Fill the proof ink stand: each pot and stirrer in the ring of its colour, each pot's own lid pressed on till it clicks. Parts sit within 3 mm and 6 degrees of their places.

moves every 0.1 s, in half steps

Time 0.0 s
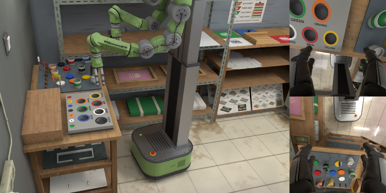C532 R452697727500600500541500409126t518426647i518574647m482574647r482426647e515662761 L430716646500600500460500591126t518574647i518426647m482426647r482574647e505669660

R503498500 L503498500
R496494496499500501500 L510498493500498500500
R484490491497500506500 L520500481500496500500
R471476484495500512500 L535500465500492500500
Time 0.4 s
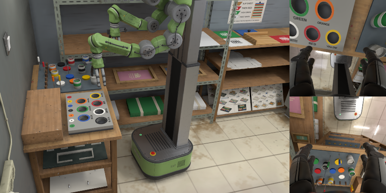C532 R449696725497600499541500409126t518426647i518574647m482574647r482426647e514663761 L433716643500600500458500591126t518574647i518426647m482426647r482574647e506670659

R462460479492500517500 L550498448500486500500
R460444479490500523500 L564498434500480500500
R464432483488500527500 L572500428500476500500
R467424489488502530500 L575500428500474500500
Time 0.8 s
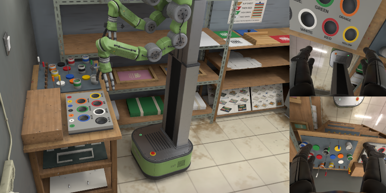C532 R440683721480598491541500409126t518426647i518574647m482574647r482426647e509664758 L446717629499600501444499583126t518574647i518426647m482426647r482574647e516672656

R470422491488502530500 L576498429499474499500
R473422491488500527500 L576498429500472497500
R476426491488500525500 L578500430500470497500
R479440494491500519500 L581500433499468499500
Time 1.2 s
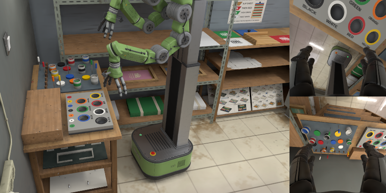C532 R433667718461591483540500408126t518426647i518574647m482574647r482426647e506664756 L463716614499600501427499569126t518574647i518426647m482426647r482574647e525674653

R487458496495500512500 L582500435499466499500
R496474499499500507500 L584500436499466499500
R500490500 L584500439499468499500
L587500441500468497500
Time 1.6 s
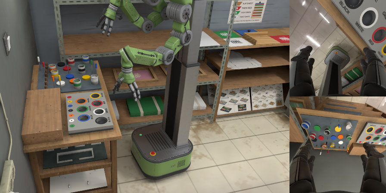C532 R431662718458589482540500408126t518426647i518574647m482574647r482426647e504663755 L481717600499600500413499549126t518574647i518426647m482426647r482574647e533675652

L587498441500466497500
L588498443499466499500
L588500446499468499500
L590500450499470499500
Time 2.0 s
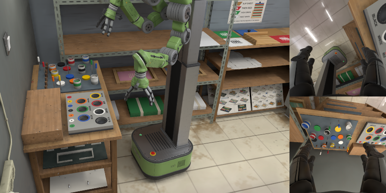C532 R431662718458589482540500408126t518426647i518574647m482574647r482426647e504663755 L500716587499600500403499526126t518574647i518426647m482426647r482574647e539675650

L591500451499472499500
L593498452500472497500
L594498454500474497500
L590498458499478499500
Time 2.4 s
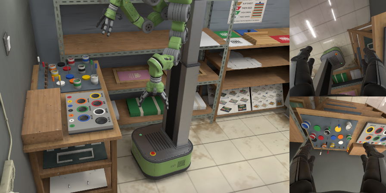C532 R431662718458589482540500408126t518426647i518574647m482574647r482426647e504663755 L520716577499600500400499506126t518574647i518426647m482426647r482574647e543675647

L583498463499480499500
L567498469499484499500
L547500478499490499500
L526498489
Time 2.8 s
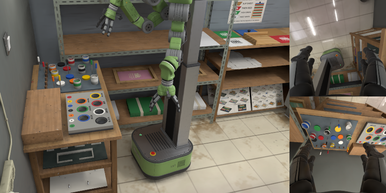C532 R431662718458589482540500408126t518426647i518574647m482574647r482426647e504663755 L533717570499600500400499495126t518574647i518426647m482426647r482574647e546674644

L511498500
L503498503
hold
hold
hold
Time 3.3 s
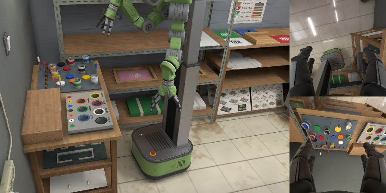C532 R431662718458589482540501408126t518426647i518574647m482574647r482426647e504663755 L534717570500600500400500496126t518574647i518426647m482426647r482574647e546674643

hold
R503498506 L502496504
hold
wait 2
B501500503
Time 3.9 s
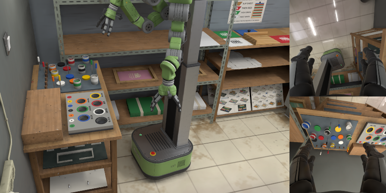C532 R432662718458589482540501408126t518426647i518574647m482574647r482426647e504663755 L534716570500600500400500496126t518574647i518426647m482426647r482574647e546674644

B504500512
B508500524
B511500536
B514501546
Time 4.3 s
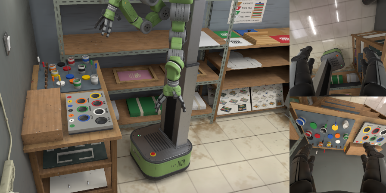C532 R430662709459589479546500411126t518426647i518574647m482574647r482426647e499663751 L541716569500600500401500489126t518574647i518426647m482426647r482574647e549674642

B517501555
B520501564
B522501570
B524501575
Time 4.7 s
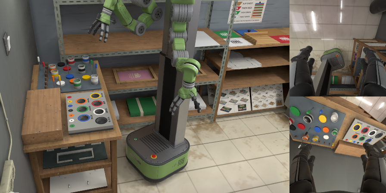C532 R427662683464589472562500421126t518426647i518574647m482574647r482426647e487663737 L563716566500600500404500471126t518574647i518426647m482426647r482574647e556674640

B524502577
B524502578
B524502575
B523501572
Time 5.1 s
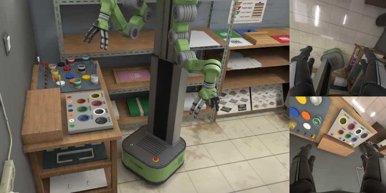C532 R430662650471589464578501438126t518426647i518574647m482574647r482426647e476663717 L589716567500600500414500449126t518574647i518426647m482426647r482574647e566674638

B521501567
B518501561
B516501552
B513500541
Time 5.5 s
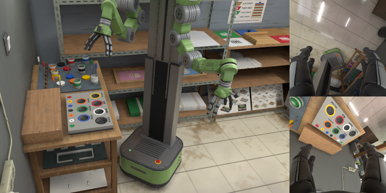C532 R438662625478589460588501453126t518426647i518574647m482574647r482426647e471663700 L610716574500600500425500434126t518574647i518426647m482426647r482574647e574674639

B509500530
B505500519
L499498504
hold
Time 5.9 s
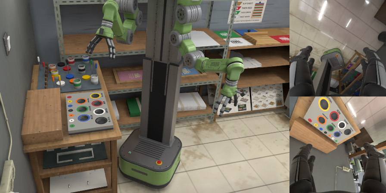C532 R442662617481589458591501459126t518426647i518574647m482574647r482426647e470663694 L617716577500600500429500430126t518574647i518426647m482426647r482574647e577674640

hold
hold
hold
R497500500
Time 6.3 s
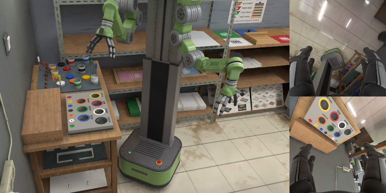C532 R442662618481589458591500459126t518426647i518574647m482574647r482426647e470663694 L616716577500600500429500430126t518574647i518426647m482426647r482574647e577674640

R485506502t500506500i500494500m500494500r500506500
R469512504t500512500i500489500m500489500r500511500
R445522504504500498500t500511500i500489500m500489500r500511500
R424530506510500495500t500509499i500489499m500489499r500511499
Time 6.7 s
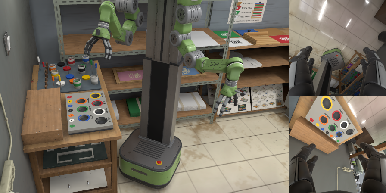C532 R435665618481589459591501459111t518437647i518564647m482564647r482436647e469664692 L617716577500600500429500430126t518574647i518426647m482426647r482574647e577674640

R410536506514502494500t500506500i500489500m500489500r500511500
R401538510515502492500t500505500i500489500m500489500r500511500
R399538512515502492500t500505500i500488500m500488500r500512500
R400538517515502492500t500507500i500489500m500489500r500511500
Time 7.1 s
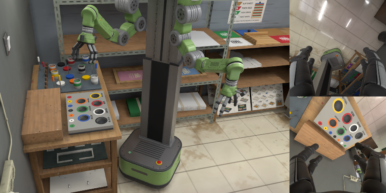C532 R415674619487595470591499458091t518444647i518551647m482551647r482449647e460662686 L616716577500600500429500430126t518574647i518426647m482426647r482574647e577674640

R400538522515502495500t500508500i500489500m500489500r500511500
R402538526515502495500t500508500i500488500m500488500r500512500
R404538531514502494500t500509500i500488500m500488500r500512500
R404538533513502495500t500509500i500488500m500488500r500512500
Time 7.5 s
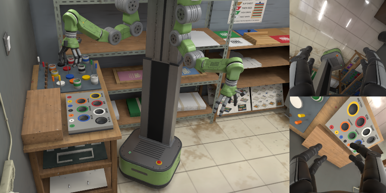C532 R393682625493598481591498458067t518454647i518537647m482537647r482463647e449658681 L616716577500600500429500430126t518574647i518426647m482426647r482574647e577674640

R405538540514504497500t500509500i500488500m500488500r500512500e447484486 Le500502500
R407538545514504497500t500510500i500488500m500488500r500512500e449478491 Le500504500
R411536549511502497500t500512500i500494500m500494500r500506500
R414536554511502497500t500512500i500495500m500495500r500505500
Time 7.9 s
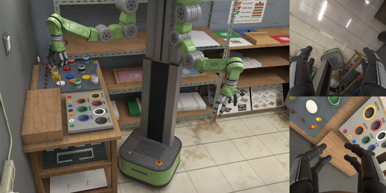C532 R373691634497600491590498456042t518466647i518524647m482524647r482476647e436654678 L616716577500600500429500430126t518574647i518426647m482426647r482574647e577674640

R417534560510502498500t500512500
R420532565510502498500t500506498i500487496m500487496r500513496
R424530571508502500500t500502500i500499500m500499500r500501500
R426528574507502501500t500503499i500496499m500496499r500504499
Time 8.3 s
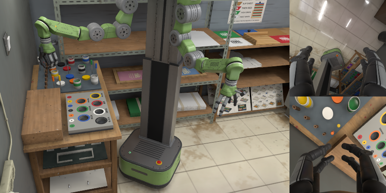C532 R356698648501600498589499454024t518476646i518517645m482517645r482483645e424652680 L616716577500600500429500430126t518574647i518426647m482426647r482574647e577674640

R432526579504502501500t500512497i500488496m500488496r500512496
R437524583501504501500t500502501i500503501m500503501r500497501
R441524587
R444522590t500495502
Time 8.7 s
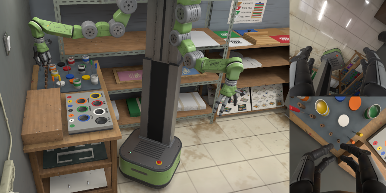C532 R341704665502600500588499453020t518481646i518517646m482517646r482483646e414651686 L616716577500600500429500430126t518574647i518426647m482426647r482574647e577674640

R447522593500502503500
R451520594t500499500
R457520597
R461520598
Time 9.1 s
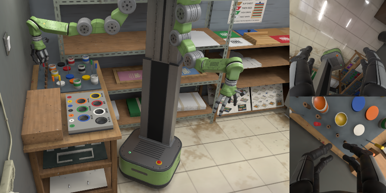C532 R330709686501600500588499452026t518479647i518521647m482521647r482479647e406649694 L616716577500600500429500430126t518574647i518426647m482426647r482574647e577674640

R468522590500502503500
R473524579
R482526554
R493522529
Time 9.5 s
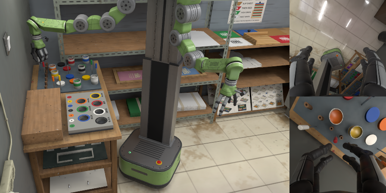C532 R324715702501600499587499451027t518478647i518521647m482521647r482479647e401647702 L616716577500600500429500430126t518574647i518426647m482426647r482574647e577674640

R499512510
hold
hold
hold
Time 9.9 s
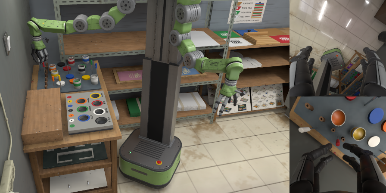C532 R324716703500600500587500451027t518479647i518521647m482521647r482479647e400647703 L616716577500600500429500430126t518574647i518426647m482426647r482574647e577674640

R503498503
hold
hold
R506498500
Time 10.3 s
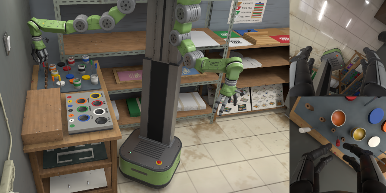C532 R324716703500600500587500451027t518479647i518521647m482521647r482479647e400647703 L616716577500600500429500430126t518574647i518426647m482426647r482574647e577674640

hold
hold
R501496501
hold
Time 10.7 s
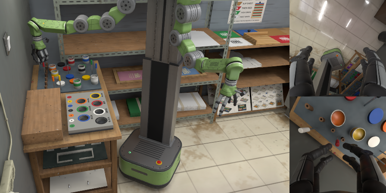C532 R324716703500600500587500451027t518479647i518521647m482521647r482479647e401648702 L616716577500600500429500430126t518574647i518426647m482426647r482574647e577674640

R501502501
R503510500
R503518497
R503524500
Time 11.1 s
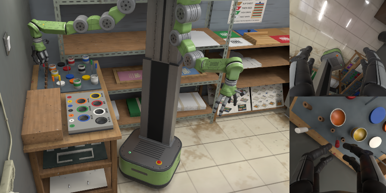C532 R324720703500600500587500451027t518479647i518521647m482521647r482479647e401648702 L616716577500600500429500430126t518574647i518426647m482426647r482574647e577674640

R503522500
R503516500
R501508501
hold
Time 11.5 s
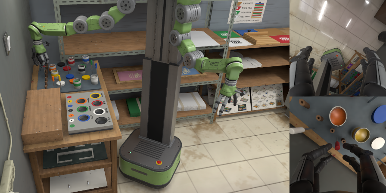C532 R324723703500600500587500451027t518479647i518521647m482521647r482479647e400649702 L616716577500600500429500430126t518574647i518426647m482426647r482574647e577674640

hold
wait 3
R504496498
hold
hold
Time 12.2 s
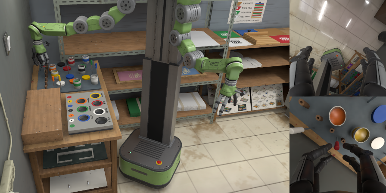C532 R324723703500600500587500451027t518479647i518521647m482521647r482479647e400649702 L616716577500600500429500430126t518574647i518426647m482426647r482574647e577674640

R501498501
hold
Rt500503500i500497500m500497500r500503500
Rt500509500i500491500m500491500r500509500
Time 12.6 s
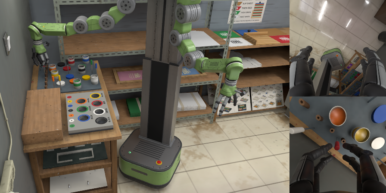C532 R324723703500600500587500451024t518480647i518520647m482520647r482480647e400649702 L616716577500600500429500430126t518574647i518426647m482426647r482574647e577674640

Rt500502499i500497499m500497499r500503499
Rt500506498i500491497m500491497r500509497
Rt500504500i500496500m500496500r500504500
Rt500503501i500497501m500497501
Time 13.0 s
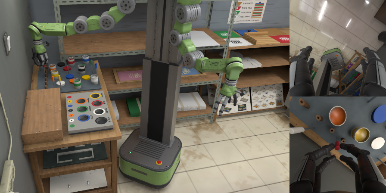C532 R324723703500600500587500451011t518486646i518513646m482512646r482488646e400649702 L616716577500600500429500430126t518574647i518426647m482426647r482574647e577674640

Rt500498501i500503501m500498501r500502501
Rt500501499i500497498m500499499r500501499
Rt500507497i500490496m500492496r500508496
Rt500511496i500485495m500488495r500512495
R503494500
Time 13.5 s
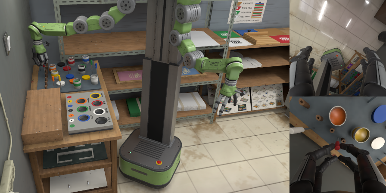C532 R324723703500600500587500451008t518487646i518512646m482507644r482493644e400649702 L616716577500600500429500430126t518574647i518426647m482426647r482574647e577674640

R503480500
R506464500
R520444496
R538432489
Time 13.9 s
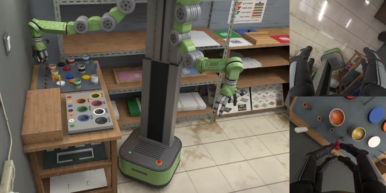C532 R325716702500600500587500451008t518487646i518511646m482506644r482494644e403649702 L616716577500600500429500430126t518574647i518426647m482426647r482574647e577674640

R561434478
R581448469
R593466458
R596480450
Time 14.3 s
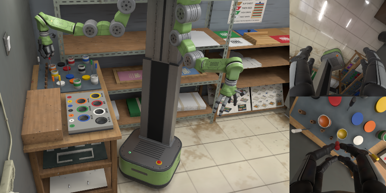C532 R341705695499600500587501451008t518487646i518511646m482506644r482494644e418655699 L616716577500600500429500430126t518574647i518426647m482426647r482574647e577674640

R594492443
R591500437
R586506430
R581506425
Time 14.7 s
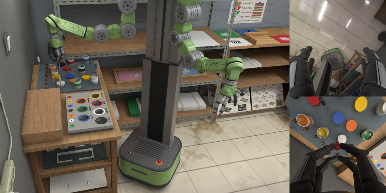C532 R360704682499600500587501451008t518487646i518511646m482506644r482494644e434661695 L616716577500600500429500430126t518574647i518426647m482426647r482574647e577674640

R573506418e552506480 Le500502500
R566508414
R560510411
R554510406
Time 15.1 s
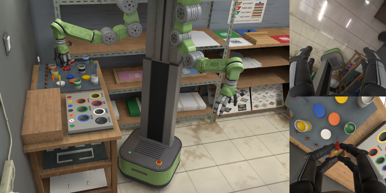C532 R375706663499600500587501451008t518487646i518511646m482506644r482494644e444663690 L616716577500600500429500430126t518574647i518426647m482426647r482574647e577675640

R544510402
R539512399
R531514398
R524518400
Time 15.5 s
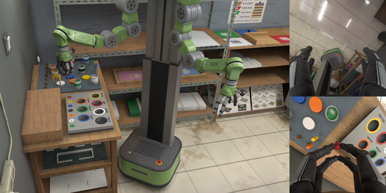C532 R383708641500600501587500451008t518487646i518511646m482506644r482494644e445665682 L616716577500600500429500430126t518574647i518426647m482426647r482574647e577675640

R518522413
R511524432
R505524459
R502520483
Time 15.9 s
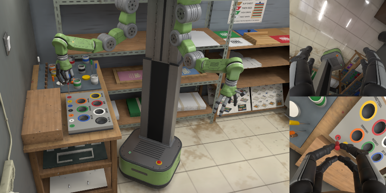C532 R386714625500600501587500451008t518487646i518511646m482506644r482494644e442667675 L616716577500600500429500430126t518574647i518426647m482426647r482574647e577675640

R500510497
R500502503
hold
hold
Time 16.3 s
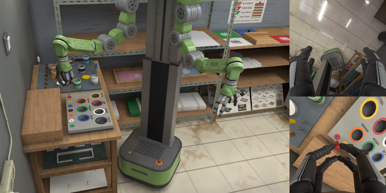C532 R386715625500600500587500451008t518487646i518511646m482506644r482494644e443668675 L616716577500600500429500430126t518574647i518426647m482426647r482574647e577675640

hold
hold
R497500503
hold
hold
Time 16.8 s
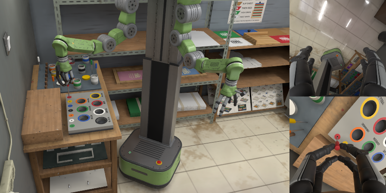C532 R386715625500600500587500451008t518487646i518511646m482506644r482494644e442668675 L616716577500600500429500430126t518574647i518426647m482426647r482574647e577675640

hold
R500500503
R500504503
R500506503
R500506503
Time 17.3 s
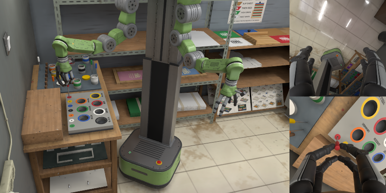C532 R386716625500600500587500451008t518487646i518511646m482506644r482494644e442669675 L616716577500600500429500430126t518574647i518426647m482426647r482574647e577675640

R500508503
R500510503
R501510501
R500500503
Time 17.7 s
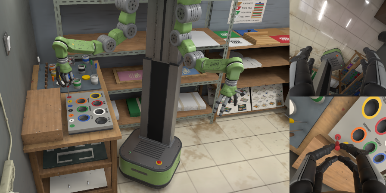C532 R386717625500600500587500451008t518488646i518511646m482506644r482494644e442669675 L616716577500600500429500430126t518574647i518426647m482426647r482574647e577675640

R500498503
hold
hold
hold
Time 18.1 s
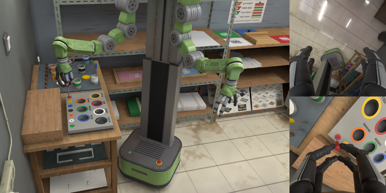C532 R386717625500600500587500451008t518487646i518511646m482506644r482494644e442669675 L616716577500600500429500430126t518574647i518426647m482426647r482574647e577675640

hold
hold
R501494501
R501488501
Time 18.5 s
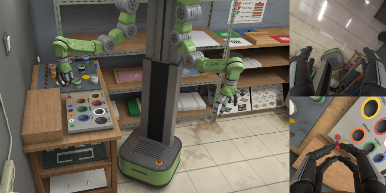C532 R386716625500600500587500451008t518487646i518511646m482506644r482494644e442669675 L616716577500600500429500430126t518574647i518426647m482426647r482574647e577675640

Rt500508497i500487494
R500496503500498497500
hold
R500496503499500499500
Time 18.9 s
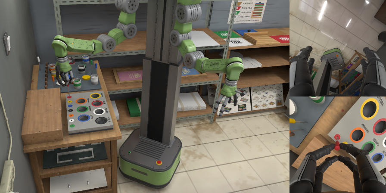C532 R386716625502600500588499452008t518487646i518511646m482506644r482494644e442668675 L616716577500600500429500430126t518574647i518426647m482426647r482574647e577675640

hold
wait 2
R499500501
R499504501
R499506501
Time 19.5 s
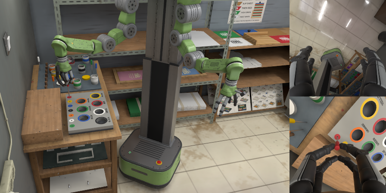C532 R386716625502600500587498452008t518487646i518511646m482506644r482494644e442668675 L616716577500600500429500430126t518574647i518426647m482426647r482574647e577675640

R500506503
R500506503
R501508501501500501500
R501508501
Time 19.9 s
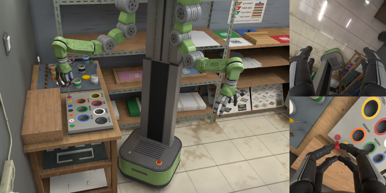C532 R386718625501600500587499452008t518487646i518511646m482506644r482494644e442669675 L616716577500600500429500430126t518574647i518426647m482426647r482574647e577675640

R503510500500500503500
R503510500500500503500
R503510500
R501510501501500501500
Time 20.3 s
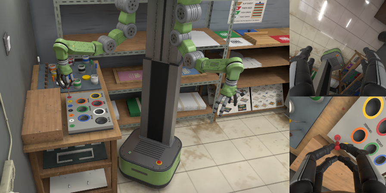C532 R386720624500600501588500452008t518487646i518511646m482506644r482494644e443670675 L616716577500600500429500430126t518574647i518426647m482426647r482574647e577675640

hold
hold
hold
Rt500507498i500490496m500494498r500505498
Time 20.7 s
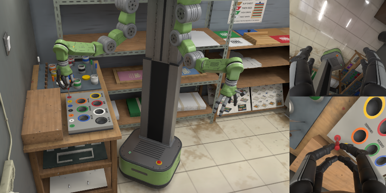C532 R386721624500600501587501452008t518487646i518511646m482506644r482494644e443671675 L616716577500600500429500430126t518574647i518426647m482426647r482574647e577675640

Rt500503499i500496498m500498499r500502499
Rt500499500i500501500m500501500r500499500
Ri500501500r500499500
Rt500498500i500502500m500502500r500498500
Rt500498500i500502500m500502500r500498500
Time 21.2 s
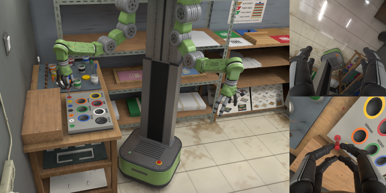C532 R386721624500600501588501452012t518485647i518513646m482508644r482492644e443671675 L616716577500600500429500430126t518574647i518426647m482426647r482574647e577675640

Rt500496500i500503500m500504500r500497500
Rt500498500i500503500m500506501r500494501
Ri500503500m500507501r500493501
Rm500506502r500494502
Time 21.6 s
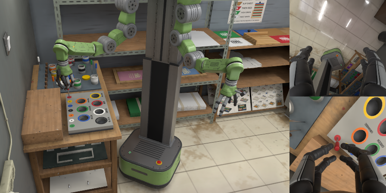C532 R386721624500600501588501452018t518482647i518516646m482513645r482487645e443671675 L616716577500600500429500430126t518574647i518426647m482426647r482574647e577675640

R500498503i500502500r500495501
R500486503m500503501r500497501
R499470504
R495456514
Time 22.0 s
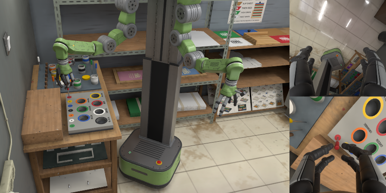C532 R386718625500600501587501452020t518482647i518518646m482517646r482483646e443669675 L616716577500600500429500430126t518574647i518426647m482426647r482574647e577675640

R491450524500498500500
R490460529500486500500
R488476530501474499500
R488488527501468499500
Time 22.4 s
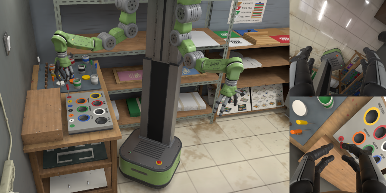C532 R384710630499600501592501461020t518482647i518518646m482518646r482483646e442665677 L616716577500600500429500430126t518574647i518426647m482426647r482574647e577675640

R490492523500464500500
R491494522500464500500
R491496522501464499500
R492498520500464500500
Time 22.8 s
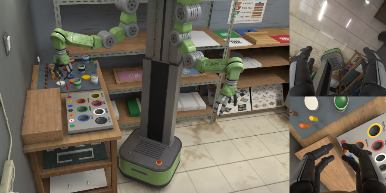C532 R381709635500600501599500487020t518482647i518518646m482518646r482483646e442663679 L616716577500600500429500430126t518574647i518426647m482426647r482574647e577675640

R492500520500464500500
R494500519500464500500
R494498519500464500500
R492500520500466500500
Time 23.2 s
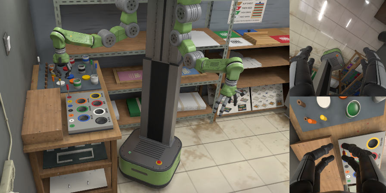C532 R380709638500600501599500514020t518482647i518518646m482518646r482483646e442662681 L616716577500600500429500430126t518574647i518426647m482426647r482574647e577675640

R492502520500466500500
R494502519499464499500
R494500519500464500500
R492500517500464500500
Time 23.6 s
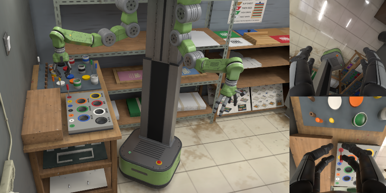C532 R378709642500600500592500540020t518482647i518518646m482518646r482483646e442661682 L616716577500600500429500430126t518574647i518426647m482426647r482574647e577675640

R495500517500464500500
R494500519500464500500
R492502520500464500500
R492502520500466500500
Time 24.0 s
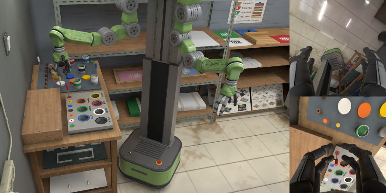C532 R376710646500600500577500564020t518482647i518518646m482518646r482483646e442660684 L616716577500600500429500430126t518574647i518426647m482426647r482574647e577675640

R492502520500466500500
R492502520500464500500
R492502520500464500500
R492504523500466500500
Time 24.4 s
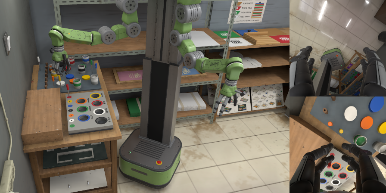C532 R375710650500600500557500582020t518482647i518518646m482518646r482483646e442659685 L616716577500600500429500430126t518574647i518426647m482426647r482574647e577675640

R490506526500466500500
R488510530500472500500
R487516532500478500500
R488522527500488500500
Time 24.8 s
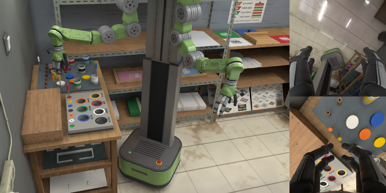C532 R372713656500600500538499592020t518482647i518518646m482518646r482483646e442659687 L616716577500600500429500430126t518574647i518426647m482426647r482574647e577675640

R492524517
R496516510
hold
hold
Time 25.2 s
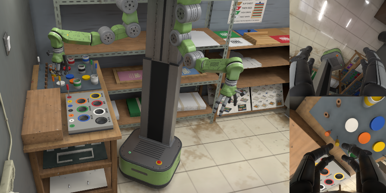C532 R371716658500600500537499593020t518482647i518518646m482518646r482483646e441660688 L616716577500600500429500430126t518574647i518426647m482426647r482574647e577675640

hold
hold
R501508501t500498499i500502500m500502500r500497500
R501518501t500496499i500504500m500504500r500496500
R501524501t500496500
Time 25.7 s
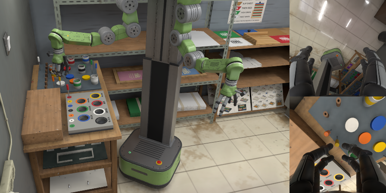C532 R371718658500600501537499593023t518481646i518519646m482519646r482481646e441661688 L616716577500600500429500430126t518574647i518426647m482426647r482574647e577675640

R500524500
R501520501
R501514501
R501508501
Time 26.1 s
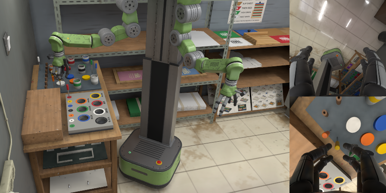C532 R371723658500600501537499593028t518478647i518522646m482522646r482479646e441663688 L616716577500600500429500430126t518574647i518426647m482426647r482574647e577675640

hold
hold
Rt500503500i500498500m500497500r500502500
Rt500508500i500492500m500492500r500508500
Rt500507500i500494500m500494500r500505500
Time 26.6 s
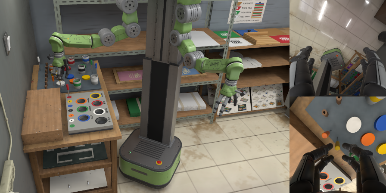C532 R371723658500600500537499593019t518483647i518518646m482518647r482482647e442663688 L616716577500600500429500430126t518574647i518426647m482426647r482574647e577675640

Rt500504498i500494498m500494498r500506498
Rt500502500i500499500m500498500r500501500
Rt500504500i500497500m500496500r500504500
Rt500503501i500498501r500502501
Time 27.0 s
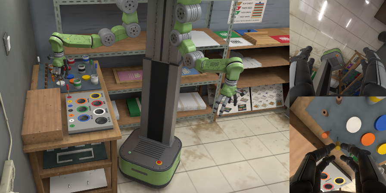C532 R371723658500600500537499593012t518487646i518515646m482513646r482486646e442663688 L616716577500600500429500430126t518574647i518426647m482426647r482574647e577675640

Rt500503501i500497501m500496501r500504501
Rt500501499i500499499m500499499r500501499
Rt500505497i500494497m500494497r500506497
Rt500508496i500489495m500490495r500510495
Ri500488495m500490496r500510496
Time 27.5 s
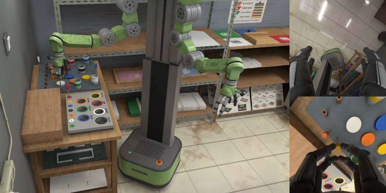C532 R371723658500600500537499593009t518489646i518513646m482506644r482493644e442663688 L616716577500600500429500430126t518574647i518426647m482426647r482574647e577675640

R501496501t500508497i500488495
R507486501e504490501
R515474498
R534468490500506500500
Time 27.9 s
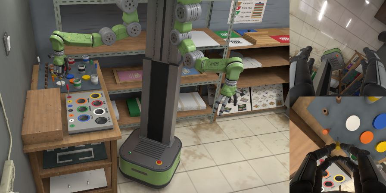C532 R373720657500600500538500593008t518489646i518513645m482506644r482493644e443662688 L616716577500600500429500430126t518574647i518426647m482426647r482574647e577674640

R552468485500512500500
R556472481500522500500
R550480481501530499500
R540488480500536497500
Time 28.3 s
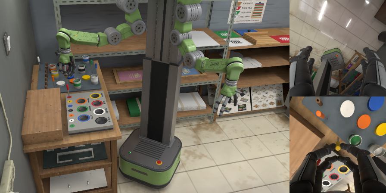C532 R385715653500600501554499584008t518489646i518513645m482506644r482493644e451662689 L617716577500600500429500430126t518574647i518426647m482426647r482574647e577674640

R533490482499536499500
R529492480500536500500
R526494481500536500500
R522494482500536497500
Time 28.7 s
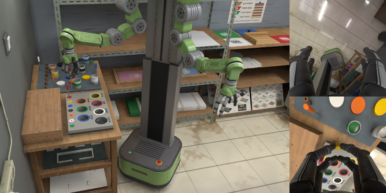C532 R391713648500600500575500566008t518489646i518513645m482506644r482493644e454663689 L616716577500600500429500430126t518574647i518426647m482426647r482574647e577674640

R519492482499536499500
R518494481500536500500
R518496481500534500500
R513496480499534499500
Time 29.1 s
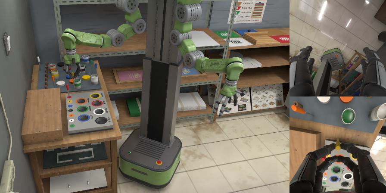C532 R394712643500600500590500544008t518489646i518513645m482506644r482493644e455664688 L616716577500600500429500430126t518574647i518426647m482426647r482574647e577674640

R511496480499536499500
R509496478500536500500
R508494477500536500500
R506496479500536500500
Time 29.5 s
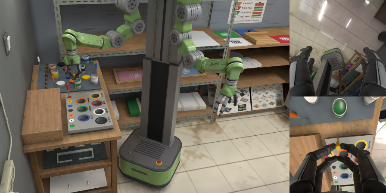C532 R396711638500600500598500518008t518489646i518513645m482506644r482493644e454666686 L616716577500600500429500430126t518574647i518426647m482426647r482574647e577674640

R505496477499536499500
R503496476499534499500
R500496473500534500500
R499498472500536500500
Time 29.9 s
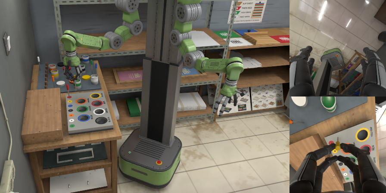C532 R397711632501600500600500491008t518489646i518513645m482506644r482493644e452667683 L616716577500600500429500430126t518574647i518426647m482426647r482574647e577674640

R495498470499536501500
R493498466499534501500
R490498464499534499500
R486500460499536499500
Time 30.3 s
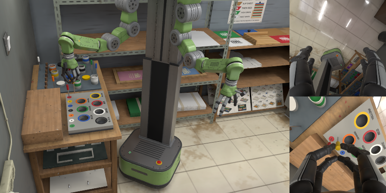C532 R395711624501600500594499465008t518489646i518513645m482506644r482493644e448667678 L616716577500600500429500430126t518574647i518426647m482426647r482574647e577674640

R483504454499534501500
R477512451499522501500
R476518456500510500500
R483520471
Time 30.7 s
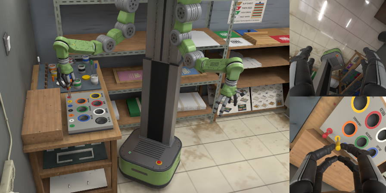C532 R390714614501600501587500451008t518489646i518513645m482506644r482493644e442667669 L616716577500600500429500430126t518574647i518426647m482426647r482574647e577674640

R492518488
R499510499
hold
hold
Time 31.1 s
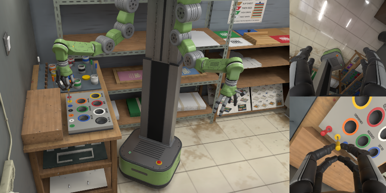C532 R389716613500600500588500452008t518489646i518513645m482506644r482493644e441668668 L616716577500600500429500430126t518574647i518426647m482426647r482574647e577674640

R500498503499500501500
hold
hold
hold
R499502504
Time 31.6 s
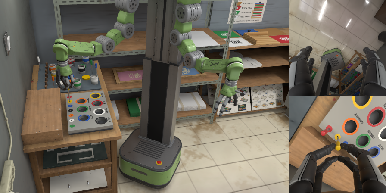C532 R389716613500600500588500452008t518489646i518513645m482506644r482493644e441668668 L616716577500600500429500430126t518574647i518426647m482426647r482574647e577674640

R499504504
R499506504
R499506501
R499508501
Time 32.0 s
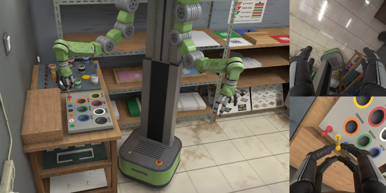C532 R389717613500600500587500452008t518489646i518513645m482506644r482493644e441668668 L616716577500600500429500430126t518574647i518426647m482426647r482574647e577674640

R501510501
R501510501
R501510501
R500510503
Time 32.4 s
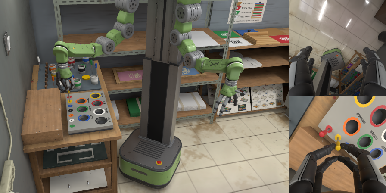C532 R389720613500600500588500452008t518489646i518513645m482506644r482493644e441669668 L616716577500600500429500430126t518574647i518426647m482426647r482574647e577674640

R500510503
R499506501
hold
hold
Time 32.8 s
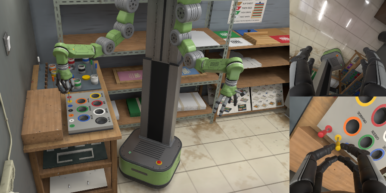C532 R389721613500600500588500452008t518489646i518513645m482506644r482493644e441670668 L616716577500600500429500430126t518574647i518426647m482426647r482574647e577674640

Ri500489496
Rt500504499i500495498m500497499r500503499
Rt500499500i500500501m500501500r500499500
Ri500501500
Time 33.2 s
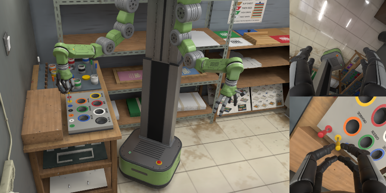C532 R389721613500600500588500452010t518488646i518514646m482507644r482493644e441670669 L616716577500600500429500430126t518574647i518426647m482426647r482574647e577674640

Rt500498500i500502500m500502500r500498500
Rt500498500m500502500r500498500
Rt500497500i500503500m500503500r500497500
Rt500497500m500506501r500495501
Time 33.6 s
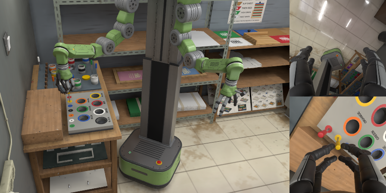C532 R389721613500600500588500452015t518485646i518516646m482509644r482490644e441670669 L616716577500600500429500430126t518574647i518426647m482426647r482574647e577674640

Rt500497500m500507501r500494501
Rm500507502r500494502
hold
R500490503t500499500m500503501r500497501
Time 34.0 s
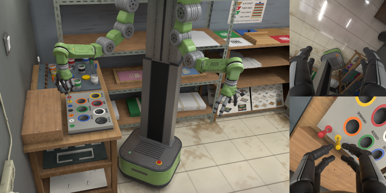C532 R389721613500600500588500452019t518483646i518518646m482516646r482484646e441670669 L616716577500600500429500430126t518574647i518426647m482426647r482574647e577674640

R500476503r500498501
R498458514
R494444530
R489444553499498499500
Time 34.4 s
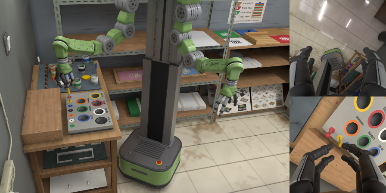C532 R388712617500600499588500452020t518482646i518518646m482517646r482482647e441667670 L616716577500600500429500430126t518574647i518426647m482426647r482574647e577674640

R485452576496494499500
R484464594494490500500
R487474605494486500500
R493482608492484500500
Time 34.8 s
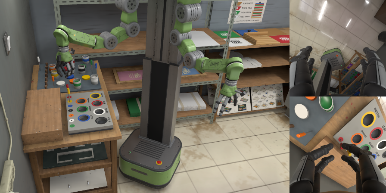C532 R385704637499600494591498459020t518482646i518518646m482517646r482482647e445666681 L616716577500600500429500430126t518574647i518426647m482426647r482574647e577674640

R500490609490482499500
R507496607489482500500m500501500
R516500607489480500500
R524504607490480502500
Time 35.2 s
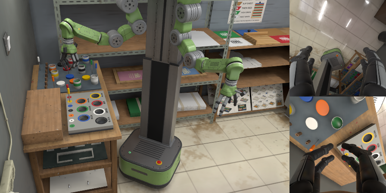C532 R387704659500599484596496473020t518482646i518518646m482518646r482482647e454668693 L616716577500600500429500430126t518574647i518426647m482426647r482574647e577674640

R531508605489480503500
R538510600487480502500
R546510597487480502500
R552510594489480503500
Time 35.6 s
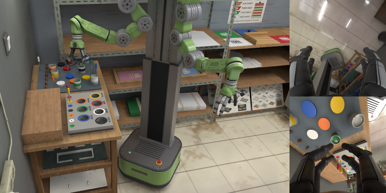C532 R396705680500597474599497488020t518482646i518518646m482518646r482482647e467668701 L616716577500600500429500430126t518574647i518426647m482426647r482574647e577674640

R557512591490482505500
R564516587492484503500e561500493
R570520581492486503500e553506484
R568524571493490502500e546500477
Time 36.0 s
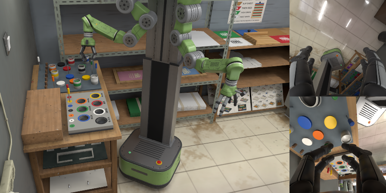C532 R410709698499594467600500498020t518482646i518518646m482518646r482482647e480668699 L616716577500600500429500430126t518574647i518426647m482426647r482574647e577675640

R563528561497492500500e537494474
R548530545499494499500e523500478
R528530526e512510487
R512522514e505510494
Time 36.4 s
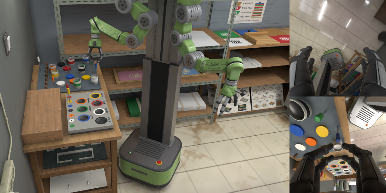C532 R418714706500594465600500502020t518482646i518518646m482518646r482482647e486668695 L617716577500600500429500430126t518574647i518426647m482426647r482574647e577675640

hold
hold
R500498500t500499500i500501500m500501500r500499500
R499484501t500496500i500504500m500503500r500496500
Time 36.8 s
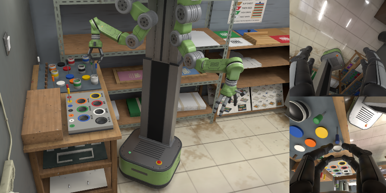C532 R419714706501594466600500502021t518481646i518518646m482519646r482482647e486669694 L616716577500600500429500430126t518574647i518426647m482426647r482574647e577675639

R493468502501500501500
R482454499510500501500t500498500
R473446497520500499500e485484519
R469454496527500500500e484488520
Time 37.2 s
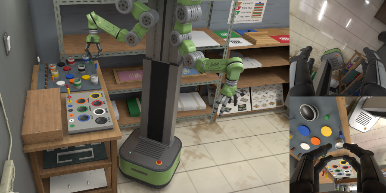C532 R415704706500597476600500502027t518479646i518521646m482521646r482479647e484665697 L616716577500600500429500430126t518574647i518426647m482426647r482574647e577675639

R467464494533500500500e482490519
R467472494534500499500e477494519
R467480494530500500500e474500514
R473498497518500501500
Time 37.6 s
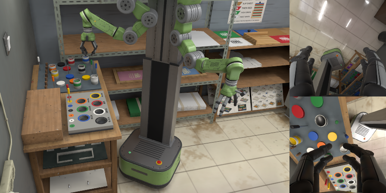C532 R408699705500600499600500502027t518479646i518522646m482521646r482479647e480664700 L616716577500600500429500430126t518574647i518426647m482426647r482574647e577675639

R483512498
R492512500
R499504501499500501500
R500500503
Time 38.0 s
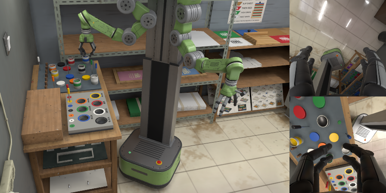C532 R406701704500600500600500502027t518479646i518522646m482521646r482478647e478666701 L616716577500600500429500430126t518574647i518426647m482426647r482574647e577675640

hold
hold
R506492503
R513486504497500500500
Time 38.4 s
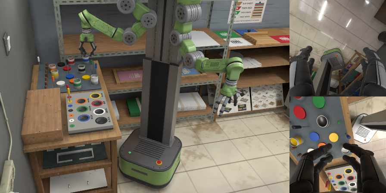C532 R407700705500600500600500502027t518479646i518522646m482521646r482478647e478665701 L616716577500600500429500430126t518574647i518426647m482426647r482574647e577675640

R521498506486500501500
R530518509473500500500
R533528509466500498500
R529532507465500497500
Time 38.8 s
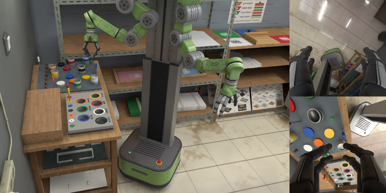C532 R413704705500598480600500502027t518479646i518522646m482521646r482478647e483666699 L617716577500600500429500430126t518574647i518426647m482426647r482574647e577675640

R529542507469500498500
R529552507477500501500
R520548505489500500500
R509536502496500499500
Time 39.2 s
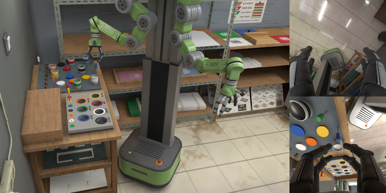C532 R418713706500594466600500502027t518479646i518522646m482521646r482478647e486671695 L616716577500600500429500430126t518574647i518426647m482426647r482574647e577675640

R503520503
hold
hold
hold
R499508501
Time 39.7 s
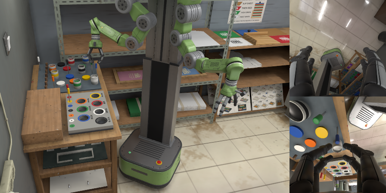C532 R419715706501594466600500502027t518479646i518522646m482521646r482478647e486673695 L616716577500600500429500430126t518574647i518426647m482426647r482574647e577675640

R500518503
R501526501
R500526503
R499520501
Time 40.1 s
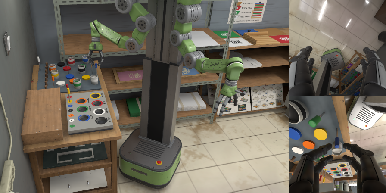C532 R419720706501594466600500502027t518479646i518522646m482521646r482478647e486676695 L616716577500600500429500430126t518574647i518426647m482426647r482574647e577675640

R499514501
hold
R500502503
hold
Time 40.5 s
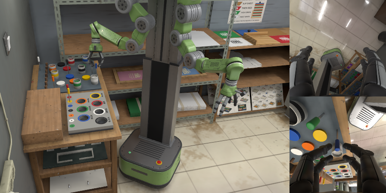C532 R419722706501594466600500502027t518479646i518522646m482521646r482478647e486677694 L616716577500600500429500430126t518574647i518426647m482426647r482574647e577675640

hold
Rt500502500i500498500m500498500r500503500
Rt500508500i500493500m500492500r500509500
Rt500506500i500494500m500495500r500506499
Rt500504499i500494499m500494499r500507498
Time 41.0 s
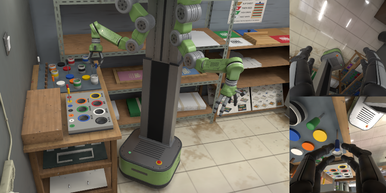C532 R419722706501594466600500502015t518485646i518516646m482516646r482485646e486677694 L616716577500600500429500430126t518574647i518426647m482426647r482574647e577675640

Rt500501500i500499500m500499500r500502500
Rt500504501i500496501m500496501r500504501
Rt500503501i500497501m500497501
Rt500504500i500496500m500496500r500503500
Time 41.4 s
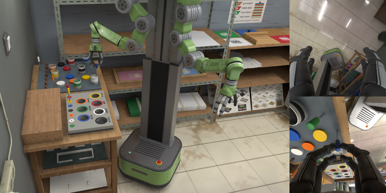C532 R419722706500594466600500502011t518487647i518514647m482513647r482488647e486677694 L616716577500600500429500430126t518574647i518426647m482426647r482574647e577675640

Rt500503498i500496498m500497498r500504498
Rt500506497i500491496m500493496r500508496
R500498500t500508496i500487494m500489495r500511495
R496486496t500508496
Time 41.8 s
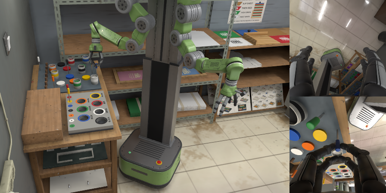C532 R419721706501594466600500502008t518488646i518513646m482507644r482494644e486677694 L616716577500600500429500430126t518574647i518426647m482426647r482574647e577675640

R488472489t500509496r500507497
R471462470500498500500m500493497r500507497
R454456449500496500500
R445454433500494500500e463480526 Le500502500
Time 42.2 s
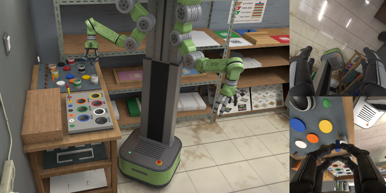C532 R411713697501594467600500504008t518489646i518513646m482507644r482495644e483675698 L617716577500600500429500430126t518574647i518426647m482426647r482574647e577675640

R440454423500492500500
R443456417499492501500
R446458412499490501500
R450458410497488500500
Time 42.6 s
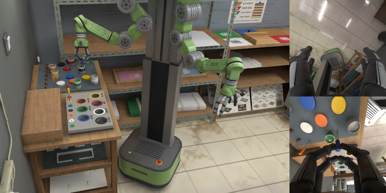C532 R400704679504594468599499511008t518489646i518513646m482507644r482495644e471672701 L616716577500600500429500430126t518574647i518426647m482426647r482574647e577675639

R455460407497488500500
R462460405499488501500
R468462402499486501500
R475462400499486501500
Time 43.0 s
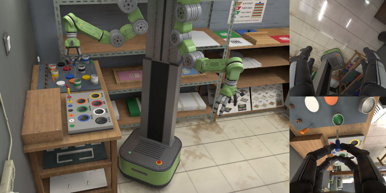C532 R392696657508595468598499521008t518489646i518513646m482507644r482495644e456668697 L616716577500600500429500430126t518574647i518426647m482426647r482574647e577675639

R482460399497486500500
R489460397497486500500
R495462397497488500500
R502468398496488502500
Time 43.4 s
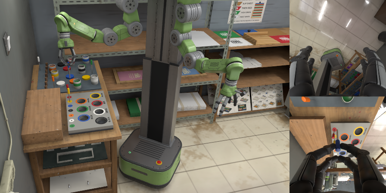C532 R390688634511594469595499531008t518489646i518513646m482507644r482495644e445663688 L616716577500600500429500430126t518574647i518426647m482426647r482574647e577675639

R507472398496488502500
R514488399499490501500
R517506404499492501500
R519528417497494500500
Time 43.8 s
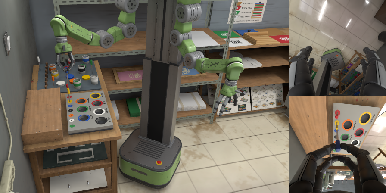C532 R393687613513594470592499538008t518489646i518513646m482507644r482495644e439662676 L616716577500600500429500430126t518574647i518426647m482426647r482574647e577675640

R519548433497496500500
R515572448
R511588464
R506588481
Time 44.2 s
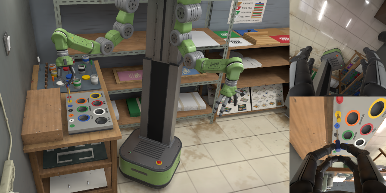C532 R396704602514594470592499540008t518489646i518513646m482507644r482495644e439671670 L616716577500600500429500430126t518574647i518426647m482426647r482574647e577675640

R504576493
R501554501
R500534503499500501500
R499516504
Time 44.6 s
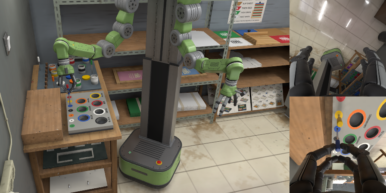C532 R396714601514594469592499540008t518489646i518513646m482507644r482495644e441676672 L616716577500600500429500430126t518574647i518426647m482426647r482574647e577675640

R500504503
hold
hold
hold
R500502503
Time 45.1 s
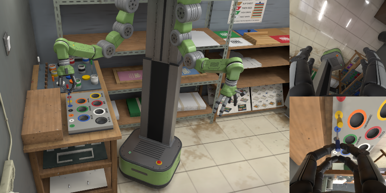C532 R396714601514594469592500539008t518489646i518513646m482507644r482495644e442677672 L616716577500600500429500430126t518574647i518426647m482426647r482574647e577675640

R500506503
R500508503
R500508503
R500508503
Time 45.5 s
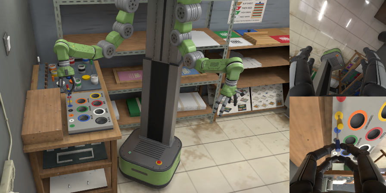C532 R396717601514594469592500539008t518489646i518513646m482507644r482495644e442677672 L616716577500600500429500430126t518574647i518426647m482426647r482574647e577675640

R500508500
R500510500
R499510501
R500510503501500499500
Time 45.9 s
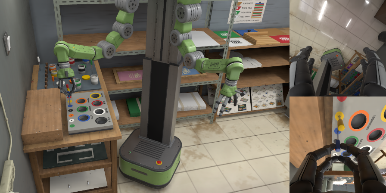C532 R396719601514594469592499539008t518489646i518513646m482507644r482495644e442678672 L616716577500600500429500430126t518574647i518426647m482426647r482574647e577675640

R500510503
R501508501
hold
hold
hold
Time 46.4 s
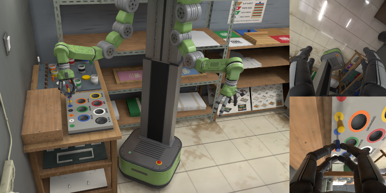C532 R396720601515594470592499539008t518489646i518513646m482507644r482495644e442678672 L616716577500600500429500430126t518574647i518426647m482426647r482574647e577675640

Rt500504499i500493498m500496499r500504499
Rt500499500i500499500m500499500r500501500
Ri500501500m500501500r500499500
Rt500499500i500502500m500502500r500498500
Rt500499500i500502500m500502500r500498500
Rt500497500i500503500m500503500r500497500
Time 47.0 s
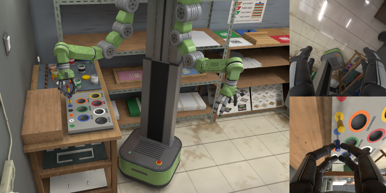C532 R396720601514594470592499539012t518487646i518515646m482509644r482492645e442678672 L616716577500600500429500430126t518574647i518426647m482426647r482574647e577675640

Ri500503500m500503500r500497500
Rt500497500i500502500m500505501r500494501
Rm500506501r500493501
Rm500506501r500493501
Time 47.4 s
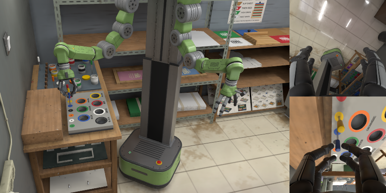C532 R396720601514594470592499539018t518483646i518517646m482513645r482487645e442678672 L616716577500600500429500430126t518574647i518426647m482426647r482574647e577675640

R500490503t500499500i500501500m500504501r500495501
R499474504m500503501
R498456511
R494440524
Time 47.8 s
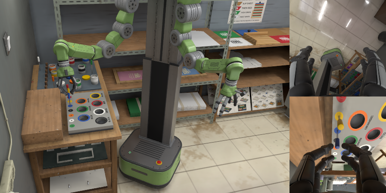C532 R396715602514594469592499539020t518482646i518518646m482517646r482483646e441677672 L616716577500600500429500430126t518574647i518426647m482426647r482574647e577675640

R488442546503504500500
R480456572504508498500
R475476592508514497500
R471492602511518497500
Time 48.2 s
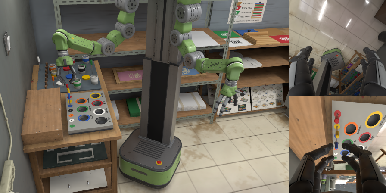C532 R392706616513595471594497533020t518482646i518518646m482518646r482483646e441675677 L616716577500600500429500430126t518574647i518426647m482426647r482574647e577675640

R470500603511522497500
R470504603513524495500
R470504606514526497500
R470504606515528498500
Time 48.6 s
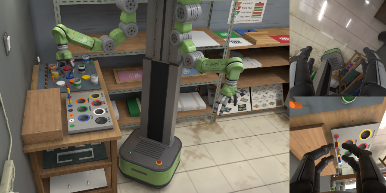C532 R385706638510597477599493516020t518482646i518518646m482518646r482483646e443673686 L616716577500600500429500430126t518574647i518426647m482426647r482574647e577675640

R472504604515528498500
R472504607515528498500
R470504606514530499500
R470504606513530501500
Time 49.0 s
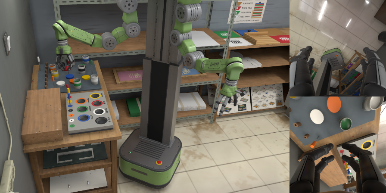C532 R379707661507599484599492493020t518482646i518518646m482518646r482483646e444671692 L616716577500600500429500430126t518574647i518426647m482426647r482574647e577675640

R472506607514530502500
R470506606514530502500
R470506606513528501500
R470508606511526502500
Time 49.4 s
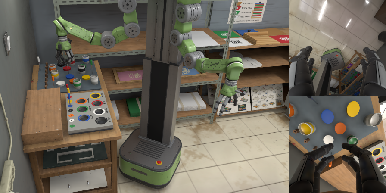C532 R372708683503600492596494471020t518482646i518518646m482518646r482483646e442671698 L616716577500600500429500430126t518574647i518426647m482426647r482574647e577675639

R470510606511524502500
R472512604510522504500
R473518600509520502500
R475522592506516503500
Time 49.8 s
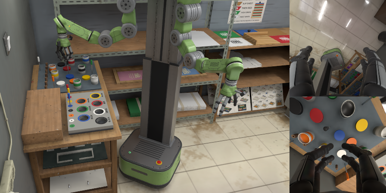C532 R366711706501600498589498455020t518482646i518518646m482518646r482483646e438672703 L616716577500600500429500430126t518574647i518426647m482426647r482574647e577675639

R482526570506510503500
R490526543
R498520520501500501500
R500508506
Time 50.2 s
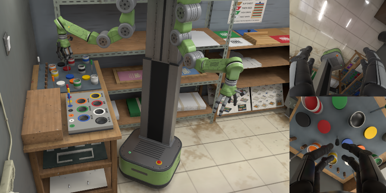C532 R363716716500600500587499451020t518482646i518518646m482518646r482483646e436674706 L616716577500600500429500430126t518574647i518426647m482426647r482574647e577675639

hold
hold
hold
hold
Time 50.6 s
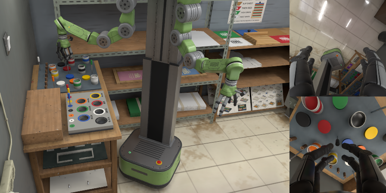C532 R363717716500600500587500452020t518482646i518518646m482518646r482483646e436674706 L616716577500600500429500430126t518574647i518426647m482426647r482574647e577675639

R501508501t500497500i500503500m500503500r500496500
R500518500t500496500m500504500
R500522500i500503500
R501524501
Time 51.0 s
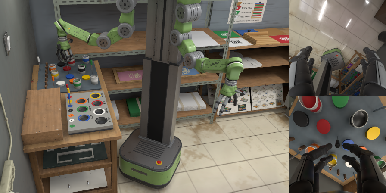C532 R363721716500600500587500452026t518479646i518521646m482521646r482479646e437676706 L616716577500600500429500430126t518574647i518426647m482426647r482574647e577675639

R501520501
R501514501
hold
hold
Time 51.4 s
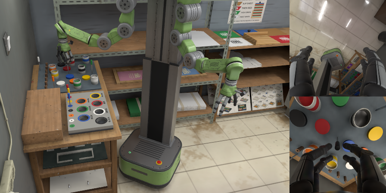C532 R363723716500600500587500452027t518478646i518521646m482522646r482479646e437677706 L616716577500600500429500430126t518574647i518426647m482426647r482574647e577675639

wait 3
Rt500502500i500497500m500498500r500502500
Rt500508500i500492500m500492500r500507500
Rt500504500i500497500m500497500r500503500
Rt500504499i500494498m500493498r500506498
Rt500501500i500498500m500498500r500501500
Rt500504500i500496500m500496500r500503500
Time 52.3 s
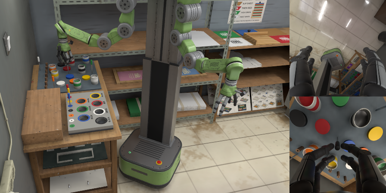C532 R363723716500600500587500452013t518485646i518514646m482515646r482484646e437677706 L616716577500600500429500430126t518574647i518426647m482426647r482574647e577675639

Rr500502501
Rt500504501i500496501m500496501r500503501
Rt500499500i500501500r500504500
Rt500501499i500498499m500499499r500501499
Rt500505497i500492496m500495497r500505497
Rt500509497i500487495m500490495r500509496
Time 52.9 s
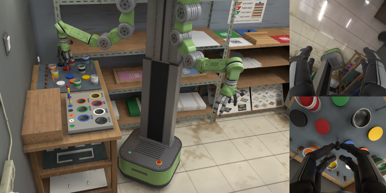C532 R363723716500600500587500452010t518487646i518513646m482511646r482489645e437677706 L616716577500600500429500430126t518574647i518426647m482426647r482574647e577675639

R501496501t500509497i500487495m500490496r500510496
R501484499
R504468493t500509497
R510454471i500487495
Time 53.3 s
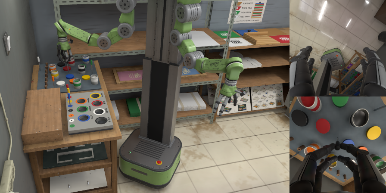C532 R363720715500600500587500452008t518488646i518512646m482506644r482493643e437676706 L616716577500600500429500430126t518574647i518426647m482426647r482574647e577675639

R516446447
R520446426
R523452413
R526460404
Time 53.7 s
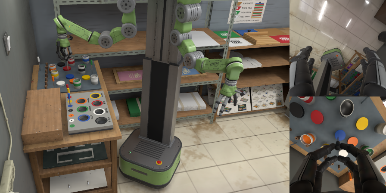C532 R367709700499600500587501452008t518488647i518512646m482506644r482493643e440672701 L616716577500600500429500430126t518574647i518426647m482426647r482574647e577675639

R527464403
R527468403
R527472403
R529474401
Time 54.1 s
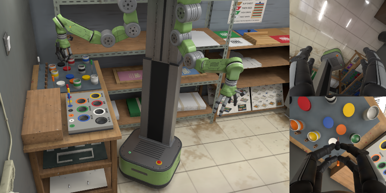C532 R372702678499600501587501451008t518488647i518512646m482506644r482493643e443667694 L616716577500600500429500430126t518574647i518426647m482426647r482574647e577675639

R527474400
R527476400
R527476400
R527476403
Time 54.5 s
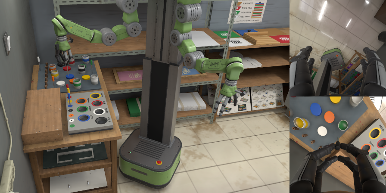C532 R378697656500600501587501451008t518488647i518512646m482506644r482493643e443662687 L616716577500600500429500430126t518574647i518426647m482426647r482574647e577675640

R527476403
R526478401
R526476401
R529476401
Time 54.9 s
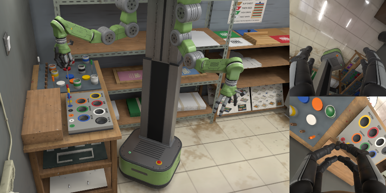C532 R384692634500600501587501452008t518488647i518512646m482506644r482493643e441657677 L616716577500600500429500430126t518574647i518426647m482426647r482574647e577675640

R529478401
R526478401
R526482401499500501500
R526496404
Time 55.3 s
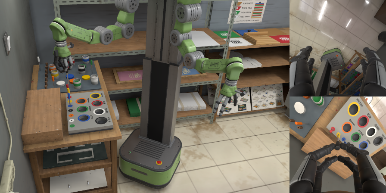C532 R390688612500600501587501451008t518488647i518512646m482506644r482493643e439652664 L616716577500600500429500430126t518574647i518426647m482426647r482574647e577675640

R525512411
R521530424
R517548437
R512570454
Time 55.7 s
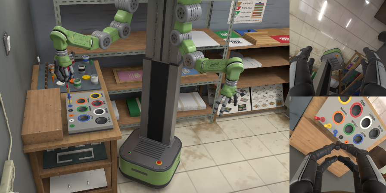C532 R395694594500600502587501451008t518488647i518512646m482506644r482493643e438656653 L616716577500600500429500430126t518574647i518426647m482426647r482574647e577675640

R507584469
R504584484
R503572494
R499552501
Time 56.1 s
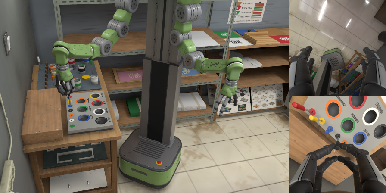C532 R396711588500600502587501452008t518488647i518512646m482506644r482493643e439664651 L616716577500600500429500430126t518574647i518426647m482426647r482574647e577675640

R499532504
R499514504
hold
hold
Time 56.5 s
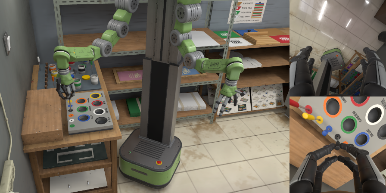C532 R396716588499600501587501452008t518488647i518512646m482506644r482493643e439666651 L616716577500600500429500430126t518574647i518426647m482426647r482574647e577675640

R499500504
R497504506
R496506507
R496506504
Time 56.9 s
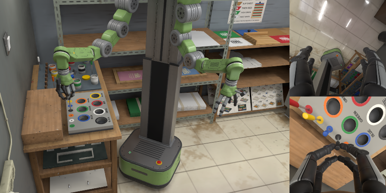C532 R396717589499600501587501451008t518488647i518512646m482506644r482493643e439667652 L616716577500600500429500430126t518574647i518426647m482426647r482574647e577675640

R497506503
R500508503
R503510503t500509496i500488496
R503510500501500501500
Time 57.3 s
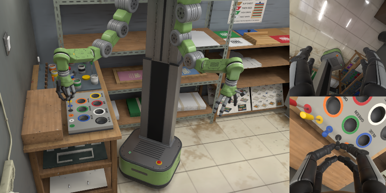C532 R396719589499600501587501451008t518488646i518512646m482506644r482493643e439667652 L616716577500600500429500430126t518574647i518426647m482426647r482574647e577675640

R503508500503500503500
R501508501
R501510501501500501500
R501508501
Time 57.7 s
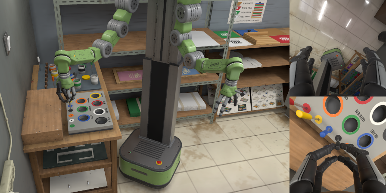C532 R396721588498600503587503452008t518488646i518512647m482506644r482493643e439667651 L616716577500600500429500430126t518574647i518426647m482426647r482574647e577675640

R500504503
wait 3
Rt500505498i500493497m500497499r500503499
Rt500501500i500499500m500499500r500501500
Rt500499500i500501500m500501500r500499500
Rt500498500i500502500m500502500r500498500
Rt500498500i500502500m500502500r500498500
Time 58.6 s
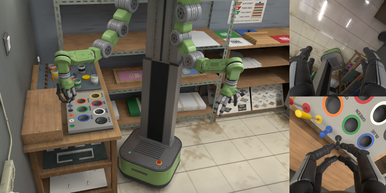C532 R396722589498600503587503451013t518486647i518515647m482508644r482491644e439668651 L616716577500600500429500430126t518574647i518426647m482426647r482574647e577675640

Rt500497500i500503500m500503500r500497500
Rt500496500i500504500m500505500r500497500
Rm500507501r500495501
Rm500507502r500494502
Rm500506502r500494502
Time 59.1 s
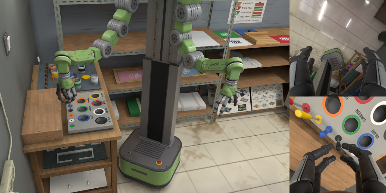C532 R396722589498600503587503451020t518482647i518518647m482515645r482486645e440668651 L616716577500600500429500430126t518574647i518426647m482426647r482574647e577675640

R500490503
R500474503
R496456510
R487440523r500499501
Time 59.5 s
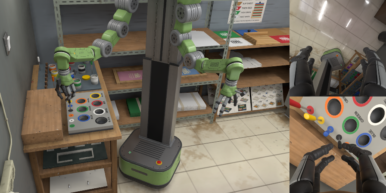C532 R395715590498600502587503451020t518482647i518518647m482517646r482483646e439667652 L616716577500600500429500430126t518574647i518426647m482426647r482574647e577675640

R475440542
R460456567
R447476584
R440492594500500497500
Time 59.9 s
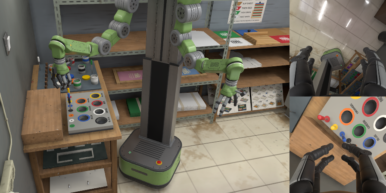C532 R386707604498600502587503451020t518482647i518518647m482517646r482482647e436666658 L616716577500600500429500430126t518574647i518426647m482426647r482574647e577675640

R437502597
R437504597
R440504594500500500500
R441504596
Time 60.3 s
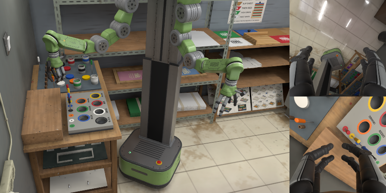C532 R373708625499600501587501451020t518482647i518518647m482517646r482482647e432668668 L616716577500600500429500430126t518574647i518426647m482426647r482574647e577675640

R441506596499500499500
R441510596
R443516591
R448522583
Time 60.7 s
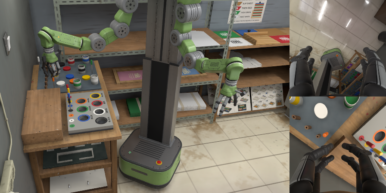C532 R360711645500600500587500452020t518482647i518518647m482517646r482482647e427669677 L616716577500600500429500430126t518574647i518426647m482426647r482574647e577675640

R459526565
R476530541
R491522519
R500510506
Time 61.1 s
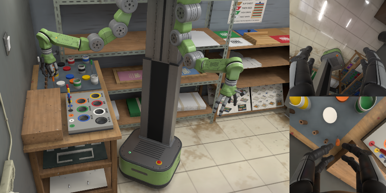C532 R355717652500600500587500451020t518482647i518518647m482517646r482482647e424670681 L616716577500600500429500430126t518574647i518426647m482426647r482574647e577675640

hold
R503498503500500500500
hold
hold
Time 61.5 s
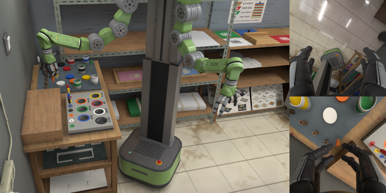C532 R355717652500600500587500451020t518482647i518518647m482517646r482482647e425670681 L616716577500600500429500430126t518574647i518426647m482426647r482574647e577675640

R501508501t500496500i500503500m500504501r500496500
R501518499
R501522499t500497500r500497500
R501522501m500502500
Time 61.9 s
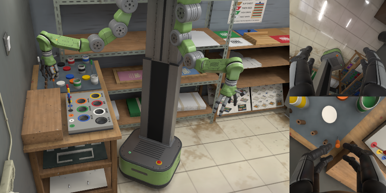C532 R355721652500600500587500451027t518478647i518521647m482521647r482479647e425671681 L616716577500600500429500430126t518574647i518426647m482426647r482574647e577675640

R503520503
R501512501
R501506501
hold
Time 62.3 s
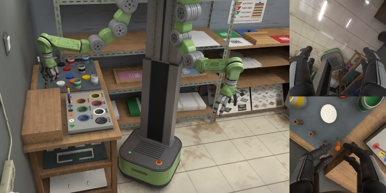C532 R355723652500600500587500451027t518478647i518521647m482521647r482479647e425673682 L616716577500600500429500430126t518574647i518426647m482426647r482574647e577675640

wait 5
R503498503
hold
hold
hold
Rt500506500i500494500m500494500r500506500
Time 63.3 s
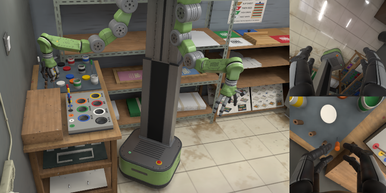C532 R355723652500600500587500451027t518478647i518521647m482522647r482479647e426673682 L616716577500600500429500430126t518574647i518426647m482426647r482574647e577675640

Rt500511500m500489500r500511500
Rt500506500i500494500m500493500r500506500
Rt500506500i500494500m500494500r500506500
Rt500502499i500497499m500498499r500503499
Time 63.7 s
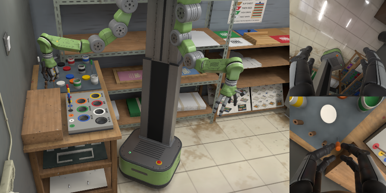C532 R355723652500600500587500451012t518487647i518515647m482513647r482486647e426673682 L616716577500600500429500430126t518574647i518426647m482426647r482574647e577675640

Rt500506498i500493497m500493497r500508497
Rt500508496i500489495m500489495r500512495
Rm500490496
R501490501t500508497i500489496
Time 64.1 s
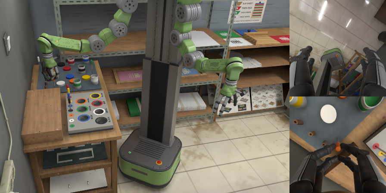C532 R355723652500600500587500451008t518489646i518513646m482507644r482494644e426673682 L616716577500600500429500430126t518574647i518426647m482426647r482574647e577675640

R501474501m500494498
R501454496
R499436486i500488495m500493497r500506497
R499426466
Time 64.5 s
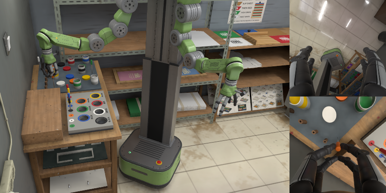C532 R355714651500600500587500451008t518489646i518513646m482506644r482494644e424669681 L616716577500600500429500430126t518574647i518426647m482426647r482574647e577675640

R499430442t500508497i500487495r500507497
R501444422m500493497
R505458406
R510474401
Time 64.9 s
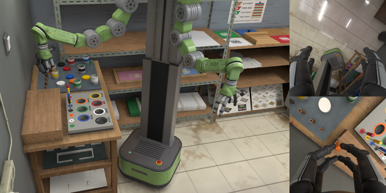C532 R355702634500600500587500451008t518489646i518513646m482506644r482494644e420660671 L616716577500600500429500430126t518574647i518426647m482426647r482574647e577675640

R519486397
R529494401
R539498402
R549502406
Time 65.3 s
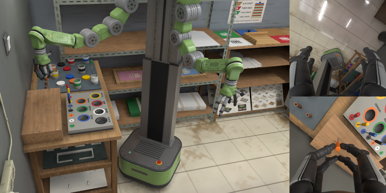C532 R361701612500600501587500451008t518489646i518513646m482506644r482494644e419655659 L616716577500600500429500430126t518574647i518426647m482426647r482574647e577675640

R557502411
R565502418
R572502422
R578504430
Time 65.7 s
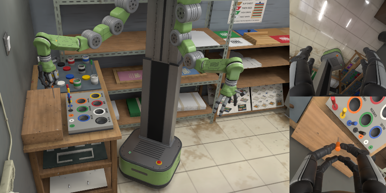C532 R374702593500600501587500451008t518489646i518513646m482506644r482494644e425653649 L616716577500600500429500430126t518574647i518426647m482426647r482574647e577675640

R584502436
R588512446
R586524454
R572538466
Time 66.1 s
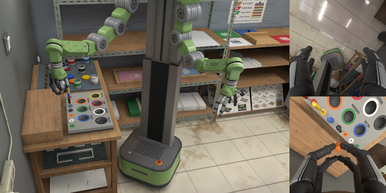C532 R393705580500600500587501451008t518489646i518513646m482506644r482494644e435656644 L616716577500600500429500430126t518574647i518426647m482426647r482574647e577675640

R549550480
R524550492t500509496i500489496
R510536498
R503518503
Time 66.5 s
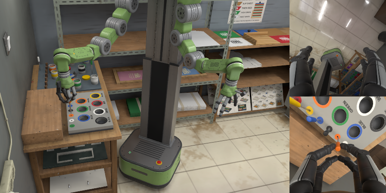C532 R400715577500600501587500451008t518489646i518513646m482506644r482494644e439660643 L616716577500600500429500430126t518574647i518426647m482426647r482574647e577675640

R499506504
hold
R500498503
hold
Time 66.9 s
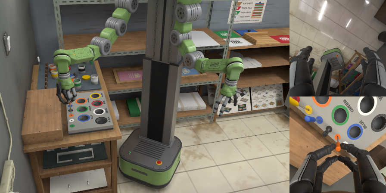C532 R400716577500600500587500451008t518489646i518513646m482506644r482494644e439660643 L616716577500600500429500430126t518574647i518426647m482426647r482574647e577675640

R499500504
R496504504
R496506504
R499506504
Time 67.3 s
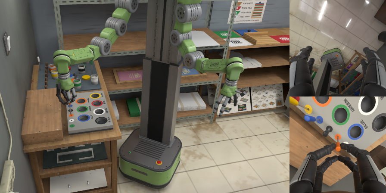C532 R399717577500600500587500451008t518489646i518513646m482506644r482494644e438660643 L616716577500600500429500430126t518574647i518426647m482426647r482574647e577675640

R502508504
R502510504
R500510503
R500510503
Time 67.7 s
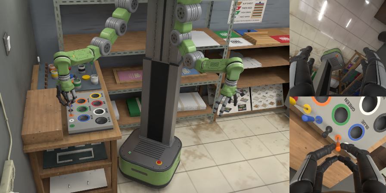C532 R399719577500600500587500451008t518489646i518513646m482506644r482494644e439661644 L616716577500600500429500430126t518574647i518426647m482426647r482574647e577675640

R500510503
R502510504
R502508504499500501500
hold
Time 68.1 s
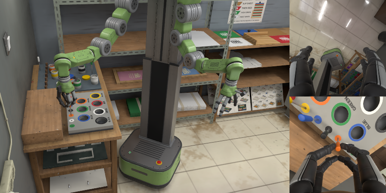C532 R399721577500600500587500451008t518489646i518513646m482506644r482494644e439662644 L616716577500600500429500430126t518574647i518426647m482426647r482574647e577675640

R500500503
hold
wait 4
R499498504
hold
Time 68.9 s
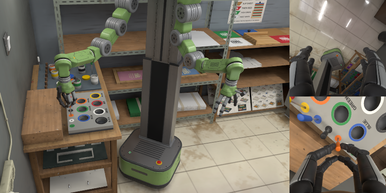C532 R399722577499600500587501451008t518489646i518513646m482506644r482494644e439662644 L616716577500600500429500430126t518574647i518426647m482426647r482574647e577675640

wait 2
Rt500504498i500494498m500497498r500503498
Rt500499500i500500501m500501500r500499500
Ri500501500
Rt500499500i500502500m500502500r500498500
Rt500498500i500502499m500502500r500498500
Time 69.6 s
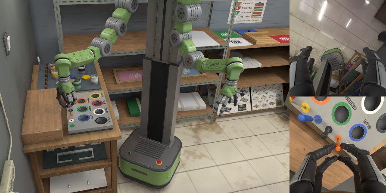C532 R399722577499600500587501451011t518487647i518515647m482508644r482493644e439662644 L616716577500600500429500430126t518574647i518426647m482426647r482574647e577675640

Rt500497500i500503500m500503500r500497500
Rt500495500i500504500m500507501r500493501
Ri500502500m500507502r500492502
Rm500507502r500493502
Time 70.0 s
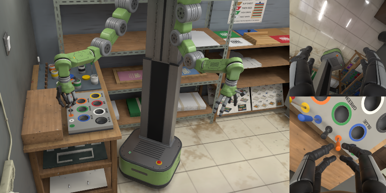C532 R399722577499600500587501451019t518483647i518518647m482513645r482487645e439662644 L616716577500600500429500430126t518574647i518426647m482426647r482574647e577675640

hold
R500488503
R500472503
R495454512r500499500
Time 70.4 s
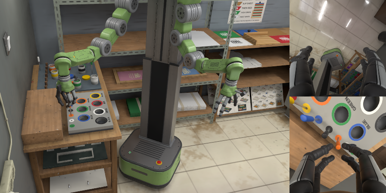C532 R399719577499600500587500451020t518482647i518518646m482517646r482483646e439662644 L616716577500600500429500430126t518574647i518426647m482426647r482574647e577675640

R487438523
R476440546501504501500
R462454568501510501500
R451476585503516503500m500501500
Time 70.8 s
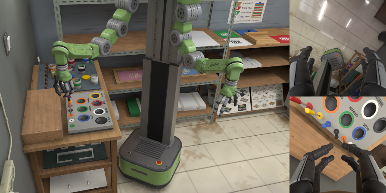C532 R394707586498600499586501448020t518482647i518518646m482517646r482482646e437663649 L616716577500600500429500430126t518574647i518426647m482426647r482574647e577675640

R444492593503520503500
R443500594503522503500
R444500596503524506500
R443500597503526506500
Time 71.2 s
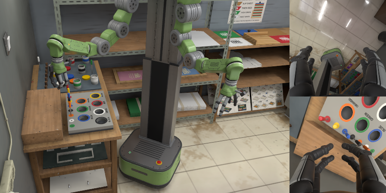C532 R382706606495600501576504435020t518482647i518518646m482518646r482482646e435667660 L616716577500600500429500430126t518574647i518426647m482426647r482574647e577675640

R443500597503528506500
R444502596502528507500
R444500596502528507500
R444500596502530507500
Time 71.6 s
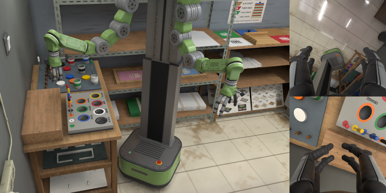C532 R369707626491600503561508421020t518482647i518518646m482518646r482482646e432671670 L616716577500600500429500430126t518574647i518426647m482426647r482574647e577675640

R446500594500530508500
R447500593500530508500
R446500594500532508500
R446500594499532510500
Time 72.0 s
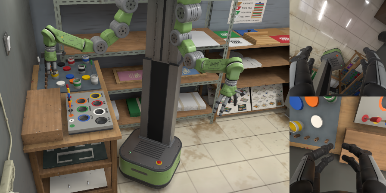C532 R357707646486599505540510409020t518482647i518518646m482518646r482482646e429673678 L616716577500600500429500430126t518574647i518426647m482426647r482574647e577675640

R446500594499530510500
R446500594499530510500
R446498594499530510500
R446498594498530511500
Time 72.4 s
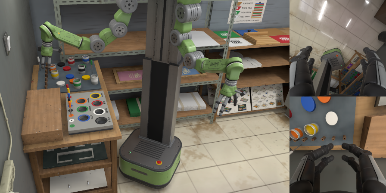C532 R345707667481598507518511402020t518482647i518518646m482518646r482482646e425674685 L616716577500600500429500430126t518574647i518426647m482426647r482574647e577675640

R447500593496530510500
R447498593496530510500
R447498593496528510500
R447500593496526510500
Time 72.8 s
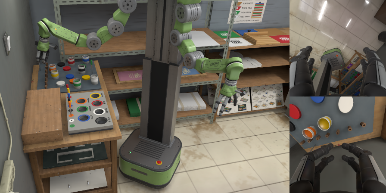C532 R333707687476597509495508400020t518482647i518518646m482518646r482482646e419672693 L616716577500600500429500430126t518574647i518426647m482426647r482574647e577675640

R447502593496526510500
R447502593496524510500
R447504593496522510500
R447506593496522510500
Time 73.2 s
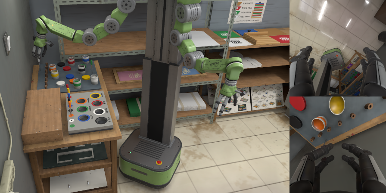C532 R320708707472595511476504403020t518482647i518518646m482518646r482482646e413668701 L616716577500600500429500430126t518574647i518426647m482426647r482574647e577675640

R447508593498520509500
R452514584498514509500
R459520571497510506500
R472522551499506504500
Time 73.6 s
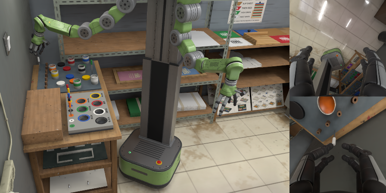C532 R309712725469594512464501407020t518482647i518518646m482518646r482482646e405660709 L616716577500600500429500430126t518574647i518426647m482426647r482574647e577675639

R486518527
R496514510
hold
hold
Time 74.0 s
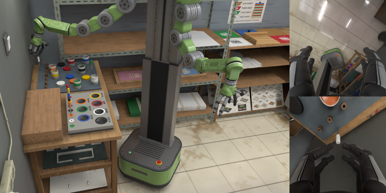C532 R307715729468594512463500407020t518482647i518518646m482518646r482482646e403658711 L616716577500600500429500430126t518574647i518426647m482426647r482574647e577675639

hold
hold
hold
hold
R504498498
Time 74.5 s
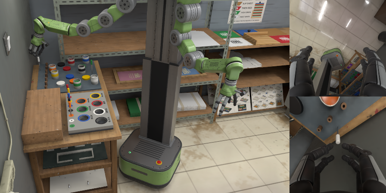C532 R307715729468594513464500407020t518482647i518518646m482518646r482482646e403658711 L616716577500600500429500430126t518574647i518426647m482426647r482574647e577675639

hold
hold
Rt500499500i500501500r500499500
R503506500t500496500i500504500m500503500r500496500
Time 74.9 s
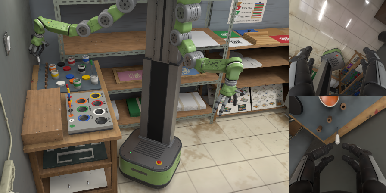C532 R307715729468594513464500407021t518482647i518518646m482518646r482482646e404658711 L616716577500600500429500430126t518574647i518426647m482426647r482574647e577675639

R503516500
R503522500
R503522500i500501500
R503518500
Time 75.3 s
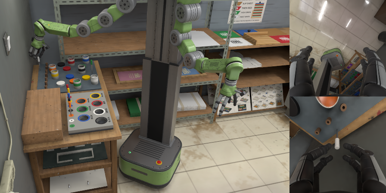C532 R307720728468594513464500407027t518478647i518522646m482521646r482478646e404658711 L616716577500600500429500430126t518574647i518426647m482426647r482574647e577675639

R501512501
R504506501
hold
hold
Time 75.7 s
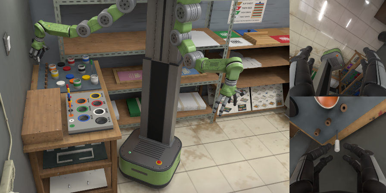C532 R307722728468594513464500407027t518478647i518522646m482521646r482478646e404659711 L616716577500600500429500430126t518574647i518426647m482426647r482574647e577675639

hold
Rt500506500i500495500m500495500r500505500
R501498501t500511500i500489500m500489500r500511500
Rt500503499i500496499m500496499r500504499
Rt500506498i500490497m500490497r500510497
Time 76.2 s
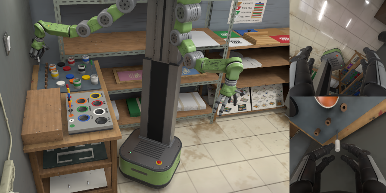C532 R307722728468594513464500407013t518486647i518515647m482514646r482485646e403658711 L616716577500600500429500430126t518574647i518426647m482426647r482574647e577675639

Rt500503500i500497500m500497500r500503500
Rt500501500i500499500m500499500r500501500
Rt500503499i500495498m500497499r500503499
Rt500506497i500489495m500491496r500509496
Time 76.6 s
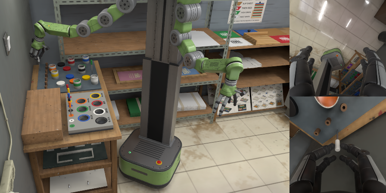C532 R307722728468594513464500407011t518486646i518513646m482511645r482488645e403658711 L616716577500600500429500430126t518574647i518426647m482426647r482574647e577675639

R503490500t500507497i500489495
R506472497t500508497i500489496m500492497r500508497
R513456482500498500500
R530446459501496499500t500508497
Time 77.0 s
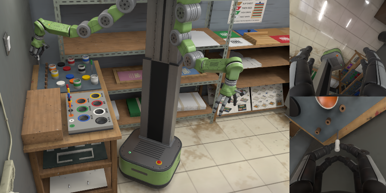C532 R308717727468594512464500407008t518487646i518511645m482506643r482493643e405660710 L616716577500600500429500430126t518574647i518426647m482426647r482574647e577675639

R543448436500490497500
R549454420500486497500
R555462412500482494500
R557468409501478493500
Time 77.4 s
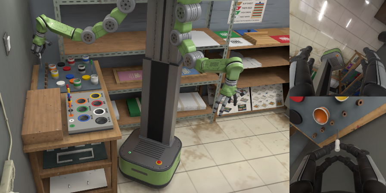C532 R318707710468594510474501404008t518487646i518512645m482506643r482494643e412668703 L616716577500600500429500430126t518574647i518426647m482426647r482574647e577675640

R557472409501476493500
R557476409500476494500
R556480407498474493500
R556482407498472493500
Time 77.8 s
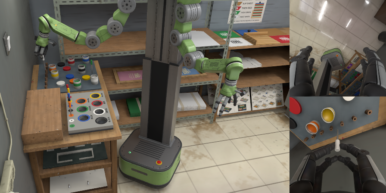C532 R330702690471595505492502400008t518487646i518512645m482506643r482494643e419672695 L616716577500600500429500430126t518574647i518426647m482426647r482574647e577675640

R557482406500470494500
R559482407500470494500
R560482406498468496500
R557484406498468496500
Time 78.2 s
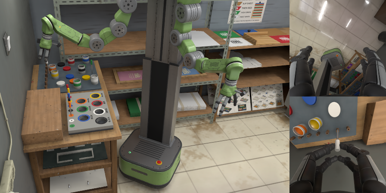C532 R342698669473596498514502401008t518487646i518512645m482506643r482494643e425674689 L616716577500600500429500430126t518574647i518426647m482426647r482574647e577675640

R557484406498468496500
R556484407498468496500
R559484407497466497500
R557484409497466497500
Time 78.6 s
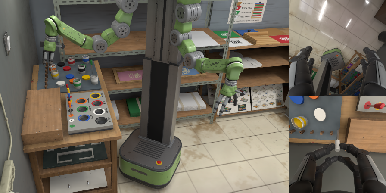C532 R354695649476597491538501407008t518487646i518512645m482506643r482494643e430674682 L616716577500600500429500430126t518574647i518426647m482426647r482574647e577675640

R557484409497466497500
R556484407496466499500
R556484407497468500500
R557482409497468500500
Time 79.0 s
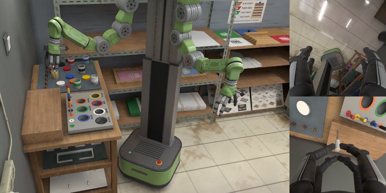C532 R367692628479597485559500420008t518487646i518512645m482506643r482494643e434672675 L616716577500600500429500430126t518574647i518426647m482426647r482574647e577675640

R557482409496468502500
R556484410496470502500
R556484410496472502500
R556484410496472502500
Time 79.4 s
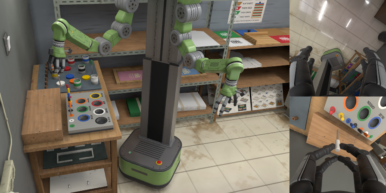C532 R379689607482596478576499435008t518487646i518512645m482506643r482494643e437670666 L616716577500600500429500430126t518574647i518426647m482426647r482574647e577675640

R556482410494472503500
R556484407494474503500
R556490410494476503500
R555500412494478503500
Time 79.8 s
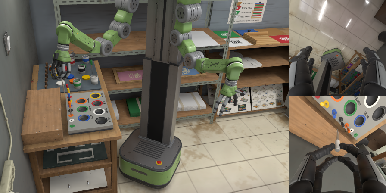C532 R391686586485595473587500451008t518487646i518512645m482506643r482494643e440667657 L616716577500600500429500430126t518574647i518426647m482426647r482574647e577675640

R552518417494480503500
R545536427497484503500
R535556442497490503500
R525576458496494502500
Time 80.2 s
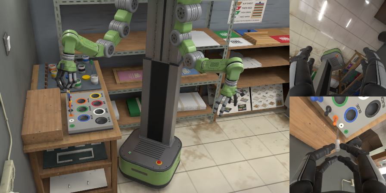C532 R401694570487594470593501462008t518487646i518512645m482506643r482494643e444667650 L616716577500600500429500430126t518574647i518426647m482426647r482574647e577675640

R519586474
R508584488
R503568497
R500546503
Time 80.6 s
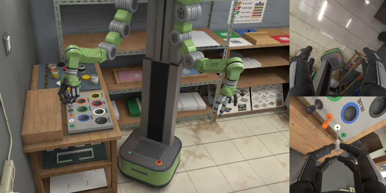C532 R404711565487594469593501464008t518487646i518512645m482506643r482494643e447671651 L616716577500600500429500430126t518574647i518426647m482426647r482574647e577675640

R499524504
hold
hold
hold
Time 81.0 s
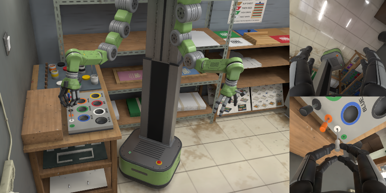C532 R404714565487594468593501463008t518487646i518512645m482506643r482494643e447673652 L616716577500600500429500430126t518574647i518426647m482426647r482574647e577675640

hold
hold
R496500504
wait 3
R500500503
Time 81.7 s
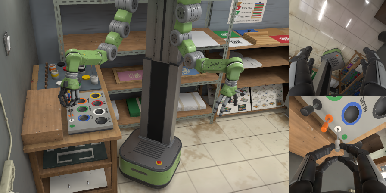C532 R404714565487594468593501463008t518487646i518512645m482506643r482494643e447673652 L616716577500600500429500430126t518574647i518426647m482426647r482574647e577675640

R497504503
R497506503
R499506504
R500508503
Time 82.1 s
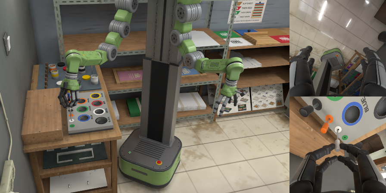C532 R403716565487594468593501463008t518487646i518512645m482506643r482494643e447673652 L616716577500600500429500430126t518574647i518426647m482426647r482574647e577675640

R500508503
R501508501
R501510501503500500500
R500510500
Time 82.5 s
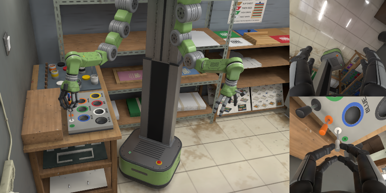C532 R404718565487594469593501463008t518487646i518512645m482506643r482494643e447673652 L616716577500600500429500430126t518574647i518426647m482426647r482574647e577675640

R499510501
R500510503
hold
hold
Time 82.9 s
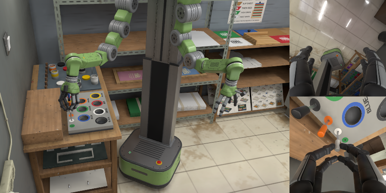C532 R404720565487594470593501463008t518487646i518512645m482506643r482494643e447673652 L616716577500600500429500430126t518574647i518426647m482426647r482574647e577675640

hold
Rt500504498i500494498m500497499r500503499
Rt500501500i500499500m500499500r500501500
Rt500499500i500501500m500501500r500499500
Rt500498500i500502500m500502500r500498500
Rt500498500i500502500m500502500r500498500
Rt500498500i500502500m500503500r500497500
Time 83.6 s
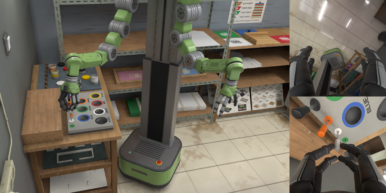C532 R404720565487594470593501463013t518485646i518514646m482508644r482491644e447673652 L616716577500600500429500430126t518574647i518426647m482426647r482574647e577675640

Ri500502500m500505501r500496501
Rt500498500i500502500m500507501r500494501
Ri500502501m500507502r500494502
Ri500502501r500495502
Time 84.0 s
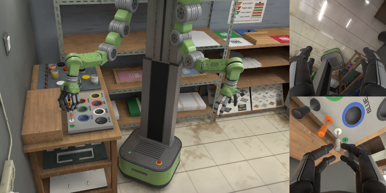C532 R404720565487594470593501463018t518483646i518516646m482515645r482485645e447673652 L616716577500600500429500430126t518574647i518426647m482426647r482574647e577675640

R500492503m500503502r500496502
R500476503i500501500m500502501
R498458511i500501500
R493440526r500499500
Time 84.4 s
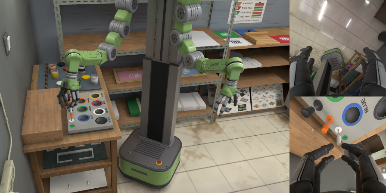C532 R403714566487594469593501463019t518483646i518517647m482517647r482483647e447673652 L616716577500600500429500430126t518574647i518426647m482426647r482574647e577675640

R483440547503498500500
R475454575503494500500
R470474595503488500500
R467490606506486500500
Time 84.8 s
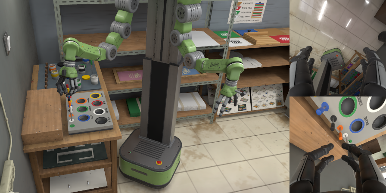C532 R398705583488595470595502469019t518483646i518518647m482518647r482482647e445675659 L616716577500600500429500430126t518574647i518426647m482426647r482574647e577675640

R469498610506484500500
R473502611506484500500
R477502610506482500500
R482502611506480500500
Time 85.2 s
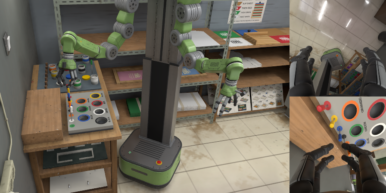C532 R393705606491595471598503482019t518483646i518518647m482518647r482482647e446680672 L616716577500600500429500430126t518574647i518426647m482426647r482574647e577675640

R485504611507480498500
R486504612508478500500
R490502614507478501500
R495502615506478500500
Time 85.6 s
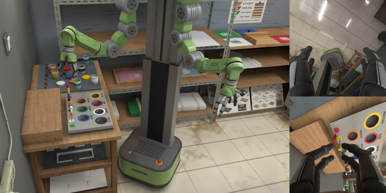C532 R390706630495596474600504498019t518483646i518518647m482518647r482482647e449681684 L616716577500600500429500430126t518574647i518426647m482426647r482574647e577675640

R497504615507476498500
R502504613507476498500
R506504612506476500500
R510502613504476498500
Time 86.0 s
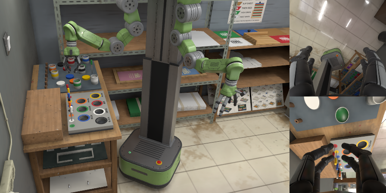C532 R391706654500597476599504516019t518483646i518518647m482518647r482482647e455679694 L616716577500600500429500430126t518574647i518426647m482426647r482574647e577675640

R514502614506476497500
R516504613504476498500
R519504612504478498500
R524506612504478498500
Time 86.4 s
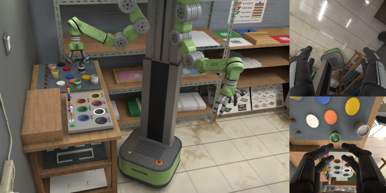C532 R395707678505598478595503532019t518483646i518518647m482518647r482482647e463673700 L616716577500600500429500430126t518574647i518426647m482426647r482574647e577675639

R528506611504480498500
R530508609504480498500
R534510608504482498500
R535512606504484498500
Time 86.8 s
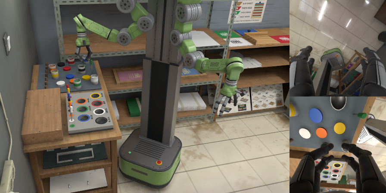C532 R402708701508598481589502545019t518483646i518518647m482518647r482482647e470666701 L616716577500600500429500430126t518574647i518426647m482426647r482574647e577675639

R537516602504486498500
R536522593503488497500
R531526575503492497500
R520528549
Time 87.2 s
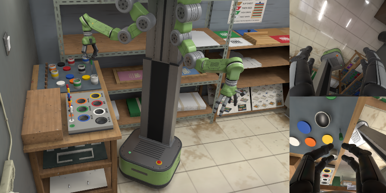C532 R409713719510598482586501551019t518483646i518518647m482518647r482482647e473664701 L616716577500600500429500430126t518574647i518426647m482426647r482574647e577675639

R511524524
R505512510
hold
hold
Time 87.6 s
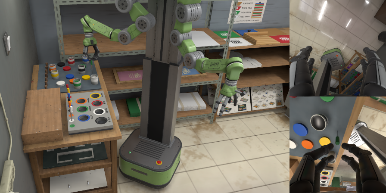C532 R410715720510598483586500551019t518483646i518518647m482518647r482482647e473665701 L616716577500600500429500430126t518574647i518426647m482426647r482574647e577675639

hold
hold
R499502501
hold
R501502501
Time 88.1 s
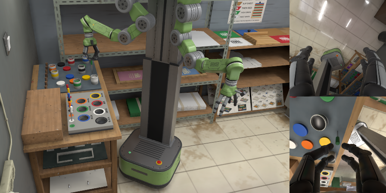C532 R410716720510598483586500551019t518483646i518518647m482518647r482482647e473665701 L616716577500600500429500430126t518574647i518426647m482426647r482574647e577675639

hold
hold
hold
R500508500t500496501i500504500m500504500r500496500
R500518500
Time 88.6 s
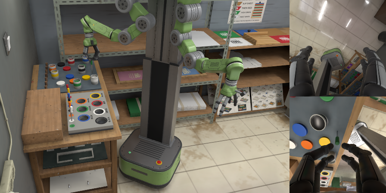C532 R410716720510598483586500551020t518482646i518518647m482518647r482482647e473666701 L616716577500600500429500430126t518574647i518426647m482426647r482574647e577675639

R500524500r500497500
R501526501
R500522503
R499514501
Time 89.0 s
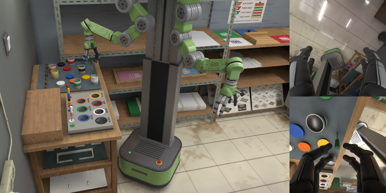C532 R410722720511598483586500551027t518479647i518522647m482521647r482479647e474669701 L616716577500600500429500430126t518574647i518426647m482426647r482574647e577675639

hold
hold
R501500501
hold
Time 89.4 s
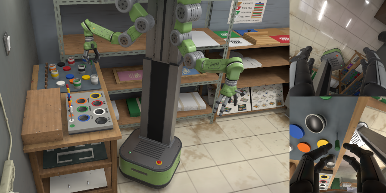C532 R410722720510598483586500551027t518479647i518522647m482521647r482479647e474669701 L616716577500600500429500430126t518574647i518426647m482426647r482574647e577675639

Rt500504500i500497500m500497500r500503500
Rt500506500i500492500m500491500r500509500
Rt500506500i500489500m500489500r500511500
Rt500506500i500495500m500495500r500506500
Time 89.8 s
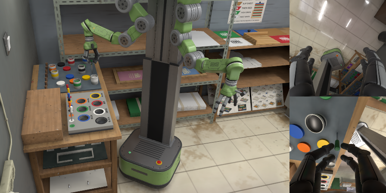C532 R410722720510598483586500551013t518485647i518514647m482513647r482487647e474669701 L616716577500600500429500430126t518574647i518426647m482426647r482574647e577675639

Rt500505500i500495500m500495500r500504500
Rt500505498i500495498m500495498r500505498
Rt500507497i500489496m500490496r500510496
Rt500509495i500486493m500488494r500512494
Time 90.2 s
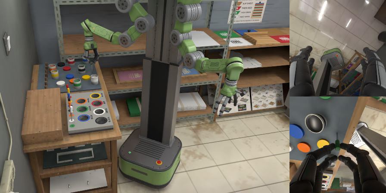C532 R410722720510598483586500551009t518488647i518512647m482507645r482493645e474669701 L616716577500600500429500430126t518574647i518426647m482426647r482574647e577675639

R499498501t500508496i500486494m500491496
R499484499t500509496m500492496r500508496
R495466493m500492497r500508497
R489452474
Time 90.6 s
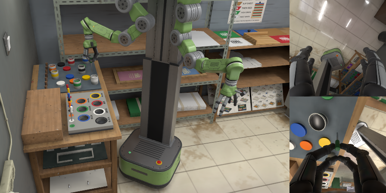C532 R409717719510598483586500551008t518488646i518512646m482506644r482494644e474667701 L616716577500600500429500430126t518574647i518426647m482426647r482574647e577675639

R480444451500502500500
R473448429500508500500
R470454412500510500500
R468462405500512500500
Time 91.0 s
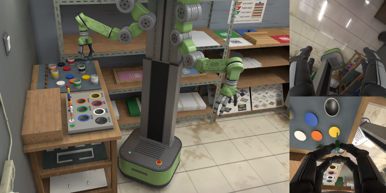C532 R404707702509598484589499546008t518488646i518512646m482506644r482494644e472663701 L616716577500600500429500430126t518574647i518426647m482426647r482574647e577675639

R468466402499514501500
R471472399497516500500
R473474396499518499500
R476476396500518500500
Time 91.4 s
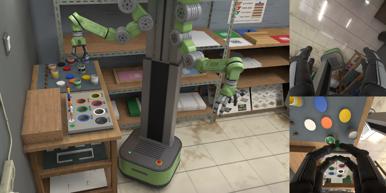C532 R398700679507598484594499535008t518488646i518512646m482506644r482494644e466664700 L616716577500600500429500430126t518574647i518426647m482426647r482574647e577675639

R479478396499518501500
R482480396497520500500
R485482396497520500500e464502472
R487482396499522501500e465496467
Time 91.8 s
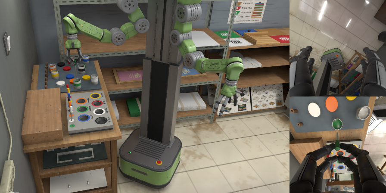C532 R394697656505598483598499522008t518488646i518512646m482506644r482494644e457664695 L616716577500600500429500430126t518574647i518426647m482426647r482574647e577675639

R490480393499522501500e466490463
R493480393499522501500e467488459
R496480395497522503500e471486454
R499480395496522502500e473488450
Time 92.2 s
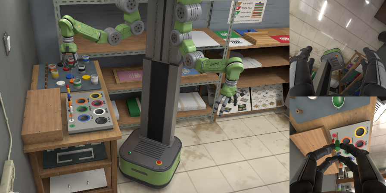C532 R393693633501599483600500506008t518488646i518512646m482506644r482494644e450661686 L616716577500600500429500430126t518574647i518426647m482426647r482574647e577675640

R501480392496522502500
R506482394499522501500
R507480395499520501500
R510480395496520502500
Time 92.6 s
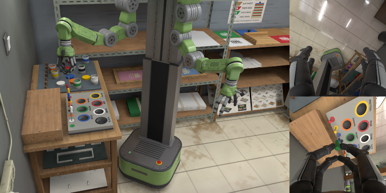C532 R394689609498599483600500490008t518488646i518512646m482506644r482494644e444659673 L616716577500600500429500430126t518574647i518426647m482426647r482574647e577675640

R513480395496520502500
R516480395496520502500
R517480396496518502500
R521482397496518502500
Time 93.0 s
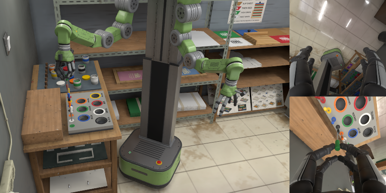C532 R398685586496598483597500476008t518488646i518512646m482506644r482494644e441655657 L616716577500600500429500430126t518574647i518426647m482426647r482574647e577675640

R524486397496516502500
R527500400497514500500
R527516406497514500500
R525538417496512502500
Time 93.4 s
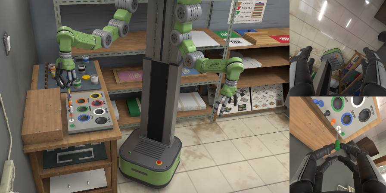C532 R404687564494598483594500466008t518488646i518512646m482506644r482494644e441649642 L616716577500600500429500430126t518574647i518426647m482426647r482574647e577675640

R520558431496508502500
R516578450
R511590464
R505588483
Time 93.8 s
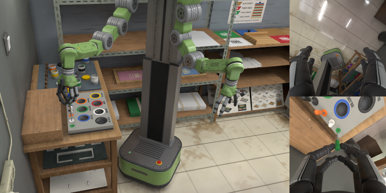C532 R407704553493598483593500464008t518488646i518512646m482506644r482494644e443649635 L616716577500600500429500430126t518574647i518426647m482426647r482574647e577675640

R501576493
R500554500
R497532503
R499516504
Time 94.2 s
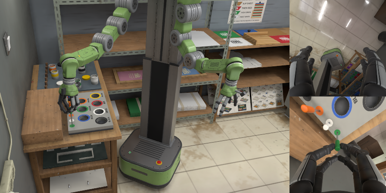C532 R407715553493598482593500464008t518488646i518512646m482506644r482494644e443651635 L616716577500600500429500430126t518574647i518426647m482426647r482574647e577675640

hold
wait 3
R499498504
hold
R499496504
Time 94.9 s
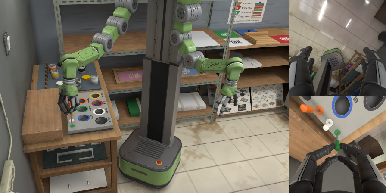C532 R407715553493598482593500464008t518488646i518512646m482506644r482494644e443652635 L616716577500600500429500430126t518574647i518426647m482426647r482574647e577675640

hold
R499498504
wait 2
R500502503
R501504501
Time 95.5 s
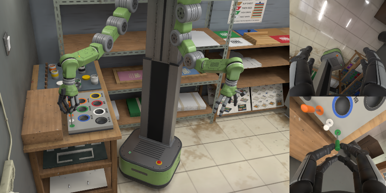C532 R407715553493598482593500464008t518488646i518512646m482506644r482494644e443652635 L616716577500600500429500430126t518574647i518426647m482426647r482574647e577675640

R501506501
R500506503
R499506504
R499508504
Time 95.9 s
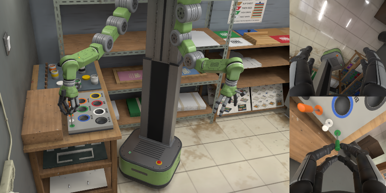C532 R407717553493598482593500464008t518488646i518512646m482506644r482494644e443652635 L616716577500600500429500430126t518574647i518426647m482426647r482574647e577675640

R500510503
R499510501
R500510503
R499510504
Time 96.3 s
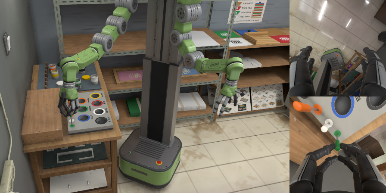C532 R407720552493598482593500464008t518488646i518512646m482506644r482494644e443652635 L616716577500600500429500430126t518574647i518426647m482426647r482574647e577675640

R500506503
hold
hold
Rt500508497
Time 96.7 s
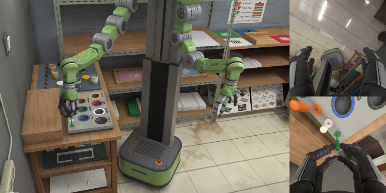C532 R407721552493598482593500464008t518488646i518512646m482506644r482494644e443652634 L616716577500600500429500430126t518574647i518426647m482426647r482574647e577675640

Rt500504499i500494498m500496499r500504499
Rt500499500i500500501m500501500r500499500
Ri500501500
Rt500499500i500502500m500502500r500498500
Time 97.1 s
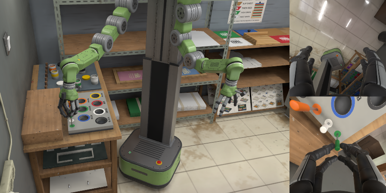C532 R407721552493598482593500464011t518486647i518513647m482507645r482493645e443652634 L616716577500600500429500430126t518574647i518426647m482426647r482574647e577675640

Rt500498500i500502500m500502500r500498500
Rt500497500i500503500m500503500r500497500
Rt500497500i500503500m500504500r500496500
Rm500507501r500493501
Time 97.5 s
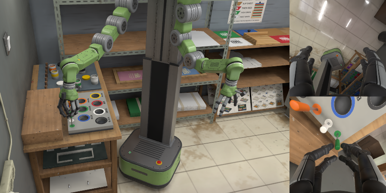C532 R407721552493598482593500464017t518483647i518516647m482511645r482489645e443652634 L616716577500600500429500430126t518574647i518426647m482426647r482574647e577675640

Ri500502500m500507501r500493501
Rr500494501
R499488504i500501500m500503501
R500474506t500499500m500502501r500498501
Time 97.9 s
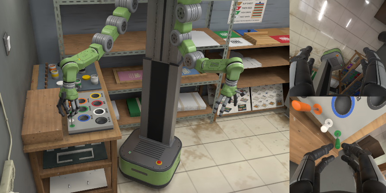C532 R407719552493598482593500464019t518483647i518517647m482517646r482483646e443652635 L616716577500600500429500430126t518574647i518426647m482426647r482574647e577675640

R502466504
R502462504
R500468503
hold
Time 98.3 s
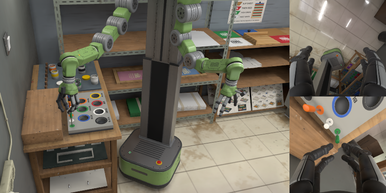C532 R407712552493598481593500464020t518482647i518518647m482518647r482482647e443651635 L616716577500600500429500430126t518574647i518426647m482426647r482574647e577675640

hold
R499498504i500501500m500501500
R498484509t500494500i500506500m500506500r500494500
R499472518t500489500i500512500m500512500r500488500
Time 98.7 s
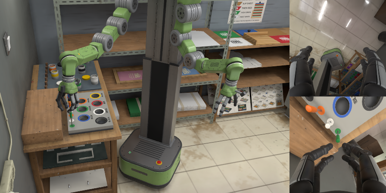C532 R407710553493598482593500464026t518479647i518520647m482520647r482480647e443651635 L616716577500600500429500430126t518574647i518426647m482426647r482574647e577675640

R496472543500504500500t500484500i500516500m500516500r500484500
R491478568501508499500t500483500i500518500m500518500r500482500
R487488591501514496500t500482500i500519500m500519500r500482500
R486494604503518494500t500488500
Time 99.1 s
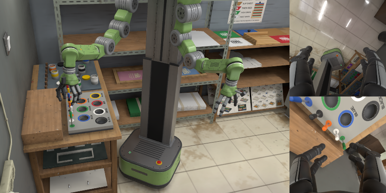C532 R405706568493598482590499457067t518458647i518541647m482541647r482459647e444660645 L617716577500600500429500430126t518574647i518426647m482426647r482574647e577675640

R486502607505522494500
R486506604507524493500
R486510604507526493500i500501500
R484510605507526493500r500499500
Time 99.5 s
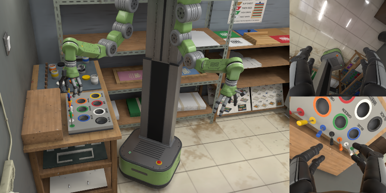C532 R402708591494599486581496441076t518454647i518546647m482546647r482455647e446669659 L616716577500600500429500430126t518574647i518426647m482426647r482574647e577675640

R484512605507528493500
R484514605507530493500
R486514607507530495500
R486514604507528495500
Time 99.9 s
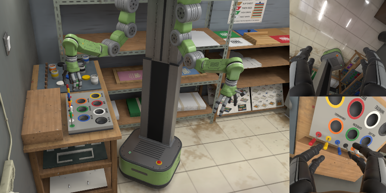C532 R399710613496599490566495425076t518454647i518546647m482546647r482454647e449675673 L616716577500600500429500430126t518574647i518426647m482426647r482574647e577675640

R486516604508528494500
R484518605508530494500
R486518604507530495500
R486520604507528495500
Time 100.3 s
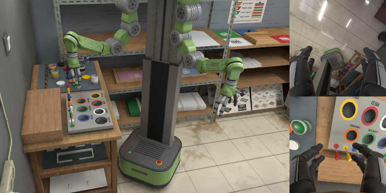C532 R396714635498600495548496413076t518454647i518546647m482546647r482454647e453677684 L616716577500600500429500430126t518574647i518426647m482426647r482574647e577675640

R486522604507526495500
R486524604506524497500
R487530602507522498500
R487534600507518498500
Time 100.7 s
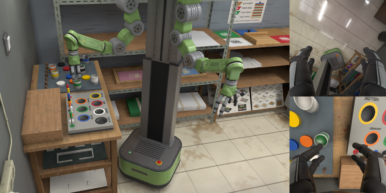C532 R394720657500600498533499406076t518454647i518546647m482546647r482454647e458680693 L616716577500600500429500430126t518574647i518426647m482426647r482574647e577675640

R488540590504514498500
R490544573504508498500
R493540546503504500500
R497532521
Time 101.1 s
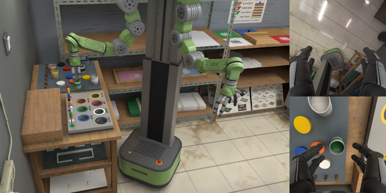C532 R392728670500600500527499404076t518454647i518546647m482546647r482454647e461683697 L616716577500600500429500430126t518574647i518426647m482426647r482574647e577675639

R500518508
hold
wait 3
R501500501
hold
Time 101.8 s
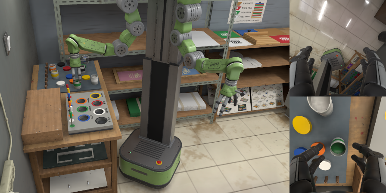C532 R392730670500600500527500404076t518454647i518546647m482546647r482454647e462684697 L616716577500600500429500430126t518574647i518426647m482426647r482574647e577675639

hold
hold
R501512501t500505500i500495500m500495500r500505500
R501524501t500511500i500489500m500489500r500511500
R499528501t500512500i500489500m500488500r500512500
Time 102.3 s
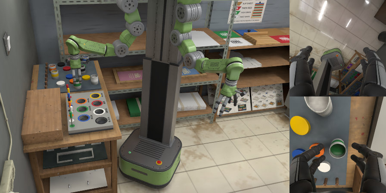C532 R392732670500600500527500404067t518459647i518542647m482542647r482458647e462685697 L616716577500600500429500430126t518574647i518426647m482426647r482574647e577675639

R499526501t500512500i500488500m500488500r500512500
R500520503t500512500i500488500m500488500r500512500
R500512503t500512500i500488500m500488500r500513500
R501506501t500512500i500487500m500487500r500513500
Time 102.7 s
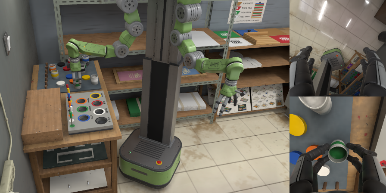C532 R392737670500600500527500404038t518474647i518528647m482528647r482473647e463687697 L616716577500600500429500430126t518574647i518426647m482426647r482574647e577675639

Rt500503499i500496499m500496499r500504499
Rt500505497i500493497m500493497r500506497
Rt500508496i500490495m500489495r500510495
Ri500490496
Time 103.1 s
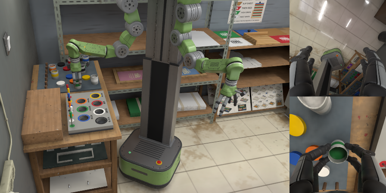C532 R392737670500600500527500404032t519476646i518524646m482525646r482476646e463687697 L616716577500600500429500430126t518574647i518426647m482426647r482574647e577675639

Ri500490497m500489497r500510497
R500490500
R504478496m500489497r500511497
R510468477t500508498i500490497
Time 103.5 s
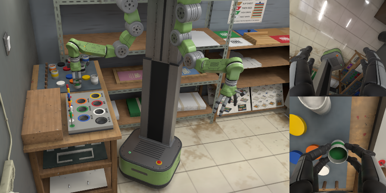C532 R392735669500600500527500404031t519477646i518524646m482525646r482477646e463686697 L616716577500600500429500430126t518574647i518426647m482426647r482574647e577675640

R518464448i500489497m500488497
R524466424t500509498i500488497m500487497r500512497
R529472410
R530478403
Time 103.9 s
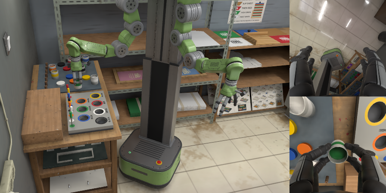C532 R397729654500600501527501404031t519477646i518524646m482524646r482477646e460685694 L616716577500600500429500430126t518574647i518426647m482426647r482574647e577675639

R532482401t499509497
R533486402
R532488401
R533490400
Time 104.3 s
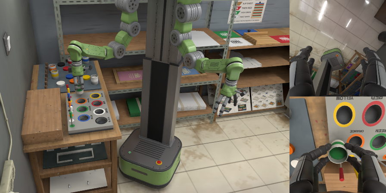C532 R404726632500600501527501404031t519477646i518524646m482525646r482477646e456683685 L616716577500600500429500430126t518574647i518426647m482426647r482574647e577675640

R533490400
R530494400
R530498400
R529504410
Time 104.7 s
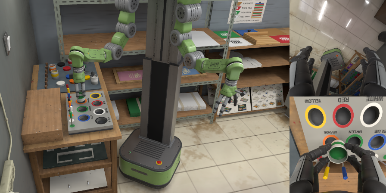C532 R411725610500600501527501404031t519477646i518524646m482525646r482477646e453680672 L616716577500600500429500430126t518574647i518426647m482426647r482574647e577675640

R524512424
R515520448
R507520474
R503514494
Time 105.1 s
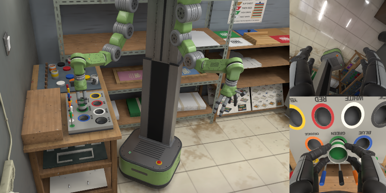C532 R415729597500600501527501404031t519477646i518524646m482525646r482477646e452679664 L616716577500600500429500430126t518574647i518426647m482426647r482574647e577675640

R499506501
hold
hold
hold
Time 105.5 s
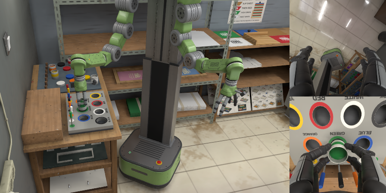C532 R415730597500600500527500404031t519477646i518524646m482525646r482477646e452679664 L616716577500600500429500430126t518574647i518426647m482426647r482574647e577675640

hold
hold
R502502504
R500508506
R499510504
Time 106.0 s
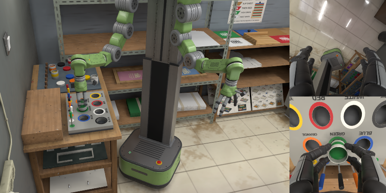C532 R415731597500600500527500404031t519477646i518524646m482525646r482477646e452680664 L616716577500600500429500430126t518574647i518426647m482426647r482574647e577675640

R499510501
R500510503
R500510503
R500510503
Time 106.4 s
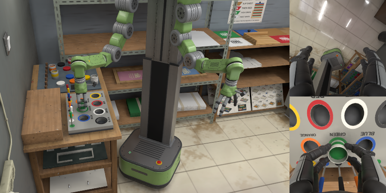C532 R415733598500600500527500404031t519477646i518524646m482525646r482477646e452680665 L616716577500600500429500430126t518574647i518426647m482426647r482574647e577675640

R500508503
R500510503
R500510503
hold
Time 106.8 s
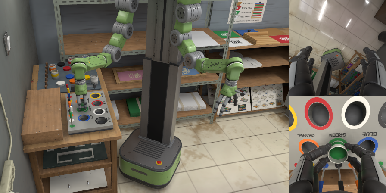C532 R415736598500600500527500404031t519477646i518524646m482525646r482477646e452681665 L616716577500600500429500430126t518574647i518426647m482426647r482574647e577675640

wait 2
R499500501t500505498i500493498m500492498r500507498
R499502501t500501500i500499500m500499500r500501500
R500500503t500499500i500501500m500501500r500499500
R500496503t500499500i500502500m500502500r500499500
R500484503t500498500i500502500m500502500r500498500
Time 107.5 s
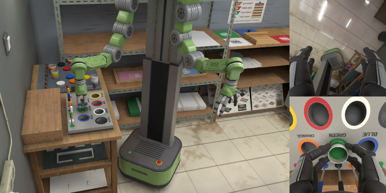C532 R415736598500600500527500404034t519476646i518526646m482527646r482475646e452681665 L616716577500600500429500430126t518574647i518426647m482426647r482574647e577675640

R499468504t500498500i500502500m500502500r500497500
R496460516t500491500i500508500m500507500r500492500
R490462532t500486500i500513500m500512500r500487500
R481470559t500483500i500517500m500517500r500483500
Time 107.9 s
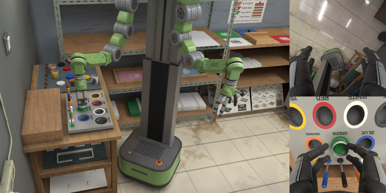C532 R414729601500600500528500404049t519467646i518533646m482533647r482468646e452680667 L616716577500600500429500430126t518574647i518426647m482426647r482574647e577675640

R473476582t500487500r500486500
R467484598i500508500
R464490603
R465494606r500498500
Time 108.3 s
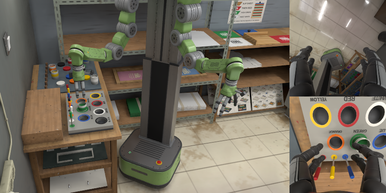C532 R407725620500600499527499404075t519455646i518545646m482545647r482455646e454683678 L616716577500600500429500430126t518574647i518426647m482426647r482574647e577675640

R466494605
R466496605
R465498606
R465498606
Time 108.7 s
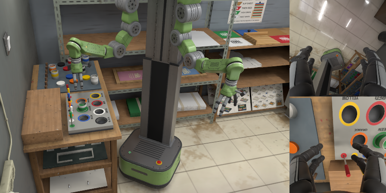C532 R400724642500600499527499404075t519454646i518545646m482546646r482454646e457683689 L616716577500600500429500430126t518574647i518426647m482426647r482574647e577675640

R465498606
R466500607
R466500605
R466500605
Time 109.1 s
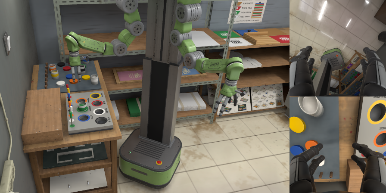C532 R393723665500600499527499404075t519454646i518545646m482546646r482454646e460683695 L616716577500600500429500430126t518574647i518426647m482426647r482574647e577675639

R465498606
R466500607
R466500607
R465498606
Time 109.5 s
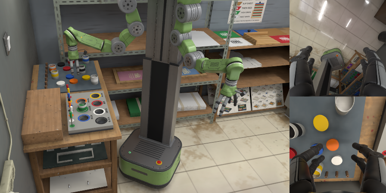C532 R385723687500600499528499404075t519454646i518546646m482546646r482454646e458681699 L616716577500600500429500430126t518574647i518426647m482426647r482574647e577675639

R465498606
R465500606
R465500606
R467500606e467478524 Le500502500
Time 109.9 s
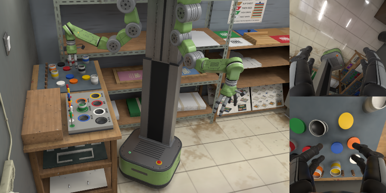C532 R378723709500600499528499404075t519454646i518546646m482546646r482454646e451680703 L616716577500600500429500430126t518574647i518426647m482426647r482574647e577675639

R466500607
R467502606
R467504606
R465506606
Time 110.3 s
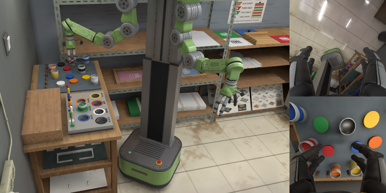C532 R370723732501600499527499404075t519454646i518546646m482546646r482454646e442675710 L616716577500600500429500430126t518574647i518426647m482426647r482574647e577675639

R466510605
R468514596
R474518585
R482522557
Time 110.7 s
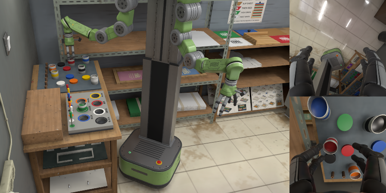C532 R364726752501600499528499404075t519454646i518546646m482546646r482454646e432672720 L616716577500600500429500430126t518574647i518426647m482426647r482574647e577675639

R493524531
R498516511
R500504503
hold
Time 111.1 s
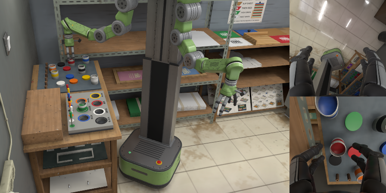C532 R362730756500600500527500404075t519454646i518546646m482546646r482454646e431672722 L616716577500600500429500430126t518574647i518426647m482426647r482574647e577675639

hold
hold
hold
R501512501t500506500i500494500m500494500r500506500
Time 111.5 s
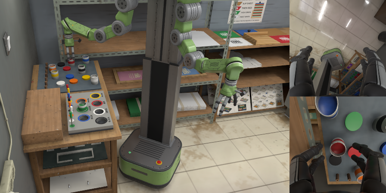C532 R362730756500600500527500404075t519454646i518545646m482546646r482454646e431672722 L616716577500600500429500430126t518574647i518426647m482426647r482574647e577675639

R500524500t500511500i500489500m500489500r500511500
R501528499t500512500i500488500m500488500r500512500
R500524500t500512500i500488500m500488500r500512500
R500518500t500512500i500488500m500488500r500512500
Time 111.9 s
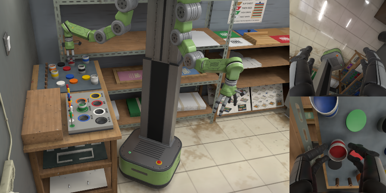C532 R362736756500600500527500404048t519469647i518532646m482533647r482467647e431673722 L616716577500600500429500430126t518574647i518426647m482426647r482574647e577675639

R501512501t500512500i500488500m500488500r500512500
R503506500t500511500i500488500m500488500r500512500
Rt500502499i500497499m500497499r500503499
Rt500504498i500492498m500493498r500506498
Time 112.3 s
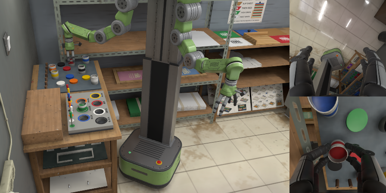C532 R362737756500600500527500404034t519476647i518525647m482525647r482475647e431674722 L616716577500600500429500430126t518574647i518426647m482426647r482574647e577675639

Rt500508497i500488496m500489496r500511496
Rt500507498i500491497m500492497r500509497
hold
Rm500493498
hold
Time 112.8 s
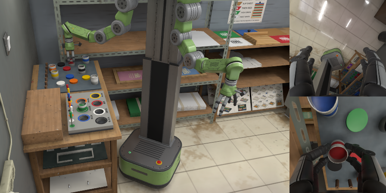C532 R362737756500600500527500404032t519476646i518525646m482524646r482476646e431674722 L616716577500600500429500430126t518574647i518426647m482426647r482574647e577675639

hold
R501482499
R504464493
R509450476
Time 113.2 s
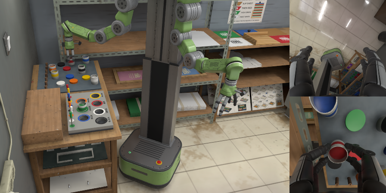C532 R362734755500600500527500404032t519477646i518525646m482524646r482476646e432673721 L616716577500600500429500430126t518574647i518426647m482426647r482574647e577675639

R517446453
R524452427t499508498i500489497m500490497r500510497
R530462408t499509497i500487496m500489497r500512497
R536472397i500486496m500488496
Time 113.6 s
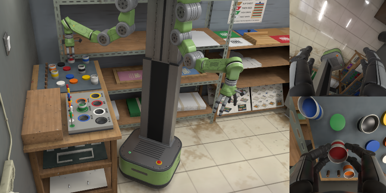C532 R367724741499600501527501404032t519477646i518525646m482524646r482476646e438674714 L616716577500600500429500430126t518574647i518426647m482426647r482574647e577675639

R537482395
R538490397
R540492398m500488497
R543496398
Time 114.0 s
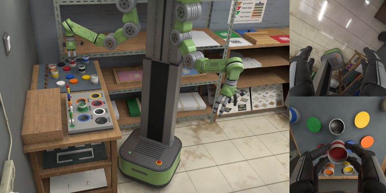C532 R375721718499600501527501404032t518477646i518524646m482524646r482476646e449677705 L616716577500600500429500430126t518574647i518426647m482426647r482574647e577675639

R543498398
R544500399
R546500401
R548502400
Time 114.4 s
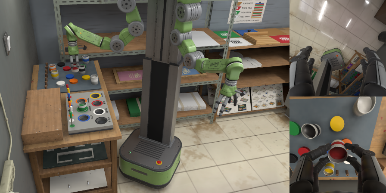C532 R384720696500600501527501404032t518477646i518524646m482524646r482476646e458679700 L616716577500600500429500430126t518574647i518426647m482426647r482574647e577675639

R550502399
R551502400
R551502403
R554502403
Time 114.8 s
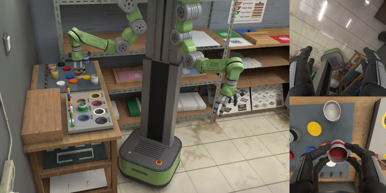C532 R395721674500600501527501404032t518477646i518524646m482524646r482476646e465681698 L616716577500600500429500430126t518574647i518426647m482426647r482574647e577675639

R554500403
R556502404
R557502406
R559502407
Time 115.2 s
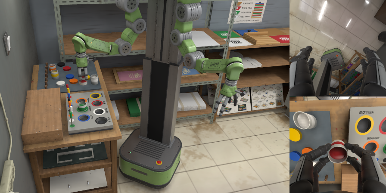C532 R407721653500600501527501404032t518477646i518524646m482524646r482476646e466682696 L616716577500600500429500430126t518574647i518426647m482426647r482574647e577675639

R560502408
R562506410
R562508410
R563510411
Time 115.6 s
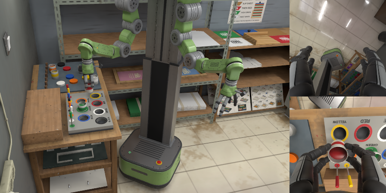C532 R420723633499600501527501404032t518477646i518524646m482524646r482476646e465684691 L616716577500600500429500430126t518574647i518426647m482426647r482574647e577675639

R563512414
R555518426
R546522442
R530522465
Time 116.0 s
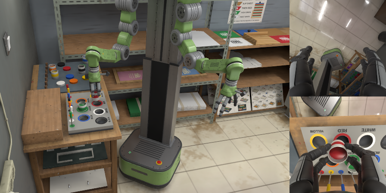C532 R432727617500600501527501404032t518477646i518524646m482524646r482476646e464686683 L616716577500600500429500430126t518574647i518426647m482426647r482574647e577675640

R515518484
R504512496
hold
hold
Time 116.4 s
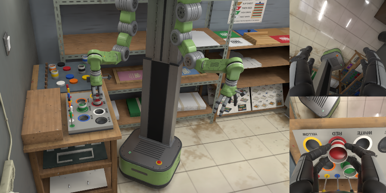C532 R434730614500600500527500404032t518477646i518524646m482524646r482476646e464687682 L616716577500600500429500430126t518574647i518426647m482426647r482574647e577675640

hold
hold
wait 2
R497498503
hold
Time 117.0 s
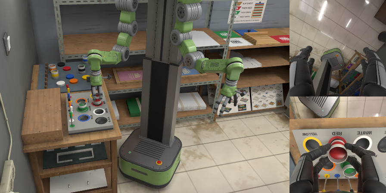C532 R434730614500600500527500404032t518477646i518524646m482524646r482476646e464687682 L616716577500600500429500430126t518574647i518426647m482426647r482574647e577675639

hold
R500500503
hold
R499500504
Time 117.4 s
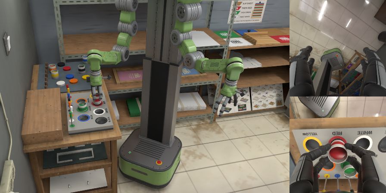C532 R434730614500600500527500404032t518477646i518524646m482524646r482476646e464687682 L616716577500600500429500430126t518574647i518426647m482426647r482574647e577675640

R499504504
R499510504
R500510503
R500510503
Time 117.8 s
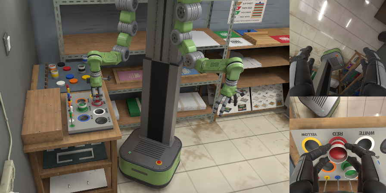C532 R434732615500600500527500404032t518477646i518524646m482524646r482476646e464687683 L616716577500600500429500430126t518574647i518426647m482426647r482574647e577675640

R499510501500500500500
R499510501
R500510503
R500510503
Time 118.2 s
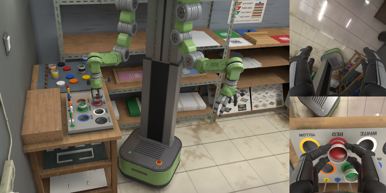C532 R434734615500600500527500404032t518477646i518524646m482524646r482476646e464688683 L616716577500600500429500430126t518574647i518426647m482426647r482574647e577675640

R500508503
R500508503
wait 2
Rt500508498i499489497m499490498r499510497
R500502503t500503499i500495499m500496499r500504499
Rt500499500i500501500m500501500r500499500
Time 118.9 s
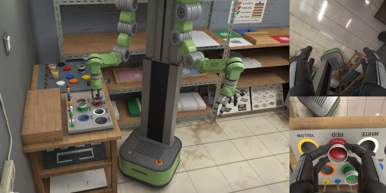C532 R434736615500600500527500404032t519476646i518525646m482524646r482476646e465688684 L616716577500600500429500430126t518574647i518426647m482426647r482574647e577675640

R500496503t500499500r500499500
R499482501t500498500i500502500m500502500r500498500
R496468504t500498500i500502500m500502500r500498500
R488462513t500495500i500504500m500504500r500496500
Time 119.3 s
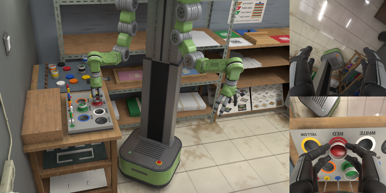C532 R433732615500600500528500404038t519474646i518527646m482527646r482473646e464688683 L616716577500600500429500430126t518574647i518426647m482426647r482574647e577675639

R474462525t500490500i500510500m500510500r500490500
R452470546t500485500i500515500m500515500r500485500
R433478563t500484500i500516500m500516500r500484500
R424484577r500488500
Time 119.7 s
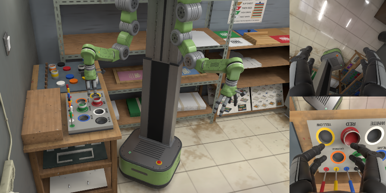C532 R422725626500600500527500404069t519457646i518542646m482542646r482458646e463686686 L617716577500600500429500430126t518574647i518426647m482426647r482574647e577675639

R424488582
R427492588m500503500
R431494592
R437494594
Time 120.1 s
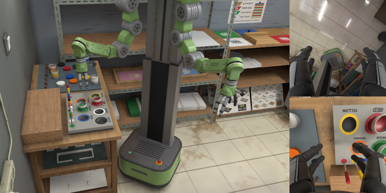C532 R407724644501600499527499404076t519454646i518546646m482546646r482454646e462685692 L616716577500600500429500430126t518574647i518426647m482426647r482574647e577675639

R442496599
R447498601
R450498604
R456498606
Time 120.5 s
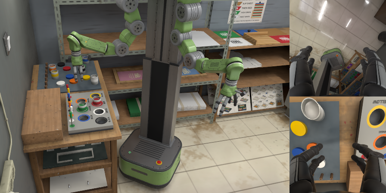C532 R395723666500600499527499404076t519454646i518546646m482546646r482454646e462684696 L616716577500600500429500430126t518574647i518426647m482426647r482574647e577675639

R463500608
R472500610
R476500611
R482502614
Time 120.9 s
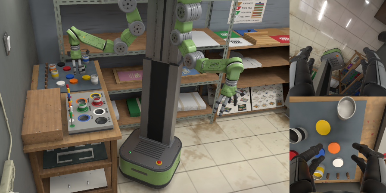C532 R389723689500600499528499404076t519454646i518546646m482546646r482454646e462682699 L616716577500600500429500430126t518574647i518426647m482426647r482574647e577675639

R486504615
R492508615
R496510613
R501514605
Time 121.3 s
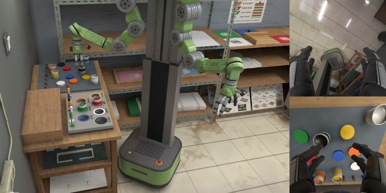C532 R388725714500600499527499404076t519454646i518546646m482546646r482454646e461682703 L616716577500600500429500430126t518574647i518426647m482426647r482574647e577675639

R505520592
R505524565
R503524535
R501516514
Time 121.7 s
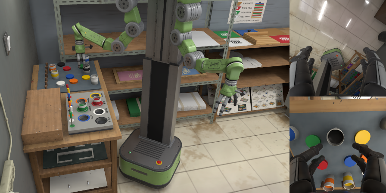C532 R389729725500600500528499404076t519454646i518546646m482546646r482454646e461683705 L616716577500600500429500430126t518574647i518426647m482426647r482574647e577675639

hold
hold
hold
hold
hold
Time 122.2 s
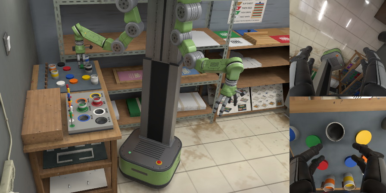C532 R389730725500600500527500404076t519454646i518546646m482546646r482454646e461683705 L616716577500600500429500430126t518574647i518426647m482426647r482574647e577675639

R493488502
R483474501
R457470499
R432476497
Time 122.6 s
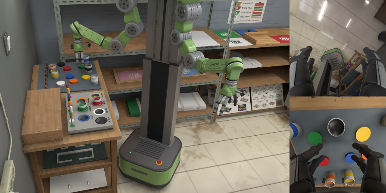C532 R384725725500600500527500404076t519454646i518546646m482546646r482454646e456681706 L616716577500600500429500430126t518574647i518426647m482426647r482574647e577675639

R411482496
R401488495
R398492495
R398496495
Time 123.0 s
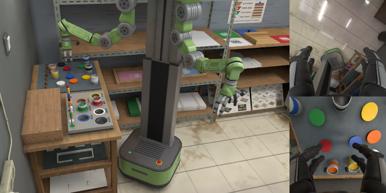C532 R363723724501600500527500404076t519454646i518546646m482546646r482454646e436676709 L616716577500600500429500430126t518574647i518426647m482426647r482574647e577675639

R399500494
R402504494
R411514496
R426524497
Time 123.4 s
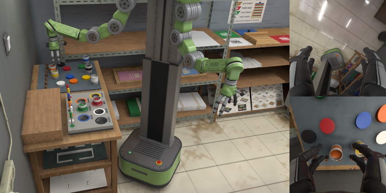C532 R342724723502600500527500404076t519454646i518546646m482546646r482454646e417667710 L616716577500600500429500430126t518574647i518426647m482426647r482574647e577675639

R453528498
R480524501
R496514502
hold
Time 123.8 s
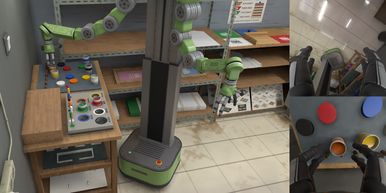C532 R335730722501600500527500404076t519454646i518546646m482546646r482454646e411664711 L616716577500600500429500430126t518574647i518426647m482426647r482574647e577675639

R504500501
hold
hold
hold
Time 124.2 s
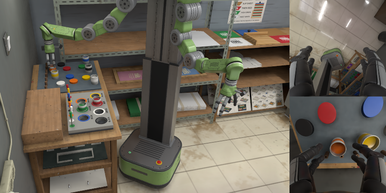C532 R335730722500600500527500404076t519454646i518546646m482546646r482454646e411664711 L616716577500600500429500430126t518574647i518426647m482426647r482574647e577675639

hold
R504498501
hold
hold
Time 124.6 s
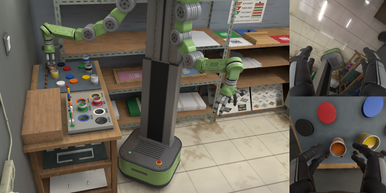C532 R335730722500600500527500404076t519454646i518546646m482546646r482454646e412665711 L616716577500600500429500430126t518574647i518426647m482426647r482574647e577675639

hold
R501510501t500503500i500497500m500497500r500503500
R501522501t500509500i500491500m500491500r500509500
R501526501t500512500i500488500m500488500r500512500
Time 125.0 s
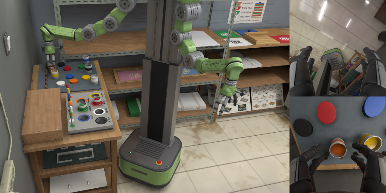C532 R335732722500600500527500404070t519457646i518543646m482543646r482457646e411665711 L616716577500600500429500430126t518574647i518426647m482426647r482574647e577675639

R503526500t500512500i500488500m500488500r500512500
R503520500t500512500i500488500m500488500r500512500
R503512500t500512500i500488500m500488500r500512500
Rt500512500i500488500m500488500r500512500
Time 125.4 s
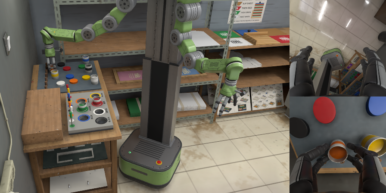C532 R335737722500600500527500404040t519473646i518529646m482529647r482471646e411665711 L616716577500600500429500430126t518574647i518426647m482426647r482574647e577675639

Rt500504500i500495500m500495500r500505500
Rt500502499i500496499m500496499r500503499
Rt500506497i500491497m500490496r500508497
R501496501i500492497m500491497r500507497
R501482501
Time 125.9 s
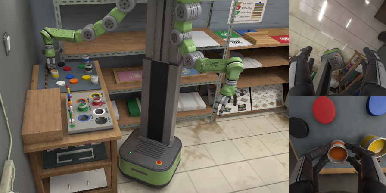C532 R335737722500600500527500404033t519475646i518524646m482524646r482476646e411665711 L616716577500600500429500430126t518574647i518426647m482426647r482574647e577675639

R503462500m500493498
R514442491
R526430481m500492498
R544432464t500507498i500491497m500490497r500508498
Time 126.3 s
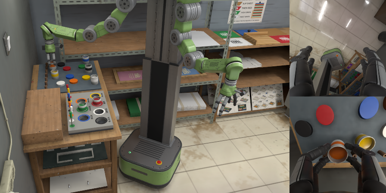C532 R338726720500600500527500404033t519476646i518524646m482525646r482476646e415667709 L616716577500600500429500430126t518574647i518426647m482426647r482574647e577675639

R560444447t500508498i500489497m500489497r500510498
R571464432t499509497m500488496r500510497
R575480425
R576492423
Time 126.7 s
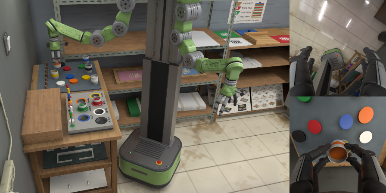C532 R352718706499600501527501404032t519476646i518524646m482524646r482477646e427673703 L616716577500600500429500430126t518574647i518426647m482426647r482574647e577675639

R576500421
R575504419
R573504418
R569504417
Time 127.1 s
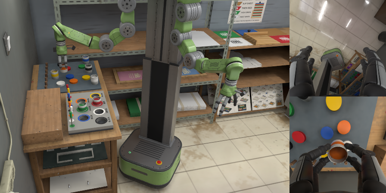C532 R368718689499600501527501404032t518476646i518524646m482524646r482477646e441678697 L616716577500600500429500430126t518574647i518426647m482426647r482574647e577675639

R567504415
R566504411
R563506411
R562506413e531504485
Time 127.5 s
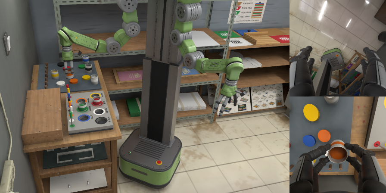C532 R381719670499600501527501404032t518476646i518524646m482524646r482477646e451681694 L616716577500600500429500430126t518574647i518426647m482426647r482574647e577675639

R560506411e529496486 Le500500500
R557506409e519498482
R556506407e511506480
R553508407e506506476
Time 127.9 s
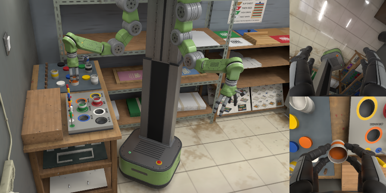C532 R394721650500600501527501404032t518476646i518524646m482524646r482477646e455681690 L616716577500600500429500430126t518574647i518426647m482426647r482574647e577676639

R550510405
R547512405
R545516408
R538520421
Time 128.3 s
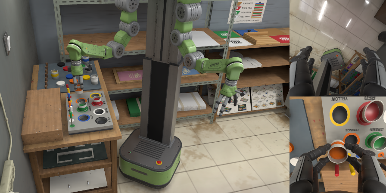C532 R404724629500600501527501404032t518476646i518524646m482524646r482477645e455682683 L616716577500600500429500430126t518574647i518426647m482426647r482574647e577676639

R529524437
R517522461
R508518483
R503510494
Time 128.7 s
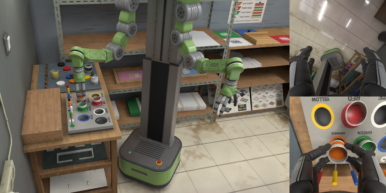C532 R409729619500600501527501404032t518476646i518524646m482524646r482477645e455683678 L616716577500600500429500430126t518574647i518426647m482426647r482574647e577676639

hold
hold
hold
R500500503
hold
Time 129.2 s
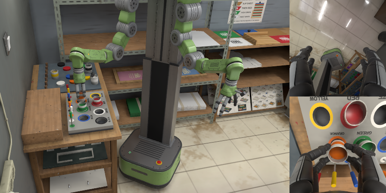C532 R409729619500600500527500404032t518476646i518524646m482524646r482477645e455683678 L616716577500600500429500430126t518574647i518426647m482426647r482574647e577676639

R500502503
R499506504
R499508504
R499508504
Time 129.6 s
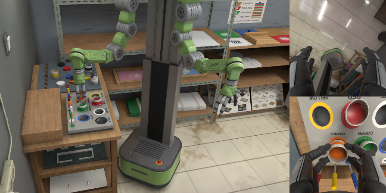C532 R409731619500600500527500404032t518476646i518524646m482524646r482477645e455684679 L616716577500600500429500430126t518574647i518426647m482426647r482574647e577676639

R500508503
R501510501
R500510500
R499510501
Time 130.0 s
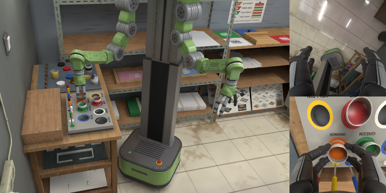C532 R409733619500600501527500404032t518476646i518524646m482524646r482477645e455684679 L616716577500600500429500430126t518574647i518426647m482426647r482574647e577676639

R500510503
R500510503
R500508503
hold
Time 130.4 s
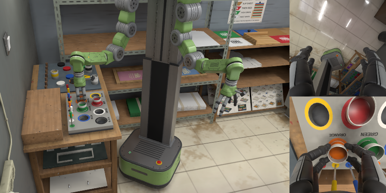C532 R409736619500600500527500404032t518476646i518524646m482524646r482477645e455685679 L616716577500600500429500430126t518574647i518426647m482426647r482574647e577676639

hold
Rt500508498m500489497r500509498
R500500503t500504499i500495499m500495499r500504499
R500502503t500499500i500500501m500500501r500499500
Ri500501500m500501500
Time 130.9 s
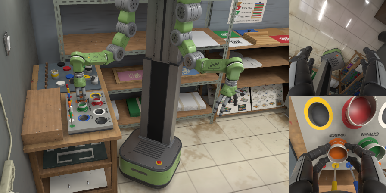C532 R409736619500600500527500404035t519475646i518525646m482525646r482476646e455685679 L616716577500600500429500430126t518574647i518426647m482426647r482574647e577676639

R501496501t500498500i500502500m500502500r500499500
R501482501t500498500i500502500r500498500
R499468504t500497500i500503500m500503500r500497500
R494460516t500491500i500509500m500509500r500489500
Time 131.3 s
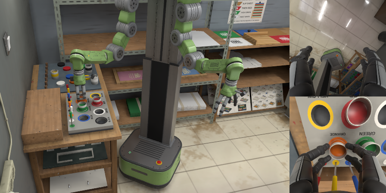C532 R409731620500600500527500404040t519472646i518528646m482528646r482473646e455684679 L616716577500600500429500430126t518574647i518426647m482426647r482574647e577676639

R488460530t500486500i500515500m500514500r500485500
R478468556t500484500i500517500m500516500r500483500
R465478579m500512500
R457488591
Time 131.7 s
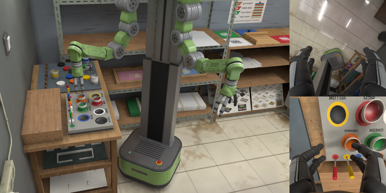C532 R403725633500600500527500404073t519455646i518544646m482544646r482456646e456683684 L616716577500600500429500430126t518574647i518426647m482426647r482574647e577676639

R454494594
R448496594
R446498591m500501500
R444498590
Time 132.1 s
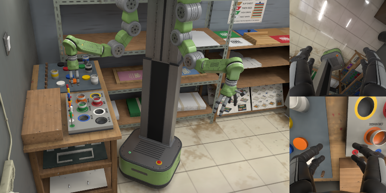C532 R392724652500600499528499404075t519454646i518546646m482545646r482455646e455683690 L616716577500600500429500430126t518574647i518426647m482426647r482574647e577676639

R443496589
R440496586
R435496585
R432498582
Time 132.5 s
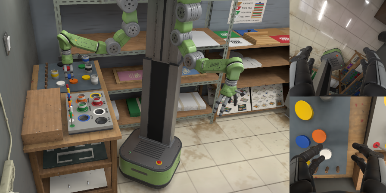C532 R378723671501600500527499404075t519454646i518546646m482546646r482455646e450681693 L616716577500600500429500430126t518574647i518426647m482426647r482574647e577676639

R431498581
R428500578
R426500574
R425504572
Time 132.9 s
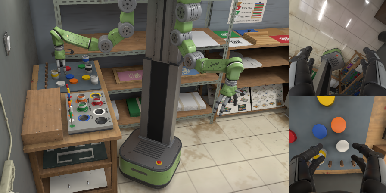C532 R362724687501600500528500404075t519454646i518546646m482546646r482455646e438678696 L616716577500600500429500430126t518574647i518426647m482426647r482574647e577676639

R425506569
R430512561
R437516551
R456520533
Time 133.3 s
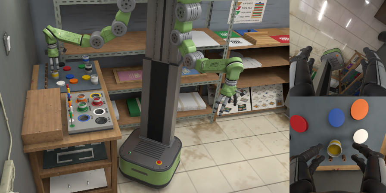C532 R348727699501600500527500404075t519454646i518546646m482546646r482455646e425673700 L616716577500600500429500430126t518574647i518426647m482426647r482574647e577676639

R479522516
R495514506
hold
hold
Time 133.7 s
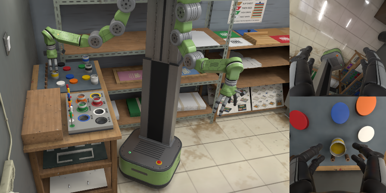C532 R346730701500600500527500404075t519454646i518546646m482546646r482455646e423673701 L616716577500600500429500430126t518574647i518426647m482426647r482574647e577676639

hold
R500512500t500503500i500497500m500497500r500504500
R499524501t500509500i500491500m500491500r500509500
R500528500t500513500i500488500m500488500r500513500
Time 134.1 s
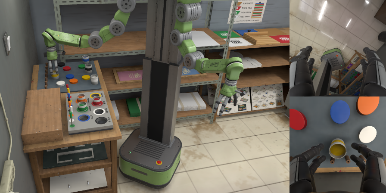C532 R346733700500600500527500404065t519460646i518541646m482541646r482460646e423673701 L616716577500600500429500430126t518574647i518426647m482426647r482574647e577676639

R500524500t500512500i500488500m500488500r500512500
R501518501t500512500i500488500m500488500r500512500
R501512501t500511500i500488500m500488500r500511500
Rt500511500i500488500m500488500r500511500
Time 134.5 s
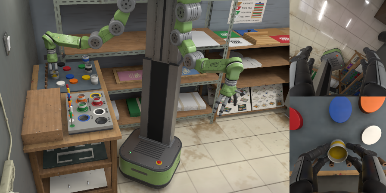C532 R346737700500600500527500404037t519474646i518527646m482527647r482474646e423674701 L616716577500600500429500430126t518574647i518426647m482426647r482574647e577676639

Rt500501500i500499500m500498500r500501500
Rt500502499i500496499m500497499r500503499
Rt500505498i500490497m500493497r500508497
R503496500i500490497
R507484498t500507498i500489497m500491498r500510498
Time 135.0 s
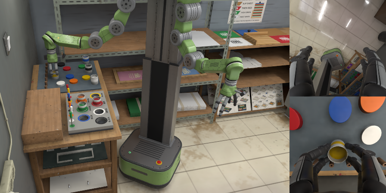C532 R346737700500600500527500404034t519475646i518525646m482524646r482476646e423674701 L616716577500600500429500430126t518574647i518426647m482426647r482574647e577676639

R517472491t500507498m500492498
R539466473
R562466454t500507498i500489497m500492498
R577470440t500508498i500487497m500490498r500511497
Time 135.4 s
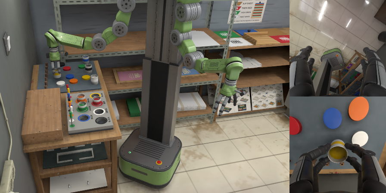C532 R353731694500600500527500404033t519476646i518525646m482523646r482476646e430677699 L616716577500600500429500430126t518574647i518426647m482426647r482574647e577676639

R585476434t500509497i500486496m500489497r500513496
R588482434t499510498i500485496m500488497r500514496
R588486434
R587490433t499509497
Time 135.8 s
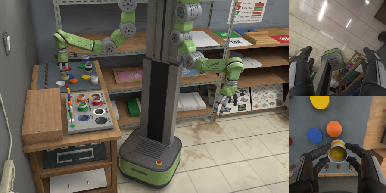C532 R372727680499600501527501404032t519477646i518525646m482523646r482477646e446682695 L616716577500600500429500430126t518574647i518426647m482426647r482574647e577676639

R587490433
R587492433
R588492434
R588494434
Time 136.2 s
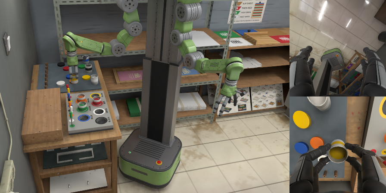C532 R390725665499600501527501404033t518477646i518525646m482523646r482477646e458684695 L616716577500600500429500430126t518574647i518426647m482426647r482574647e577676639

R588494431
R588496431
R587500433
R588504434e524502506
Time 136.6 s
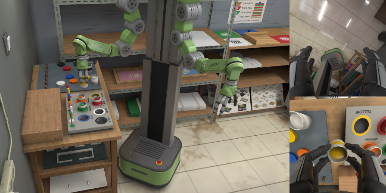C532 R409724650499600501527501404032t518477646i518525646m482523646r482477646e467685696 L616716577500600500429500430126t518574647i518426647m482426647r482574647e577676639

R587506436e519502506
R576512445
R561518455
R537520472
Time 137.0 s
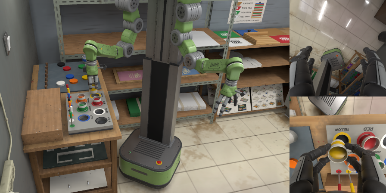C532 R425726638499600501527501404032t518477646i518525646m482523646r482477646e470686697 L616716577500600500429500430126t518574647i518426647m482426647r482574647e577676639

R518520487
hold
R501502501
hold
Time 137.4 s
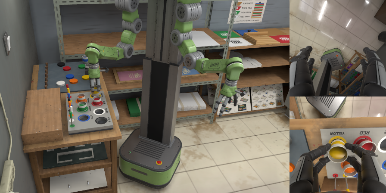C532 R428729636500600501527501404032t518477646i518525646m482523646r482477646e470687697 L616716577500600500429500430126t518574647i518426647m482426647r482574647e577676639

hold
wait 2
R499500501
R497500503
hold
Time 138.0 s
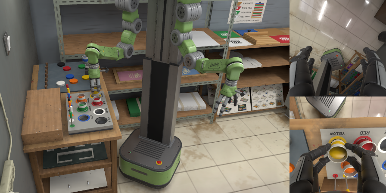C532 R428729636500600500527500404032t518477646i518525646m482523646r482477646e470687697 L616716577500600500429500430126t518574647i518426647m482426647r482574647e577676639

hold
hold
R499502501
R497506503499500501500
R499508504
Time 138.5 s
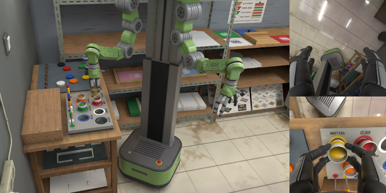C532 R427730636500600500528500404032t518477646i518525646m482523646r482477646e470688697 L616716577500600500429500430126t518574647i518426647m482426647r482574647e577676639

R500510503
R499510501
R500510503
R500510503
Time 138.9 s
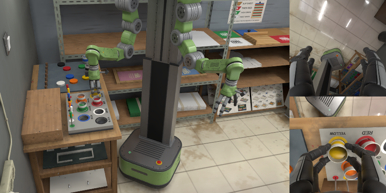C532 R427733636500600500527500404032t518477646i518525646m482523646r482477646e470689698 L616716577500600500429500430126t518574647i518426647m482426647r482574647e577676639

R499510501
R499510501
R500510503
R500508503
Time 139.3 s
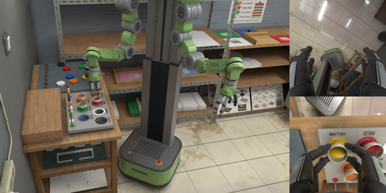C532 R427735636500600500527500404032t518477646i518525646m482523646r482477646e471689698 L616716577500600500429500430126t518574647i518426647m482426647r482574647e577676639

hold
hold
R500500503t500508498i500486496m500489497r500512497
R500502503t500504499i500494498m500495498r500505498
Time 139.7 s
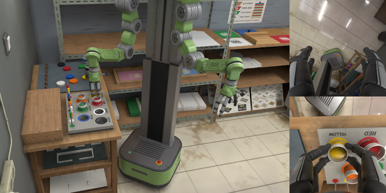C532 R427736636499600500527500404033t519477646i518525646m482523646r482477646e471689698 L616716577500600500429500430126t518574647i518426647m482426647r482574647e577676639

Rt500499500i500501500m500501500r500499500
R500498503
R501490501t500498500i500501500m500502500r500499500
R501480501t500498500i500502500m500502500r500498500
R499466501t500496500i500504500m500504500r500496500
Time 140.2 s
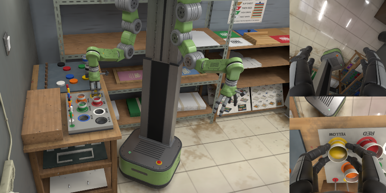C532 R427734636499600500527500404038t519474646i518528646m482526646r482474646e471689698 L616716577500600500429500430126t518574647i518426647m482426647r482574647e577676639

R499458501t500490500i500510500m500510500r500489500
R499464501t500485500i500514500m500515500r500485500
R500474503t500484500i500515500m500517500r500483500
R500486503
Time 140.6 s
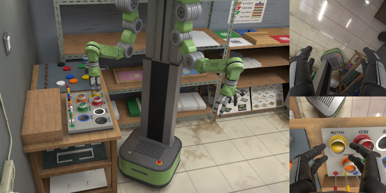C532 R427726636499600500527500404065t519460646i518540647m482539647r482461646e470687697 L616716577500600500429500430126t518574647i518426647m482426647r482574647e577676639

R499494501
hold
hold
R500500503 B500501499
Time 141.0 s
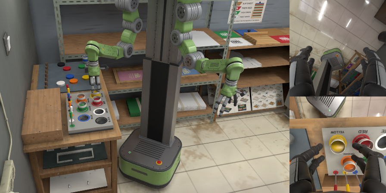C532 R427726636500600500527500404075t519455646i518545646m482546646r482454646e469686697 L616716577500600500429500430126t518574647i518426647m482426647r482574647e577676639

B502508490
B506521473
B510534455
B512542445
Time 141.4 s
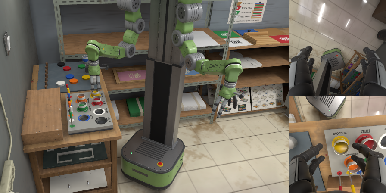C532 R428726640500600499520499402075t519455646i518545646m482546646r482454646e476686695 L612715566501600499424500435126t518574647i518426647m482426647r482574647e579676630

B513544442
B512540447
B509531459
B505518477
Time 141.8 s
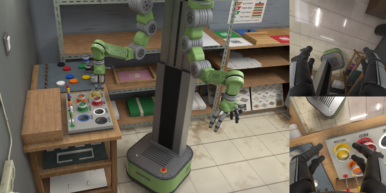C532 R436725641499600501505501400075t519455646i518545646m482546646r482454646e489686691 L606718540500600500415500448126t518574647i518426647m482426647r482574647e580676611

hold
hold
hold
hold
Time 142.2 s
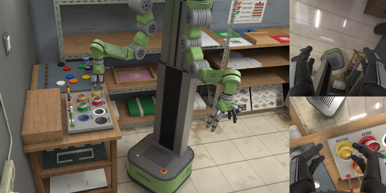C532 R434726644500600500503500400075t519455646i518545646m482546646r482454646e490686691 L603716540500600499414500449126t518574647i518426647m482426647r482574647e580676610

hold
hold
hold
hold
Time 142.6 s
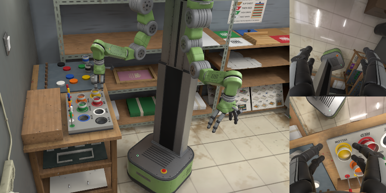C532 R435726642499600500503500400075t519455646i518545646m482546646r482454646e490686691 L604717539500600500414500449126t518574647i518426647m482426647r482574647e580676609

hold
hold
R493488507 L500498503
R486476512
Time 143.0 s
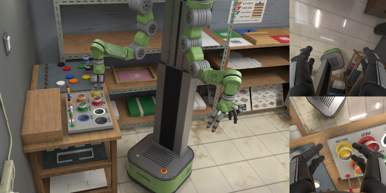C532 R434725643499600500504500400075t519455646i518545646m482546646r482454646e490686691 L604716539500600500414500449126t518574647i518426647m482426647r482574647e580676609

R467472527
R445476545500498500500
R430484561500494500500
R424490571500494500500
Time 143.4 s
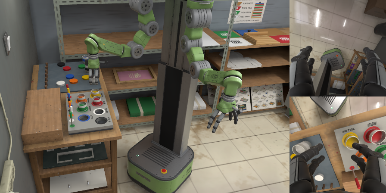C532 R423720651500600500506500400075t519455646i518545646m482546646r482454646e486683689 L604717539500600500414500449126t518574647i518426647m482426647r482574647e581676609

R427494579500494500500
R431496583501492501500
R438498587501490501500
R446502591501490501500
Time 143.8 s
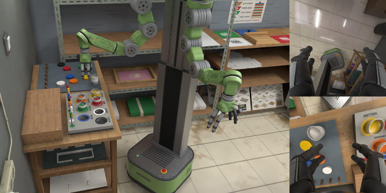C532 R408719669500600499512499401075t519455646i518545646m482546646r482454646e478680690 L604716539500600500414500449126t518574647i518426647m482426647r482574647e580676609

R456504595501490501500
R463504599501490501500
R469504602501490501500
R476506606501492501500
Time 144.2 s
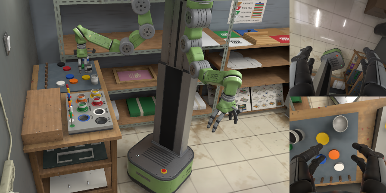C532 R399720690500600499519499402075t519455646i518545646m482546646r482454646e473679694 L604716539500600500414500449126t518574647i518426647m482426647r482574647e581676609

R486508607501492501500
R494512606501492501500
R501514605503492500500
R508516603503492500500
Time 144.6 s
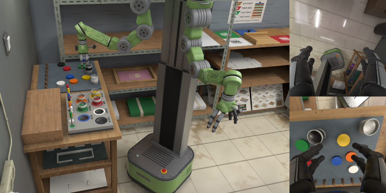C532 R397723713501600499525499403075t519454646i518545646m482546646r482454646e470679699 L604716539500600500414500449126t518574647i518426647m482426647r482574647e581676609

R512520593
R514524579501498501500
R511526553
R507524528
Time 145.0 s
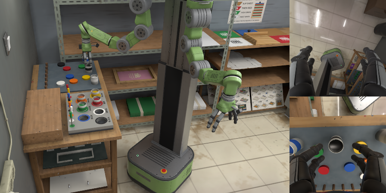C532 R400728729500600499527499404075t519454646i518545646m482546646r482454646e470680704 L604716539500600500414500449126t518574647i518426647m482426647r482574647e581676609

R503514511
hold
hold
hold
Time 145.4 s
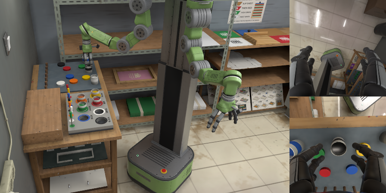C532 R400730731500600500527500404075t519454646i518545646m482546646r482454646e471680704 L604716539500600500414500449126t518574647i518426647m482426647r482574647e580676609

hold
hold
R503500500
hold
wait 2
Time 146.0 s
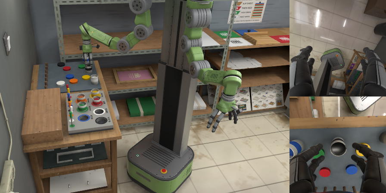C532 R400730731500600500527500404075t519454646i518545646m482546646r482454646e471680704 L604716539500600500414500449126t518574647i518426647m482426647r482574647e580676609

R503510500t500506500i500494500m500494500r500506500
R503522497t500512500i500489500m500488500r500512500
R503528497t500513500i500488500m500488500r500513500
R503528500t500512500i500488500m500488500r500512500
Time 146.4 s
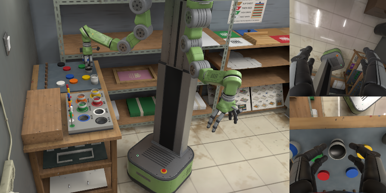C532 R400735730500600500527500404053t519466646i518535647m482535646r482465646e472682703 L604716539500600500414500449126t518574647i518426647m482426647r482574647e580676609

R501520501t500511500i500488500m500488500r500512500
R501512501t500511500i500488500m500488500r500511500
Rt500511500i500488500m500488500r500511500
Rt500501500i500498500m500498500r500501500
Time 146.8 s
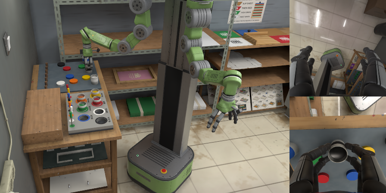C532 R400737730500600500527500404033t519476647i518525647m482525647r482475647e472683703 L604716539500600500414500449126t518574647i518426647m482426647r482574647e580676609

Rt500502499i500494498m500495498r500506498
Rt500506497i500488496m500490496r500511496
Rt500508497i500488496m500488496r500513496
Rt500505498i500493498m500494498r500508498
R500490500
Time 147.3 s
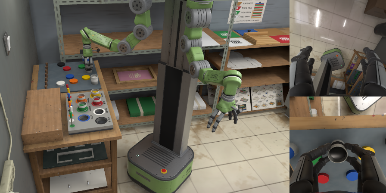C532 R401737730500600500527500404032t519477646i518524646m482524646r482475646e472683703 L604716539500600500414500449126t518574647i518426647m482426647r482574647e580676609

R501474499i500493498
R502458486t499504499
R506446464
R509446437t499505498i500491497m500492497r500509497
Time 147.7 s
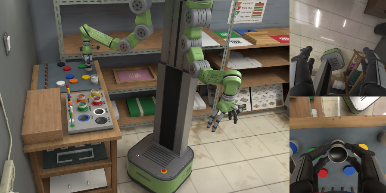C532 R401729726500600500527500404032t519476646i518525646m482524646r482475646e473681702 L604716539500600500414500449126t518574647i518426647m482426647r482574647e580676609

R511454415t500506498i500489497m500490497r500510497
R515466402t500507497i500488496m500489496r500512496
R517474396t500507498m500489497
R517480393
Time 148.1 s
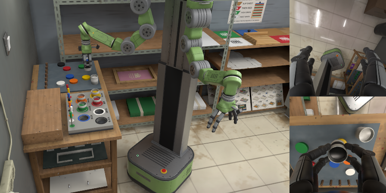C532 R404721706499600501527501404032t519477645i518524646m482523645r482475646e477680697 L604716539500600500414500449126t518574647i518426647m482426647r482574647e580676609

R519486395m500490497r500512497
R521490394
R523492393e511490483 Le500502500
R523494393e506490484
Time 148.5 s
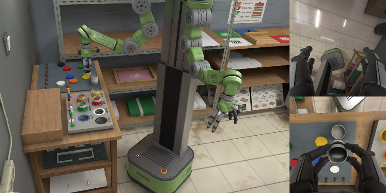C532 R408719682500600501527501404032t519476646i518524646m482523645r482475646e481679693 L604716539500600500414500449126t518574647i518426647m482426647r482574647e580676609

R524494394e502490483 Le500502500
R527496394e498496482
R528496396e493500478
R528496396e491498475
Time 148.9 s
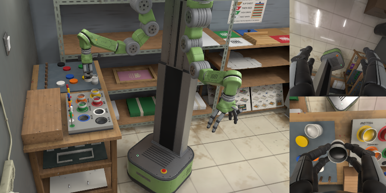C532 R413718659500600501527501404032t519476646i518524646m482523645r482475646e481678688 L604716539500600500414500449126t518574647i518426647m482426647r482574647e581676609

R530494394e488490472 Le500502500
R531496395
R533496397
R536496397
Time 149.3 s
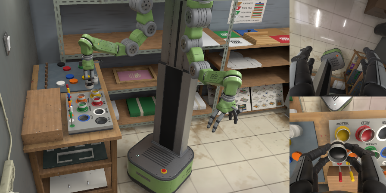C532 R420717636500600501527501404032t519476646i518524646m482523645r482475646e478677682 L604716539500600500414500449126t518574647i518426647m482426647r482574647e581676609

R536494397
R536496397499498499500
R537496398
R540498398
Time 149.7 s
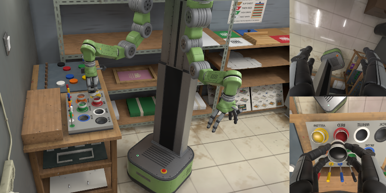C532 R428716613500600501528501404032t519476646i518524646m482523645r482475646e474676670 L604716539500600500414500449126t518574647i518426647m482426647r482574647e581676609

R541500399497500500500
R543502401
R544506402
R543514403
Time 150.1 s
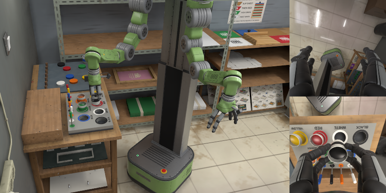C532 R437717591500600501528501404032t519476646i518524646m482523645r482475646e473673656 L604716539500600500414500449126t518574647i518426647m482426647r482574647e581676609

R543520406
R539530419
R530540438
R520540461
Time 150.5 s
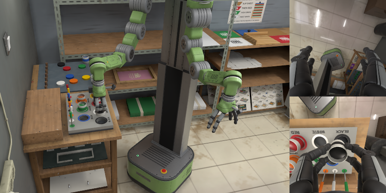C532 R445724574500600502528501404032t519476646i518524646m482523645r482475646e474670644 L604717539500600500414500449126t518574647i518426647m482426647r482574647e581676609

R509532484
R503520500
R500506503
hold
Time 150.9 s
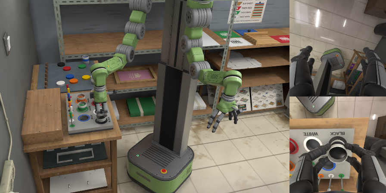C532 R446729571500600500528500404032t519476646i518524646m482523645r482475646e474670643 L604716539500600500414500449126t518574647i518426647m482426647r482574647e581676609

hold
hold
R500502503
R500506503
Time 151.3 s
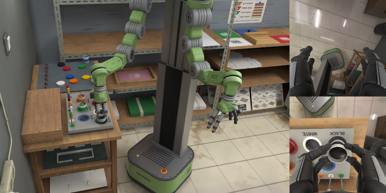C532 R446730571500600500528500404032t519476646i518524646m482523645r482475646e474670643 L604716539500600500414500449126t518574647i518426647m482426647r482574647e581676609

R500508503501500501500
R500508503
R500510503
R500510503
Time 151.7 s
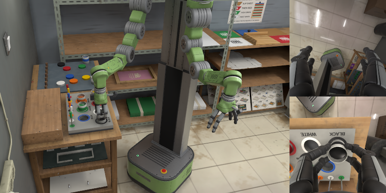C532 R446732571500600501528501404032t519476646i518524646m482523645r482475646e474670643 L604716539500600500414500449126t518574647i518426647m482426647r482574647e581676609

R499508504
R499508504
R500510503
R500510503
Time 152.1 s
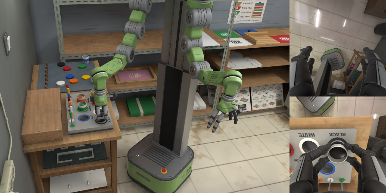C532 R446735571500600501528501404032t519476646i518524646m482523645r482475646e474671643 L604716539500600500414500449126t518574647i518426647m482426647r482574647e581676609

R500508503
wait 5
R499498504
hold
hold
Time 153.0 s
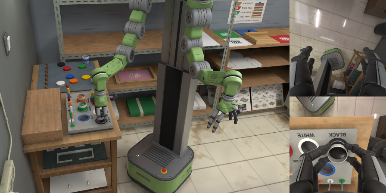C532 R446736571500600501528501404032t519476646i518524646m482523645r482475646e474671643 L604716539500600500414500449126t518574647i518426647m482426647r482574647e581676609

R499500504i500490497m500492498
R499502504t500503499i500495499m500496499r500505499
R500500503t500499500i500500501m500501500r500499500
R500496503i500501500
R500484503t500498500i500501500m500502500r500498500
R497468506t500498500i500502499m500502500r500498500
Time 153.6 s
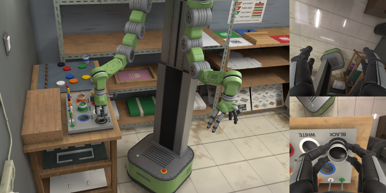C532 R446733571499600501528501404036t519474646i518526646m482526646r482473646e474671643 L604716539500600500414500449126t518574647i518426647m482426647r482574647e581676609

R492458517t500496500i500504500m500504500r500496500
R484458535t500490500i500510500m500510500r500490500
R473468562t500485501i500515501m500515501r500485501
R462480585t500484501i500516501m500517501r500485501
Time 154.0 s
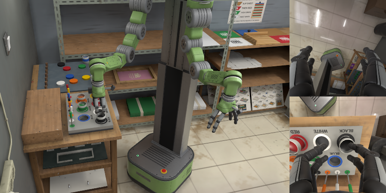C532 R442726581499600500528500404059t519462646i518537647m482537646r482462647e474673649 L604717539500600500414500449126t518574647i518426647m482426647r482574647e581676609

R456490598
R456494601i500506500
R459498604
R463498605
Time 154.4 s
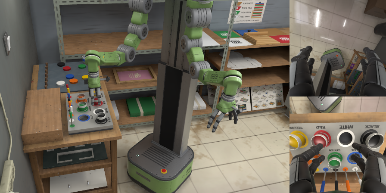C532 R432725602500600500528500404075t519455647i518545647m482546647r482455647e474679663 L604716539500600500414500449126t518574647i518426647m482426647r482574647e581676609

R465498606501500499500
R467498606
R469498607
R472498607r500499500
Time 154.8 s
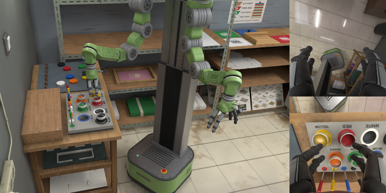C532 R426724624500600499528499404075t519454647i518546647m482546647r482455647e477682676 L604716539500600500414500449126t518574647i518426647m482426647r482574647e581676609

R475498610
R479498608
R480498610
R482500611
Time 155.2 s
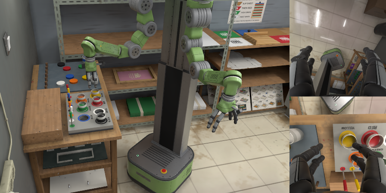C532 R421723648500600499528499404075t519454647i518546647m482546647r482454647e483682687 L604716539500600500414500449126t518574647i518426647m482426647r482574647e581676609

R485502611
R487504611
R490506611
R494510609
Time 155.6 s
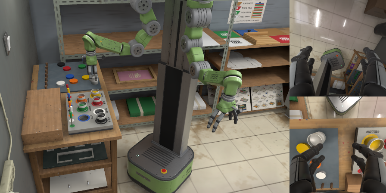C532 R418724671500600499528499404075t519454647i518546647m482546647r482454647e488682693 L604716539500600500414500449126t518574647i518426647m482426647r482574647e581676609

R497516601
R498520588
R498524561
R500526535
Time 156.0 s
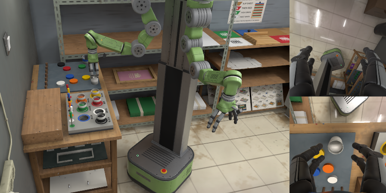C532 R418728686500600500528499404075t519454647i518546647m482546647r482454647e492683694 L604716539500600500414500449126t518574647i518426647m482426647r482574647e581676609

R502516515
hold
R500500503
hold
R500502503t500502500i500498500m500497500r500502500
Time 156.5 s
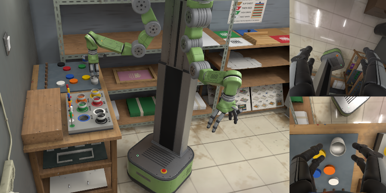C532 R418730688500600500528500404075t519454647i518546647m482546647r482454647e493683694 L604716539500600500414500449126t518574647i518426647m482426647r482574647e581676609

R500512503t500508500i500492500m500492500r500508500
R499522501t500512500i500488500m500488500r500511500
R500528500t500512500i500488500m500488500r500511500
R501528501t500512500i500488500m500488500r500512500
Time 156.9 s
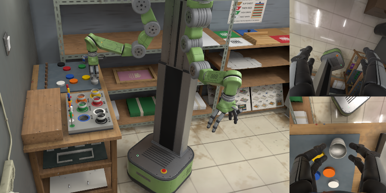C532 R418734688500600500528500404054t519465647i518536647m482536647r482463647e493684694 L604716539500600500414500449126t518574647i518426647m482426647r482574647e581676609

R501522501t500512500i500488500m500488500r500512500
R500512503t500513500i500487500m500488500r500513500
Rt500506500i500489500m500489500r500512500
Rt500500499i500499500m500494500r500506500
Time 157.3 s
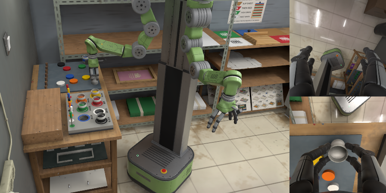C532 R418737688500600500528500404034t519476648i518526648m482524647r482476647e493685694 L604716539500600500414500449126t518574647i518426647m482426647r482574647e581676609

R501502501t500505498i500494498m500496498r500504498
Rt500510497i500489496m500490496r500510496
R500500503t500511497i500486496m500489496r500512496
R501484501
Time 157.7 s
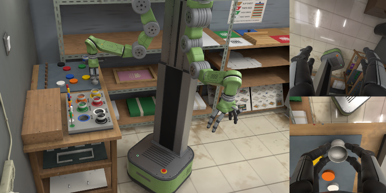C532 R418737688500600500528500404033t519477647i518525647m482523647r482477647e493685694 L604716539500600500414500449126t518574647i518426647m482426647r482574647e581676609

R500466497
R498450479
R498444458t499510497i500486496m500488496r500512496
R499448434t499511497i500485495m500486496r500513496
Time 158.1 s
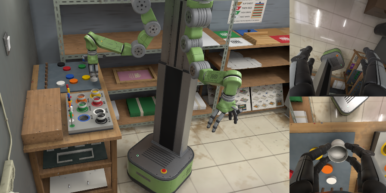C532 R418728683500600501528501404032t519477647i518525647m482523647r482477647e492683694 L604716539500600500414500449126t518574647i518426647m482426647r482574647e581676609

R498456414t499512496i500483494m500485495r500515495
R501466405t500513496i500482494m500484495
R505474401
R509480399i500483495
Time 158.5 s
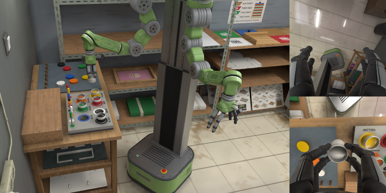C532 R418720662500600501528501404032t519477647i518525647m482523646r482477647e485680691 L604716539500600500414500449126t518574647i518426647m482426647r482574647e581676609

R513484400
R517486399
R520490399
R524492400
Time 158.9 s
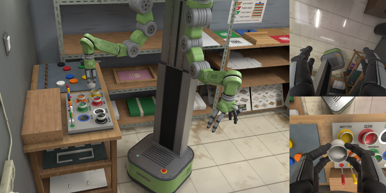C532 R421717640500600501528501404032t519477647i518525647m482523646r482477647e479679683 L604716539500600500414500449126t518574647i518426647m482426647r482574647e581676609

R529492401
R530492403
R534494404497502500500
R539498405
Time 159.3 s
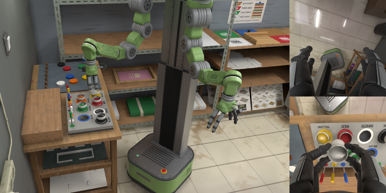C532 R428716618500600501528501404032t519477647i518525647m482523646r482477647e475678673 L604716539500600500414500449126t518574647i518426647m482426647r482574647e581676609

R540504406
R542516411
R541530421
R532542442
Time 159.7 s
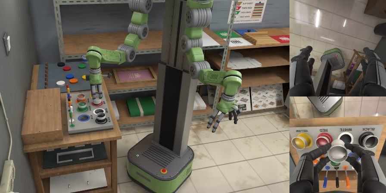C532 R437720598500600502527501404032t519477647i518525647m482523646r482477647e475679661 L604716539500600500414500449126t518574647i518426647m482426647r482574647e581676609

R521548465
R511540485
R501526499
R497512503
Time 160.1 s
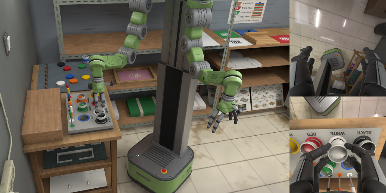C532 R440729593500600501527501404032t519477647i518525647m482523646r482477647e476681660 L604716539500600500414500449126t518574647i518426647m482426647r482574647e581676609

R497504503497500500500
hold
R500498503
R500498503
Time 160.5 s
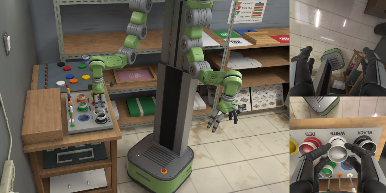C532 R440729593500600500527500404032t519477647i518525647m482523646r482477647e476681660 L604716539500600500414500449126t518574647i518426647m482426647r482574647e581676609

R497502503
R497508503
R499510504
R500510503
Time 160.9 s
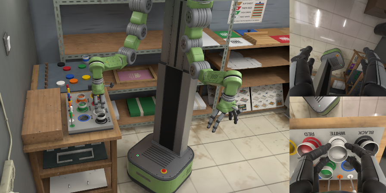C532 R440731593500600500527500404032t519477647i518525647m482523646r482477647e476681660 L604716539500600500414500449126t518574647i518426647m482426647r482574647e581676609

R500510503
R500508503
R500508503
R500510503
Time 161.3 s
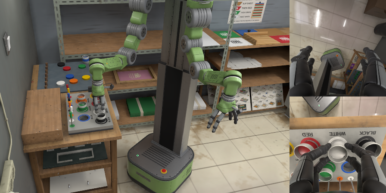C532 R440734593500600500527500404032t519477647i518525647m482523646r482477647e476682660 L604716539500600500414500449126t518574647i518426647m482426647r482574647e581676609

R500510503
R500510503
hold
R499502504
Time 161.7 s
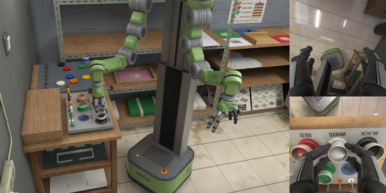C532 R440735593500600500527500404032t519477647i518525647m482523646r482477647e476682661 L604716539500600500414500449126t518574647i518426647m482426647r482574647e581676609

hold
hold
R500500503t499511497i500484496m500486496r500514496
R500502503t500505498i500493498m500494498r500506498
Rt500499500i500501500m500501500r500499500
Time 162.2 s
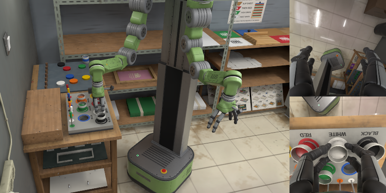C532 R440736593500600500527500404032t519477647i518525647m482523646r482477647e476682661 L604716539500600500414500449126t518574647i518426647m482426647r482574647e581676609

R500498503
R500482503t500498500i500501500m500501500r500498500
R500466506t500498500i500502500m500502500r500498500
R494458519t500496500i500504500m500504500r500496500
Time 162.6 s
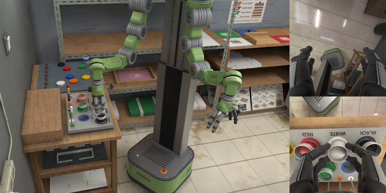C532 R440732593500600500527500404037t519474647i518527647m482526647r482475647e476682661 L604716539500600500414500449126t518574647i518426647m482426647r482574647e581676609

R489458539500502500500t500491500i500509500m500509500r500491500
R481470567500506500500t499487500i500513500m500514500r500486500
R474482590500510500500t499484500i500516500m500517500r500483500
R470492603501514499500t500488500r500487500
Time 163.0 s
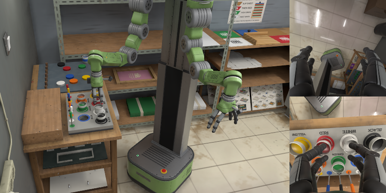C532 R436726606499600499523499403062t518461647i518539647m482538647r482462647e477683669 L604716539500600500414500449126t518574647i518426647m482426647r482574647e581676609

R469496607501518499500t500493500
R467498609501518499500
R467498609503518500500
R469498607503520500500
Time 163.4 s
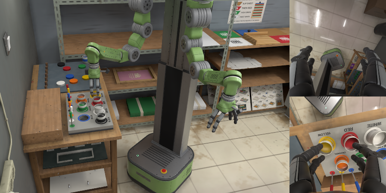C532 R429725629500600499510499401076t519454647i518546647m482545647r482455647e481686681 L604716539500600500414500449126t518574647i518426647m482426647r482574647e581676609

R469500607503522500500
R469500610503522500500
R469498610503522500500
R467498609501524501500
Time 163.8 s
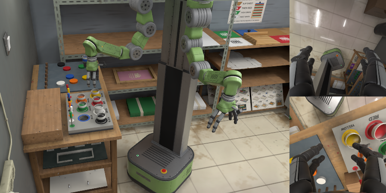C532 R422724652500600499494499400076t518454647i518546647m482545647r482455647e485686689 L604716539500600500414500449126t518574647i518426647m482426647r482574647e581676609

R467500609501524501500
R470500609503524500500
R470498609503524500500
R467498609503526500500
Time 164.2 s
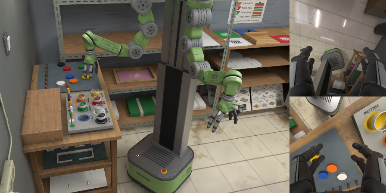C532 R415724675500600499477499403076t518454647i518546647m482545647r482455647e486685693 L604716539500600500414500449126t518574647i518426647m482426647r482574647e581676609

R467498609503526500500
R467498609501524501500
R469498610501524501500
R470498609503524500500
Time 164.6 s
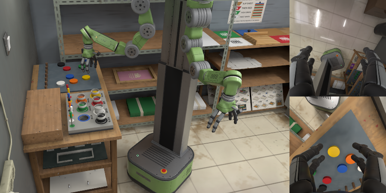C532 R409723698500600499459499409076t518454647i518546647m482545647r482455647e482685695 L604716539500600500414500449126t518574647i518426647m482426647r482574647e581676609

R470498609503524500500
R469498610501524501500
R469498610501522501500
R467498609503522500500
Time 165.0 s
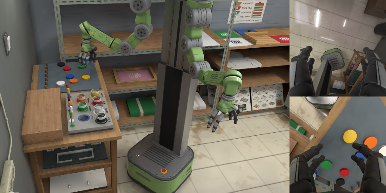C532 R402723721500600499444499417076t518454647i518546647m482545647r482455647e473683701 L604716539500600500414500449126t518574647i518426647m482426647r482574647e581676609

R469498610503522500500
R469500610501520501500
R470502609501518501500
R470504609501518501500
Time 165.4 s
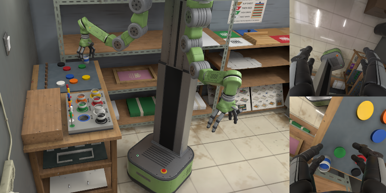C532 R395723744500600499432499426076t518454647i518546647m482545647r482455647e462680711 L604716539500600500414500449126t518574647i518426647m482426647r482574647e581676609

R470508606501516501500
R471514599501514501500
R477518587501510501500
R485522560503506503500
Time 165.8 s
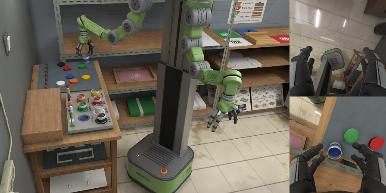C532 R389727765501600499425500434076t518454647i518546647m482545647r482455647e452673723 L604716539500600500414500449126t518574647i518426647m482426647r482574647e581676609

R491522533
R498514514
R500502503501500501500
hold
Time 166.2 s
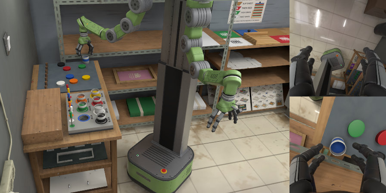C532 R388730769500600499425500434076t518454647i518546647m482545647r482455647e451672725 L604716539500600500414500449126t518574647i518426647m482426647r482574647e581676609

hold
hold
hold
R503500500
hold
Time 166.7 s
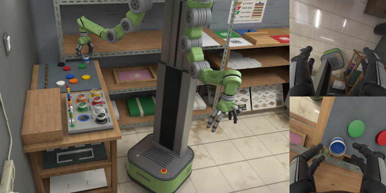C532 R388730769500600500425500434076t518454647i518546647m482545647r482455647e451672725 L604716539500600500414500449126t518574647i518426647m482426647r482574647e581676609

hold
R503498500
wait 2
R503512500t500505500i500495500m500495500r500505500
R501524499t500511500i500490500m500489500r500511500
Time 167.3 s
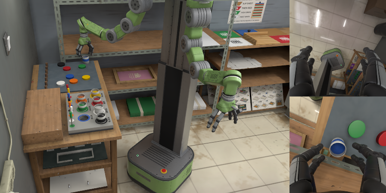C532 R388732769500600500425500434071t518457647i518544647m482544647r482457647e451673725 L604716539500600500414500449126t518574647i518426647m482426647r482574647e581676609

R501528499t500512500i500489500m500488500r500512500
R503524500t500512500i500488500m500488500r500512500
R501518501t500512500i500488500m500488500r500512500
R501510501t500513500i500487500m500488500r500513500
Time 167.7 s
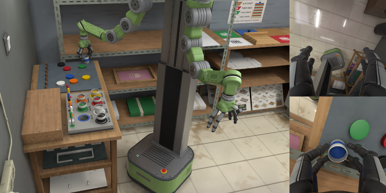C532 R388737769500600500425500434042t518472647i518530647m482529647r482471647e451673725 L604716539500600500414500449126t518574647i518426647m482426647r482574647e581676609

R503504500t500511500i500487500m500488500r500513500
Rt500501500i500494500m500495500r500506500
Rt500504499i500496499m500497499r500503499
Rt500508497i500490496m500491497r500508497
Rt500511497i500487496m500488496r500512496
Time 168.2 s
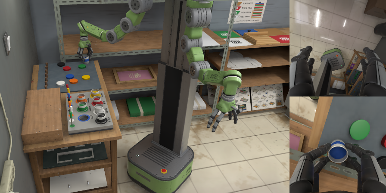C532 R388737769500600500425500434033t519476647i518525647m482525647r482477647e451674725 L604716539500600500414500449126t518574647i518426647m482426647r482574647e581676609

Rt500510497i500488496
R501492496
R502478489
R507468469500498500500
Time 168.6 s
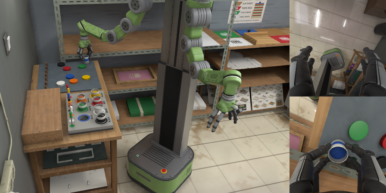C532 R388735768500600500425500434032t519477647i518525647m482524647r482477647e452674724 L604716539500600500414500449126t518574647i518426647m482426647r482574647e581676609

R513464439500494500500
R518466413500490500500t500510497i500487496m500487496r500512496
R520472399500488500500t500511496i500485495m500485495r500514495
R520478393499486499500t500512496i500484495m500484495r500515495
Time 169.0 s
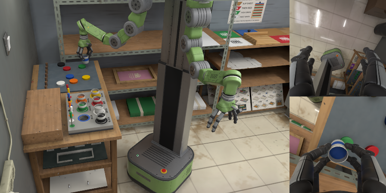C532 R391729751499600500429500430032t519477647i518525647m482524647r482477647e458679714 L604716539500600500414500449126t518574647i518426647m482426647r482574647e581676609

R520482390499484499500
R518484392499482499500t499512496
R518486392499482499500
R520488390499482499500
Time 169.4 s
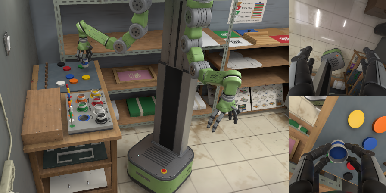C532 R395725727499600501438500421031t519477647i518525647m482524646r482478647e466683704 L604716539500600500414500449126t518574647i518426647m482426647r482574647e581676609

R520490390499480499500
R520488390499478499500
R520488390499478499500
R520490390497478500500
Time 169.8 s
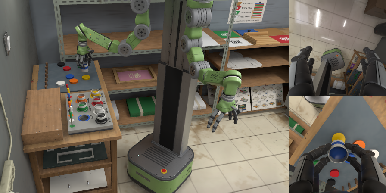C532 R399723703500600501451501413031t519477647i518525647m482524646r482478647e472684696 L604716539500600500414500449126t518574647i518426647m482426647r482574647e581676609

R521490392497478500500
R520488393499478499500
R518490392499476499500
R518490392497476500500
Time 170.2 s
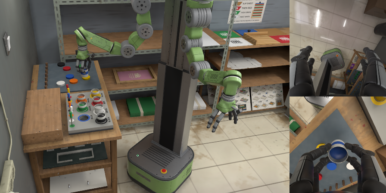C532 R403721679500600501466501406031t519477647i518525647m482524646r482478647e475684691 L604716539500600500414500449126t518574647i518426647m482426647r482574647e581676609

R520490390497476500500
R520488393499478499500
R520488393499478499500
R518488392497476500500
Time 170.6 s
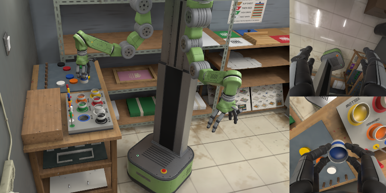C532 R407719656500600501483501401031t519477647i518525647m482524646r482478647e473682685 L604716539500600500414500449126t518574647i518426647m482426647r482574647e581676609

R520488390497476500500
R518488392499478499500
R520488393499480499500
R520488393497480500500
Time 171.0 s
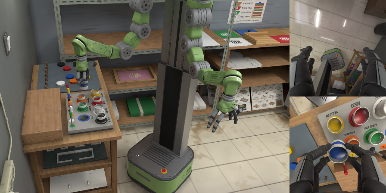C532 R411717631500600501500501400031t519477647i518525647m482524646r482478647e469680675 L604716539500600500414500449126t518574647i518426647m482426647r482574647e581676609

R518490392497480500500
R518492392497480500500
R518494392497482500500
R519500395497482500500
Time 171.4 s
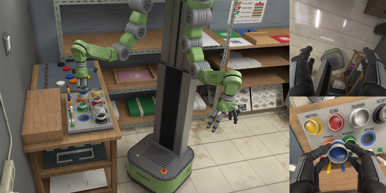C532 R416716608500600501514501401031t519477647i518525647m482524646r482478647e465676662 L604716539500600500414500449126t518574647i518426647m482426647r482574647e581676609

R517504393499484501500
R517512396499486501500
R517524402497486500500
R515536419497490500500
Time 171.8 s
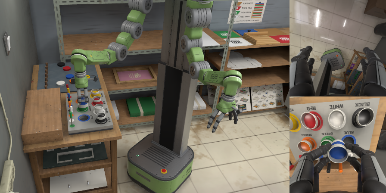C532 R419719585501600502526501403031t519477647i518525647m482524646r482478647e462669647 L604716539500600500414500449126t518574647i518426647m482426647r482574647e581676609

R510544442
R506544467
R501536487
R499520499
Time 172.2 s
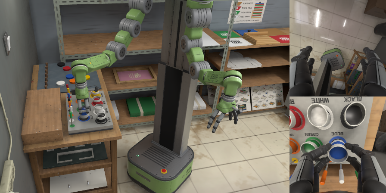C532 R421728575500600501527501404031t519477647i518525647m482524646r482478647e461665641 L604717539500600500414500449126t518574647i518426647m482426647r482574647e581676609

R499508504
hold
R499498504497500500500
hold
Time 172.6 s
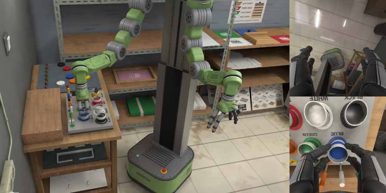C532 R421730576500600500527500404031t519477647i518525647m482524646r482478647e461666642 L604716539500600500414500449126t518574647i518426647m482426647r482574647e581676609

hold
R500500503
R499504504
R497508506
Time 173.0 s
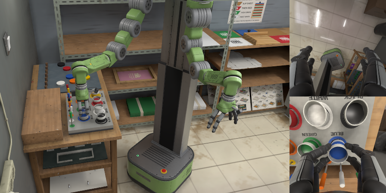C532 R421730576500600500527500404031t519477647i518525647m482524646r482478647e461666642 L604716539500600500414500449126t518574647i518426647m482426647r482574647e581676609

R497508506
R499508504
R500510503
R500510503
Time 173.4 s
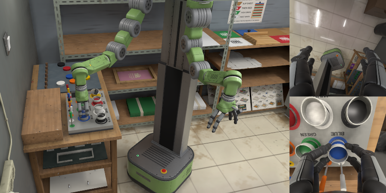C532 R421733576500600500527500404031t519477647i518525647m482524646r482478647e461666642 L604716539500600500414500449126t518574647i518426647m482426647r482574647e581676609

R502510504
R502508504
R500508503
R500508503
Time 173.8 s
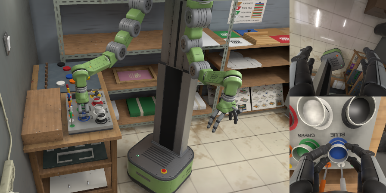C532 R421735576500600500527500404031t519477647i518525647m482524646r482478647e461666642 L604716539500600500414500449126t518574647i518426647m482426647r482574647e581676609

R500504503
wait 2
R500502503t500508498i500488497m500489497r500511497
Rt500502499i500497499m500497499r500503499
Rt500499500i500501500m500501500r500499500
R500498503t500499500i500501500m500501500r500499500
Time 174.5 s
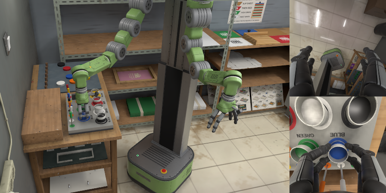C532 R421736576500600500527500404034t519476647i518526647m482525647r482477647e461666642 L604716539500600500414500449126t518574647i518426647m482426647r482574647e581676609

R500484503t500498500i500502500m500502500r500498500
R500470506t500498500i500502500m500502500r500498500
R498460517t500493500i500506500m500506500r500493500
R496462534t500489500i500511500m500511500r500488500
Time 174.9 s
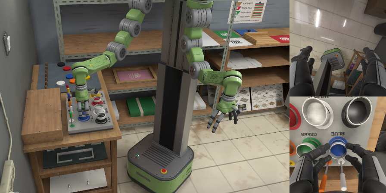C532 R421731577500600499527499404040t519473647i518529647m482528647r482474647e462667643 L604717539500600500414500449126t518574647i518426647m482426647r482574647e581676609

R488470560t500485500i500515500m500515500r500484500
R482482584t500484500i500517500m500518500r500482500
R478490600t500486500i500514500m500514500r500485500
R477494607
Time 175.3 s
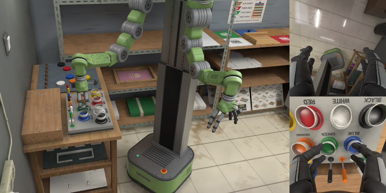C532 R417726593500600499527499404076t519454647i518546647m482546647r482455647e464675655 L604716539500600500414500449126t518574647i518426647m482426647r482574647e581676609

R479496608i500504499
R479498608
R477502607
R476504609
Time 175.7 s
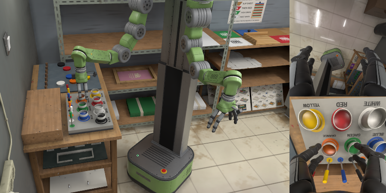C532 R412725616500600499527499404084t519450647i518550646m482550647r482450647e467682668 L604716539500600500414500449126t518574647i518426647m482426647r482574647e581676609

R477502610
R479502608
R479504608
R476506609
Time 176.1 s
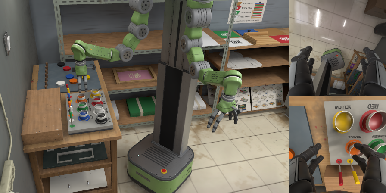C532 R408726639500600499527499404084t519450647i518550646m482550647r482450647e470685679 L604716539500600500414500449126t518574647i518426647m482426647r482574647e581676609

R476506609
R479504608
R479504608
R477504607
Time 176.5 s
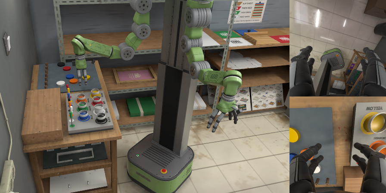C532 R403727662500600499527499404084t519450647i518550646m482550647r482450647e472686687 L604716539500600500414500449126t518574647i518426647m482426647r482574647e581676609

R479504608
R479504608
R477504607
R477502607
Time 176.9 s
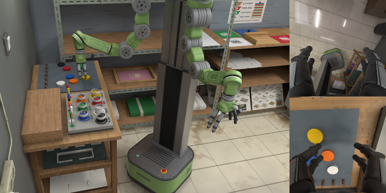C532 R398728684500600499527499404084t519450647i518550646m482550647r482450647e472685692 L604716539500600500414500449126t518574647i518426647m482426647r482574647e581676609

R479504608
R479504608
R477504607
R479506608
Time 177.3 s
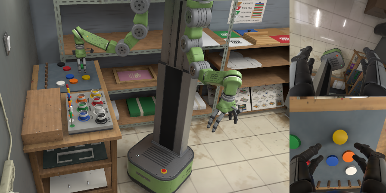C532 R393729708500600499527499404084t519450647i518550646m482550647r482450647e467684698 L604716539500600500414500449126t518574647i518426647m482426647r482574647e581676609

R479508606
R479510606
R479512606
R480516604
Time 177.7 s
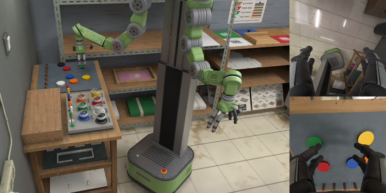C532 R388731730501600499527499404084t519450647i518550646m482550647r482450647e460681707 L604716539500600500414500449126t518574647i518426647m482426647r482574647e581676609

R483524596
R486530580
R489530553
R495526526
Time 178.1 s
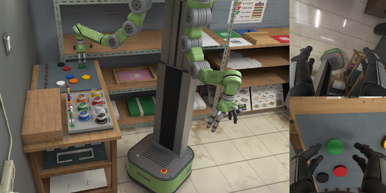C532 R385737747501600499527499404084t519450647i518550646m482550647r482450647e454678714 L604716539500600500414500449126t518574647i518426647m482426647r482574647e581676609

R499514507
R501504501
R501498499501498501500
hold
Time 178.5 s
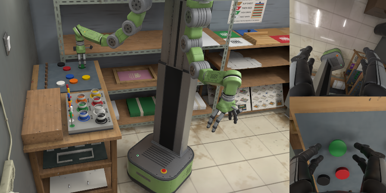C532 R384739748500600500528499404084t519450647i518550646m482550647r482450647e453678715 L604716539500600500414500449126t518574647i518426647m482426647r482574647e581676609

hold
R501510501t500503500i500497501m500498500r500502500
R501520501t500509500i500491501m500492500r500508500
R500522500t500512500i500488500m500489500r500511500
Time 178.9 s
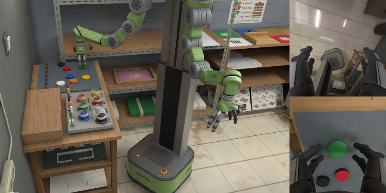C532 R384741748500600500528500404078t519453647i518547647m482548647r482452647e453678715 L604716539500600500414500449126t518574647i518426647m482426647r482574647e581676609

R500520500i500489500m500488500r500511500
R500514500i500489500m500488500r500512500
R503510500t500508500i500488500m500488500r500512500
Rt500512500i500488500m500488500r500512500
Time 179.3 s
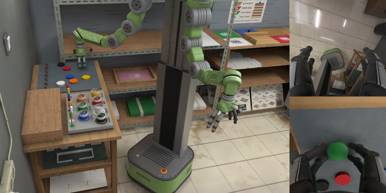C532 R384745748500600500528500404054t519464647i518534647m482533647r482465647e453678715 L604716539500600500414500449126t518574647i518426647m482426647r482574647e581676609

Rt500512500i500489500m500489500r500512500
Rt500506500i500494500m500494500r500506500
Rt499503499i500497499m500497499r500502499
R503502500t499512496i500485495m500485495r500515495
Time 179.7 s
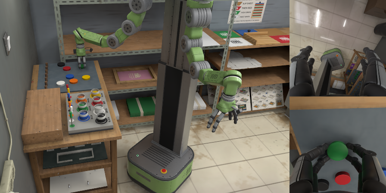C532 R384745748500600500528500404043t519470648i518529647m482528647r482470647e453678715 L604716539500600500414500449126t518574647i518426647m482426647r482574647e581676609

R504488493500500500500t500521493i500472490m500473490r500527490
R506472481t500526490i500465485m500465485r500534486
R510464454m500466486r500532487
R517464426r500531488
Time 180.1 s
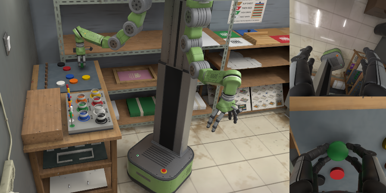C532 R385739741500600500528500404040t519472646i518528646m482526646r482474646e456680712 L604716539500600500414500449126t518574647i518426647m482426647r482574647e581676609

R522468406i500466486
R523474396
R523480393
R523482393
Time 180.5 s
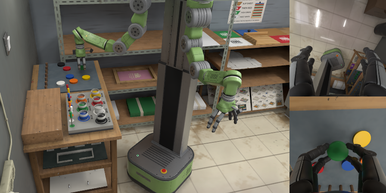C532 R390734719499600501528501404040t519472646i518528646m482526646r482474646e464684702 L604716539500600500414500449126t518574647i518426647m482426647r482574647e581676609

R523484393
R524486391
R524488391
R523488393
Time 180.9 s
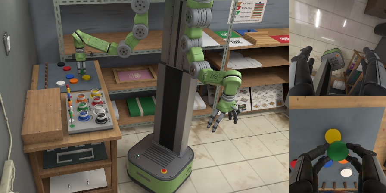C532 R395731695500600501528501404040t519472646i518528646m482526646r482474646e470685695 L604716539500600500414500449126t518574647i518426647m482426647r482574647e581676609

R524488391
R524488391
R523488393
R523488393
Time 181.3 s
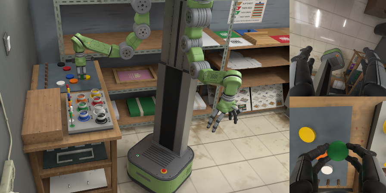C532 R400729671500600501528501404040t519472646i518528646m482526646r482474646e472686690 L604716539500600500414500449126t518574647i518426647m482426647r482574647e581676609

R523488393
R523488393
R523488393
R524488391
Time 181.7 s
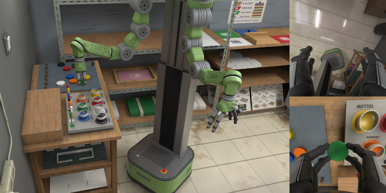C532 R405726648500600501528501404040t519472646i518528646m482526646r482474646e471685683 L604716539500600500414500449126t518574647i518426647m482426647r482574647e581676609

R521488392
R523490393
R523490393
R523492393
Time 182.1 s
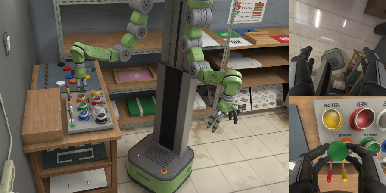C532 R410724624500600501528501404040t519472646i518528646m482526646r482474646e467682673 L604716539500600500414500449126t518574647i518426647m482426647r482574647e581676609

R523496393
R521500394
R519506409
R516512427
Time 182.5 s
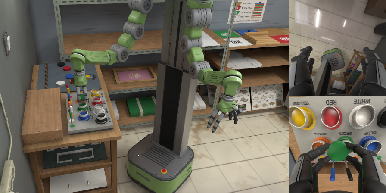C532 R414726602500600501528501404040t519472646i518528646m482526646r482474646e464678660 L604716539500600500414500449126t518574647i518426647m482426647r482574647e581676609

R510518454
R503518479
hold
R499502501
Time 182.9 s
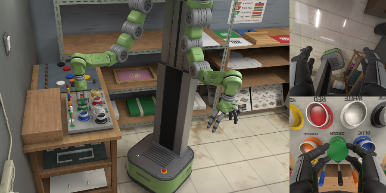C532 R415728597500600500528500404040t519472646i518528646m482526646r482474646e463676657 L604716539500600500414500449126t518574647i518426647m482426647r482574647e581676609

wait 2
R500498503
hold
R499500504
R497504503
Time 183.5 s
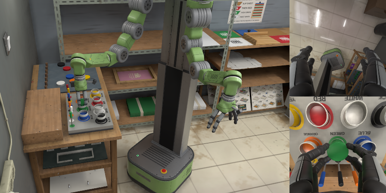C532 R415729597500600500528500404040t519472646i518528646m482526646r482474646e463677657 L604716539500600500414500449126t518574647i518426647m482426647r482574647e581676609

R497508503
R497512503
R499516504
R502520504i501466486m501468487r501530489
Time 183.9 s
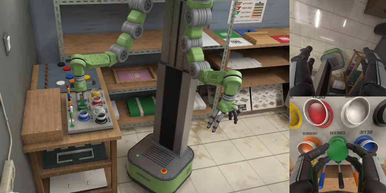C532 R414730597500600500528500404040t519472646i518528646m482526646r482474646e463677657 L604716539500600500414500449126t518574647i518426647m482426647r482574647e581676609

R502526504
R502530504
R502536504r500530488
R502538504
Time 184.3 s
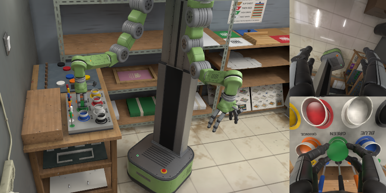C532 R414733597499600500528501404038t520473646i518527646m482525645r482474645e463677657 L604716539500600500414500449126t518574647i518426647m482426647r482574647e581676609

R499528504
R502528507
R502524507
R502516507
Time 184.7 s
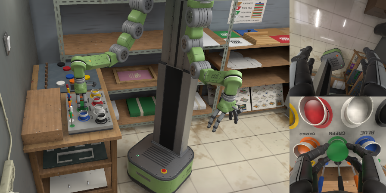C532 R414733597499600499528499404039t520472646i518527645m482525645r482474645e463677657 L604716539500600500414500449126t518574647i518426647m482426647r482574647e581676609

R502510507
R503506506
R503504506
hold
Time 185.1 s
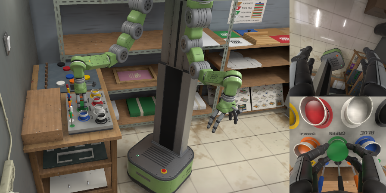C532 R414733597500600500528500404040t520472646i518528646m482525645r482474646e463677657 L604716539500600500414500449126t518574647i518426647m482426647r482574647e581676609

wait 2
R502504504
Rt499513496i500482495m500483495r500516495
R502506504t500501500i500499500m500499500r500501500
Rt500499500i500501500m500501500r500499500
Rt500499500i500501500m500501500r500499500
R502504504t500498500i500501500m500501500r500499500
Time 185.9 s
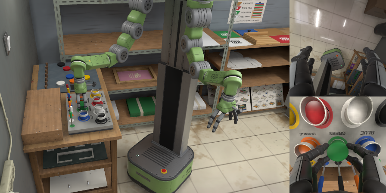C532 R414733597500600500528500404044t520470646i518530646m482528646r482472646e463677657 L604716539500600500414500449126t518574647i518426647m482426647r482574647e581676609

Rt500498500i500502500m500501500r500498500
R503492506t499491500i500509500m500510500r500490500
R502476507t499486500i500516500m500518500r500481500
R498462517t499482501i500518501m500521501r500480501
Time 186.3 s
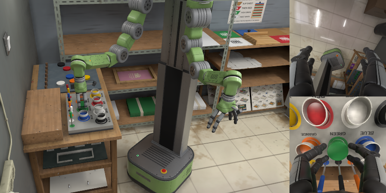C532 R414731598500600500528500404060t519462646i518538646m482536646r482463646e463677657 L604716539500600500414500449126t518574647i518426647m482426647r482574647e581676609

R497454535t499488500m500514500r500486500
R492460558i500506500m500506500r500494500
R489478585t500499500
R487494602
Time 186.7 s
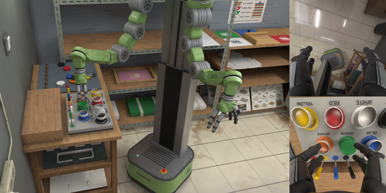C532 R413723609500600499528500404084t518450646i518550647m482550646r482450646e465679664 L604716539500600500414500449126t518574647i518426647m482426647r482574647e581676609

R486504610
R485510611
R486512610
R486512610
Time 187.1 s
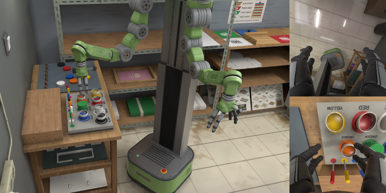C532 R410725632500600499528499404084t519450647i518550647m482550646r482450646e470684677 L604716539500600500414500449126t518574647i518426647m482426647r482574647e581676609

R486512610
R486512610
R486510610
R487512611
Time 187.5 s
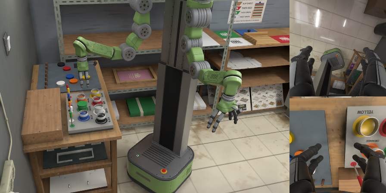C532 R407727656500600499528499404084t519450647i518550647m482550646r482450646e475686686 L604716539500600500414500449126t518574647i518426647m482426647r482574647e581676609

R486514610503502500500
R486514610
R486514610
R487518608
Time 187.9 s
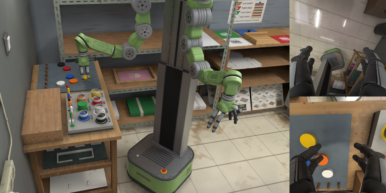C532 R404730679500600499527499404084t519450647i518550647m482550646r482450646e477687692 L604716539500600500414500449126t518574647i518426647m482426647r482574647e581676609

R489522607
R487526600
R489530585
R494530563
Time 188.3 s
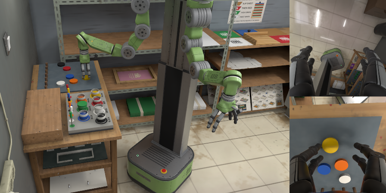C532 R401736700501600499527499404084t519450647i518550647m482550646r482450646e476687696 L604716539500600500414500449126t518574647i518426647m482426647r482574647e581676609

R496526537
R499518516
hold
R500500503
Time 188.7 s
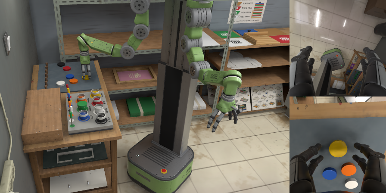C532 R401740704500600500527500404084t519450647i518550647m482550646r482450646e476688696 L604716539500600500414500449126t518574647i518426647m482426647r482574647e581676609

hold
hold
hold
R501510501t500504500i500497500m500496500r500503500
R501520501t500509500i500491500m500491500r500509500
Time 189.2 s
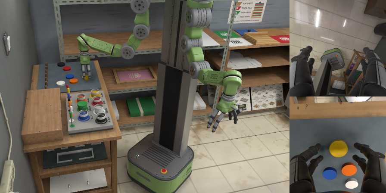C532 R400741704500600500527500404083t519451647i518550646m482549646r482450646e476688696 L604716539500600500414500449126t518574647i518426647m482426647r482574647e581676609

R500522500t500512500i500488500m500487500r500512500
R500520500i500488500m500487500r500512500
R501514501t500506500i500488500m500488500r500512500
R501510501t500509500i500488500m500488500r500512500
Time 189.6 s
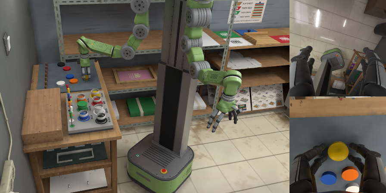C532 R400745704500600500527500404058t519463647i518536647m482535646r482464647e476689696 L604716539500600500414500449126t518574647i518426647m482426647r482574647e581676609

Rt500512500i500488500m500488500r500512500
Rt500512500i500488500m500494500r500512500
Rt500501500i500492500m500499500r500501500
Rt500507498i500488497m500485496r500511497
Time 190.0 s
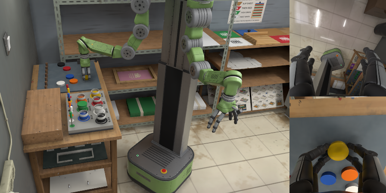C532 R400745704500600500527500404044t519472647i518532647m482530647r482472647e476689696 L604716539500600500414500449126t518574647i518426647m482426647r482574647e581676609

R502502504t500515494i500475492m500472490r500523492
R503490500t500523491i500466487m500465485r500532487
R507474490i500470488m500467486
R517462467i500471489m500469487
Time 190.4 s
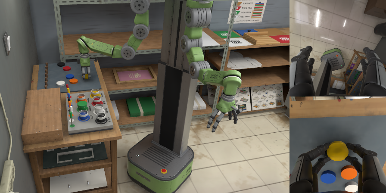C532 R401743703500600500527500404040t520473646i518528646m482526646r482474646e477689696 L604716539500600500414500449126t518574647i518426647m482426647r482574647e581676609

R526456442
R532458424
R536464414
R538470409
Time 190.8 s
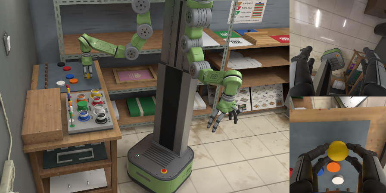C532 R407734688500600501527501404040t520473646i518528646m482526646r482474646e482688694 L604716539500600500414500449126t518574647i518426647m482426647r482574647e581676609

R539472408
R539476408
R540478406
R539478405
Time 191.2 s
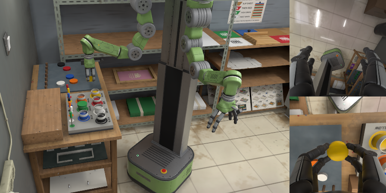C532 R416728667500600501527501404040t520473646i518528646m482526646r482474646e485688691 L604716539500600500414500449126t518574647i518426647m482426647r482574647e581676609

R539482405
R540486404
R540490406
R534500419
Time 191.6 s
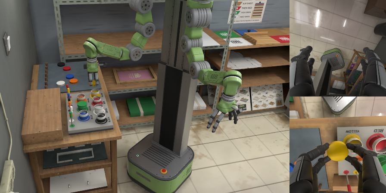C532 R424725646500600501527501404040t520473646i518528646m482526646r482474646e484687688 L604716539500600500414500449126t518574647i518426647m482426647r482574647e581676609

R526510437
R516516463
R508518486
hold
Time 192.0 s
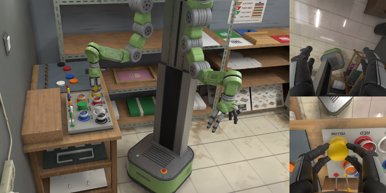C532 R428729637500600501527501404040t520473646i518528646m482526646r482474646e483688685 L604716539500600500414500449126t518574647i518426647m482426647r482574647e581676609

hold
R499498501497500500500
R500500500
hold
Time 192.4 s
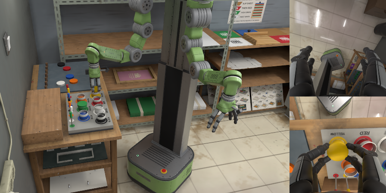C532 R428729636500600500527500404040t520473646i518528646m482526646r482474646e484689685 L604716539500600500414500449126t518574647i518426647m482426647r482574647e581676609

hold
R499502501t498521492i501471489m501469487r501530488
R496506502i501471489m501469487r501530488
R497510503i501471489m501469487r501530488
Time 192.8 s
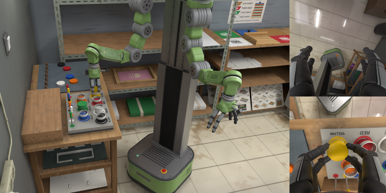C532 R428730636500600500527500404040t519472646i518528646m482526646r482474646e483689685 L604716539500600500414500449126t518574647i518426647m482426647r482574647e581676609

R500514503i501471489m501469487r501530488
R500516503t499521493i501471490m501469488r501529489
R503522503i501471489m501469488r501529489
R503526503i501471489m501470488r501529489
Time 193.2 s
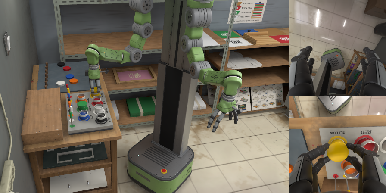C532 R427731636499600499527500404040t519472646i518529646m482525645r482474645e484689685 L604716539500600500414500449126t518574647i518426647m482426647r482574647e581676609

R503530503i500470488
R503534506
R499528504
R500528506
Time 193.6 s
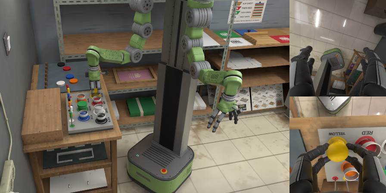C532 R427734636499600499527500404040t519472646i518528645m482525645r482474645e484690685 L604716539500600500414500449126t518574647i518426647m482426647r482574647e581676609

hold
R502520507
R500512506
R500506506
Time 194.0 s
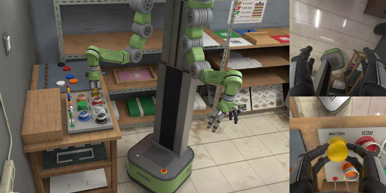C532 R427733636500600499527500404040t519472646i518528645m482525645r482474645e483690685 L604716539500600500414500449126t518574647i518426647m482426647r482574647e581677609

R503502506
hold
hold
hold
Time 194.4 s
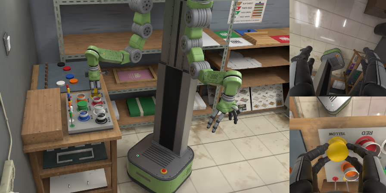C532 R427733636500600500527500404040t519472646i518528645m482525645r482474645e484690685 L604716539500600500414500449126t518574647i518426647m482426647r482574647e581676609

R502504504t499511497i500485497m500484496r500516496
Rt500499500i500499500m500499500r500501500
Ri500501500m500501500r500499500
Rt500499500i500501500m500501500r500499500
Rt500498500i500501500m500501500r500499500
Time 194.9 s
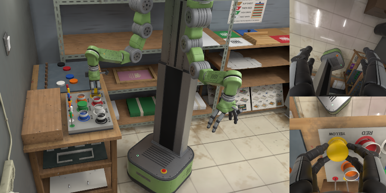C532 R427733636500600500527500404045t520470646i518531645m482527645r482472645e484690685 L604716539500600500414500449126t518574647i518426647m482426647r482574647e581676609

R502500504t500497500i500502500m500502500r500498500
R500486506t499490500i500509500m500511500r500489500
R497472506t499486501i500517501m500520501r500481501
R485458513t499484501i500518501m500521501r500479501
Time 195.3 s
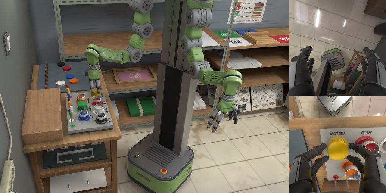C532 R427730636500600500527500404061t519461646i518538646m482536646r482463646e483689685 L604716539500600500414500449126t518574647i518426647m482426647r482574647e581676609

R468452522i500512501m500514501r500487501
R445462536m500506500
R427478550r500499500
R417492557e459476497 Le500502500
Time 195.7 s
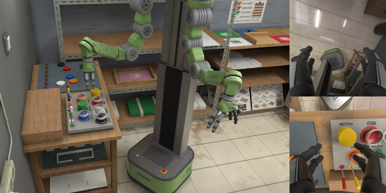C532 R416723644500600499527499404083t519451647i518550647m482550646r482450647e477685684 L604716539500600500414500449126t518574647i518426647m482426647r482574647e581676609

R414504557
R416510556
R417514557
R417516557
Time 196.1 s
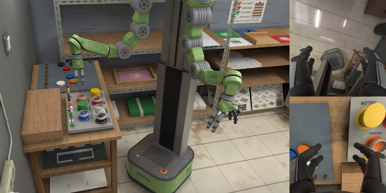C532 R398725656501600500527499404083t519451647i518550647m482550646r482450647e466682684 L604716539500600500414500449126t518574647i518426647m482426647r482574647e581677609

R417518557
R417518554
R417520554
R419524556
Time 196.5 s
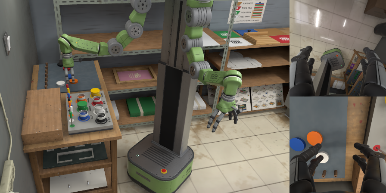C532 R380729667501600500527499404084t519450647i518550647m482550646r482450647e453678685 L604716539500600500414500449126t518574647i518426647m482426647r482574647e581677609

R420528554
R430532547
R442534539
R464532524502498504500
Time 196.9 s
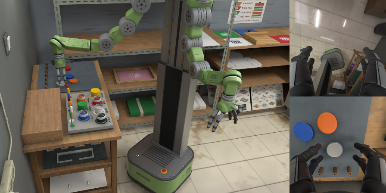C532 R364736678502600500527499404084t519450647i518550647m482550646r482450647e440671688 L604716539500600500414500449126t518574647i518426647m482426647r482574647e581677609

R483526512
R494514503500500503500
R500504500
hold
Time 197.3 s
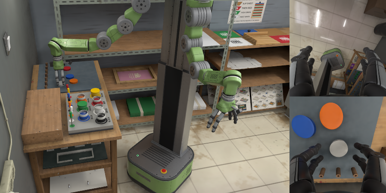C532 R361740679500600500528500404084t519450647i518550647m482550646r482450647e437669688 L604716539500600500414500449126t518574647i518426647m482426647r482574647e581677609

hold
R501510499t500503500i500497500m500497500r500502500
R500520500t500509500i500492500m500491500r500508500
R500522500t500512500i500488500m500487500r500511500e496506499
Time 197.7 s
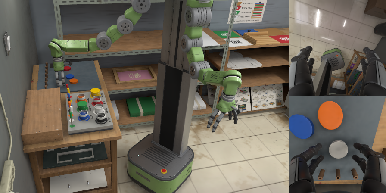C532 R361742679500600500528500404078t519454647i518547647m482547646r482452647e437669688 L604716539500600500414500449126t518574647i518426647m482426647r482574647e581677609

R501518499i500488500m500488500r500511500
R501512499t500506500i500488500m500488500r500512500
R501508501t500508500i500488500m500488500r500512500
Rt500512500i500488500m500488500r500512500
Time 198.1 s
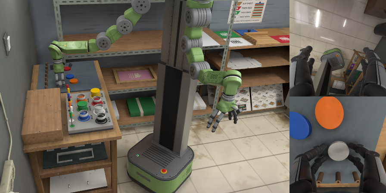C532 R361745679500600500527500404053t519464647i518533647m482533646r482463647e437670688 L604716539500600500414500449126t518574647i518426647m482426647r482574647e581677609

Rt500512500i500489500m500490500r500512500
R504506498t500501500i500495500m500499500r500512500
Rt500499499i500500499m500501500r500506500
R504504501t500511497i500488497m500487497r500512497
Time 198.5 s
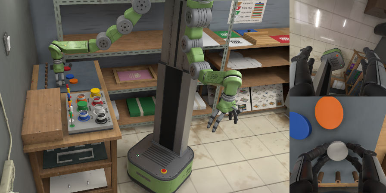C532 R361745679500600500527500404045t519469647i518529647m482529647r482471647e437670688 L604716539500600500414500449126t518574647i518426647m482426647r482574647e581677609

R507492498t500521494i500475492m500474491r500524492
R515478492t500527490i500465486m500464485r500534485
R533462479r500532486
R555458467t499525491r500531487
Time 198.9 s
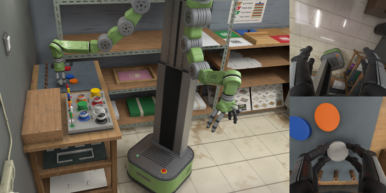C532 R364741677500600500528500404039t520473646i518528646m482527646r482474646e441673687 L603716539500600500414500449126t518574647i518426647m482426647r482574647e581677609

R572462452m500467487
R580468443
R583474440
R580478437
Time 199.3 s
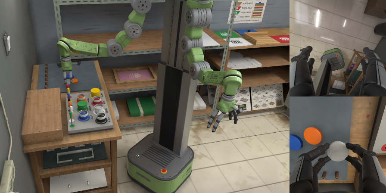C532 R380733665499600500528500404039t520473646i518528646m482527646r482474646e455680684 L604716539500600500414500449126t518574647i518426647m482426647r482574647e581677609

R578480433
R578482430
R578484430
R576484429
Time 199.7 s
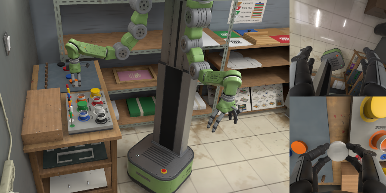C532 R397729650499600500528501404039t520473646i518528646m482527646r482474646e466684682 L604716539500600500414500449126t518574647i518426647m482426647r482574647e581677609

R574484426
R571486424
R569488422
R566486422
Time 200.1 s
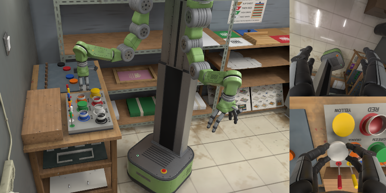C532 R412726633499600501528501404039t520473646i518528646m482527646r482474646e472684678 L604716539500600500414500449126t518574647i518426647m482426647r482574647e581677609

R565486421
R563488420
R560492417
R559496416
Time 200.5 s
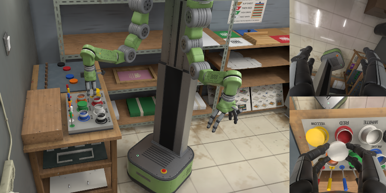C532 R426724615500600501528501404039t520473646i518528646m482527646r482474646e474683671 L604716539500600500414500449126t518574647i518426647m482426647r482574647e581677609

R556498416
R552502417
R544510429
R532518445
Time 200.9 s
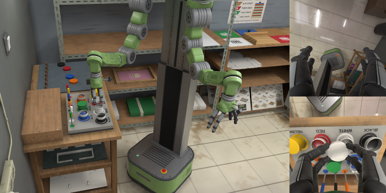C532 R438725597500600501528501404039t520473646i518528646m482527646r482474646e475682662 L604716539500600500414500449126t518574647i518426647m482426647r482574647e581677609

R519520468
R508518488t498523492i501467486m501467487r501530488
R501512501i501467486m501467487r501530488
Ri501467486m501467487r501530488
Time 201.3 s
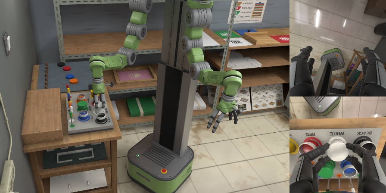C532 R440729593500600501528501404039t519473646i518528646m482527646r482474646e476682659 L604716539500600500414500449126t518574647i518426647m482426647r482574647e581677609

Ri501467486m501467487r501530488
Ri501467486m501467487r501530488
Ri501467486m501467487r501530488
Ri501467486m501467487r501530488
R497498503i501467486m501467487r502530488
R496498504i502467486m502467487r502530488
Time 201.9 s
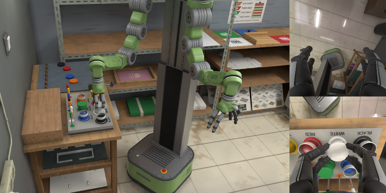C532 R440729593500600500528500404039t519473646i518528646m482527646r482474646e476682660 L604716539500600500414500449126t518574647i518426647m482426647r482574647e581677609

Ri502467486m502467487r502530488
Ri502467486m502467487r502530488
Ri502467486m502467487r502530488
Ri502467486m502467487r502530488
R500500503i502467486m502467487r502530488
R499504504i502467486m502467487r502530488
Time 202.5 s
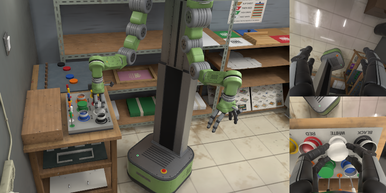C532 R440729593500600500528500404039t519473646i518528646m482527646r482474646e475682660 L604716539500600500414500449126t518574647i518426647m482426647r482574647e581677609

R499508504i502467486m502467487r502530488
R499512504i502467486m502467487r502530488
R499514501i502466486m502467487r502530488
R499516501i502466486m502467487r502530488
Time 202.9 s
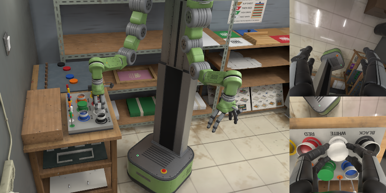C532 R439732593500600500528500404039t519473646i518528646m482527646r482474646e476682660 L604716539500600500414500449126t518574647i518426647m482426647r482574647e581677609

R500516503i502466486m502467487r502530488
R500520506i502467486m502467487r502530488
R500526506i502467486m502467487r502530488
R500532506t499524491i500467487r500531487
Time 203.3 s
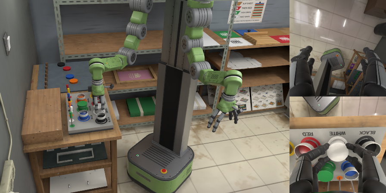C532 R439733593500600499528500404038t519473646i518527646m482526646r482474646e475682660 L604716539500600500414500449126t518574647i518426647m482426647r482574647e581677609

R500532506
R500534506
R499528507
R499520507
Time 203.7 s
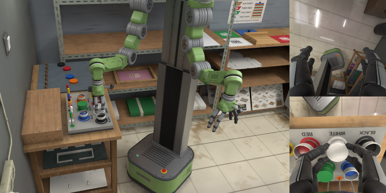C532 R440733593499600499527499404038t520473646i518527645m482526645r482473645e475682660 L604716540500600499414500449126t518574647i518426647m482426647r482574647e581677609

R500514506
R500510506
R500508506
hold
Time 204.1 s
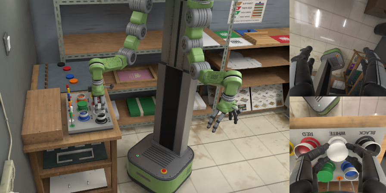C532 R440733593500600500528500404038t520473646i518527646m482526645r482473645e475682660 L604716539500600500414500449126t518574647i518426647m482426647r482574647e581677609

R500508506
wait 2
Rt499513497i500483496m500483496r500517496
R500510506t500499500i500499500m500499500r500501500
Ri500501500m500501500r500499500
R500510506t500499500i500501500m500501500r500499500
R500508506t500499500i500501500m500501500r500499500
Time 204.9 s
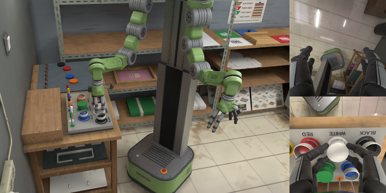C532 R439733593500600500528500404043t520470646i518529646m482529646r482471646e476682660 L604716539500600500414500449126t518574647i518426647m482426647r482574647e581677609

R500502506t500498500i500502500m500501500r500498500
R499486507t499491500i500509500m500509500r500491500
R496468510t499483500i500517500m500517500r500484500
R488456525t499482500i500520500m500522500r500481500
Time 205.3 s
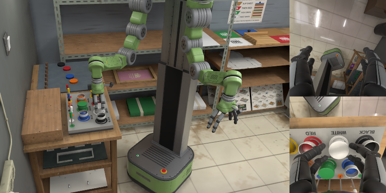C532 R439729594500600500528500404067t519458646i518541646m482540646r482461646e475682661 L604716539500600500414500449126t518574647i518426647m482426647r482574647e581677609

R478454542500504500500i500514500m500515500r500486500
R462468565500510500500i500506500m500507500
R450486584501516499500t500499500
R443502594501520499500
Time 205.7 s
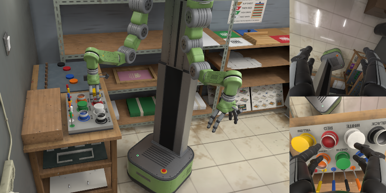C532 R430724609500600500519499402084t519450646i518550646m482550646r482450646e474683667 L604716539500600500414500449126t518574647i518426647m482426647r482574647e581677609

R441508596501522499500
R443510597500524500500
R444510596501526501500
R444512596503526500500
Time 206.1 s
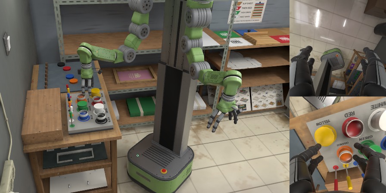C532 R417726629500600499501499400084t519450646i518550646m482550646r482450646e474685677 L604716539500600500414500449126t518574647i518426647m482426647r482574647e581677609

R444510596503528500500
R444510596501528501500
R443510594501528501500
R443510594501528501500
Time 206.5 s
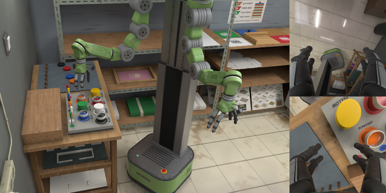C532 R405728650501600499480499402084t519450646i518550646m482550646r482450646e472686683 L604716539500600500414500449126t518574647i518426647m482426647r482574647e581677609

R443510594501528501500
R446514594501526501500
R446516594501524501500
R446518594501522501500
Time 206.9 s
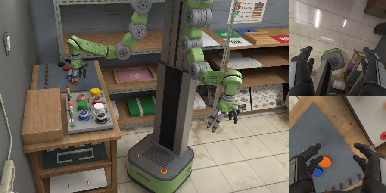C532 R393731670501600499461500408084t519450646i518550646m482550646r482450646e467686687 L604716539500600500414500449126t518574647i518426647m482426647r482574647e581677609

R444518593501520501500
R450524584501516501500
R456528574501512501500
R471528549
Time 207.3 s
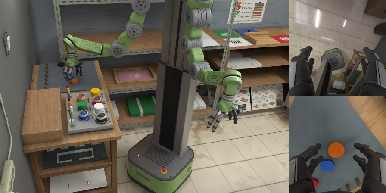C532 R382737687501600499451500413084t519450646i518550646m482550646r482450646e459684692 L604716539500600500414500449126t518574647i518426647m482426647r482574647e581677609

R485524525
R498514509
R500504503
hold
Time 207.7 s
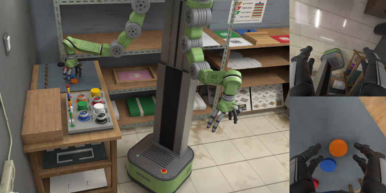C532 R381740689500600500452500412084t519450646i518550646m482550646r482450646e458684693 L604716539500600500414500449126t518574647i518426647m482426647r482574647e581677609

hold
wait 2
R503498500
R504498498
hold
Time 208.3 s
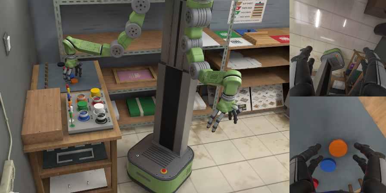C532 R381740689500600500452500412084t519450646i518550646m482550646r482450646e458684693 L604716539500600500414500449126t518574647i518426647m482426647r482574647e581677609

hold
R501500501
hold
R501506501t500507500i500494500m500493500r500507500
R501516501t500512500i500488500m500488500r500513500
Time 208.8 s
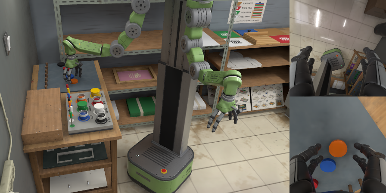C532 R381741689500600500452500412082t519451646i518549646m482549646r482451646e458684693 L604716539500600500414500449126t518574647i518426647m482426647r482574647e581677609

R501522501t500512500i500487500m500487500r500513500
R500520500i500488500m500487500r500513500
R500516500t500507500i500488500m500488500r500512500
R501510501t500511500i500488500m500488500r500512500
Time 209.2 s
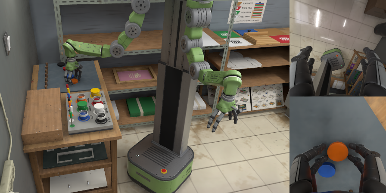C532 R381745688500600500452500412055t519464646i518535646m482534646r482467646e458684693 L604716539500600500414500449126t518574647i518426647m482426647r482574647e581677609

R503506503t500511500i500488500m500488500r500511500
Rt500511500m500496500r500504500
Rt500501500i500498500r500500501
Rt500508497i500486496m500486496r500512496
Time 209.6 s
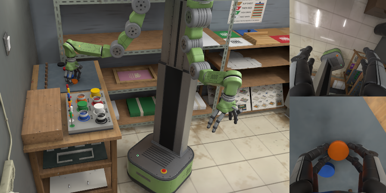C532 R381745688500600499452499413045t519472647i518533647m482530647r482473646e458684693 L604716539500600500414500449126t518574647i518426647m482426647r482574647e581677609

R504508504t500516494i500473491m500472490r500524491
R506500500t500523492i500464487m500465486r500532487
R507482493i500467488m500468487r500529488
R510464474500498500500t499522492i500468489m500469488
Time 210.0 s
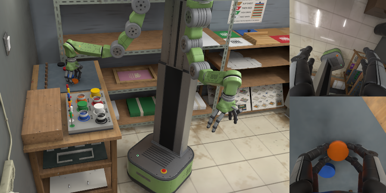C532 R382744688500600500452500413041t520473646i518530646m482526646r482476645e459685693 L604716539500600500414500449126t518574647i518426647m482426647r482574647e581677609

R521456448500492500500m500470488
R533456427500482500500
R539460411500472500500
R540466406499466499500
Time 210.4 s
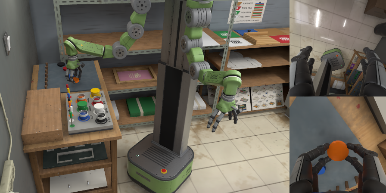C532 R388735673499600500463500407041t519473646i518530646m482526646r482476645e463685688 L604716539500600500414500449126t518574647i518426647m482426647r482574647e581677609

R539472408499464499500
R535476412499464499500
R533478414501464499500
R535482415501462499500
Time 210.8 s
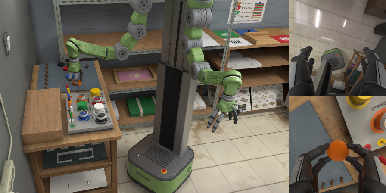C532 R396729653500600501489501401041t519473646i518530646m482526646r482476645e465684682 L604716539500600500414500449126t518574647i518426647m482426647r482574647e581677609

R536482414499462499500
R539484411499464499500
R540486406499464499500
R539492408499470499500
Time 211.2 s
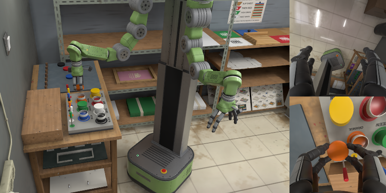C532 R404726633500600501518501402041t519473646i518530646m482526646r482476645e465682675 L604716539500600500414500449126t518574647i518426647m482426647r482574647e581677609

R532502421499480499500
R523514445499490499500
R512518473497496500500
R505514491
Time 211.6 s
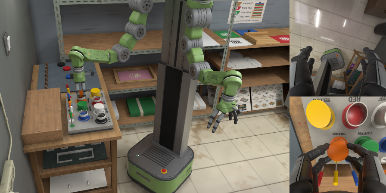C532 R409729620501600501527501404041t519473646i518530646m482526646r482476645e465681669 L604716539500600500414500449126t518574647i518426647m482426647r482574647e581677609

R503506500
hold
hold
hold
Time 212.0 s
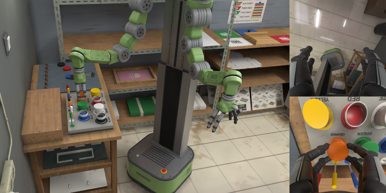C532 R409729619500600500527500404041t519473646i518530646m482526646r482476645e466682669 L604716539500600500414500449126t518574647i518426647m482426647r482574647e581677609

hold
hold
R499498504
hold
R499500504
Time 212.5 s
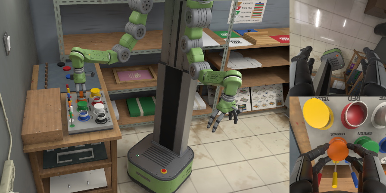C532 R409729619500600500527500404041t519473646i518530646m482526646r482476645e466682670 L604716539500600500414500449126t518574647i518426647m482426647r482574647e581677609

hold
hold
R499502501
R496506502i501469489m501470488r501529489
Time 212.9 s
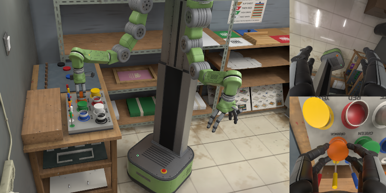C532 R409730619500600500527500404041t519473646i518530646m482526646r482476645e465682670 L604716539500600500414500449126t518574647i518426647m482426647r482574647e581677609

R496510502
R499514501
R502520504i501469490m501470489r501529489
R500526506i501469490m501471489r501529489
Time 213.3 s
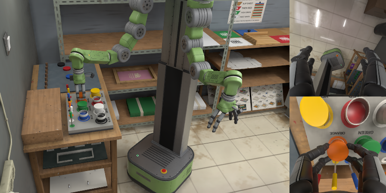C532 R408731619500600499528499404041t520472646i518530645m482525645r482476645e465682669 L604716539500600500414500449126t518574647i518426647m482426647r482574647e581677609

R500532506i501469490m501471489r501529489
R500538506
R502542507
R503544508
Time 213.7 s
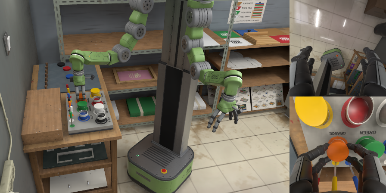C532 R408734619499600499527499404041t520472646i518530645m482525645r482476645e465682670 L604716539500600500414500449126t518574647i518426647m482426647r482574647e581677609

R503532506
R503530506
R503524506
R503516506
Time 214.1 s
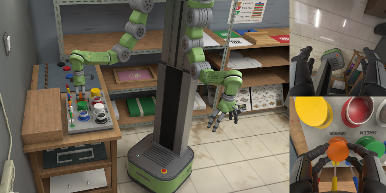C532 R408734619500600500527500404041t520472645i518530645m482525645r482476645e465682669 L604716539500600500414500449126t518574647i518426647m482426647r482574647e581677609

R503510506
R503506506
hold
hold
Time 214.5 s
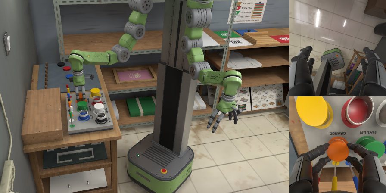C532 R408733619501600500527500404041t520472645i518530645m482525645r482476645e465682669 L604716539500600500414500449126t518574647i518426647m482426647r482574647e581677609

R503508506t499517495i500476493m500477492r500522492
Rt500506499i500491499m500492498r500508498
Rt500499500i500500501m500501500r500499500
Rt500499500i500501500r500499500
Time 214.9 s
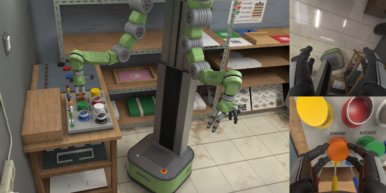C532 R408733619500600500527500404045t520471646i518532646m482527646r482475645e465682669 L604716539500600500414500449126t518574647i518426647m482426647r482574647e581677609

Rt500498500i500501500m500501500r500499500
R503502506t500498500i500501500m500501500r500498500
R503488506t499494500i500505500m500507500r500492500
R500472508t499486501i500512501m500515501r500483501
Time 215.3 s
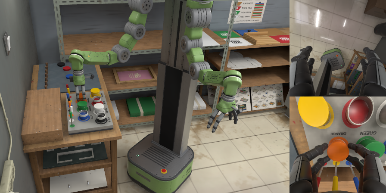C532 R408732620500600500527500404052t520467646i518535646m482531646r482470645e465682670 L604716539500600500414500449126t518574647i518426647m482426647r482574647e581677609

R494456521t499483501i500517501m500520501r500479501
R485450540t499486501m500517501r500482501
R473460565i500507500m500510500r500490500
R462474585
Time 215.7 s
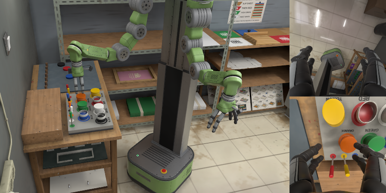C532 R404723630500600500527500404083t519451647i518550647m482549647r482451647e464681673 L604716539500600500414500449126t518574647i518426647m482426647r482574647e581677609

R460492596
R459504598
R459510598
R460512596
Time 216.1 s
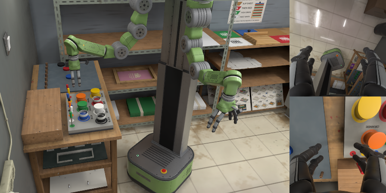C532 R395724651501600500527499404083t518450647i518550647m482550647r482450646e463681680 L604716539500600500414500449126t518574647i518426647m482426647r482574647e581677609

R460514596
R460514596
R460514596
R461516595
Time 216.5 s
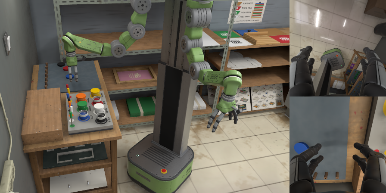C532 R386727672501600500527499404083t518450647i518550647m482550647r482450646e459681687 L604716539500600500414500449126t518574647i518426647m482426647r482574647e581677609

R461516595
R461518595
R461522595
R461524592
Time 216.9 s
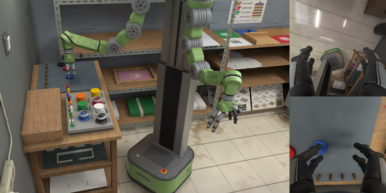C532 R377732692501600500527499404083t518450647i518550647m482550647r482450646e454680693 L604716539500600500414500449126t518574647i518426647m482426647r482574647e581677609

R464528584
R472532569
R483530545
R492526523
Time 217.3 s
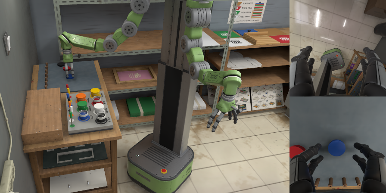C532 R371739705501600500527499404083t518450647i518550647m482550647r482450646e448677699 L604716539500600500414500449126t518574647i518426647m482426647r482574647e581677609

R498514509
hold
hold
hold
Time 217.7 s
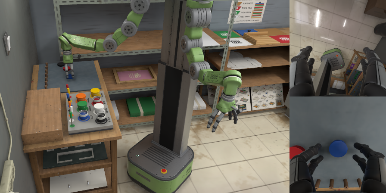C532 R371740705500600500527500404083t518450647i518550647m482550647r482450646e447677699 L604716539500600500414500449126t518574647i518426647m482426647r482574647e581677609

hold
hold
R503500500
hold
R503498500
R503498500
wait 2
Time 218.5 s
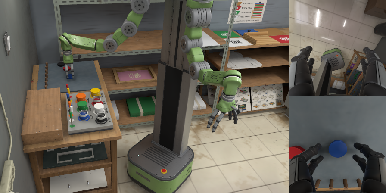C532 R371740705500600500527500404083t518450647i518550647m482550647r482450646e448678699 L604716539500600500414500449126t518574647i518426647m482426647r482574647e581677609

R501510501t500507500i500495500m500495500r500506500
R501522501t500513500i500490500m500489500r500512500
R501524501i500489500m500488500r500513500
R500518500i500489500m500488500r500512500
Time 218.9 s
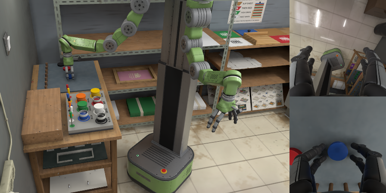C532 R371744705501600500527500404062t518462647i518540647m482540647r482461646e448678699 L604716539500600500414500449126t518574647i518426647m482426647r482574647e581677609

R501512499t500507500i500488500m500488500r500512500
R501508501t500511500i500488500m500488500r500512500
Rt500512500i500488500m500488500r500512500
Rt500506500i500488500m500488500r500505500
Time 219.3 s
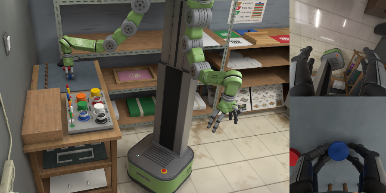C532 R371745704500600499527499404047t519472647i518536647m482531647r482473647e447678699 L604717539500600500414500449126t518574647i518426647m482426647r482574647e581677609

Rt500501499i500487499m500500499r500499500
Rt500500499i500487499m500500499r500499500
R502506504t500509498i500492498m500490498r500510498
R504492501t500518495i500479494m500476493r500522493
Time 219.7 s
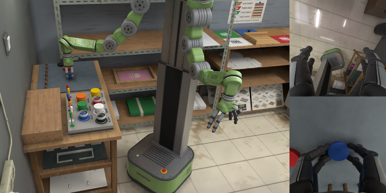C532 R371745704501600499527499404043t519474647i518532647m482531647r482474646e447678699 L604716539500600500414500449126t518574647i518426647m482426647r482574647e581677609

R508476494t500525491i500469489m500465487r500533487
R523460469t500525491i500468489m500464486r500532486
R540454442i500469489
R551458422t499523491m500466487r500530487
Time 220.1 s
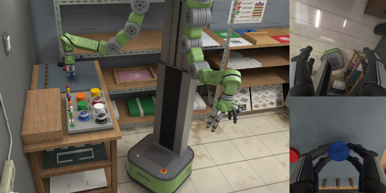C532 R377737696500600500527500404039t520476646i518531646m482529646r482477646e453680696 L603716539500600500414500449126t518574647i518426647m482426647r482574647e581677609

R555464412
R556472407
R553478405
R551484403
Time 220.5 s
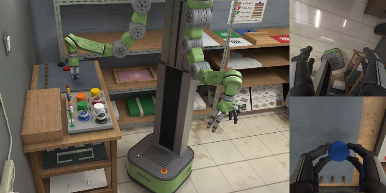C532 R388731675500600501527501404039t520476646i518531646m482529646r482477646e462683690 L604716539500600500414500449126t518574647i518426647m482426647r482574647e581677609

R551486403
R550486402
R547486399500500500500
R546486398
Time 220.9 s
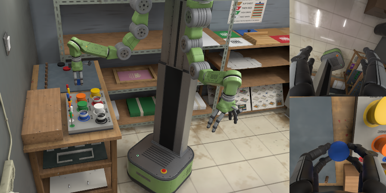C532 R399728654499600502527502404039t520476646i518531646m482529646r482477646e467684684 L604716539500600500414500449126t518574647i518426647m482426647r482574647e581677609

R544488399
R541488399
R539488399
R537488398
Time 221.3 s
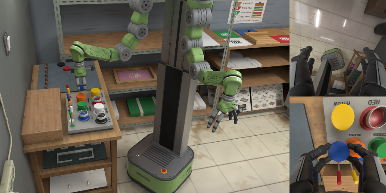C532 R408726631499600502527502404039t520476646i518531646m482529646r482477646e468683676 L604716539500600500414500449126t518574647i518426647m482426647r482574647e581677609

R533488397
R533490397
R531490395
R528492396
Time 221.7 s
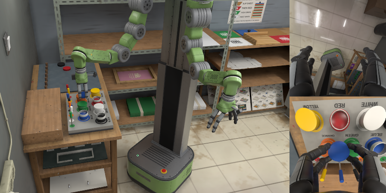C532 R414724608500600502527502404039t520476646i518531646m482529646r482477646e466679664 L604716539500600500414500449126t518574647i518426647m482426647r482574647e581677609

R526494396
R523498396
R521504397i501469489m501466487r501530487
R518512410i501469489m501466487r501530487
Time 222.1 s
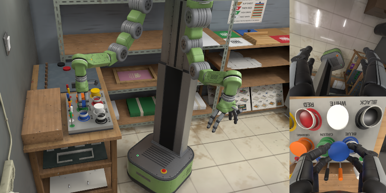C532 R420725585500600502527502404039t520476646i518531646m482529646r482477646e463672649 L604716539500600500414500449126t518574647i518426647m482426647r482574647e581677609

R513518430i501469489m501466487r501530487
R505522459i501469489m501466487r501530487
R502520483i501469489m501466487r501530487
R499512499i501469489m501466487r501530487
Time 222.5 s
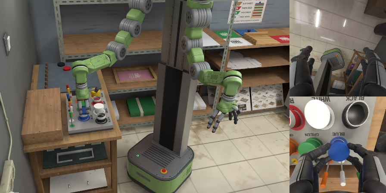C532 R421730576500600502527502404039t520476646i518531646m482529646r482477646e462666642 L604716539500600500414500449126t518574647i518426647m482426647r482574647e581677609

Rt498522491i502469489m502466487r501530487
Ri502469489m502466487r502530487
Ri502469489m502466487r502530487
Ri502469489m502466487r502530487
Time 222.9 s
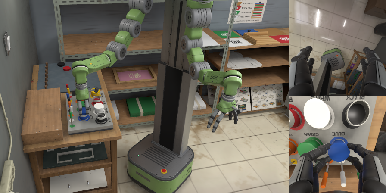C532 R421730576500600501527501404039t519476646i518531646m482529646r482477646e462666642 L604716539500600500414500449126t518574647i518426647m482426647r482574647e581677609

Ri502469489m502466487r502530487
R499498504i502469489m502466487r502530487
R497498506i502469489m502466487r502530487
Ri502469489m502466487r502530487
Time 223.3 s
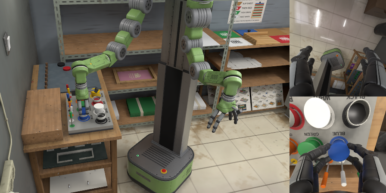C532 R421730577500600501527501404039t519476646i518531646m482529646r482477646e462666642 L604716539500600500414500449126t518574647i518426647m482426647r482574647e581677609

Ri502469489m502466487r502530487
Ri502469489m502466487r502530487
Ri502469489m502466487r502530487
R499500504i502469489m502466487r502530487
R497504506i502469489m502466487r502530487
R499510507i502469489m502466487r502530487
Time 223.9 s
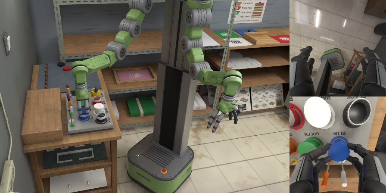C532 R420730577500600501527501404039t519476646i518531646m482529646r482477646e461667642 L604716539500600500414500449126t518574647i518426647m482426647r482574647e581677609

R499512507i502469489m502466487r502530487
R499518507i502469489m502466487r502530487
R500526506i502469489m502466487r502530487
R500532506i502470490m502466488r502530487
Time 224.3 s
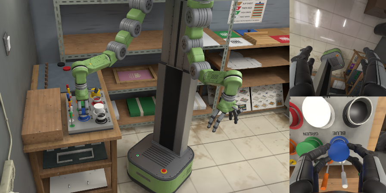C532 R420731577499600499527499404039t519475646i518530646m482528645r482477646e461666642 L604716539500600500414500449126t518574647i518426647m482426647r482574647e581677609

R500538508t499523491i500469490m500467488
R500542508
R500544508
R500546511
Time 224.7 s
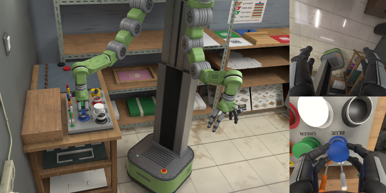C532 R420733576499600497527498404039t520474646i518529645m482527644r482476646e461666642 L605716540500600500414500449126t518574647i518426647m482426647r482574647e581677609

hold
R502524510
R502518510
R502512510
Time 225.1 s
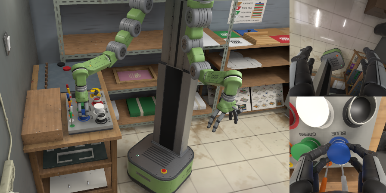C532 R420734576499600499527499404034t520477646i518527645m482524644r482479645e461666642 L604716539500600500414500449126t518574647i518426647m482426647r482574647e581677609

R502506510
R502504510
hold
hold
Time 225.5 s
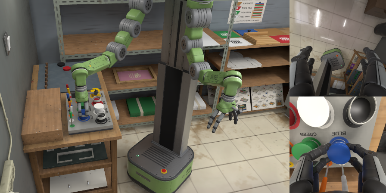C532 R420734577500600499527500404035t520477646i518528645m482524644r482479645e461667643 L604717539500600500414500449126t518574647i518426647m482426647r482574647e581677609

R502498504500500500500
hold
hold
hold
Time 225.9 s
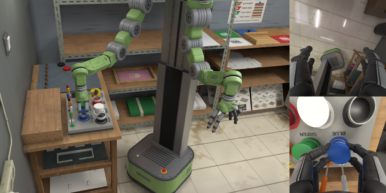C532 R420734577500600499527499404035t520477646i518528645m482524645r482479645e461667643 L604716539500600500414500449126t518574647i518426647m482426647r482574647e581677609

R500498503500500500500
hold
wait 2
Rt499520492i500472490m500472489r500526489
Rt499510497i500486497m500486496r500513496
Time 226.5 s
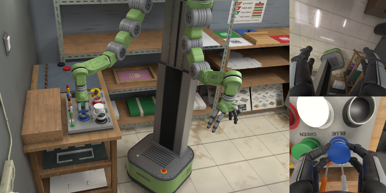C532 R420734576500600499527499404035t520477646i518528645m482525645r482479645e461667643 L604716539500600500414500449126t518574647i518426647m482426647r482574647e581677609

Rt500499500i500500501m500500501r500501500
Ri500501500m500501500r500499500
Rt500499500i500501500m500501500r500499500
Rt500499500i500501500m500502500r500499500
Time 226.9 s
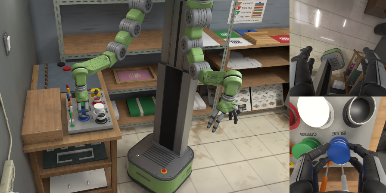C532 R420733577500600499527499404040t520475646i518530646m482527645r482477645e461667643 L604716539500600500414500449126t518574647i518426647m482426647r482574647e581677609

Rt500497500i500502500m500503500r500497500
Rt499489500i500510500m500511500r500487500
Rt498482500i500517500m500515501r500480501
Rt498487500i500512500m500511501r500485501
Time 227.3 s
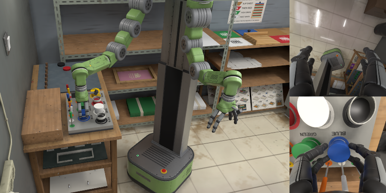C532 R420734577500600499527499404058t519465646i518539646m482535646r482467646e461667643 L604716539500600500414500449126t518574647i518426647m482426647r482574647e581677609

Rt499494500i500505500
Ri500498500r500499500
Ri500496500
R502498504
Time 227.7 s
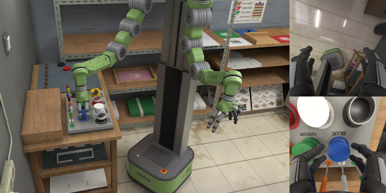C532 R420733577500600499527499404068t518459646i518542646m482541646r482459646e461667643 L604716539500600500414500449126t518574647i518426647m482426647r482574647e581677609

R503498506503500500500
R503494506504500501500
R501492501
R501492501
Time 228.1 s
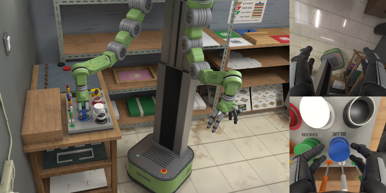C532 R421733577499600501527501404066t518459646i518541646m482541646r482459646e462667642 L604716539500600500414500449126t518574647i518426647m482426647r482574647e581677609

hold
hold
Rm500499500
R499498501499500499500t500506500i500494500m500494500r500506500
R500498500t500512500i500488500m500488500r500512500
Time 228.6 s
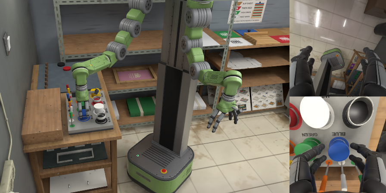C532 R421732576500600501527501404061t518461646i518538646m482538646r482462646e462667642 L604716539500600500414500449126t518574647i518426647m482426647r482574647e581677609

R501498499499500499500t500512500i500488500m500488500r500512500
Rt500512500i500488500m500488500r500512500
R500496503t500502500i500497500m500497500r500503500
Rt500509497i500486496m500486496r500514496
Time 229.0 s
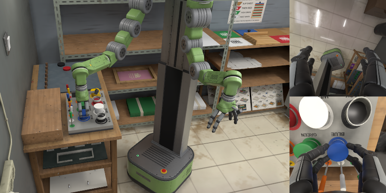C532 R421732576500600500527500404044t518471647i518530647m482529647r482470647e461666642 L604716539500600500414500449126t518574647i518426647m482426647r482574647e581677609

Rt500517494i500474491m500474490r500526491
Rt500523492i500468487m500468487r500532487
Rt500521493i500469489r500531488
Ri500470489m500470489
R500500503
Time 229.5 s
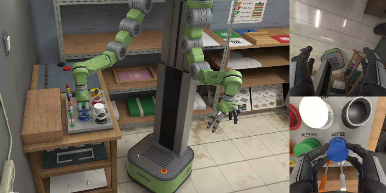C532 R421732576500600500527500404038t519473646i518527645m482526645r482472646e461666642 L604716539500600500414500449126t518574647i518426647m482426647r482574647e581677609

R500504503
R500508503
R500512503
R502518504
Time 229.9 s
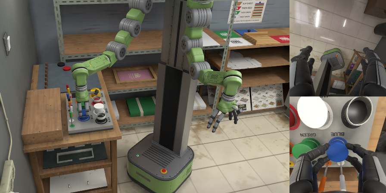C532 R421733576500600500527500404038t519473646i518527645m482526645r482472646e461666642 L604716539500600500414500449126t518574647i518426647m482426647r482574647e581677609

R500522506
R500526506
R500528506
hold
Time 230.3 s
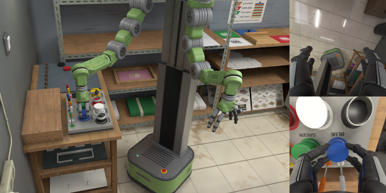C532 R421733576500600499527500404038t519473646i518527645m482526645r482473645e461665641 L604716540500600500414500449126t518574647i518426647m482426647r482574647e581677609

R500518506
R500512506
R500506506
R500502506
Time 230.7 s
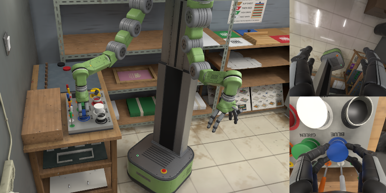C532 R421733576500600500527500404038t519473646i518527645m482526645r482473645e461666641 L604717539500600500414500449126t518574647i518426647m482426647r482574647e581677609

hold
R502502504
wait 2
Rt499515495i500477492m500477492r500523492
R502504504t500505498i500492498m500492498r500508498
Rt500499500i500501500m500501500r500499500
Rt500499500i500501500m500501500
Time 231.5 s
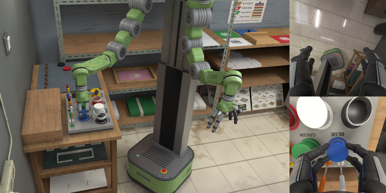C532 R421733576500600500527500404042t519471646i518529645m482528646r482470646e461666642 L604716539500600500414500449126t518574647i518426647m482426647r482574647e581677609

R500502506t500499500i500501500m500501500r500499500
R500500506t500498500i500501500m500502500r500499500
R502490504t500494500i500505500m500506500r500495500
R502476504t499487501i500513501m500514501r500487501
R500456503t499484501i500519501m500519501r500482501
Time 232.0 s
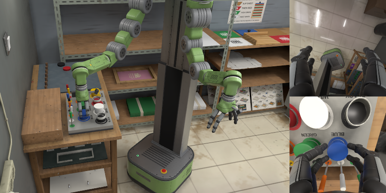C532 R421731576500600500527500404053t519465646i518534646m482534646r482465646e462666642 L604716539500600500414500449126t518574647i518426647m482426647r482574647e581677609

R500440503t499485501i500516501m500516501r500484501
R500430503r500491500
R500432503t500496500
R500446503
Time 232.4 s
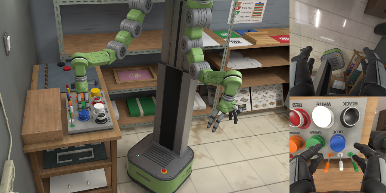C532 R421717576500600500527500404083t518450647i518550647m482549647r482451647e461665642 L604716539500600500414500449126t518574647i518426647m482426647r482574647e581677609

R500462503
R497480503
hold
R500498503
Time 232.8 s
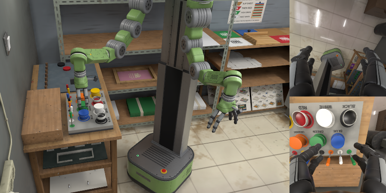C532 R421712576500600500527500404084t519450647i518550647m482550647r482450647e461663641 L604716539500600500414500449126t518574647i518426647m482426647r482574647e581677609

hold
hold
hold
B503497500
B511487499
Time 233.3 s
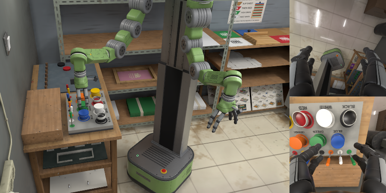C532 R421712576500600500527500404084t519450647i518550647m482550647r482450647e460663641 L604716539500600500414500449126t518574647i518426647m482426647r482574647e580677609

B520475499
B528466498
B530463498
B528466498
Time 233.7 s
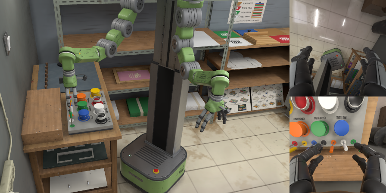C532 R403712576500600500527500404084t519450647i518550647m482550647r482450647e443663641 L586716538500600500414500449126t518574647i518426647m482426647r482574647e563677609

B520476498
R517490502 B509489499
hold
hold
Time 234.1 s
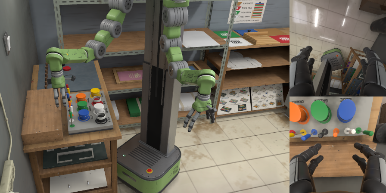C532 R393713576501600500527500404084t519450647i518550647m482550647r482450647e435664641 L575716538501600500414501450126t518574647i518426647m482426647r482574647e554677608

hold
hold
hold
hold
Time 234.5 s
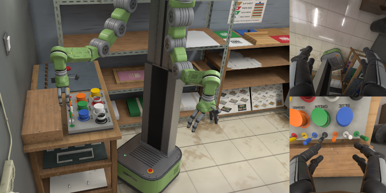C532 R395712576500600500527500404084t519450647i518550647m482550647r482450647e435663641 L578717538500600500414500449126t518574647i518426647m482426647r482574647e555677608

hold
hold
hold
R506480508 L506500503
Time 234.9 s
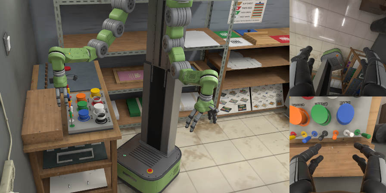C532 R394712576500600500527500404084t519450647i518550647m482550647r482450647e435663641 L577716538500600500414500450126t518574647i518426647m482426647r482574647e554677608

R498470517
R486470544
R479476573500502500500
R477486596500504500500
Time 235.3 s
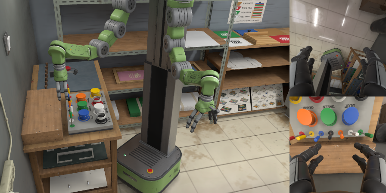C532 R393706585500600500526500403084t519450647i518550647m482550647r482450647e435666646 L577717538500600500414500450126t518574647i518426647m482426647r482574647e555677608

R477496607501506499500
R479504611501506499500
R478508613501506499500
R476512611503506500500
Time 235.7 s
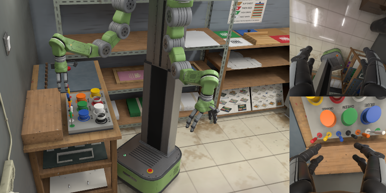C532 R388706608500600499522499402084t519450647i518550647m482550647r482450647e437671661 L577716538500600500414500449126t518574647i518426647m482426647r482574647e555677608

R475516610503508500500
R475518610503508500500
R476520611503508500500
R476520611501508499500
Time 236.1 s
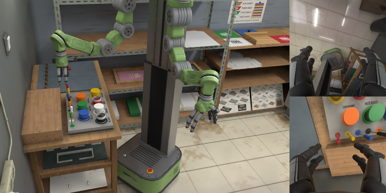C532 R382710631500600499516499401084t519450647i518550647m482550647r482450647e441675674 L577716538500600500414500450126t518574647i518426647m482426647r482574647e555677608

R476520611501508499500
R476520611503508500500
R477520610503508500500
R477520610501508501500
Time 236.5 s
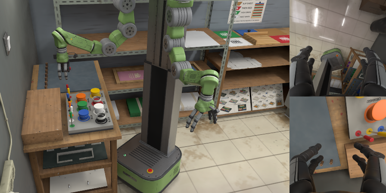C532 R377714655500600499510499401084t519450647i518550647m482550647r482450647e444678684 L577716538500600500414500450126t518574647i518426647m482426647r482574647e555677608

R476520609501508501500
R475518610503508500500
R476518609503508500500
R477520610501508501500
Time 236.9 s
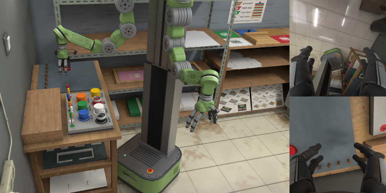C532 R372718678500600499504499400084t519450647i518550647m482550647r482450647e444680690 L577716538500600500414500450126t518574647i518426647m482426647r482574647e555677608

R477520610501508501500
R477520607501508501500
R477520607501506501500
R477524607503506500500
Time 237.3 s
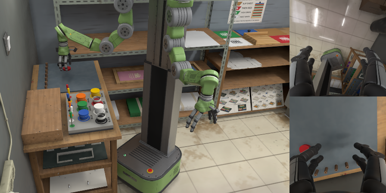C532 R367723702500600499499499400084t519450647i518550647m482550647r482450647e441681697 L577716538500600500414500450126t518574647i518426647m482426647r482574647e555677608

R477524607501506501500
R479528606501506501500
R479532603501506501500
R480538593
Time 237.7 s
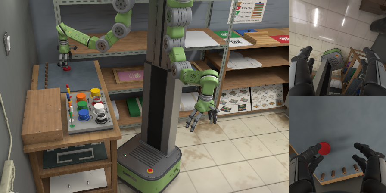C532 R362730724500600499494499400084t519450647i518550647m482550647r482450647e435680704 L577716538500600500414500450126t518574647i518426647m482426647r482574647e555677608

R483540580501502501500
R489538553501502501500
R495530526
R500518508
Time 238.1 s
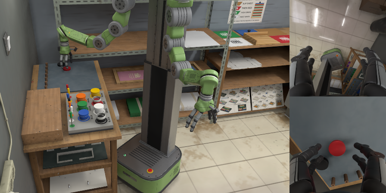C532 R359738737500600499493499400084t519450647i518550647m482550647r482450647e431679709 L577716538500600500414500450126t518574647i518426647m482426647r482574647e555677608

hold
hold
hold
hold
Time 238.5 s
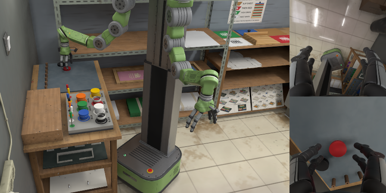C532 R359739737500600500493500400084t519450647i518550647m482550647r482450647e431680709 L577716538500600500414500450126t518574647i518426647m482426647r482574647e555677608

hold
R499508501t500507500i500495500m500495500r500505500
R497518500t500513500i500489500m500490500r500511500
R497524500t500512500i500488500m500489500r500512500
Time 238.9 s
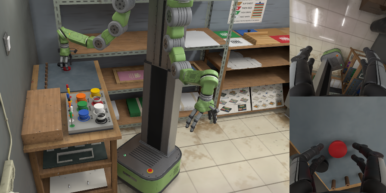C532 R358741737500600500493500400069t519459647i518544647m482544647r482457647e430680709 L577716538500600500414500450126t518574647i518426647m482426647r482574647e555677608

R497524500i500488500m500489500r500512500
R500516500t500508500i500488500m500488500r500512500
R501510501t500511500i500488500m500488500r500512500
R501504501t500512500i500488500m500487500r500512500
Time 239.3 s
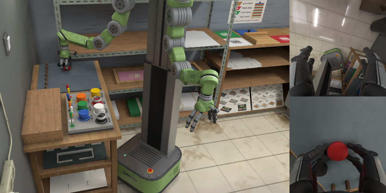C532 R358745737500600500493500400044t519470647i518530647m482531647r482470647e430680709 L577716538500600500414500450126t518574647i518426647m482426647r482574647e555677608

Rt500503499i500496499m500495499r500504499
Rt500509496i500484495m500484495r500515495
Rt500518494i500472490m500472490r500527490
Rt500523492i500467487m500467487r500533487
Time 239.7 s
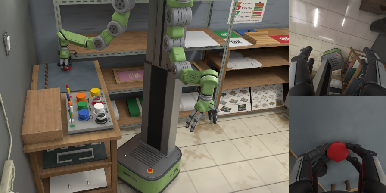C532 R358745737500600500493500400039t519472646i518527646m482527646r482473646e430680709 L577716538500600500414500450126t518574647i518426647m482426647r482574647e555677608

Ri500469488m500469488
R503498500
hold
R503498500
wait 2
R504486496
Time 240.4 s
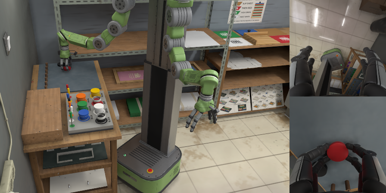C532 R358745736500600500493500400038t519473646i518527646m482527646r482473646e430680709 L577716538500600500414500450126t518574647i518426647m482426647r482574647e555677608

R509472484
R517466461500496500500
R527468435501490499500
R535470418501484499500
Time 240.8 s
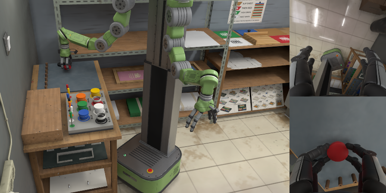C532 R361739728499600501497501400038t519473646i518527646m482527646r482473646e435682705 L577716538500600500414500450126t518574647i518426647m482426647r482574647e555677608

R540474409499480499500
R543478406499476499500
R544482405499474499500
R545484408499472499500
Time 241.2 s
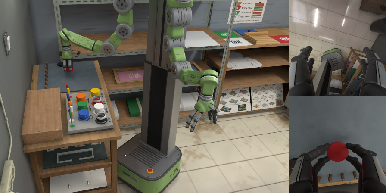C532 R370734708499600501513501401038t519473646i518527646m482527646r482473646e446685698 L577716538500600500414500450126t518574647i518426647m482426647r482574647e555677608

R546486409499470499500
R549488406499468499500
R550488407499466499500
R553488410499466499500
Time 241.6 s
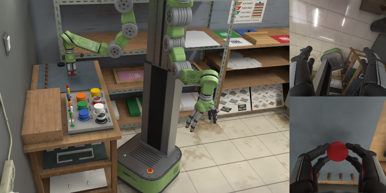C532 R380731688499600501536501407038t519473646i518527646m482527646r482473646e455686693 L577716538500600500414500450126t518574647i518426647m482426647r482574647e555677608

R553488410499466499500
R555488412499464499500
R557490411497464497500
R558490414499466499500
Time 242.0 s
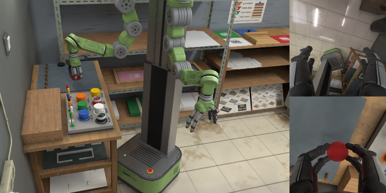C532 R392728668499600501559501419038t519473646i518527646m482527646r482473646e463685692 L577716538500600500414500450126t518574647i518426647m482426647r482574647e555677608

R559488413499466499500
R560488414499466499500
R562490415497466497500
R563492417497468497500
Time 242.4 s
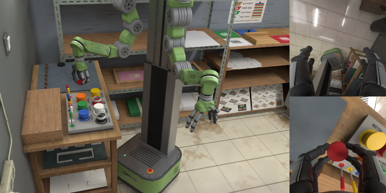C532 R405726649499600501577501437038t519473646i518527646m482527646r482473646e465685692 L577716538500600500414500450126t518574647i518426647m482426647r482574647e555677608

R565492418499470499500
R566492420499470499500i501469488m501470489r501531488
R568494421497472497500i501469488m501470489r501531488
R569498422497474497500i501469488m501470489r501531488
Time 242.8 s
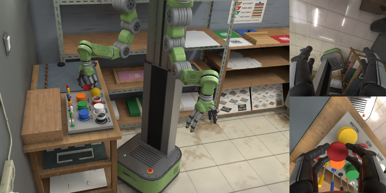C532 R419724631499600501589501455038t519473646i518527646m482527646r482473646e465684689 L577716538500600500414500450126t518574647i518426647m482426647r482574647e555677608

R568502424499478499500i501469488m501470489r501531488
R560508435499484499500i501469488m501470489r501531488
R548514449499490499500i501469488m501470489r501531487
R529518469i501469488m501470489r501531487
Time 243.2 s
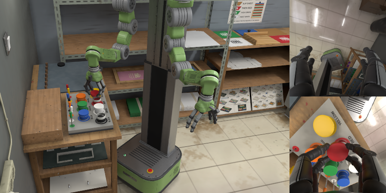C532 R432726617499600501594501466038t519473646i518527646m482527646r482473646e464685683 L577717538500600500414500450126t518574647i518426647m482426647r482574647e555677608

R515518487i502469487m502470488r502531487
Ri502469488m502470489r502531488
R500502503497498500500i502469488m502470489r502531488
Rt498520493i502469488m502470489r502531488
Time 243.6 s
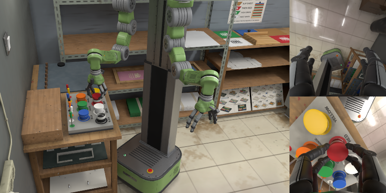C532 R434728615500600501594501467038t519473646i518527646m482527646r482473646e464686683 L577716538500600500414500450126t518574647i518426647m482426647r482574647e555677608

Ri502469487m502470488r502531487
Ri502469487m502470488r502531487
Ri502469488m502470489r502531488
R499500501i502469488m502470489r502531488
R497500503i502469488m502470489r502531488
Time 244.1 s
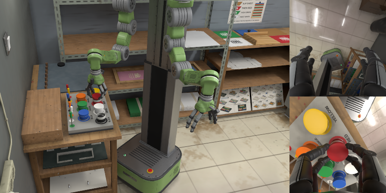C532 R434729615500600500594500467038t519473646i518527646m482527646r482473646e464686683 L577717538500600500414500450126t518574647i518426647m482426647r482574647e555677608

Ri502469488m502470489r502531488
Ri502469488m502470489r502531488
Ri502469488m502470489r502531488
Ri502469488m502470489r502531488
R500502503i502469488m502470489r502531488
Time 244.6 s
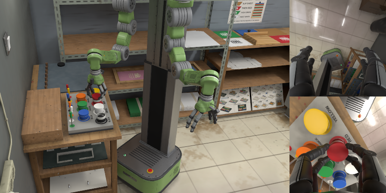C532 R433729615500600500594500467038t519473646i518527646m482527646r482473646e464686683 L577716538500600500414500450126t518574647i518426647m482426647r482574647e555677608

R499504504i502469488m502470489r502531488
R499508504i502469488m502470489r502531488
R499512504i502469488m502470489r502531488
R500516503i502469488m502470489r502531488
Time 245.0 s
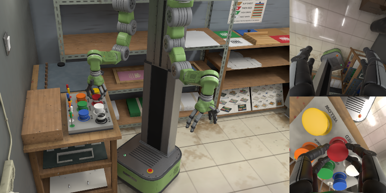C532 R433731615500600500594500467038t519473646i518527646m482527646r482473646e464687683 L577716538500600500414500450126t518574647i518426647m482426647r482574647e555677608

R500518503i502469488m502470489r502531488
R499524504i502470488m502470489r502531488
R497528506i502470488m502471489r502531487
R497532506
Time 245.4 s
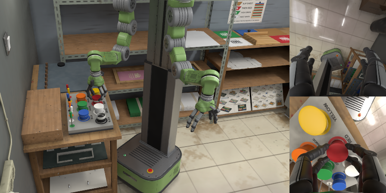C532 R434732614500600498595499467038t519472646i518526644m482526644r482473646e464687684 L578716538500600500414500450126t518574647i518426647m482426647r482574647e555677608

R497536506
R496536507
Rt500521493i500470490m500470489r500530489
R499520507
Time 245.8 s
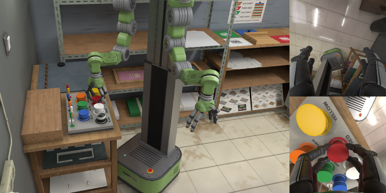C532 R433734614499600499594501467038t519473645i518527645m482527645r482474644e464688684 L578716538500600500414500450126t518574647i518426647m482426647r482574647e555677608

R499512507
R499506507
R500502506
R500500506
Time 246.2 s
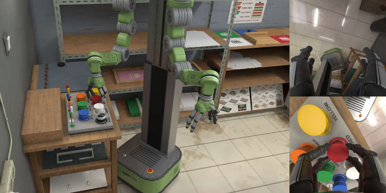C532 R433733615499600500595501467038t519474645i518528645m482527645r482474645e464687684 L577717538500600500414500450126t518574647i518426647m482426647r482574647e555677608

hold
hold
hold
hold
Rt499510497i500483496m500484496r500516496
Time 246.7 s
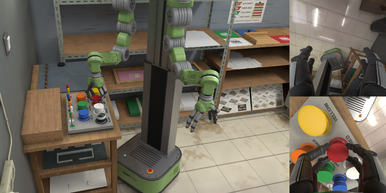C532 R433733615499600500594501467038t519474645i518527645m482527645r482474645e464687684 L577716538500600500414500450126t518574647i518426647m482426647r482574647e555677608

R499504504t500501500i500499500m500499500r500501500
Rt500499500i500501500m500501500r500499500
R500502506t500498500i500501500m500501500r500499500
Rt500498500i500501500m500501500r500498500
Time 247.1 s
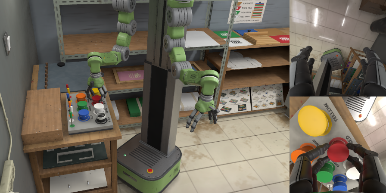C532 R433733615500600500594500467043t520471645i518530646m482530646r482472645e464687684 L577716538500600500414500450126t518574647i518426647m482426647r482574647e555677608

R500498503t500498500i500502500m500502500r500498500
R499484504t500490501i500509501m500509500r500490501
R496468507t499484501i500517500m500517500r500481501
R485456519t499482501i500519500m500519500r500480501
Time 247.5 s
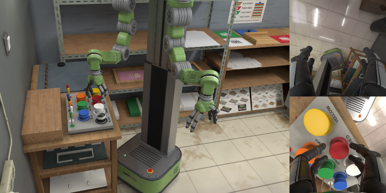C532 R433729616500600500595500467066t519459646i518541647m482541647r482460646e464687684 L577716538500600500414500450126t518574647i518426647m482426647r482574647e555677608

R472454534i500512500m500513500
R453466554m500506500r500494500
R438482570t500498500m500501500
R431496578
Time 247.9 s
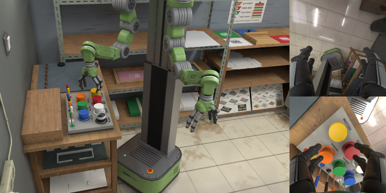C532 R422723628500600499594500467083t519451647i518550647m482550647r482450646e464684687 L577716538500600500414500450126t518574647i518426647m482426647r482574647e555677608

R430504582
R431506583
R431506583
R431506586
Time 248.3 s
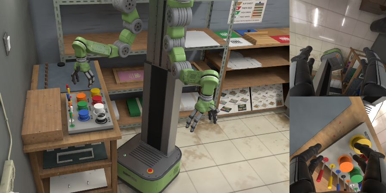C532 R407724645500600499594499467083t519451647i518550647m482550647r482450646e465683691 L577716538500600500414500450126t518574647i518426647m482426647r482574647e555677608

R434508586
R435508587
R437506589
R438506590
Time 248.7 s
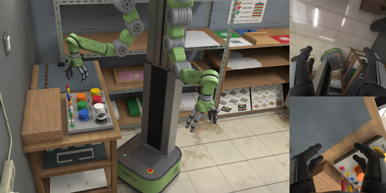C532 R393725664501600499594499467083t519451647i518550647m482550647r482450646e463683692 L577716538500600500414500450126t518574647i518426647m482426647r482574647e555677608

R437506592
R438506590
R440506592
R441506593
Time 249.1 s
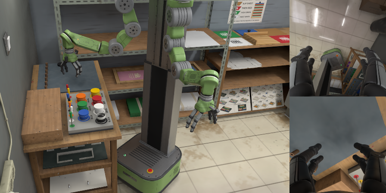C532 R380727683500600499594499467083t519451647i518550647m482550647r482450646e455682692 L577716538500600500414500450126t518574647i518426647m482426647r482574647e555677608

R443506591
R444506593
R444504596
R446504594
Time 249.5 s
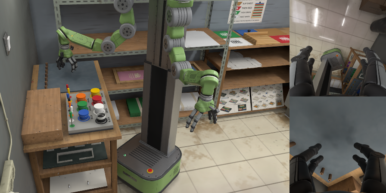C532 R368728703500600499594499467083t519450647i518550647m482550647r482450646e444680696 L577716538500600500414500450126t518574647i518426647m482426647r482574647e555677608

R447506595
R450508595
R450506595
R451508597
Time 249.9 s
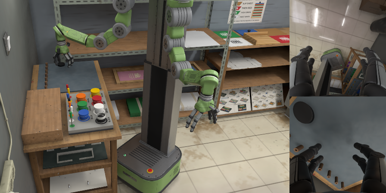C532 R357730724501600499594499467083t519450647i518550647m482550647r482450646e432676703 L577716538500600500414500450126t518574647i518426647m482426647r482574647e555677608

R451510597
R454512597
R457514597
R461520589
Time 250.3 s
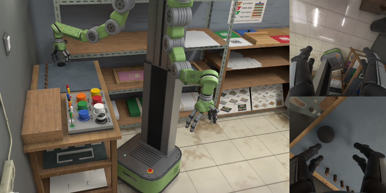C532 R347734744501600499594499467083t519450647i518550647m482550647r482450646e419669714 L577716538500600500414500450126t518574647i518426647m482426647r482574647e555677608

R466524578
R477526552
R488522527
R496512510
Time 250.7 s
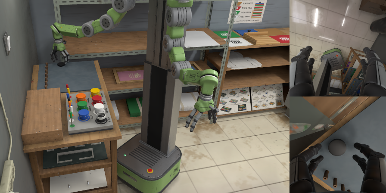C532 R343739754501600499594499467083t519450647i518550647m482550647r482450646e411662722 L577716538500600500414500450126t518574647i518426647m482426647r482574647e555677608

hold
hold
hold
hold
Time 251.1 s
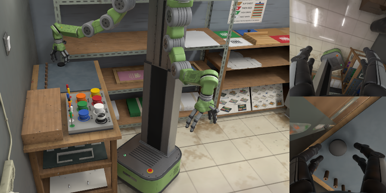C532 R342739754500600500594500467083t519450647i518550647m482550647r482450646e411662722 L577716538500600500414500450126t518574647i518426647m482426647r482574647e555677608

hold
R504498501
R506498500
hold
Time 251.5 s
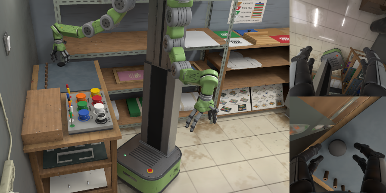C532 R343739754500600500594500467083t519450647i518550647m482550647r482450646e412663722 L577716538500600500414500450126t518574647i518426647m482426647r482574647e555677608

hold
hold
R503508500t500506500i500494500m500494500r500506500
R503518500t500512500i500489500m500489500r500512500
R503522500t500512500i500488500m500488500r500513500
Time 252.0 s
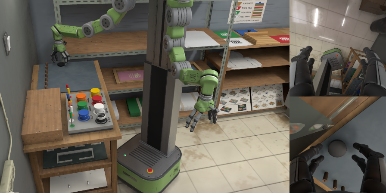C532 R343741754500600500594500467073t519456647i518545647m482545647r482455646e411662722 L577716538500600500414500450126t518574647i518426647m482426647r482574647e555677608

R503520500i500488500m500488500r500512500
R503514500t500507500i500488500m500488500r500512500
R503508500t500511500i500488500m500488500r500512500
R503504500t500512500i500488500m500488500r500512500
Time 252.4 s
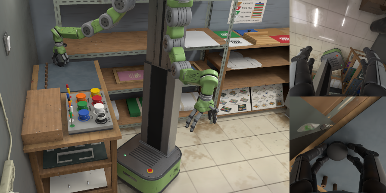C532 R343745753500600500594500467049t519467647i518532647m482532647r482470646e411662722 L577716538500600500414500450126t518574647i518426647m482426647r482574647e555677608

Rt500511500i500494500m500495500r500505500
Rt500504499i500494499m500495499r500505499
Rt500512495i500481494m500482494r500517494
R503500500t500520492i500468488m500469488r500529488
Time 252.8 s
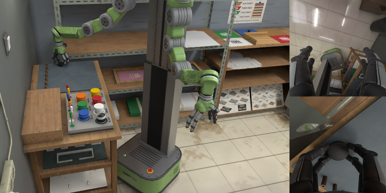C532 R343745753500600500594500467043t519472647i518531647m482529647r482474646e410662722 L577716538500600500414500450126t518574647i518426647m482426647r482574647e555677608

R505488494t500523491i500464486m500466486r500532487
R511472485i500467487m500467487
R525466461i500467488m500468488
R541466435t499522492i500468488
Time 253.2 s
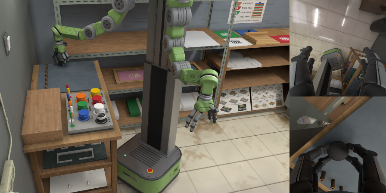C532 R345741749499600500594501467040t519473646i518529646m482527646r482475646e416667718 L577716538500600500414500450126t518574647i518426647m482426647r482574647e555677608

R550470416
R554474409499502499500
R554482406
R554486406500502497500
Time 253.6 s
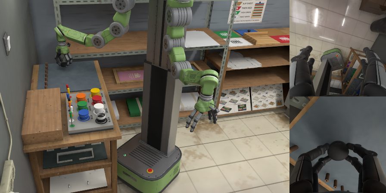C532 R356735730499600500594501466040t519473646i518529646m482527646r482475646e430677707 L577716538500600500414500450126t518574647i518426647m482426647r482574647e555677608

R554488406
R554488406
R556488407
R556490407499502499500
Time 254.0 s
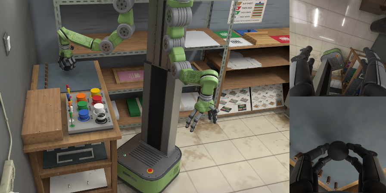C532 R368732710499600501594501466040t519473646i518529646m482527646r482475646e444681698 L577716538500600500414500450126t518574647i518426647m482426647r482574647e555677608

R556492404
R556492404
R554492406497502497500
R554492406
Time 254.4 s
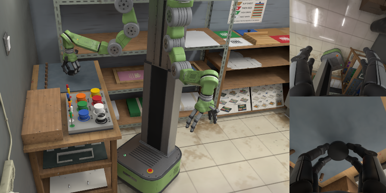C532 R380730689499600501593501464040t519473646i518529646m482527646r482475646e455683693 L577716538500600500414500450126t518574647i518426647m482426647r482574647e555677608

R554492406
R554490406499502499500
R553490407
R554492406
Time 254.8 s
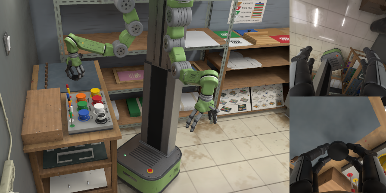C532 R391728668499600501593501463040t519473646i518529646m482527646r482475646e462684692 L577716538500600500414500450126t518574647i518426647m482426647r482574647e555677608

R556492407
R556492407499502499500
R554492406
R554490406496502499500
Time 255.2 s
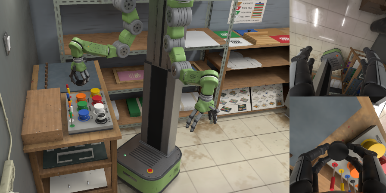C532 R403727648499600502593501462040t519473646i518529646m482527646r482475646e463684690 L577716538500600500414500450126t518574647i518426647m482426647r482574647e555677608

R554490406
R554490406499502499500
R554490406
R554490406
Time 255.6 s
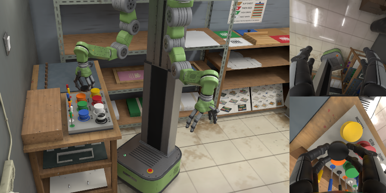C532 R415725627499600501592501461040t519473646i518529646m482527646r482475646e461684684 L577716538500600500414500450126t518574647i518426647m482426647r482574647e555677608

R554490406
R554490406499502499500
R554492406
R554494406
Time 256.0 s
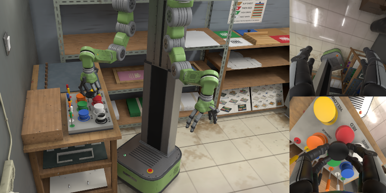C532 R426723606499600502592501460040t519473646i518529646m482527646r482475646e458682672 L577716538500600500414500450126t518574647i518426647m482426647r482574647e555677608

R554494406496502499500
R554496406
R554502406
R553506410499500499500
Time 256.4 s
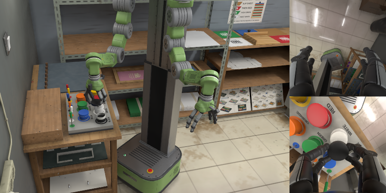C532 R438723586500600501591501459040t519473646i518529646m482527646r482475646e458679657 L577716538500600500414500450126t518574647i518426647m482426647r482574647e555677608

R545512422
R536520438
R523522464
R511520485
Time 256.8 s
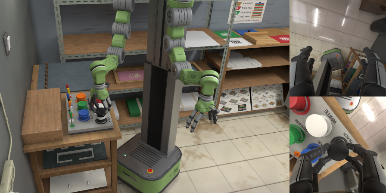C532 R446727572500600502591501459040t519473646i518529646m482527646r482475646e460675646 L577717538500600500414500450126t518574647i518426647m482426647r482574647e554677608

R503512497
Ri501468488m501469488r501530487
R500498503i501468488m501469488r501530487
Ri501468488m501469488r501530487
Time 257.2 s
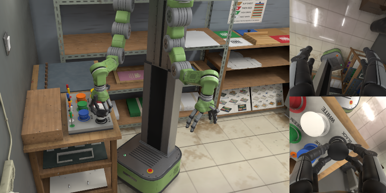C532 R446729571500600501591500459040t519473646i518529646m482527646r482475646e460676646 L577716538500600500414500450126t518574647i518426647m482426647r482574647e555677608

Ri501467488m501469488r501530488
Ri501467488m501469488r501530488
R497498503i501467488m501469488r501530488
R496498504i501468488m501469488r501530488
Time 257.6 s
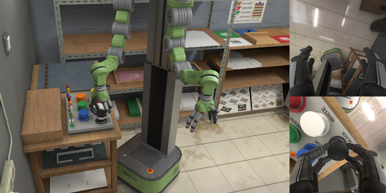C532 R446729571500600500591500459040t519473646i518529646m482527646r482475646e460676647 L577717538500600500414500450126t518574647i518426647m482426647r482574647e555677608

Ri501468488m501469488r501530488
Ri501467488m501469488r501530488
Ri501467488m501469488r501530488
Ri501467488m501469488r501530488
R499500501i502467488m502469488r502530488
R496502502t499522492i502467488m502469488r502530488
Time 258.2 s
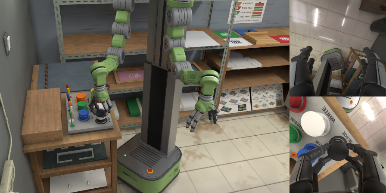C532 R446729571500600500591500459040t519473646i518529646m482527646r482475646e460676646 L577717538500600500414500450126t518574647i518426647m482426647r482574647e555677608

R494506503i502467488m502469488r502530488
R497512503i502467488m502469488r502530488
R500516503i502467488m502469488r502530488
R500516503i502468488m502469488r502530488
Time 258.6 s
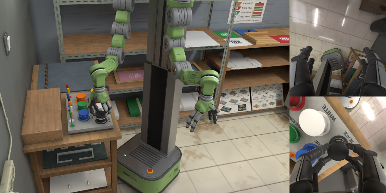C532 R445731571500600500591500459040t519473646i518529646m482527646r482475646e459676646 L577716538500600500414500450126t518574647i518426647m482426647r482574647e555677608

R500522506i502468488m502469488r502530487
R500528506i502468488m502469488r502531487
R499532507i502469490m502470489r502531487
R497534506
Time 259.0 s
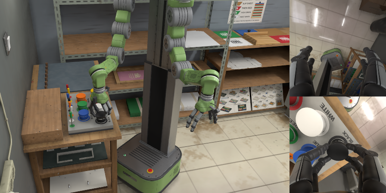C532 R445732571501600499591499459040t519472646i518528644m482525645r482474646e459676646 L578716538500600500414500450126t518574647i518426647m482426647r482574647e555677608

R499536507
R499534507
R499530507
R499522507
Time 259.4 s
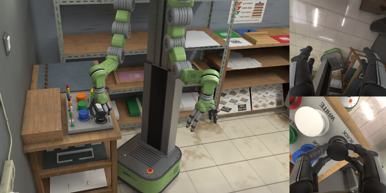C532 R445732570501600499591498459041t519471646i518528644m482525644r482474646e459676646 L578716539500600499414500450126t518574647i518426647m482426647r482574647e555677608

R499514507
R499510507
R499510507
R500510508
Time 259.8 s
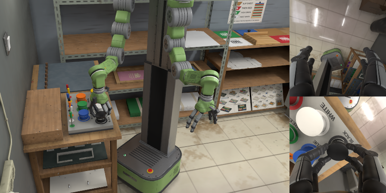C532 R445732570501600500591499459041t519472646i518528644m482525645r482474646e459676646 L577717538500600500414500449126t518574647i518426647m482426647r482574647e555677608

hold
hold
R499492507
R499476507
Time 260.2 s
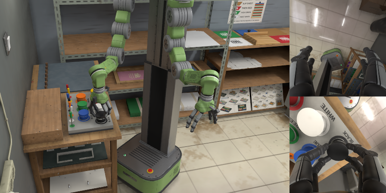C532 R445731571501600500591499459041t519472646i518529645m482526645r482474646e459676646 L577717538500600500414500450126t518574647i518426647m482426647r482574647e555677608

R500478503i500468488
R502488504
hold
hold
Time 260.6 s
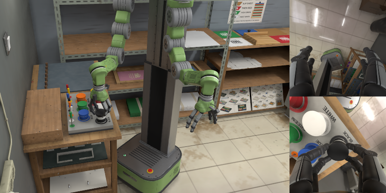C532 R445728571500600500591500459041t519472646i518529646m482526645r482475646e460676647 L577716538500600500414500450126t518574647i518426647m482426647r482574647e555677608

hold
hold
R501504501
R503508500
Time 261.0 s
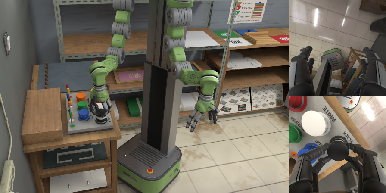C532 R445729571500600501591500459041t519472646i518529646m482526645r482475646e460676646 L577716538500600500414500450126t518574647i518426647m482426647r482574647e555677608

R501510501499500501500
R502512504
R500516506
R500518503
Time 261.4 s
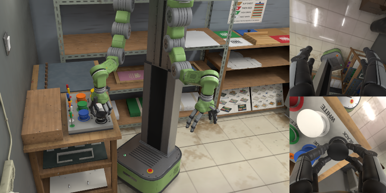C532 R446732571500600500591500459041t519472646i518529646m482526645r482475646e460676647 L577716538500600500414500450126t518574647i518426647m482426647r482574647e555677608

R499516501i500467487m500470488r500530488
R499518504
R500526506
R500530506
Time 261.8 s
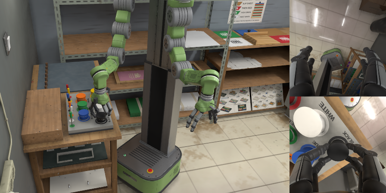C532 R446733571499600499591501459041t519472646i518529646m482526645r482475645e460676647 L578716538500600500414500450126t518574647i518426647m482426647r482574647e555677608

R500532506
R499530507
R499520507
R499510507
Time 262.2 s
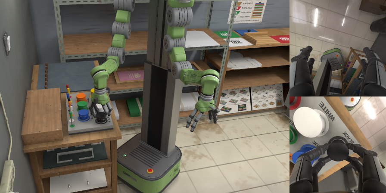C532 R446733571499600499591501459041t519473646i518529646m482526645r482475645e460676647 L578716538500600500414500450126t518574647i518426647m482426647r482574647e555677608

R499504504
R500502506
R499500507
hold
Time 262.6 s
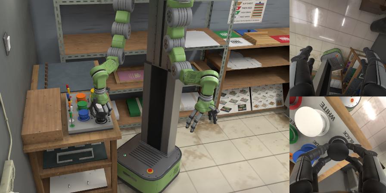C532 R445733571499600500591501459041t519472646i518529646m482526645r482475645e460677647 L577717538500600500414500450126t518574647i518426647m482426647r482574647e555677608

R502502507
hold
hold
R502504504t499518494i500474491m500475492r500525491
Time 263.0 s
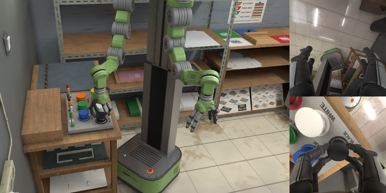C532 R446733571499600500591501459041t519472646i518529646m482526645r482475645e460677647 L577716538500600500414500450126t518574647i518426647m482426647r482574647e555677608

Rt500507499i500489498m500490498r500510498
R500504506t500499500i500501500m500500501r500500501
Rt500499500m500501500r500499500
R500504506t500498500i500501500m500501500r500499500
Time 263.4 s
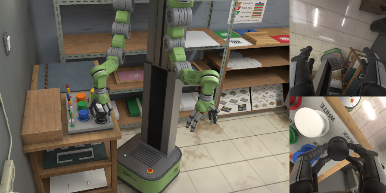C532 R446733571499600500591501459045t519471646i518532647m482529646r482473646e460677647 L577716538500600500414500450126t518574647i518426647m482426647r482574647e555677608

R499500504t500498500i500501500m500501500r500498500
R499490504t500495500i500504500m500505500r500494500
R499478504t499491500i500509499m500510500r500487500
R500470503499500501500i500508500m500510501r500490501
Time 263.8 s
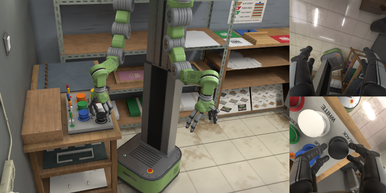C532 R446730571499600500591501459058t519464646i518537646m482535646r482465646e460676647 L577717538500600500414500450126t518574647i518426647m482426647r482574647e555677608

R500470503t499496501i500504500m500506501
R500482503
Ri500499500
hold
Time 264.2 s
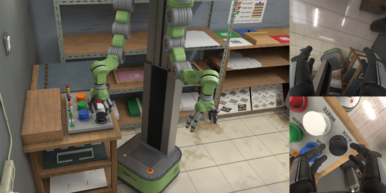C532 R446727571499600499591501459062t518462647i518540646m482539647r482461647e460676647 L577716538500600500414500450126t518574647i518426647m482426647r482574647e555677608

hold
R496484504t500506500i500495500m500494500r500506500
R486466509t500511500i500489500m500489500r500511500
R464456518500494500500t500512500i500488500m500488500r500512500
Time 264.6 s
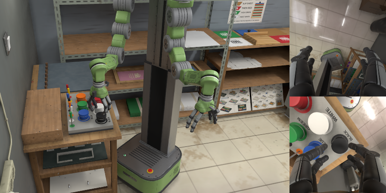C532 R443723572499600499592501460048t518469647i518533647m482532647r482468647e459675647 L577717538500600500414500450126t518574647i518426647m482426647r482574647e555677608

R443454529500484500500t500513500i500488500m500488500r500512500
R431460534500474500500t500513500i500488500m500487500r500513500
R428470534501468499500t500513500i500488500m500487500r500513500
R432478532503464500500t500506500i500488500m500487500r500513500
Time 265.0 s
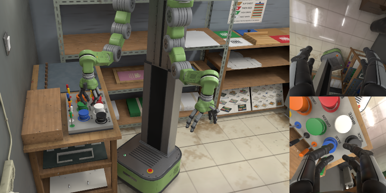C532 R429715579500600499598500479019t518485647i518519647m482518647r482482647e454673649 L577716538500600500414500450126t518574647i518426647m482426647r482574647e555677608

R436482531501464501500t500506500i500490500m500494500r500506500
R439484531501464501500i500495500m500495500r500505500
R436484531501464499500t500504499i500497499m500496499r500504499
R435488532501464499500t500501500i500498500m500498500r500502500
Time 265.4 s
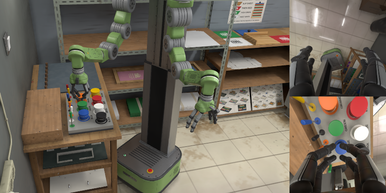C532 R415712585500600500600500507007t518489647i518512646m482511647r482489647e448671651 L577717538500600500414500450126t518574647i518426647m482426647r482574647e555677608

R431490534500466500500
R428494534501470501500
R431500534501476501500
R450512525
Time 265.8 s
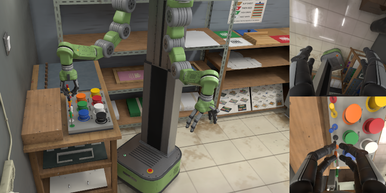C532 R400712591500600500596499527006t518489647i518511647m482511647r482489647e442668653 L577716538500600500414500450126t518574647i518426647m482426647r482574647e555677608

R475518515499496501500
R490512507
hold
hold
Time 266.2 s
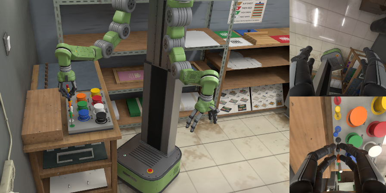C532 R398714592500600500596500527006t518489647i518511647m482511647r482489647e441669654 L577716538500600500414500450126t518574647i518426647m482426647r482574647e555677608

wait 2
R500500503
hold
R502500504
hold
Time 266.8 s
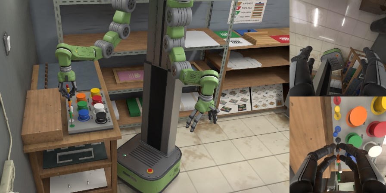C532 R398714592500600500596500527006t518489647i518511647m482511647r482489647e441669654 L577716538500600500414500450126t518574647i518426647m482426647r482574647e555677608

hold
hold
R501512501
R501522499
R501524499
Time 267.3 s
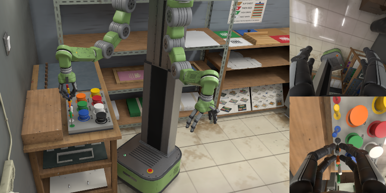C532 R399717592500600500596500527006t518489647i518511647m482511647r482489647e441670654 L577716538500600500414500450126t518574647i518426647m482426647r482574647e555677608

R500522503
R499516507
R498510511
R498502514
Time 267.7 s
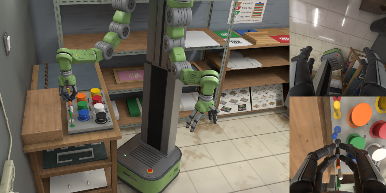C532 R398721593500600500596500527006t518489647i518511647m482511647r482489647e442672655 L577717538500600500414500450126t518574647i518426647m482426647r482574647e555677608

R498500514
R498498511
R498500509
R499500507
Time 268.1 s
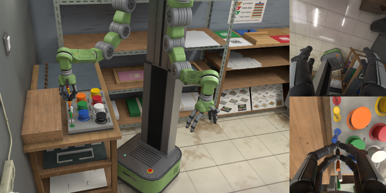C532 R398721594500600500596500527006t518489647i518511647m482511647r482489647e442673657 L577716538500600500414500450126t518574647i518426647m482426647r482574647e555677608

R499500507
hold
hold
R503496497
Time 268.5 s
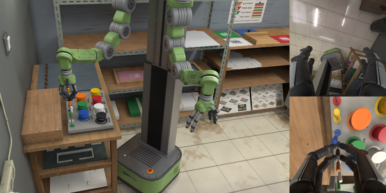C532 R398721595500600500596500527006t518489647i518511647m482511647r482489647e442673657 L577716538500600500414500450126t518574647i518426647m482426647r482574647e555677608

R504494490
R502486491
R503476497
R501470501
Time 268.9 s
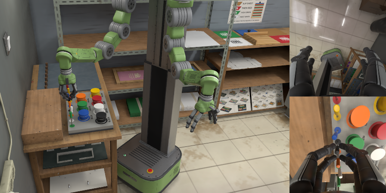C532 R398718593500600500596500527006t518489647i518511647m482511647r482489647e442671655 L577717538500600500414500450126t518574647i518426647m482426647r482574647e555677608

R500472503
R500482503
hold
hold
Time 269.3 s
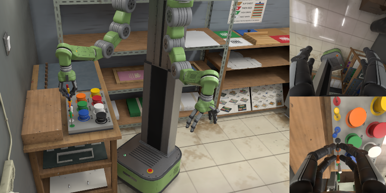C532 R398714593500600500596500527006t518489647i518511647m482511647r482489647e441670655 L577716538500600500414500450126t518574647i518426647m482426647r482574647e555677608

hold
R499488504
R498478511500502500500
R490476526500508500500
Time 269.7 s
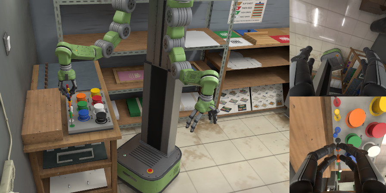C532 R398712594500600500596500527006t518489647i518511647m482511647r482489647e441669655 L577717538500600500414500450126t518574647i518426647m482426647r482574647e555677608

R483482539500514500500
R481496545500516500500
R482512543501516499500
R487520529501510499500
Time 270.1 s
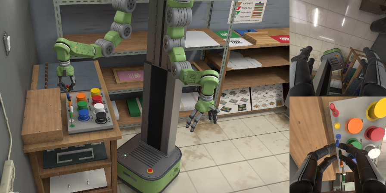C532 R394711602500600500599500516006t518489647i518511647m482511647r482489647e441670660 L577716538500600500414500450126t518574647i518426647m482426647r482574647e555677608

R495522514
hold
R500504503
hold
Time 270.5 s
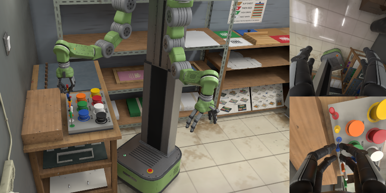C532 R393714603500600500599500515006t518489647i518511647m482511647r482489647e441672661 L577716538500600500414500450126t518574647i518426647m482426647r482574647e555677608

R500498503
hold
hold
R500510503
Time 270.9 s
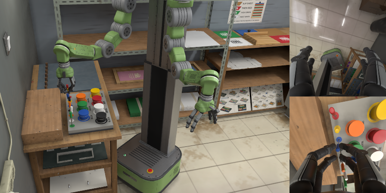C532 R393714603500600500599500515006t518489647i518511647m482511647r482489647e441672661 L577716538500600500414500450126t518574647i518426647m482426647r482574647e555677608

R500522503
R500526503
R500522503
R502516507
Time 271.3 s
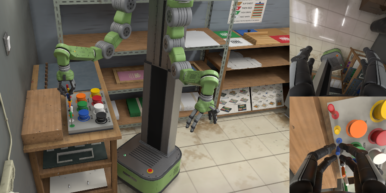C532 R393719603500600501599500515006t518489647i518511647m482511647r482489647e441674661 L577716538500600500414500450126t518574647i518426647m482426647r482574647e555677608

R503508511
R503502514
R503500514
R503500511
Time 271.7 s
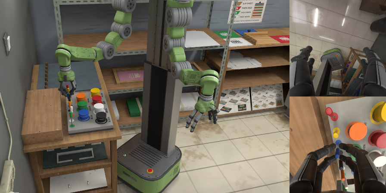C532 R394720606500600500599500515006t518489647i518511647m482511647r482489647e442675663 L577716538500600500414500450126t518574647i518426647m482426647r482574647e555677608

R503500511
R502500510
R502500507
R500498506
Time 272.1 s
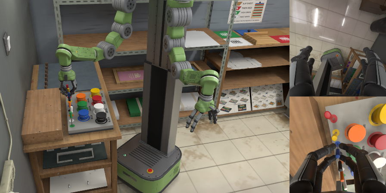C532 R395721607500600500599500515006t518489647i518511647m482511647r482489647e443676664 L577716538500600500414500450126t518574647i518426647m482426647r482574647e555677608

R500498503
R501498496
R502496489
R502486491
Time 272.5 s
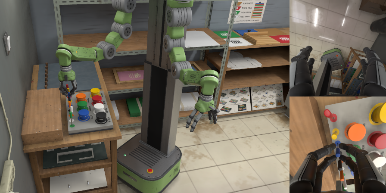C532 R395720606500600500599500515006t518489647i518511647m482511647r482489647e443675663 L577716538500600500414500450126t518574647i518426647m482426647r482574647e555677608

R503476497
R501470501
R500472503
R500482503
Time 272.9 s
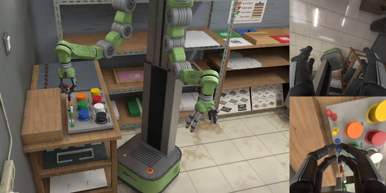C532 R395715605500600500599500515006t518489647i518511647m482511647r482489647e442673663 L577716538500600500414500450126t518574647i518426647m482426647r482574647e555677608

hold
hold
hold
R501484496
R505472488500502500500
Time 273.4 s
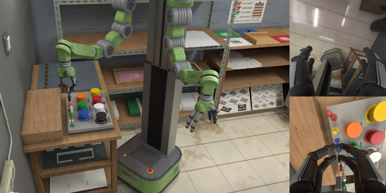C532 R395713605500600500599500515006t518489647i518511647m482511647r482489647e442672662 L577716538500600500414500450126t518574647i518426647m482426647r482574647e555677608

R508472477500510500500
R511480467500520500500
R511486467500528500500
R510492471500534500500
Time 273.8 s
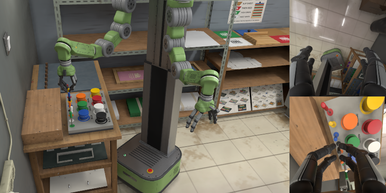C532 R397708598500600501600500501006t518489647i518511647m482511647r482489647e441669657 L577716538500600500414500450126t518574647i518426647m482426647r482574647e555677608

R507494474499536501500
R506496479499538501500
R506496481497538500500
R508496480499536499500
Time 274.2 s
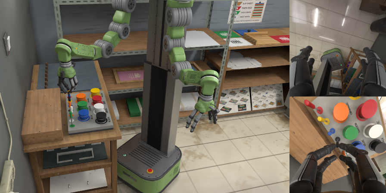C532 R399708592500600500596500473006t518489647i518511647m482511647r482489647e440669653 L577717538500600500414500450126t518574647i518426647m482426647r482574647e555677608

R508498480500536500500
R505498480500536500500
R506498481499536501500
R506498481497538500500
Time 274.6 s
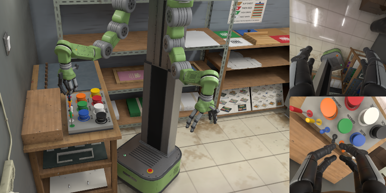C532 R400708587500600501585501448006t518489647i518511647m482511647r482489647e440668649 L577717538500600500414500450126t518574647i518426647m482426647r482574647e555677608

R506500481499538499500
R506498481500536500500
R506500481500536500500
R506500481499538501500
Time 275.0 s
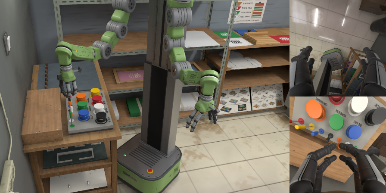C532 R402708582500600501567501426006t518489647i518511647m482511647r482489647e440667646 L577716538500600500414500450126t518574647i518426647m482426647r482574647e555677608

R508500480499538501500
R509500478499536499500
R508502477499536499500
R507504474500534500500
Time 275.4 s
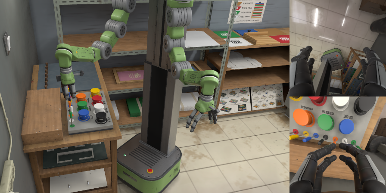C532 R403708577500600500544500410006t518489647i518511647m482511647r482489647e439666642 L577717538500600500414500450126t518574647i518426647m482426647r482574647e555677608

R509508470499530501500
R511514467497524500500
R510522474499514499500
R505522483
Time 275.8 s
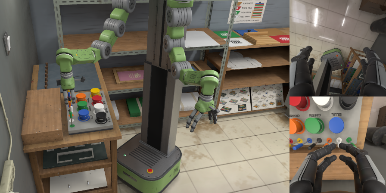C532 R406712570500600501527501404006t518489647i518511647m482511647r482489647e440663637 L577717538500600500414500450126t518574647i518426647m482426647r482574647e555677608

R501514496
R500504503499500501500
hold
hold
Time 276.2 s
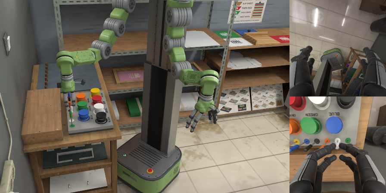C532 R406714569500600500527500404006t518489647i518511647m482511647r482489647e440663637 L577716538500600500414500450126t518574647i518426647m482426647r482574647e555677608

hold
hold
R499510504
R499522504
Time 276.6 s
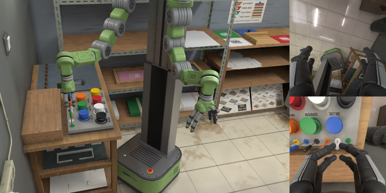C532 R406716569500600500527500404006t518489647i518511647m482511647r482489647e440664637 L577717538500600500414500450126t518574647i518426647m482426647r482574647e555677608

R499526507
R499522504
R497514503
R493508502
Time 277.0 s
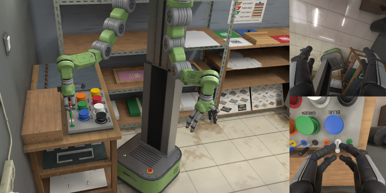C532 R405720569500600500527500404006t518489647i518511647m482511647r482489647e440664638 L577716538500600500414500450126t518574647i518426647m482426647r482574647e555677608

R492502500
R492498500
R493498502
R494500503
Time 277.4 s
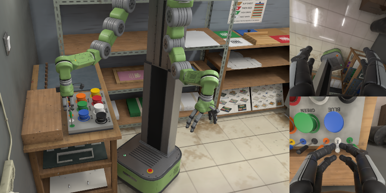C532 R403720568500600500527500404006t518489647i518511647m482511647r482489647e439663637 L577717538500600500414500450126t518574647i518426647m482426647r482574647e555677608

R496498502
R497498503
R497498503
R500498503
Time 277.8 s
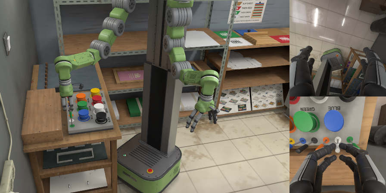C532 R403720568500600500527500404006t518489647i518511647m482511647r482489647e439663637 L577717538500600500414500450126t518574647i518426647m482426647r482574647e555677608

R509496505
R514494508
R510486507
R506476505
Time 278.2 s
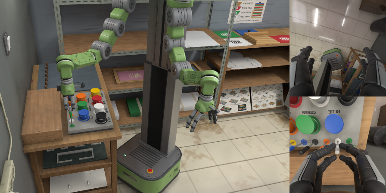C532 R405718569500600500527500404006t518489647i518511647m482511647r482489647e440664638 L577717538500600500414500450126t518574647i518426647m482426647r482574647e555677608

R502470504
R500472503
R500482503
hold
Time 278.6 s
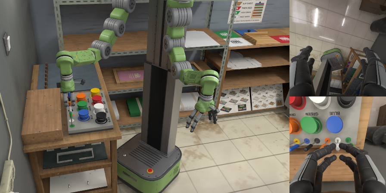C532 R405714569500600500527500404006t518489647i518511647m482511647r482489647e440663637 L577717538500600500414500450126t518574647i518426647m482426647r482574647e555677608

hold
hold
R499484504t500496500i500505500m500505500r500495500
R498468509499500501500t500490500i500511500m500510500r500490500
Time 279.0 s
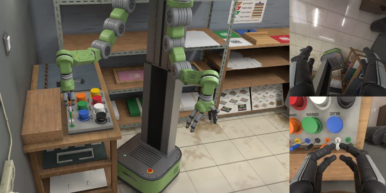C532 R405712569500600500527500404010t518487647i518513647m482513647r482487647e440663637 L577717538500600500414500450126t518574647i518426647m482426647r482574647e555677608

R492454517497498506500t500485500i500516500m500515500r500485500
R488448527495496512500t500483500i500518500m500518500r500482500
R487454532492492520500t500487500
R490468532490488526500i500508500
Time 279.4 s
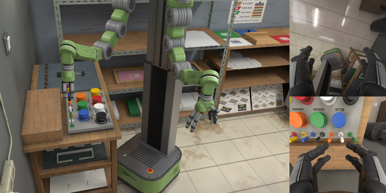C532 R402702574488599494532498405047t518468647i518531647m482531647r482470647e441666641 L577717538500600500414500450126t518574647i518426647m482426647r482574647e555677608

R493478531488486530500
R490482532490488532500
R486486533493490529500
R486492533494492524500
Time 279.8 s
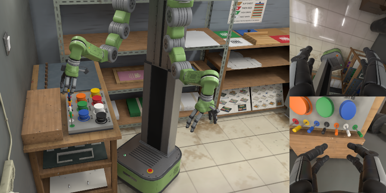C532 R399698580468594485540499408050t518467647i518533647m482533647r482468647e448675650 L577717538500600500414500450126t518574647i518426647m482426647r482574647e555677608

R490504526
R495512514499498504500
R496510507
R499504504
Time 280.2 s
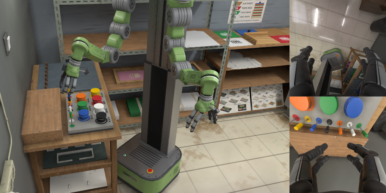C532 R398700582465592483542500409050t518467647i518533647m482533647r482468647e450678655 L577716538500600500414500450126t518574647i518426647m482426647r482574647e555677608

hold
hold
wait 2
R498488509t500507500i500494500m500494500r500506500
R495478517t500513500i500489500m500488500r500512500
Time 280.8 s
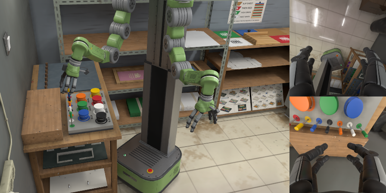C532 R398699583465592484542500409048t518468647i518532647m482532647r482468647e450678655 L577717538500600500414500450126t518574647i518426647m482426647r482574647e555677608

R490480537501498499500t500514500i500488500m500487500r500513500
R485490560504494496500t500514499i500488500m500487499r500513499
R478502580507490490500t500507499i500488499m500487499r500512499
R474510590511486485500t500506500i500495500m500494500r500506500
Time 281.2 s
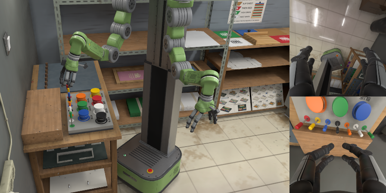C532 R395697594469594484546500411017t518485647i518518647m482517647r482484647e448679660 L577717538500600500414500450126t518574647i518426647m482426647r482574647e555677608

R471518596512482484500t500504500i500495500m500495500r500505500
R473524594511480483500t500501500i500499500m500499500r500501500
R472530592511482483500t500507497i500489496m500489496r500511496
R474534587509484484500t500501500i500498500m500498500r500502500
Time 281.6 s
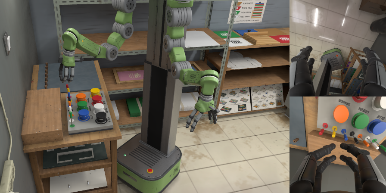C532 R390702614483598488558500418008t518488646i518512646m482511646r482489646e446680670 L577716538500600500414500450126t518574647i518426647m482426647r482574647e555677608

R479538576507490490500t500504498i500495498m500495498r500505498e506500538 Le500502500
R485542560504494496500t500507497i500490496m500490496r500510496
R493538537t500499501i500501501m500503501r500497501
R496530519
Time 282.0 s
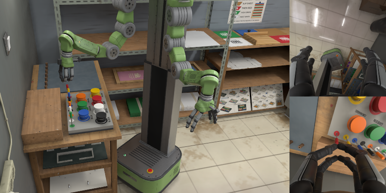C532 R386711627488599490562500422000t518493645i518506644m482506645r482494645e448682677 L577716538500600500414500450126t518574647i518426647m482426647r482574647e555677608

hold
R499504501
hold
hold
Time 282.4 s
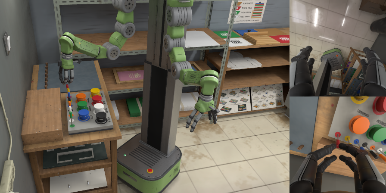C532 R386713627488599491562500422005t518490647i518510646m482511646r482489646e448683678 L577716538500600500414500450126t518574647i518426647m482426647r482574647e555677608

hold
hold
R501498501
R501498501
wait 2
R502510504
R503522503
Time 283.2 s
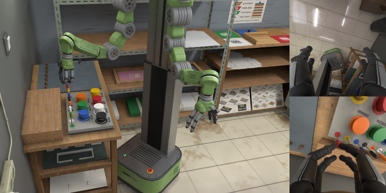C532 R386714627488599491562500422005t518490647i518510646m482511646r482489646e449683678 L577716538500600500414500450126t518574647i518426647m482426647r482574647e555677608

R501524501
R499522501
R497516500
R497510500
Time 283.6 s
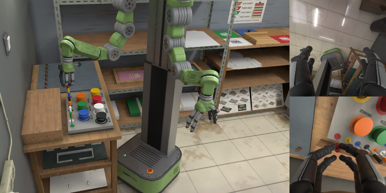C532 R386719627488599491562500422005t518490647i518510646m482511646r482489646e449684679 L577716538500600500414500450126t518574647i518426647m482426647r482574647e555677608

R496504499
R496500499
R496498499
R501500501
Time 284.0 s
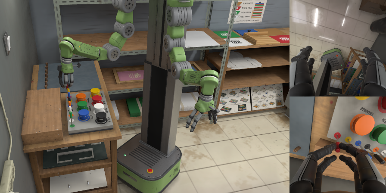C532 R385720626488599491562500422005t518490647i518510646m482511646r482489646e449684678 L577716538500600500414500450126t518574647i518426647m482426647r482574647e555677608

R509504508
R516508515
R518506516
R515502514
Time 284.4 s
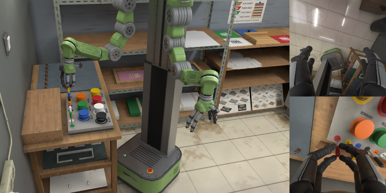C532 R388721628488599491562500422005t518490647i518510646m482511646r482489646e452685680 L577716538500600500414500450126t518574647i518426647m482426647r482574647e555677608

R507498510
R506500508
R506500505
R506500505
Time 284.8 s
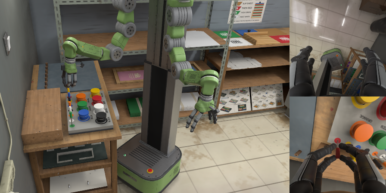C532 R390721630488599491562500422005t518490647i518510646m482511646r482489646e453686681 L577716538500600500414500450126t518574647i518426647m482426647r482574647e555677608

hold
R503498506
hold
R500500503
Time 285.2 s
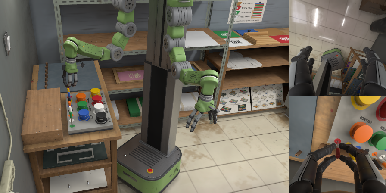C532 R390721630488599491562500422005t518490647i518510646m482511646r482489646e454686682 L577716538500600500414500450126t518574647i518426647m482426647r482574647e555677608

R494500497
R490496493
R491486495
R496476499
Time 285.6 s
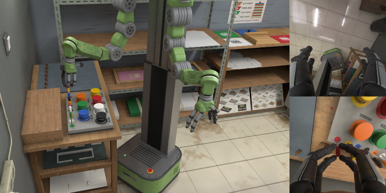C532 R388720629488599491562500422005t518490647i518510646m482511646r482489646e452685680 L577716538500600500414500450126t518574647i518426647m482426647r482574647e555677608

R499470501
R501472501
R501482501
hold
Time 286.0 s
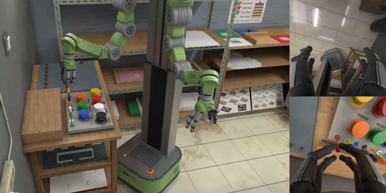C532 R389715629488599491562500422005t518490647i518510646m482511646r482489646e451684680 L577716538500600500414500450126t518574647i518426647m482426647r482574647e555677608

hold
hold
hold
R499498501503510494500
R499496499504518490500
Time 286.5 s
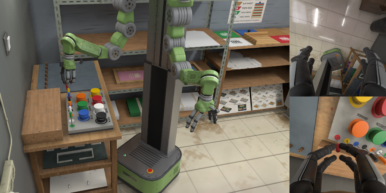C532 R388714629489599492560500420005t518490647i518510646m482511646r482489646e450683679 L577716538500600500414500450126t518574647i518426647m482426647r482574647e555677608

R497496497505522488500
R497498497508524488500
R494496497508524488500
R496496499507522490500
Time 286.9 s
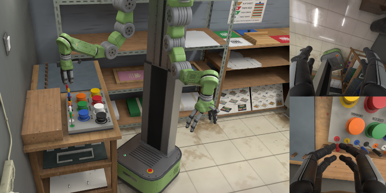C532 R388714628497600498545500411005t518490647i518510646m482511646r482489646e445679675 L577716538500600500414500450126t518574647i518426647m482426647r482574647e555677608

R499498501504514493500
R501498501
hold
hold
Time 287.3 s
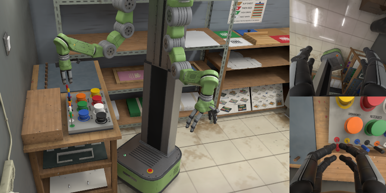C532 R388714627500600500539500408005t518490647i518510646m482511646r482489646e443678673 L577716538500600500414500450126t518574647i518426647m482426647r482574647e555677608

R500512503
R500524503
R500526503
R500522503
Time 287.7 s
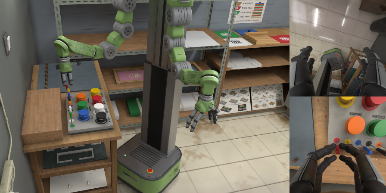C532 R388718628500600500539500408005t518490647i518510646m482511646r482489646e444680674 L577716538500600500414500450126t518574647i518426647m482426647r482574647e555677608

R505518507
R506508508
R507502510
R509500508
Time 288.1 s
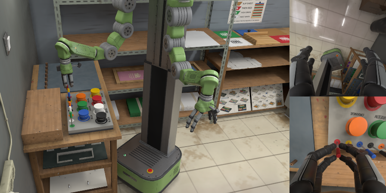C532 R389720629500600500539500408005t518490647i518510646m482511646r482489646e445682675 L577716538500600500414500450126t518574647i518426647m482426647r482574647e555677608

R509500508
R507498507
R505498507
R503500506
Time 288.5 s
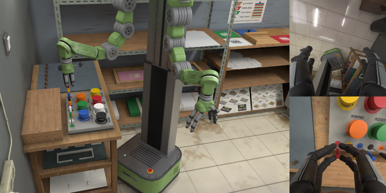C532 R390720630500600500539500408005t518490647i518510646m482511646r482489646e447682676 L577716538500600500414500450126t518574647i518426647m482426647r482574647e555677608

hold
hold
R494498500
R489496498
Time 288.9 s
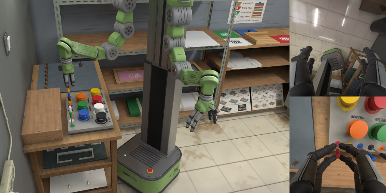C532 R390720630500600500539500408005t518490647i518510646m482511646r482489646e446682676 L577716538500600500414500450126t518574647i518426647m482426647r482574647e555677608

R490486496
R496476499
R499470501
R500472503
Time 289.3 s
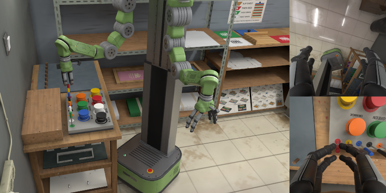C532 R388716629500600500539500408005t518490647i518510646m482511646r482489646e445680675 L577716538500600500414500450126t518574647i518426647m482426647r482574647e555677608

R502482504
hold
hold
hold
hold
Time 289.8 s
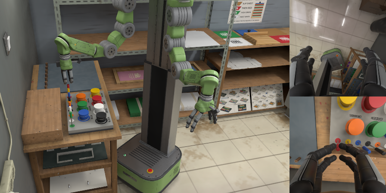C532 R388714629500600500539500408005t518490647i518510646m482511646r482489646e444678675 L577716538500600500414500450126t518574647i518426647m482426647r482574647e555677608

R500484497t500497500i500503500m500503500r500497500
R500466492t500491500i500509500m500508500r500492500
R500454467499500501500t500486500i500514500m500513500r500487500
R499448442497500506500t500483500i500518500m500517500r500483500e486454468 Le500502500
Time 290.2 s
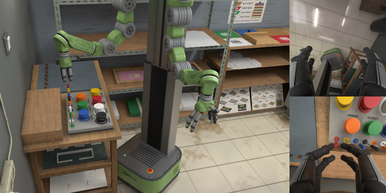C532 R388708626500600500540500408020t518482647i518517646m482517646r482483646e443674672 L577716538500600500414500450126t518574647i518426647m482426647r482574647e555677608

R497450421495498512500t500485500i500516500m500516500r500484500e489458459 Le500504500
R496458407492498517500t500491500e488476451
R496468401491498519500e492488449
R495474400491498519500e491492445 Le501500499
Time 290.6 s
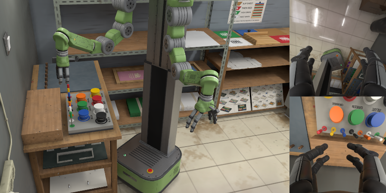C532 R387699606489599496541501409049t518467647i518532646m482532646r482468646e441667662 L577717538500600500414500450126t518574647i518426647m482426647r482574647e555678608

R497486412492498514500
R497500429495498509500
R498510458
R499516483496500502500
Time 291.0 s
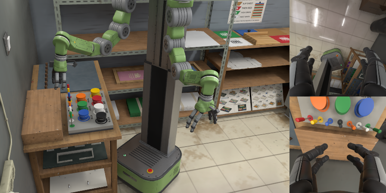C532 R386698590482598493542501409050t518467647i518533646m482533646r482467646e439665653 L577716538500600500414500450126t518574647i518426647m482426647r482574647e555678608

R499512499
hold
hold
hold
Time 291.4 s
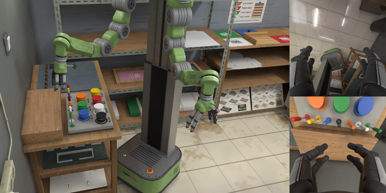C532 R386700589482598492541500409050t518467647i518533646m482533646r482467646e439666653 L577716538500600500414500450126t518574647i518426647m482426647r482574647e555678608

R500500503
hold
hold
hold
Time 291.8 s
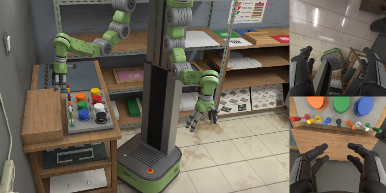C532 R386700589482598492541500409050t518467647i518533646m482533646r482467646e439667653 L577717538500600500414500450126t518574647i518426647m482426647r482574647e555678608

hold
hold
hold
hold
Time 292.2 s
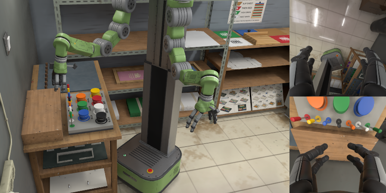C532 R386700589482598492541500409050t518467647i518533646m482533646r482467646e439667653 L577716538500600500414500450126t518574647i518426647m482426647r482574647e555678608

done
